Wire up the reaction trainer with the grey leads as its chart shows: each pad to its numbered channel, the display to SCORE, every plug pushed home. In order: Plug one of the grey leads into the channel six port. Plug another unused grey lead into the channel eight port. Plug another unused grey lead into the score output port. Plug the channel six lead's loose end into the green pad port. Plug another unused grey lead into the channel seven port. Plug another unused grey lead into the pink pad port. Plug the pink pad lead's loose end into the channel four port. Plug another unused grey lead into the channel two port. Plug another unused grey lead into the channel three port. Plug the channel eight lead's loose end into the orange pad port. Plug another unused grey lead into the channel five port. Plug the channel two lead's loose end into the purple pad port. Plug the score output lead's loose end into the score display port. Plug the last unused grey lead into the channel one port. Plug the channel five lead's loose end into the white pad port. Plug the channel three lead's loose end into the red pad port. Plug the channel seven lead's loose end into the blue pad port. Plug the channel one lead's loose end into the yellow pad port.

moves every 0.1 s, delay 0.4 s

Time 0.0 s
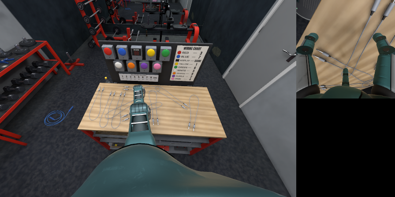C553 R488696357500600500479500598148t500416653i573542653m427542653e491614313

hold
R499496504501495501500t500506500i495497500m505497500
R497491511503488502500t500512500i490494500m510494500
R495485517504480503500t500511500i490494500m510494500
R494481522505473503500t500509500i491495500m509495500
R494478521505469502500t500506500i491495500m509495500
R493477518505467501500t500505500i491495500m509495500
R493477514505467500500t500505500i491495500m509495500
R493475511504467499500t500507500i491495500m509495500
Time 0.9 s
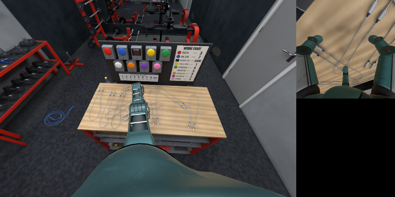C553 R487692362496600504459495591127t500428653i562536653m438536653e490613314

R493472508503467497500t500508500i490494500m510494500
R493469505504467496500t500508500i490494500m510494500
R492467502504468495500t500508500i490494500m510494500
R492466500504468494500t500508500i490494500m510494500
R492466499505468492500t500508500i489494500m511494500
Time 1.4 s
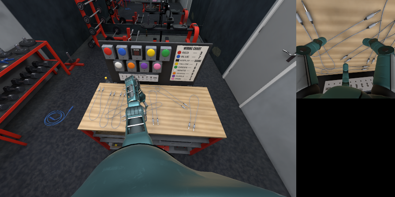C553 R483678371491599508414488549100t500438653i549528653m451528653e486616311

R493465498506468491500t500509500i489494500m511494500
R493464497506469491500t500512500i489493500m511494500
R494464496506470490500t500512500i489493500m511493500
R494465494507470488500t500513499i493496499m507496499
R493464493508470487500t500513499i494497499m506497499
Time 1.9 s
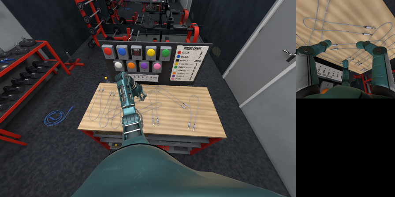C553 R479658372498599514401500485064t500452653i532518653m468518653e481625302

R493464493509471486500t500513500m504498500
R494464493510472485500t500501500m502499500
R494464491510473484500t500507497i487492495m514492495
R494464491511474483500t500503500i499500500m501500500
R495469492511478484500t500506499i495497498m506497498
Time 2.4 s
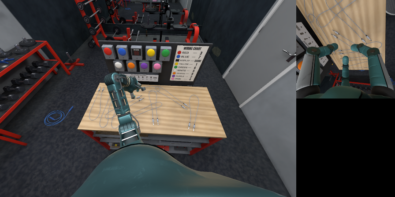C553 R476640370507596527423523441036t500470652i521512652m479512652e478629296

R496477493508485488500t500513495i488493493m512493492
R497486495505491493500t500499501i503502502m497502501
R499493498503495496500t500497502i508504503m492505503
hold
Ri505503502m495503502
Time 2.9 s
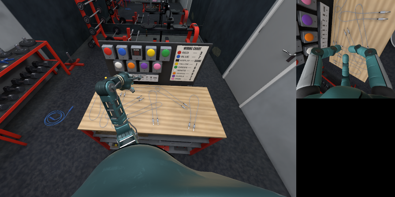C553 R473621366517585550467553422019t500478651i514508650m486508651e476635289

hold
R499500500
hold
hold
hold
R501501500
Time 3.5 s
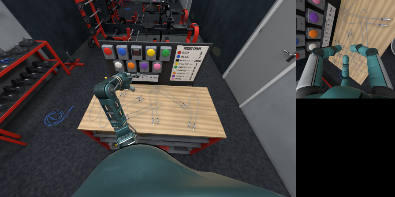C553 R473618365518582555474557422027t500478652i519511652m481511652e476636287

R501504500e501505500
R500509500e500510500
R500515500e500515501
R500519500e500519500
R500523500e501522499
R500526500e502524497
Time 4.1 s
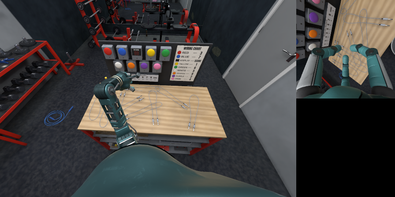C553 R473619365518582555474557422027t500478652i519511653m481511652e476636287

R500525500e501523498
R500523500e501522499
R500520500e500520501
R500519500e500520501
R500520500e500520500
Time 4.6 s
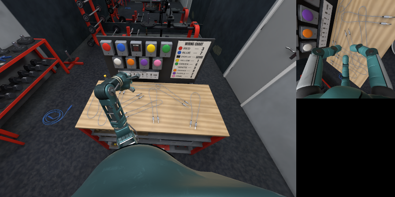C553 R473620365518582554474557422027t500478652i519511653m481511652e476638286

R500520500e500520500
R500521500e500521500
R500521500e500522500
R500521500e500521500
R500519500e500520501
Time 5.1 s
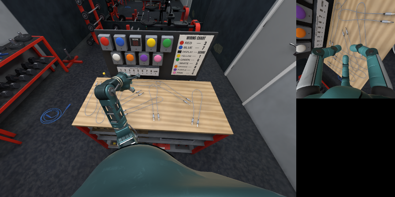C553 R473620365518582555474557422027t500478652i519511653m481511652e476636286

R500520500e500520500
R500519500e500520500
R500520500e500520500
R500520500e500521500
R500521500e500521500
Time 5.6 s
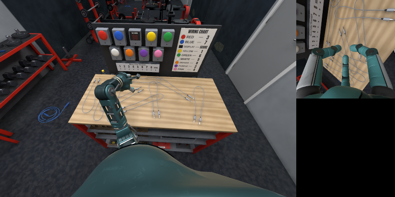C553 R473620365518582555474557422027t500478652i519511653m481511652e476636286

R500521500e500521500
R500521500e500521500
R500521500e500521500
R500520500e500521500
R500520500e500521500
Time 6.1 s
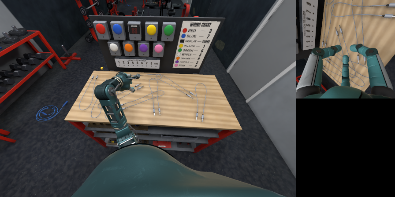C553 R473620365518582555474557422027t500478652i519511653m481511652e476636286

R500518500e499519502
R500513500e498517504
R500508500e499511503
R500504500e500505501
hold
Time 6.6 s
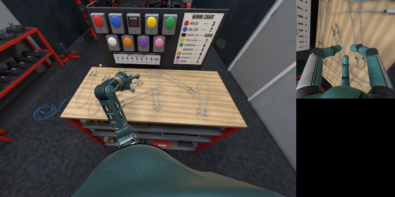C553 R473620365518582555474557422027t500478652i519511653m481511652e476637286

hold
hold
B506500491
B518500475
R501501502 B531499457
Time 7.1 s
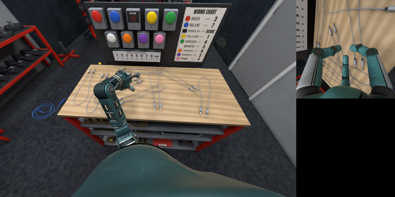C553 R473618365518582555474557422027t500478652i519511653m481511652e476635287

R501503505 B540498444
B544498439
B542498442
B535498450
B524499465
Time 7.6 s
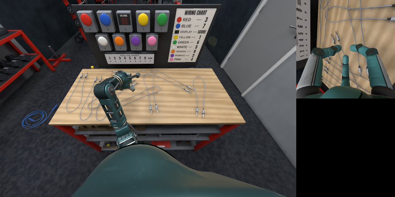C553 R473618366518582555474558423027t500478652i519511653m481511652e475636285

B511500486
R499498497
hold
R499499498
hold
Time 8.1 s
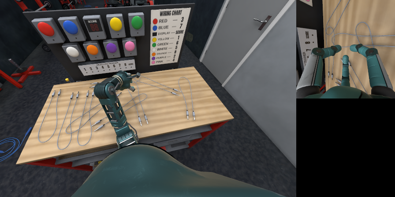C553 R473619365518582554474557422027t500478652i519511653m481511652e475635285

hold
hold
hold
R509503503499507500500
R520508509497516499500
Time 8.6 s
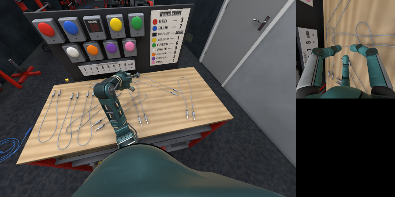C553 R473618365518582554474557422027t500478652i519511653m481511652e475635286

R531512515496524498500
R538514517496529498500
R543515516497531497500
R545515515499532495500
R546516514500532493500
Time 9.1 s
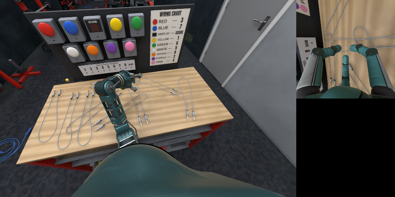C553 R481621368530583546459555427027t500478652i519511653m481511652e476633290

R548516513502531492500
R550517512504529491500
R551517511505527490500
R551517508506524489500
R549517506507520490500
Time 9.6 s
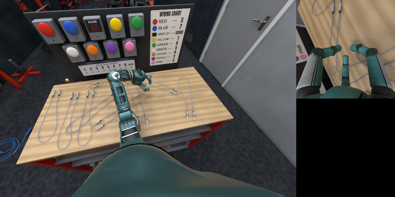C553 R506630376557580519430559461027t500478652i519511653m481511652e479625302

R539514504506513492500
R527510502505508494500
R514506500503504497500
R506503500501502499500
R503501500
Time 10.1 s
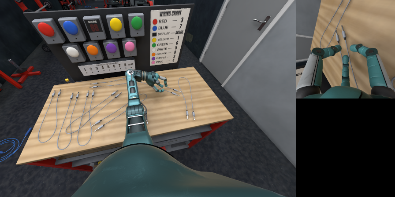C553 R531637379573568500432573495027t500478652i519511653m481511652e486615312

hold
R500501500500500500500
hold
hold
R500500500
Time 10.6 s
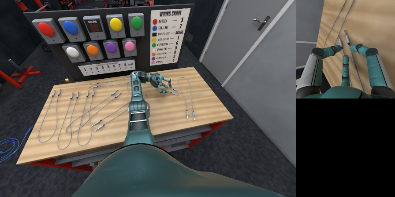C553 R537639379576565498435576501027t500478652i519511653m481511652e490611315

R502501499t500497500i503501500m497502500
R513504497500501500500t500496500i503502500m496502500
R524507495500502500500
R528510494500503500500
R526513495
R516514497500501499500
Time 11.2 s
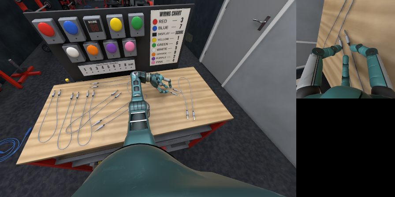C553 R538640379576565498435576502030t500477652i520512653m480512652e491612315

R506513498
R501510500
R500508500
hold
R500505500500500501500
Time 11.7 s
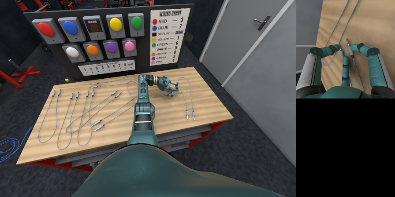C553 R549646376577564495436577504035t500474652i522513653m478513652e496613314

Rm499501501
Ri502501501
R500505500t500508501i491495501m509495501
Rt500512500i488493498m510494499
Ri491494498m508495499
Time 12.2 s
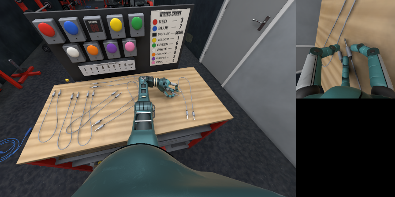C553 R550648377577564495436577504033t500474652i521512652m479512652e496612316

Ri499499500m500500501
Ri499500501m497503502
Ri499499502m495504503
Rm495504503
Ri499499502m494504503
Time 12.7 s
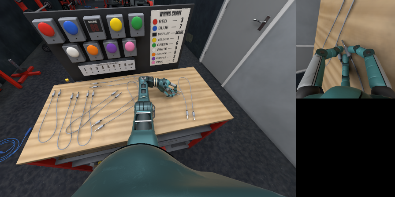C553 R550648376577564496436577504014t500485652i514508652m486508652e496612315

Ri500499502m493504503
Ri501499502m492504503
Ri502500502m491503503
Ri504500502m490503503
Ri505500503m489503503
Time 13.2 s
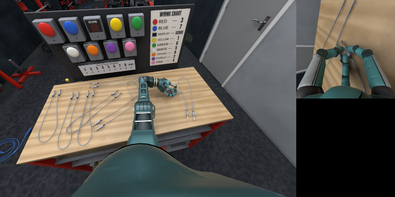C553 R550648377577564496436577505015t500486652i513507655m484509653e497612316

Ri507501503m488503503
Ri491495494m513493496
Ri489494493m517490492
Ri490494494m516491492
Rm511494494
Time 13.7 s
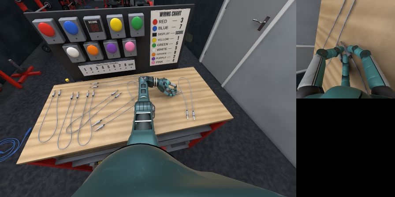C553 R550648377577564496436577505015t500486652i512507656m483510654e497612316

Rm511495494
Rm511495494
Rm511495495
Rm511495495
Rm511495495
hold
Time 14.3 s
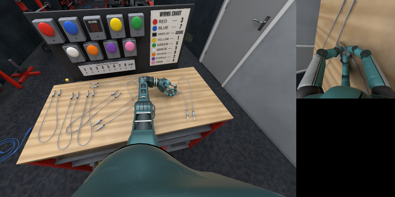C553 R550648377577564496436577504012t500486652i511506655m486508653e496612315

hold
R493488502498498498500
R484473506497496495500
R472459509497493493500
R462454509495490493500
R450462509494485496500
R442474510493480499500
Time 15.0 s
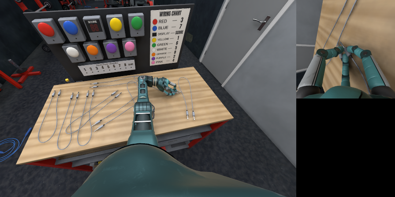C553 R546643378579561496439579501012t500486652i511507655m486508653e494613314

R438487510492476500500
R436495509492474501500
R436499508493472501500
R436500507494471502500
R436501506495470502500
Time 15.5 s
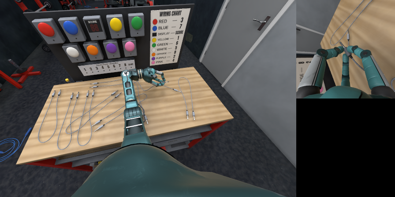C553 R523626383581557512446581478012t500486652i511507655m486508653e484617310

R436501506496468502500
R436501506497467502500
R437500507497467503500
R440500510498466506500
R444500515500466508500
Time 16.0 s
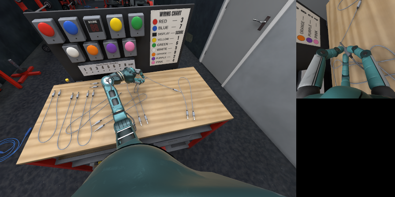C553 R488626388564562545466575444012t500486652i511507655m486508653e473626298

R452501523502467511500
R460502529503469513500
R469506532503473516500
R478510531502478518500
R488511524501485516500
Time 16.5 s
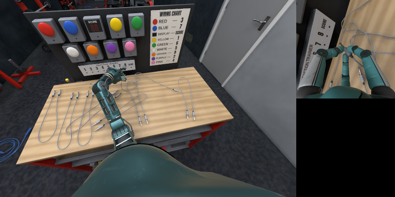C553 R451626396515568572503573431012t500486652i511507655m487508653e472631292

R496510516500491513500
R499507510500495508500
R500504505500498504500
R500502502
R501501501500500501500
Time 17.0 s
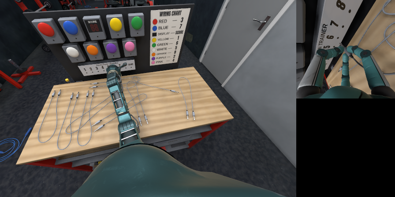C553 R439630409474564573507576436012t500486652i511507655m487508653e477628297

hold
R501501500
hold
hold
hold
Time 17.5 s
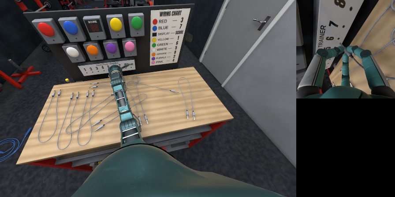C553 R439631411468562572505577436012t500486652i511507655m487508653e479628299

Ri489494493m516491492
Rm516491491
Ri488493492
Rm514492492
hold
Rm513493493
hold
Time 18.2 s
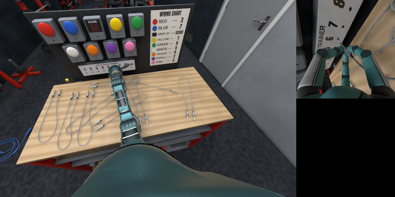C553 R439631411468562572505577436011t500486652i512507654m488507652e479628299

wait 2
R499499503498504500500
R497498506497507499500
R497497507
R498499507499502500500
R499499507
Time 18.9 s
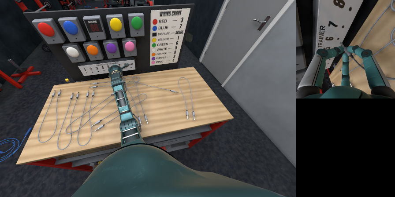C553 R439631411468562572505577436011t500486652i512507654m488507652e479628299

R498499507
R499500506
R499500505
R499500503
hold
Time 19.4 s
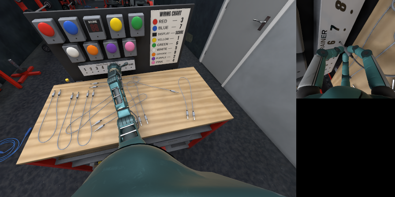C553 R438631415473564572500575433011t500486652i512507654m488507652e476624302

hold
hold
hold
hold
hold
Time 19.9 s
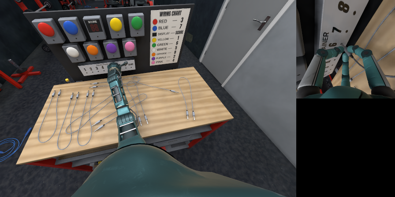C553 R437631417473564572500575433011t500486652i512507654m488507652e476622304

R501499500499498500500
R501498501497497499500
R501498502
R500499503
R499500504
R499500506
R499500508
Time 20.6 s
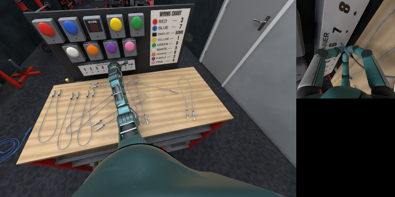C553 R437630417472566570503573432011t500486652i512507654m488507652e476621304

R499500509
hold
hold
hold
hold
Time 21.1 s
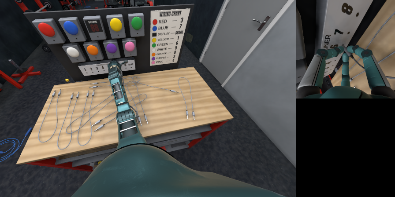C553 R437631420472567569503573431011t500486652i512507654m488507652e475618307

hold
Rt500496500i509505500m492505499
Ri508505499
Ri508505499m492505499
Ri506504500m491505500
Ri502501500m496502501
Rm499501502
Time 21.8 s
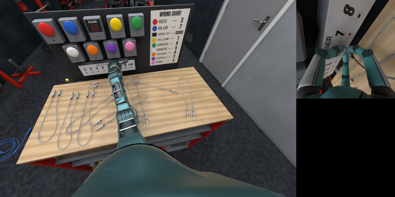C553 R437630420472566569503573432015t500484652i514508653m487508651e476617307

hold
hold
hold
R501502493t500502500i497498500m502499500
R502505487t500504500i495497500m504498500
R501506486t500504500
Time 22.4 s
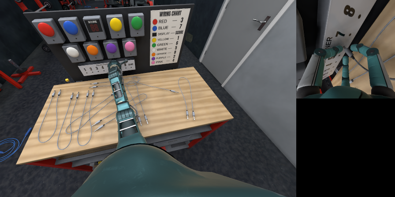C553 R437631420472566569503573432027t500482652i521512653m479512652e476617307

R501504488t500504500i495497500m504498500
R500502493t500504500i495497500m504498500
R500502498t500499500i495497500m504498500
Ri495497500m504498500
Ri495497500m504498500
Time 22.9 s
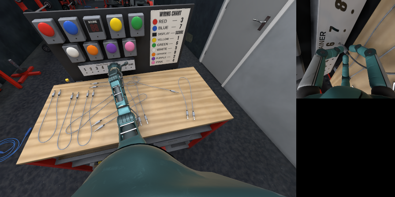C553 R438632415472566570503573432018t500486652i516509653m483510652e477623303

Ri495497500m504498500
Rm504497500
R499501503i499500499m504497500
R498501505t500505498i491495495m507496496
R498500508t500517491i476486483m521488485
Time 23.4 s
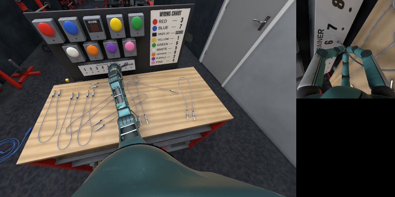C553 R438633415472566570503573432010t500485652i509505653m488507653e477623302

R498500510t500526484i465480470m532482472
R497501512t500528481i462478464m535480467
R496502514
R496503514t500520487i465480469m530482473
R497503513t500514491i469482474m527485478
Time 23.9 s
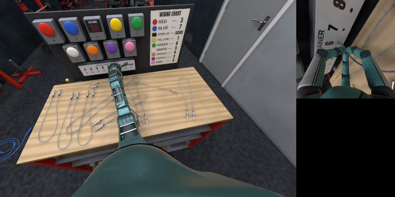C553 R437633417472567569503573431004t500489651i508505653m491505652e476621305

Rt500510495i473484480m523487483
R497504510t500506498i478487485m518490488
Rt500502500i482490489m513493492
Rt500498502i488493494m508496496
R497504509t500496502i490494495m505497497
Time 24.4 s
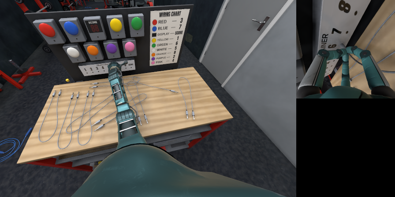C552 R436632420472566569503573431000t500494647i509505653m492505651e475618308

R498504505t500494503i495497496m502499498
R499504501t500489503i503502498m495503500
R500503500t500487503i509505499m491505501
R500502499t500489502i510506500m490506501
R501498497t500492502m493504501
R501496494t500498501i503502501
R503494491m499500500
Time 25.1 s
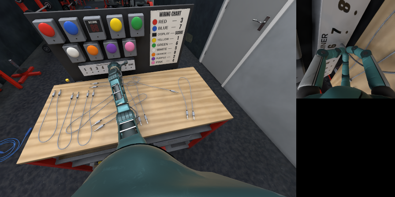C553 R437632419472566570503573432007t500488650i510506652m490506651e476619306

R504492489
R505490486
R503490484
R498494483498502497500
R492499481495506493500
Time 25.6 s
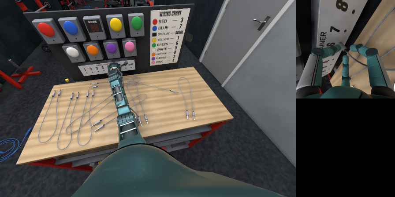C553 R437632416472566569503573432029t500477653i519511653m481511652e476622304

R488502474493512491500
R485501465493518490500
R486500456494522490500
R487499451496525491500
R489499445500527493500
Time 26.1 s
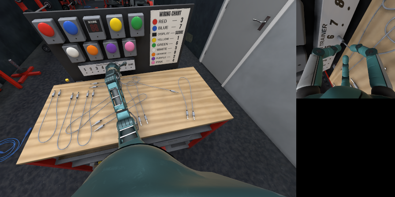C553 R437628407478570568504570429028t500478653i519511653m481511652e474626299

R489499440503528494500
R489500437506527495500
R491501440509525496500
R500511458509521497500
R508522480508515498500
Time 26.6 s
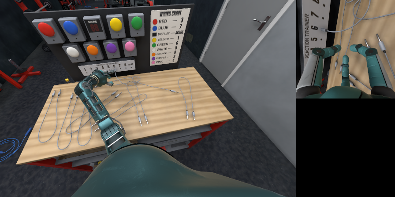C553 R432629383516576564484565426028t500478653i519511653m481511652e459626289

R513526500504508498500
R512523510
R509515510
R505507505
hold
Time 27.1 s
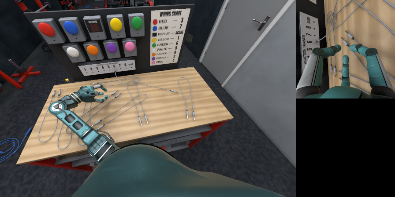C553 R431633359545564562461576448028t500478653i519511653m481511652e450627278

R500501501
hold
hold
hold
R509503507500501501500
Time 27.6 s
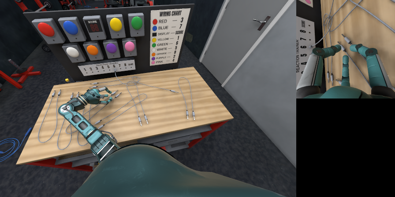C553 R435640362547564561461577450028t500478653i519511653m481511652e452628278

R518507514
R523510517
R520512515
R512513509
R505513504500501500500
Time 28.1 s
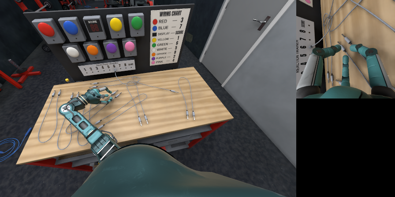C553 R437641364547564561460577450028t500478653i519511653m481511652e455629280

R501511501
R500508500
R500504500
hold
Ri501501500
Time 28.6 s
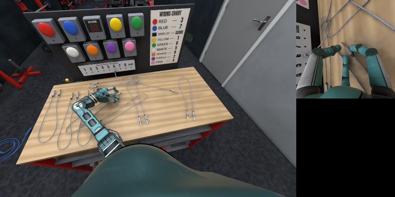C553 R444647369547564560460577450028t500478653i519511653m481511652e458631281

hold
Rm500500501
Ri502501501
R500503500t500508500i492495501m508495501
Ri487493496m513493496
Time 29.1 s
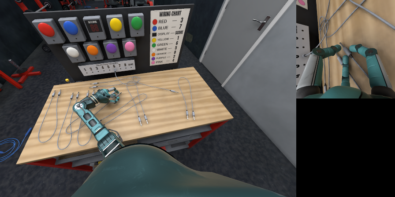C553 R444648369548564560459577450026t500478653i518510652m481511652e458630281

Rm514492494
Ri493497497m509496495
Ri494498498m509496496
Ri494498498m508497497
Ri494498498m508497497
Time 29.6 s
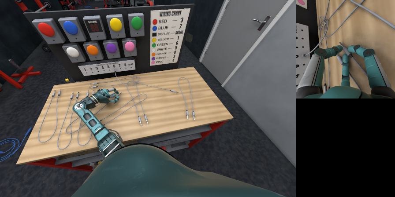C553 R444649369548564560459577450014t500484653i513507652m487508652e458631281

hold
hold
hold
Ri484491491m516491491
hold
hold
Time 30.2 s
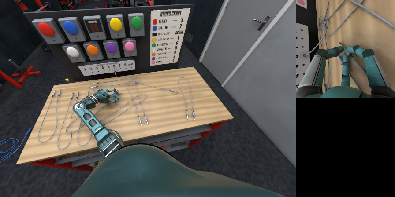C553 R444649369548564560459577450013t500485653i513507652m487507653e458630281

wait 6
R503487507500497499500
R507472515501494498500
R511457523501490497500
R514451529501486497500
R518458540500482501500
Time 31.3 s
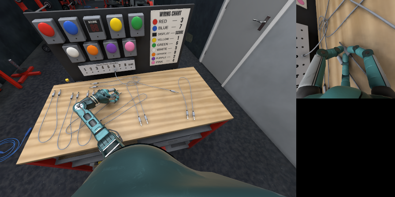C553 R444648369547564560460577450012t500485653i512507652m488507652e458631281

R520473548498478505500
R520487548498478508500
R519497542500479511500
R517502534500480514500
R515504528500482515500
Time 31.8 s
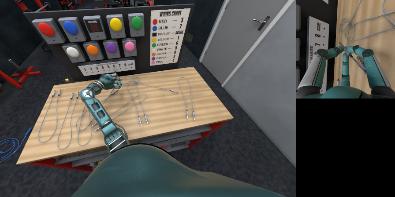C553 R452626389528565571476576440012t500485653i512507652m488507652e466630289

R513504523501483516500
R510507520502484518500
R507511518502486519500
R504512517501487518500
R502511513500491514500
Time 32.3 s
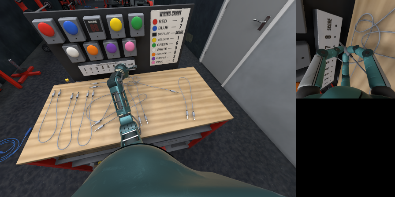C553 R459626406491567574481572433012t500485653i512507652m488507652e479630296

R502509509500495510500
R501507505
R500503502500499503500
hold
R500501500
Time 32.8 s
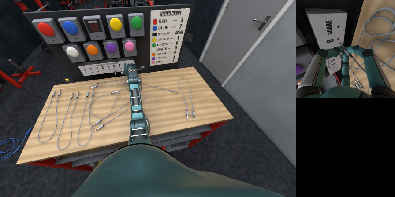C553 R461631415456557569475567430012t500485653i512507652m488507652e491629300

hold
hold
hold
hold
hold
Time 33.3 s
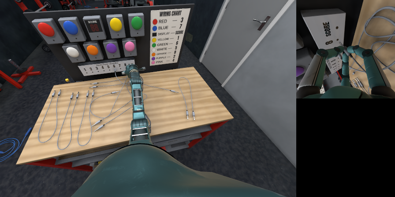C553 R461632415454556569474566429012t500485653i512507652m488507652e491629300

R500500503499499500500
R499500505
R499499507
R498500507
R498500507
R498500507
R498499508
R498500508
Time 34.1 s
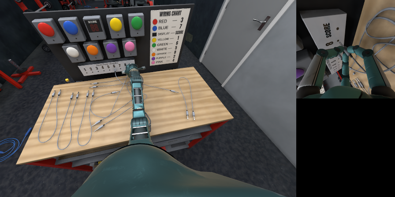C553 R461632418453556568475565429012t500485653i512507652m488507652e491627303

R499500507
R499500507
R499499508
R498500508
R499501505
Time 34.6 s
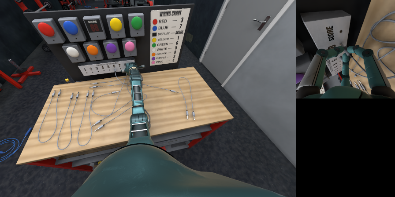C553 R460632422453556568475565428012t500485653i512507652m488507652e491623306

hold
hold
hold
hold
Rt500497500i508505499m492505499
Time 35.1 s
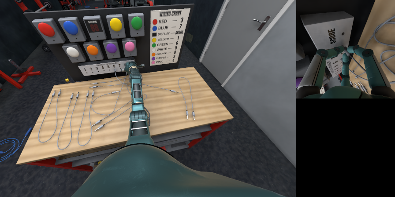C553 R459632424453557568475565428012t500485653i512507652m488507652e490621308

hold
Ri508505499m492505499
Ri508505500m492505500
Ri503502501m497502501
Ri500500501m500500501
Ri498499501m502499501
hold
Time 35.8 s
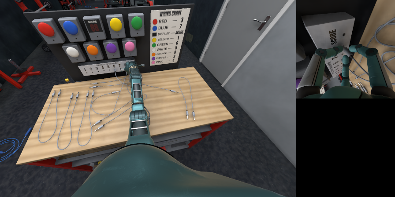C553 R459632424453556568475565429024t500483653i519511651m481511651e490621308

hold
hold
R500502494t500504499i498499500m502499500
R500503489t500506499i496498500m504498500
R500503487t500505500
R500502490t500504500i496498500m504498500
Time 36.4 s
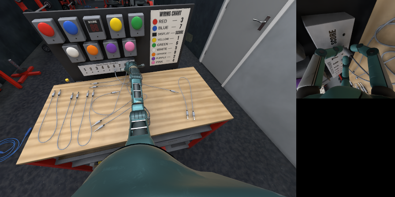C553 R459632424453556568475565429027t500483653i521512652m479512652e490621308

R500502494t500500501i496498500m504498500
Rt500500499i496498500m504498500
Ri496498500m504498500
Rt500501499i496498500m504498500
Ri496498500m504498500
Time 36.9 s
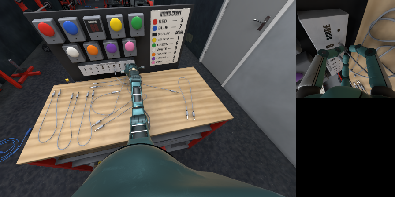C553 R459633420453556568475566429018t500487653i516509652m483510652e491625304

Ri496498500m504498500
R499501502i496498500m504498500
R498501505i499500500m505497500
R498501507t500513494i486492491m514492491
R498501509t500520489i476486482m524486482
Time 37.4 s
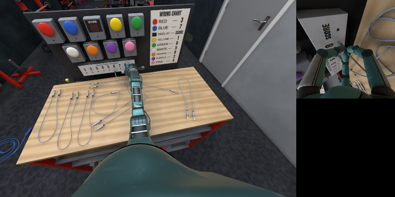C553 R459633419453556568475565429010t500485653i511506652m489506652e491626303

R497501512t500515492i481489487m519489486
R497501514t500509496i487492492m513492492
R496502514t500505498i492496496m507496496
R496502512t500504498
R497502509
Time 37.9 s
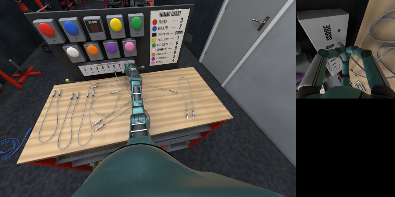C553 R459633422453556568475565428005t500489651i509505652m491505652e490624307

hold
hold
R498501504i493496496
R499501501t500501500i496498498m504498498
R499501500t500495500i504502499m496502499
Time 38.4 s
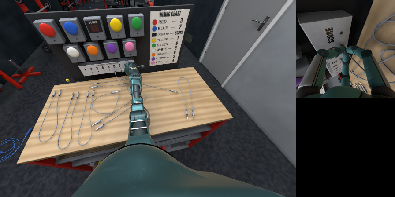C553 R458633425453557568475565428006t500488651i510506652m490506652e490621309

R500501499t500491501i509505500m492505500
R500500498t500491501i509505501m491505501
R502498496t500493501i507504501m493504501
R505495493t500497500m497502500
R507492489t500499500i501500500
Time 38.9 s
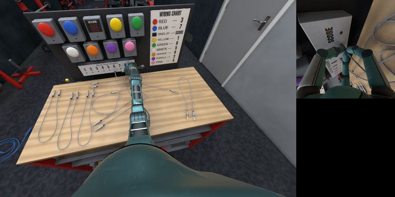C553 R459633423453556568475565429010t500486651i511507651m489507652e490622307

R508491486t500501500
R509491485499500501500
R511494488495500506500
R512497490491500513500
R515499488486500520500
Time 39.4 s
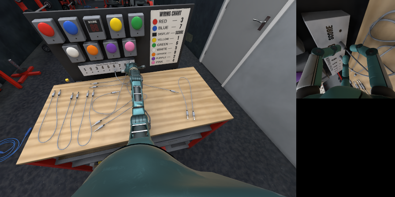C553 R461630418453556568475566429028t500477653i519511652m481511652e491626303

R519499484482501525500
R521497482480502527500
R522496481479502528500
R522496480479502527500
R522496479478503526500
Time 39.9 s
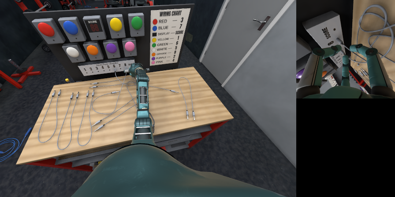C553 R467628412441554559462546420027t500478653i519511652m481511652e496628301

R522496478478504526500
R522496478478504526500
R522497478478504526500
R522496478478505526500
R521497477478505525500
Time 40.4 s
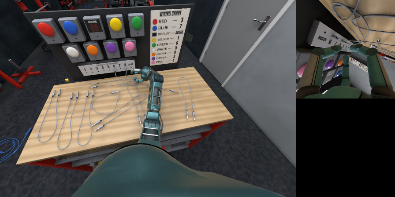C553 R480626399418536544447482417027t500478653i519511652m481511652e508629299

R520497477478505525500
R518498477478506525500
R517499477478507525500
R515501477478507525500
R513501478479507526500
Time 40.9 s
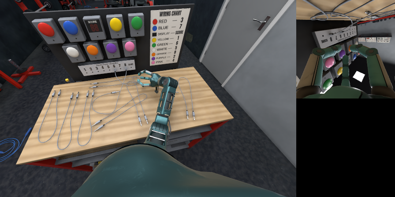C553 R491623387411511543462429440027t500478653i519511652m481511652e516632294

R511502479479508526500
R509504479479508525500
R507504479479508525500
R506504479479509525500
R504505480478508525500
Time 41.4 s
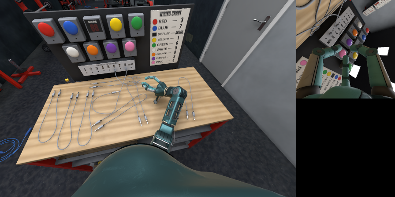C553 R499623375418489557498402479027t500478653i519511652m481511652e519638284

R504505480478508525500
R503505480478508525500
R503506479478508525500
R502506479478507524500
R502505481480507522500
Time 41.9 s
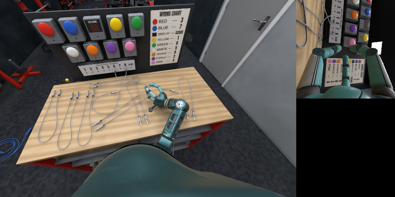C553 R502625364437482575543411514027t500478653i519511652m481511652e515645270

R501504488487504514500
R500502496495501506500
hold
hold
R501503491492503510500
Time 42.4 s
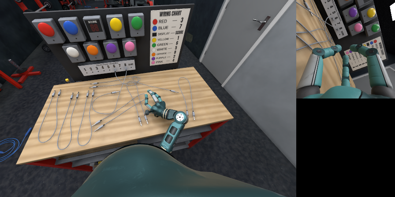C553 R504628355453489588575442533027t500478653i519511652m481511652e510649260

R501505482482507520500
R501506478478508524500
R500505478478507524500
R501506478477507524500
R501506478477506524500
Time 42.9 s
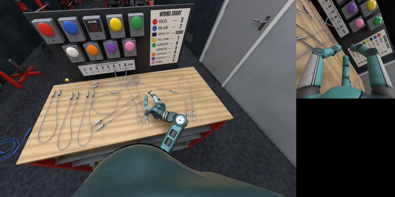C553 R504630351459495591585462536027t500478653i519511652m481511652e507650254

R500506478477506525500
R500506478477507525500
R499506478478507525500
R499505478478508525500
R499505478478508525500
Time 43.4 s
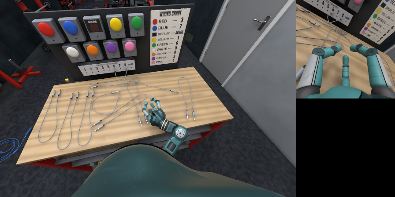C553 R505633340468517593594512530027t500478653i519511652m481511652e501651246

R499505478478507525500
R498505479478508525500
R497505479478508525500
R497505479479509525500
R498505481480509525500
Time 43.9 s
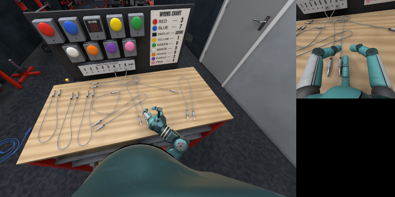C553 R505637326466542585576565498027t500478653i519511652m481511652e492651237

R498504485484507520500
R498502490490505514500
R498501495494503508500
R499500497497501504500
hold
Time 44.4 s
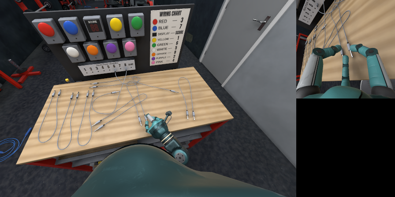C553 R503640316457554572538584461027t500478653i519511652m481511652e484650233

R500500500499501500500
hold
R500500500500500500500
hold
hold
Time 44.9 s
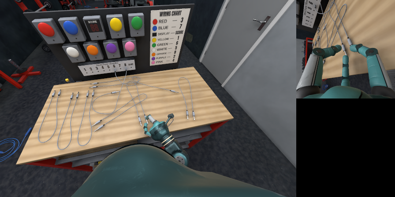C553 R503640314454554571530584455027t500478653i519511652m481511652e483649233

R496504511
R491507523500499500500
R489510527
R490512524
R494513515
R497512506500500500500
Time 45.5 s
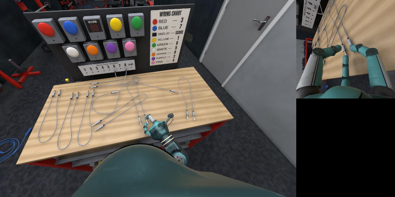C553 R501641317454554570530584455027t500478653i519511652m481511652e485650232

R499510501
R500508500
R500505500
hold
Rm499500501
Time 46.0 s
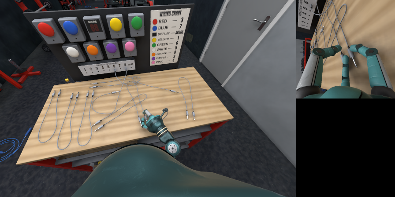C553 R498647326454555570530584455027t500478653i519511652m481511652e488650230

hold
Ri492495501m508495501
Ri487493497m512493497
Rm513493496
Rm514492493
Rm513493494
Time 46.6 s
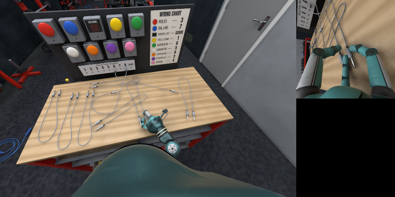C553 R498648326454554570530584455025t500478653i518510652m482510652e487650230

hold
Rm512494494
hold
hold
hold
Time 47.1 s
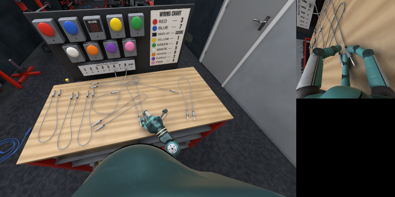C553 R498649326454554570530584455017t500478653i513508653m488507652e487650230

R502491495
R504482488500499500500
R508478475500498500500
R513480466500497500500
R523487473500495500500
R533494488500493500500
R540499507499491500500
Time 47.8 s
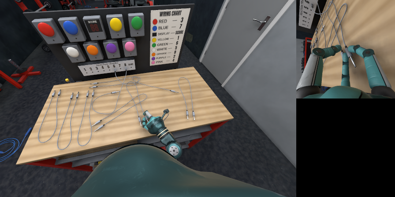C553 R499644322453554570531584455017t500478653i514508653m489506652e487650231

R542500522499491500500
R538499531500492500500
R533499536500492500500
R528500540500492500500
R524500543500492499500
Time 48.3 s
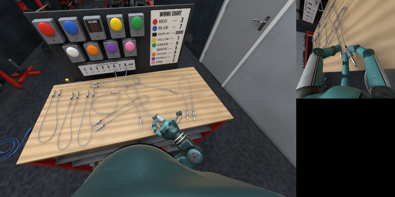C553 R515639315446554564536584459017t500478653i515509654m490506651e497651242

R519500545500493499500
R514500547500493499500
R507501549500493500500
R501502549500493500500
R495505548500493499500
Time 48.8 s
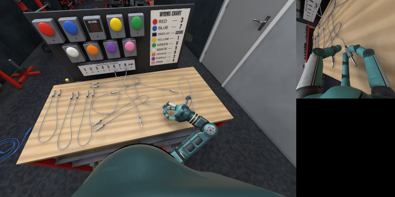C553 R531639338435554553542584466017t500478653i515509654m490506651e526644264

R491508547500493499500
R487514543500494499500
R486518535500495499500
R489517523501497499500
R494512512501498499500
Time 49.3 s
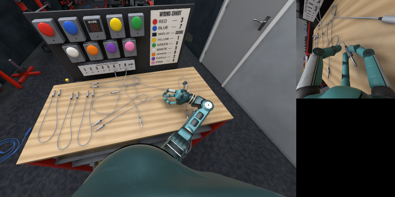C553 R531640361428554544546584471017t500478653i515509654m490506651e536633281

R497508505
R498504503
hold
hold
hold
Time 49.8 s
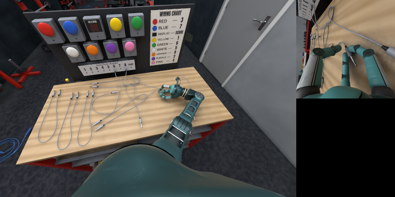C553 R526647375425554538548584476017t500478653i515509654m490506651e539620296

Rt500498500i504502500m493504499
Ri507504500m492505499
Ri509505500m492505499
R500501500i510506500m491505499
Ri509505502m494504501
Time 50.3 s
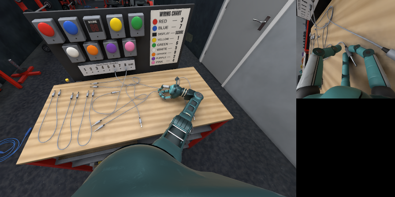C553 R526648375425554538549584476017t500478653i516509654m490506651e539619297

Ri507504504m497502501
Ri502501503
Ri498499503
Ri496498502
Ri496498502
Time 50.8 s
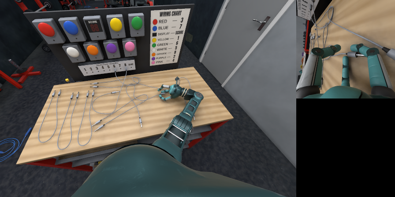C553 R526648376425554538549584476032t500476653i521512653m478512651e539619297

Ri497498501
Ri500500499m500500501
Ri504502498
Ri508505499m499500502
Ri504502499m498501503
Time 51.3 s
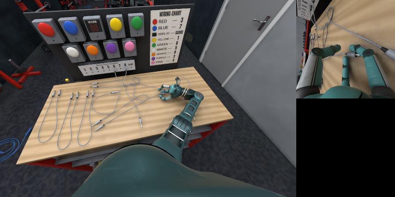C553 R526648375425554539549584476028t500476653i516509656m479512650e539619297

Ri504503500m497502502
Rm496502501
Ri503502502m495503500
R501497500500499499500t500502499i498499499m501500500
R504487500503499497500t500505498i494496497m505497499
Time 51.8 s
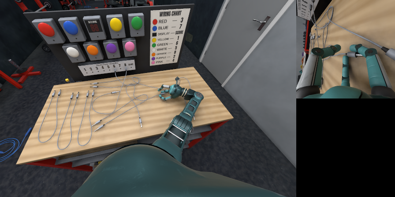C553 R526648375425554538549584476029t500476653i519511653m480511652e539619297

R505479503508498492500t500508497i489494494m511494496
R502480508515495484500t500508497i489494494m511493495
R498485514520493477500t500497502i505503502m497502502
R496491516521492474500
R496495516521491474500
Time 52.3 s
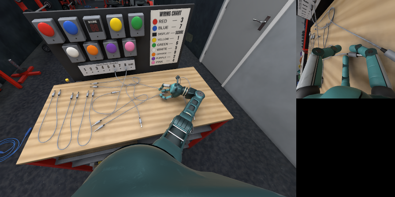C553 R527644375427556539552583479023t500480651i516509651m482510651e539619297

R497497515520491474500
R497498514520491474500
R497499514519491474500
R497501514518490473500
R497501514518489473500
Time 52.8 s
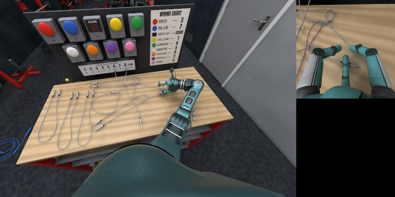C553 R527639384450567555586549518026t500478653i518511652m481511652e535618300

R497501513517489473500
R497501512516489473500
R497501511515488472500
R497501511514487472500
R497501510513486471500
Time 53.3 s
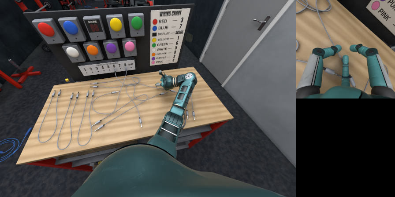C553 R526639391470566569591498541027t500478653i519511652m481511652e531619302

R497500508511486471500
R497500506509486471500
R497500505507485470500
R497500503505485470500
R497500502503484470500
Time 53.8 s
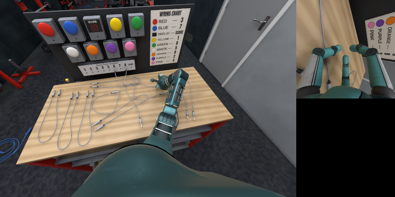C553 R525639398485556581558439553027t500478653i519511652m481511652e522622304

R497500500501484470500
R497499499499484470500
R497499497497484470500
R496498496495484470500
R496499494493485471500
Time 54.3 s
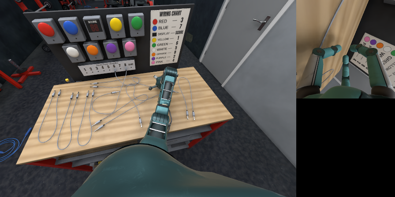C553 R524639400492556583500417556027t500478653i519511652m481511652e514623305

R496499493491485471500
R496499491489485471500
R495498490488486471500
R495498489487486472500
R494500487485486472500
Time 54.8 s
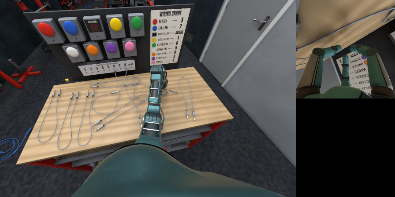C553 R522639397500565576447436555027t500478653i519511652m481511652e507623306

R494500487484487473500
R494500486483488473500
R494500486483488473500
R494500485482488474500
R494500485481489474500
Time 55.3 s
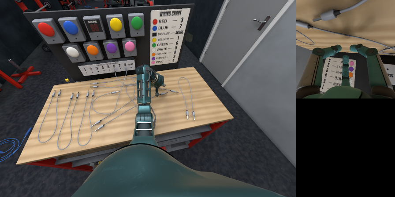C553 R520639391519578560411487544027t500478653i519511652m481511652e497623306

R494501485480489475500
R493503485479489475500
R493504485479490475500
R494504487481492477500
R496503490485494483500
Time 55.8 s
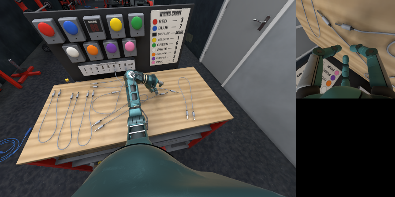C553 R517639381549579538413548514027t500478653i519511652m481511652e486626302

R497502493490496489500
R498501496494498494500
R499501498497499497500
hold
hold
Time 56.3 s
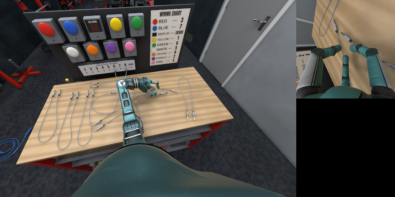C553 R515640375571566523436575484027t500478653i519511652m481511652e482630297

hold
R512503500
R524507501501499500500
R529510501
R527512500
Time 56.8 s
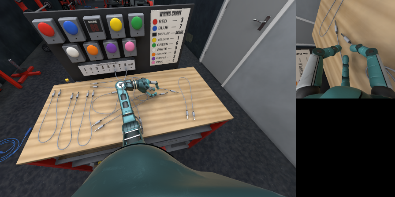C553 R515640374573565522438576481027t500478653i519511652m481511652e482630297

R517512500
R506513500
R501511500
R500508501
R500504501
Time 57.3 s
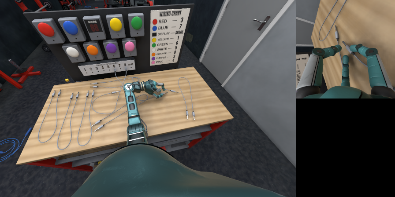C553 R527645374573565523438576481027t500478653i519511652m481511652e488633294

R500503500
hold
hold
Rt500508500i488493497m513493497
hold
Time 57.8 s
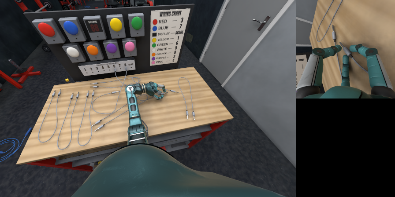C553 R527648375573564523438577481026t500478653i518511652m482511652e488634294

Ri491494498m509494498
Ri493496497m507496497
hold
hold
hold
hold
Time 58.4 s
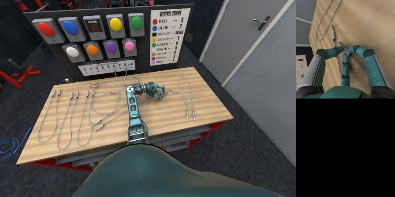C553 R527649374573564523438576481012t500486653i513507652m487507652e488634294

hold
Ri485492493m515491492
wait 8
R500498501
R500492501e500491500
R500484500e500483500
R500480499e500479499
R500483499e500482500
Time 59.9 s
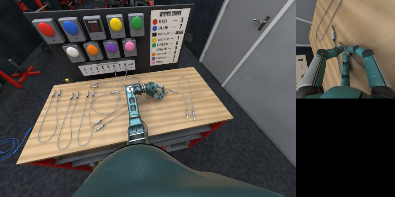C553 R527648374573565523438576481011t500486653i512507652m488507652e488634294

R500490500e500489500
hold
hold
hold
hold
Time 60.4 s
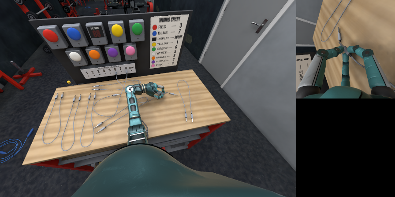C553 R527649375573565523438576481011t500486653i512507652m488507652e488634294

R495488504505497496500
R488478508511492492500
R477473513516486490500
R468473518519481490500
R461479522518477493500
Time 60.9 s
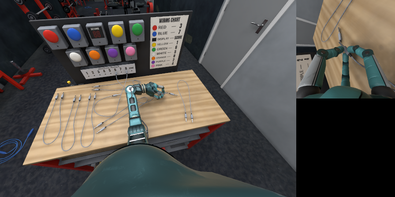C553 R527648375573564524439577481011t500486653i512507652m488507652e488634294

R457488524516474497500
R454494524515472500500
R454497523513470501500
R455497523511470503500
R458498523510470504500
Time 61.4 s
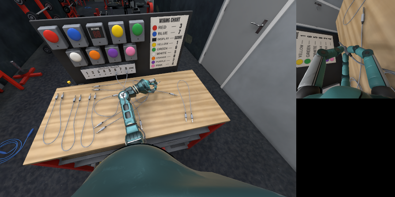C553 R509635387563538567457590490011t500486653i512507653m488507652e485639284

R463499524507469505500
R470501524504469505500
R479501523501471505500
R485501520499473505500
R490500516496477505500
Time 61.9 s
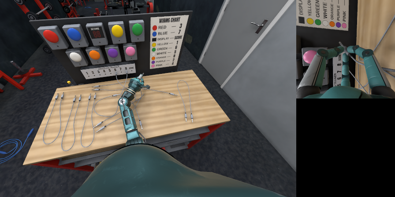C553 R486633399521525595458590486011t500486653i512507653m488507652e486642280

R494499514493482505500
R496498514490483506500
R496498514487483506500
R498497513485486506500
R500498512483491505500
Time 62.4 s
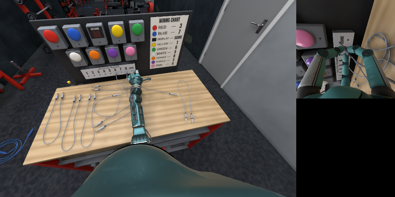C553 R474633409472526592462585465011t500486653i512507653m488507652e492641284

R502498509484495505500
R501497507487497504500
R501497505491499503500
R500498503495500502500
R500499501497500501500
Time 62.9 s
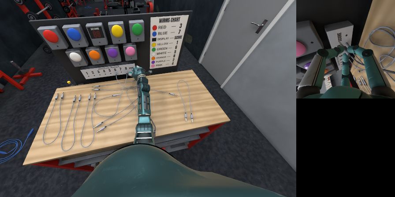C553 R472633416448544574465568436011t500486653i512507653m488507652e497633296

R500499500
hold
hold
hold
hold
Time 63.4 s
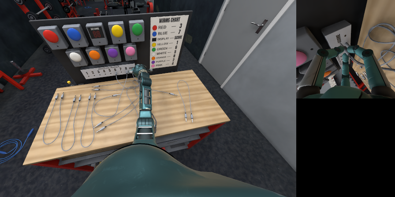C553 R472632417445550567464558427011t500486653i512507653m488507652e498628301

hold
R500501500
R500506500e500506501
R500514500e500514501
R500519500e500519501
R500518500e500518501
R500512500e500513501
hold
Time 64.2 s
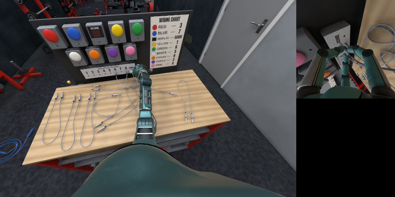C553 R472632417445550567464558427011t500486653i512507653m488507652e498627302

hold
hold
hold
R499501503
R498501505
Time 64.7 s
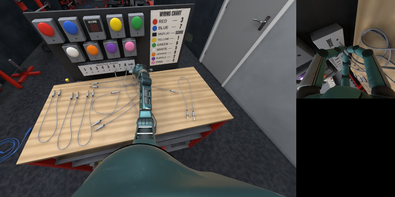C553 R472632417445550567464558427011t500486653i512507653m488507652e498628302

R498501506
R499500506
R499499507
R498500508
R498501508
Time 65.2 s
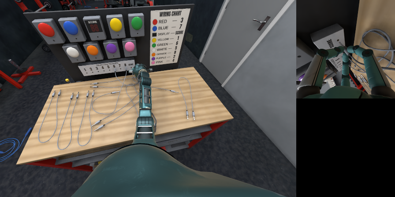C553 R472632419445550567464558427011t500486653i512507653m488507652e498627302

R498500508
R498500507
R499500507
R499499508
R498500508
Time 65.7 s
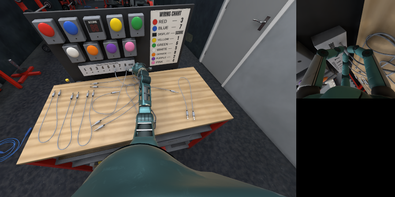C553 R471632423445550567464558427011t500486653i512507653m488507652e498624306

hold
R500499503
hold
hold
R499500503
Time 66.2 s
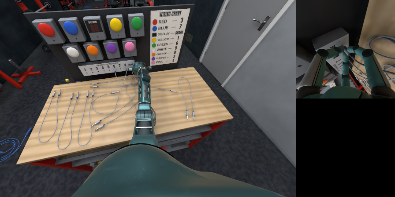C553 R470632426445550567464558427011t500486653i512507652m488507652e497621309

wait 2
Rt500496500i508505499m492505499
hold
Ri508505499m492505499
Ri508505500m492505500
Ri503502501m497502501
Ri500500501m500500501
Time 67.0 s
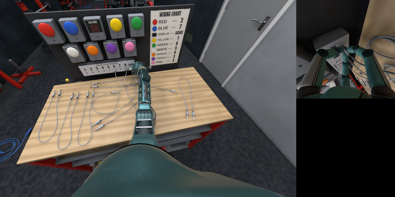C553 R471632426445550567464558427016t500484653i515508652m486508651e497620309

Ri498499501m502499501
hold
hold
hold
R500502494t500503500i498499500m502499500
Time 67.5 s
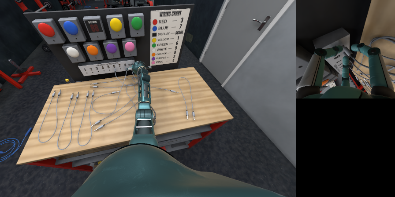C553 R470632427445550567464558427030t500482653i522513652m478513652e497620309

R499503489t500505500i496498500m504498500
R499503488t500505500i496498500
R499502490t500506500i496497500m504498500
Rt500501499i496497500m504498500
Ri496497500m504498500
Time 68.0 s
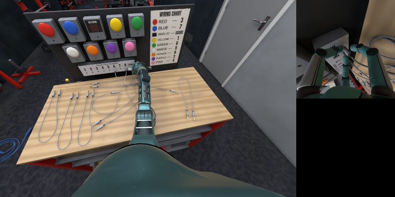C553 R470633424445550567464558427023t500485653i519511652m481511652e497623307

Rt500501499i495497500m504498500
Ri495497500m504498500
Ri495497500m504498500
Rt500501499i495497500m504498500
R499501502i499500499m504497500
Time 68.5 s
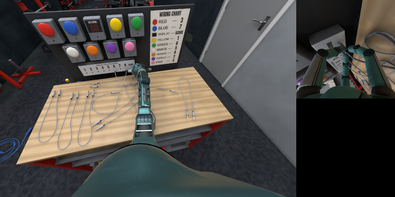C553 R470633422445550567464558427015t500485653i514508653m486508652e497625305

R498501505i500500499m502499500
R498500507t500513494i484491490m514492491
R497500509t500518491i477487485m520488485
R497501511t500512494i483490490m514492490
R496501513t500506497i489494494m509495495
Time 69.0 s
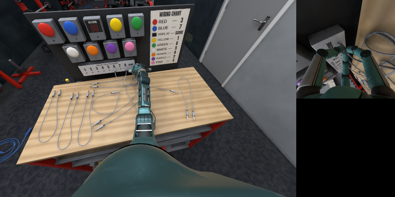C553 R470633422445550567464558427009t500485653i510506653m490506653e497625305

R496501514t500504499i491495496m506496497
R497501512
R497501508
hold
hold
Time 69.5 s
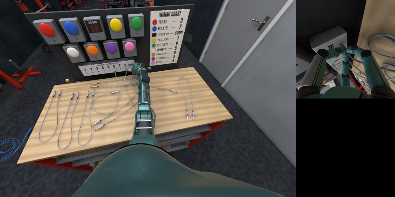C553 R469633426445550567464558427006t500488652i510506653m490506652e497621309

R498501504t500503498i493496496m506497497
R498501501t500498499i499499498m500500498
R498501500t500492500i506504499m493504500
R499500499t500491501i509505500m491505501
R500499498t500491501i510506500m491505501
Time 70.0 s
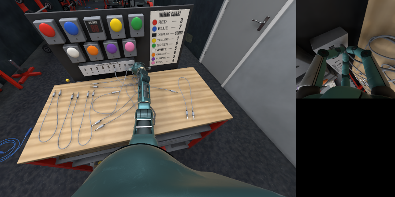C553 R469633427445550567464558427007t500488652i510506653m490506652e497620310

R503497496t500496501i505503501m496503501
R506496492t500499500
R508494489
R510492486t500501500
R511492484
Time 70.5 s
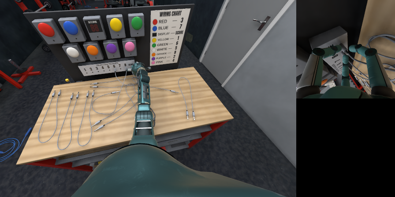C553 R470633424445550567464558427028t500477652i519511652m481511653e497622307

R517496482498498503500
R526502481497497507500
R540506480497497509500
R553507481499499509500
R560505490503504507500
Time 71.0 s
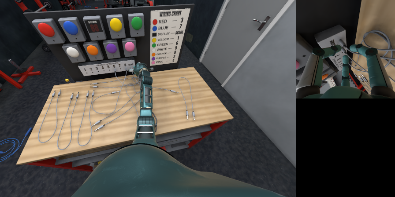C553 R476630417444550566463557426028t500478653i519511653m481511653e501628302

R561505501507509504500
R560505510509515501500
R559506513509520499500
R555505513508524497500
R549505512506526496500
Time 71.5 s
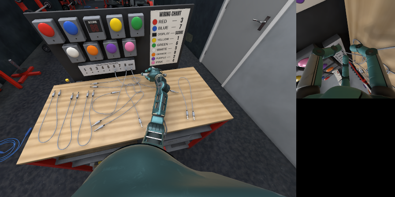C553 R500632410439541568455552428028t500478653i519511653m481511653e510632296

R532504508503520496500
R512501504502510497500
hold
R499500501
hold
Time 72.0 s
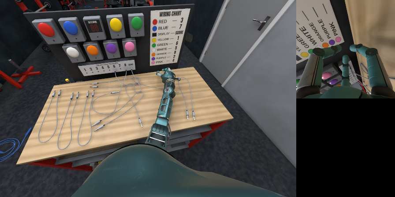C553 R530635416472532590435563458028t500478653i519511653m481511653e515633294

hold
hold
hold
hold
hold
R499500500
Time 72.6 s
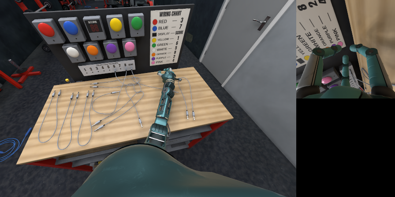C553 R532635417477531592434564461028t500478653i519511653m481511653e514633294

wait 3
R503498501501502498500
R506499501502504496500
R508501501501505496500
R509502501500506496500
R509499501501507495500
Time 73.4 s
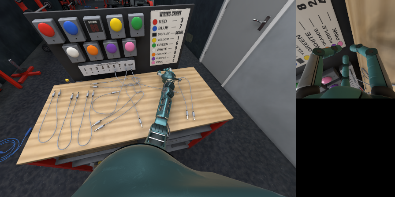C553 R532635417477531592434564462028t500478653i519511653m481511653e514633294

R510499501501512492500
R511500501500518489500
R509502499499524488500
R506501496497527488500
R502502490493529490500
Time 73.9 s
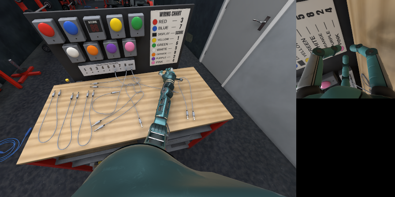C553 R536635418488531595436570469028t500478653i519511653m481511653e513633294

R499502484490530492500
R497503478487530494500
R495501474485530497500
R494501470483529499500
R493501467481528501500
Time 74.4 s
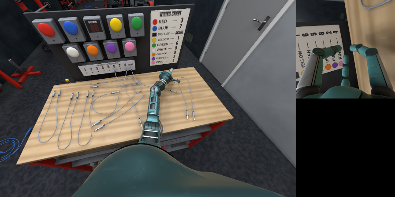C553 R542636415540534585444582493027t500478653i519511653m481511653e502630299

R492502465480526504500
R491503465480523506500
R493505472483518506500
R495505481489512504500
R498503489494506503500
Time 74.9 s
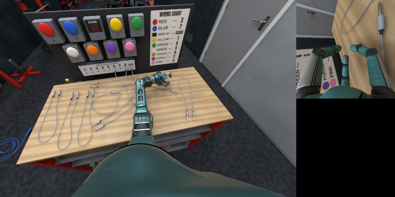C553 R540638397575552540444583497027t500478653i519511653m481511653e492620309

R499501494497503502500
hold
R500500499499501500500
hold
hold
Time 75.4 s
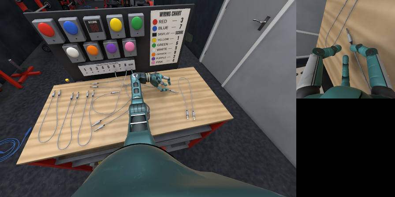C553 R537641385576564509436577493027t500478653i519511653m481511653e490614313

R511502498t500499500
R523505495t500496500i503502500m497502500
R528509493
R525511494501501500500
R515512496
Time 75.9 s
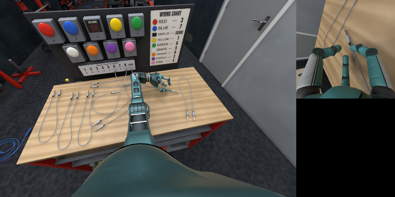C553 R537641385576564507436577493027t500478653i519511653m481511653e490613314

R506512498500500500500
R500511500
R500509500
hold
Rm499501500
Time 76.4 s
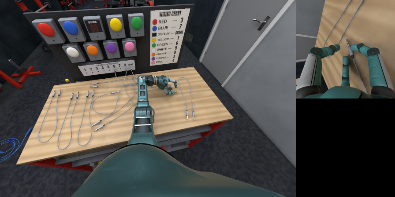C553 R548645382576564507436577495035t500474653i522513653m478513653e496618311

hold
hold
Rt500512500i490494500m510494500
Ri489494499m511494499
Ri492495499m509495499
Ri499500501m501500501
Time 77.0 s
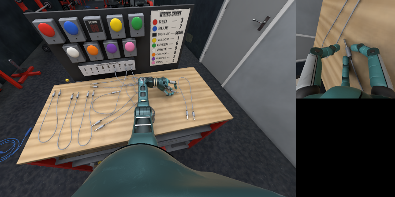C553 R549648382576564507436577494033t500474653i521512652m479512652e496617312

R500501500i500501502m499503502
Ri500501502m499503501
Rm498503501
hold
hold
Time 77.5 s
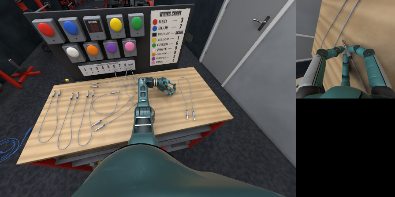C553 R549649382576564507436577494014t500486653i514508653m486508653e496617311

Ri500500499m501499499
Ri482490490m516491491
hold
Ri484491491m514492493
Ri486492492
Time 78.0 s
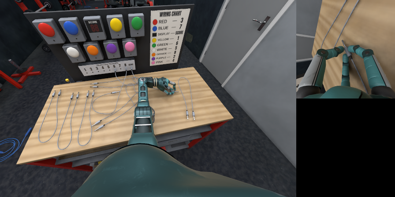C553 R549648382576564507436577494015t500486653i514508654m485509653e496617312

hold
Rm514493493
Rm514493493
Rm514493493
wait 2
R496489506501496499500
R491475512501490498500
R487459516502484497500
R485449518504479496500
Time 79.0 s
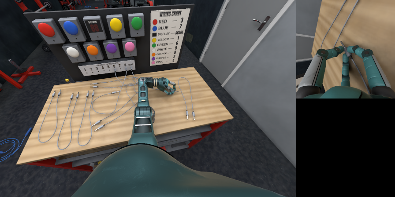C553 R549649382576564507436577494012t500486653i512507653m487508652e496617311

R484445518507475496500
R483444517508473495500
R481443515510472494500
R480443513512471495500
R480445510514472498500
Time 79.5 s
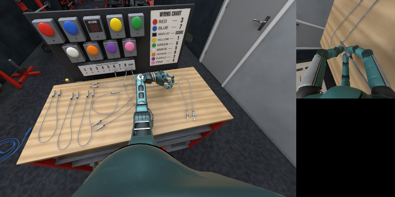C553 R543630390574560530443580481012t500486653i512507653m487508652e495625304

R481448508515473502500
R482454507514475506500
R483460505513477509500
R483465504510478511500
R483469503508478513500
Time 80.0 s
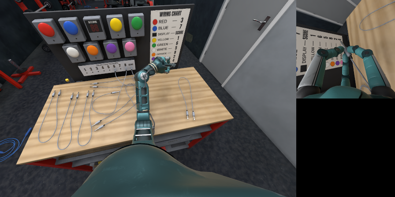C553 R533602398554546571459587473012t500486653i512507653m487508652e497630299

R482471504506477514500
R481473506504477514500
R480475510502476514500
R480479515499475515500
R480481522496474516500
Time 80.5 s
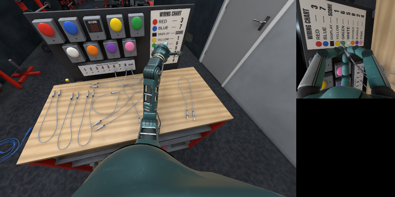C553 R521579402506533594455585474012t500486653i512507653m487508652e506627303

R480483527493474517500
R482485530490476519500
R484488529489479519500
R488491522491485515500
R492495514493490511500
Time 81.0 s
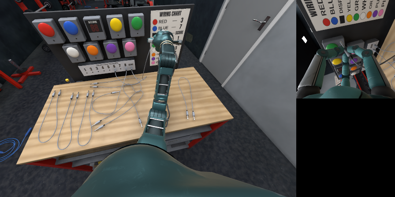C553 R508567410456528585450571451012t500486653i512507653m487508652e516612313

R495498508495495506500
R497499504497498503500
R498500502
hold
R500500501500500500500
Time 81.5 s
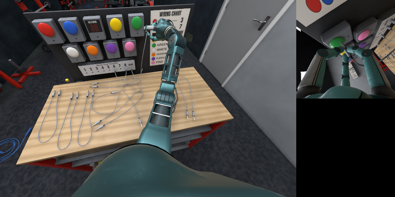C553 R501561420426523563452548427012t500486653i512507653m487508652e521596320

R500500500
hold
hold
hold
Ri495497500m506497500
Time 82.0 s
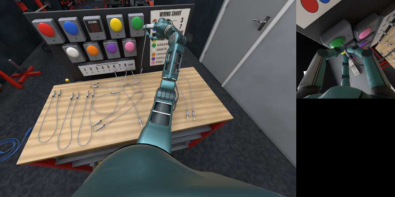C553 R500561421425523562452546425012t500486653i512507653m487508652e521595321

Ri483490489m516491492
hold
hold
Ri484491490
hold
hold
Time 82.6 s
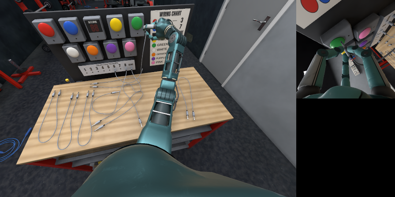C553 R500561421425523562452546425011t500486653i511506653m487508653e521595321

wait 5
R499501500
R492507499498500500500
R485513499496500499500
R481517500
R482517502
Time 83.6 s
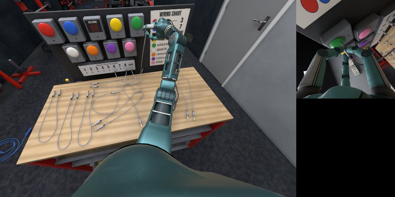C553 R500561421425523562452546425011t500486653i511506653m486508654e520595321

R486513505
R491508508
R495504508
R497500507
R499499507
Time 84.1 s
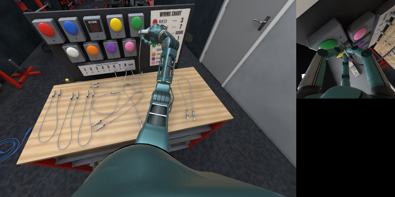C553 R492569422425526561452544424011t500486653i511506653m486508654e515599320

R499500507
R499500506
R499500505
hold
R500499501
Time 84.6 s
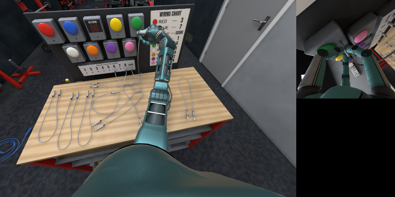C553 R490570426425526561453544424011t500486653i511506653m486508654e514596321

hold
hold
hold
hold
hold
hold
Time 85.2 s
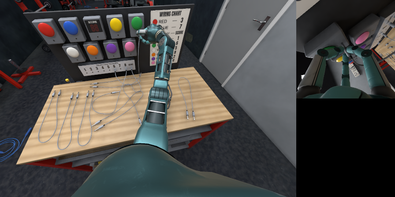C553 R490570428425526561453544424011t500486653i511506653m486508654e514595322

R500500500500499500500
R501501500500498500500
R502501500501497501500
R501500501
R500500503501499500500
R499500504
R498500505
R498500507
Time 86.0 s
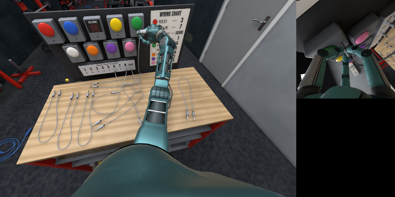C553 R490570428424525559454544423011t500486653i511506653m486508654e515594322

R498500508
R498501507
hold
hold
hold
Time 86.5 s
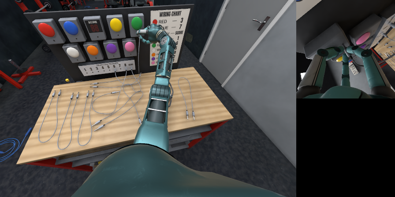C553 R490570430423524559455545423011t500486653i511506652m486508654e515591324

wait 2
Rt500496500i496497496m504497497
Ri508505499m491505500
Rm491505499
Ri508505499m490505500
Ri508505501m496502500
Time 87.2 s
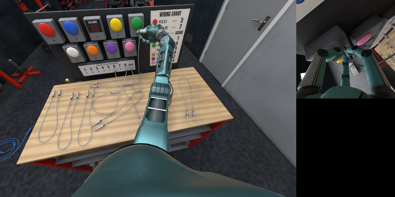C553 R490570431423524559455545423011t500486653i511506652m486508654e514590324

Ri504502501m501500500
Ri501501502
Ri499499501
Rm501499500
hold
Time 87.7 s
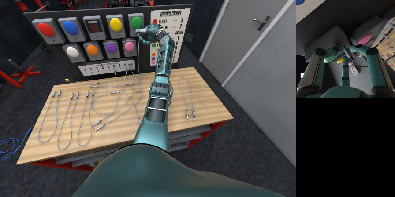C553 R489570431423524559455545423029t500482653i521512651m477513653e514590324

hold
R499500496497503499500t500505500i495497500m505497500
R499500493494506499500
R498500491493507499500t500505500i495497500m505497500
R498500491494506499500t500505500i495497500m505497500
R498500490496504499500t500505500i495497500m505497500
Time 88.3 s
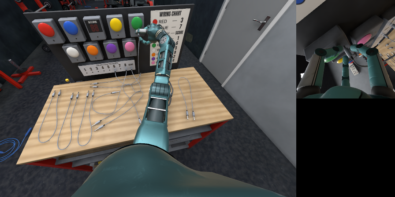C553 R490571431423525559455545423027t500482653i520512653m479512653e514590324

R499501490t500505500i495497500m505497500
R499501493t500501499i499500499m506497499
Rm506497499
Rm505497499
Rt500510496i492495496m507496495
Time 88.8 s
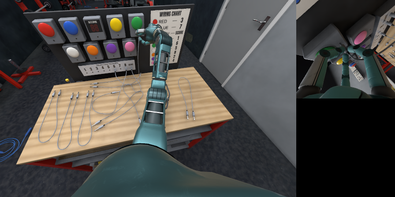C553 R489571426430532564447538424010t500489654i512507653m488507653e511597322

hold
R499501501
R498501502
R497501504
R496501507m506497497
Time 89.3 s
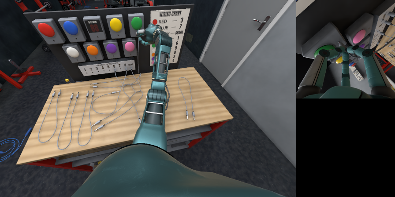C553 R489571425430532564447538424005t500489653i510506651m492505652e511597322

R495502509
R495502511
R494503514
R494503516
R493504515
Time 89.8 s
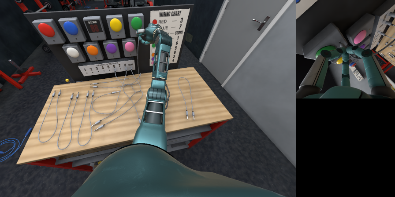C553 R489570427430532564448538424002t500493652i510506651m491505651e511596323

R494503511
hold
hold
hold
hold
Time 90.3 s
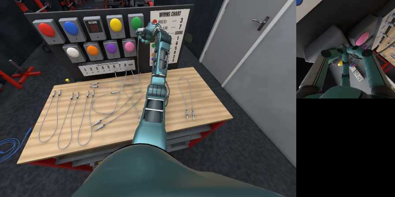C553 R488570431430532564448538424003t500494652i511506651m491505651e511592324

hold
hold
hold
R496503504t500503499i495497498m505497498
R496503501t500501499i498499499m502499499
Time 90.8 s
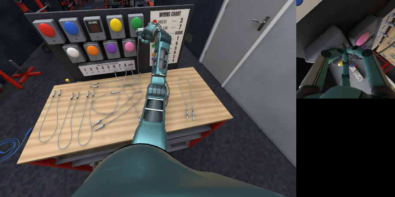C553 R488570431430532564448538424003t500494652i511506651m491505651e511592325

R497503500t500499500i501500500m499500500
R497503499i502501500m499501500
R498502498t500498500i503501500m498501500
R500501496t500498499i503502500m497502500
R504499493t500493499i505503500m494503500
R509496490t500488499i508505501m492505501
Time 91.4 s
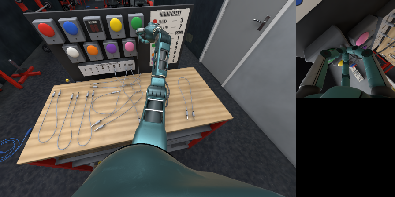C553 R489570429430532564448538424003t500492652i510506651m491505651e511593323

R513494487i506503501
R513494485500500501500t500494501i503502501
R511500487497499508500t500499501
R509506488494499515500
R511510486491499523500
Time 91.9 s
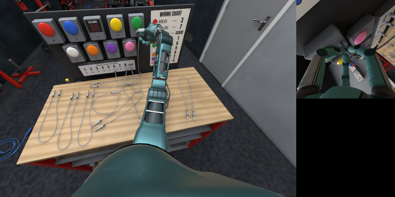C553 R491570425430532564448538424022t500481651i518510652m484509652e513596322

R514513483489499530500
R516514481488499532500
R517515481487500532500
R517515483487501532500
R516515484486501532500
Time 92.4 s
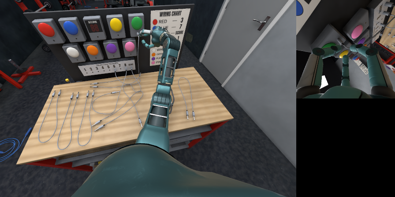C553 R497571418423519561441515421027t500478652i520511652m481511652e519605316

R516515485486500532500
R517516486487501532500
R518516486487501532500
R517516486486501532500
R517516486486501532500
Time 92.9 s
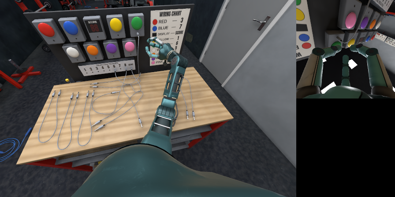C553 R505578409422488561445465424027t500478652i520511652m481511652e522615309

R517516486487501532500
R518516486487501532500
R517516486486501532500
R517516486487502532500
R517516487487502532500
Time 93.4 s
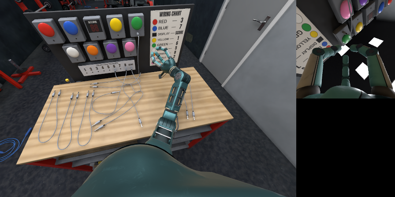C553 R516587401442460571483421441027t500478652i520511652m481511652e523629296

R517516487487501532500
R518516486487501532500
R518517485487501532500
R517516485488502532500
R517516485488502532500
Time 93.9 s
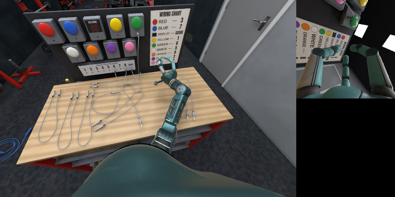C553 R525594394469452582528413460027t500478652i520511652m481511652e521636287

R517516485488502532500
R517516485488502532500
R516517485488503532500
R517517484488503533500
R516517483489503533500
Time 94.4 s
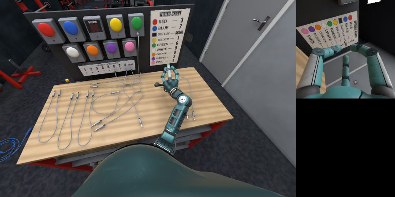C553 R537604386501466594578442478027t500478652i520511652m481511652e519642276

R516517483489503533500
R516516483489504533500
R516517482489504532500
R515517481490504532500
R515517481490505533500
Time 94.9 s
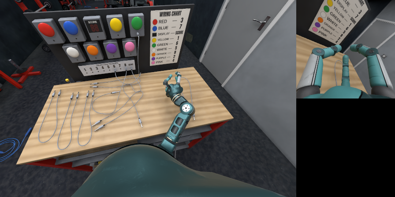C553 R545613378518491598597487481027t500478652i520511652m481511652e518645269

R515517481490506533500
R515517481491506533500
R514517480492506533500
R514517480492507533500
R513517480492508533500
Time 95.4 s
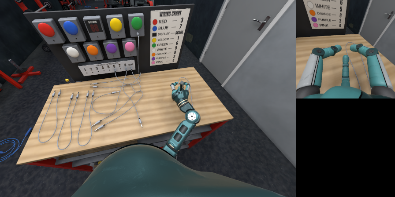C553 R554623368521523595587541471027t500478652i520511652m481511652e518647264

R513517479493508533500
R512516479494508532500
R510512484495507526500
R507508489497505518500
R504505494499503510500
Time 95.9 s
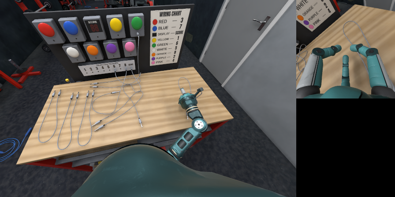C553 R561633357510547588544577454027t500478652i520511652m481511652e518648259

R501503497499502505500
R500501499
hold
hold
R503504512
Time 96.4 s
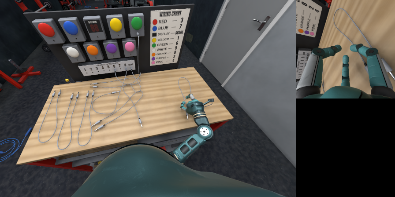C553 R566639349497554584504584446027t500478652i520511652m481511652e518648256

R505508524
R506511529
R505513526500501500500
R503513516
R501512506
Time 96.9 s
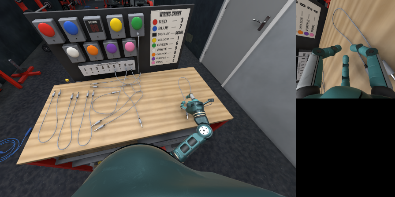C553 R567641352497555584502584445027t500478652i520511652m481511652e519648257

R500510501
R499508500
R500505500
hold
hold
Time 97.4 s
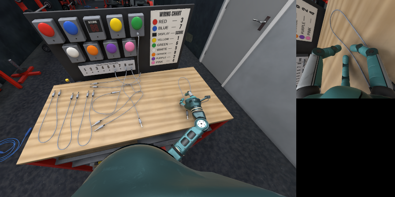C553 R568647361497555584502584445027t500478652i520511652m481511652e521646262

R499505500t500505500i497498500m503498500
R499506500
R500506500t500505500i497498501m503498501
Rt500505500i498499501m503499501
Rt500505500i498499501m503498501
Rt500505500i497498501m503498501
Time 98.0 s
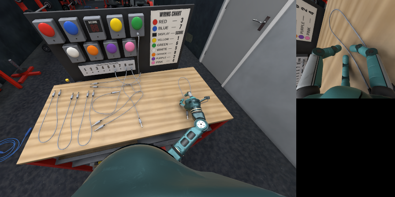C553 R569648361498554584502584446024t500479652i518510652m483510652e521646262

Rt500505500i497498501m504498501
Rt500505500i497498501m504498500
Rt500505500i496498500m504497500
Rt500505500i496498500m505497500
Rt500506500i496498500
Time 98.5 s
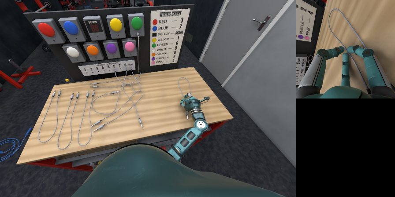C553 R569649361498554584502584446007t500488653i511506652m490506652e521646262

Rt500507499i495497500m506497499
Rt500507498i494497499m507496498
R499502501i493496499
Rt500509495i493496495m508495495
Rt500518491i483490488m518490488
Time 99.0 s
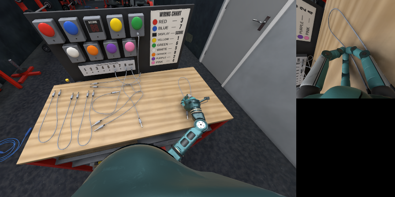C553 R569649361498555584502584445000t500492654i507504653m493504654e521646262

R497502500500498500500t500528483i471483476m530483475
R492502497500495500500t500537473i461478461m539477460
R486501494500492500500
R481501491500490500500
R478501489500487500500
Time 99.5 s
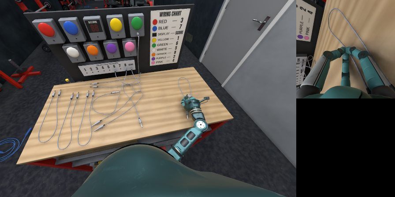C553 R568649361497555584502584445000t500494655i506503654m494503654e521646262

R475501488499485500500
R473501488499484500500
R471501487500484501500
R471501487500484501500
R472501487499483500500
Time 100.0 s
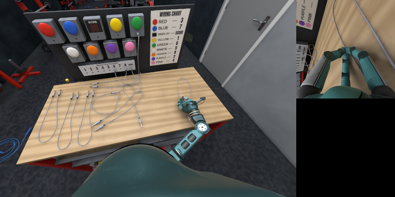C553 R558650356481554582513584447000t500495654i506503654m495503654e520647260

R472501488499483500500
R472501488500483500500
R471501488500483500500
R471501488499483501500
R471501488499483501500
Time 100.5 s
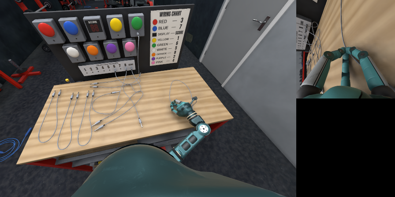C553 R543650350460555573527584452000t500495654i506503654m495503654e520647260

R471501488500484500500
R472501488500484500500
R475501490499486500500
R482501493499489500500
R490501496
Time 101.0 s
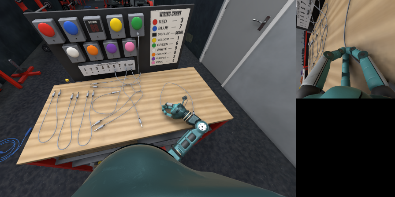C553 R526650342438554557541584464000t500494654i506503654m495503654e520647261

hold
hold
hold
hold
hold
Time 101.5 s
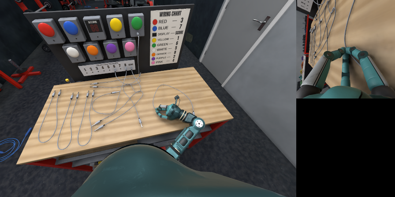C553 R518650339430555546546584470000t500494654i506503654m495503654e520647262

hold
R499500500t500534474i463479463m538478462
R499498500t500522483i474485476m527485475
R500496501t500498496i496498493m504498492
R500495501t500484500i512507499m488507499
R500495500t500485500i515508501m485508500
R500495500i513508502
R500496500i506504501m494504501
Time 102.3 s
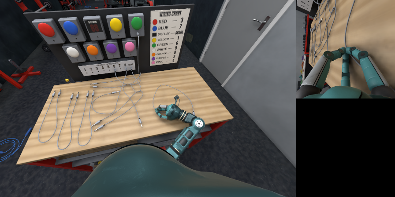C553 R518649338430555546546584470000t500494654i506503653m494503653e520647262

hold
hold
hold
hold
hold
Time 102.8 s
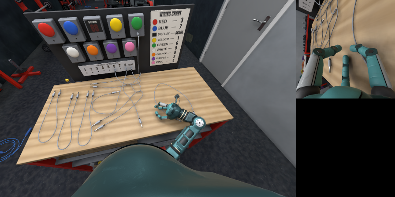C553 R518647339430555546546584470027t500478653i519511652m481511652e520646263

R501501500
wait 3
R505487498
R512474495
R525465493500501500500
R536462491500502500500
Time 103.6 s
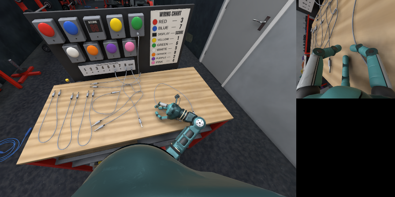C553 R518647339430555546546584470028t500478653i519511652m481511652e520646263

R545465489499504499500
R549470487497506497500
R551472486496507496500
R551473485496508496500
R550473484496510495500
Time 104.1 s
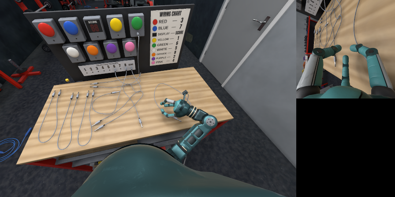C553 R531632335431555548545583469028t500478653i519511652m481511652e532641266

R548474484497510495500
R540478486497509496500
R529484489497507497500
R515491495499504498500
hold
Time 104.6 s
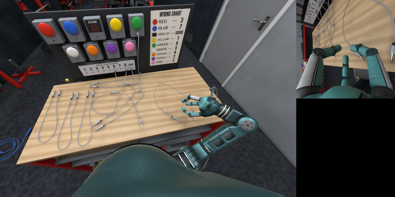C553 R558617327444563553545577456028t500478653i519511652m481511652e551630265

R500500500
hold
R500500500
B500500504
B499500510
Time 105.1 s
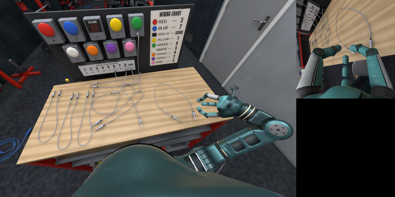C553 R569611323451566556544575450028t500478653i519511652m481511652e556626264

B499500517
B499500524
R499500500 B499500531
R499500501 B498500537
B497500543
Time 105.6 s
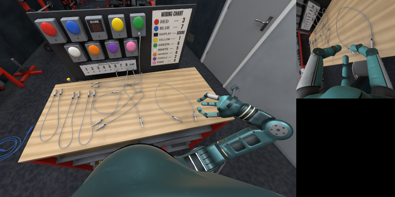C553 R569611323451566556544575450028t500478653i519511652m481511652e556626264

B497500550
B497500555
R499500500 B496500560
B496500565
B496500570
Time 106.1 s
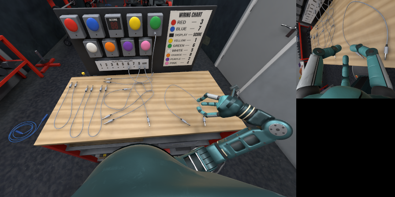C553 R569611324451566556544575450028t500478653i519511652m481511652e557626263

B496500573
B495500576
R499500500 B495500579
B495500582
B495500584
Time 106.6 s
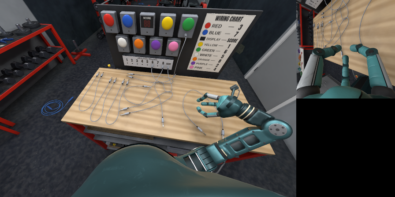C553 R569611324451566556544575450028t500478653i519511652m481511652e556626264

B495500586
B495500587
B495500587
B495500586
B495500585
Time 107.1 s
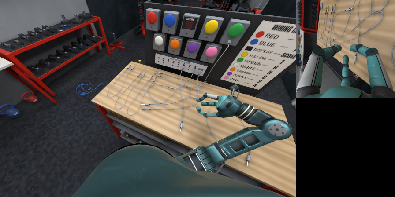C553 R569611324451566556544575450028t500478653i519511652m481511652e556626264

B495500583
B495500581
B495500578
B495500575
B496500571
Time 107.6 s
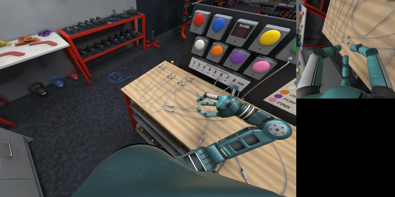C553 R569611324451566556544575450028t500478653i519511652m481511652e556626264

B496500567
B496500561
B496500556
B497500550
R501500500 B497500545
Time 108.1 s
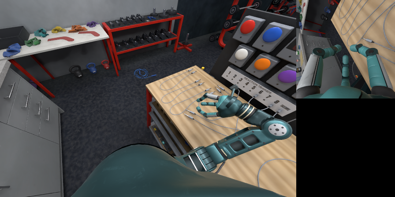C553 R569611324451566556544575450028t500478653i519511652m481511652e556626264

R501500500 B498500538
B498500531
B498500524
B498500518
B499500512
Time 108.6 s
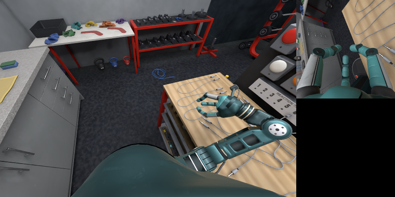C553 R569611324451566556544575450028t500478653i519511652m481511652e557626263

R501500499 B501500505
R501500500 B509500500
B522500499
B537500497
B549500496
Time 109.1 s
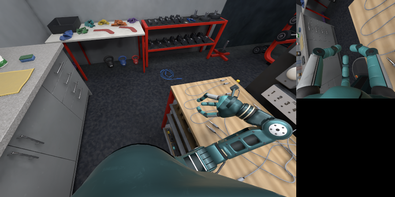C553 R569611324451566556544575450028t500478653i519511652m481511652e556626264

B555500496
B557500497
B553499498
B544499499
R500499498 B531500501
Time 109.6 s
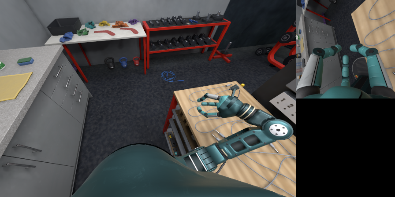C553 R569611323451566556544575451028t500478653i519511652m481511652e557626261

R500499497500500500500 B516500501
B504500498
B499500493
B500500487
B501500480
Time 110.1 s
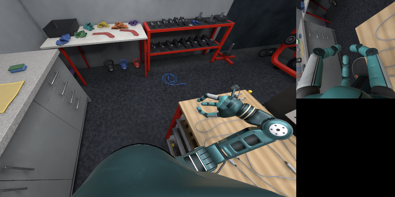C553 R569611323451567556544574450028t500478653i519511652m481511652e557626262

B502500473
R500500501 B502500465
B503500459
B503499453
B503499447
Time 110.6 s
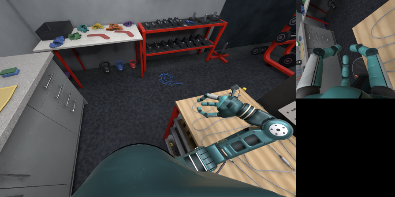C553 R569611323451567556544574450028t500478653i519511652m481511652e556626264

R500500500 B504499441
B504499437
B504499432
R501500500 B504499428
B505499425
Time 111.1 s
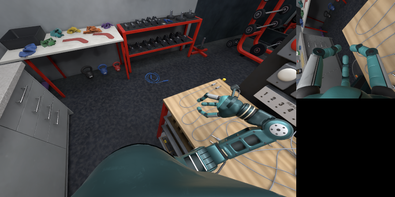C553 R569611323451567556544575450028t500478653i519511652m481511652e556626264

R500500500 B505499422
B505499420
R500500500500501500500 B505499418
B505499416
B505499415
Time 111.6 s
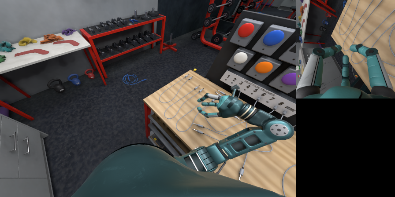C553 R570611323451567556544575450028t500478653i519511652m481511652e555625265

B505499415
B505499416
B505499417
B505499418
B505499420
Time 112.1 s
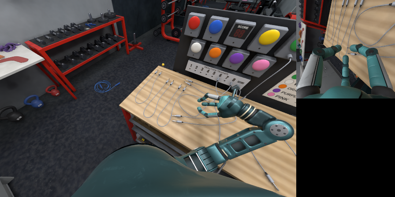C553 R570611323451567556544575450028t500478653i519511652m481511652e555626265

B505499423
B504499426
B504499430
B504499434
B504499439
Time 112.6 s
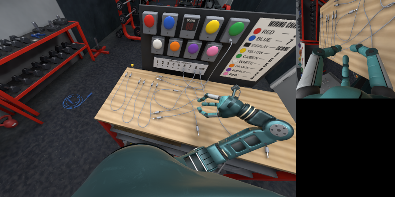C553 R570611323451567556544575450028t500478653i519511652m481511652e555626265

R499500500 B503499444
B502499449
B502499455
B502499461
R499500501 B502499468
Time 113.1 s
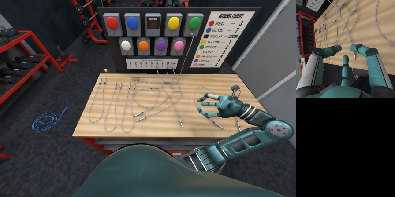C553 R570611323451567556544575450028t500478653i519511652m481511652e555626265

B501499474
B501499481
R499500500500499500500 B501499488
B500499495
hold
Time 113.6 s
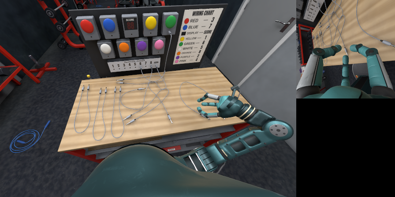C553 R569611323451567556544575450028t500478653i519511652m481511652e556626264

hold
hold
R503504506502501493500 B500500500
R507510514503501484500
R510515521504501475500
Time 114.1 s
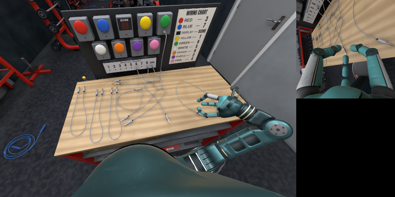C553 R569611323450567556544575450028t500478653i519511652m481511652e556626264

R513517525506501470500
R514518526506500467500
R514517526504499466500
R514517525503498466500
R514517524502497467500
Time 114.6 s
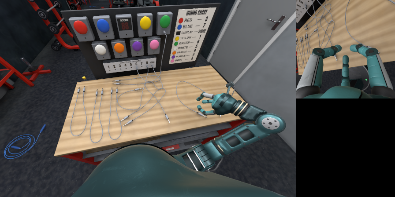C553 R574617332475575561566559454028t500478653i519511652m481511652e554627268

R514516522501496467500
R513514521499494467500
R511513518497493467500
R510512517496492467500
R509512515493491468500
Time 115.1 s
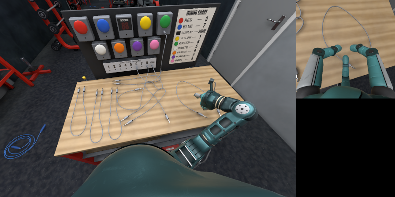C553 R583626344516575565590516459028t500478653i519511652m481511652e548629273

R509511513491490469500
R508509511489489470500
R506508509488488471500
R505508508486487473500
R504507507484487474500
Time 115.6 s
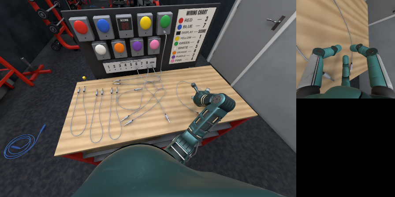C553 R590633354550559564585453477028t500478653i519511652m481511653e539633279

R503505505483487474500
R502505504481486475500
R501505503480486477500
R501503502479487479500
R500502501477487480500
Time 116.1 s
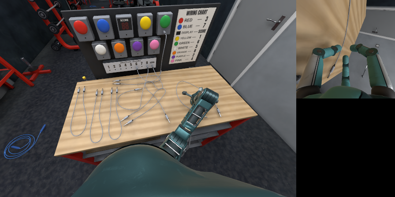C553 R593637358561547564552415513028t500478653i519511652m481511653e533633283

R499501500476486481500
R498501499475486482500
R497501498474487483500
R496499498473488485500
R495499497472488487500
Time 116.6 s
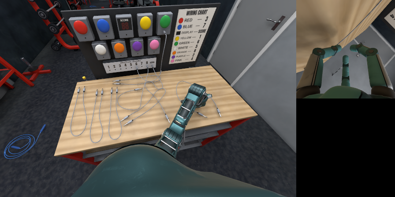C553 R593638359563548561512416553028t500478653i519511652m481511653e529633287

R494499495471488488500
R493499494470489490500
R492498493469490492500
R490499493468491493500
R489499492468491494500
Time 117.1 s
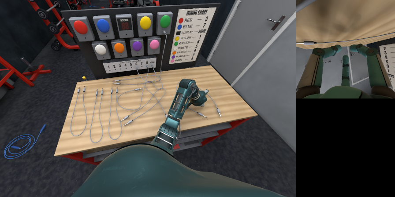C553 R591639357563560549472459587028t500478653i519511652m481511653e524630293

R489499491468492495500
R488500490468493496500
R487500490467493497500
R487501489467493499500
R487502489467494500500
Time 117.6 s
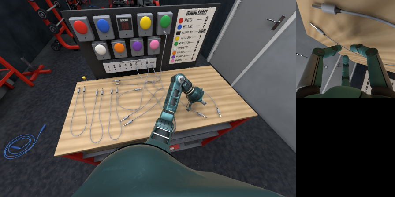C553 R586638352565573523456511589028t500478653i519511652m481511653e521627298

R487503490468494500500
R487503490469495500500
R489503491475496500500
R493502494482497500500
R496502497490498501500
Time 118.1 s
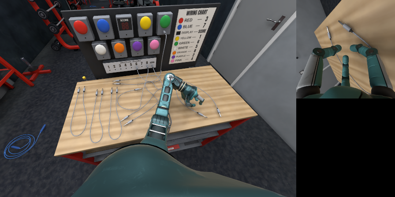C553 R580639346566573485446560559028t500478653i519511652m481511653e516625303

R498501498495499500500
R499500499498500500500
hold
hold
hold
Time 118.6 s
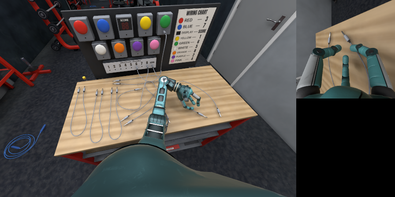C553 R575640342568564464443576531028t500478653i519511652m481511653e512625304

R510504491500504500500
R521508483500507500500
R525511480500508500500
R522513481500508500500
R514513488
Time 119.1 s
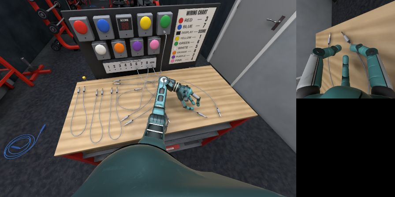C553 R576640341567564463444577531028t500478653i519511652m481511653e512624304

R505512496500502500500
R500511500
R500508500
R500505500
hold
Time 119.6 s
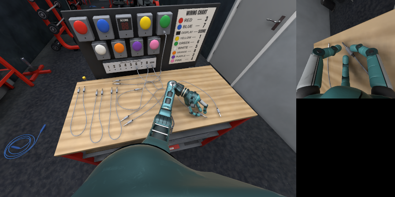C553 R586647332562564455448577537028t500478653i519511652m481511653e519624302

hold
Rt500508500i492495501m508495501
Ri488493497m513493497
Ri490494497m510494497
Ri495498498m505498498
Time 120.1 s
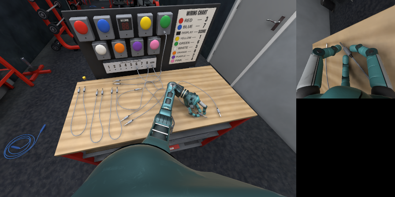C553 R586648333562564455448577538026t500478653i518511652m481511652e520624303

Ri496499499m504499499
Ri496500499m504499499
Ri496500499m504500498
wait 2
Ri484491492m515491492
hold
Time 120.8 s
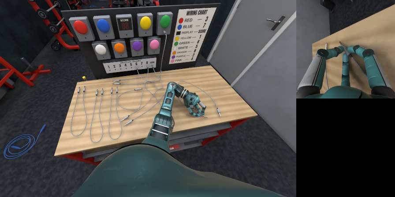C553 R586649333562564455448577538013t500486653i513508652m487507653e519624303

hold
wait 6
R502488507501496493500
R504474517502493485500
R504462527504488479500
R504456535505483475500
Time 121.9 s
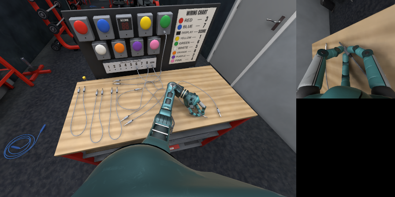C553 R586649333562564455448577538011t500486653i512507653m488507652e519624303

R504460541506479475500
R504468546506475477500
R504477549507472480500
R503483550507469483500
R501489550506468487500
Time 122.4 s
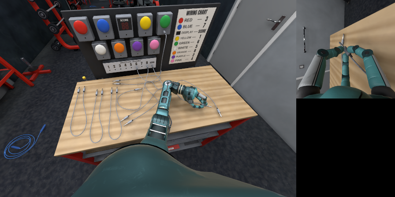C553 R588634344584545471465587535011t500486653i512507653m488507652e516624303

R500492549506467490500
R498494547505465493500
R495494545503465496500
R492492540502465499500
R489490535500465502500
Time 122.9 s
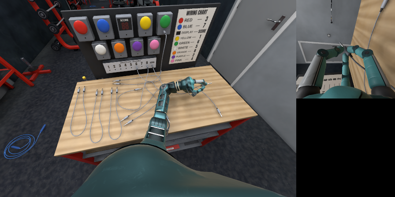C553 R590620371596514523479592532011t500486653i512507653m488507652e514628300

R485488528498467505500
R481485521497469507500
R475483513496470507500
R468482506495470506500
R459482498494470505500
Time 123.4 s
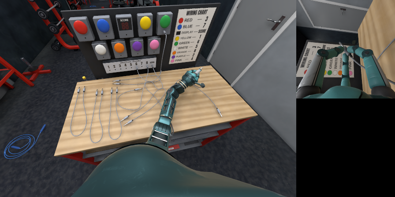C553 R586616396565507576467592520011t500486653i512507653m488507652e519631294

R451482493492470504500
R443482490491471501500
R439483489491473498500
R436487490491475497500
R436490492491477496500
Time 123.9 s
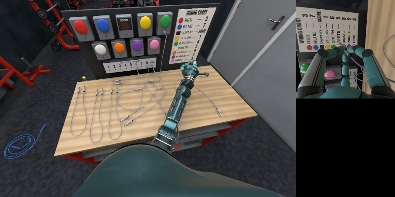C553 R569608404514519597454588489011t500486653i512507653m488507652e524633290

R435496497491480495500
R435501502492483494500
R437508511492487493500
R441516521491492492500
R448523532492498490500
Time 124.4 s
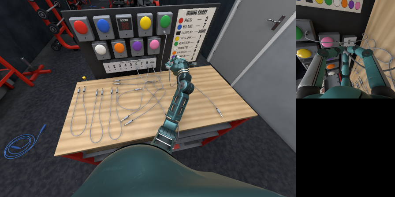C553 R535602399470536588469584455011t500486653i512507653m488507652e523633291

R457528538494503488500
R466536537496505487500
R476542532497505488500
R488540519499504493500
R497531508
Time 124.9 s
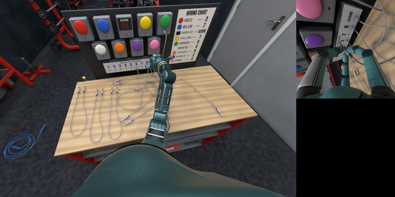C553 R503609407461555574491578438011t500486653i512507653m488507652e512628300

R502520502
R502510500
R501505500
hold
hold
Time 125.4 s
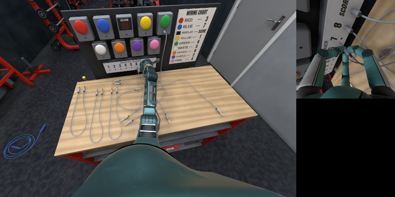C553 R492628420475563573499575434011t500486653i512507653m488507652e503626304

hold
hold
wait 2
R500501502500501500500
R500501505499502500500
R499500506
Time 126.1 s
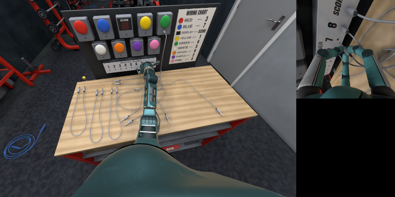C553 R493631421475563574498576435011t500486653i512507653m488507652e503626303

R499500506500501500500
R498500507
R498499508
R498500508
R499500508
R499500507
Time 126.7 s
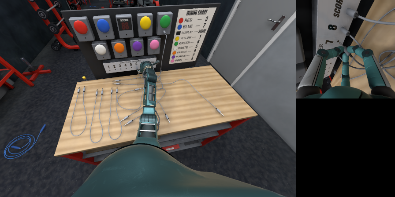C553 R492632423477564574497575434011t500486653i512507653m488507652e502624306

R499500507
R498500508
R498499508
hold
hold
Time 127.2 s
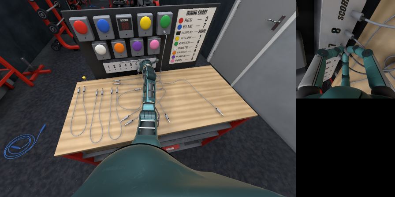C553 R492632427477564574497575434011t500486653i512507653m488507652e502621308

hold
hold
hold
Rt500496500i509505500m491505500
Ri508505499m492505499
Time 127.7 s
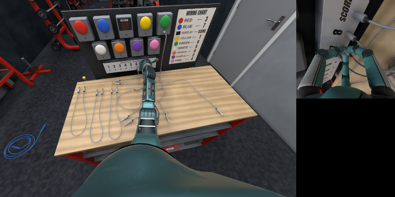C553 R491631429477564573497575434011t500486653i512507653m488507652e501619310

Ri508505499m492505499
Ri507504500m493504500
Ri503502501m498501501
Ri501501501m500500501
R501501500m502499501
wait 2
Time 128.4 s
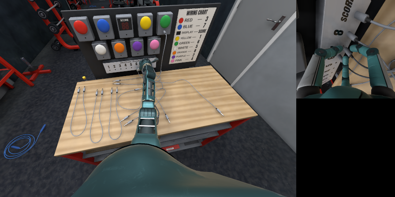C553 R491631429477564574497575434027t500482653i520512651m478513651e501619310

hold
R501502494t500506500i497498501m505497500
R502504489
R502504487t500506500i496498501m505497500
R501502490t500506500i495497500m505497500
R500502494t500501500i495497500m505497500
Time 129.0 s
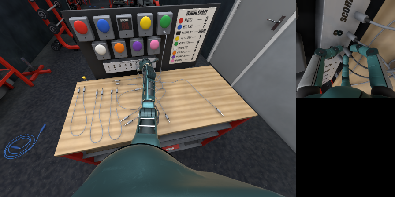C553 R491632430477564574497575434026t500482653i519511652m480512653e501619310

Rt500501499i494497500m505497500
Ri495497499m505497499
Ri494497499m505497499
R500501500i495497500m501500500
R500501501t500509496i492496496m508495496
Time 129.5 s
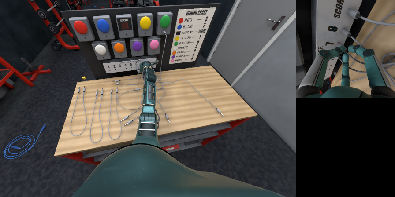C553 R492633425477563574497576435012t500488654i513508653m487508653e502624306

R499501503t500521489i478487484m523487484
R498501505t500531480i467481469m535480470
R498502508t500532477i465480465m537479465
R497503510t500526480i466480466m536479466
R496504513t500525482
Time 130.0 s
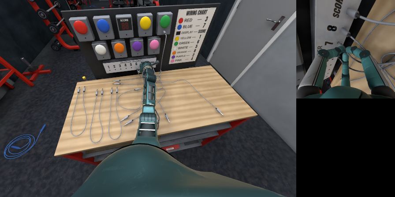C553 R492633425477563574497575434004t500489653i508504653m490506653e502624306

R495504516
R495505518t500523484
R494505519
hold
R496505511
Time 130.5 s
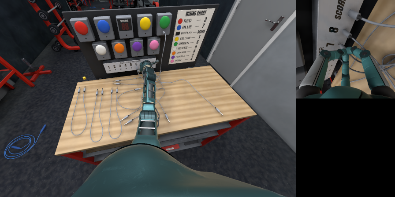C552 R492632428477564574497575434000t500497648i507504652m490506653e501622310

hold
hold
R497505505t500522484i466480467m536479466
R498505501t500513491i474485478m528484477
R498505499t500496500i494497494m508495493
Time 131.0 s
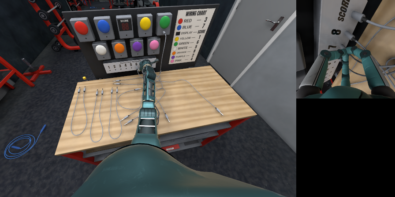C552 R491632430477564574497575434000t500497648i508504652m490506653e501619312

R498504499t500483504i510506500m492504499
R499503498t500482504i513507501m489506500
R501501495i513508502m488507502
R503494492m493504501
R504491488i506503501m498501500
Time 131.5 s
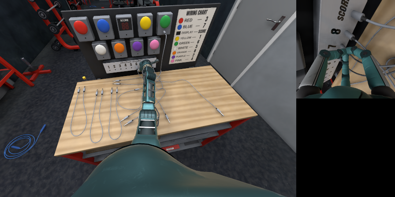C553 R491632428477563574497576435000t500495648i508505651m491505651e501621309

R505489485m501500500
R506487483i501500500
R508485476i497499500
R510481467
R512478460i497498500
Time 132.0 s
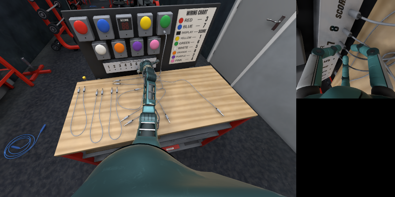C553 R493631424477563574497575434030t500478652i522513652m480512652e502624306

R512478460500499501500
R506483475501498508500
R499488492502497516500
R495486500502496524500
R494482501503495530500
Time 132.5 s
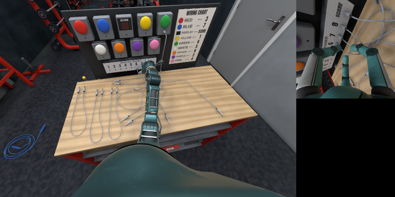C553 R497621407477563574497576435028t500478652i520511653m481511652e504631298

R495478500504495533500
R495477499504495534500
R495476500503494534500
R494476500503494533500
R494475500502494533500
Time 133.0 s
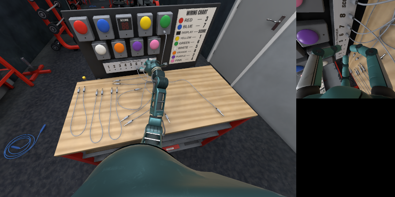C553 R496612403450545574471572437028t500478652i519511652m481511652e508634294

R494476499502493533500
R493475497503492532500
R493475496504492531500
R494476496505492530500
R495478497504493529500
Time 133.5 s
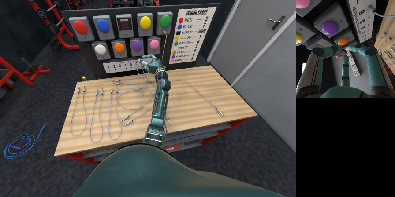C553 R492597402427501568440546435028t500478652i519511652m481511652e510634294

R496484500500493530500
R495490503496492531500
R495495506495493529500
R494498507495493527500
R494500506495494522500
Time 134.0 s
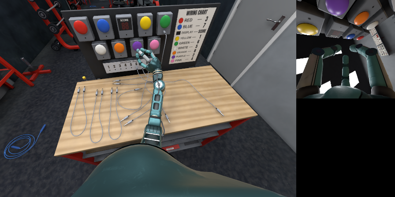C553 R489583400431455556433513427028t500478652i519511652m481511652e508634294

R497500503496497514500
R499499501497498509500e496501499
R498499500499498507500
R499499502499498508500
R499496502499498508500
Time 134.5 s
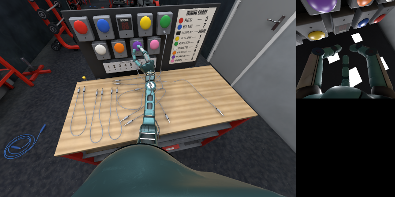C553 R487582403453430554445475420028t500478652i519511652m481511652e502634294

R499500501499498508500
R499499501499497508500
R499500502499497507500
R499500501500498504500
hold
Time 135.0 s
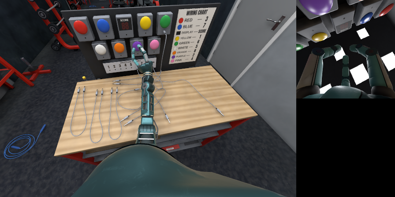C553 R487580404461425553453467418028t500478652i519511652m481511652e500634295

R500500500
R500500500500500500500
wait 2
R503500499500498507500
R506500497500496516500
R509499494501493524500
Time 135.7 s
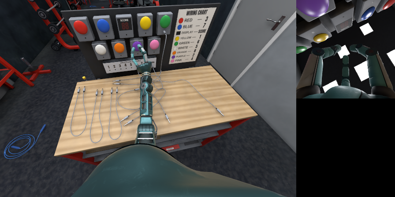C553 R486580404465422552457464417028t500478652i519511652m481511652e499634295

R510497492502491529500
R512496491503491530500
R513496491504492529500
R512498495502494524500
R510501499499496518500
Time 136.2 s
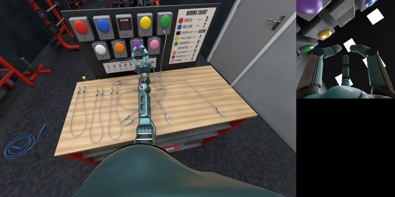C553 R490579402483415550475455414028t500478652i519511652m481511652e498634294

R508504502497497514500
R506506504496497512500
R505506505496496512500
R504506505496495512500
R504506505496494516500
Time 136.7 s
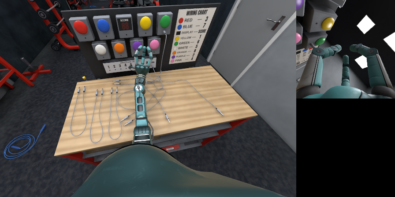C553 R497579400516413547506453412028t500478652i519511652m481511652e495635293

R505506504496492521500
R506505503496490526500
R508505503496489529500
R508505503496488531500
R507505504495487530500
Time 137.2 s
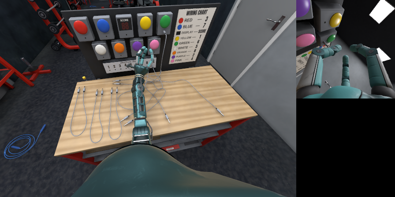C553 R501582403535426557530452418028t500478652i519511652m481511652e493635292

R505507505494486529500
R504508506494485529500
R502509507493483528500
R500510507492482526500
R498511506492481525500
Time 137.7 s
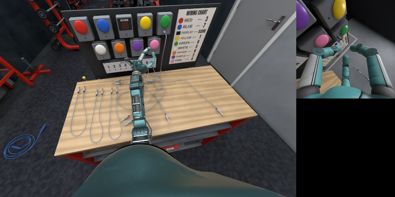C553 R505586405553453571566470431028t500478652i519511652m481511652e493636292

R496512505491480525500
R494513503491479525500
R493514500490478524500
R492515497490478523500
R491515495489478523500
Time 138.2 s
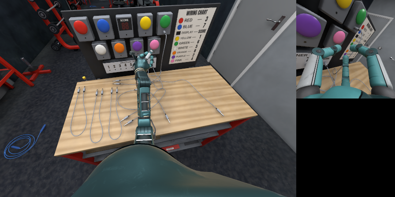C553 R504593409541490591591503459028t500478652i519511652m481511652e497635293

R489517492488479523500
R486518489488479523500
R481520488487480523500
R474520488485481523500
R465521490482481521500
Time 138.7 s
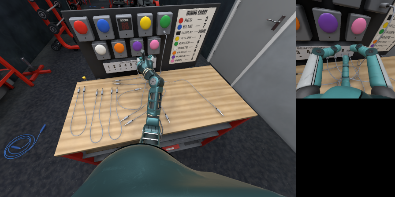C553 R498602407496520598590544495028t500478652i519511652m481511652e507634295

R457522492480482519500
R452521494477483515500
R450520496474484511500
R449518497471485506500
R451517496471487502500
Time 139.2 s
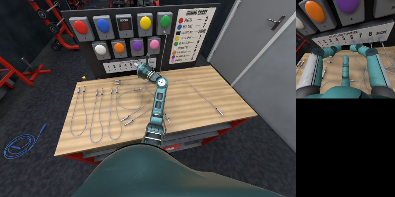C553 R481614401452537579564576504028t500478652i519511652m481511652e509632296

R459514496475490500500
R470510496481493499500
R484504497490497499500
hold
hold
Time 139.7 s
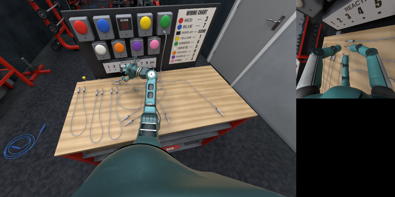C553 R454625397431561539557579479028t500478652i519511652m481511652e502622308

R501500501500500500500
hold
R500500500
hold
hold
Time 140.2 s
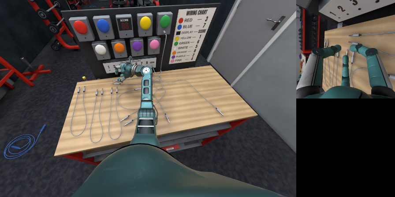C553 R450626397430564532559577474028t500478652i519511652m481511652e500619310

R500505500e500505500
R500513500e500514500
R500521500e500521500
R500524501e500523500
R500524500e500523500
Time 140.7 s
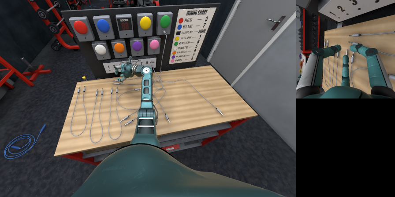C553 R450626397430564532559577474028t500478652i519511652m481511652e500619310

R500519500e500521500
R500512500e500515500
hold
hold
hold
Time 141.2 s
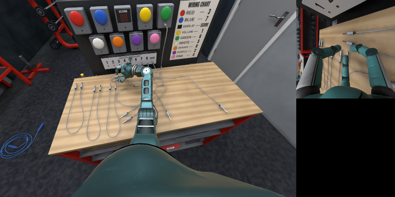C553 R450626397430564531559577473028t500478652i519511652m481511652e500619310

hold
R491505506500497500500t500498500i502501500m498501500
R482509512500494500500t500497500i503502500m497502500
R479511514500493500500t500497500
R482513512500494500500
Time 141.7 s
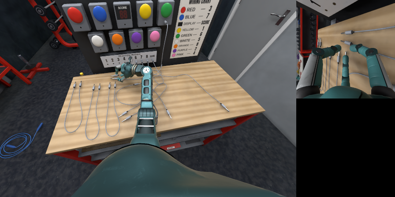C553 R450625397430564532559577474028t500478652i519511652m481511652e500619310

R489513506
R496513501500499500500
R499512500
R500508500
R500505500
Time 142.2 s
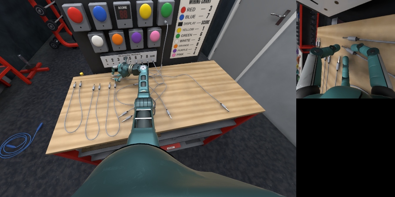C553 R442631402427564524561577479034t500474652i522513653m478513652e497608318

hold
Ri501501500
Rm499501501
Ri502501501
Rt500512500i492495501m508495501
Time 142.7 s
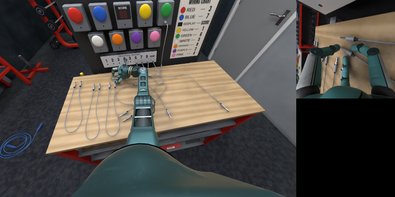C553 R441634403427564525561577480034t500474652i521512652m478512652e496605319

Ri489494499m511494499
Ri491495499m508495499
R500503500i499499501m501499501
Ri502503502m499502502
Ri503503502m498502502
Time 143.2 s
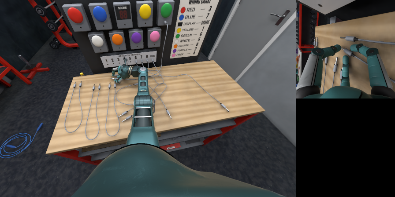C553 R441634402427564524561577480024t500480653i518510653m482510653e496605319

Ri503503502m498501502
hold
hold
hold
Ri487493495m512493494
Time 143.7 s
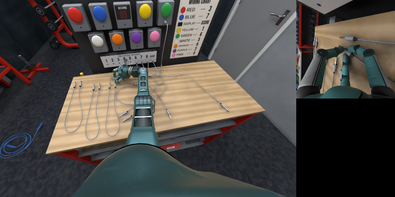C553 R441635402427564524561577480015t500486652i515509653m486508653e496605319

Ri483490491m518490490
Rm516491490
Ri486493492m515492491
Ri486493492
Ri487493492
Ri487493493
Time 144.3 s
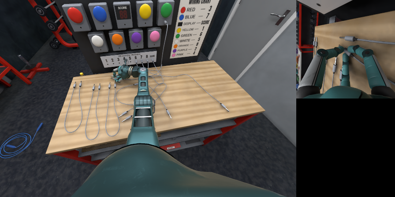C553 R441635402427564524561577480012t500486652i513507653m488507653e496605319

Ri487494493
Ri487494493m514492492
hold
hold
R504490495497499500500
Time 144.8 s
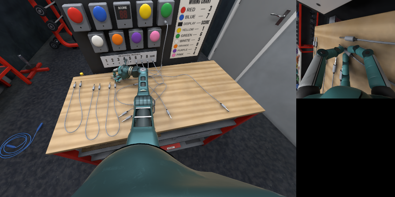C553 R441635402427564524561577480012t500486652i513507653m488507653e496605319

R511477490495498501500
R522461489493501504500
R532452491491505507500
R541450495492511509500
R546454499493515509500
R549457501495518509500
R552458502497520509500
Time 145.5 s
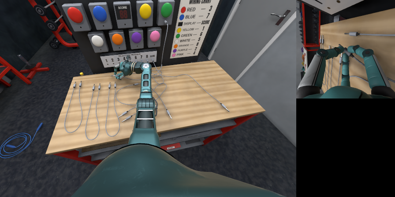C553 R450620398424562520556577471012t500486652i513507653m488507653e501609317

R552460501499521509500
R552461500501522507500
R552461500503523504500
R551462502504524501500
R549465507505527495500
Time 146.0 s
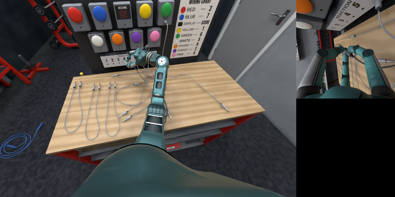C553 R477596399425552541529582450012t500486652i513507653m488507653e513615311

R545469514505529489500
R535477523505528483500
R524485531503526478500
R512492536500524475500
R502497536498522473500
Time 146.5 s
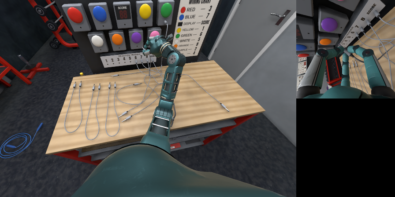C553 R502578402450548572508585449012t500486652i513507653m488507653e519616309

R496500528497516477500
R494500518497510483500
R496500510499506489500
R497501505499503494500
hold
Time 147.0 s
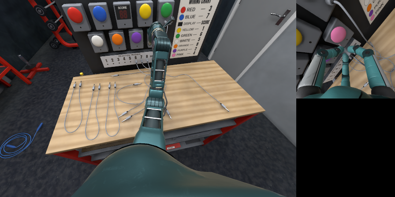C553 R513572418507555583520581445012t500486652i513507653m488507653e510606318

R499500501500500499500
hold
hold
hold
hold
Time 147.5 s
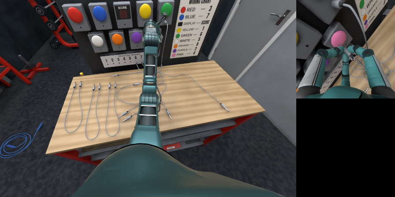C553 R512572422521555581526576441012t500486652i513507653m488507653e503602320

hold
Ri497498499m505497498
Ri484490490m517490489
Ri483490490
hold
Rm516491490
hold
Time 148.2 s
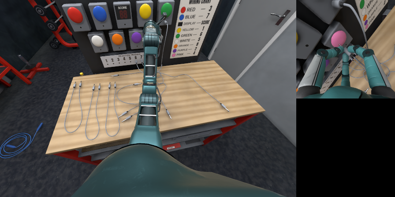C553 R512572422521555581526576441012t500486652i514508653m488507653e503602320

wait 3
R503513502496499499500
R506526503493498499500
R507532505494498499500
R505531507
R502523509
R500514510
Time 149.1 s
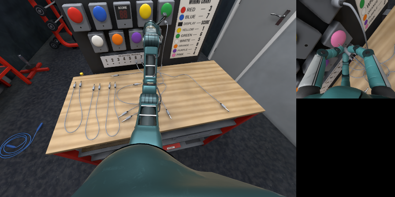C553 R513574423521557580527575440011t500486652i513508653m489507652e503602320

R499506510
R499502508
R499500507
R499499506
R498500506
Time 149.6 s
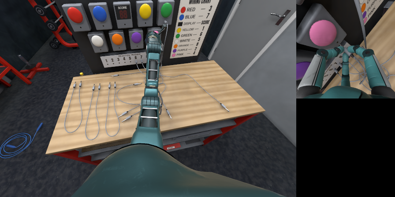C553 R515588427520561577529571436011t500486652i513508653m489507652e505606319

R498500505
hold
R500499501
hold
hold
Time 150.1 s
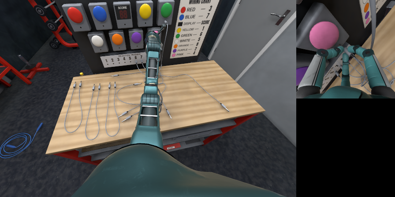C553 R514589431520561577529571436011t500486652i513508653m489507652e504602320

hold
R500500499
R500500498
R500500496
R501500496
R501499496
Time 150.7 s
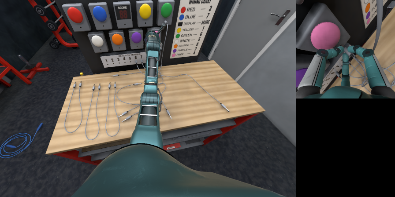C553 R514588432520561577529571436011t500486652i513508653m489507652e504602320

R501499496
hold
hold
hold
hold
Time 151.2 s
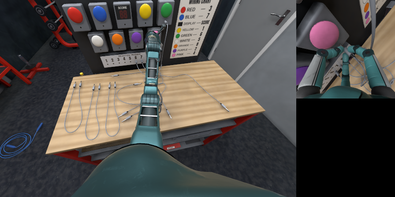C553 R514588430520561577529572436011t500486652i513508653m489507652e504603320

hold
R500502501499499500500
R500504502498498500500
R501503499499498500500
R501500496
R500500499
R499500504
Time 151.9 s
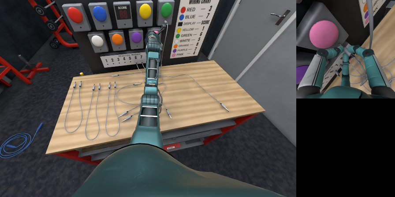C553 R514589430519561577530571436011t500486652i513508653m489507652e505603320

R498500506
R498500506
hold
hold
hold
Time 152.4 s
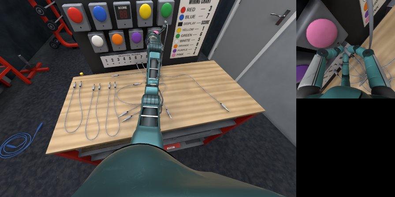C553 R515590430518562576530570436011t500486652i513508653m489506652e505603320

R499501505
hold
hold
hold
R500501500500500500500
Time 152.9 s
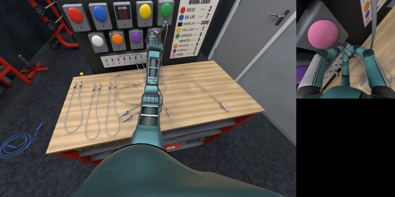C553 R514589431519562576530570436011t500486652i513508653m489506652e505602321

R500500497
R501501496
R501499494
R501498493
R501500495
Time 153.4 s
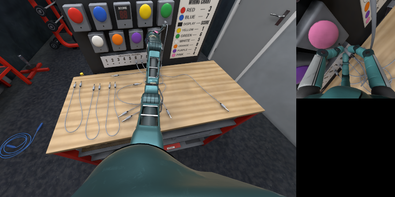C553 R514589430518562576530570436011t500486652i513508653m489506652e505603320

R501501498
hold
R500499499
R500499499
hold
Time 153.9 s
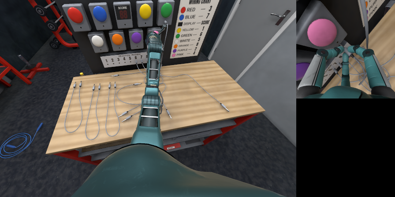C553 R515589427518562576530570436011t500486652i513508653m489506652e505605319

hold
R500500501502502501500
R499499502504503501500
R499499503
R499499504
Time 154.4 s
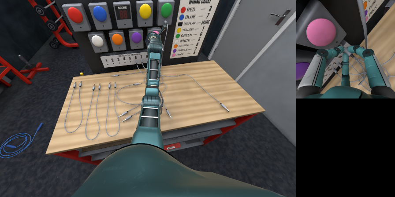C553 R515589427518562576530570436011t500486652i513508653m489506652e505605319

R499500506
R499500507
R499499506
R499500505
hold
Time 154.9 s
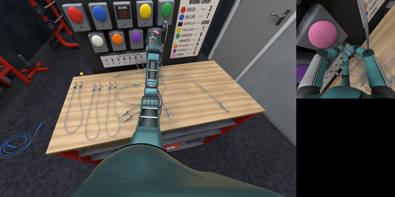C553 R515589429520559578528573437011t500486652i513508653m489506652e504605319

hold
hold
hold
hold
hold
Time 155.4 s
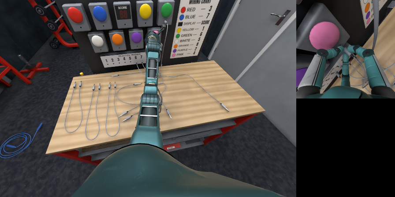C553 R514589431520560578528573437011t500486652i513508653m489506652e504603320

hold
R501499500
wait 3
R500499500499501500500
hold
R500499501
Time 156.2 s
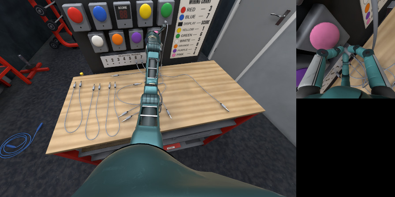C553 R514589431520559578528573437011t500486652i513508653m489506652e504603320

R500500503499500500500
R500500505
R499500506
R499500507
R498500509
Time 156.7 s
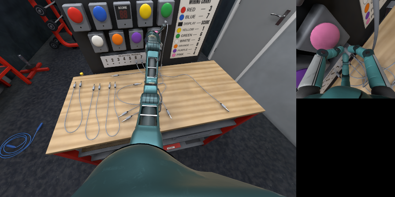C553 R514588432520560577528572436011t500486652i513508653m489506652e504602320

hold
hold
hold
R500501503
hold
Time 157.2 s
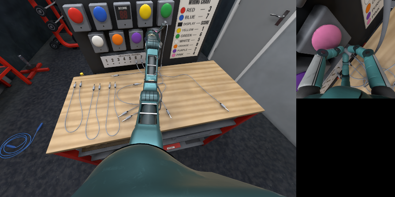C553 R514588435520561576528571436011t500486652i513507653m489506651e504599323

hold
Rt500493500i509505500m492505499
Rt500490500i508505499
Rt500487500i508505499m492505499
Rt500485502i506504500m490506500
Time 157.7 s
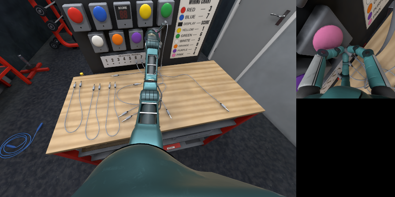C553 R514588435520561577528571436010t500487652i512507652m489506651e504598322

Rt500485505i501501501m495503501
Rt500486507i499499501m499501501
Rt500492507
Rt500497506i498499500
Rt500498505
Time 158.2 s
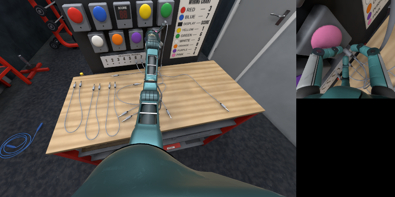C553 R514589435521561577528571436028t500482649i521512652m479512650e503599322

Rt500497504
Rt500494503
Rt500491501
R499502502500499500500t500503499i498499500m500500501
R501502499500495500500t500508499i496498500m502499501
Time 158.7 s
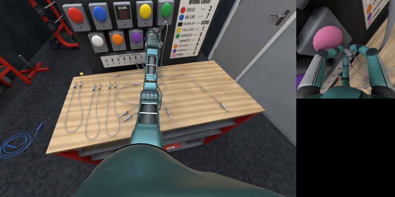C553 R514588435521560577528572436024t500486654i519511652m479512651e504599322

R502503494500491500500t500506500
R504503491500490500500t500506499i496498500m503498500
R504502490500490500500t500501499i496498500m504498500
R504504490500493500500t500501499i496498500
R504505491i496498500m503498500
R502504495i496498500m504498500
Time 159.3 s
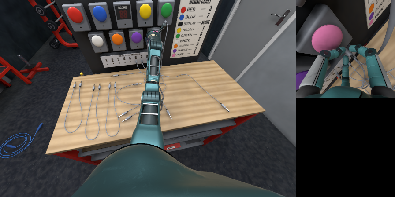C553 R514589433514560579533572439017t500491653i516509652m480511652e507601320

Ri496498500
Rt500503499i496497500m504498500
Ri496497500m504498500
Ri495497500
Rt500505498i498499499m501499500
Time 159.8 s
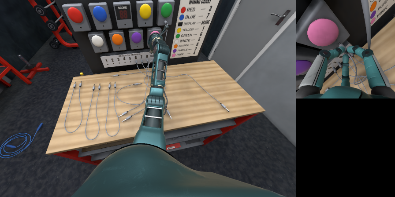C553 R516590429508560580538572443011t500489654i511506652m485509652e510605319

R500502503t500510495i492495495m507496496
R499503505m508496496
R498503508
R498503510
R498503513
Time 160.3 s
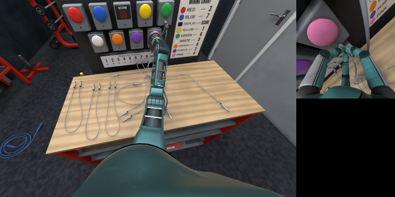C553 R516590429508560580538572442006t500488654i508504653m488507653e510604319

R497504515
R496504517
R496505517
R497505513
hold
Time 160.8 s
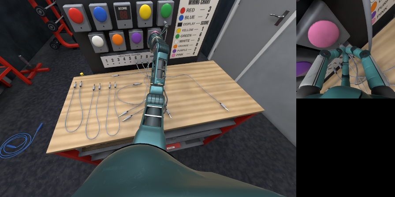C553 R516589432508560580538572442004t500492652i507504652m488507652e510602321

hold
R499505505
R500504501t500501499i497498498m504498498
R500504500t500493500i505503499m498501499
R500504500t500488500i511506500m493504500
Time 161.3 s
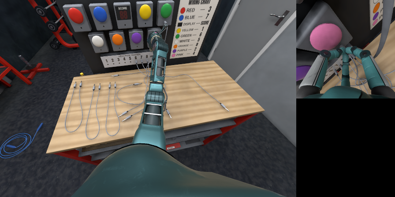C553 R515589435508560580538572442004t500492652i507504652m488507652e509600322

R500502498t500487501i512507501m493504501
R500498496t500490500
R499494492t500496500i504502500
R499492487t500500499
R499490484t500501500
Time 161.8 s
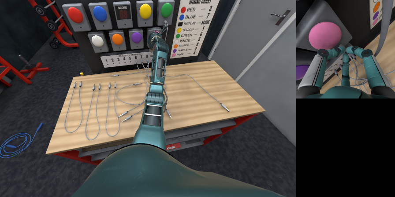C553 R515590433508560580538572442012t500486652i511507651m486508652e510601320

R499489482t500501500
R500486474
R500482465
R500480458
R501480455
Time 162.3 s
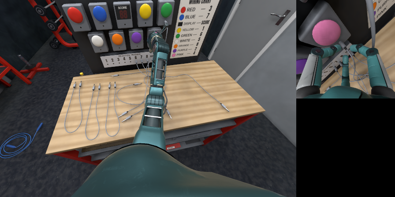C553 R515587428508560580538572442028t500477652i519511652m481511653e510604319

R504488456
R507495459
R508500461
R508500464
R504500477
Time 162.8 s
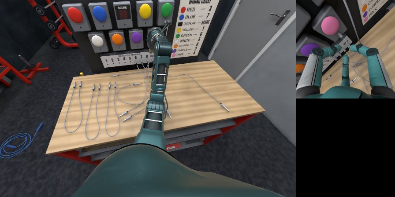C553 R515578408508560580538572442028t500478652i520511652m481511653e511610315

hold
R500501500
hold
hold
hold
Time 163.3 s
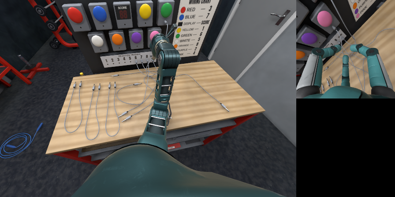C553 R518576389508560580538572442028t500478652i520511652m481511653e515617310

Rt500504501i499500501
Rt500516501i497498502m502499503
Rt500537495i497498507m498501508
Rt500545487i496498508m499501508
Rt500539483m504497504
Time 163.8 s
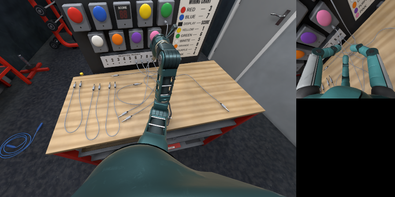C553 R518577389508560580538572442028t500478652i520511652m481511653e515616310

Rm505497501
Rt500510493m505497500
Rt500502498m503498499
Rt500495504i490494491m510494490
Rt500479513i496498476m504498474
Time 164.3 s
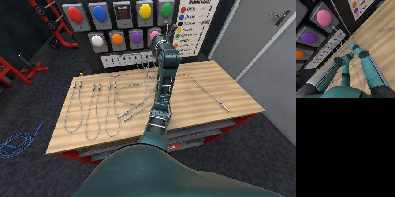C553 R518577389508560580538572442030t500528641i517510661m481511661e515616310

Rt500471515i503502459m499500459
Rt500473512i509505464m491505462
Rt500479510i507504477m493504475
Rt500486508i501501485m500500488
Rt500494502i502501494m498501496
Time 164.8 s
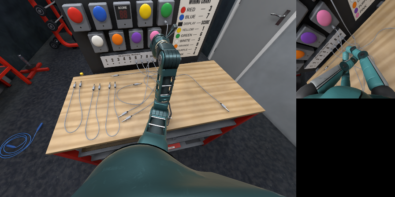C553 R518577389508560580538572442012t500527642i507504652m493504651e515616310

Rt500496501
R500497500
R500491500e500491500
R500484500e499483499
R500480499e499479499
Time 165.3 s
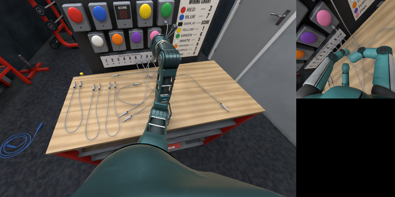C553 R518577389508560580538572442010t500503652i516509613m484509614e515616310

R500482499e499482499
R500488500e499488500
hold
hold
hold
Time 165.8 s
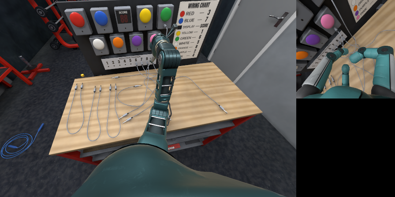C553 R518576389508560580538572442009t500500653i517510613m483510612e515616310

hold
hold
R491508504496498501500
R480518510491496503500
R470528515486494504500
R463535517483493505500
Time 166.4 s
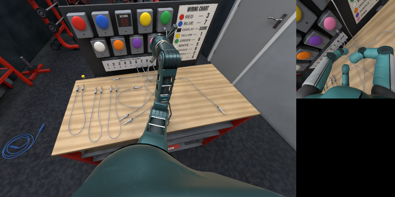C553 R518577389508560580538572442009t500500653i517510613m483510612e515616310

R459538516483492505500
R459538514483493505500
R459538513483494504500
R458538513484494504500
R458537513486494504500
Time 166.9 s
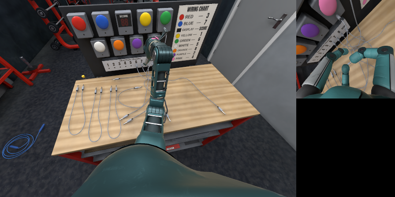C553 R504590395496576564539560431009t500500653i517510613m483510612e507614313

R458537513487495504500
R458536517491497503500
R459534523495498503500
R462531529501500502500
R467528534505502502500
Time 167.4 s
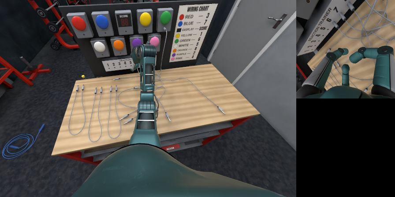C553 R483610401485590540544543421009t500500653i517510613m483510612e499610316

R477523530507503502500
R487516522507504501500
R495508512
hold
hold
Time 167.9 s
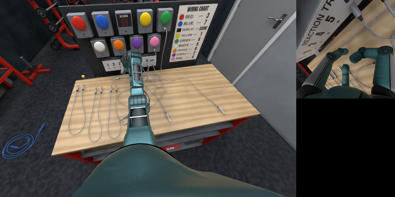C553 R462628414480592533544538419009t500500653i517510613m483510612e489603319

R501499501
hold
hold
R500510500
R501521500501500501500
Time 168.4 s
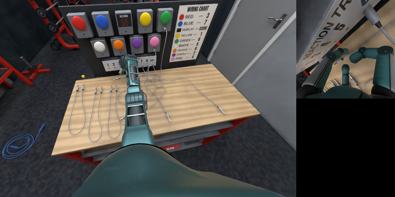C553 R458632421480590539541543420009t500500653i517510613m483510612e487601320

R501526500
R501524500
R500518500
R499512500
R499507500
R500504499
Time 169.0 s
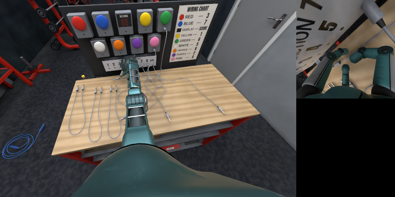C553 R459641421479590539541544420009t500500653i517510613m483510612e487604319

R503503491
R505503483
R506503478
R506503477
R506503477t500502499
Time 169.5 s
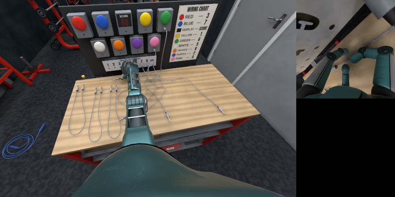C553 R459645421479589540541545420010t500500653i517510613m483510612e488607317

R506503478
R506503478t500503499
R506503478
R506503478t500503498
R506503478
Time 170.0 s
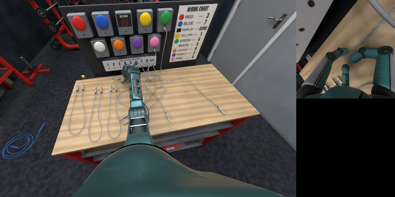C553 R462645409479589541540546421010t500498653i517510613m483510612e490621308

R506503478t500503498
R506503479t500503498
R504503487
hold
hold
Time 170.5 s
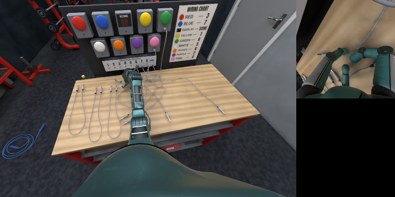C553 R465645398479589541540546421010t500500653i517510613m483510612e492629300

Rt500502499
Rt500502500
hold
R500502500
R500500501
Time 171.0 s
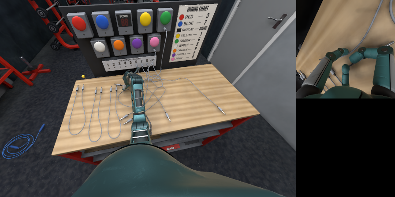C553 R466645394479589540540545421010t500501652i517510613m483510612e492631298

R499496503
R499486503
R500475501t500499500
R501462498t500498501
R502457496
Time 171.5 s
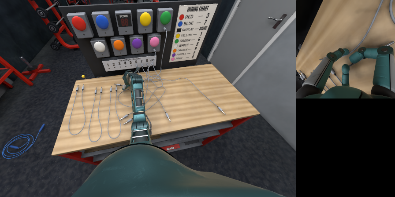C553 R466645394479589540541545420010t500502652i517510613m483510612e492631298

R501472497
R500491499
hold
hold
hold
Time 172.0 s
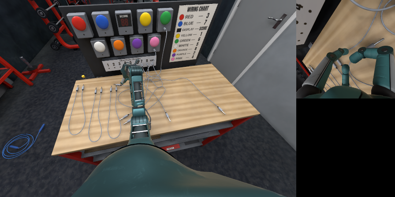C553 R466628393479589540540545420010t500501653i517510613m483510612e491626304

hold
Rt500494502i502501505m499501505
Rt500472508i510506524m490506524
Rt500447508i532519539m468519539
Rt500431499i547527533m453527533
Ri541524515m459524515
Rt500467491m477514502
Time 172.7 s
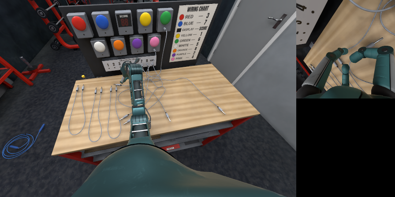C553 R466628393479590540541545420019t500491656i519511621m481511621e491625305

Ri512507498m488507499
hold
Rt500498499m497502499
Rt500501500i499500500m501500500
Rt500509502i493496502m506497501
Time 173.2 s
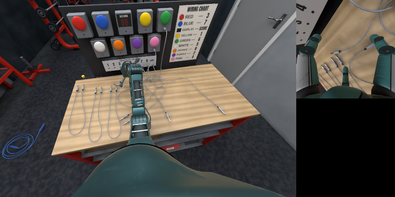C553 R466628393479590540541545420142t500419654i568539653m432539653e491625305

Rt500529507i480488505m520488505
Rt500530506i480488505m520488505
Rt500530504i480488503m520488503
Rt500524500i480488501m520488501
Rt500518498i480488499m520488499
Rt500513498i480488498m520488498
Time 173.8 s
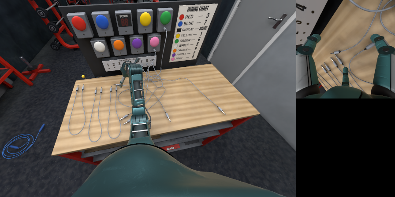C553 R466628393479590540541545420132t500427656i565537655m435538655e491625305

Rt500512495i484491496m517490496
Rt500511495i488493496m512493496
Rm507496497
hold
hold
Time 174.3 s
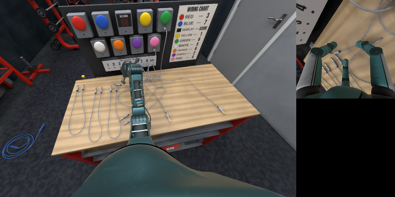C553 R466628393479590540541545420051t500467657i530517656m470517656e491625305

R500499498501494501500t500502499i497498499m502499499
R500498496502488503500t500502500i498499500
R501497494503482506500t500501500
R502496491505478508500
R502496489507477510500
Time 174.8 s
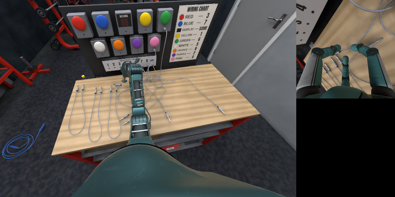C553 R466628393479590540541545420031t500476653i521512653m479512653e491625305

R502496488509477511500
R502495487510478512500
R501496488511479513500
R491508495510484512500
R480521502507490509500
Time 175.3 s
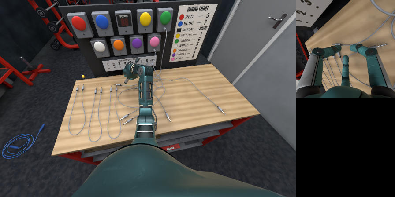C553 R466626388454581536560558444028t500478653i519511653m480511652e502626303

R477525506503495505500
R481521506
R488513504
R494507502
hold
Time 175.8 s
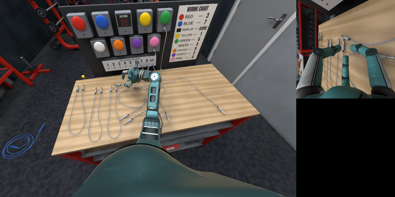C553 R460630386430565531559576473028t500478653i519511653m480511652e504628301

R499501500
hold
R500500500
hold
hold
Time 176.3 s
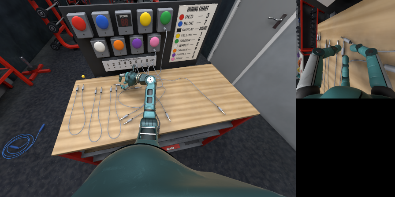C553 R456635387430564531558577474028t500478653i519511653m480511652e502629301

R491503508500496499500
R482507515500491499500
R479511518500489500500
R481513516500491500500
R488512509500495500500
R495512502
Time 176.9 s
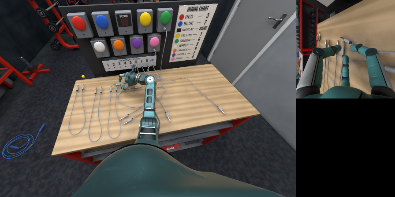C553 R453636390429565528560576476028t500478653i519511653m480511652e501624306

R499511500
R500509500
hold
hold
Rt500508500i491495500m509495501
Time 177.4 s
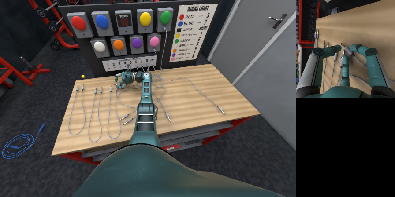C553 R446642394426564520562576483028t500478653i519511653m480511652e499613314

Ri486492495m512493497
Ri488493496
R500501500i492495496m507496497
hold
Rm506497498
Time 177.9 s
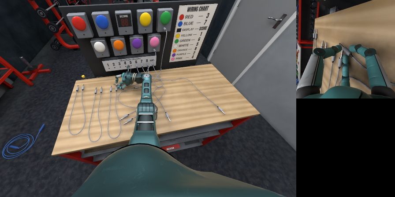C553 R446644395426564520562576483019t500482653i515509653m485509653e499613314

hold
hold
hold
Ri484491491m516491491
hold
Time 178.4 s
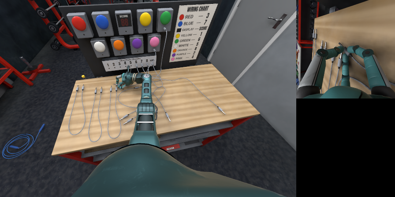C553 R446644395426565520562576483012t500486653i512507652m487508653e499613314

hold
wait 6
R505496499
R510490498
R515484496
R518479495
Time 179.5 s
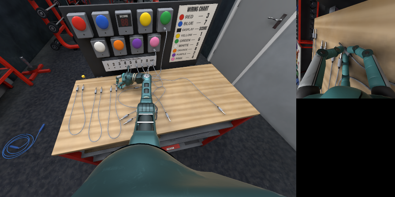C553 R446644394426565520562576483011t500486653i511507652m487507652e499613314

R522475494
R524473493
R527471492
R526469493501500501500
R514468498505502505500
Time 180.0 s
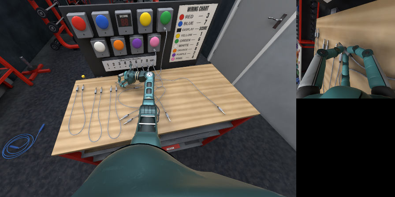C553 R452638393427565520562576483011t500486653i511507652m487507652e502616312

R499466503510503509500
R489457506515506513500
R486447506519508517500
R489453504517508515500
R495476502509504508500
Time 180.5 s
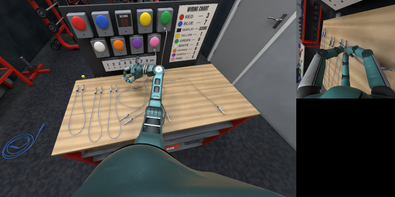C553 R464622390425562524560579484002t500486653i505503649m493504649e509617311

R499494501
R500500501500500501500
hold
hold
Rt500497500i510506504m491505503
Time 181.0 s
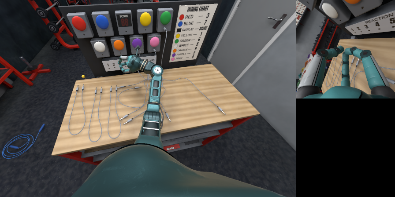C553 R459600393418536545540591501002t500486653i505503649m493504649e507622307

Rt500492500i515508504m487508503
R500500500
hold
Ri502501500m498501500
hold
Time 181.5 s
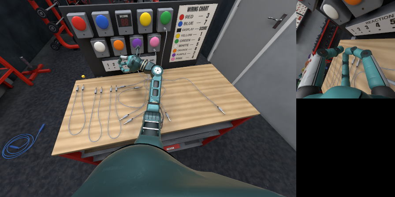C553 R459600393418535545540592501013t500483653i512507651m488507651e507622307

hold
R508512496496497496500
R517525492491493491500
R527537487487490487500
R530546483484488485500
R517551486485490487500
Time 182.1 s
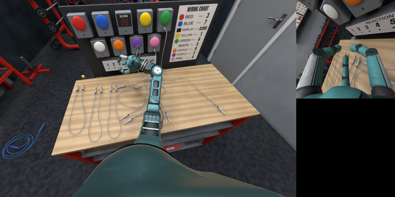C553 R460600393418536544540592501027t500478653i519511652m481511652e507622307

R499549493489493490500
R485540498494496494500
R482527501
R487515502
R493507501
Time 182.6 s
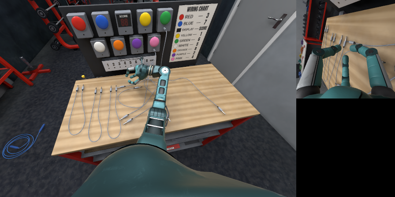C553 R470624385423561519560579489027t500478653i519511652m481511652e512618309

hold
R499501500
hold
hold
R500500500
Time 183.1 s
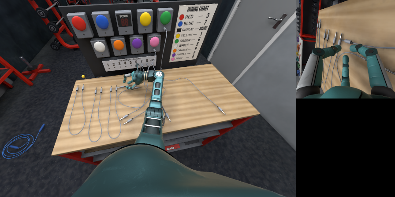C553 R464635385425564515563577488027t500478653i519511652m481511652e509618310

hold
R498501501t500497500i503502500m497501500
R490504505t500496500m497502500
R480507509i503502500
R476510510
R479512509
R487513506
R495513502
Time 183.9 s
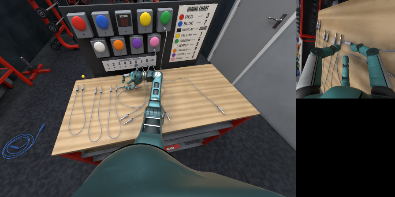C553 R460637388425564515563577488033t500474653i521512652m479512652e507617311

R499511501
R500508500
R500505500
hold
Rm499501501
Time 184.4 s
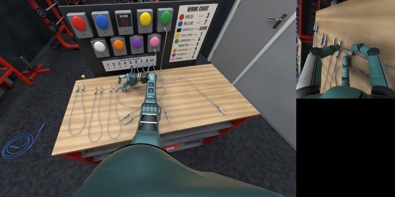C553 R453643390425564515563577488034t500474653i522513652m478513652e504613314

Ri501501501
Rt500510500i491495501m509495501
Rt500512500i489494499m510494499
Ri491495499m508495499
Ri499499501m501499501
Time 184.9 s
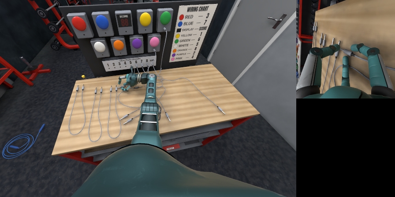C553 R453643391425564515563577488034t500474653i521512652m479512652e504613315

Ri501502502m499501503
Ri501503501
Ri501503501
Ri502503501m497501502
Ri502502502m495501502
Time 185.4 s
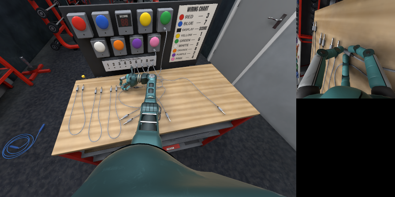C553 R454644390425564515563577488015t500486653i514508653m485508653e504613314

Ri502502502m494501502
Ri503502503m492501503
Ri505502503m491501503
Ri507503503m490501504
Ri509503503m489501504
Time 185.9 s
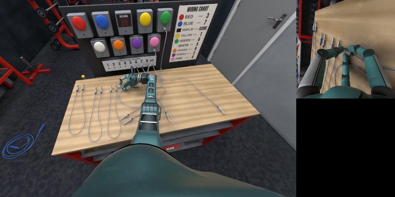C553 R454644391425564515563577488016t500486653i515509654m485508655e504613315

Ri489493495m512493495
Ri483490491m517490491
Rm516491491
Ri487493493m512494493
Ri487494493m512494493
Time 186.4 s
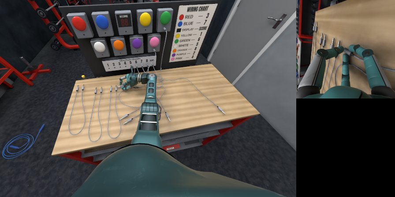C553 R454643391425564515563577488017t500486653i516509656m484509656e504613315

Ri487494494
Ri487494494m512494494
hold
hold
hold
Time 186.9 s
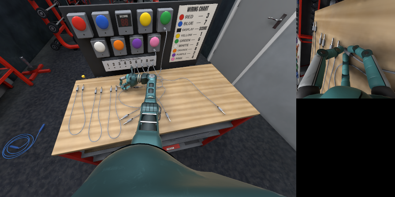C553 R453644390425564515563577488012t500486653i513507654m487507654e504613314

R504497499
R509491498
R515483497
R519479496
R523476495
R525473495
R528471495
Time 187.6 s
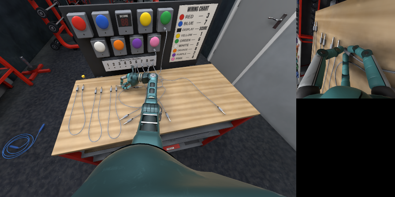C553 R456641390425564515563577488012t500486653i513507654m487507654e505614313

R525470496501500501500
R505477503504502504500
R480484511507505508500
R458485517510508513500
R446480519512511517500
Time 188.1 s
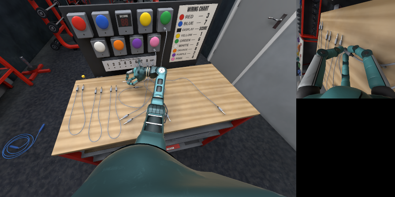C553 R469627387425564515563577488012t500486653i513507654m487507654e511615312

R443475512512512521500
R449472503511511523500
R481483501504509523500
R515499506496507521500
R534519518492512513500
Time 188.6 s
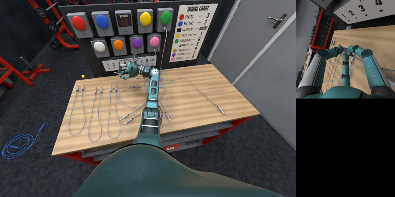C553 R449614395415538537540592495012t500486653i513507654m487507654e502621308

R536533529491520503500
R526535535492527495500
R515529536494531491500
R506519532495532491500
R502511526496531492500
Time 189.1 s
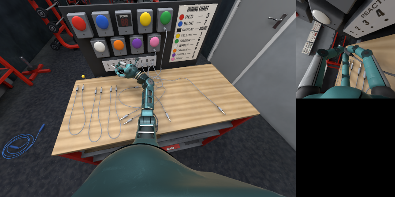C553 R452614401417517553512599487012t500486653i513507654m487507654e500627303

R499506517495529492500
R498501510494527493500
R498498503495522496500
R497499499494515497500
R497500498494511498500e487497499
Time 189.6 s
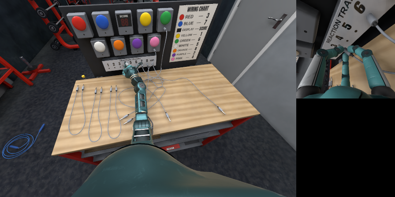C553 R460626418458533585512594470012t500486653i513507654m487507654e494630299

R498498497495511498500
R497500495492513498500
R497493490489517499500
R497495488486515500500
R499497493488508501500
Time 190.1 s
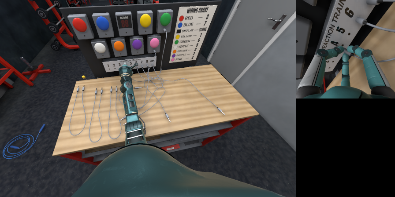C553 R460628419491546588506589455012t500486653i512507654m487508654e483630298

R501499498492503502500
R502500501495501501500
hold
R500499500499500500500
hold
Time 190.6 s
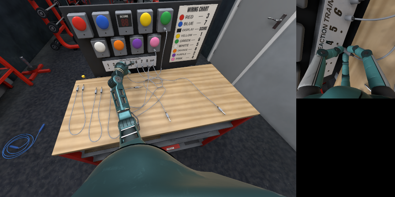C553 R460627415507562578495578438012t500486653i512507654m487508654e477625300

hold
R500500500
hold
hold
hold
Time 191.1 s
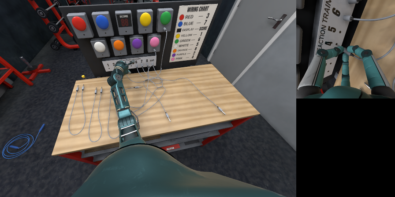C553 R460627415507564576495577436012t500486653i512507654m487508654e477625301

hold
Ri492495496m508496497
Ri485491491m516491490
Rm517490490
hold
Rm516491491
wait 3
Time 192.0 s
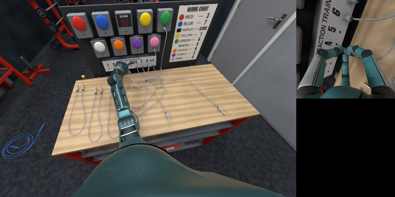C553 R460627415507564576495577436012t500486653i512507654m487507654e477625301

hold
R499499503496500500500
R499499506493499499500
R499499508495499499500
R499500507
R499500507
R499500506
R499500506
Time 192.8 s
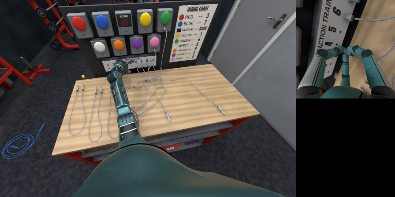C553 R459627417507569572496572431012t500486653i512507654m487507654e476621304

R498499507
R499499507
hold
hold
hold
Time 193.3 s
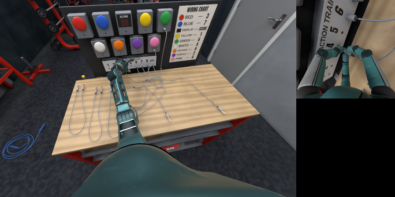C553 R459627420507569572496572431011t500486653i512507654m487507654e476619307

hold
R500500501
R500500498500500500500
R501501497
R501501495
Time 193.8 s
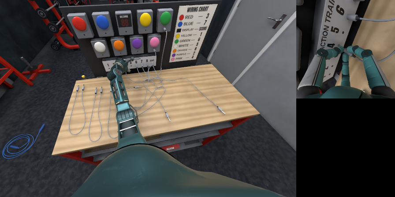C553 R458627420507570572496572431011t500486653i511507653m488507653e476618308

R501499495
R500499495
hold
R500501499
hold
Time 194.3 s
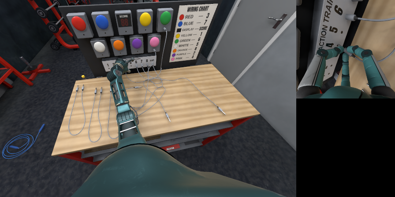C553 R459627418507570572496572430011t500486653i511507653m488507653e476619306

hold
hold
R496499492500501493500
R491497483500503484500
R485495473501504476500
R481492465502504470500
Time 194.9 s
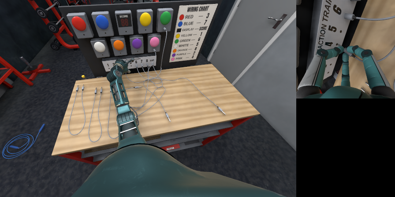C553 R459627417507570572496572431011t500486653i511507653m488507653e476620305

R476490459502504467500
R470486458503502467500
R462483461505499471500
R455480464506496476500
R451479465506494482500
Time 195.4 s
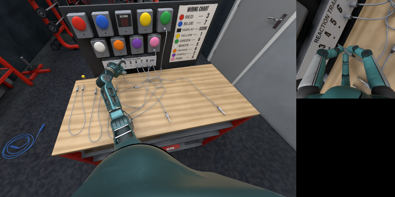C553 R453624404536560572521570431011t500486653i511507653m488507653e466624296

R450480466505492487500
R453482463505491491500
R458486458505490495500
R470493451505489501500
R486501448504488507500
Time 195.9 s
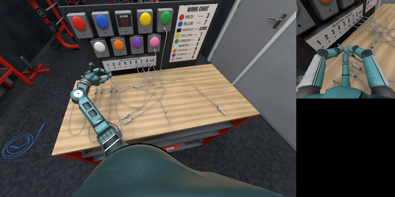C553 R433614386553533578552560439011t500486653i511507653m488507653e456626286

R513511458499489516500
R537519473494490523500
R552525489491492526500
R558528499490493526500
R558531503490495524500
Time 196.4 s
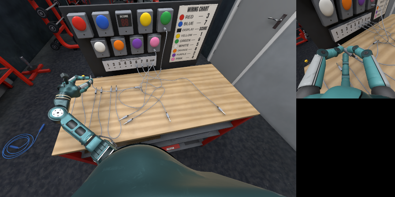C553 R414609362538523589564563456011t500486653i511507653m488507653e455633271

R556533503489496523500
R552537501488498521500
R546539499488499519500
R533533498490500515500
R520524498493501510500
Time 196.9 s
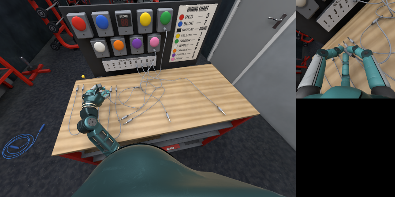C553 R438623355508547588539580454011t500486653i511507653m488507653e480648260

R510516498495501506500
R506510499497501503500
R504505500
R502502500499500500500
hold
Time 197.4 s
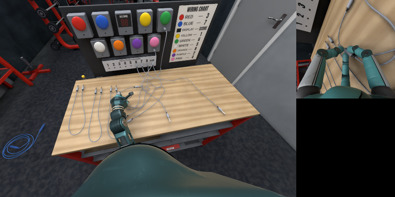C553 R459642354487563577513578438011t500486653i511507653m488507653e496651248

hold
Rt500491500i503502499m497502499
Ri508505499m492505499
Ri508505499m492505499
Rt500497500i509505499m491505499
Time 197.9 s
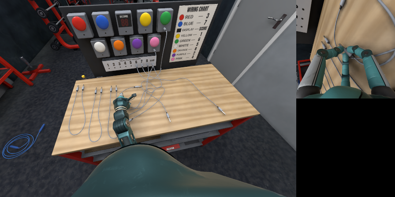C553 R460643354486564575512577437010t500486653i511507653m488507653e496651248

Ri505503501m494503501
Ri502501501m497502502
Ri500500501
R499501500500500501500i499499501m499501501
Ri498499501
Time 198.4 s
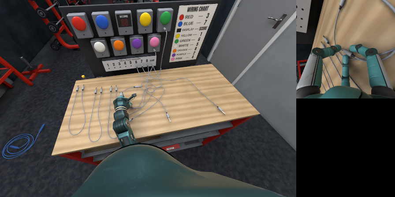C553 R460644354486564575512576437027t500477653i519511652m483510651e496651248

Ri498499501
hold
hold
R501489497502500501500t500502500i500500499m499501501
R503477495505501503500
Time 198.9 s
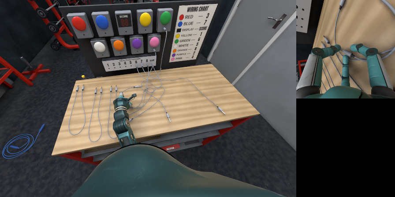C553 R460643354486564575511577437028t500476653i519511653m482511652e496651248

R505473496511502507500t500501500
R506476499518501510500
R506478499520499509500
R504479498519497507500
R503481497517496504500
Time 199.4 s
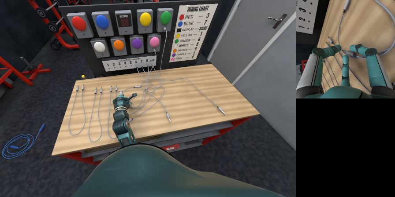C553 R461636353484557580506582443027t500478653i518511653m480511653e497651246

R503484497513495502500
R501489497509494500500
R502490497508494499500
R502491497507494498500
R500493497506493496500
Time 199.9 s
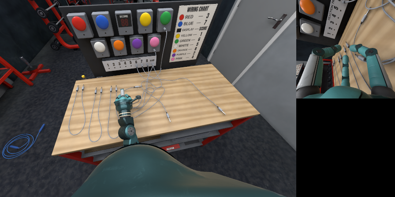C553 R463625352475529592498595470027t500478653i519511653m480511653e501651238

R499497496504491494500
R500502496500489493500
R500509496496489492500
R500513496492488491500
R501517494488487489500
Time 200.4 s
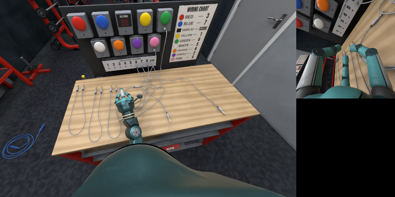C553 R463620350463518591507598484027t500478653i519511653m480511653e501651235

R503519493484487489500
R505520492480488489500
R506518491480491490500
R506513492483495492500
R504508495489497495500
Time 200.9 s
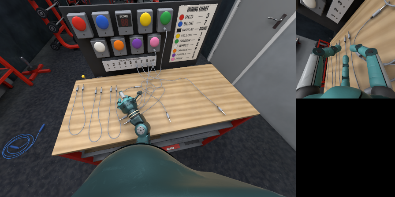C553 R463627347450537578527593474027t500478653i519511653m481511653e499651237

R502504497494499498500
R501502498497499499500
hold
R500500500499500500500
hold
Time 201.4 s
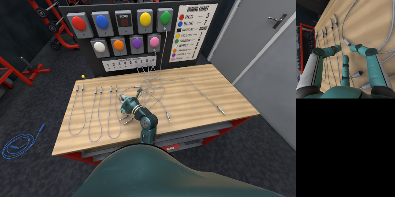C553 R466635343449563558543578454027t500478653i519511653m481511653e499651247

R499500500
hold
hold
hold
R493503509500501500500
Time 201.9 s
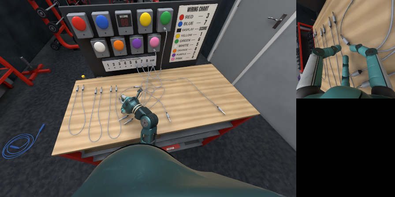C553 R466636342449565556543576452027t500478653i519511653m481511653e499651248

R486507518501502500500
R483510522501503500500
R485511520
R490512512
R496512504500501500500
R500510500
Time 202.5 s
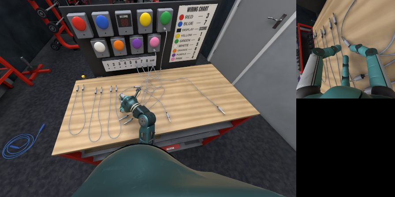C553 R463637346449564557543576452027t500478653i519511653m481511653e499651250

R500508500
R500505500
R500503500500500500500
hold
Ri501501500
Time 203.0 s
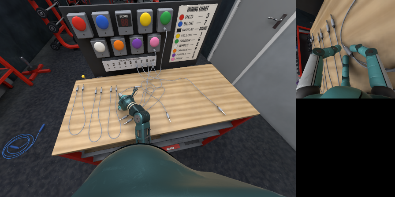C553 R458643352451565559542576451027t500478653i519511653m481511653e498651252

Rt500508500i491495501m509495501
Ri487492496m513493496
Ri489493496m511494496
Ri493498497m506498498
Ri494498497m505499498
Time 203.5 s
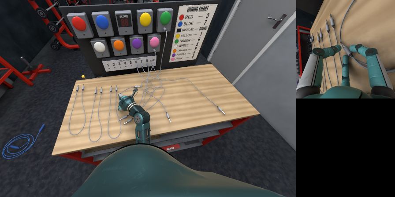C553 R458644352451564559541577451023t500480653i517510653m483510653e498651251

Ri494498497m505500499
Ri494498497m504500499
Ri494498497m504500499
Ri494498497m504500499
Ri494498497m503501499
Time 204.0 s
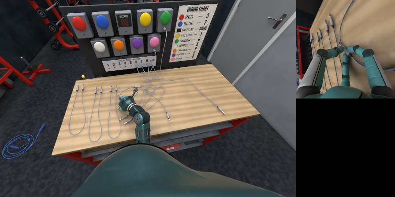C553 R458644352451564559541577451013t500486653i513507652m487508653e498651251

hold
hold
Ri485491492m516491491
hold
hold
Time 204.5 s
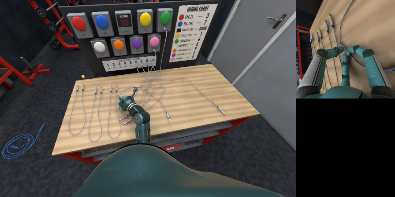C553 R458644352451564559541577451013t500486653i512507652m486508653e498651251

hold
hold
hold
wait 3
R493489502508500500500
R485476503516501501500
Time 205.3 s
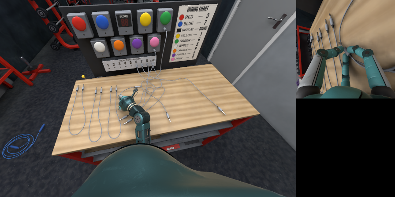C553 R458644352451564559541577451012t500486653i511507652m487508653e498651251

R476461503524502502500
R471452502530504503500
R469450500530507504500
R469453500527510505500
R471459499522512506500
R474466498517513506500
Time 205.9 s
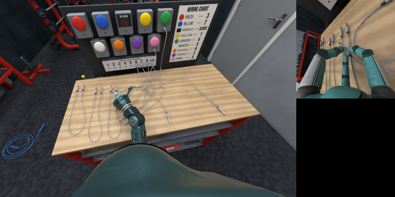C553 R451631354451545575539588472012t500486653i511507652m487508653e498651249

R479473497511512505500
R483481498506512503500
R484485499503513502500
R482485500501517500500
R479484501498520499500
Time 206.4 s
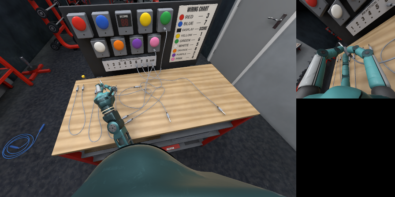C553 R435608354469505595529596504012t500486653i511507652m487507653e493651251

R478486504494522496500
R479488509491524491500
R483491518488524486500
R490496529485522482500
R503502542484518481500
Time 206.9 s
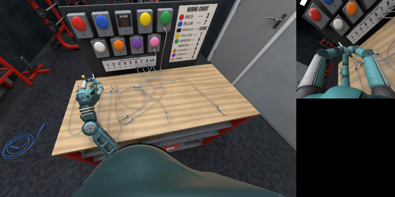C553 R426600354501506600529595494012t500486653i511507652m487507652e476646261

R516509550483514482500
R528517550483509487500
R537523545484505492500
R542528540485502497500
R543530539486500501500
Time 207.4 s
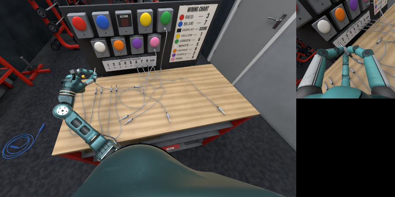C553 R424599369540522589546579460012t500486653i511507652m487507652e457634274

R540530540488496504500
R536530543491492507500
R531529545494488511500
R526525543498486513500
R519516532501489512500
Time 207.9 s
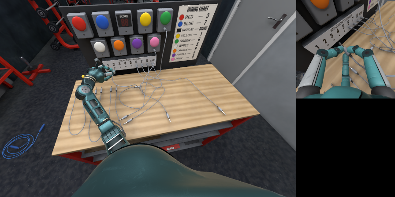C553 R446615394547544577550559436012t500486653i511507652m487507653e464628290

R512509519501493510500
R506504510501496506500
R503502505501498503500
R501501502
R500501500501499501500
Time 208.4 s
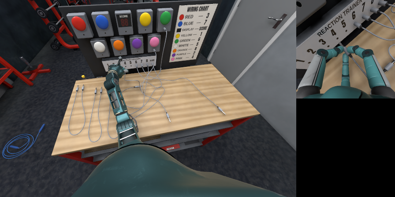C553 R457627413522555581549565442012t500486653i511507652m487507653e476627298

hold
hold
hold
hold
hold
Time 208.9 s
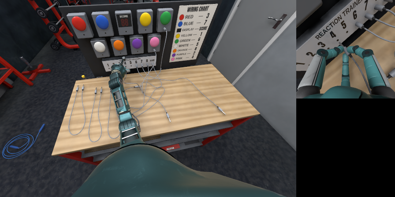C553 R458627414519554582548568444012t500486653i511507652m487507653e478628298

hold
hold
hold
hold
R500500503499500500500
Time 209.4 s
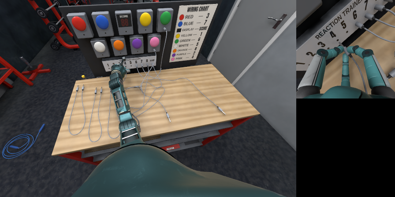C553 R458627414519554582548568444012t500486653i511507652m487507653e478628298

R500501505
R500501506499500500500
R499500507
R498499508
R498500507
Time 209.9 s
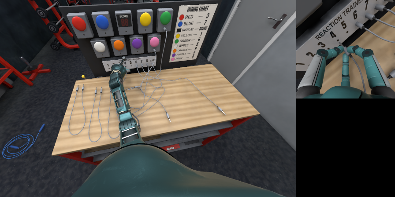C553 R458627415519554582548567444012t500486653i511507652m487507653e478627299

R499500507
R499500508
R499500508
R498500507
R498500508
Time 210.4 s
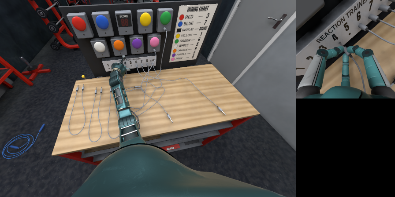C553 R458628419519555581548567444012t500486653i511507652m487507653e477624302

R498501508
R500500505
R499500504
hold
hold
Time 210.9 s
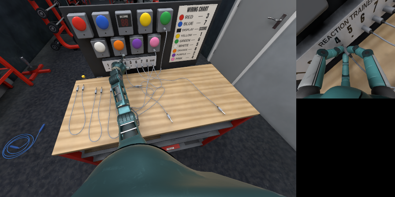C553 R457628423519555581548567443011t500486653i512507652m487507652e476621305

hold
Rt500496500i508505499m491505500
Rm492505499
R500501503i508505499m492505499
Ri508505501m493504500
Ri503502501m498501501
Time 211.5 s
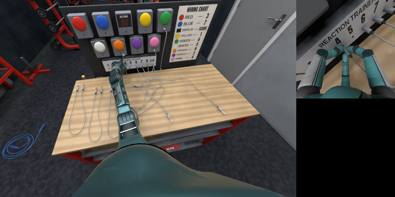C553 R457628423519555581548567443012t500486653i512507652m487507652e476620306

Rm501500501
Ri499499501
hold
hold
hold
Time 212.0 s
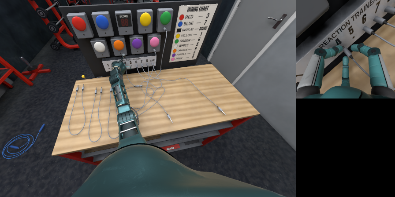C553 R457628423519555581548567444029t500482653i522513652m478513652e476620306

R502501494t500503500i498499500m502499500
R504502488t500505500i496498500m504498500
R504503487t500505500i496498500
R503502490t500505500i496498500m504498500
R502501495t500501500i496498500m504498500
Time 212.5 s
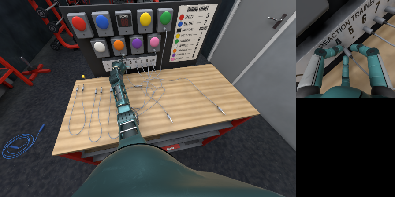C553 R457628423519555581548567444027t500482653i521512652m479512652e476620305

R501501498i496498500m504498500
Rt500500499i496498500m504498500
Ri496498500m504498500
Ri496497500m504498500
Ri496497500m504498500
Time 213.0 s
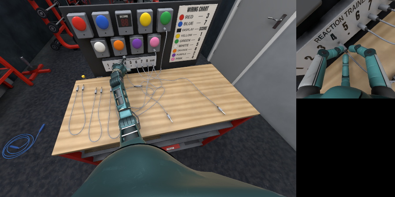C553 R458629418519555581548567444016t500486653i515509652m485509652e478625301

R500501503i495497500m504497500
R500501505i499500500m505497500
R499501507t500513494i485492491m514492491
R499501510t500523487i472484478m528484478
R499501512t500524486i470483476m529483476
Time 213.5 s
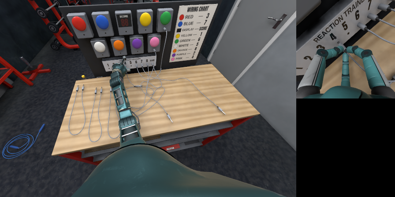C553 R458629419519555581548567444009t500485653i510506653m490506653e478625301

R499501514t500518490i475486482m524486482
R499502515t500514493i480489487m519489487
R499502512t500510495i486492491m514492491
R499502510t500505498i491495495m509495495
Rt500504499i492496496m507496496
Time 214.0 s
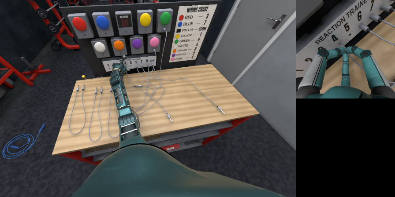C553 R458629422519555581548567444004t500489651i509505652m491505652e477623304

hold
hold
R501502505t500503499i493496497m507496497
R501502502t500498499i500500498m500500498
R501502501t500492500i507504499m494504499
R501501500t500490501i509505500m491505500
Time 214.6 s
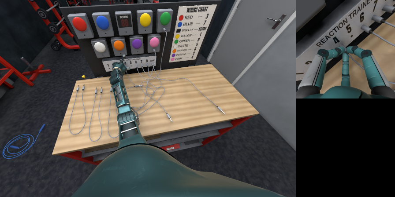C553 R457629424519555581548567443006t500489652i510506652m490506652e476620307

R501500498t500490501i509505501m491505501
R500497495t500495501i505503501m495503501
R499495491t500499500
R498492487t500501500
R498491484
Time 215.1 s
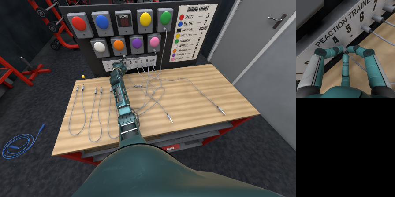C553 R458629422519555581548567443018t500482652i515508652m486508651e477622304

R498491481
R502494473
R505498468
R505500477
hold
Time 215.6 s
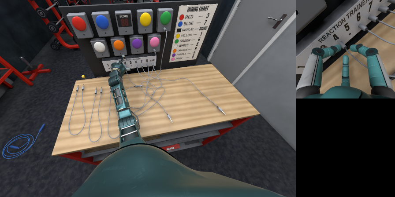C553 R457626416519555581548567444028t500478652i519511653m481511652e477625300

hold
hold
hold
hold
R500497500
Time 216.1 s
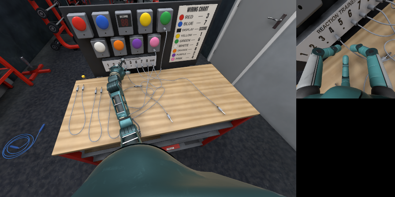C553 R458624405518555582548567444028t500478652i519511653m481511652e479633293

R500490500e500491500
R500482500e500483500
R500478500e500479500
R500480500e500480500
R500484500e500483499
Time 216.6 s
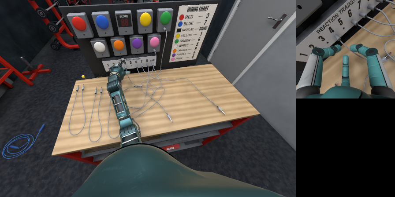C553 R458624405519555581548567444028t500478652i519511653m481511652e479632293

hold
hold
hold
hold
hold
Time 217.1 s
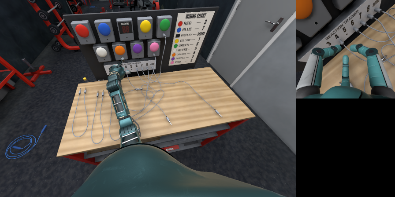C553 R458624405519555581548567444028t500478652i519511653m481511652e479632293

R496499497503500492500
R491498493507500484500
R485497489510499477500
R482495488513498472500
R480494489514498470500
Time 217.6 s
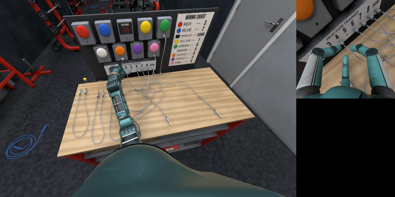C553 R458624405521553582551566445028t500478652i519511653m481511652e478633292

R479494490514498470500
R479493492514497470500
R479494494514496469500
R480493495513496471500
R482493495513497474500
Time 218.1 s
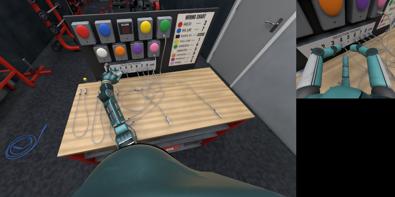C553 R449620400537517591581543459028t500478652i519511653m481511652e474636285

R482494496513496474500
R482496497512495473500
R482498499511495471500
R482500499512495470500
R483498498513494471500
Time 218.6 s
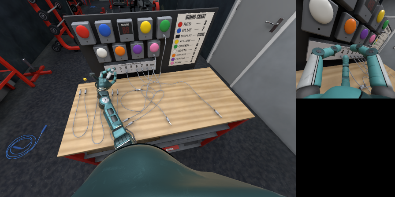C553 R439616397531479593595508470028t500478652i519511653m481511652e473637283

R485497497514493472500
R487499498512494474500
R488503499509494475500
R489505500509494473500
R491506500510494470500
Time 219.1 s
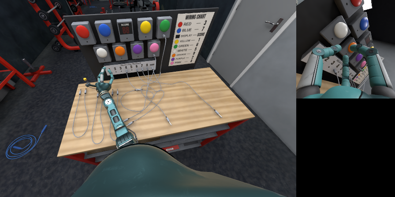C553 R428613395502449586589462476028t500478652i519511653m481511652e475637284

R492507499511493469500
R493508499510493469500
R495508499510494469500
R496509499509494468500
R497510500508494467500
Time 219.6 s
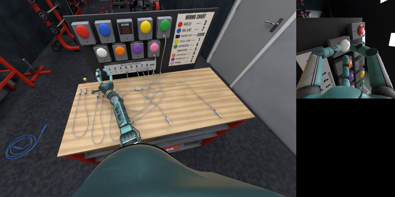C553 R421616394458443571558423473028t500478652i519511653m481511652e480637287

R499509501508495467500
R500509501507496468500
R502510501507497468500
R502509501506497467500
R503509501505497467500
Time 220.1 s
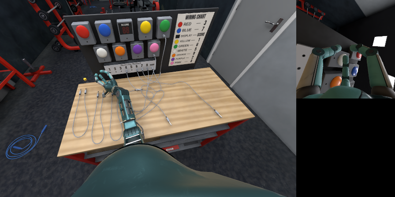C553 R418622393423469557509408462028t500478652i519511653m481511652e483634292

R504508502504498467500
R505509501503499466500
R506507500503500466500
R507507499502501466500
R508506498501502467500
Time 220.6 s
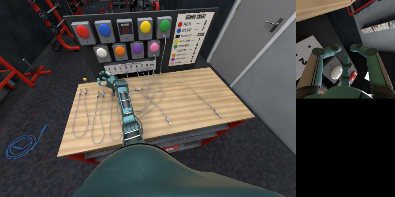C553 R419628394415510551463420453028t500478652i519511653m481511652e481630296

R509506496500502466500
R511505494499503466500
R512504493499504466500
R512503490498504466500
R513502488498504466500
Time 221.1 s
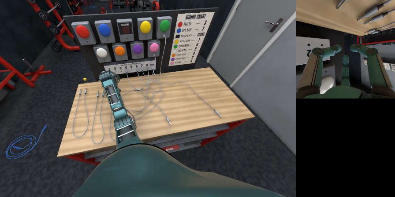C553 R424633393437557553423459451028t500478652i519511653m481511652e473623301

R514502487498504466500
R514501486498504466500
R514500484498504466500
R514499483498503466500
R515499482498503466500
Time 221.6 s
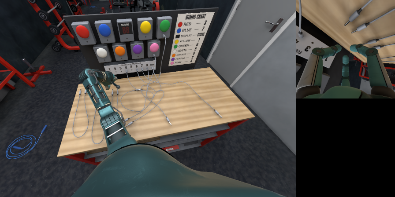C553 R433635388492585553411517458028t500478652i519511653m481511652e458615300

R516500484498502467500
R520510493498502472500
R525521503499501479500
R524524510500501488500
R520522511
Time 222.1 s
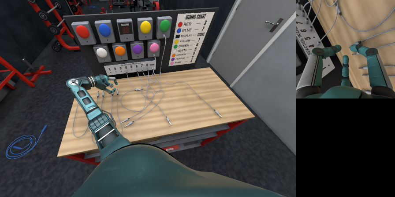C553 R443635378547574548436566461028t500478652i519511653m481511652e450612296

R512514508
R506509503
R502504501
hold
hold
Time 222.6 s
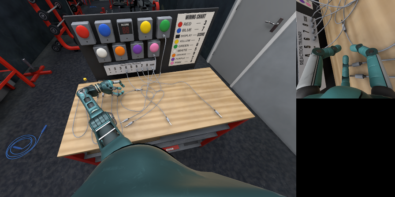C553 R454645382562563547450577461028t500478652i519511653m481511652e452611298

hold
R510503505
R520507509499500501500
R525510511
R522511510
R514513506
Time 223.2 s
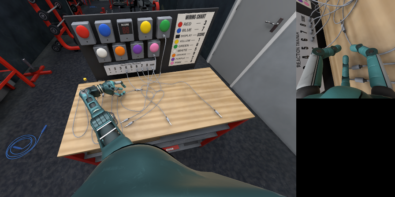C553 R455646382561564547450577461028t500478652i519511653m481511652e452611298

R505513502
R500510501
R500507500
R500504500
hold
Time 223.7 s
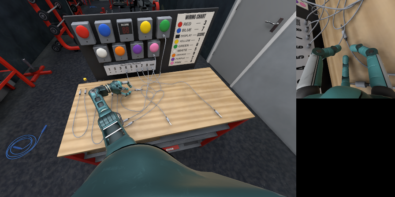C553 R465651386561565546449576461028t500478652i519511653m481511652e458615300

hold
R500505500t500503500i498499500m502499500
R500506500t500505500i496498500m504498500
Rt500505500
R501505500t500505500i497498501m503498501
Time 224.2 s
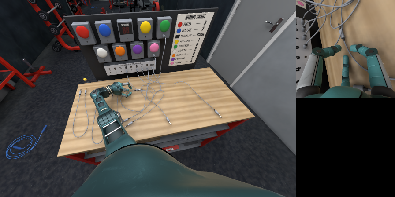C553 R465654387561564547449577461027t500478652i519511652m481511652e457613302

Rt500505500i497498501m503499501
Rt500505500i497498501m503498501
Rt500505500i497498501m503498501
Rt500505500i496498500m503498500
Rt500505500i496498500m504498500
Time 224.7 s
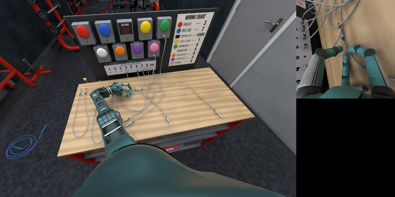C553 R465655387561564547449577461014t500484652i513508652m487508652e457612302

Rt500505500i496498500m504498500
Rt500505500i496498500m504498500
Rt500506500i495497500m505497500
Rt500507499i494497499m506497499
Ri493496499m506496499
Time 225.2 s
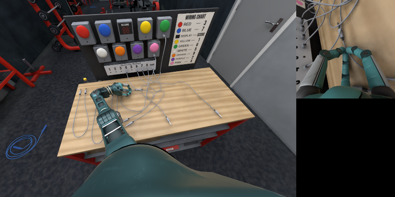C553 R465655387561564546449577461002t500492653i508505653m491505652e457612302

Rt500506497i495497497m505497497
Rt500515492i484491490m515491490
R500504498499498501500t500526484i472484477m528484478
R499504494499495501500t500535475i462478463m538478464
R498503488500492500500t500536473i461477460m539477461
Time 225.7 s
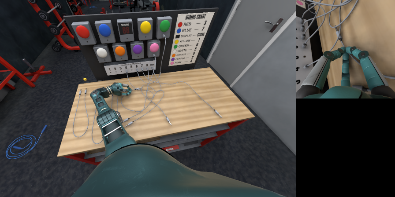C553 R465655387561564547449577461000t500493655i507504655m493504655e457612302

R498502484500489499500i461478461
R498502481500487500500
R497502480500486500500
R497502478500486500500t500535473
R496502478499485500500
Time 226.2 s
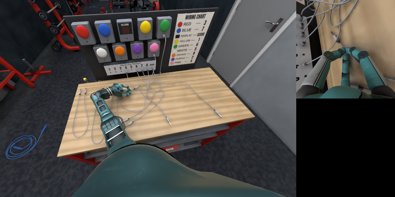C553 R464655384556565552452576457000t500495654i506503654m494503653e463626292

R496502478499485499500
R497502478500485499500
R497502478500485500500
R497502478500485500500
R496502479500485500500
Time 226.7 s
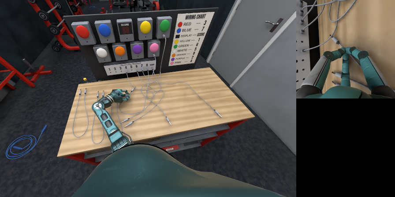C553 R462655374541565564465576445000t500495654i506503654m494503653e474641274

R496502479500484500500
R497501480499485500500
R498501482499488500500
R498501487500491500500
hold
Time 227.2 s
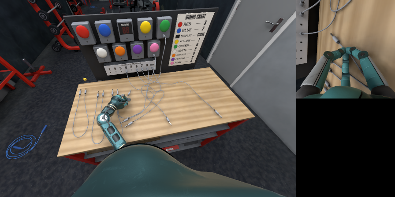C553 R459655364524564573479577439000t500495654i506503654m494503653e483648262

hold
hold
hold
hold
hold
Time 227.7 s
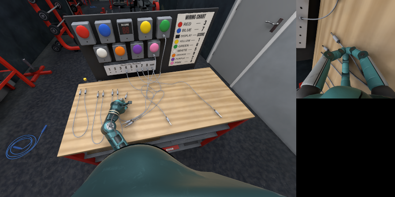C553 R458655356510564576492577436000t500495654i506503654m494503653e491651253

hold
R500500500t500532476i464479465m536479466
R500498500t500515488i480488482m520488482
R500496500t500491498i503501496m497501496
R500495500t500484500i513508499m487507499
R500495500t500485500i515509500m485508501
R500495500i513508501m487508502
R500496500i505503501m495503501
Ri500500501
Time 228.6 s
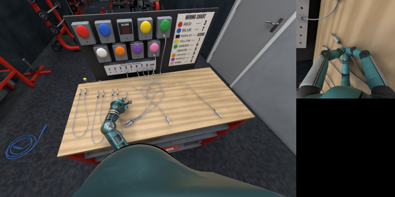C553 R458654356510565576492576436005t500488652i509505651m491505650e491650253

Rm501499500
hold
hold
R499488497500499500500
R497476495499497500500
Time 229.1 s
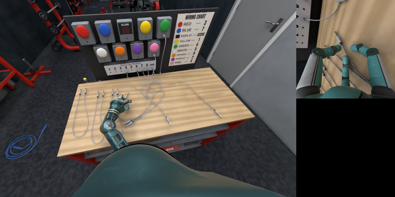C553 R458652356510565576492576436029t500478652i520512653m480512652e490650253

R489472499499491500500
R480473505499485500500
R476473508500482500500
R475478510501481500500
R479496519501486500500
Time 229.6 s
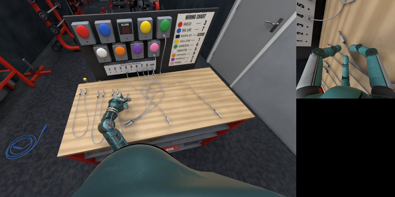C553 R455644355505565576496576435028t500478652i519511653m481511652e489650255

R485515528501492500500
R490522526
R495520518
R498513510500499501500
R499507505
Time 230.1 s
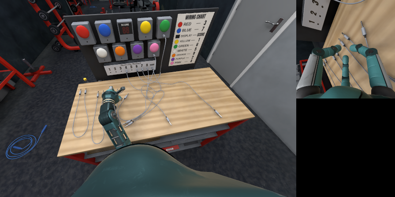C553 R443639364485565575513576437028t500478652i519511653m481511652e486648262

R500503502
hold
R500501500
hold
hold
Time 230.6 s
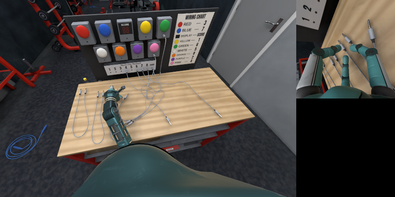C553 R442645370483565574514576437028t500478652i519511653m481511652e486648264

hold
R501503511500501500500
R502507522
R502510527501501500500
R502513524
R501513515
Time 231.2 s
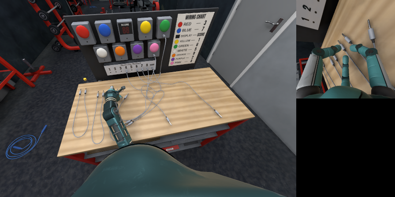C553 R442646370483565575514576437028t500478652i519511653m481511652e485647265

R500512505
R500510501
R500508500
R500505500
hold
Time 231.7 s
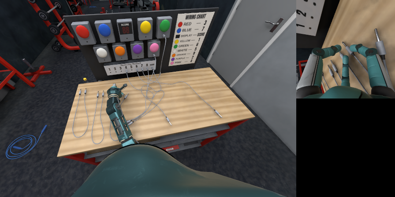C553 R443651381484564575513577437028t500478652i519511653m481511652e484646270

hold
hold
Rt500508500i492495501m508495501
Ri487492496m513493497
Ri489493496m510494497
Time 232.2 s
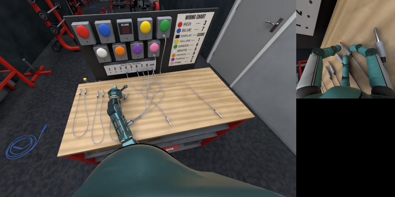C553 R442654382484563576513577438027t500478652i518511653m481511652e484646270

Ri493498497m505499498
Ri494498497m504500499
Ri494498497m504500499
Ri494498497m503500499
Ri494498497m503500499
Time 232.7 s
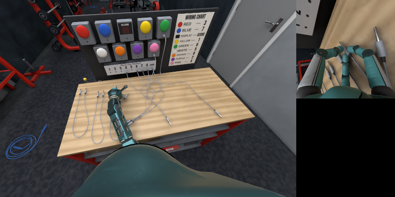C553 R442654381484564575513577438013t500486652i513507653m487508652e484646270

Ri494498497m503501499
Ri494498498m502501500
hold
hold
Ri484491490m516491491
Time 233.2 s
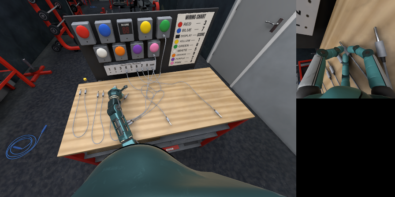C553 R442654381484564575513577438013t500486652i512507652m487508653e484646270

Ri483490489
Ri484491490m516491491
hold
hold
hold
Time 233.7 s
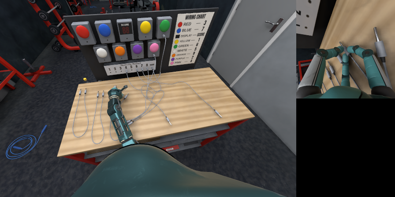C553 R442654381484564575513577438012t500486652i512507652m487508653e484646270

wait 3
R501496496
R502490490
R503483485
R504480481
R504476478
R505475476
R504478480
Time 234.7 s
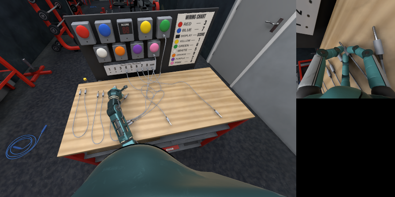C553 R443652378484564575513577437011t500486652i511506652m487508653e485647267

R502483487501500500500
R493483500504500499500
R482481513506500497500
R467486527506499495500
R459494539504498494500
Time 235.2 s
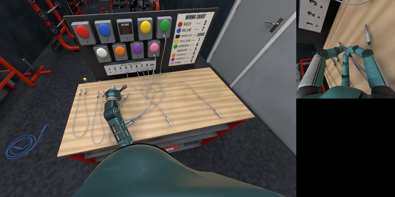C553 R445640367484564576513577438011t500486652i511506652m487508653e487648263

R469498550501499498500
R488498556498500505500
R511500558496501512500
R527502555495502515500
R526507543494502514500
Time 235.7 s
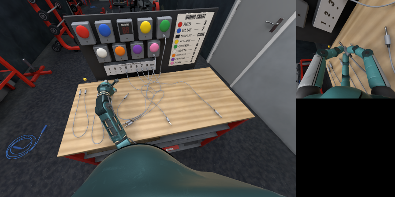C553 R433633378487558580519581444011t500486652i511506652m487508653e478643273

R515510530494500510500
R507508517496500505500
R504504508499500503500
R502502503
hold
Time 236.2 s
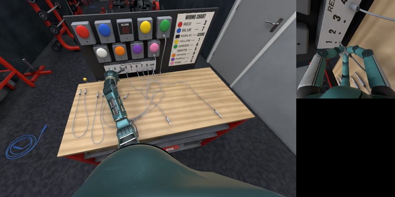C553 R437635407477562575502578437011t500486652i511506652m487508653e476630295

hold
hold
hold
R500500500
R500500500499500500500
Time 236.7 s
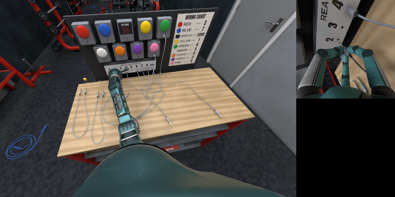C553 R439637410474562574499576435011t500486652i511506652m487508653e477629296

hold
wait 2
R500501502
R499501505500499500500
R499501507
R499500507
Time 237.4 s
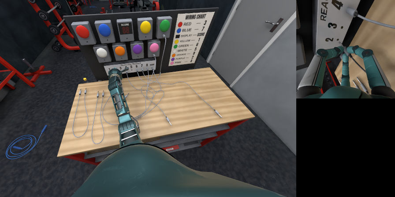C553 R439637410475563573499576435011t500486652i511506652m487508653e477629297

R499501507
R499500507
R499499508
R498500508
R498500508
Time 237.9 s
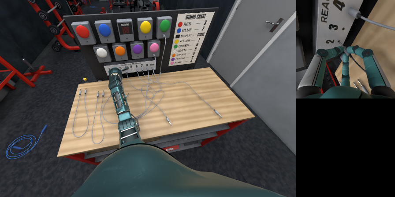C553 R438638413474563573500576435011t500486652i511506652m487508653e477627299

R498500507
R499499508500500500500
R499500508
R499500505
hold
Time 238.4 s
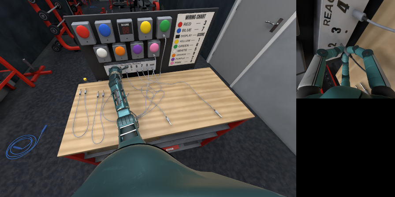C553 R437638417474563573500576435011t500486652i511506652m487508653e476623302

hold
hold
hold
Rt500498500i489493494m512493494
Rt500496500i508505499m491505499
Rm492505499
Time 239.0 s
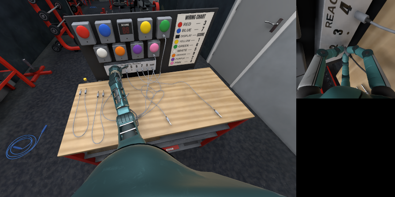C553 R437637419474563573500575434011t500486652i511506651m487508653e475621304

Ri508505499m492505499
Ri509505500m494503500
Ri504502502m499501501
Ri501501502m501499501
hold
hold
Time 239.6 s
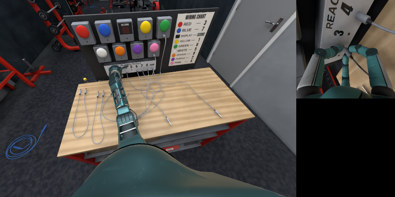C553 R437637419474563573500576434024t500482653i518510650m480512651e476621304

Ri499499500
R500500500
hold
hold
R501502494t500503500i498499500m502499500
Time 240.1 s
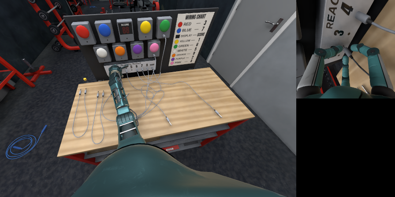C553 R437637419474563573500576435028t500482652i521512652m479512652e475621304

R502504488t500505500i496498500m504498500
R501504487t500505500m504498500
R501502489t500505500i496498500m504498500
R501502494t500500499i496498500m504498500
Rt500499499i496498500m504498500
Ri496498500m504498500
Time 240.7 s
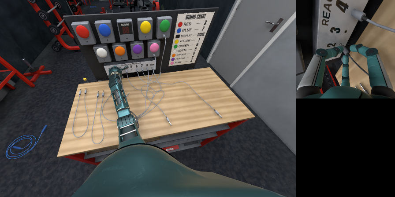C553 R437638416474563573500576435020t500486653i518510652m482510652e476625301

Ri496498500m504498500
Ri496498500m504497500
Ri496498500m504497500
R500501502i496498500m505497500
R499501505i496498500m501500500
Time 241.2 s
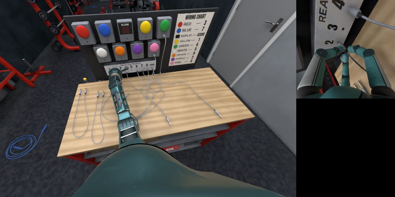C553 R438639414474563573500576435013t500485652i512507652m488507653e477626300

R499500508t500511495i486492491m514492491
R498501510t500522488i473484478m528484478
R498500512t500524486i470483474m531482474
R497501514t500518490i475485481m526485480
R497502515t500514493i480488486m521488485
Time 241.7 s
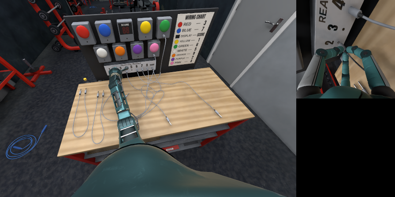C553 R437639416474563573500576434007t500487651i509505653m491505653e476625301

R497502512t500510495i485491490m517490489
R498502509t500505498i490494494m511493494
Rt500502499i493496496m508496496
hold
hold
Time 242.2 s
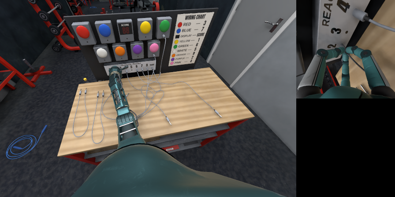C553 R436639420474563573500576435005t500489651i509505652m491505652e475621305

R500501505
R500501502t500501500i497498498m504498497
R500501501t500495501i504502500m496502499
R500501500t500491501i509505500m491505500
R501500498t500491502i509505501m491505501
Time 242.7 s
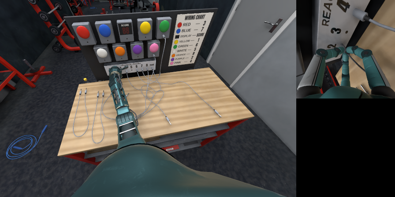C553 R436639420474563573500576434006t500487651i510506652m491505652e475621306

R501498496t500494501m493504501
R502494492t500498500
R504491488
R505490485
R503489483
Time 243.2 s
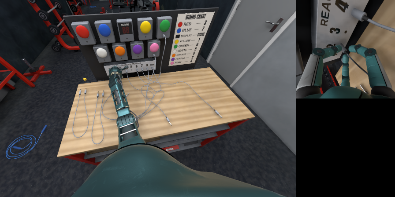C553 R437639417474563573500576434024t500479652i517510652m483510652e476623302

R495494477500500497500
R486498469500501495500
R477500455500502493500
R472500444501502493500
R472500438501501493500
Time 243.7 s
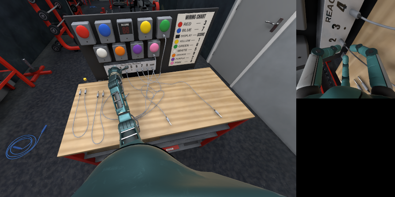C553 R438634408475563573501576435028t500478652i519511653m481511653e477629296

R475499436501501494500
R477499435501501495500
R479501439501500497500
R480511458501499498500
R483521481
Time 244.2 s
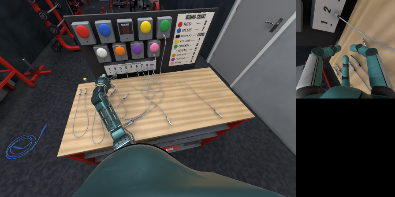C553 R425634379484565575508576436028t500478652i519511653m481511653e472639278

R488525502
R494523513
R497516513
R499508507
R500503502
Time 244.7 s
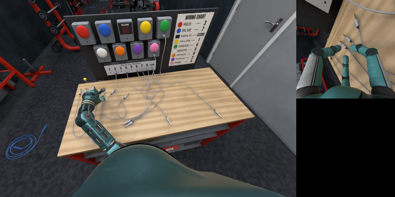C553 R416640361486564576511577437028t500478652i519511653m481511653e472643267

R500501501
hold
hold
hold
R500504511500499499500
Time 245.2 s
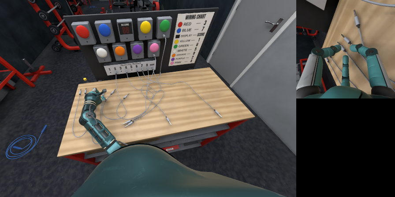C553 R415646365486564576511577437028t500478652i519511653m481511653e471643268

R501507523
R501510528500498500500
R501512525
R500513516
R500513506
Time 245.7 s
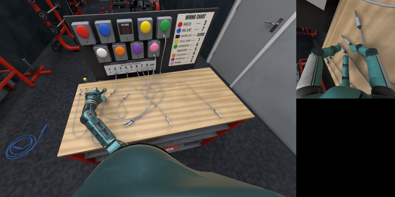C553 R415647370486564575512577437028t500478652i519511653m481511653e470642271

R500510501
R500508499
hold
R500504500
hold
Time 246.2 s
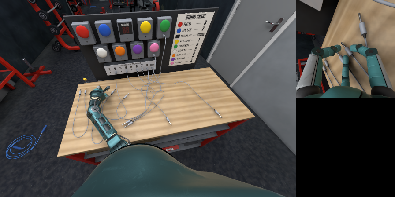C553 R415653377485564575513577437028t500478652i519511653m481511652e470640275

hold
hold
Rt500508500i487492496m513493496
hold
Ri491494497m509494497
Ri493496497m507497498
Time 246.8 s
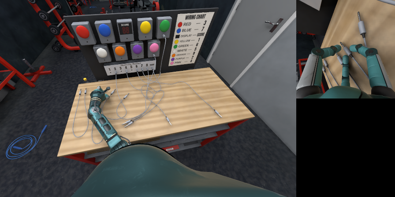C553 R415654378485564576513577438027t500478652i519511652m481511652e470640275

Rm507497498
Ri492496497
Rm507497497
hold
hold
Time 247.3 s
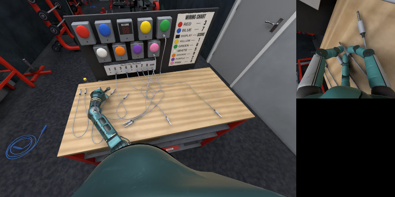C553 R415655377485564575513577437013t500485652i513507652m487507652e470640275

Ri485491492m515491493
Rm515491492
hold
hold
hold
hold
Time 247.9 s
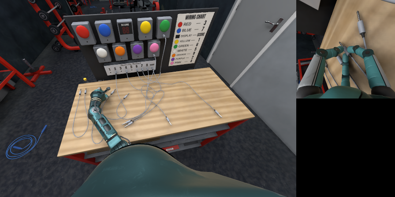C553 R415655377485564575513577437012t500485652i512507652m488507652e470640275

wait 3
R501496496
R502491490
R503484485
R504479481
R504475478
R505475476
R504479480
R504484487
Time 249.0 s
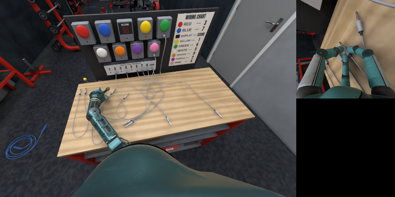C553 R416651373485564575513577437012t500485652i512507652m488507652e471642272

R506482501502501499500
R510480515504502499500
R518481531503504498500
R526486541501505498500
R531492546499505499500
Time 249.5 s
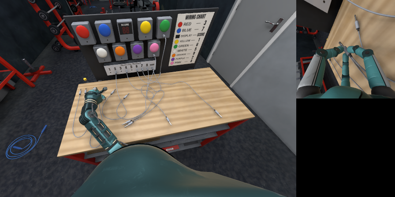C553 R418638363485564576513577438012t500485652i512507652m488507652e473644268

R533497547
R534499547500500503500
R534501547500498506500
R533505547499496510500
R530508546499496512500
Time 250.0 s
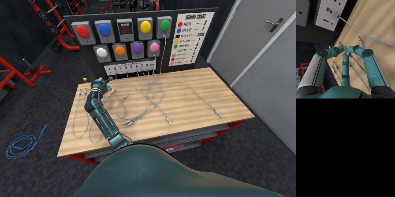C553 R429631379492562578511578439012t500485652i512507652m488507652e472639277

R521511536498497510500
R511512524497497507500
R504509513498498504500
R501505507499499502500
R500502503499500501500
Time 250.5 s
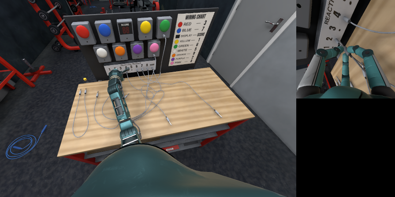C553 R446633405481562576503578437012t500485652i512507652m488507652e480634292

hold
hold
hold
hold
hold
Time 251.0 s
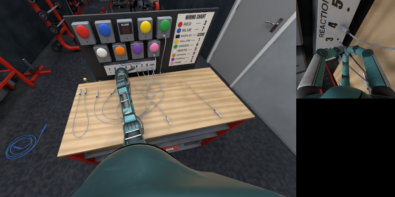C553 R450637412474563573499576435012t500485652i512507652m488507652e483630297

hold
R499500502
R499501504501500500500
R499500506
R499500507
R499499508
R499500508
R499500507
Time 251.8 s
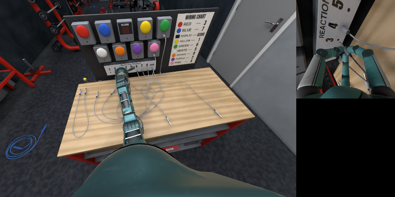C553 R449637414475563574499576435012t500485652i512507652m488507652e482629298

R498500507
R498499508
R499500507
R499499508
R498500508
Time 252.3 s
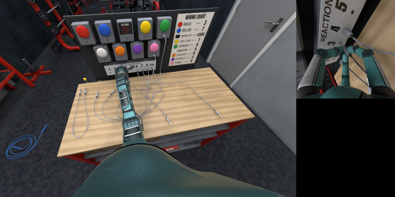C553 R449637417475563574499576435012t500485652i512507652m488507652e482626301

hold
hold
R500500503
hold
hold
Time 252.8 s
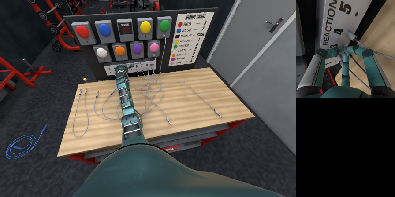C553 R448637421475563573499576435012t500485652i512507652m488507652e481623304

Rt500497501i508505499m492505499
hold
Ri508505499m492505499
Ri508505500m492505500
Ri504502501m497502501
Ri502501502m500500502
Ri500500502
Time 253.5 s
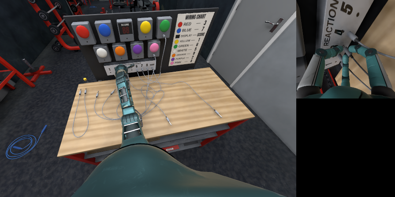C553 R448637421475563574499576435023t500483653i518510651m481511651e481623304

hold
hold
hold
R500502494t500504499i498499500m503498499
R501504489t500506499i496498500m505497499
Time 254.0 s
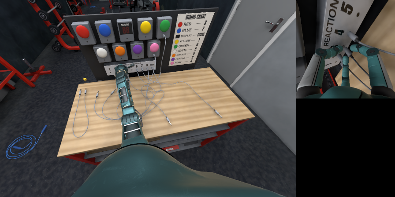C553 R448637421475563574499576435027t500483653i520512652m478512653e481623304

R501505488t500506500m505497500
R501503490t500505500i496498500m504498500
Rt500499500i496498500m504498500
R500502498i496498500m504497500
Ri496498500m504498500
Ri496498500m504498500
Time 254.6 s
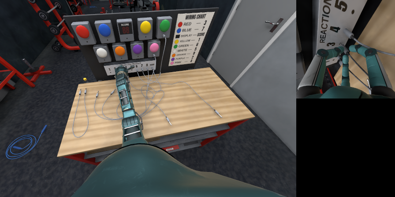C553 R448638418475562574499576435018t500487653i517510652m483510652e481626301

Ri496498500m504497500
Ri496497500m504497500
R499501503i495497500m505497500
R499501505t500508497i493496496m507496496
R498501508t500520490i478487484m522487484
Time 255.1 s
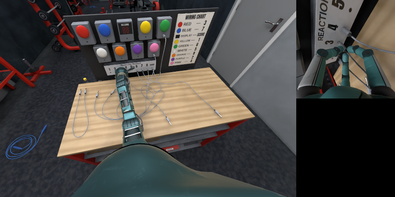C553 R448639416475562574499576435011t500485653i511506653m489506653e482627300

R498501510t500529482i466480470m533481470
R497501512t500529480i464479467m535480467
R497502515t500527482i466480469m533481470
R497502515t500524485i468482473m530482474
R497502512t500522487i470482475m529483476
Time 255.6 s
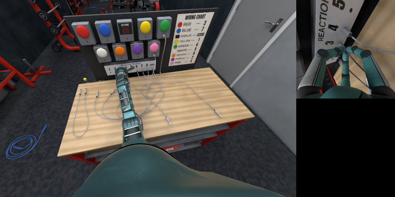C553 R448639418475563574499576435005t500488652i510505653m491505653e481626302

Rt500518490i474485480m525485481
R498502510500499500500t500515493i478487485m521488486
Rt500511495i483490489m516491490
Rt500507497i488493493m511494494
R498502509t500504498i491495495m508496496
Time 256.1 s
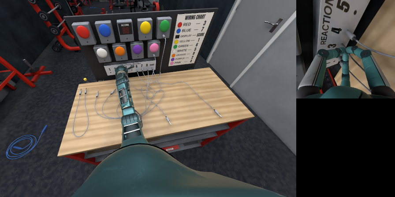C553 R447639422475563574499576435003t500490651i509505652m492505652e480623306

R499502505t500501499i495497497m504498497
R499502502t500494500i503502499m496502499
R500502501t500490501i508505500m491505500
R500501499t500490501i509505500m490506501
R501499497t500492501i508504500
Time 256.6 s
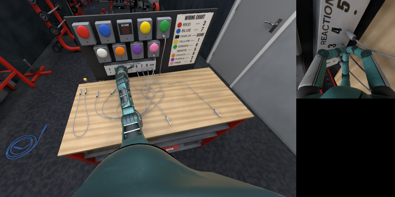C553 R447639422474563573500576435005t500489652i510506653m491505652e480623305

R501496495t500497500i503502500
R503494491t500500501m499501500
R504491488t500501500
R505490486t500501500
R504490484
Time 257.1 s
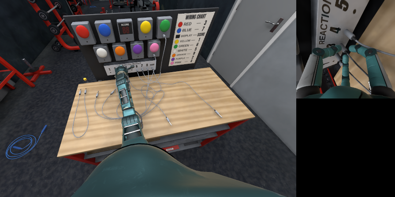C553 R448639419474563574500576435027t500477652i519511652m481511653e481625302

R501494480498503497500
R496498475497506493500
R493501464496510491500
R493501453496513490500
R494499445497516491500
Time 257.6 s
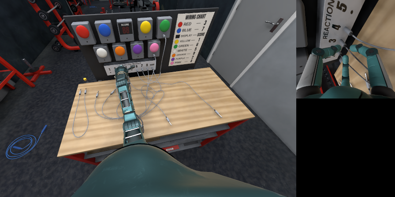C553 R450635413474563574500576435028t500478653i519511652m481511653e483629298

R495499441498518493500
R497499440500519495500
R498500441502518496500
R498500441503517498500
R499501444503516499500
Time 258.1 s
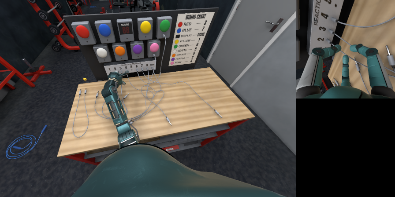C553 R448634391498569572498572431028t500478653i519511652m481511653e476637285

R504512466503513500500
R508523491503509500500
R510526508
R508522513
R506515510
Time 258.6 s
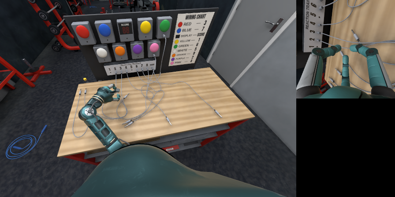C553 R447634360524566571480575437028t500478653i519511652m481511653e471643269

R503507505
R501502502
R500501501
hold
hold
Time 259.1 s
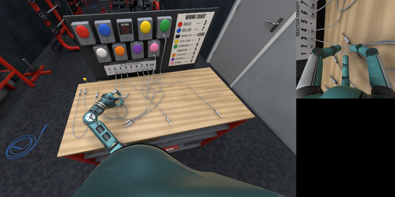C553 R452645360530564571475577441028t500478653i519511652m481511653e474644266

hold
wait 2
R506503510500504500500
R511507521499509500500
R513511525499511500500
R512512522500509500500
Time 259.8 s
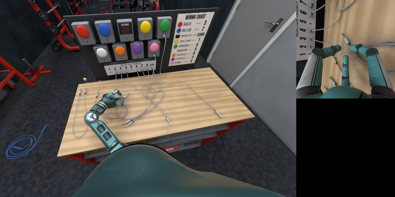C553 R452646361530564571475577441028t500478653i519511652m481511653e475644267

R508513513500505500500
R503512505
R501510500
R500508499
R500506500
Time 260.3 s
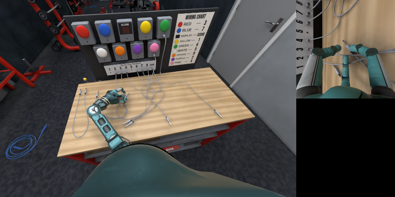C553 R457650370539564566467577445028t500478653i519511652m481511653e471641274

hold
R501504499499501500500
hold
hold
R502505499m497502502
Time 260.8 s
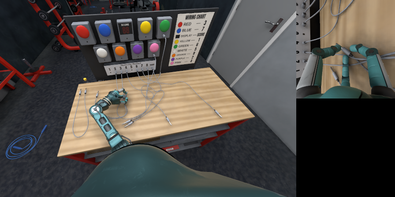C553 R458654372540564566466577446026t500478653i519511652m482510651e471640275

hold
R502505499
Rm496502502
hold
hold
Rt500508500i488493498m512493497
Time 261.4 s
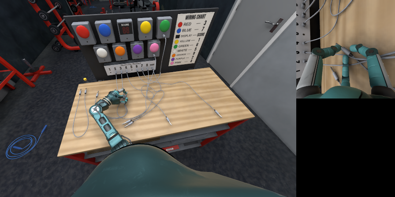C553 R458654372540564566465577446026t500478653i519511652m483510652e471640275

Ri487493497
R502505499i487492496m513493496
Ri485491493m514492494
Ri484491491m514492493
hold
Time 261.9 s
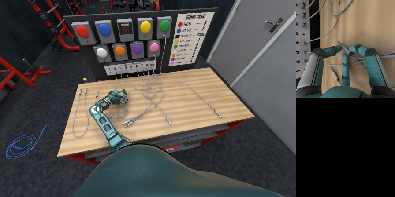C553 R458654372540564566465577446014t500483653i513508652m487507651e471640275

Ri486492492
Rm515492492
hold
hold
R501489505499498499500
R501472512500496499500
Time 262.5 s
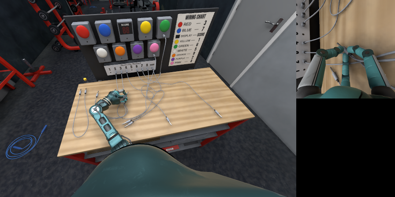C553 R458654372540564566465577446011t500485653i512507652m488507652e471640275

R502454520502493499500
R503446523502491498500
R504442523503489497500
R504442523504488497500
R504443525505488498500
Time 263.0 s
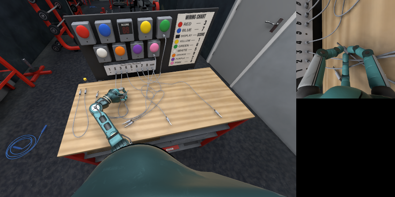C553 R458646375538564567468577445011t500486653i512507652m488507652e471639278

R503445529504487499500
R501449534501486500500
R500454537498485501500
R499462536493485502500
R499469533490485502500
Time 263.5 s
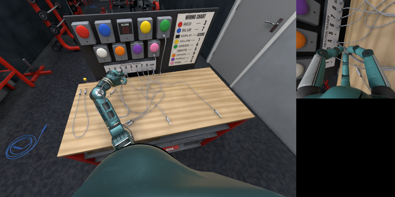C553 R459618388527559576482581444011t500486653i512507652m488507652e471634286

R499478524491487501500
R499487515493490501500
R499494508495494501500
R500497504497497500500
hold
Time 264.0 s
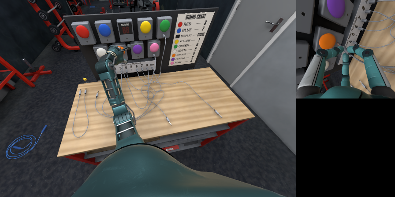C553 R459596406506565576497576435011t500486653i512507652m488507652e473617306

R499500501
hold
R500500500
hold
hold
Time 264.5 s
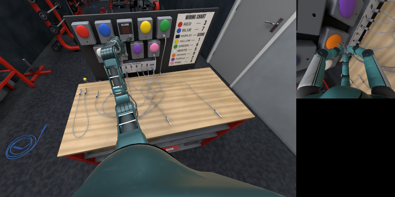C553 R458592411498571571503571429011t500486653i512507652m488507652e475610313

hold
R498513500499499500500
R496527501497498500500
R494533503
R494530505
R494522506
R495514507
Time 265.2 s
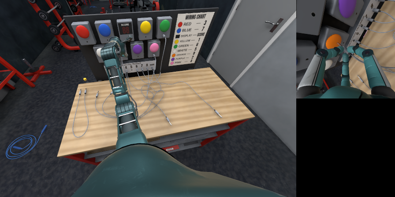C553 R458594411497571570504570429011t500486653i512507652m488507652e475611312

R497506507
R499501507
R499500507
R499500507
R499500506
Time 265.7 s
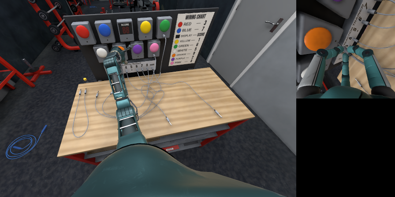C553 R455608414497573569505569428011t500486653i512507652m488507652e476614310

R499500505
R499499503
hold
R500500500
hold
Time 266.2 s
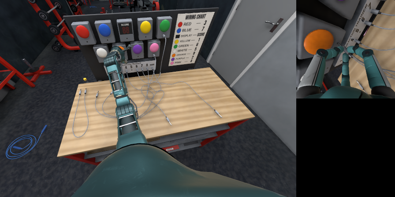C553 R454608417497573569504569428011t500486653i512507652m488507652e476612311

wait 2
R501499500499498500500
R501499500498497499500
R501499501
R500500503
R499500505
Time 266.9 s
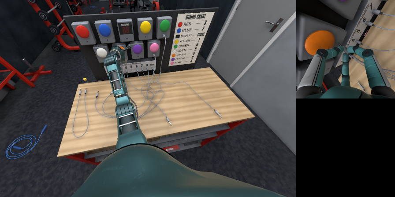C553 R454608418497572569504569428011t500486653i512507652m488507652e475611312

R499499506
R499499508
R499501509
R499501508
hold
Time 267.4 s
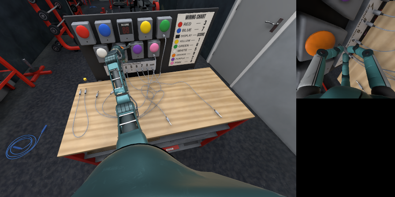C553 R454608419495574567507567427011t500486653i512507652m489507652e476610313

hold
hold
hold
hold
Rt500497500i493496496m507496496
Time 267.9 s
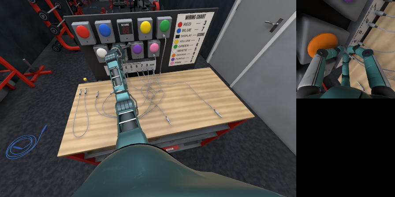C553 R454608422495574567507567426011t500486653i512507652m489507652e476608315

Ri508505499m492505499
hold
Ri508505499m492505499
Ri507504501m493504501
Rt500498500i502501501m497502501
Rm500500501
Ri498499501
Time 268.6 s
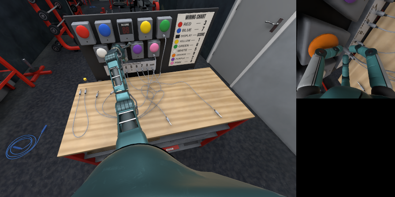C553 R454608422495574567507568427023t500483652i519511651m482511651e476607314

Rt500499501
hold
Rt500498502
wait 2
Rt500498501
R501502498502498501500t500507500i495497500m503498501
R502505493506494502500
R503506489507494501500t500508499i495497500m504498501
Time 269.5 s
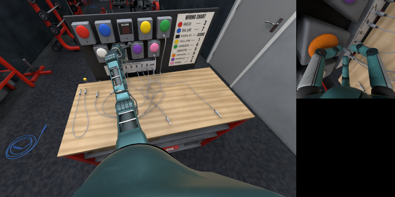C553 R454608422495574568507568427026t500482653i520512653m480512652e476607314

R503505489t500507499i495497500m505497500
R501504493t500502499i495497500m505497500
R500504497i495497499m506497499
Ri494497499m505497499
Ri495497500m505497500
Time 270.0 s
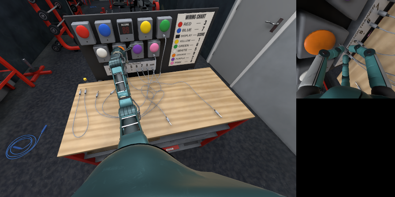C553 R454609419490568573510573433016t500488654i515509653m483510653e478614310

Ri496498500m504498500
Rt500510496i493496496m508496496
R499503502t500511495i491495494m509495494
R498503504t500512495i490494494m510494494
R498503506t500509496i493496496m507496496
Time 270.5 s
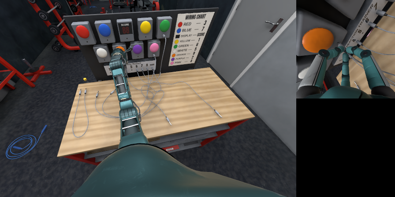C553 R455609418490568573510573433007t500487654i509505653m489506653e479616309

R498503509
R497505511
R497505514
R496505516
R496505517
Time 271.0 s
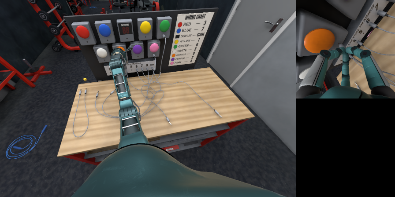C553 R454609419490568573510573433003t500492652i508505652m490506652e478615311

R497505514
hold
hold
hold
R499505505t500504498i495497497m506497497
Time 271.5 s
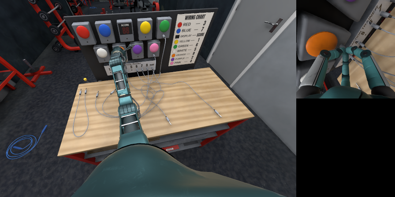C553 R454609423490568572511573432003t500492652i508505652m490506652e478612313

R499505501t500501499i498499499m502499499
R499505500t500499500i501500500m499500500
R500505500t500499500i501501500m499501500
R500504498t500499500i502501500m498501500
R500502496t500498500i503501500m498501500
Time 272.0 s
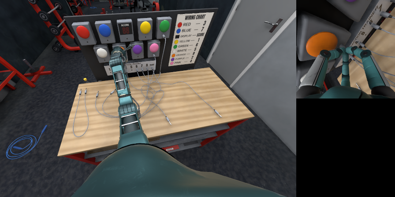C553 R454609422490568573510573433003t500492652i508505652m490506652e478613312

R501498493t500494499i505503500m495503500
R502493489t500489499i508505500m492505500
R503489485t500489500m494504501
R503490482t500494501
R502500478499504498500t500499500
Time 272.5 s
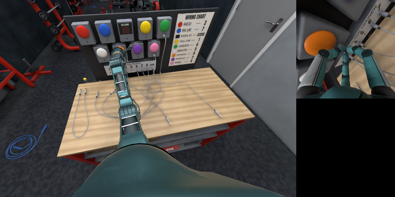C553 R454609419490568572510573432011t500487652i512507652m487508652e479614310

R500511472497508496500t500501500
R499520460496513495500
R499524448496517494500
R501525443497519495500
R502524442498519496500
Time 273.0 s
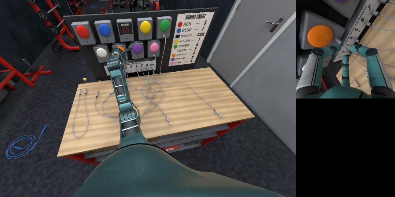C553 R455607410494569572509572431027t500477652i518511652m481511653e478618307

R503524442498518497500
R503524442499517498500
R504524442500516499500
R504523441501516499500
R505523441502515499500
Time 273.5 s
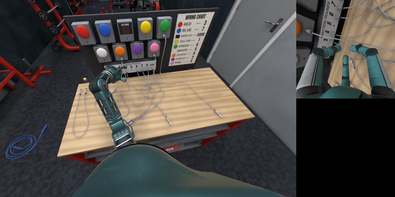C553 R457621379522572566491568428027t500478652i519511652m481511653e470634286

R506522441503514499500
R507522442504512500500
R507522442504511501500
R508522441505511501500
R508520443505509501500
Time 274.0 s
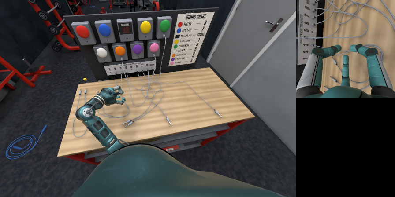C553 R459632350538570560474571434027t500478652i519511652m481511653e471642270

R507516455504507501500
R506512469503505501500
R503507483
R501504492500501500500
R500502496500501500500
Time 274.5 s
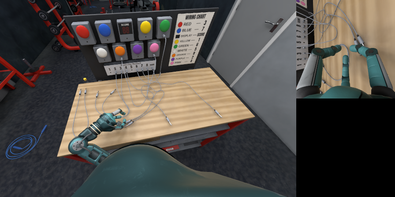C553 R464643319547565559462576447027t500478652i519511652m481511653e481649252

hold
hold
hold
R507509501500500501500
R513518503
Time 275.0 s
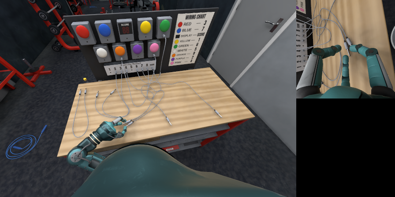C553 R465645312549564559460577450027t500478652i519511652m481511653e485650248

R511520503
R505517502
R501510501
R499504500
R498501501
R498500502
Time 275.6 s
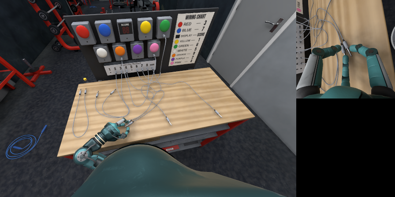C553 R468652313548565559459576450027t500478652i519511652m481511653e491651246

R501500504
R504500506
R508500507
R510500507500501500500
R511500508
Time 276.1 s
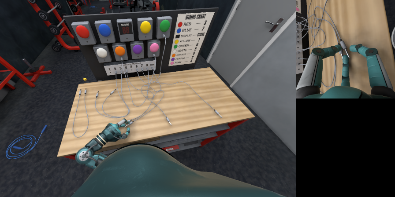C553 R468654313548564559459576450026t500478652i519511652m482511653e491651246

R511501508
R507502505
R502503502
Rm498501500
Ri501501501
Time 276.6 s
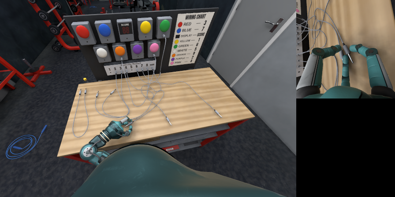C553 R472654317549565559458576450027t500478652i519511652m481511653e493651246

hold
hold
Ri502501501m497502501
Ri488493497m512493497
hold
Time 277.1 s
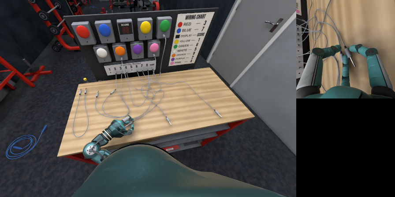C553 R474654318549564559458576451026t500478652i518510652m482510652e494651246

hold
Ri492496497
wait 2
Rm508496497
Rm508496497
Rm508497497
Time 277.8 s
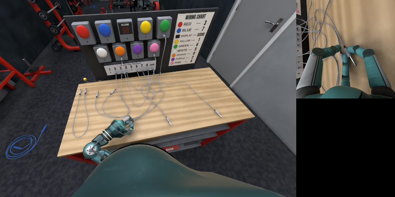C553 R474654318549565559459576451018t500478652i513507652m487508652e494651246

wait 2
R495491502
R487482504500499500500
R475478510500498500500
R465480515500498500500
R460487520500498500500
R459495524500497500500
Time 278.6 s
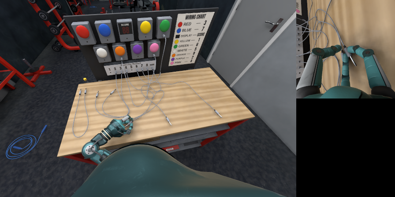C553 R471651319548565559459576450018t500478652i512507652m487508652e490651247

R462501528500497500500
R465505530500497501500
R468510532500497501500
R472515532500497500500
R480516524501497500500
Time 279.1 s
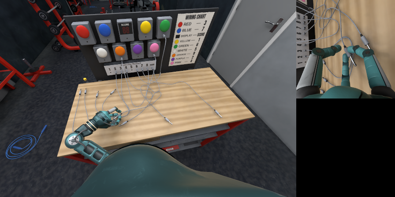C553 R453645329547564561461576449018t500478652i512507652m487508652e475647255

R488514515
R495510508500499501500
R497506505
hold
hold
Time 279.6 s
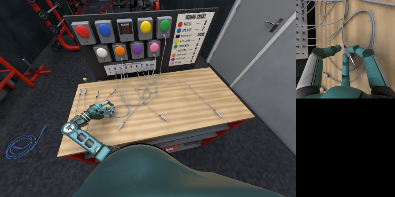C553 R439652344544564563463577448018t500478652i512507652m487508652e462640265

hold
hold
Rt500498500i508504500m492505500
Ri508505499m492505499
Rt500499500i508505498m492505498
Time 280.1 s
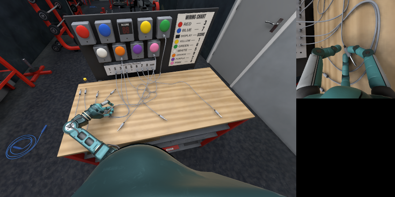C553 R438654346544564563463576447018t500478652i512507652m487508652e462639266

Ri506503500m494503500
Ri502501501m498501501
Ri499500502m500500503
Ri498499502m503498503
Ri497498502m504498502
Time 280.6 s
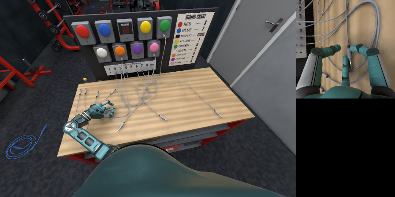C553 R438654346544564563463576447031t500476652i521512651m479512651e462639266

Ri498499500
hold
Ri500500499m499501499
Ri501501498m496502497
R500499500500500501500t500502500i501500500m498501499
R498488499501501504500
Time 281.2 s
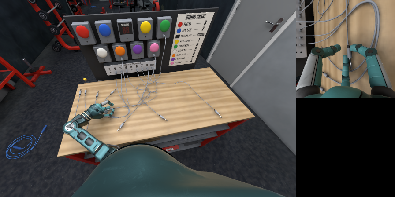C553 R438654346544564563463576447027t500476652i519511653m482510654e462639266

R496478500502502509500t500501500
R495478506504505518500
R496484512506508527500
R496490516506509532500
R497494517505509533500
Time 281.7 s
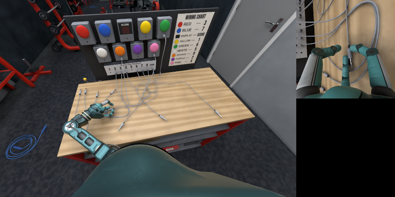C553 R437652346542565563461576448028t500478652i520511652m480511652e461639266

R497496516504510533500
R497498515503510533500
R497499515502511532500
R497500515501511532500
R497501514500511532500
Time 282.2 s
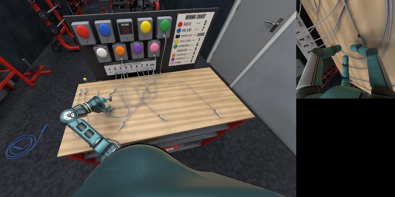C553 R434644353513574566419547464028t500478652i519511653m480511652e461636273

R497501513500512532500
R497501513499513532500
R498501512497513532500
R498501511496513531500
R498501510495513531500
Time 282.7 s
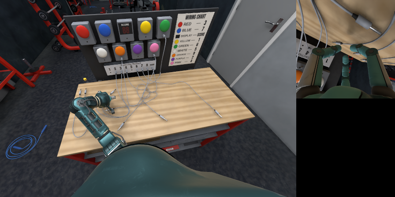C553 R431644361482570569402491484028t500478652i519511653m480511652e465636278

R499501509494514531500
R500501508492515530500
R500500507491515529500
R500500506489515529500
R501500504487515528500
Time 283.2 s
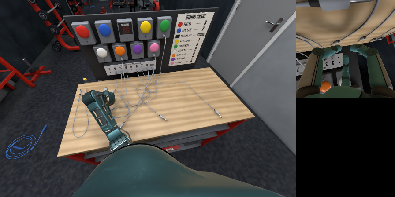C553 R429645366463559572419441507028t500478652i519511653m480511652e470636282

R502500503485515527500
R503500501484515526500
R503500500482515525500
R504500498480515524500
R505499497479514523500
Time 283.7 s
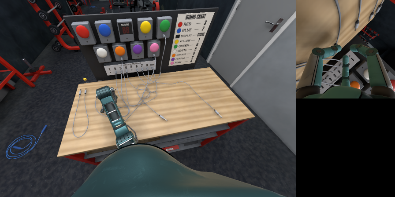C553 R429645370455549574472413541028t500478652i519511653m480511652e477637286

R507499495477514521500
R508499494476514520500
R508499492475513519500
R509499491474512518500
R510499490472511516500
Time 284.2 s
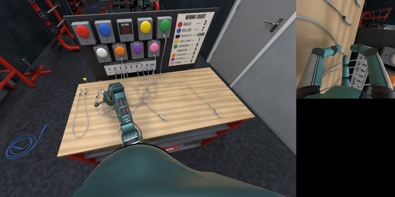C553 R431645369453553570520429568028t500478652i519511653m480511652e482636288

R511499489471511515500
R512499488470510514500
R513500486469509513500
R514500486469509512500
R514500485469508511500
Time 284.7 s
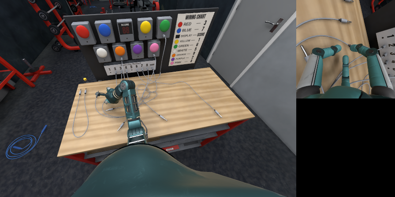C553 R436644364448567553556480581028t500478652i519511653m480511652e488635292

R514500485468507510500
R514501485468507509500
R515503485468507508500
R515504485469506507500
R511503488475505506500
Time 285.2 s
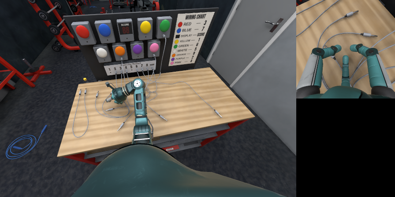C553 R442644356437575522567538564028t500478652i519511653m480511652e495634294

R507502492482504504500
R504502495490502502500
R502501498495501501500
R501501499
R501500500499500500500
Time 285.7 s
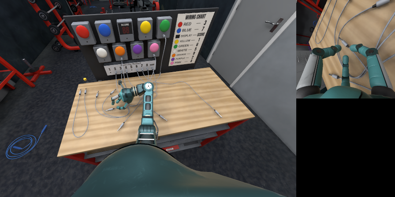C553 R450645347427567487564574521028t500478652i519511653m480511652e501635294

R500500500
R500500500
hold
hold
R488503499500498500500
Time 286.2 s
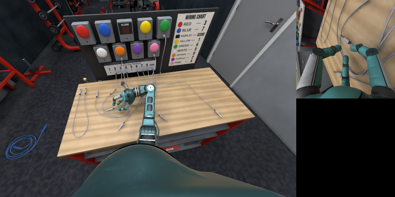C553 R451646346425564483563577514028t500478652i519511653m480511652e502635293

R476507499500496500500
R471510500500496500500
R474512500500497500500
R484512499
R494512499
R499511500501500500500
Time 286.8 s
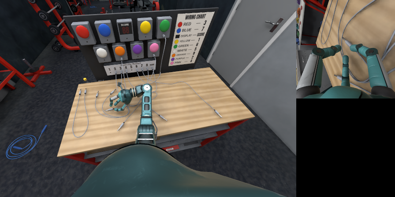C553 R444648346426564480562577516028t500478652i519511653m480511652e499634294

R500508500
R500505500
hold
hold
Rt500508500i488493497m513493496
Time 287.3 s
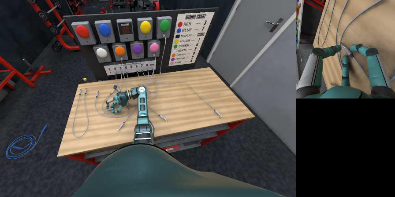C553 R438654345426564479562577518027t500478652i519511652m481511652e496634295

Ri487493496
R500502500
Ri493497498m507496498
Ri493497498
Ri493497497
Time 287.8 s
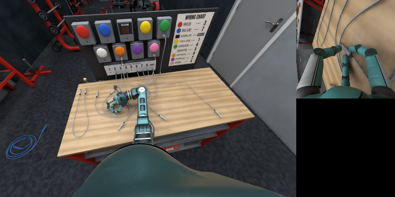C553 R438655345426564479562576518014t500484652i513507651m487507651e496634295

Ri493497497m507496497
Ri493497497
Ri493497497
hold
hold
Ri485491492m515491492
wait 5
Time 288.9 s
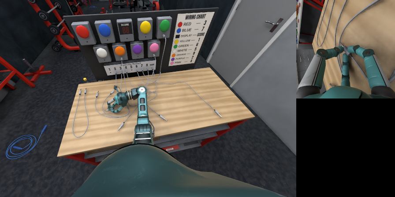C553 R439655345426564479562576518012t500486652i513507652m488507652e496634295

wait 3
R502488506499504503500
R506473513498509505500
R511459521498514507500
R514453528497519508500
R519457535497525506500
R523467540497529502500
R525477542497532499500
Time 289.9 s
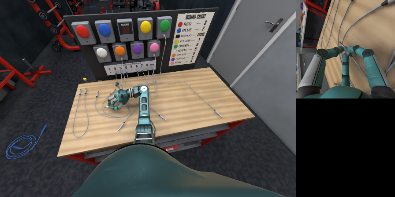C553 R441644351421559487559581509011t500486652i512507652m488507652e498634295

R526484543498533498500
R527489542499534497500
R527491541500534497500
R527491539501533496500
R526492537502532494500
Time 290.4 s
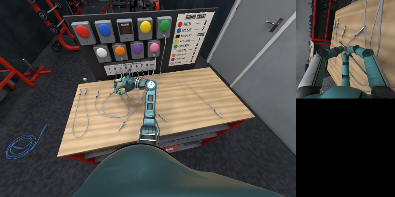C553 R452628371421557522553582478011t500486652i512507652m488507652e502635293

R521495535504529493500
R515498532505526491500
R508500530504523489500
R501501529503520488500
R496503528503517486500
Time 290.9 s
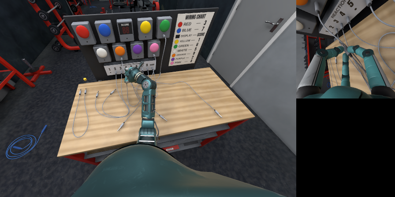C553 R467623393451561563537579452011t500486652i513507652m488507652e501636292

R494505526503514485500
R493514522502512486500
R494524518502509488500
R496529510501505492500
R498528504
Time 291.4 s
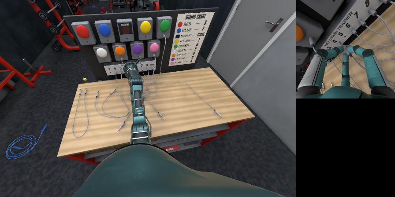C553 R471623410490562578534576444011t500486652i513507652m488507652e492632296

R500520501
R500511500
R500505500
hold
hold
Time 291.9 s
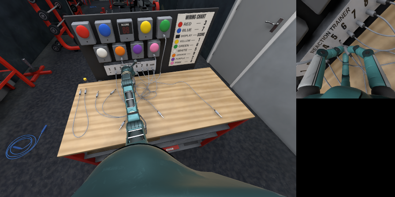C553 R469635416507560579538572442011t500486652i512507652m488507652e486630298

R500500500
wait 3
R500500502501499500500
R500500505501498500500
R500500506
R499500507
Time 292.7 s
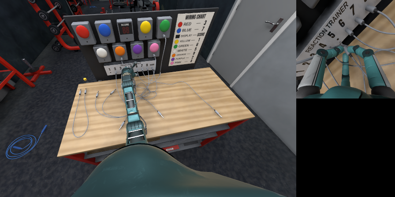C553 R469637416507560579538572442011t500486652i512507652m488507652e486631298

R499501507
R498501508
R498499508
R498500508
R499500507
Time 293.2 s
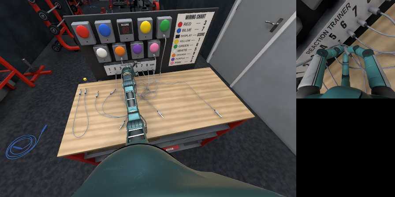C553 R469637419506560580539572443011t500486652i513507652m488507652e486629299

R499500507
R499500508
R498500509
hold
hold
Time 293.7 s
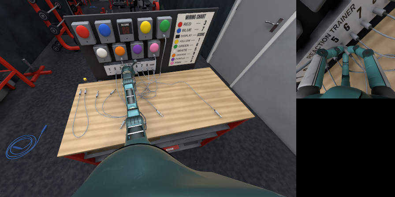C553 R468637423506560580539572443011t500486652i513507652m488507652e486626303

hold
hold
hold
Rt500496500i509505500m492505499
Ri508505499
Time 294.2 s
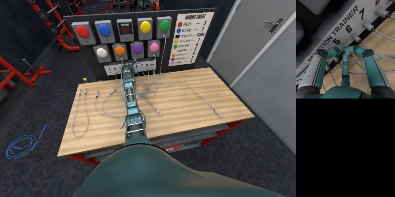C553 R468637425506560580539572443011t500486652i513507652m488507652e485624305

Ri508505499m492505499
Ri507504500m491505501
Ri502501501m496502502
Ri500500501m498501502
Ri498499501
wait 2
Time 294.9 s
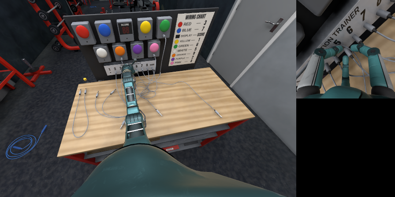C553 R468637425506560580539573443028t500482652i522513652m480512651e485623305

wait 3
R499501501
hold
hold
R500500500
hold
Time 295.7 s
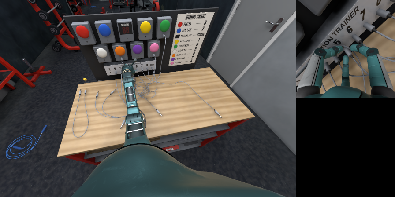C553 R468637425506560580539572443026t500482652i520512653m480511652e485623305

R500501499t500502500i497498500m501499501
R502502494t500505500i495497500m503498501
R503504490m504498500
R504504489t500505500i495497500m504497500
R504502491t500505500i495497500m505497500
R503502495t500499500i495497500
Rt500500499i495497500m505497500
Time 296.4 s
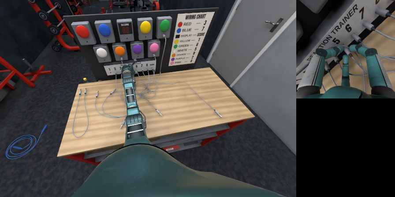C553 R468638423506560580539572443018t500486652i517510653m483510653e486626303

Rt500500499i495497500m505497500
Ri499500499
Rm505497500
Rt500507497i490494495m508495495
R500501503t500519490i476486484m522488484
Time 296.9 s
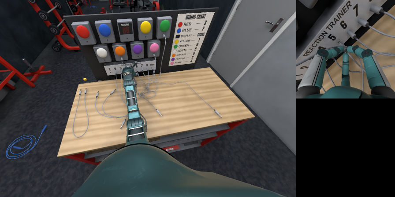C553 R469639420506560580539573443010t500485653i511506653m489506653e486628301

R500501505t500528482i466480472m532482471
R499501507t500523486i469482476m528484476
R499501510t500524484i467481472m530483473
R498501512t500525483i464479468m533481469
R498502515t500526482i463479466m534480467
R498502517t500523484i464479468m532481470
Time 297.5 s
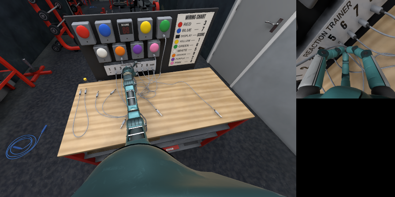C553 R469639422506559580539573443003t500490651i510506652m493504652e486627302

R499502514t500523484i464479467m533481468
R500503510t500522485i464479468m533481469
Rt500518488i468481473m529483475
Rt500515491i472484479m525486480
Rt500511494i476486484m520488485
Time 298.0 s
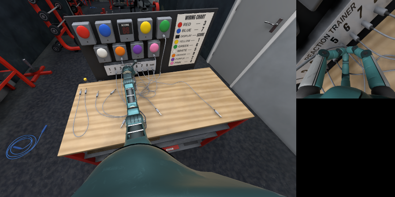C553 R468639425506560580539572443001t500493649i510506652m493504651e485624306

Rt500509496i479488487m518490488
R500503506t500504498i486492491m511494492
R501503502t500494501i499499497m499501498
R501503501t500487503i508505500m490506501
R501502500t500486503i509505500m488507501
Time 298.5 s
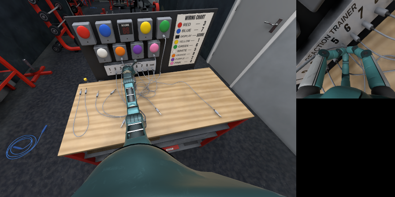C553 R468639426506560580539572443002t500492649i510506653m493504652e485624306

R501500498t500488503i510506501m488507502
R500497495t500493501i505503500
R499494491t500499500i501501500
R499492487
R499490484t500502500
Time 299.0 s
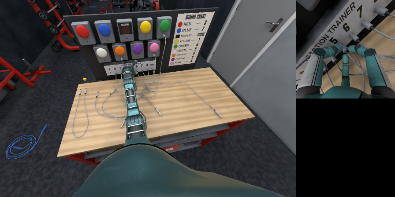C553 R469639424506560580539572443023t500479652i517510652m484509652e486625303

R499488481m501499500
R500485474t500501500m502499500
R500483465m502499500
R500480458m502499500
R500480458500499499500
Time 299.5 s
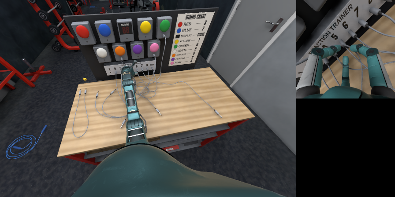C553 R468635417506560580539572443030t500477653i519511652m478513653e486629299

R498488472500499492500
R495498489499498484500
R491502497499496475500
R489502497499495469500
R488502495499494466500
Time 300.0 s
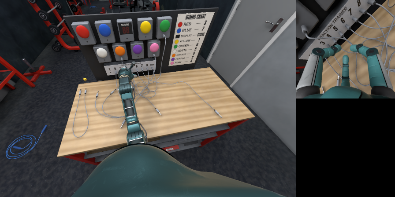C553 R468626397508559580543571444028t500478653i519511652m481511653e486638287

R488502494498493466500
R488501494498493466500
R489501495498492466500
R489502495498492467500
R489502495498491467500
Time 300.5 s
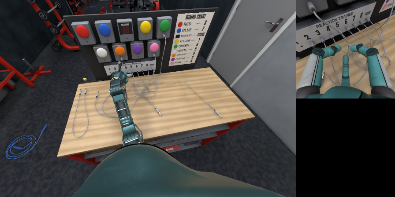C553 R464626395529551581575540448028t500478653i519511652m481511653e482638286

R489501495498491467500
R489501495498491467500
R489501495497491467500
R489502496497491467500
R489502496497490467500
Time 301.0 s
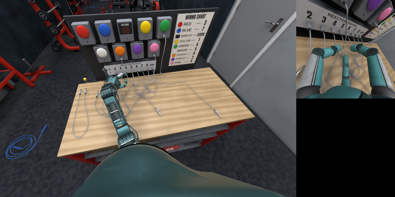C553 R458627392543531585590484461028t500478653i519511652m481511653e477637285

R489501495497490467500
R489501495496491467500
R489502496496491467500
R489502496496490467500
R489501496496490467500
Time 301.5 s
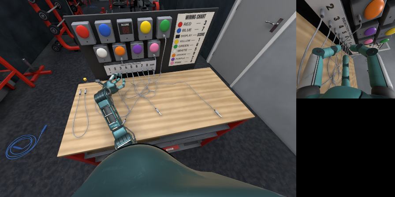C553 R451627390538507592564426479028t500478653i519511652m481511653e473637282

R489501495495490468500
R489501495495491468500
R489501495495491467500
R488501495494490467500
R488501495493490468500
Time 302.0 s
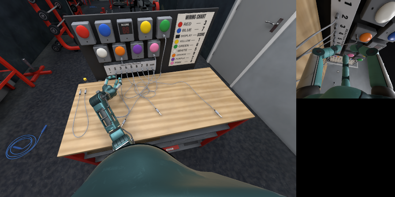C553 R445627388522496597517402492028t500478653i519511652m481511653e472638281

R489501496494492470500
R493501497496495481500
hold
R500500500500500499500
hold
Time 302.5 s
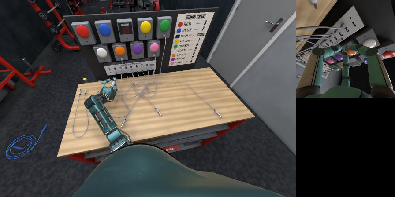C553 R438628385501501600453411501028t500478653i519511652m481511653e468637280

hold
R496500498497496487500
R491500495494492474500
R489501493493491468500
R489502493492491468500
R489502493491491468500
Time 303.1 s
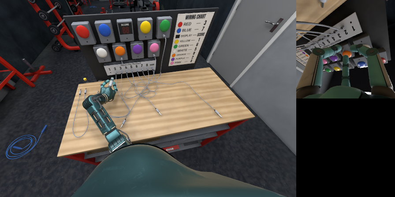C553 R438628385500502600448415502028t500478653i519511652m481511653e468636280

R489502492491491468500
R490502491491491468500
R489502491490491468500
R489502491490491468500
R490502490490491468500
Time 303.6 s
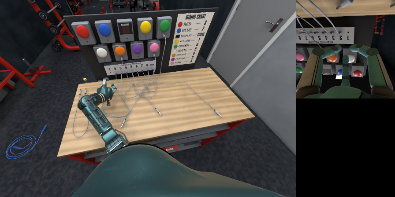C553 R432630381489520597411455499028t500478653i519511652m481511653e464635280

R490502489490491468500
R491502489489491469500
R491502488489491469500
R491501488489491469500
R491502488489491468500
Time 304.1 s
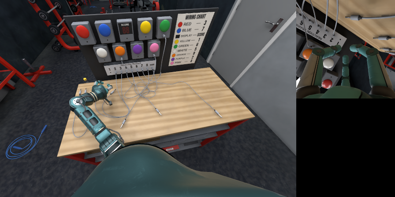C553 R426631376492544590402512485028t500478653i519511652m481511653e459632280

R491502488489491468500
R492501487489491469500
R493502489489491470500
R498512500491493475500
R504522513494495481500
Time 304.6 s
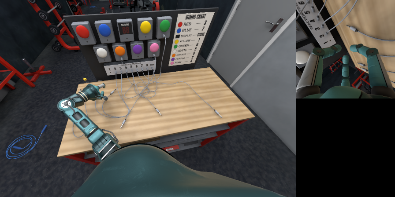C553 R421633369512562577432562461028t500478653i519511652m481511653e452628279

R508526519497497490500
R509523518
R507515511
R504507505
R501503502
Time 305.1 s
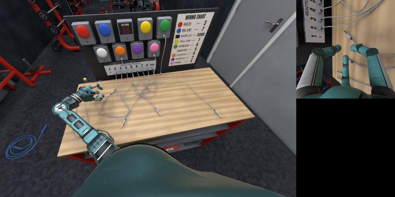C553 R421638368532564570469577444028t500478653i519511652m481511653e449626279

R500501501499500500500
hold
hold
hold
R500500500
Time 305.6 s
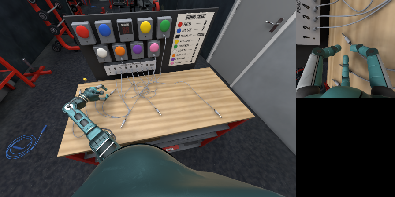C553 R423645373532564570472577443028t500478653i519511652m481511653e451625282

R501501501
R507504509500502500500
R514507518500504499500
R517510522500504500500
R515513519500504500500
R509513512
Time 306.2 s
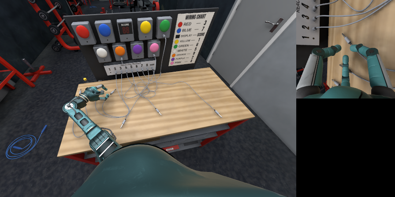C553 R424646374533564569472576442028t500478653i519511652m481511653e451625282

R503512505
R501511501
R500508500
R500504500
hold
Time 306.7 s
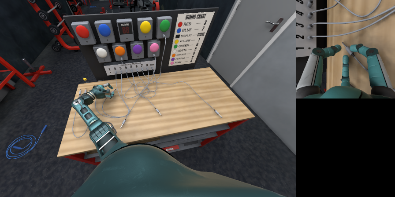C553 R431652383538564567469577444028t500478653i519511652m481511653e451620289

R500503500i500500501
hold
Rt500508500i492495501m509495501
Ri487493497m513492496
Ri486492495
Ri489494494m507497496
Ri489495495m507497497
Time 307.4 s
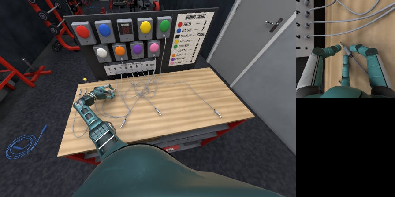C553 R431654383537564567469577444026t500478653i518511652m482511652e450619289

Ri490495495m507497497
Ri490496495m507497497
hold
hold
hold
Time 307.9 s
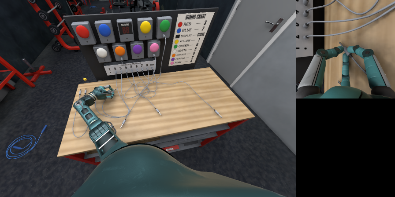C553 R431654383537564567469577444012t500486653i512507652m487507652e451619289

Ri484491491m516491491
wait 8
R498496496
R495490492
R493484487
R491480483
R489476479
R488474479
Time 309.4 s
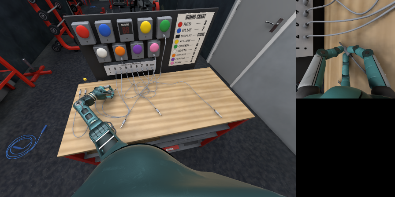C553 R430654382537564567469577444012t500486653i512507652m488507652e451620289

R490478482
R495483488501500500500
R506482499503499499500
R518477511505499498500
R532470521506498498500
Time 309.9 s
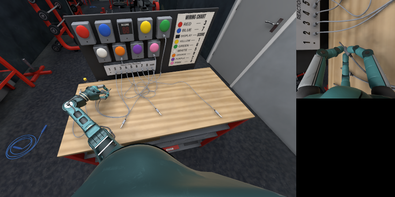C553 R425643373537564567469577444012t500486653i512507652m488507652e450623283

R543466525507495499500
R550466526507493500500
R552467525508492501500
R553467523508492502500
R555468521509491502500
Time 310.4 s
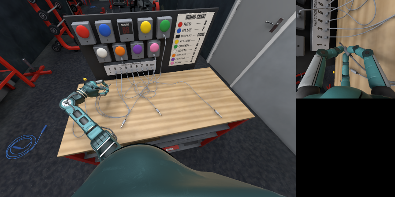C553 R434629376536558573472581449012t500486653i512507652m488507652e457629283

R555469520509490505500
R553471519508489508500
R546476519506488511500
R539482519504488513500
R531488520503487515500
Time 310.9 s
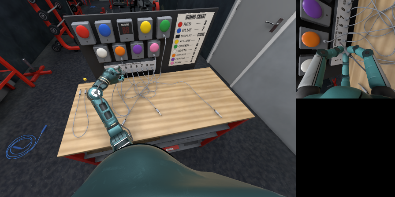C553 R462611389522548585477587457012t500486653i512507652m488507652e475636286

R525492520501486517500
R521495520499486518500
R519497520497486519500
R518499521495486520500
R518500522493486521500
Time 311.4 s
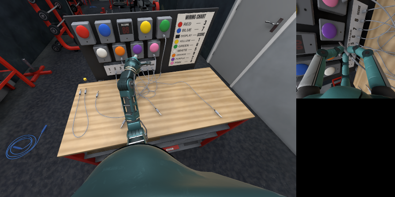C553 R481600399495542590467585458012t500486653i512507652m488507652e489636291

R517502523491485523500
R515503524489486524500
R511503520490489520500
R506502513492492514500
R502502507495496509500
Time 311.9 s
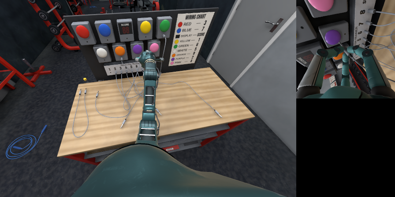C553 R491599410457540581452567443012t500486653i512507652m488507652e503629301

R501501503498498505500
hold
R500500501499500500500
hold
hold
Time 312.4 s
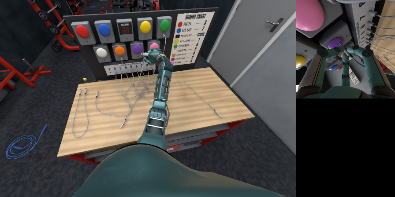C553 R496600418432532565447539425012t500486653i512507652m488507652e513618309

hold
hold
hold
R494508499
R487516499499500500500
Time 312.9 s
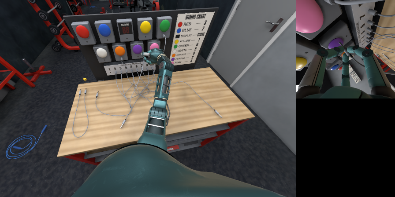C553 R496600419431533565447538424012t500486653i512507652m488507652e514617310

R484519501
R485517503
R489513506
R492509508
R496504508
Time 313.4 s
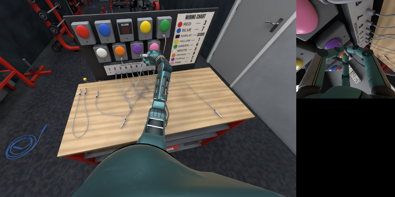C553 R492605419431533565447538424012t500486653i512507652m488507652e511619309

R498501507
R499499507
R499499507
R498500507
R498500508
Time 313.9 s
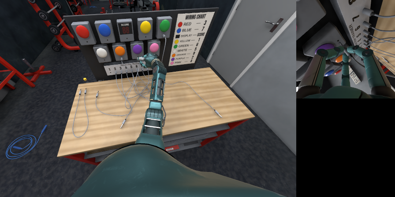C553 R488610422431533564447538424012t500486653i512507652m488507652e509618310

R498499508
R499500507
R499500508
R498500508
R498501506
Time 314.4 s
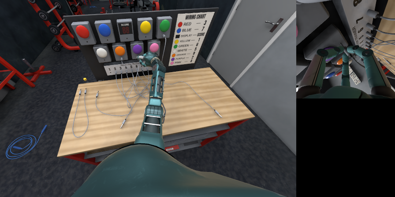C553 R487610426431533564447538424012t500486653i512507652m488507652e509615312

hold
hold
hold
hold
Rt500497500i508505499m491505500
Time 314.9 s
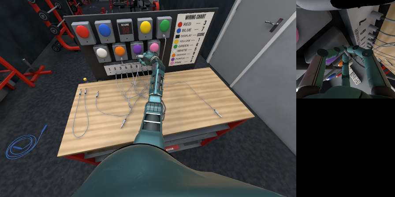C553 R487610429431533564447538424012t500486653i512507652m488507652e508612315

Rm492505499
Rt500497500i508505499m492505499
Ri508505500m493504500
Ri503502501m498501501
R501499499i500500501m500500501
Ri498499501m502499501
hold
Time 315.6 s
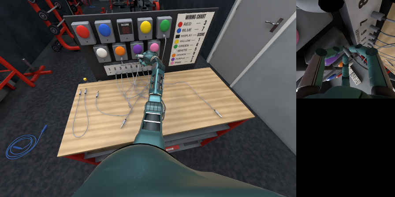C553 R487610429431533564447538424025t500482653i519511651m480512651e508612314

hold
hold
R499501493t500503500i498499501m502499500
R499501488t500505500i496498501m504497500
R499501487t500505500i496498500
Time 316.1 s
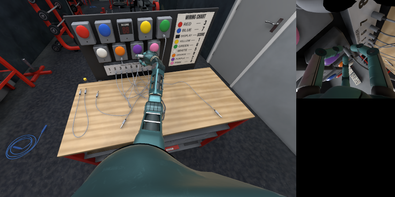C553 R487610429431533565447538424027t500482653i521512652m479512653e508612314

R499501489t500505500i495497500m505497500
Rt500506500i495497500m505497500
Rt500501499i495497500m505497500
Ri495497500m505497500
Ri495497500m505497500
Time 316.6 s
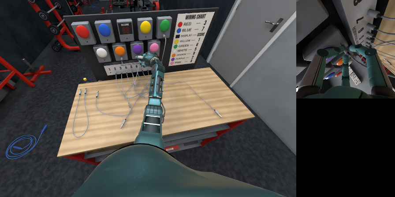C553 R486610425431533565447538424018t500487653i517510653m483510653e508617311

Ri495497499m505497499
Ri499499499m505497499
R499500502t500508497i490494495m509495495
R498500504t500520489i476486483m523487483
R497500507t500528482i466481471m532481471
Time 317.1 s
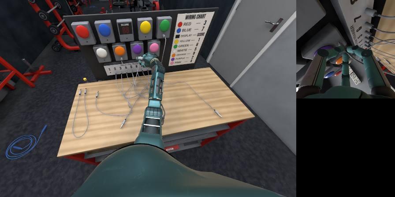C553 R486610424431533565447538424009t500486653i511506653m490506653e508618310

R497501509t500530479i463479465m536479466
R496501511t500527481m535480467
R495502514t500521486i467481471m532482472
R494503515t500517490i470483475m530483475
R494503513t500517490i469482474m530482474
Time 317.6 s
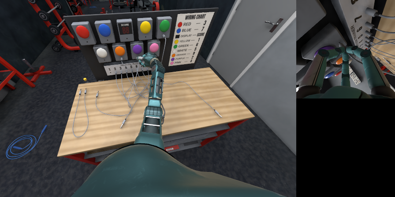C553 R486610425431533565447538424001t500492650i509505652m492504652e508616313

R494502509t500517489i468482473m531482473
Rt500514492i472484478m527484478
Rt500514491i471483477m528484477
Rt500513492i473484479m527485479
R494502508t500511494i475486482m524486482
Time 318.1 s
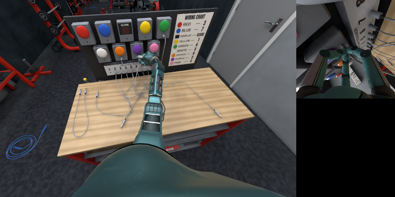C553 R486610429431533565447538424000t500496648i509505652m492505652e508613315

R495502504t500504497i483490488m516490488
R496502500t500492502i498499496m501499496
R496502499t500484504i509505500m490505500
R497502499t500483505i511506501m489506501
R499500496t500485504i511506502m488507502
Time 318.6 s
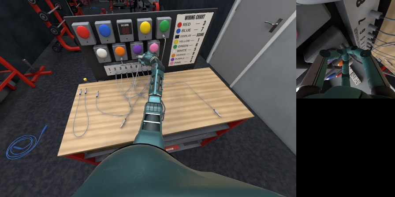C553 R486610428431533565447538424000t500495648i509505652m492505652e508613315

R503497495i505503501m495503501
R507496493t500499500i501501500
R511496490t500503499m501499500
R513496487
R513494484
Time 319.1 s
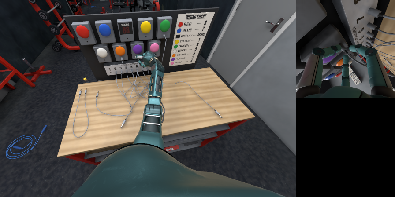C553 R486610426431533565447538424031t500475653i520511653m480512653e508615312

R517492476
R522490469
R526490463
R527490463499499501500
R523495474496500507500
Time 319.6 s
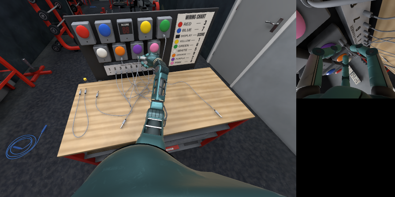C553 R492608419431533565447538424028t500478652i520511653m481511653e511619309

R518500487493501515500
R519504493489502523500
R523506492486503529500
R526506491485504531500
R526505490486504531500
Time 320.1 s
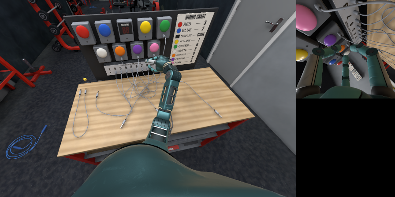C553 R505604403429529564442528423028t500478652i520511653m481511653e518627300

R525505491486504531500
R525506491485504531500
R525506492485504531500
R525505491486505531500
R525505491486505531500
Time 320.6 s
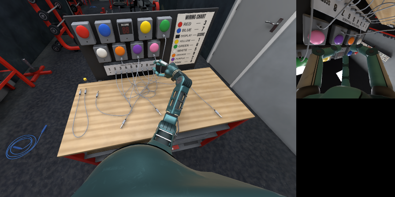C553 R517606398424506564436478426028t500478652i520511653m481511653e524628296

R525505491486504531500
R524505492486504531500
R525506492485505531500
R525505491486505531500
R525505491486504531500
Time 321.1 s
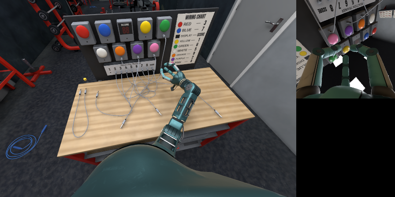C553 R532608393435479573463424446028t500478652i520511653m481511653e529631290

R525505491486504532500
R525505491486504532500
R525506491486504531500
R526505491486505531500
R526505491486505531500
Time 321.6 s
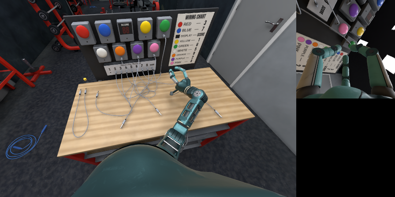C553 R545611389456469584507405469028t500478652i520511653m481511653e532632286

R526505490486504531500
R526505490486504531500
R526505489486505531500
R526505488486505531500
R525505488486505531500
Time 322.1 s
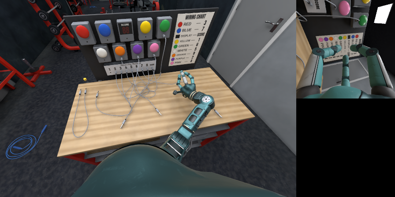C553 R561614384484476596563423491028t500478652i520511653m481511653e537632282

R525505488485505531500
R526505487485505531500
R525505486485506531500
R524505485485506531500
R524504485485506530500
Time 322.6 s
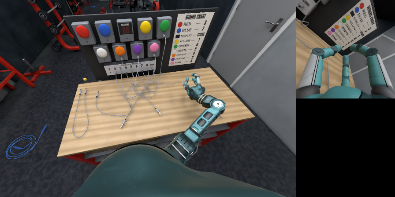C553 R574617378500496600593464498028t500478652i520511653m481511653e541631279

R524505484485507530500
R523504483485507531500
R522504483485508531500
R521504482485509530500
R521504481485509530500
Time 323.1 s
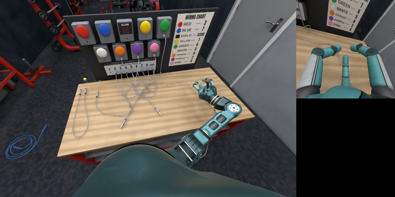C553 R588620370505526596598520490028t500478652i520511653m481511653e549626277

R521503481486510530500
R520503481486510530500
R519504480487511530500
R518503480488512529500
R514502484490510524500
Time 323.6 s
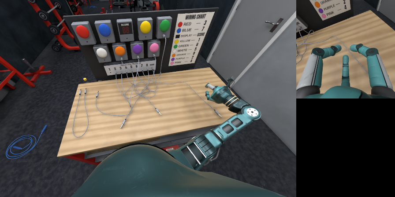C553 R600623360496552585569563465028t500478652i520511653m481511653e557620275

R511501488493507518500
R506501493496504510500
hold
hold
hold
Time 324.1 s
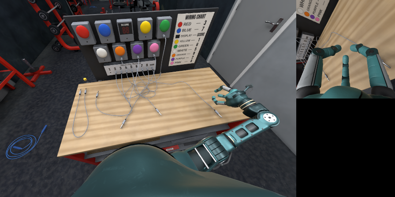C553 R609625350480564575520577440028t500478652i520511653m481511653e564614271

R500502501
R500508500e500508500
R500516500e500517500
R500523500e499523500
R500526500e499523500
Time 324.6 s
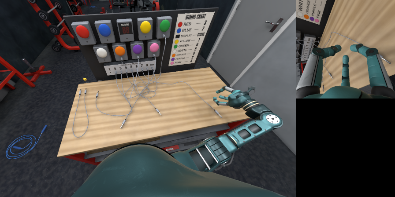C553 R609626349479564574517577438028t500478652i520511653m481511653e565614270

R499526500e499522500
R500521500e499520500
R500519500e500520500
R500517500e500520500
R500512500e501518500
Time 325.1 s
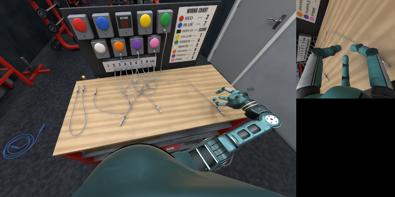C553 R609627349479564574517577438028t500478652i520511653m481511653e564613270

hold
hold
hold
hold
hold
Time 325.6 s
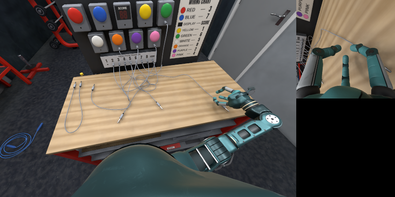C553 R609625349479564574517577438028t500478652i520511653m481511653e564613270

R499504512
R497508523
R497512527
R498514524499501500500
R499514515
R499512506
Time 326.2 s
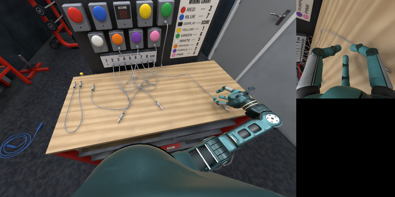C553 R609626351479564574517577439028t500478652i520511653m481511653e565613271

R500510501
R500509500
hold
hold
R499505500t500503500i498499500m502499500
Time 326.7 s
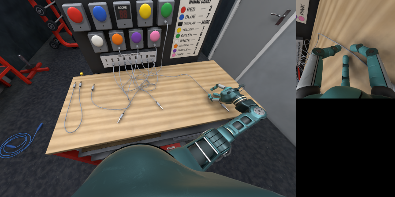C553 R608633361479564574517576438028t500478652i520511653m481511653e565609277

R499507500t500505500i497498500m504498500
hold
R500506500t500505500i498499501m503498501
Rt500505500i498499501m503498501
Rt500505500i498499501m503498501
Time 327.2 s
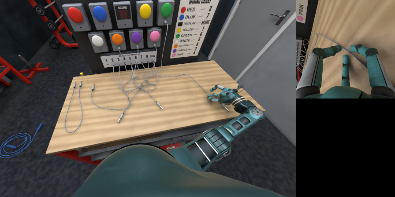C553 R608635361480564574517577438021t500481652i516509652m484509652e565609277

Rt500505500i497499501m504498500
Rt500505500i497499501m504498500
Rt500505500i497498501m504498500
Rt500505500i497498501m504498500
Rt500505500i497498501m504498500
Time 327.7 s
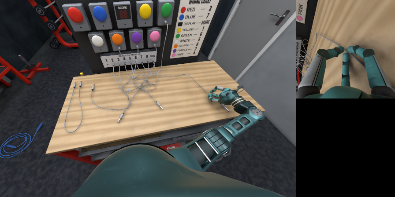C553 R609635361480564574517577438009t500487652i512507652m489506652e565609277

Rt500506500i496498501m505497500
Rt500507499i495497500
Ri494496499m507496499
Rt500507497i494497497m506496497
Rt500516491i484491489m517490489
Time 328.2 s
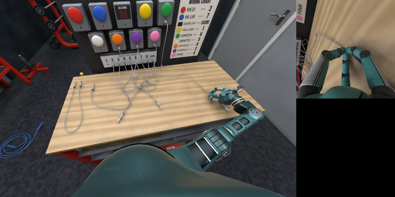C553 R609635361480564574517577438000t500493654i507504653m493504654e565609277

R496504500500499500500t500527483i472484477m529483476
R490503497500497500500t500536473i462478462m538478461
R484502493499496500500t500536473i461478461m539478460
R480502491499495500500t500536473
R476502489499494500500
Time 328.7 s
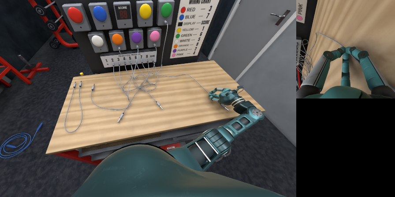C553 R608635361479564574517577438000t500493655i506503654m495503654e565609277

R473502488500493501500
R471502488500493501500
R471502487500493500500
R471502487499492500500
R471502487499492501500
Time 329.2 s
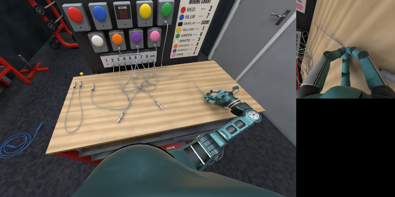C553 R597635356473564572523577440000t500494654i506503653m495503654e559619274

R473502488499493501500
R476502490500494501500
R482502493500495501500
hold
R497502499
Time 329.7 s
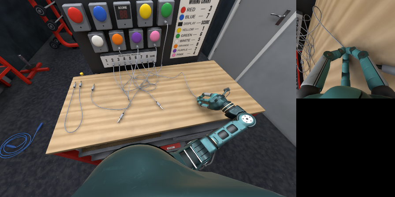C553 R584635350465564568530577443000t500494654i506503653m495503654e553626271

hold
hold
hold
hold
hold
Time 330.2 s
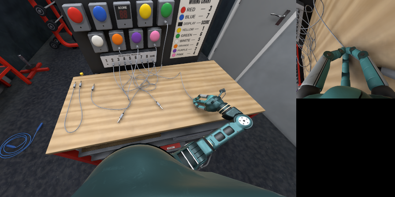C553 R578635347461564566532577445000t500494654i505503653m495503654e550629270

R499500500t500534474
R499499500t500528480i469482471m532482470
R499497500t500506493i489494489m511494489
R499495500t500485499i509505498m491505497
R500494500t500484499i513508499m486508499
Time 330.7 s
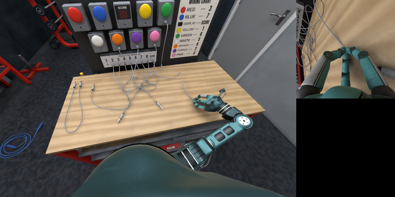C553 R578635347461564566532577445000t500494654i505503653m495503654e550629270

R500495500i512507501
R500497500i508505502m492505502
Rt500499500
R500499500
hold
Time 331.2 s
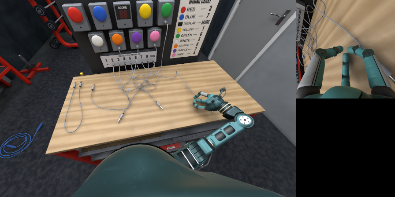C553 R578633347461564566532577445022t500479653i516509651m484509652e550629270

hold
hold
R500498499
R502489497
R503481494
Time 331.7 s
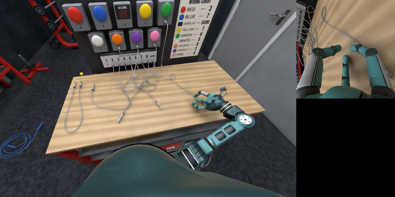C553 R578633347461564566532577445027t500478653i519511653m481511653e550629270

R502486495
R501495498
hold
hold
hold
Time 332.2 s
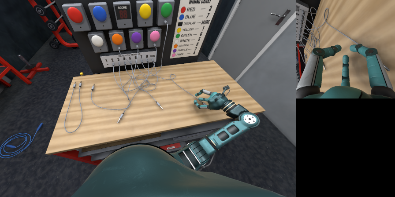C553 R579627345461564566532577444027t500478653i519511653m481511653e552628270

R499495500e500495500
R499488500e500487500
R500480500e500480500
R500475500e501477501
R500474500e501477501
R500476500e501478501
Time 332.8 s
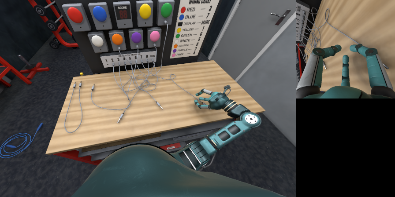C553 R579627345461564566532577444027t500478653i519511653m481511653e552627270

R500478500e500479500
R500479500e500479500
R500484500e499480500
R500492500e498486499
hold
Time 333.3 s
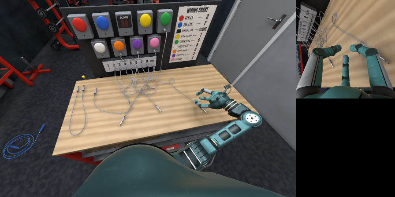C553 R579626346461564566532577444027t500478653i519511653m481511653e552627270

hold
hold
hold
R488503497500499500500
R474508495501498500500
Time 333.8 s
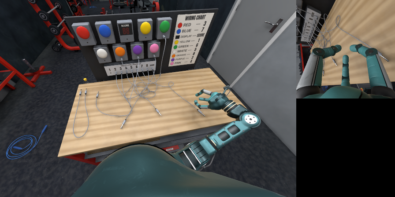C553 R579628346461564566532577445027t500478653i519511653m481511653e552627270

R461513493501497500500
R452516491501497500500
R448517489501497500500
R449517488
R449516487500498501500
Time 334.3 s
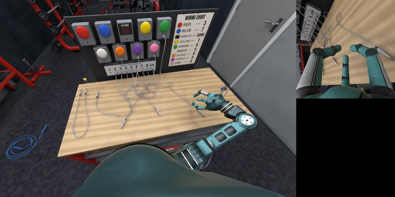C553 R573630344460564566533577445027t500478653i519511653m481511653e548631269

R449515486500498501500
R449515486499498500500
R451515486
R461511488
R473507491500499500500
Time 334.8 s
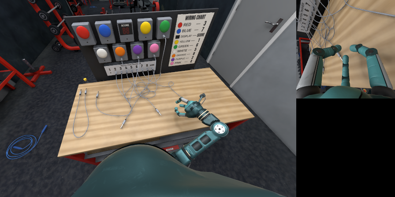C553 R544639338457563565535577448027t500478653i519511653m481511653e523647258

R485505495
R493503498
R497501499
hold
hold
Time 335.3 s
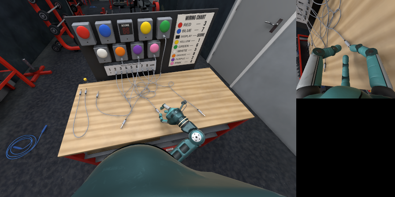C553 R524645332457564564537577447027t500478653i519511653m481511653e509651250

R500500500499500500500
hold
hold
R496503511
R492508522501501500500
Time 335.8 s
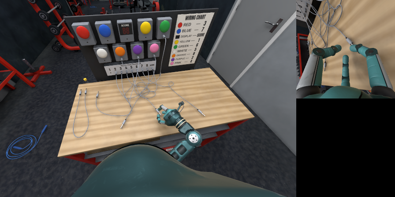C553 R522646331457564563537576447027t500478653i519511653m481511653e507651249

R491512526501502500500
R492514523500502500500
R495513514
R498513505
R500511500
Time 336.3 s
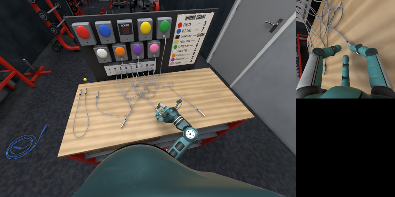C553 R519649339457564564536577447027t500478653i519511653m481511653e506651250

R500508500
hold
R500503500
hold
hold
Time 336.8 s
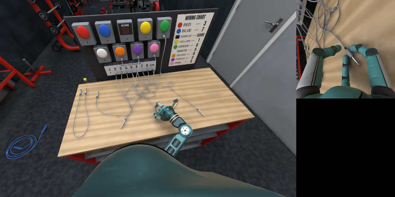C553 R518655342458564564536577446027t500478653i519511653m481511653e506651250

Ri487492496m513492496
hold
hold
hold
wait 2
Ri492496496
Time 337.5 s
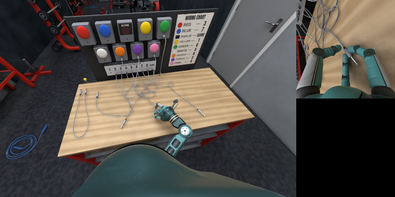C553 R518655342458564564536577446017t500478653i513507652m487507652e505651250

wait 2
R506490500500499500500
R514481500500497500500
R527477501500493500500
R539480503500491500500
R546488506500489500500
R547496510500488500500
R545501514500489500500
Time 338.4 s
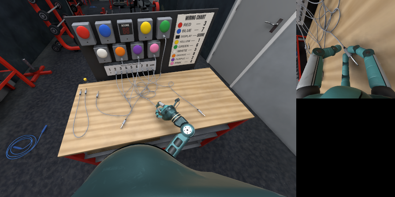C553 R521651342457564563537577447017t500478653i513507652m487507652e509650253

R541504516500490500500
R534508516500492499500
R528511516499493499500
R522514515499494499500
R517514513499495500500
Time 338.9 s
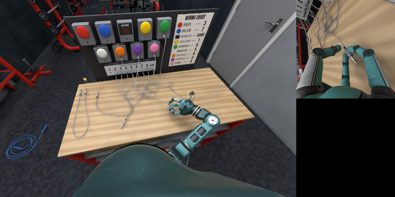C553 R546646347444564553547577457017t500478653i513507652m487507652e537637272

R511512508499497500500
R506508504500499499500
R503505502500499499500
R502503501
hold
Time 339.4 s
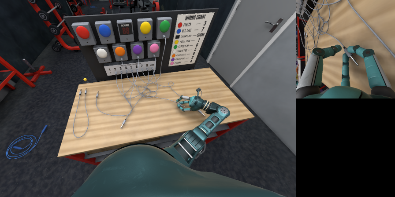C553 R558652354438564546551577462017t500478653i513507652m487507652e550622281

R500501500
hold
hold
Rt500498500i507504500m492505500
Ri508505499m492505499
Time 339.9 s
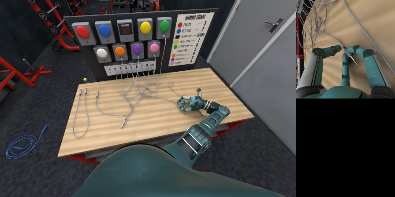C553 R560655355437564544553577463017t500478653i513507652m487507652e554617284

Ri508505499m492505499
Ri506504500m493504500
Ri502501501m498501501
Ri500500502m499500502
Ri498499503m501499503
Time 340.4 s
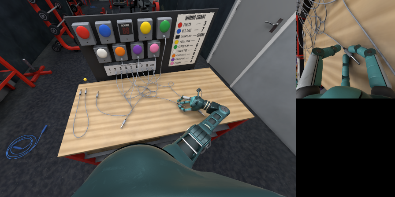C553 R560655355438564544553577463027t500476653i518510651m482511651e554617284

Ri497498503m502499503
Ri497498502
Ri498499500
Ri500500498m499500499
Ri503502498m497502498
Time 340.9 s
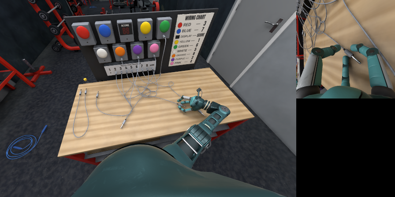C553 R560654355438564544553577463030t500476653i520511654m480512653e554617284

R500499501t500502500i501501499m499500499
R504489501502499497500
R507478502506498493500
R507478509511497484500
R505485517516495476500
R504491521518493472500
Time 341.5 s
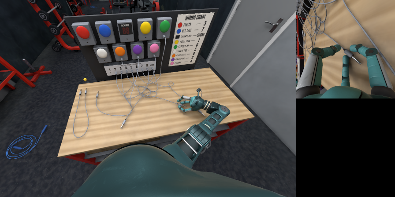C553 R560655355438564544553577463029t500477653i519511652m480511652e554617284

R504494522518493471500
R504497521516492470500
R504499519515492470500
R503499518513491470500
R502500517512491469500
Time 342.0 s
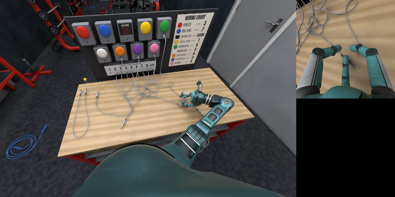C553 R564646363460572557582556487027t500478653i519511653m481511653e550619286

R502501516511490468500
R501501514509489469500
R501501512506488469500
R501500511504487468500
R500500511503487468500
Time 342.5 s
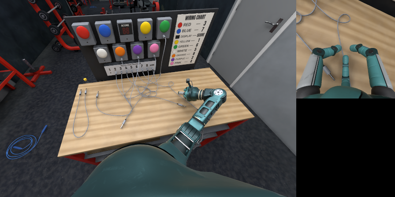C553 R567645374490569572599503510027t500478653i519511653m481511653e544622289

R499500509501486468500
R499501507498486468500
R499500506496486469500
R498500505494486469500
R498500504492486469500
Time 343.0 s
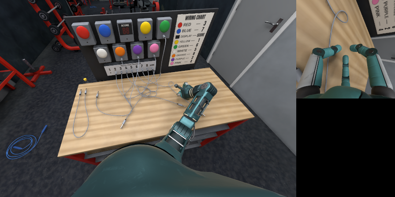C553 R568645380510562578582451529027t500478653i519511653m481511653e538624292

R497500502490487470500
R496500500488487471500
R495500499485487472500
R494499498483487472500
R493499496481488474500
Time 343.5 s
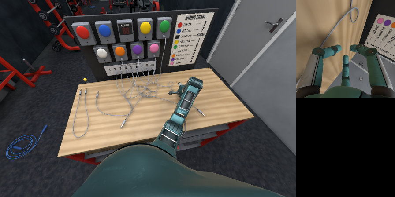C553 R568645383523558578532420551027t500478653i519511653m481511653e530626295

R492499494479489475500
R491499493477489476500
R490499491476488478500
R490499490474489480500
R489499488473490481500
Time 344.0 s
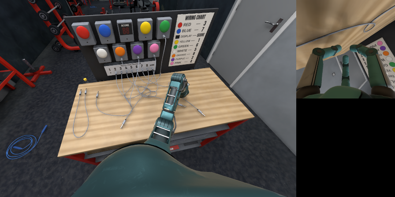C553 R565645381537565566472440575027t500478653i519511653m481511653e518626301

R488499488472490483500
R487499487471490485500
R487499487470490486500
R487500487469490487500
R487501487469490489500
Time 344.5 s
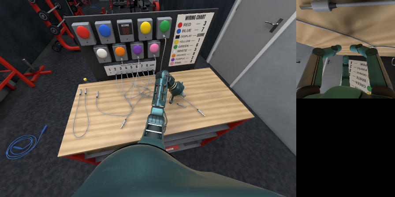C553 R559645375552574542441496581027t500478653i519511653m481511653e508625304

R487502486468491490500
R487503486468491490500
R488504487469491491500
R490504490475494494500
R493502493483496496500
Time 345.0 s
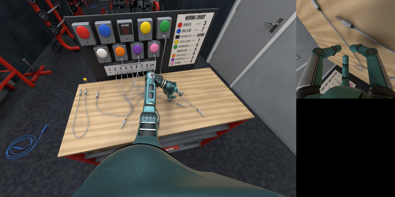C553 R553645368564576513433546558027t500478653i519511653m481511653e502623306

R496501496491498498500
R498501497495499499500
hold
R500501500499499500500
hold
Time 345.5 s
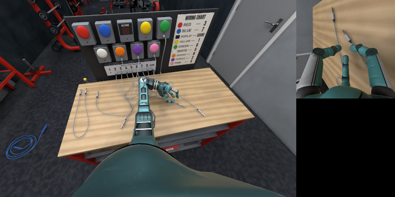C553 R548646361574565485437576517027t500478653i519511653m481511653e496623306

R500500500
hold
hold
R512504495500507500500
R523507490500513499500
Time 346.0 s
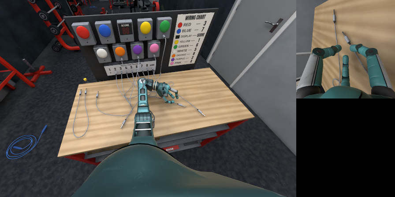C553 R547646360575565484437576513027t500478653i519511653m481511653e496623306

R527510489500514500500
R523512491501512500500
R514512494501508500500
R505511497500503500500
R501510499
R500508500
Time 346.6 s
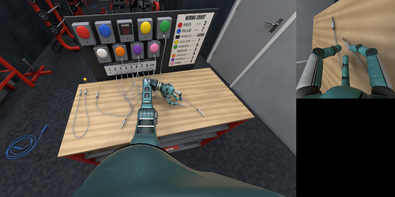C553 R555649357572564473440577522027t500478653i519511653m481511653e501618311

R500504500
R500503500
hold
hold
Rt500508500i492495501m508495501
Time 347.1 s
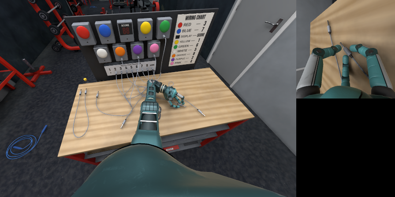C553 R559655355570564468442577527026t500478653i519511652m481511652e504612315

Ri487493496m513492496
Ri489494496m511493496
Ri493498497m506498497
Ri494498498m506499498
Ri494499498m506499498
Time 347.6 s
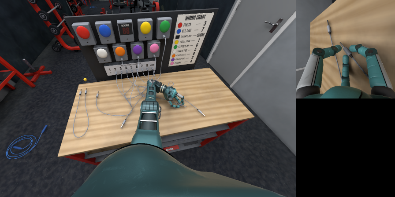C553 R559655355570564469442577527018t500482653i515508653m485509653e504611315

Ri494499498m506499498
hold
hold
Ri484491491m516491491
hold
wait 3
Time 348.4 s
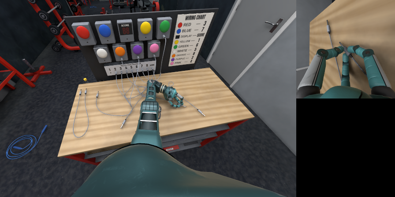C553 R559655355570564469442577527012t500486653i513507653m487507653e504611315

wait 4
R495488506499497498500
R489473512498493495500
R481459518498489493500
R474451522498485492500
R470448524499482492500
R468449525500479492500
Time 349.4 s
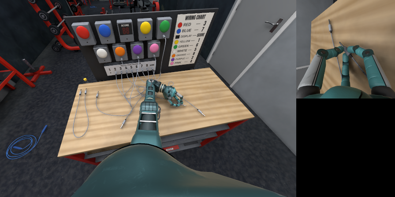C553 R556650358573562471443579523011t500486653i512507652m488507652e501614314

R466451525500477493500
R464452525501475493500
R462453524502474493500
R462453522503473494500
R462453521504472496500
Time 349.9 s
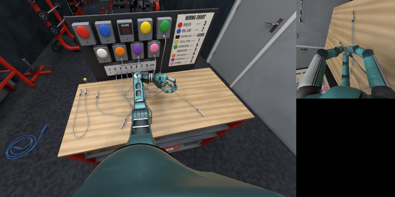C553 R543626370585552495449586505011t500486653i512507652m488507652e493619309

R462454520505471499500
R460454519506470502500
R460455518506470505500
R461458517506470508500
R462463517506469510500
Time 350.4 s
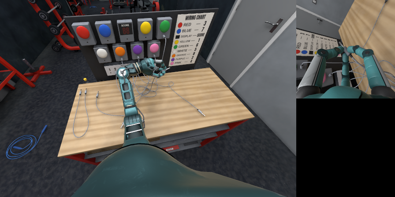C553 R520598385579543544459590485011t500486653i512507652m488507652e482624303

R465467516504470510500
R469471516502472510500
R472475518500473509500
R474480521498473509500
R478484524496474509500
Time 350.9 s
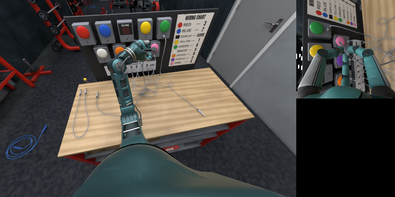C553 R498576395536545582459586471011t500486653i512507652m488507652e481620307

R483487526494475509500
R487490526492475509500
R490493524491476509500
R494495519493481509500
R498498513494487508500
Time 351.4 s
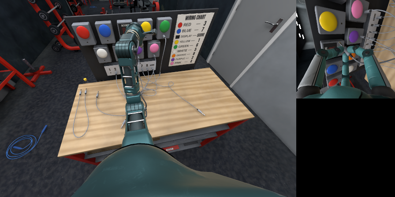C553 R484566405492550586464580451011t500486653i512507652m488507652e486611315

R500500507496493505500
R500500503498496503500
R500500501
hold
hold
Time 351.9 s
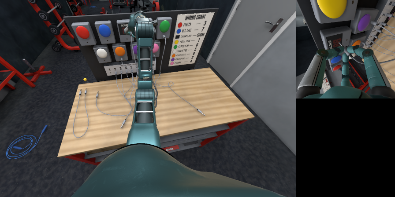C553 R479562415457556571474568431011t500486653i512507652m488507652e498597323

hold
hold
hold
hold
hold
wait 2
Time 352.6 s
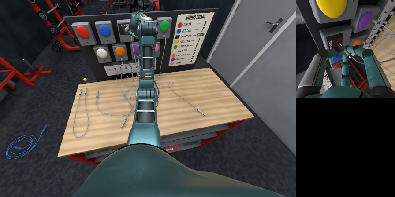C553 R479562415454555570475567430011t500486653i512507652m488507652e500595323

R494511500498501500500
R488522500497501500500
R485527501498501499500
R486525503
R490519506
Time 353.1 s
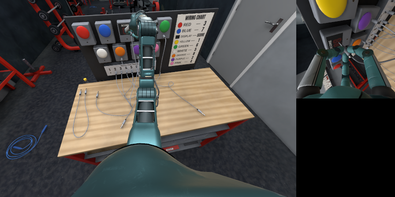C553 R478564415455556569474566430011t500486653i512507652m488507652e499596323

R494511508
R496505508
R498502507
R498500507
R498500508
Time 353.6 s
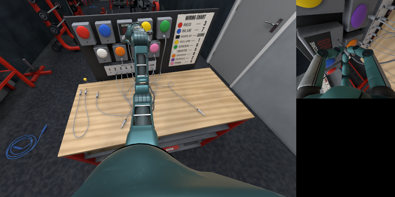C553 R472575418456558569474565429011t500486653i512507652m488507652e495602321

R499499508
R499499507
R499500507
R499500507
R499500508
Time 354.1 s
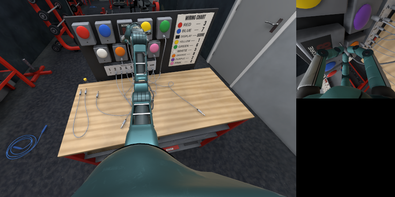C553 R471576422456558569474565429011t500486653i512507652m488507652e494600321

R499501509
hold
R499501503
hold
hold
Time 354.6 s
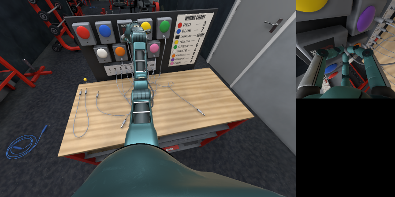C553 R470575425456558569474565429011t500486653i512507652m488507652e494597323

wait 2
Rt500496500i492495495m508496496
Ri508505499m492505499
hold
Ri508505499m492505499
Ri507504501m493504501
Ri502501501m498501501
hold
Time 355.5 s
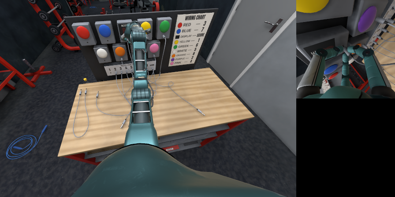C553 R470576426456558569474565429018t500483653i515509651m485509651e494596323

Ri498499501
hold
hold
hold
hold
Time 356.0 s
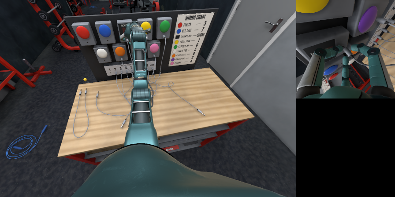C553 R470576426456558569474565429029t500482653i522513652m478512652e494596323

hold
R500502494t500505500i495497500m503498501
R501503488
R501504487t500505500i495497500m504498500
R501502489t500501500i495497500m505497500
R500502494i495497500m505497500
R499501498t500501499i495497500m505497500
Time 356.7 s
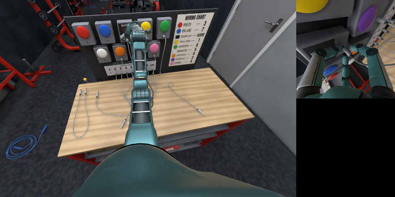C553 R470576425456558569474565429026t500483653i520511653m479512652e494597322

Ri495497500m505497500
Ri495497500m505497500
Ri494497499m505497499
Ri499499499m505497499
R499501503t500508496i491495494m508495495
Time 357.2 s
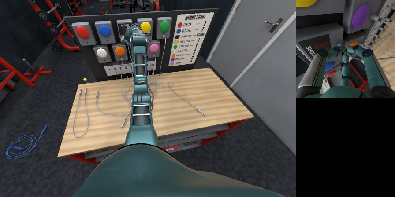C553 R471577420456558569474565429013t500485653i512507653m486508653e494601321

R498501505t500520490i476486483m522487484
R498501508t500528483i466481471m532482472
R497501510t500530479i463479464m536479466
R496502512t500528481i463479465
R495504515t500520486i466480469m533481471
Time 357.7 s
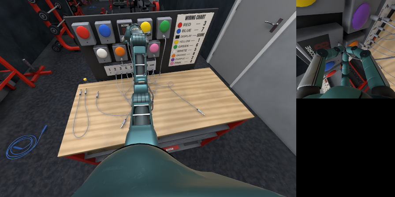C553 R470577421456558569474565429008t500485653i509505653m490506653e494601321

R494504517t500516490i468482473m530482475
R495505515t500516489i467481472m531482473
Rt500514491i470483475m529483476
R496505510t500511494i474485481m524486482
Rt500507497i479488486m520489487
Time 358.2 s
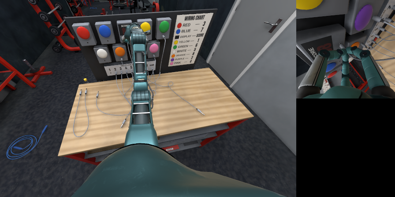C553 R470576424456558569474565429000t500495648i508505652m491505652e493598324

Rt500503499i484491490m515491491
R495505509t500501500i487492492m512493493
R496505505t500497501i492495494m507496495
R497505501t500489503i502501498m497502499
R498504500t500484504i509505500m491505500
R498503499t500485504i511506501m490506501
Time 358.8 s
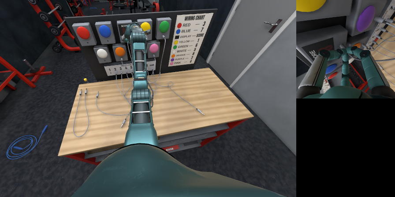C553 R470576426456558569474565429000t500495648i508505653m491505652e493597324

R500499497t500489502i510506501m491505501
R503496495t500496501i504503501m496502501
R505495492t500501500i501501500
R507493489m501500500
R508492486
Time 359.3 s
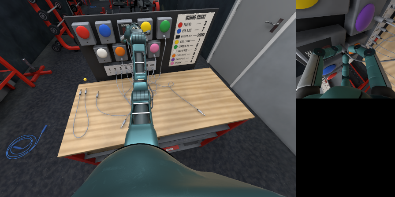C553 R470577424456558569474565428024t500479652i517510652m483510652e494599322

R507491484499500500500
R499498478497499498500
R489507472496498496500
R475518468494498494500
R463524467494498493500
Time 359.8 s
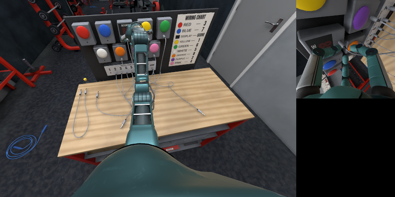C553 R473574417456558569474565429028t500478653i519511653m481511653e496601321

R453529473495499493500
R448532482497499494500
R447533488499499495500
R447533491500499494500
R447533490501499494500
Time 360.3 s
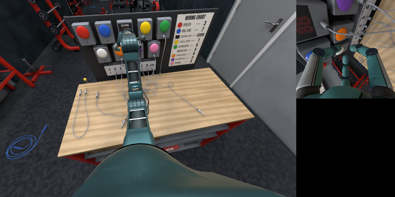C553 R459583401461568562482561423028t500478653i519511653m481511653e485610315

R447532488502498494500
R448533486504498493500
R448532484505497493500
R449533482505496493500
R450533480505495493500
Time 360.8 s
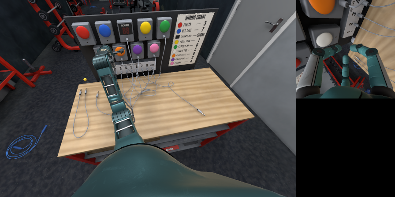C553 R433600396466571562489562422028t500478653i519511653m481511653e471616306

R451532478506494493500
R451533477507493493500
R452532475508491493500
R455531474507490493500
R463526478506491494500
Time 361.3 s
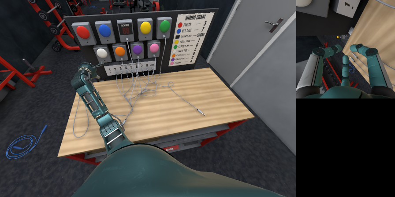C553 R403619386472570566506570429028t500478653i519511653m481511653e458623291

R473520483505492496500
R486511490502495498500
R495503497
hold
R501500501500500500500
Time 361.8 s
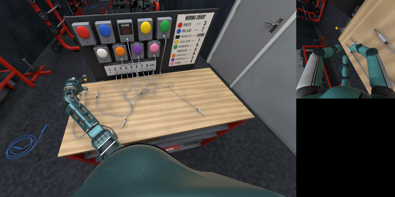C553 R382633375470565570524576439028t500478653i519511653m481511653e453626283

hold
R501505500e500506500
R500513500e500514500
R500521500e500521500
R500522500e500522500
R500518500e500520500
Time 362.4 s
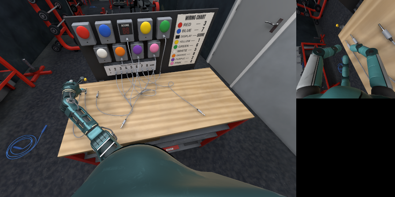C553 R380635373468565569526576441028t500478653i519511653m481511653e452627282

R500510500e500512500
R500503500
hold
hold
hold
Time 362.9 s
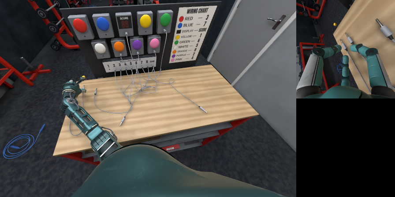C553 R380635373469565569526576441028t500478653i519511653m481511653e452626281

R499505511500505500500
R498510522500510500500
R496514525501512500500
R497515522501511500500
R498514513
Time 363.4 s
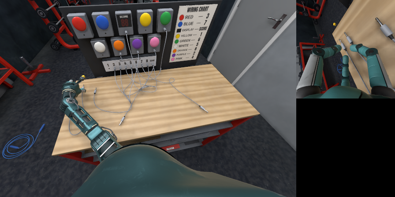C553 R380635375470565570525576440028t500478653i519511653m481511653e451625283

R499512505
R500511500
R500508500
hold
hold
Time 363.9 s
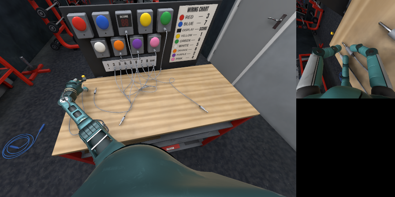C553 R379642384481564574516577438028t500478653i519511653m481511653e444613288

hold
Rt500508499i487493496m513493496
Rt500508500
hold
Ri493496498
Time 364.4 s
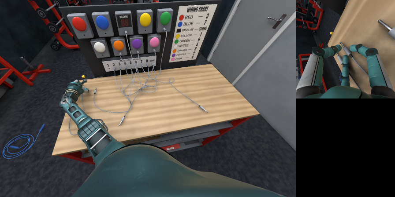C553 R378644384481564575516577438026t500478653i519511652m482511652e443612289

hold
hold
hold
hold
hold
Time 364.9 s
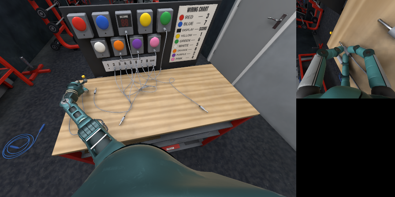C553 R379645384481564574516577438012t500486653i513507652m487507651e443612289

Ri485491492m514492493
hold
hold
hold
Rm514492493
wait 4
R501488492503505499500
R504474483506509498500
R512459477509511498500
R524452479511512498500
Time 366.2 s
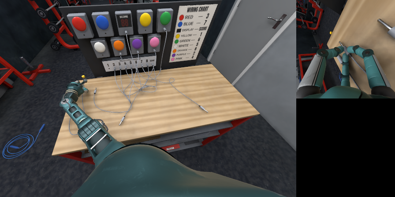C553 R378645384481564574516577438011t500486653i512507652m488507652e443612289

R540456490510511498500
R553466504506509498500
R561475515501508498500
R561481520496507498500
R557489529493504498500
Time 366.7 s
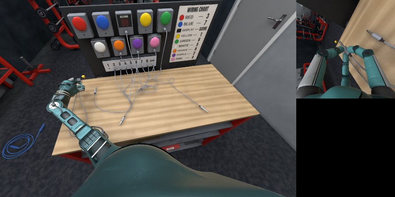C553 R389624376497552585508585448011t500486653i512507652m488507652e446622280

R551497539493499499500
R540510548494492502500
R528521551494488504500
R516523542495488505500
R506518528497490504500
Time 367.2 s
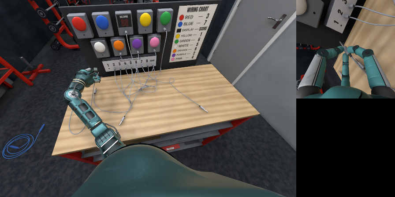C553 R417617386506557582506582443011t500486653i512507652m488507652e455627285

R500512515499494503500
R498506507499497502500
R499503503499498501500
R500501502
hold
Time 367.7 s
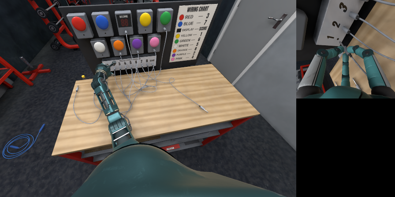C553 R428626407487564576512577438011t500486653i512507652m488507652e468624297

hold
hold
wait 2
R500501502501499500500
R499501504
R499501505501499500500
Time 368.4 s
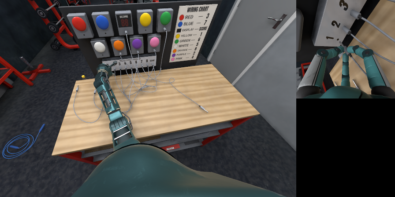C553 R427627408486564575512577437011t500486653i512507652m488507652e468623298

R499499506
R499500507
R499499508
R499500508
R498500508
R498500507
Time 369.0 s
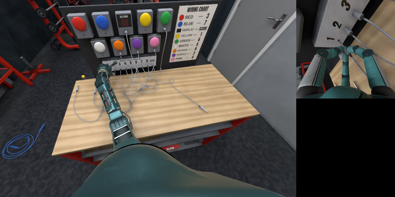C553 R427628410485563576513578438011t500486653i512507652m488507652e468623299

R498500507
R498500508
R499500509
hold
hold
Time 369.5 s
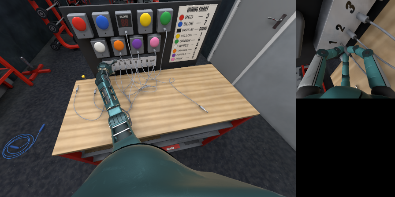C553 R426627415485563576513578438011t500486653i512507652m488507652e467618303

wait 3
Rt500496500i508505499m491505500
Rm492505499
Ri508505499m492505499
Ri508505501m493504500
Ri503502501m498501501
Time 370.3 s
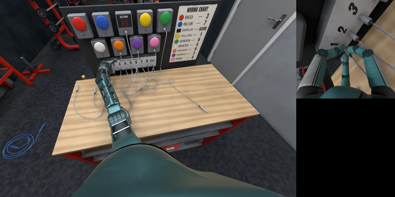C553 R426627417485563576513577438011t500486653i512507652m488507652e467617305

Ri501501502m500500501
Rm502499501
Ri500500501
R500500500
hold
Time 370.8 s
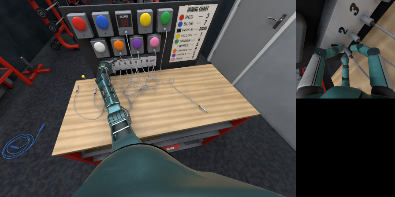C553 R426627417484563576513578439028t500482653i521512651m478513652e467616304

hold
R501502494t500506500i496498500m505497500
R502504489
R502505488t500506500i496498500m505497500
R502503490t500506500i496498500m505497500
Rt500501499i496498500m505497500
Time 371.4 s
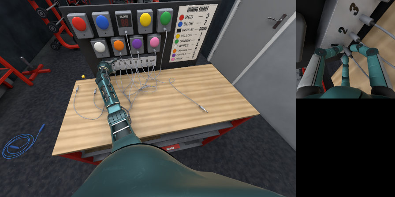C553 R426627417485563576513578439026t500482653i520511652m480512653e467616304

R500502498i496498500m505497499
Ri496498500m505497499
Ri496498500m505497500
Ri496498500
Ri496497500m499500500
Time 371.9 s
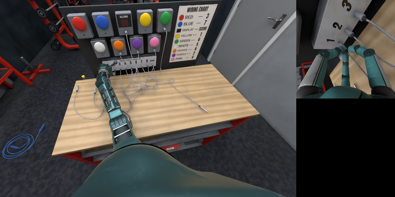C553 R427629412484563576513578439012t500486653i513508652m488507653e468621300

R500501503t500508497i492496496m508495495
R499502506t500520489i478487484m523487483
R499502508t500529481i467481470m534480470
R498502511t500530479i465480466m536479466
R498503513t500526481i465480467
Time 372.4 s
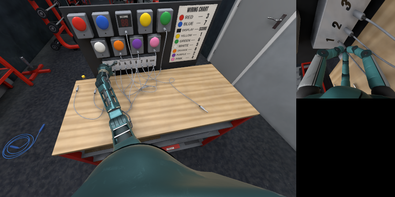C553 R426629412484563576513578439007t500486653i510506653m491505653e468621301

R497504515t500524483
R497504517
R497505517
hold
Rt500522485i466480469m535480468
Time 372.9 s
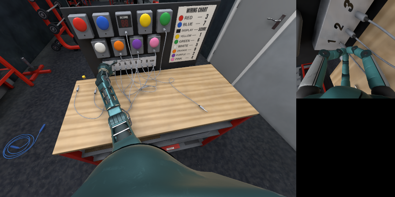C552 R425628416485563576513578439000t500494649i509505652m492504652e467618305

Ri465480468m535480467
hold
Rt500521486i468481471m533481470
R500504506t500513492i476486481m525486480
R500504502t500497500i494497494m505497494
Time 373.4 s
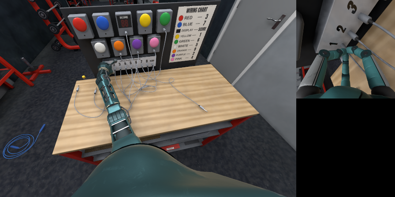C552 R425628418485563576513578439000t500494648i509505652m492504652e466616306

R501504501t500485503i508505500m491505500
R501504500t500483504i511506501m488507501
R501502497t500484504i511507502m487507502
R501497495t500494502i506504502m493504502
R502493491t500500501i503502501m498501501
R502491488t500502500m501499500
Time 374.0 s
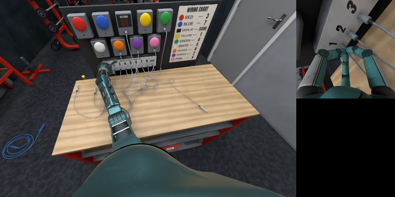C553 R426628416484563576513578439005t500490649i510506650m491505650e467618303

R502490485
R503489482i499499500
R505493474
R507497465
R508500461
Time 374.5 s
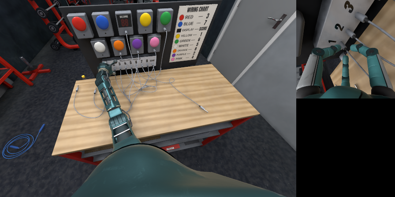C553 R427627411484563576513578438029t500477653i520512653m480511653e468622300

R507500463
R505501477
hold
hold
hold
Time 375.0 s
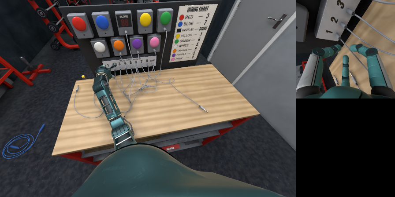C553 R429624396484563576513578439028t500478653i519511653m481511652e471631291

R500499500
R500494500e500495500
R500486500e500487500
R500480500e500480500
R500479500e500478500
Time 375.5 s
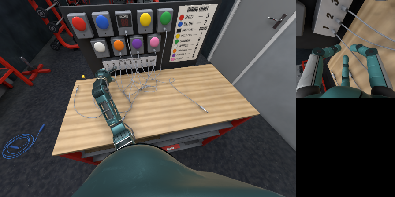C553 R431624391484563576513578438028t500478653i519511653m481511652e472634287

R500482500e500481499
R500490500e500489499
hold
R500500500
hold
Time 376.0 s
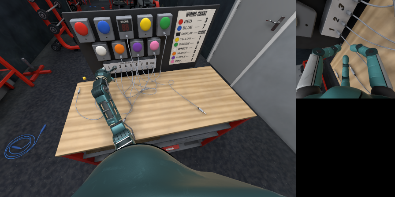C553 R431624391484563576513578439028t500478653i519511653m481511652e472634287

hold
R501500498500501500500
R503504486499504499500
R506509472498508497500
R510513456498512496500
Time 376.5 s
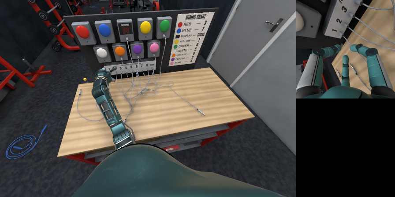C553 R431624391484563576513578438028t500478653i519511653m481511652e472634287

R513515445498515496500
R516516441499516497500
R517516441499515498500
R518516440499515499500
R518515440500514500500
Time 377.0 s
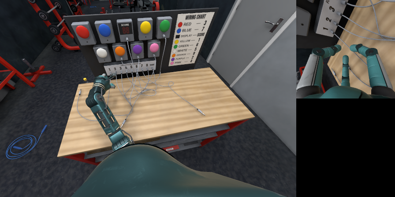C553 R434629376497565576508576435028t500478653i519511653m481511652e472638279

R519515441501513501500
R520516441501512501500
R521516441501511502500
R520516444501510503500
R517514456501508502500
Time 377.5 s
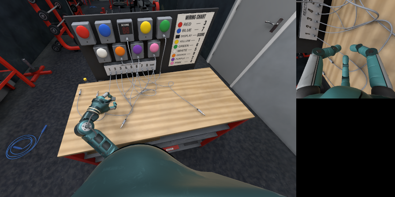C553 R445637341519565574490576436028t500478653i519511653m481511652e479648256

R512511470500505501500
R507508483499503501500
R503505492
R501502497
R501500499
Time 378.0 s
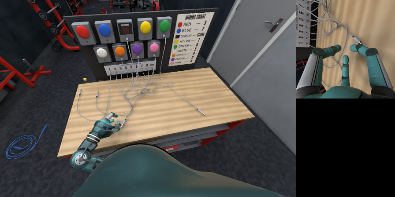C553 R454645315527564572478577440028t500478653i519511653m481511652e491651245

hold
hold
hold
R508504508500501500500
R516507516
R519510519500501500500
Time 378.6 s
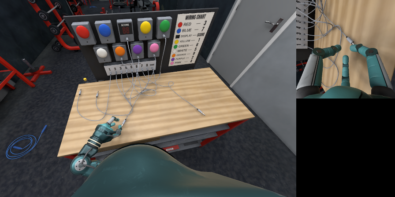C553 R455646313527564571476577440028t500478653i519511653m481511652e492651245

R517512517
R511513510
R504512504
R500511501
R500508500
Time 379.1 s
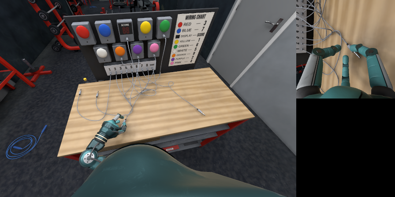C553 R463650320529565571475576440028t500478653i519511653m481511652e497651243

R500504500
hold
hold
Ri487493496m512493497
hold
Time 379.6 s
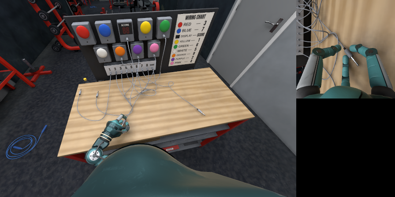C553 R464654321529564571476577441026t500478653i518510652m481511652e499651243

Rm510494497
Ri492496497
hold
hold
hold
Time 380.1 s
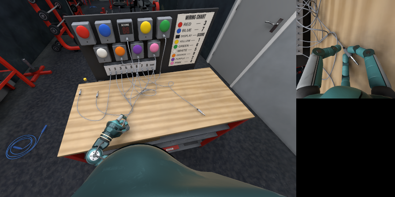C553 R464655321529564571476577441018t500478653i512507651m487507652e500651243

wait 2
R498491495
R495481487500501500500
R490477475
R484480467
R474487470
R464494480
R457498495
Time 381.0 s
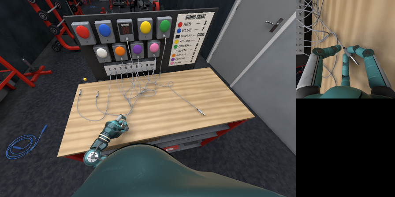C553 R463651318529564571475576441018t500478653i512507652m487508652e498651243

R454500509
R454500518499499500500
R456500522
R460500526
R462501531
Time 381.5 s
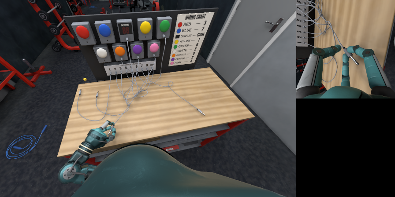C553 R445645308529564571475577441018t500478653i512507652m487508652e480649246

R466503535
R470506538
R475511540
R480515539
R487516530
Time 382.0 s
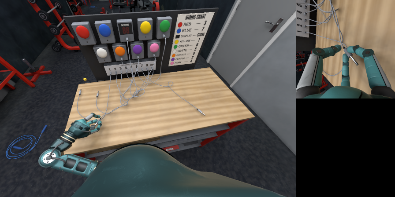C553 R422645322530564571476577440018t500478653i512507652m487508652e460641254

R493515518
R497511510
R498506506
R499503503500499500500
hold
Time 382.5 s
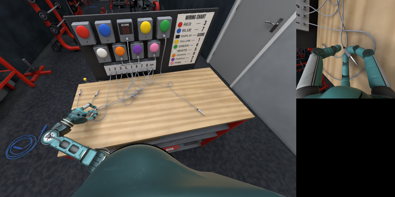C553 R412651339530564570476576440018t500478653i512507652m487508652e451634263

hold
hold
hold
Rt500499500i509505499m490505500
Ri508505499m492505499
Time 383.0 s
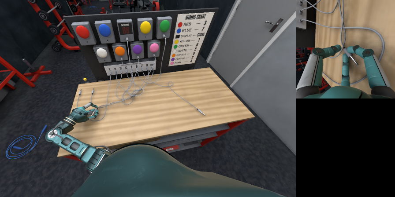C553 R411655342529564571476576440018t500478653i512507652m487508652e451633264

Ri508505499m492505499
Ri510506499m491505499
Ri508504501m490506501
Ri507504503m491505503
Ri502501504m496502504
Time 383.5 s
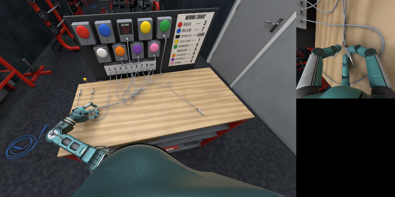C553 R411654342529564571476576440027t500477653i518511651m482510651e451633264

Ri496498503m504498503
Ri493496502m508495502
Ri491495501
hold
hold
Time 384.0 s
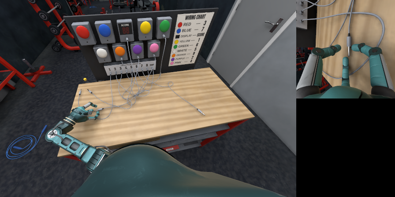C553 R411654343528564571476577440035t500477653i523514651m476514651e450633264

Ri508504499m495503499
Rm492505499
Ri508505498m492505498
Ri508505498m491505499
Ri509505499m491505501
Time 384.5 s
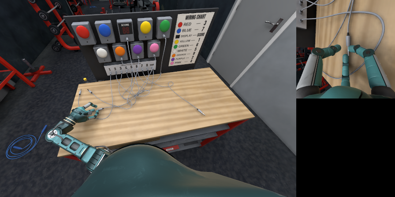C553 R411654342528564571476576440022t500477653i515508653m484509653e451633264

Ri508505501m493504503
R499496499500500502500t500501500i499500503m500500503
R497485497500501505500i500500503m499501502
R497477498501504512500t500509497i494496499m507496498
R497479503502508523500t500518492i481489491m520488490
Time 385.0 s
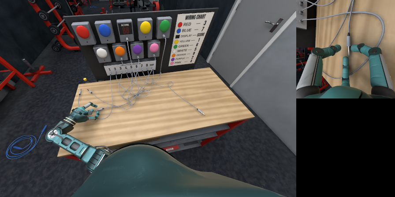C553 R411654343529564571476577440033t500477653i522513649m478513649e451633264

R498486508501510531500t500498501i500500501m500500501
R499491509500511533500t500492503i501501503m498501503
R499494509500511533500t500489504
R498496509499511532500
R498499508498511532500
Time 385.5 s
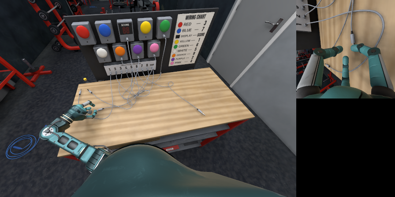C553 R410647342520568570458571443019t500486649i518510649m483510649e450633265

R498500508497512532500
R500501508497513532500
R500501508496513532500
R499502507495513531500
R499501506494514531500
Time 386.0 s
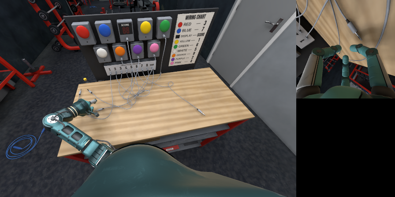C553 R408644347487571569413525458027t500478652i519511652m481511652e453633270

R500501506494514531500
R500501506493514530500
R500501505492515529500
R501500505491515529500
R501500504489515529500
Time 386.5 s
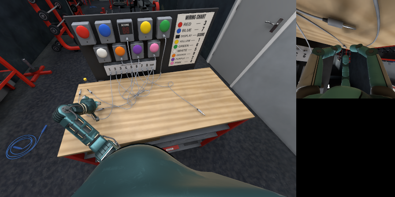C553 R407645351466563569406472480027t500478652i519511652m481511652e457634273

R502500503488516529500
R503500502487517527500
R503500502485516526500
R504500501483516525500
R505500500481517524500
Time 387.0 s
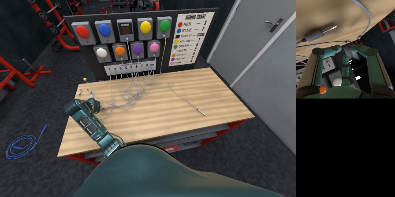C553 R406645354454552572434426511027t500478652i519511652m481511652e463636276

R506499500480516523500
R506499500479516522500
R507499499477515520500
R508498499475514519500
R510499499474514518500
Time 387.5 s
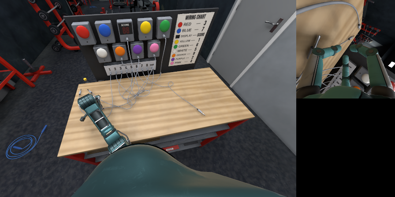C553 R408645354453550573485414549027t500478652i519511652m481511652e468637279

R511499499473513517500
R512499499472511516500
R513499499471510515500
R513499499470510513500
R513500498468509512500
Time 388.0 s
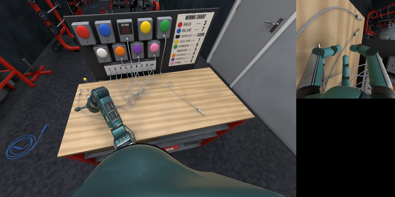C553 R412644353452562562531446578027t500478652i519511652m481511652e474636285

R514500498468508510500
R515500498468508509500
R515500498467508508500
R516502498467507507500
R517503498467507506500
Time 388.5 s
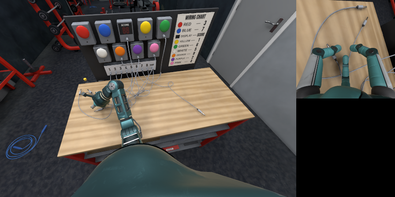C553 R419644352444576533555504583027t500478652i519511652m481511652e481633293

R517503497467507505500
R514503497471506505500
R511503498478505504500
R507502498486503502500
R504501499492502501500
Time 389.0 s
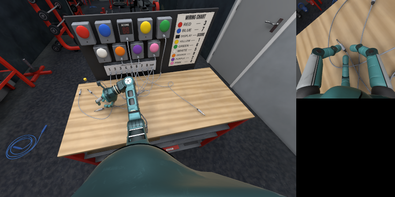C553 R427645349435575494561557555027t500478652i519511652m481511652e488629300

hold
R501500500499500500500
R500500500
hold
hold
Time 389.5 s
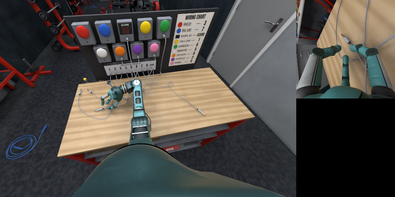C553 R433646348429565473560576524027t500478652i519511652m481511652e492627302

R488503498500501500500
R476507495
R471511494500501500500
R473512495500501500500
R483513497
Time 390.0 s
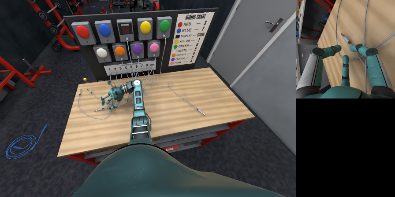C553 R431646347429564473560577524027t500478652i519511652m481511652e491627302

R494512499500501500500
R500511499
R501508500
R500505500
R500503500
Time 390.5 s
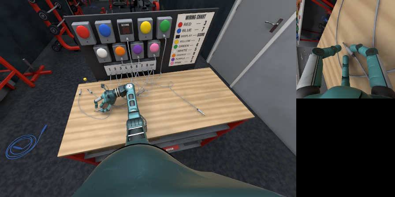C553 R420652345428564473560577523027t500478652i519511652m481511652e487628301

hold
Ri501501501m499501501
Rt500508500i492495501m508495501
Ri488493497m512493497
Rm510494497
Ri494498498m506498498
Ri495499498m506499498
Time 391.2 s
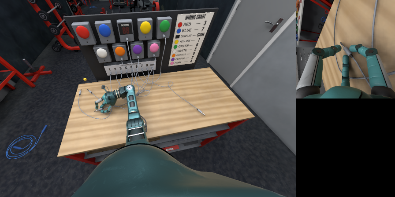C553 R420654346428564474560577523026t500478652i518510652m482510652e486628300

Ri495499498m506499498
Ri495499498m506499498
hold
hold
hold
Ri484491491m516491491
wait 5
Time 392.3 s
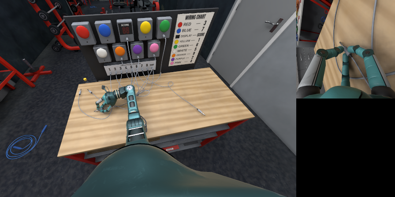C553 R420655345428564474560577522012t500486652i512507652m488507652e486628300

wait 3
R500488507500505506500
R499473515501510513500
R500459524502516520500
R501452530503521524500
R503451536503524524500
R504454540503526522500
R505456542502529520500
R506457542501530519500
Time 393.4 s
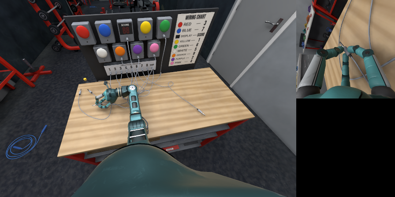C553 R420644352415551485549586516012t500486652i512507652m488507652e489631298

R507457541501531517500
R508459539500531515500
R509465534497531512500
R508470530495530509500
R507476524493528506500
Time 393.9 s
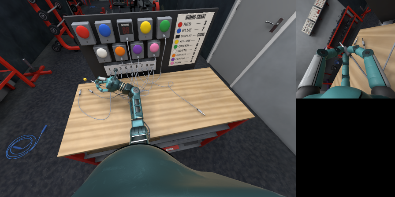C553 R422616377408512537515599503012t500486652i512507652m488507652e489636291

R506480519491526503500
R505484514489524500500
R503487511487521497500
R502489510484518494500
R500490511481515491500
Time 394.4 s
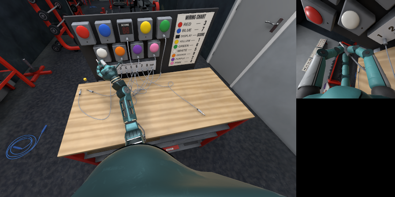C553 R427600393435503576497600494012t500486652i512507652m488507652e484637289

R497490513479511488500
R497491514476509486500
R498492511478505487500
R499493508484502490500
R501496505490500493500
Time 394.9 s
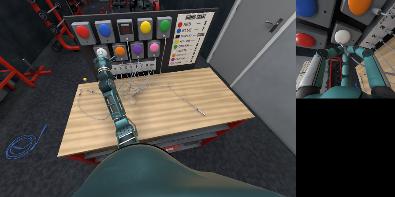C553 R430595401467529590498595468012t500486652i512507652m488507652e474630294

R501498502494500496500
R500499501
hold
R500500500
hold
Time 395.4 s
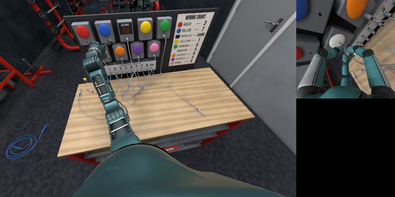C553 R429592406484563576513578438012t500486652i512507652m488507652e465611307

hold
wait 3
R496514500498501500500
R492528500
R490534502498501499500
R491531504
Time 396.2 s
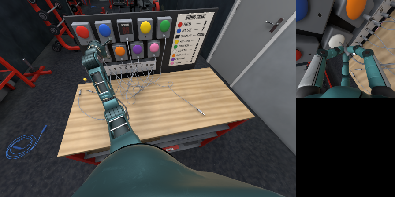C553 R429592406484564575513577437012t500486652i512507652m488507652e465611307

R493523507500500500500
R495514509
R497506508
R498501507
R499499507
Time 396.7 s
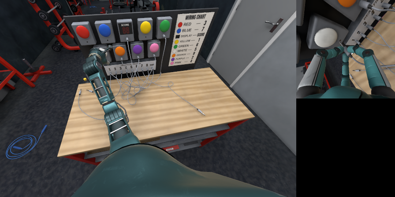C553 R426605407486566573513575435012t500486652i512507652m488507652e464614304

R499500508
R499500508
R499499508
R499500507
R499500507
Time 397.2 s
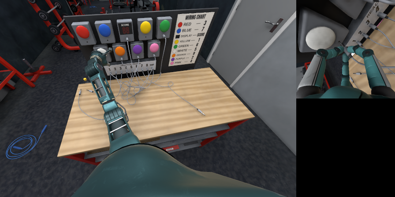C553 R424608411485566574513575435012t500486652i512507652m488507652e464613305

R499499508
R499500508
hold
R500500504
hold
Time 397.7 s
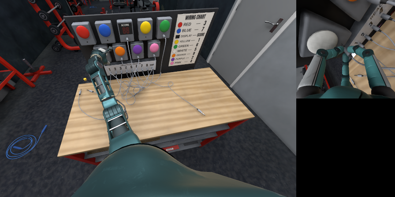C553 R423608415485566573513575435012t500486652i512507652m488507652e463609308

hold
hold
Rt500496500i509505500m492505499
Ri508505499
Ri508505499m492505499
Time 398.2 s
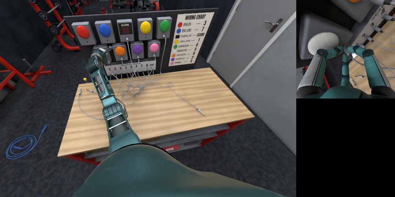C553 R423608416485566573513575435012t500486652i512507652m488507652e463608309

Ri506504500m492505500
Rt500496501i501501501m497502501
Rt500495502i499499501m500500501
Rt500495502m502499501
Rt500494503
Rt500494503i499499500
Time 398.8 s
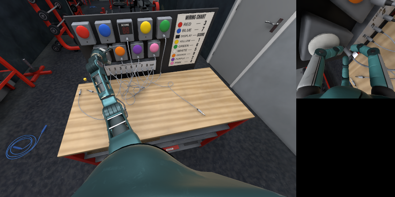C553 R423608417485566574513575435028t500484652i522512651m478513651e463608309

Rt500494503
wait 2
R502503491t500494501
R503506482t500495500
R502506485t500500498
Rt500504498i501500500
R500500499t500504499
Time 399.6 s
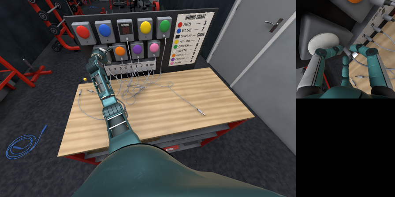C553 R423608416485566574513575435027t500481654i519511652m479512652e463608309

Rt500503500
hold
hold
Rt500502500i498499500m502499500
Rt500505500i496498500m504498500
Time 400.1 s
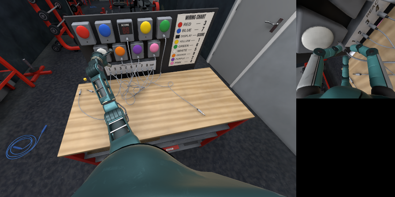C553 R424610411485566574513575435027t500481652i520511652m479512652e464613305

Rt500505500
Rt500501500i496498500m504498500
Rt500499499i496498500m504498500
Ri496498500m504498500
Ri496498500m504498500
Ri496498500m504498500
Rt500499500i496498500m504498500
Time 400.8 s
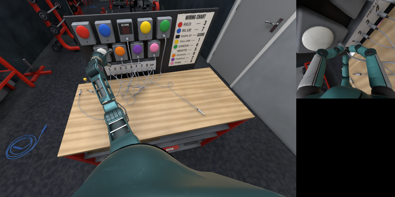C553 R424610411485566574513575435018t500485653i516509652m484510652e464613305

Ri496497500m504498500
R500500502i496497500m504498500
R499501505i499500500m504498500
R498500508t500506498i491495495m508495496
R498500510t500518491i477487483m522487484
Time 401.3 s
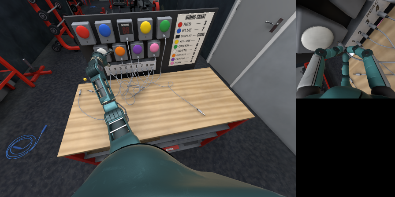C553 R424610411485566574513575435011t500483652i510506653m489506652e464613305

R498500512501500500500t500527483i465480469m533481469
R498501514t500522487i470483475m529483476
R498501516t500517491i475485481m524486482
R498501514t500515492i476486483m522487484
R499501510t500513494i479488486m519489487
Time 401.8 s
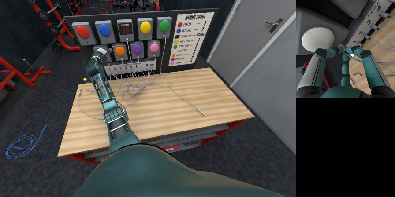C553 R423610414486566573513575435006t500486651i509505652m491505652e463611308

Rt500509496i484491490m514492491
Rt500505498i489494494m509495494
Rt500502499i492495496m507496496
R499501509
R499501508i492495496m507496497
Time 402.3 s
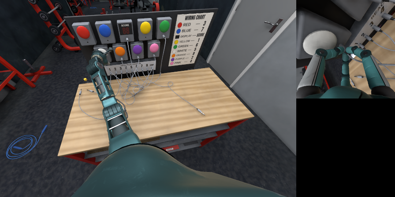C553 R423610417486566574513575435006t500487651i509505652m492505652e463608310

R500501505t500501500i497498498m502499498
R500500501t500495501i504503499m495503500
R501500500t500493501i509505500m491505500
R501500499t500493502i509505501m491505501
R501499497t500496501i507504501
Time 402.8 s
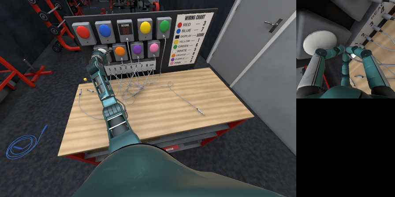C553 R423610416486566574513575435008t500485651i510506652m490506652e463609309

R501497494i503502500
R502494490
R502492488
R502490485
R503490484501501501500
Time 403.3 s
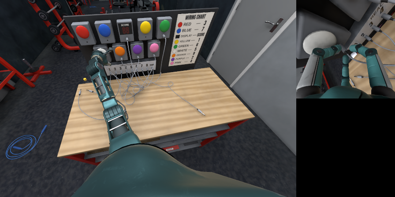C553 R423610415485566574513575436027t500478653i519511653m481511652e463610307

R502497485507501503500
R499506486513501505500
R498513483518499507500
R496515479521495507500
R494516476519489506500
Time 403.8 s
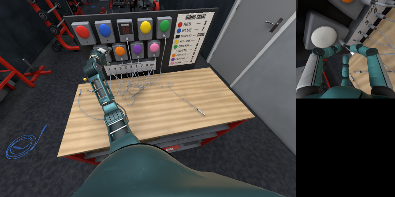C553 R425605407485562577511579439028t500478653i519511652m481511653e464617302

R492515476515487503500
R494512483509489501500
R495508491504492500500
R496506495502495500500
R496506495501495499500
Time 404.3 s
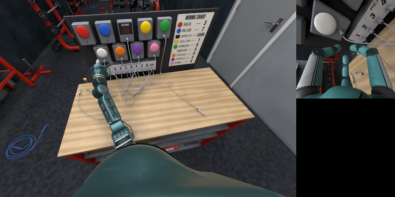C553 R422611397471535589506594466028t500478653i519511652m481511653e471632289

R496506495501495499500
R496506495501494499500
R496506495501494499500
R497505495501496499500
R498503497
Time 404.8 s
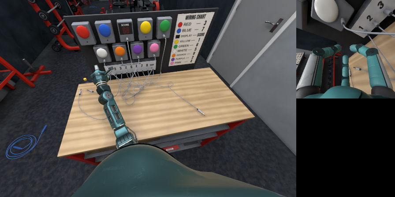C553 R419615392460528587511596474028t500478653i519511652m481511653e475637283

R499501498500499500500
R499500499500499500500
R500500500
hold
hold
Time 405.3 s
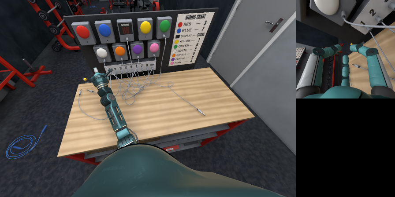C553 R417617390455527585513596476028t500478653i519511652m481511653e477639282

R493501498503495500500
R487502495506491500500
R487503494505490499500
R489506494501491498500
R491509494499491496500
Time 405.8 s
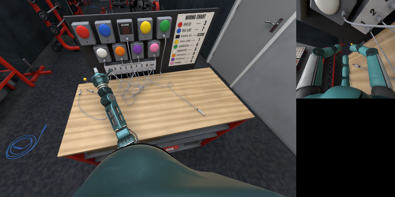C553 R417617390453526584513596477028t500478653i519511652m481511653e477639282

R492511493497490494500
R492512491496488493500
R492513489494487492500
R495514487492487491500
R497515485489489490500
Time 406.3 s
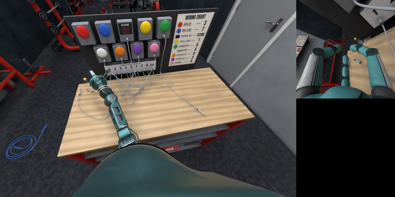C553 R410621386439527575523596484028t500478653i519511652m481511653e478639283

R499516484486492489500
R498518486485494488500
R490526495487496490500
R480532504490498493500
R479530509494499497500
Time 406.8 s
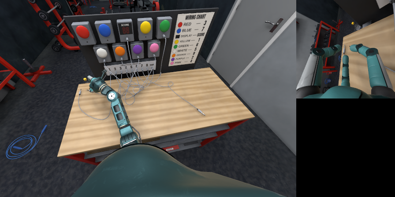C553 R407629379432546557541589477028t500478653i519511652m481511653e480638284

R484524510498500499500
R491515507
R495507504500501500500
hold
R499501500
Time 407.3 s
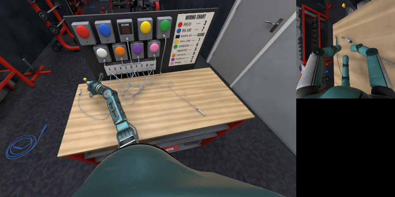C553 R400644378436564543553577465028t500478653i519511652m481511653e476634289

hold
hold
hold
R492503508499494499500
R485507516499489499500
R483508519500488500500
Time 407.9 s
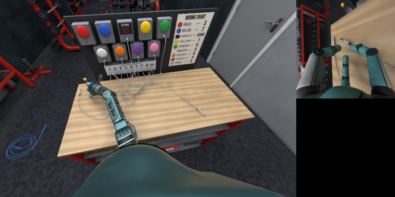C553 R398647380437564544553577464028t500478653i519511652m481511653e474633290

R486510516500490500500
R491509510500494500500
R497511503
R500511500
R500509500
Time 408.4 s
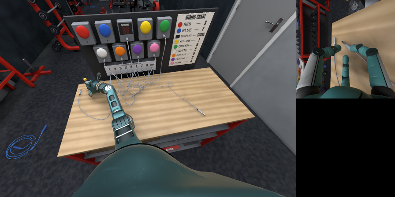C553 R392650386431564534558576471028t500478653i519511652m481511653e471623300

hold
hold
Rt500508499i493496500m507496500
Rt500508500i488493497m513493496
Rm511493497
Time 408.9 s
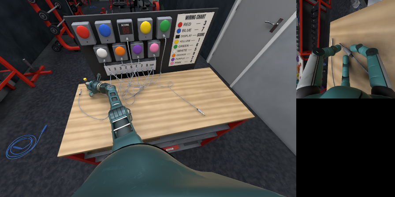C553 R390654388430564531559577474027t500478653i519511652m481511652e468613307

Rm508496497
R500501499i494497498
hold
hold
hold
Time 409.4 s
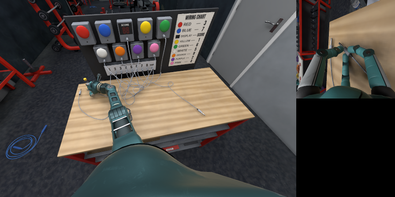C553 R390655387430565531559576473013t500485653i513508652m487507652e468613307

hold
Ri485491493m515491492
Ri485491492
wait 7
R504496498
R509491496
R514483495
R518478493
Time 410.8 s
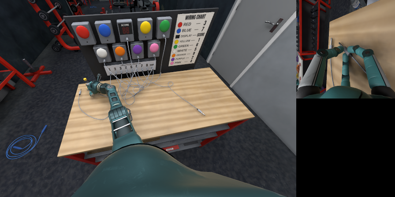C553 R390655387430564531559576474012t500486653i512507652m488507652e468613307

R521475491
R523473489
R526471488
R525469489501500501500
R514471495506502504500
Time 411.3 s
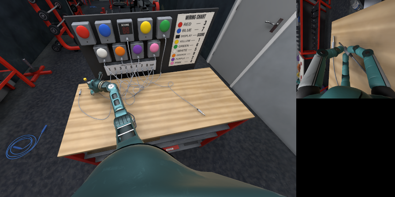C553 R397647384431565531559576473012t500486653i512507652m488507652e473622302

R500472501511505508500
R493465504517509512500
R491455504522513514500
R494449501523517514500
R497447499521519514500
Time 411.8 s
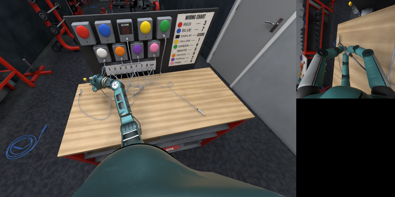C553 R407630380428557540553582478012t500486653i512507652m488507652e479631295

R500450499519520511500
R502455499516520507500
R501464498510516506500
R499472498505512506500
R498475498502509506500
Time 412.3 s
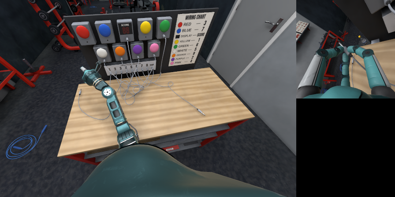C553 R404605382435522573530595499012t500486653i512507652m488507652e476636287

R498475498502509507500
R500475500501510505500
R501475503500512502500
R501475506498514500500
R500471514494518498500
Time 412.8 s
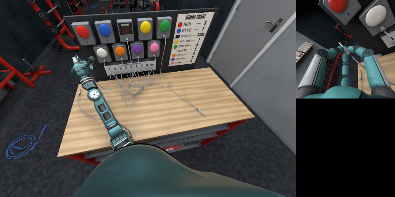C553 R405588382454505589520598505012t500486653i512507652m488507652e470635285

R500467521490522497500
R498465524484522494500
R497466525478519491500
R498470525474513488500
R499476523473508488500
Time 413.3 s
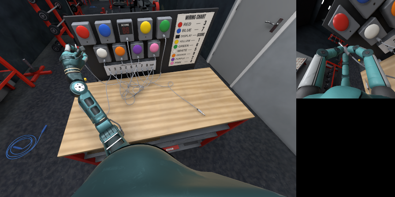C553 R406573387480509598518598495012t500486653i512507652m488507652e459626289

R501484517478503490500
R501490511484499493500
R501495506491498496500
R501497503496499499500
R500499502498500500500
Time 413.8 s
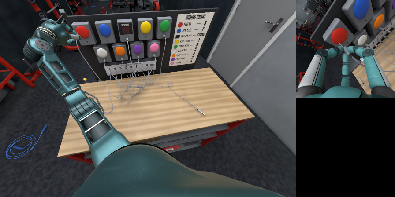C553 R406560399510549587529582451012t500486653i512507652m488507652e442590302

R500498501499500500500
hold
hold
hold
hold
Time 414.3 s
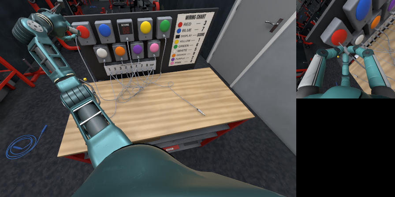C553 R406558401512559580534573441012t500486653i512507652m488507652e441576305

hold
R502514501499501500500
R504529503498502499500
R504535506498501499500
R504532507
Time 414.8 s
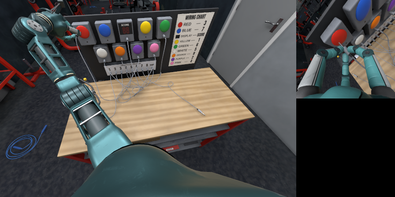C553 R406558401512559580534573441012t500486653i512507652m488507652e441576306

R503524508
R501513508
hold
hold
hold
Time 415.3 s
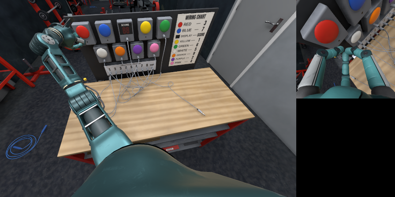C553 R408573404513561578534572439002t500486653i506504649m494503649e443584305

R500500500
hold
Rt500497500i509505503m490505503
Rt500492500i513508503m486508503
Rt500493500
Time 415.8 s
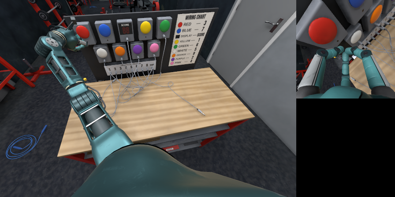C553 R408575405513561578534572439002t500486653i506504649m494503649e444584306

hold
hold
hold
hold
hold
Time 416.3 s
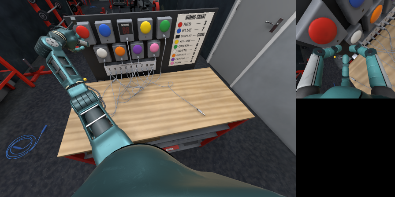C553 R408575406513561578534572439025t500479653i518510652m482510652e444584306

R501507492502500499500
R501516482505500499500
R503527471506499499500
R506534464506498500500
R510543466503496503500
R514548471500494507500
R517551477497493509500
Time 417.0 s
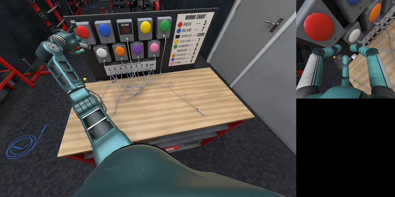C553 R408578402514558580534573441028t500478653i519511652m481511652e444592303

R518552479495492510500
R518552479494491511500
R518552478493491511500
R518550477492492511500
R517549479492493510500
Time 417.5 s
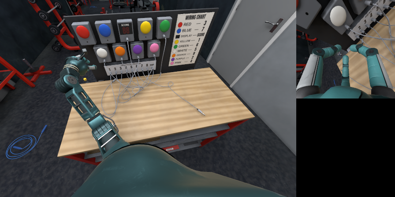C553 R414603384499556583532579447028t500478653i519511652m480511652e458627287

R509548495494495508500
R500545512497498505500
R495536518498499502500
R494525516
R495513510
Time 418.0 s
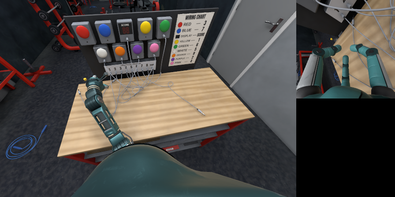C553 R422628373477563574526577442028t500478653i519511652m480511652e474641276

R498506505
R500502502
R500501501
hold
hold
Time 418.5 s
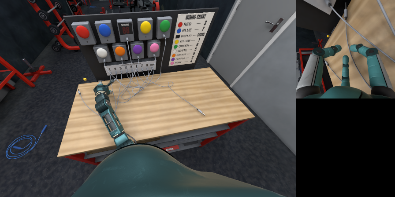C553 R420645380472564571524576440028t500478653i519511652m480511652e476641276

hold
hold
hold
R500499500
hold
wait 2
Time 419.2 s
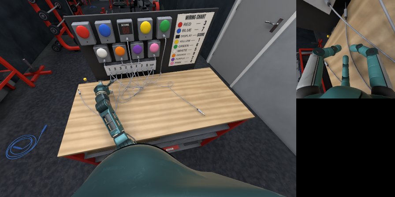C553 R420646380472564571524577440028t500478653i519511652m480511652e476641276

R496503513500499500500t500496500i503502500m497502500
R492507525
R491512530
R491514527
R494513516
R498512506
R500511500
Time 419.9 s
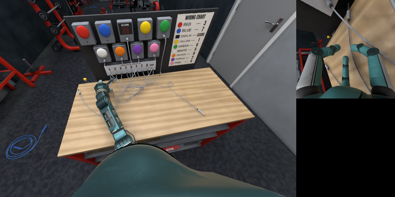C553 R417648389472564571524576440034t500474653i522513652m478513652e473637283

R501508500
R500505500
hold
hold
R500506500t500503500i499499501m501499501
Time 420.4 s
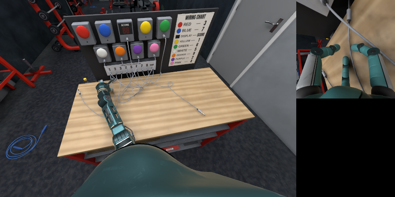C553 R416654394471564571524577441035t500474653i522513652m478513652e472635286

R500507500t500506500i497498501m503498501
R501507500
R501507500t500506499i496498500m503498500
Rt500506500i496498500m504498500
Rt500505500i496498500
Rt500505500i497498501m503498501
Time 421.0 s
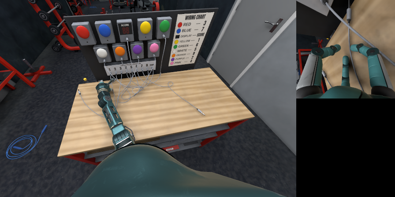C553 R415654394471564571524577441028t500478653i519511652m481511652e471635287

Rt500505500i497498501m503498501
Rt500505500i497498501m503498501
Rt500505500i496498500m504498500
Rt500505500i496497500m504498500
Rt500505500i495497500m504498500
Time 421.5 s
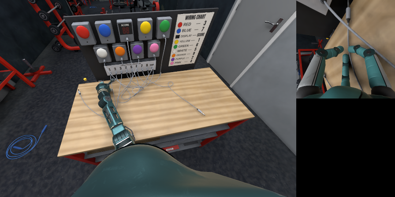C553 R415655394471564571524577441014t500486652i514508652m486508652e472635286

Rt500505500m504498500
Rt500506500i495497500m505497500
Rt500506499i494496499
Ri493496498m506496499
R500503499i493496498m508496499
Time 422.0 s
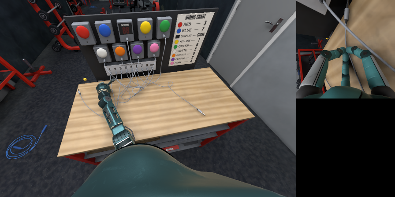C553 R416655394471564571524577441001t500493653i508505653m491505653e472635286

R498503490t500508496i492495496m507496496
R496503479t500518490i480488486m519489487
R495503472t500529481i467481472m531482473
R494503470t500536473i460477459m539477460
R494502471
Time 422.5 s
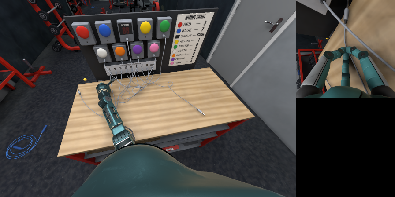C553 R416655393471564571524577441000t500494655i507504655m492504655e472635286

R494502472m538478461
R494502472
R494502472
R494502471
R494502471
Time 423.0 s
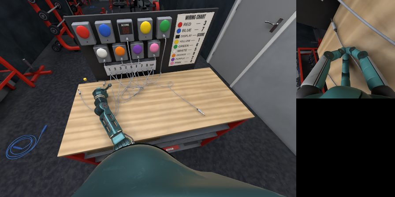C553 R413655380471564571524577441000t500495654i506503654m494503654e474640276

R494502472
R494502472
R494502471
R494502471
R494502472
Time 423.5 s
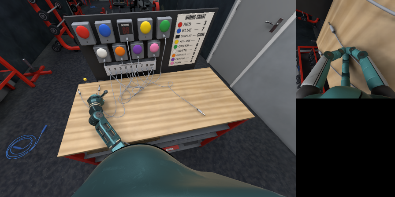C553 R410655365471564571524577441000t500495654i506503654m494503654e476645267

R494502472
R494502471
R494502472
R496502482
hold
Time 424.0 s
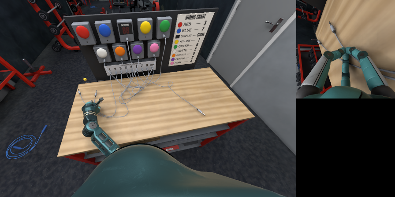C553 R407655350471564571524577441000t500495654i506503654m494503654e478647259

R500502499
hold
hold
hold
hold
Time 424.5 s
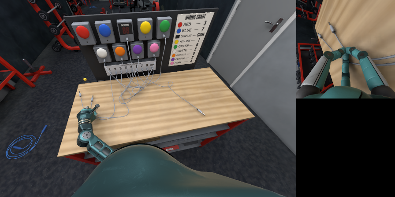C553 R405655340471564571524577441000t500495654i506503654m494503654e480648255

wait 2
R500500499t500531477i464479466m534480467
R500499499t500513489i481489483m518490484
R500497500t500491497i504503496m495503496
R500495500t500485498i513508498m487508499
R500494500t500485500i515509500m485509500
R500494500m488507502
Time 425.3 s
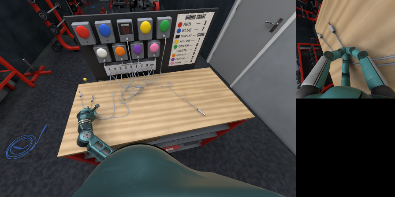C553 R405655340471564571524577441000t500495654i506503654m494503654e480648255

Ri505503501m496502501
Ri500500501
R500500500
hold
hold
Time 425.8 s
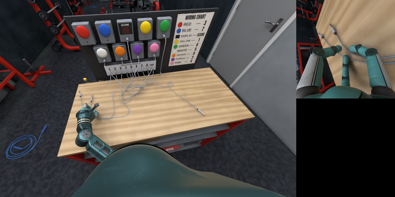C553 R405653340471564571524577440029t500478652i520511652m480512652e479648255

R501489496
R503480494
R502485495
R501495498
hold
hold
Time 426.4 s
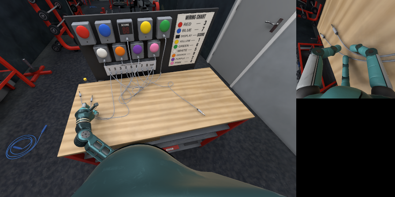C553 R405650338471564571524577440028t500478652i519511653m480511652e479648255

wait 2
R500497500
R500491500e500491500
R500483500e501482500
R500477500e500478500
R500475500e499479501
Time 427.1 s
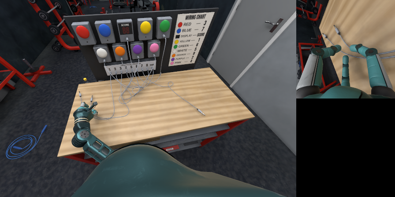C553 R405647338471564571524577440028t500478652i519511653m480511652e479648255

R500475500e499479501
R500480500e501479500
R500489500e503483499
hold
hold
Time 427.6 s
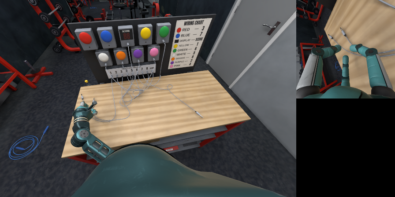C553 R405645338471564571524577440028t500478652i519511653m480511652e478648255

hold
hold
hold
R492502507500504500500
R484506516500508500500
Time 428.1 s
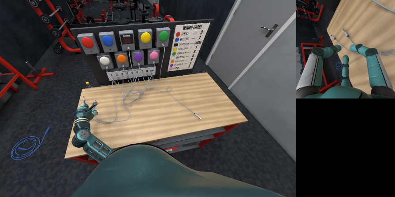C553 R405647338471564571524577440028t500478652i519511653m480511652e479648255

R481516526500507500500
R482526531501505501500
R488527527
R494521519500500500500
R498513510
R500506505
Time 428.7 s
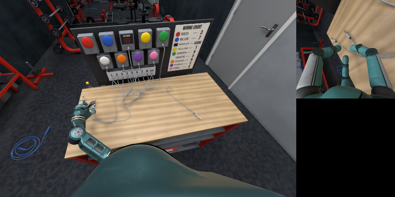C553 R400651344477564573519577439028t500478652i519511653m480511652e471645259

R500502502
R499501501
hold
R500500500
hold
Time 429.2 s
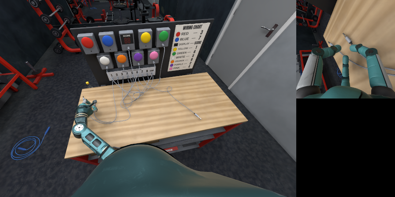C553 R397660353478564574518577439028t500478652i519511653m480511652e467643264

hold
R500503511500502500500
R500507522499505500500
R500511525499506500500
R500513523500506500500
R500513514
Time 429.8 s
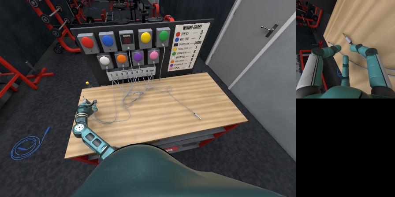C553 R396661354478564574518577439028t500478652i519511653m480511652e467642264

R500512505500501500500
R500511501
R500508500
hold
hold
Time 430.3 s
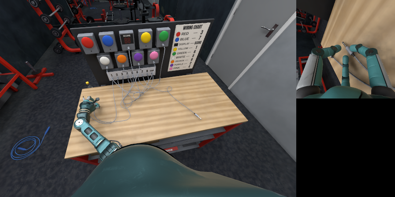C553 R397667365485564575512577437028t500478652i519511653m480511652e461637271

R500503500t500508500i492495500m509495500
Ri487492496m513493497
Ri489493496m510494497
R500501500i491495496m507496497
Ri492496496
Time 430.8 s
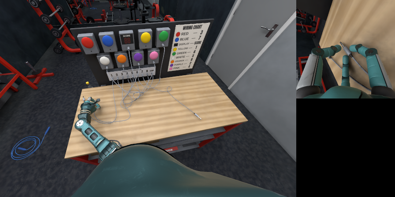C553 R396669365485564575512577437024t500479652i517510653m482510652e460637272

hold
hold
hold
hold
Ri484491491m515491492
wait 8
R501496496
R502490490
R503483485
R504481483
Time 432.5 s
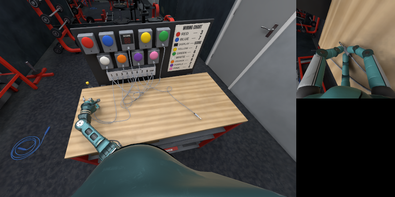C553 R397670365485564575512577437012t500486652i512507652m488507652e460637272

R503485487500499500500
R502490494500500500500
R501484503503501498500
R502473510506503496500
R504458515509504495500
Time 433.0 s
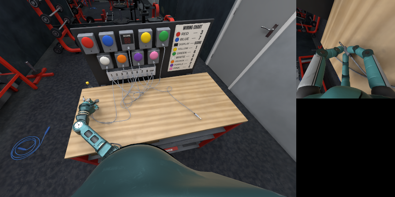C553 R398664359485564575513577437012t500486652i512507652m487507652e463640267

R505447518511505494500
R506443519512506494500
R507442519512506494500
R508442518510506494500
R507442518508506494500
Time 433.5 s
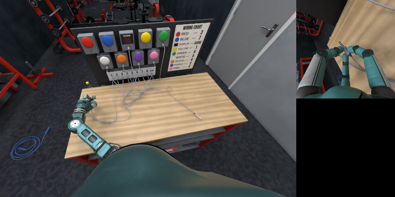C553 R399651361490559580515581443012t500486652i512507652m487507652e462639268

R508441518506506496500
R508442519503506497500
R508443522500505498500
R508445526497502499500
R508448533493499500500
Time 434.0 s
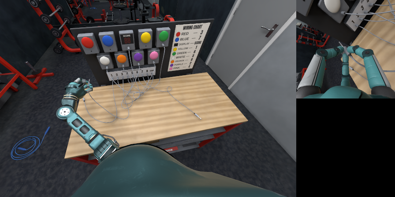C553 R404616373507542591519589458012t500486652i512507652m487507652e452629277

R507452538490495501500
R506459539488492502500
R505467536487490503500
R504477527489490502500
R503486517492492502500
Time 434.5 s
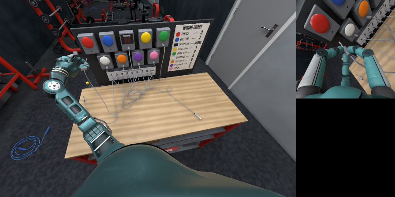C553 R408589385513545588519586453012t500486652i512507652m487507652e446614289

R501493509496495501500
R500496504498498501500
R499499501
hold
R500500500500499500500
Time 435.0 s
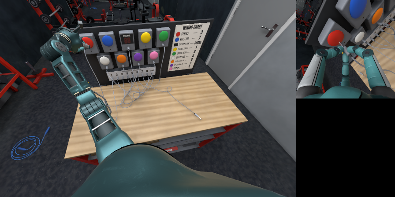C553 R410573402498563578525576440012t500486652i512507652m487507652e448592306

hold
R501500500500500500500
hold
hold
R499514501498501500500
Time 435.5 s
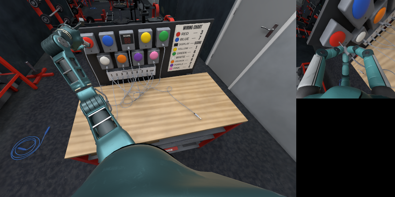C553 R410573402496564577526575439012t500486652i512507652m487507652e448592307

R498528502497502499500
R497534504498501499500
R496531505499500500500
R498524507
R498515508
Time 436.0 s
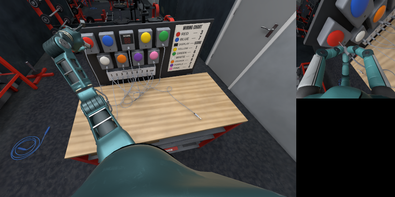C553 R410577403497565576525574437012t500486652i512507652m487507652e448592307

R499507508
R499501507
R499499507
R499499508
R499499508
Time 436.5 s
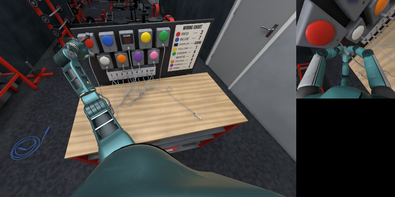C553 R408590406498566575525573436012t500486652i512507652m487507652e450597306

R499500508
R498500508
R498500507
R499500508
R499501509
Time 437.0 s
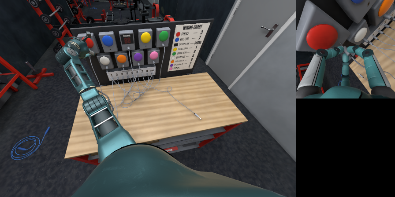C553 R408590410498566575525573436012t500486652i512507652m487507652e450593308

hold
hold
hold
hold
hold
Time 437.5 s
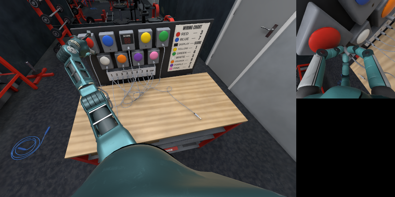C553 R407590413498566575525573436012t500486652i512507652m487507652e449588310

Rt500497500i508505499m491505500
Rm492505499
Ri508505499m492505499
Ri508505500m493504500
Rt500496502i503502501m499501501
Rt500495502i500500501m501499501
Rt500494502i498499501
Rt500494502
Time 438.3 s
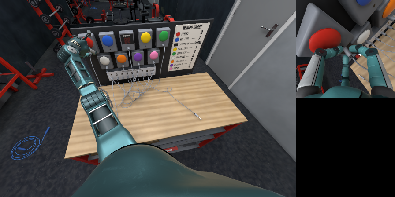C553 R407590414498566575525573436024t500484651i519511651m480512651e450588309

Rt500493502m501499500
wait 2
R501501495t500505500i497498500m504498500
R503503489
R503505488m504498500
R502503490t500506499i497498500m504498500
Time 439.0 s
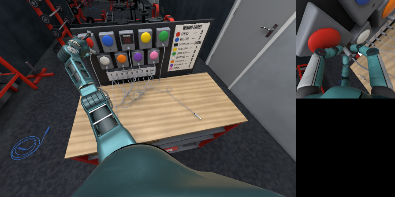C553 R407590414498566575525573436026t500482652i520512652m480511652e450588310

R501503494t500501499i497498500m504498500
Ri497498500m504498500
Rt500500499i497498500m504498500
Ri497498500m504498500
Ri497498500m504498500
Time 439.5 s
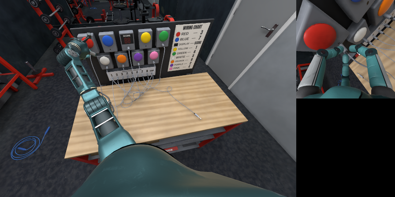C553 R408591409497566575525573437018t500486653i517510652m485509652e450595307

Rt500501500i496498501m504498500
R499501503m500500499
R499501506i496498500m500500499
R499501509i495497500
R499502510t500506497i491495495m508495496
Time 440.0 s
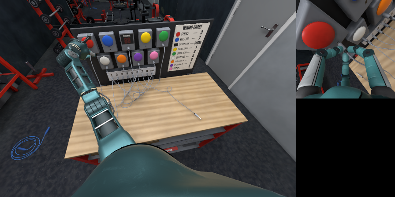C553 R408591408497566575525573437011t500484653i512507652m490506653e450596307

R498502512
R497502515
R497502516
R498503515
hold
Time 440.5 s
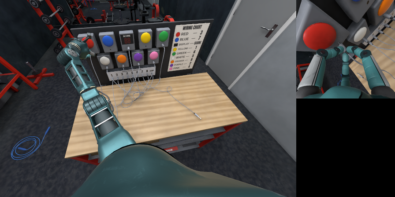C553 R408591411498566575525573436008t500486652i510506654m489506652e450593309

R499503509
hold
hold
hold
R500502505t500502499i494497497m505497498
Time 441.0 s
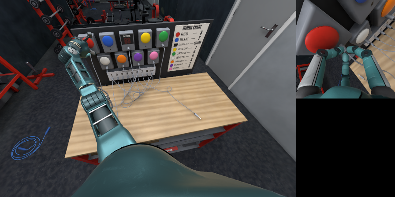C553 R407591414498566575525573436008t500487651i511506653m490506652e449588311

R500502502t500501500i499499500m501499500
R501502501t500499500i501500500m499500500
R501502500t500499500i501501500m499501500
R501501499t500498500i502501500m498501500
R501499497t500498500i503502500m497501500
R501496492t500493500i508505500m493504500
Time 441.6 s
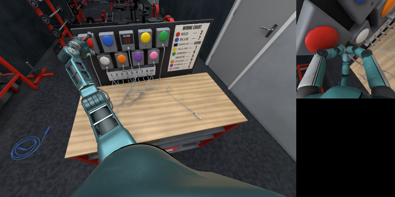C553 R407591413498566575525573436009t500486652i511506653m490506652e450590309

R501492487t500493500i507504500
R500489484t500496500m495503500
R501489483501500499500i502501500
R506496486504502493500
R510504488509504487500
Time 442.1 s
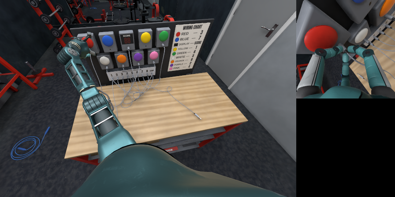C553 R408591410498566575525573436017t500482652i514508653m486508652e450592308

R516509486514505480500
R522511482518506474500
R526511483519506472500
R529511487519505471500
R531510492518505470500
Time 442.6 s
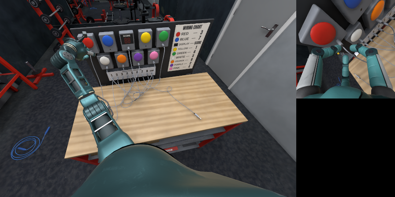C553 R410588403506561579530575441027t500478652i519511653m481511652e449600303

R532508496517505470500
R530500497516505470500
R527494496515506470500
R524495497514506470500
R523501499512504470500
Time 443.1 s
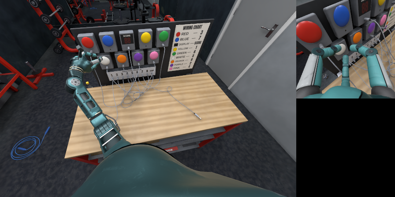C553 R427592395537515592567564462027t500478652i519511653m481511652e458624290

R519508503506500479500
R515513505501497489500
R512515506499496493500
R511516506499496494500
R511516507499496494500
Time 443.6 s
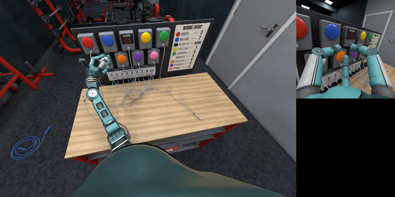C553 R440590394541473587589532468027t500478652i519511653m481511652e468632287

R511515506499497495500
R507508503499498497500
hold
R500500500
hold
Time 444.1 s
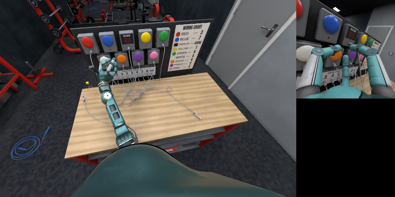C553 R447599397530467589595516474027t500478652i519511653m481511652e477637285

hold
hold
R507502502503500494500
R514504503506500489500
R519507504507499485500
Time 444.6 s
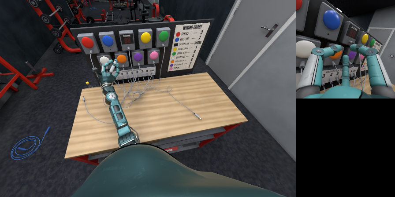C553 R448600398528466590596514475027t500478652i519511653m481511652e478638285

R522509505507498481500
R525512506507497476500
R530514506507497472500
R534515505507497469500
R536516504505496467500
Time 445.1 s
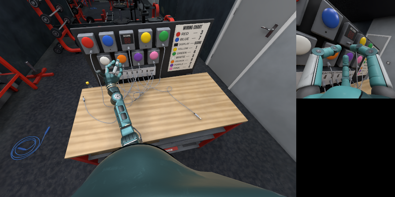C553 R453601399522457587597502476027t500478652i519511653m481511652e482639284

R537516503504496467500
R537516502502495467500
R536516501501495466500
R536515501499495466500
R537515500498495467500
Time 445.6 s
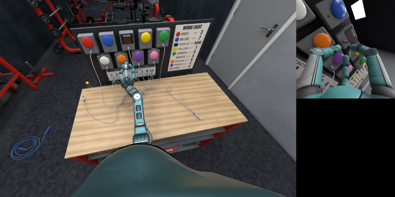C553 R468608401490443581587455479027t500478652i519511653m481511652e495640285

R537515499496495467500
R537516499495495467500t500500501
R538515498493495467500
R539515497492495467500
R540514495490496468500
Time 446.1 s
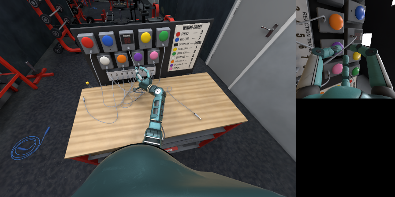C553 R487618401450461578545412485027t500478652i519511653m481511652e509636290

R539514494488496469500
R539513493486496469500
R540513492485497469500
R540512490484497470500
R539511488482498471500
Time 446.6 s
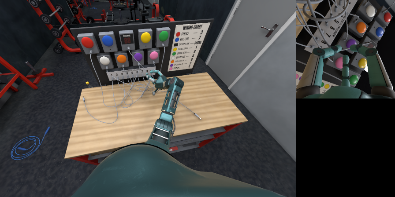C553 R507628399433509574486401500027t500478653i519511653m481511652e521627299

R539509486481500471500
R538508484480501472500
R537506481479502472500
R537505479478502473500
R536504477478503473500
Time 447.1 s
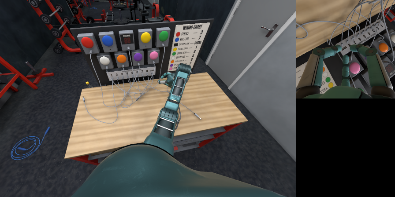C553 R532637393453567557432431525027t500478653i519511653m481511652e525613309

R534503475478505473500
R532501473478506474500
R531499471478506474500
R529498470478505474500
R528498469478505473500
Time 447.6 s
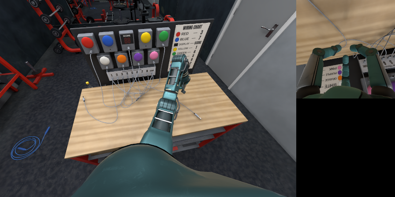C553 R553640381492596528413479545027t500478653i519511653m481511652e523606315

R528497469477504473500
R527497469477503475500
R522496474481502479500
R516497481485501484500
R508498489491500490500
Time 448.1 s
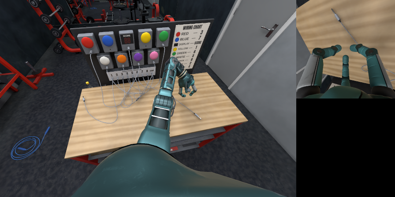C553 R571639364538591487423540551027t500478653i519511653m481511652e519604317

hold
hold
hold
R500501500
R501504500e500503500
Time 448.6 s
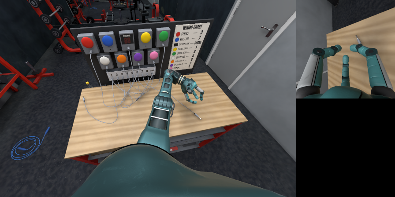C553 R582636351564565460445576535027t500478653i519511653m481511652e518605317

R500511500e500510500
R500518500e500517500
R500524501e500519501
R500527501e500519501
R500523500e500520501
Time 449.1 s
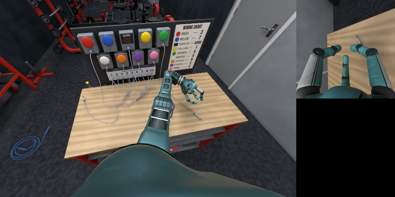C553 R582637351565565460445576534027t500478653i519511653m481511652e518605316

R500521500e500520500
R500521500e500521500
R500521500e500522500
R500520500e500522500
R500518500e500523499
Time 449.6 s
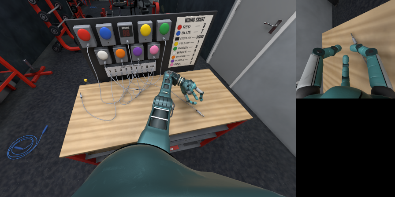C553 R582638351565565460445576534027t500478653i519511653m481511652e518605317

R500512500e500521499
hold
hold
hold
hold
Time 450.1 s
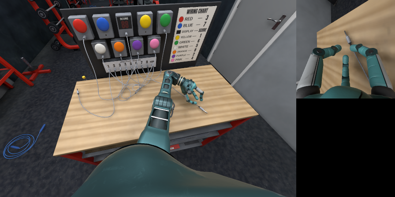C553 R582637351565565460445576534027t500478653i519511653m481511652e518604317

hold
R508503491500501500500t500496500i503502500m496502500
R516506482
R519510479499502500500
R517511481
R511512489
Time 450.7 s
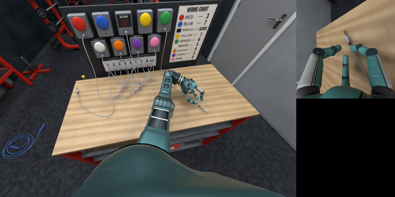C553 R582636351565565460445576534027t500478653i519511653m481511652e518605317

R504513496
R500511499
R500508499
R500505500
hold
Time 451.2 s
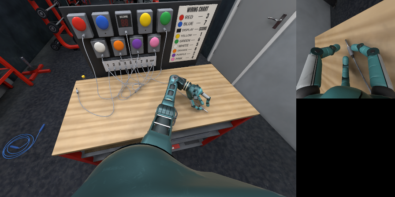C553 R590642342564564458446576535035t500474653i522513653m478513652e522613310

hold
Rt500510500i491495501m509495501
Rt500512499i489494498m510494499
Ri492495499m508495499
R500502499500501500500i499499501m500499502
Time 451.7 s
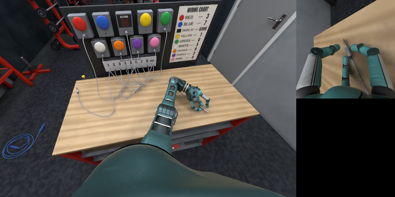C553 R591644342564564458446577535034t500474653i521512652m478513652e523613311

Rt500501500m497503503
Ri499500502m496503503
Rm495503502
Ri500499501m493503502
Ri501500502m492503503
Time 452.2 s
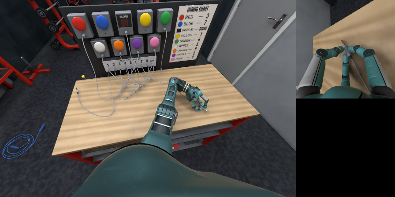C553 R590644342564564458446577535015t500486652i514508653m486508652e522613311

Ri502500502m491503503
Ri504500503m490503503
Ri505501503m489503503
Ri507501503m488503503
Ri494497496m508495498
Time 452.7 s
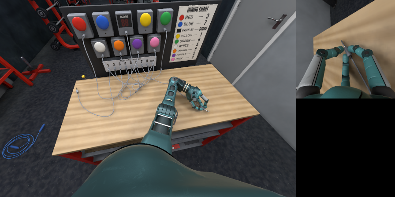C553 R590644342564564458447577536015t500486652i513508655m484509654e523613311

Ri488493493m517490491
R501504500
Ri491495495m512494493
Rm511495494
Rm511495494
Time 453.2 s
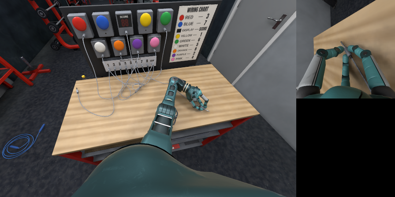C553 R590644342564564458447577536014t500486652i512507655m485509654e523612311

Rm511495495
Rm511495495
Rm511496495
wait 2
R493488505498498498500
R486474511496496496500
R476459517495494494500
R469451520495492493500
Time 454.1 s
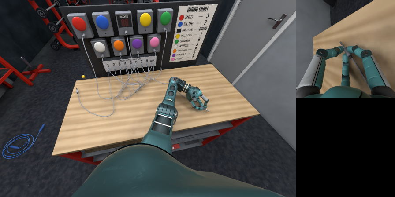C553 R591645342564564458447577536012t500486652i511507654m486508653e523612311

R462451522495489494500
R458454522495487495500
R455458523496485495500
R453460524497483495500
R451463523497482495500
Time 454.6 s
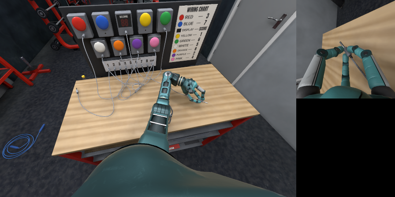C553 R581629348572556460450583526012t500486652i512507654m486508653e515613312

R450464521497481496500
R449465520497479496500
R448466520498477496500
R447467519499477497500
R447467518500476498500
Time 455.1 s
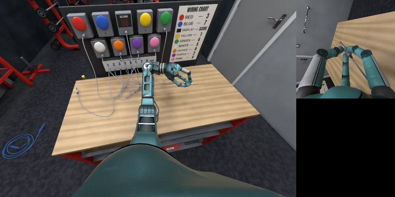C553 R557606362586547479453588506012t500486652i512507654m486508653e499616312

R447467518501475499500
R447468517502474500500
R446469515503473502500
R446470514504472503500
R446470514504471505500
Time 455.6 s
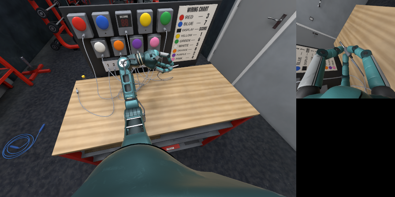C553 R529587373589542516460590484012t500486652i512507654m486508653e483617310

R446471514503470507500
R445472514503469509500
R445473514502469509500
R445475515501468510500
R447477518499467510500
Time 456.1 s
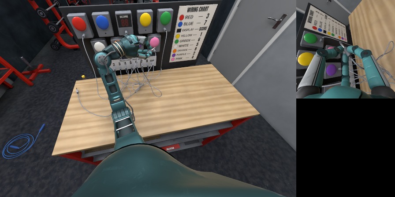C553 R499570383568543559468590471012t500486652i512507654m486508653e470614308

R453481523496468509500
R460485527494470508500
R468489531493471509500
R475492533492473510500
R485496527493479509500
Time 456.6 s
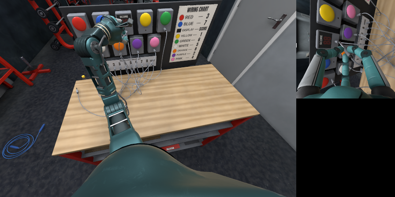C553 R465555394511550586476585454012t500486652i512507654m486508653e466601314

R492498518494486507500
R497500510496492505500
R499500505498496503500
hold
R501501501500500501500
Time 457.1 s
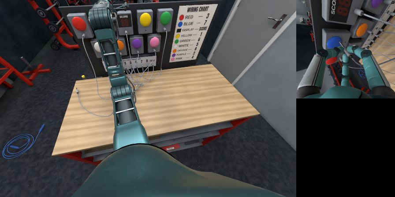C553 R449550408465558574490576436012t500486652i512507654m486508653e476587323

hold
hold
R500500500
hold
hold
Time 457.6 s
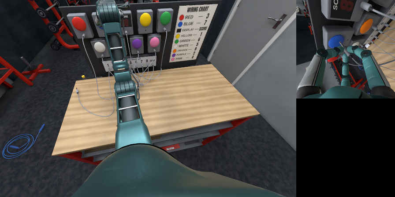C553 R448550410459558570491574433012t500486652i512507654m486508653e478586324

hold
Ri487493492m516491492
hold
hold
hold
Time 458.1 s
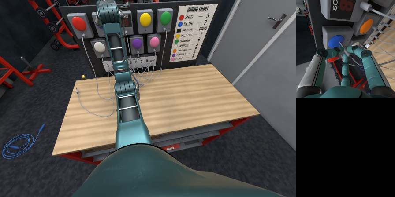C553 R448550410459558570490574433012t500486652i512507654m486508653e478586324

hold
Ri486492492
hold
hold
hold
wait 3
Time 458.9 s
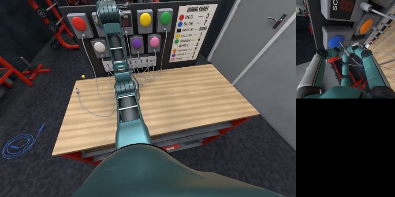C553 R448550410459558570490574433012t500486652i512507654m487507653e478586324

R495511500497500499500
R489523500495500499500
R485529501
R486528504
R490521506
R493513508
R496506508
R498501507
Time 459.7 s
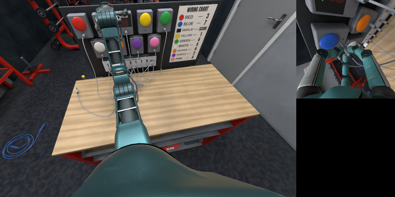C553 R443560410460562568491571430012t500486652i512507654m487507653e476591321

R499499506
R499499506
R499500506
R499500506
hold
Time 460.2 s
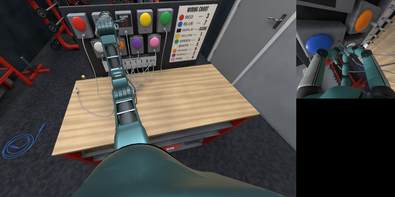C553 R440565414459562568491571430012t500486652i512507654m487507653e475592321

hold
hold
hold
hold
hold
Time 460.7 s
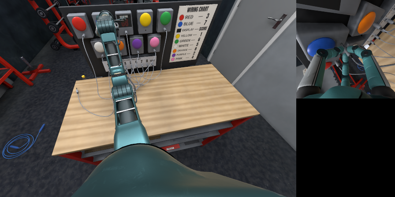C553 R440565417459562568491571430012t500486652i512507654m487507653e475589322

R500499500499499500500
hold
R500499501
R499500502
R499500505
R499500507
R499500508500500500500
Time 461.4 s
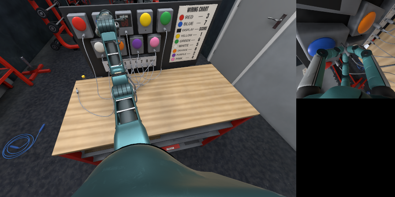C553 R440565417459562567492570429012t500486652i512507654m487507653e475589322

R499501509
hold
R499501504
hold
hold
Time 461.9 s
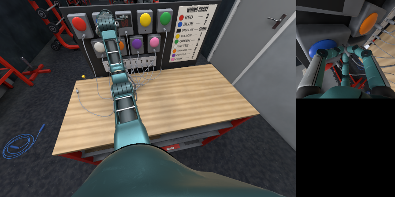C553 R439565420459563566492570429012t500486652i512507654m487507653e475586323

hold
Rt500496500i509505500m491505500
Ri508505499m492505499
Ri508505499m492505499
Rt500496501i506504500m494503500
R500500501t500493503i501501501m499501501
Rt500492503i499499501m501499501
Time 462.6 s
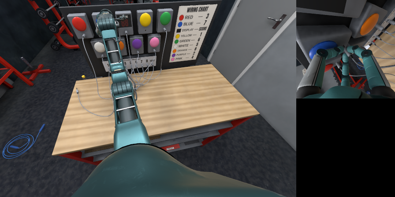C553 R439564420459562566492570429013t500485652i513507654m487508652e475586323

Rt500490504
Rt500489504
Rt500487504i499499500
Rt500487504
Rt500486504
hold
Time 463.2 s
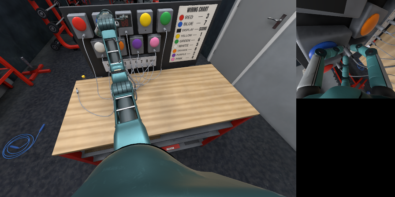C553 R439565420459562566492570429025t500483652i519511654m480512653e475586323

R500499502t500503500i495497499m503499500
R500501496501504500500t500505500i493496499m504497500
R500504488502508500500i493496499m505497500
R499505485502506500500t500505500i494497499m505497500
R499502488t500505500i499499499m505497500
R500502493t500500499m505497500
Rm505497500
Rt500500499m505497500
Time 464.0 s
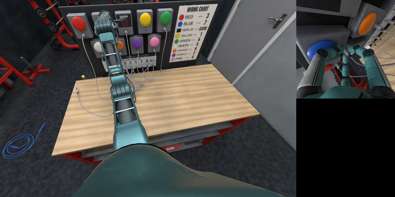C553 R439566417463561570488571431015t500486652i513508653m484510653e473590321

Rm505497500
Ri499500500m502499499
Rt500507497i493496497m507496495
R499501503t500509496i492495496m509495494
R499501506i491495496m510494494
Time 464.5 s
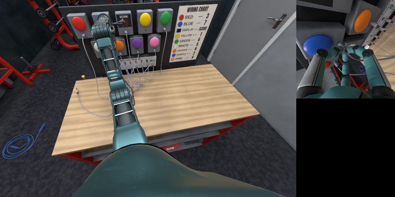C553 R439566414464560571486572432010t500485653i512507652m490506653e472593320

R498501508t500508496i491495495m510494494
R498501511t500508496i490494494m512493493
R497502513t500508496i489493493
R497503515t500508496i488493493m514492492
R497503516t500504499i492496497m509495496
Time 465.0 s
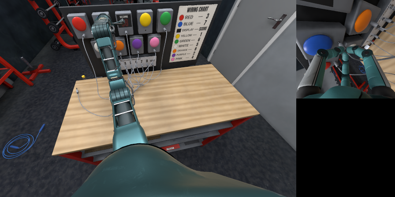C553 R439566416464561571486572432006t500488652i510506652m492505652e472592321

R498503514t500503499i494496497m507496496
R498503510
hold
hold
R499503505
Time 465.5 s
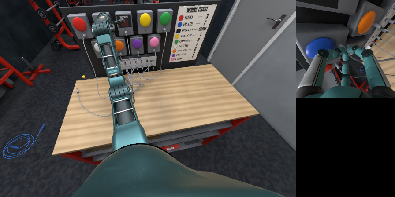C553 R438566419464561571487572431005t500490651i511506652m492505652e472589322

R500503501t500499500i497498498m503498498
R500503501t500493501i503502500m496503500
R500502500t500490502i508504501m490506501
R501501498t500490502i508505501m490506501
R501498496t500493501m492505501
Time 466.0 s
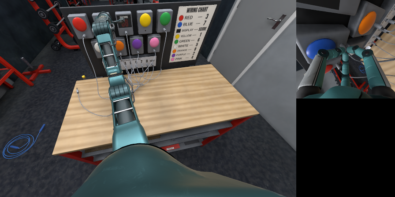C553 R438566420464561571487572432005t500490651i511506652m491505652e472589322

R503494492t500498500m497502500
R505491488
R507490485
R506491484
R499499479498500498500
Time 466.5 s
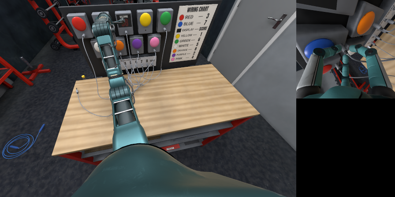C553 R439566417464561571486572432026t500478653i518511652m482511653e472591320

R489508473496500496500
R478518465495500494500
R470526460496499494500
R464532462497499494500
R461536468498498494500
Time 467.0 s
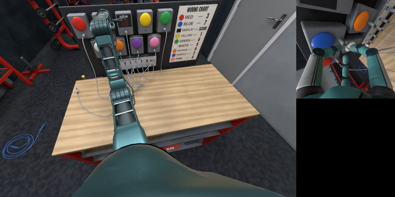C553 R441563409465562570487571431028t500478653i519511652m481511652e472593319

R459538473499498494500
R458538475500497495500
R458538474501497495500
R458539473502496495500
R459539473503495495500
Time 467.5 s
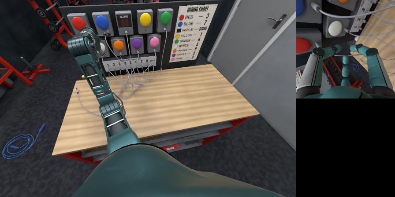C553 R423579389471569566497568427028t500478653i519511652m481511652e458608305

R460539472504495495500
R461538471505494495500
R462538470505493495500
R463538469505492496500
R465539471505491496500
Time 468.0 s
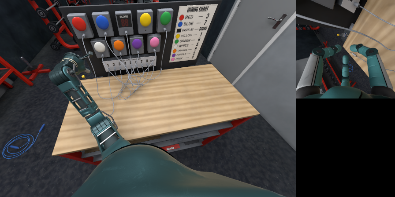C553 R401600374473569567508571430028t500478653i519511652m481511652e451620289

R468541487504493497500
R473541506503496498500
R482534515
R490525515500498500500
R496514511
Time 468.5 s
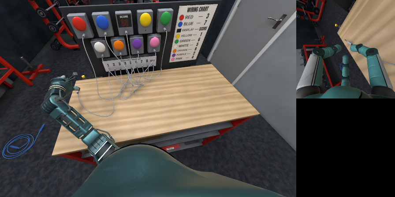C553 R382619360470566569523575438028t500478653i519511652m481511652e450628277

R499506506
R499502503
hold
hold
hold
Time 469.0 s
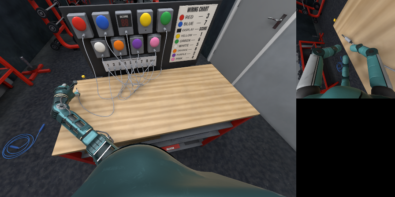C553 R373635365468565569527576441028t500478653i519511652m481511652e449626278

R499504511500498500500
R498508522500495500500
R497511527501494500500
R497513524501495501500
R498513514
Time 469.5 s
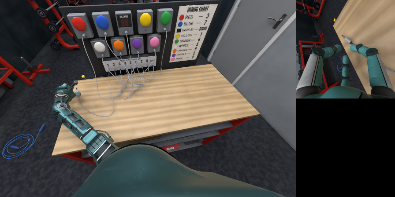C553 R373635366468565569527576441028t500478653i519511652m481511652e449625279

R499512505500499500500
R499510500
R500508500
R500505500
hold
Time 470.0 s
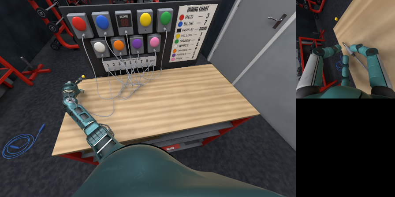C553 R371642377463564567531577444028t500478653i519511652m481511652e449621285

hold
Rt500508500i491495501m508495501
Ri487493497m513493497
Ri490494497m511494497
Ri495499498m505499498
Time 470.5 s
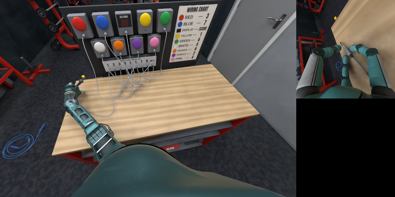C553 R371644377462564567531577444027t500478653i519511652m481511652e448620286

Ri495499498m505500498
Ri495499498m504500498
Ri495499499m504500499
Ri496499499m504500499
Ri496499499m504500499
Ri496500498m504500499
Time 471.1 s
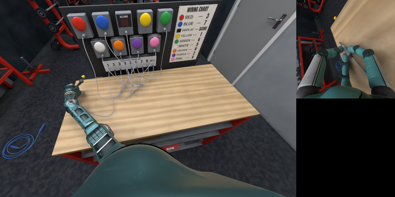C553 R371645377462564567531577444013t500486653i513507652m487508652e449620286

hold
hold
R500501500i484491491m516491491
hold
hold
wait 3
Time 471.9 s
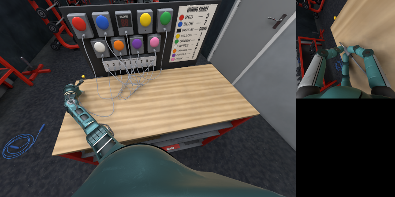C553 R371645377463564567531577444012t500486653i512507652m488507652e449620286

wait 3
R502496496
R505490492
R507483487
R510480483
R512476480
R513473478
R514471476
R515469476500500500500
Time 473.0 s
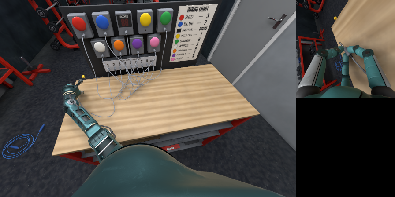C553 R373640372462564567531577444012t500486653i512507652m488507652e452626282

R515468488500501502500
R517467504499501505500
R524460516499501508500
R532453521500500510500
R538452523502499512500
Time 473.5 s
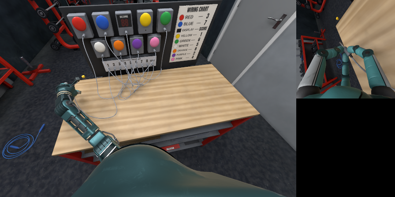C553 R380626361462564567531577444012t500486653i512507652m488507652e455631276

R543455524503499513500
R547460524503499513500
R550464524503498514500
R552468522502498514500
R555470520501498513500
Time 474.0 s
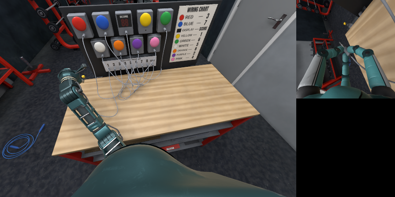C553 R396601369451555567517582445012t500486653i512507652m488507652e461629287

R557471518500498512500
R558473517499498512500
R559475516498498511500
R560477515497498509500
R561478513495498508500
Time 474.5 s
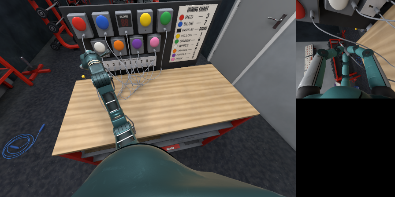C553 R421584380438540567500586448012t500486653i512507652m488507652e474628296

R562479512494498508500
R562480511493499507500
R562481511492500506500
R562482513491500505500
R561483516490502505500
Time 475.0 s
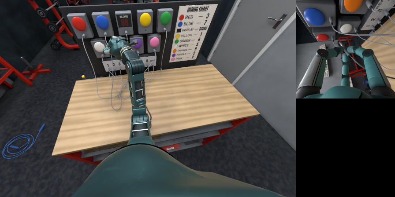C553 R453571388429531563486582444012t500486653i512507652m488507652e494623307

R558484523489505505500
R553487531488507505500
R545489542488511505500
R536492549488513504500
R523495543491512502500
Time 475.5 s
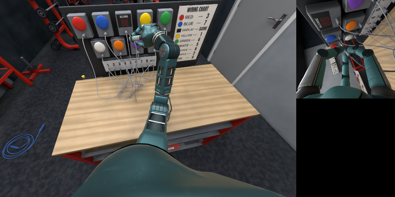C553 R487561395425532558477570432012t500486653i512507652m488507652e517610314

R513498531495510500500
R506499519497507499500
R502500510499504499500
R501500504
R500501502500501500500
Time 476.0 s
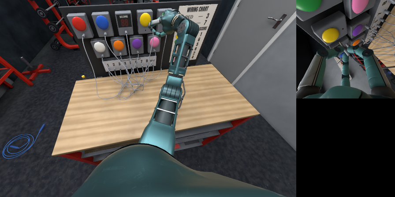C553 R510555417433539563458551425011t500486653i512507652m488507652e525586322

hold
hold
hold
hold
hold
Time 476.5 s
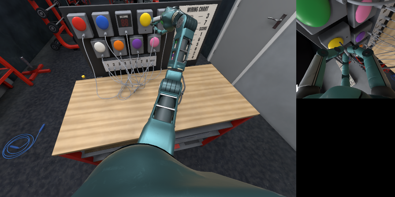C553 R512555422437540566455550426011t500486653i512507652m488507652e525584323

R494508500499500500500
R487517499497499500500
R483521501
R484519504
R488515506
R492509507
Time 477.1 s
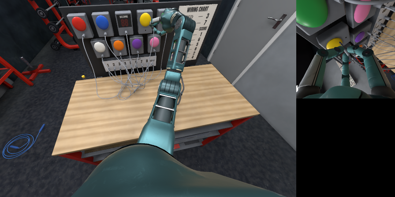C553 R510558422437541566455549425011t500486653i512507652m488507652e524585323

R496504508
R498500507
R499499507
R498500508
R498500508
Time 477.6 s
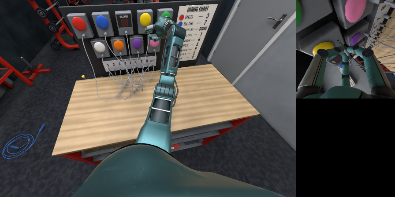C553 R503566424436542564455548424012t500486653i512507652m488507652e519590323

R498500508
R499500507
R499499507
R499500508
R498501509
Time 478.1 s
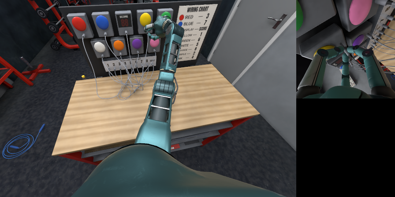C553 R502566429436542564455548424011t500486653i512507652m488507652e518585324

hold
hold
hold
hold
hold
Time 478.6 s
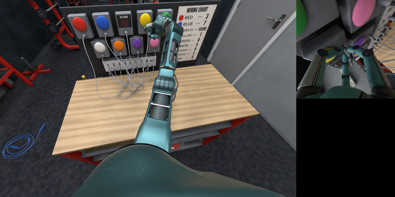C553 R502565432436542564456548424011t500486653i512507652m488507652e518582326

hold
hold
Rt500496500i508505499m492505499
hold
Ri508505499m492505499
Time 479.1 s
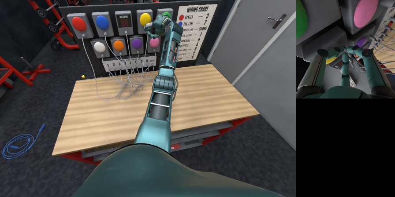C553 R502565432436542564455548424009t500486653i511506652m489506652e518581325

Ri510506500m490506500
Ri505503501m495503501
Ri501501502m498501502
Rm501499502
Ri498499501m502499501
hold
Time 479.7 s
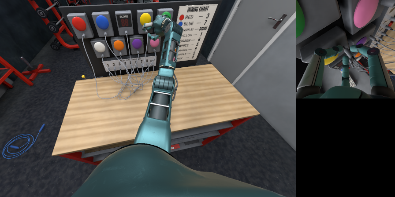C553 R502566432436542564455548424029t500482653i522513650m478513650e518581325

hold
R500502488
R500504478
R500503482
hold
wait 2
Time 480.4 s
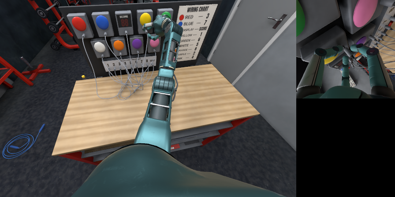C553 R502566429436542565455548425027t500482653i521512652m479512652e518588323

hold
hold
R499500500t500503499i498499500m502499500
R499500500501499499500t500506499i496498500m504498500
R499500500t500505500
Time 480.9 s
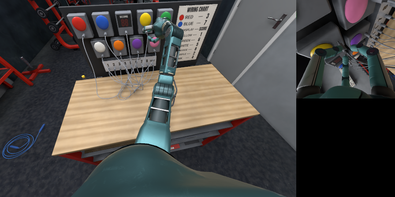C553 R502567426436542565455548424027t500482653i521512652m479512652e518589323

Rt500499500i496498500m504498500
Ri496498500m504498500
Ri496498500m504498500
Ri496498500m504498500
Ri496498500m504498500
Ri496498500m504498500
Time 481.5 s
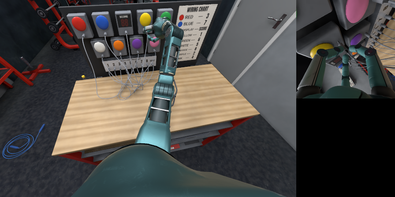C553 R502567426436542564456549425018t500484652i516509652m484509652e518589323

Ri496497500m504498500
R499500502i496497500m504497500
R498500505i499500500m505497500
R497500508t500506498i492495495m508495495
R497500510t500517491i477487483m522487483
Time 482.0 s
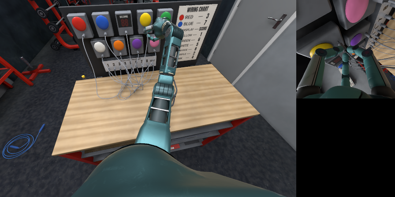C553 R502567426436542564456549425011t500484652i511506653m490506653e518589323

R497501512t500527483i466480470m533481470
R497502514t500527483i465480469m534480469
R496502515t500521487i469482475m530483475
R496502516t500516491i473484480m525485481
Rt500512494i478487485m521488485
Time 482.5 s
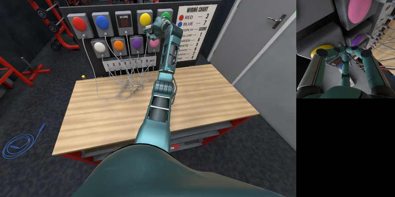C553 R501566429436542564457549424005t500487651i509505652m492505652e518587325

R497502508t500508496i482490489m516491490
Rt500504498i487493493m511494493
Rt500501500i492495496m506496497
Rt500501500
R498502505t500496501i498499498m501500498
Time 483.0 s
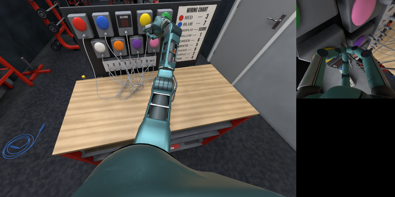C553 R501566432436542564457549424005t500489650i510506652m492505652e517583326

R499502501t500488502i508505500m490506500
R499502500t500483502i516509500m483510501
R500501499t500485501i516510500m483510501
R501498496t500492500i511506500
R503497494
R506496492m499501500
R509495489
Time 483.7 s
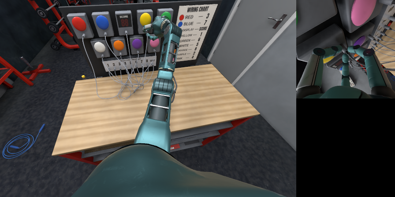C553 R501567430436542564456549424031t500474653i520512652m480511652e517585324

R511494487
R511495484
R510500477499496501500
R509508468498492502500
R512516456499489502500
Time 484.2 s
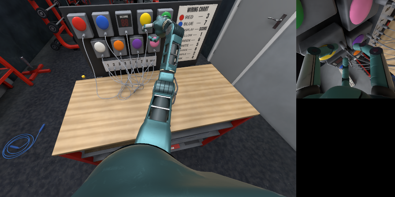C553 R504565426436542564456549425046t500469652i527516652m473516652e520587323

R513520445499487501500
R514521439499487501500
R513520437500488500500
R512520437501488499500
R511520440501489499500
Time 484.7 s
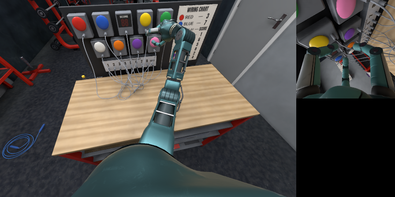C553 R509567412430542558462547420046t500469652i527516652m473515652e526596318

R508516452500491499500
R505512465500494499500
R503507480
R502503490500498500500
R500501497
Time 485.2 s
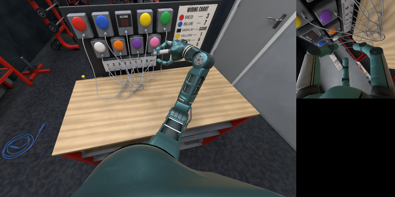C553 R516579376420542542480548415046t500469652i527516652m473515652e537616301

hold
hold
hold
hold
hold
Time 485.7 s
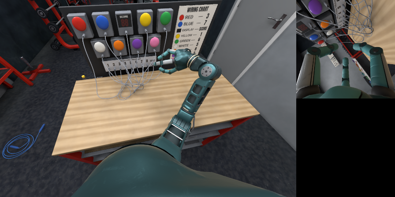C553 R517582368418542539484549414046t500469652i527516652m473515652e538619298

hold
hold
hold
hold
hold
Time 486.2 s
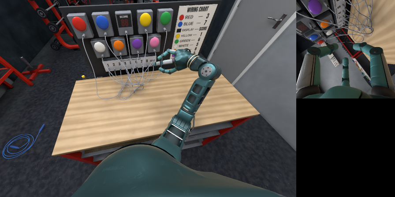C553 R517582368418542539484549414046t500469652i527516652m473515652e538619298

hold
hold
hold
hold
hold
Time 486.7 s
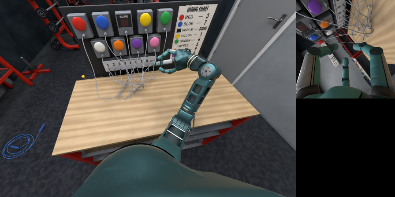C553 R517582368418542539484549414046t500469652i527516652m473515652e538619298

done
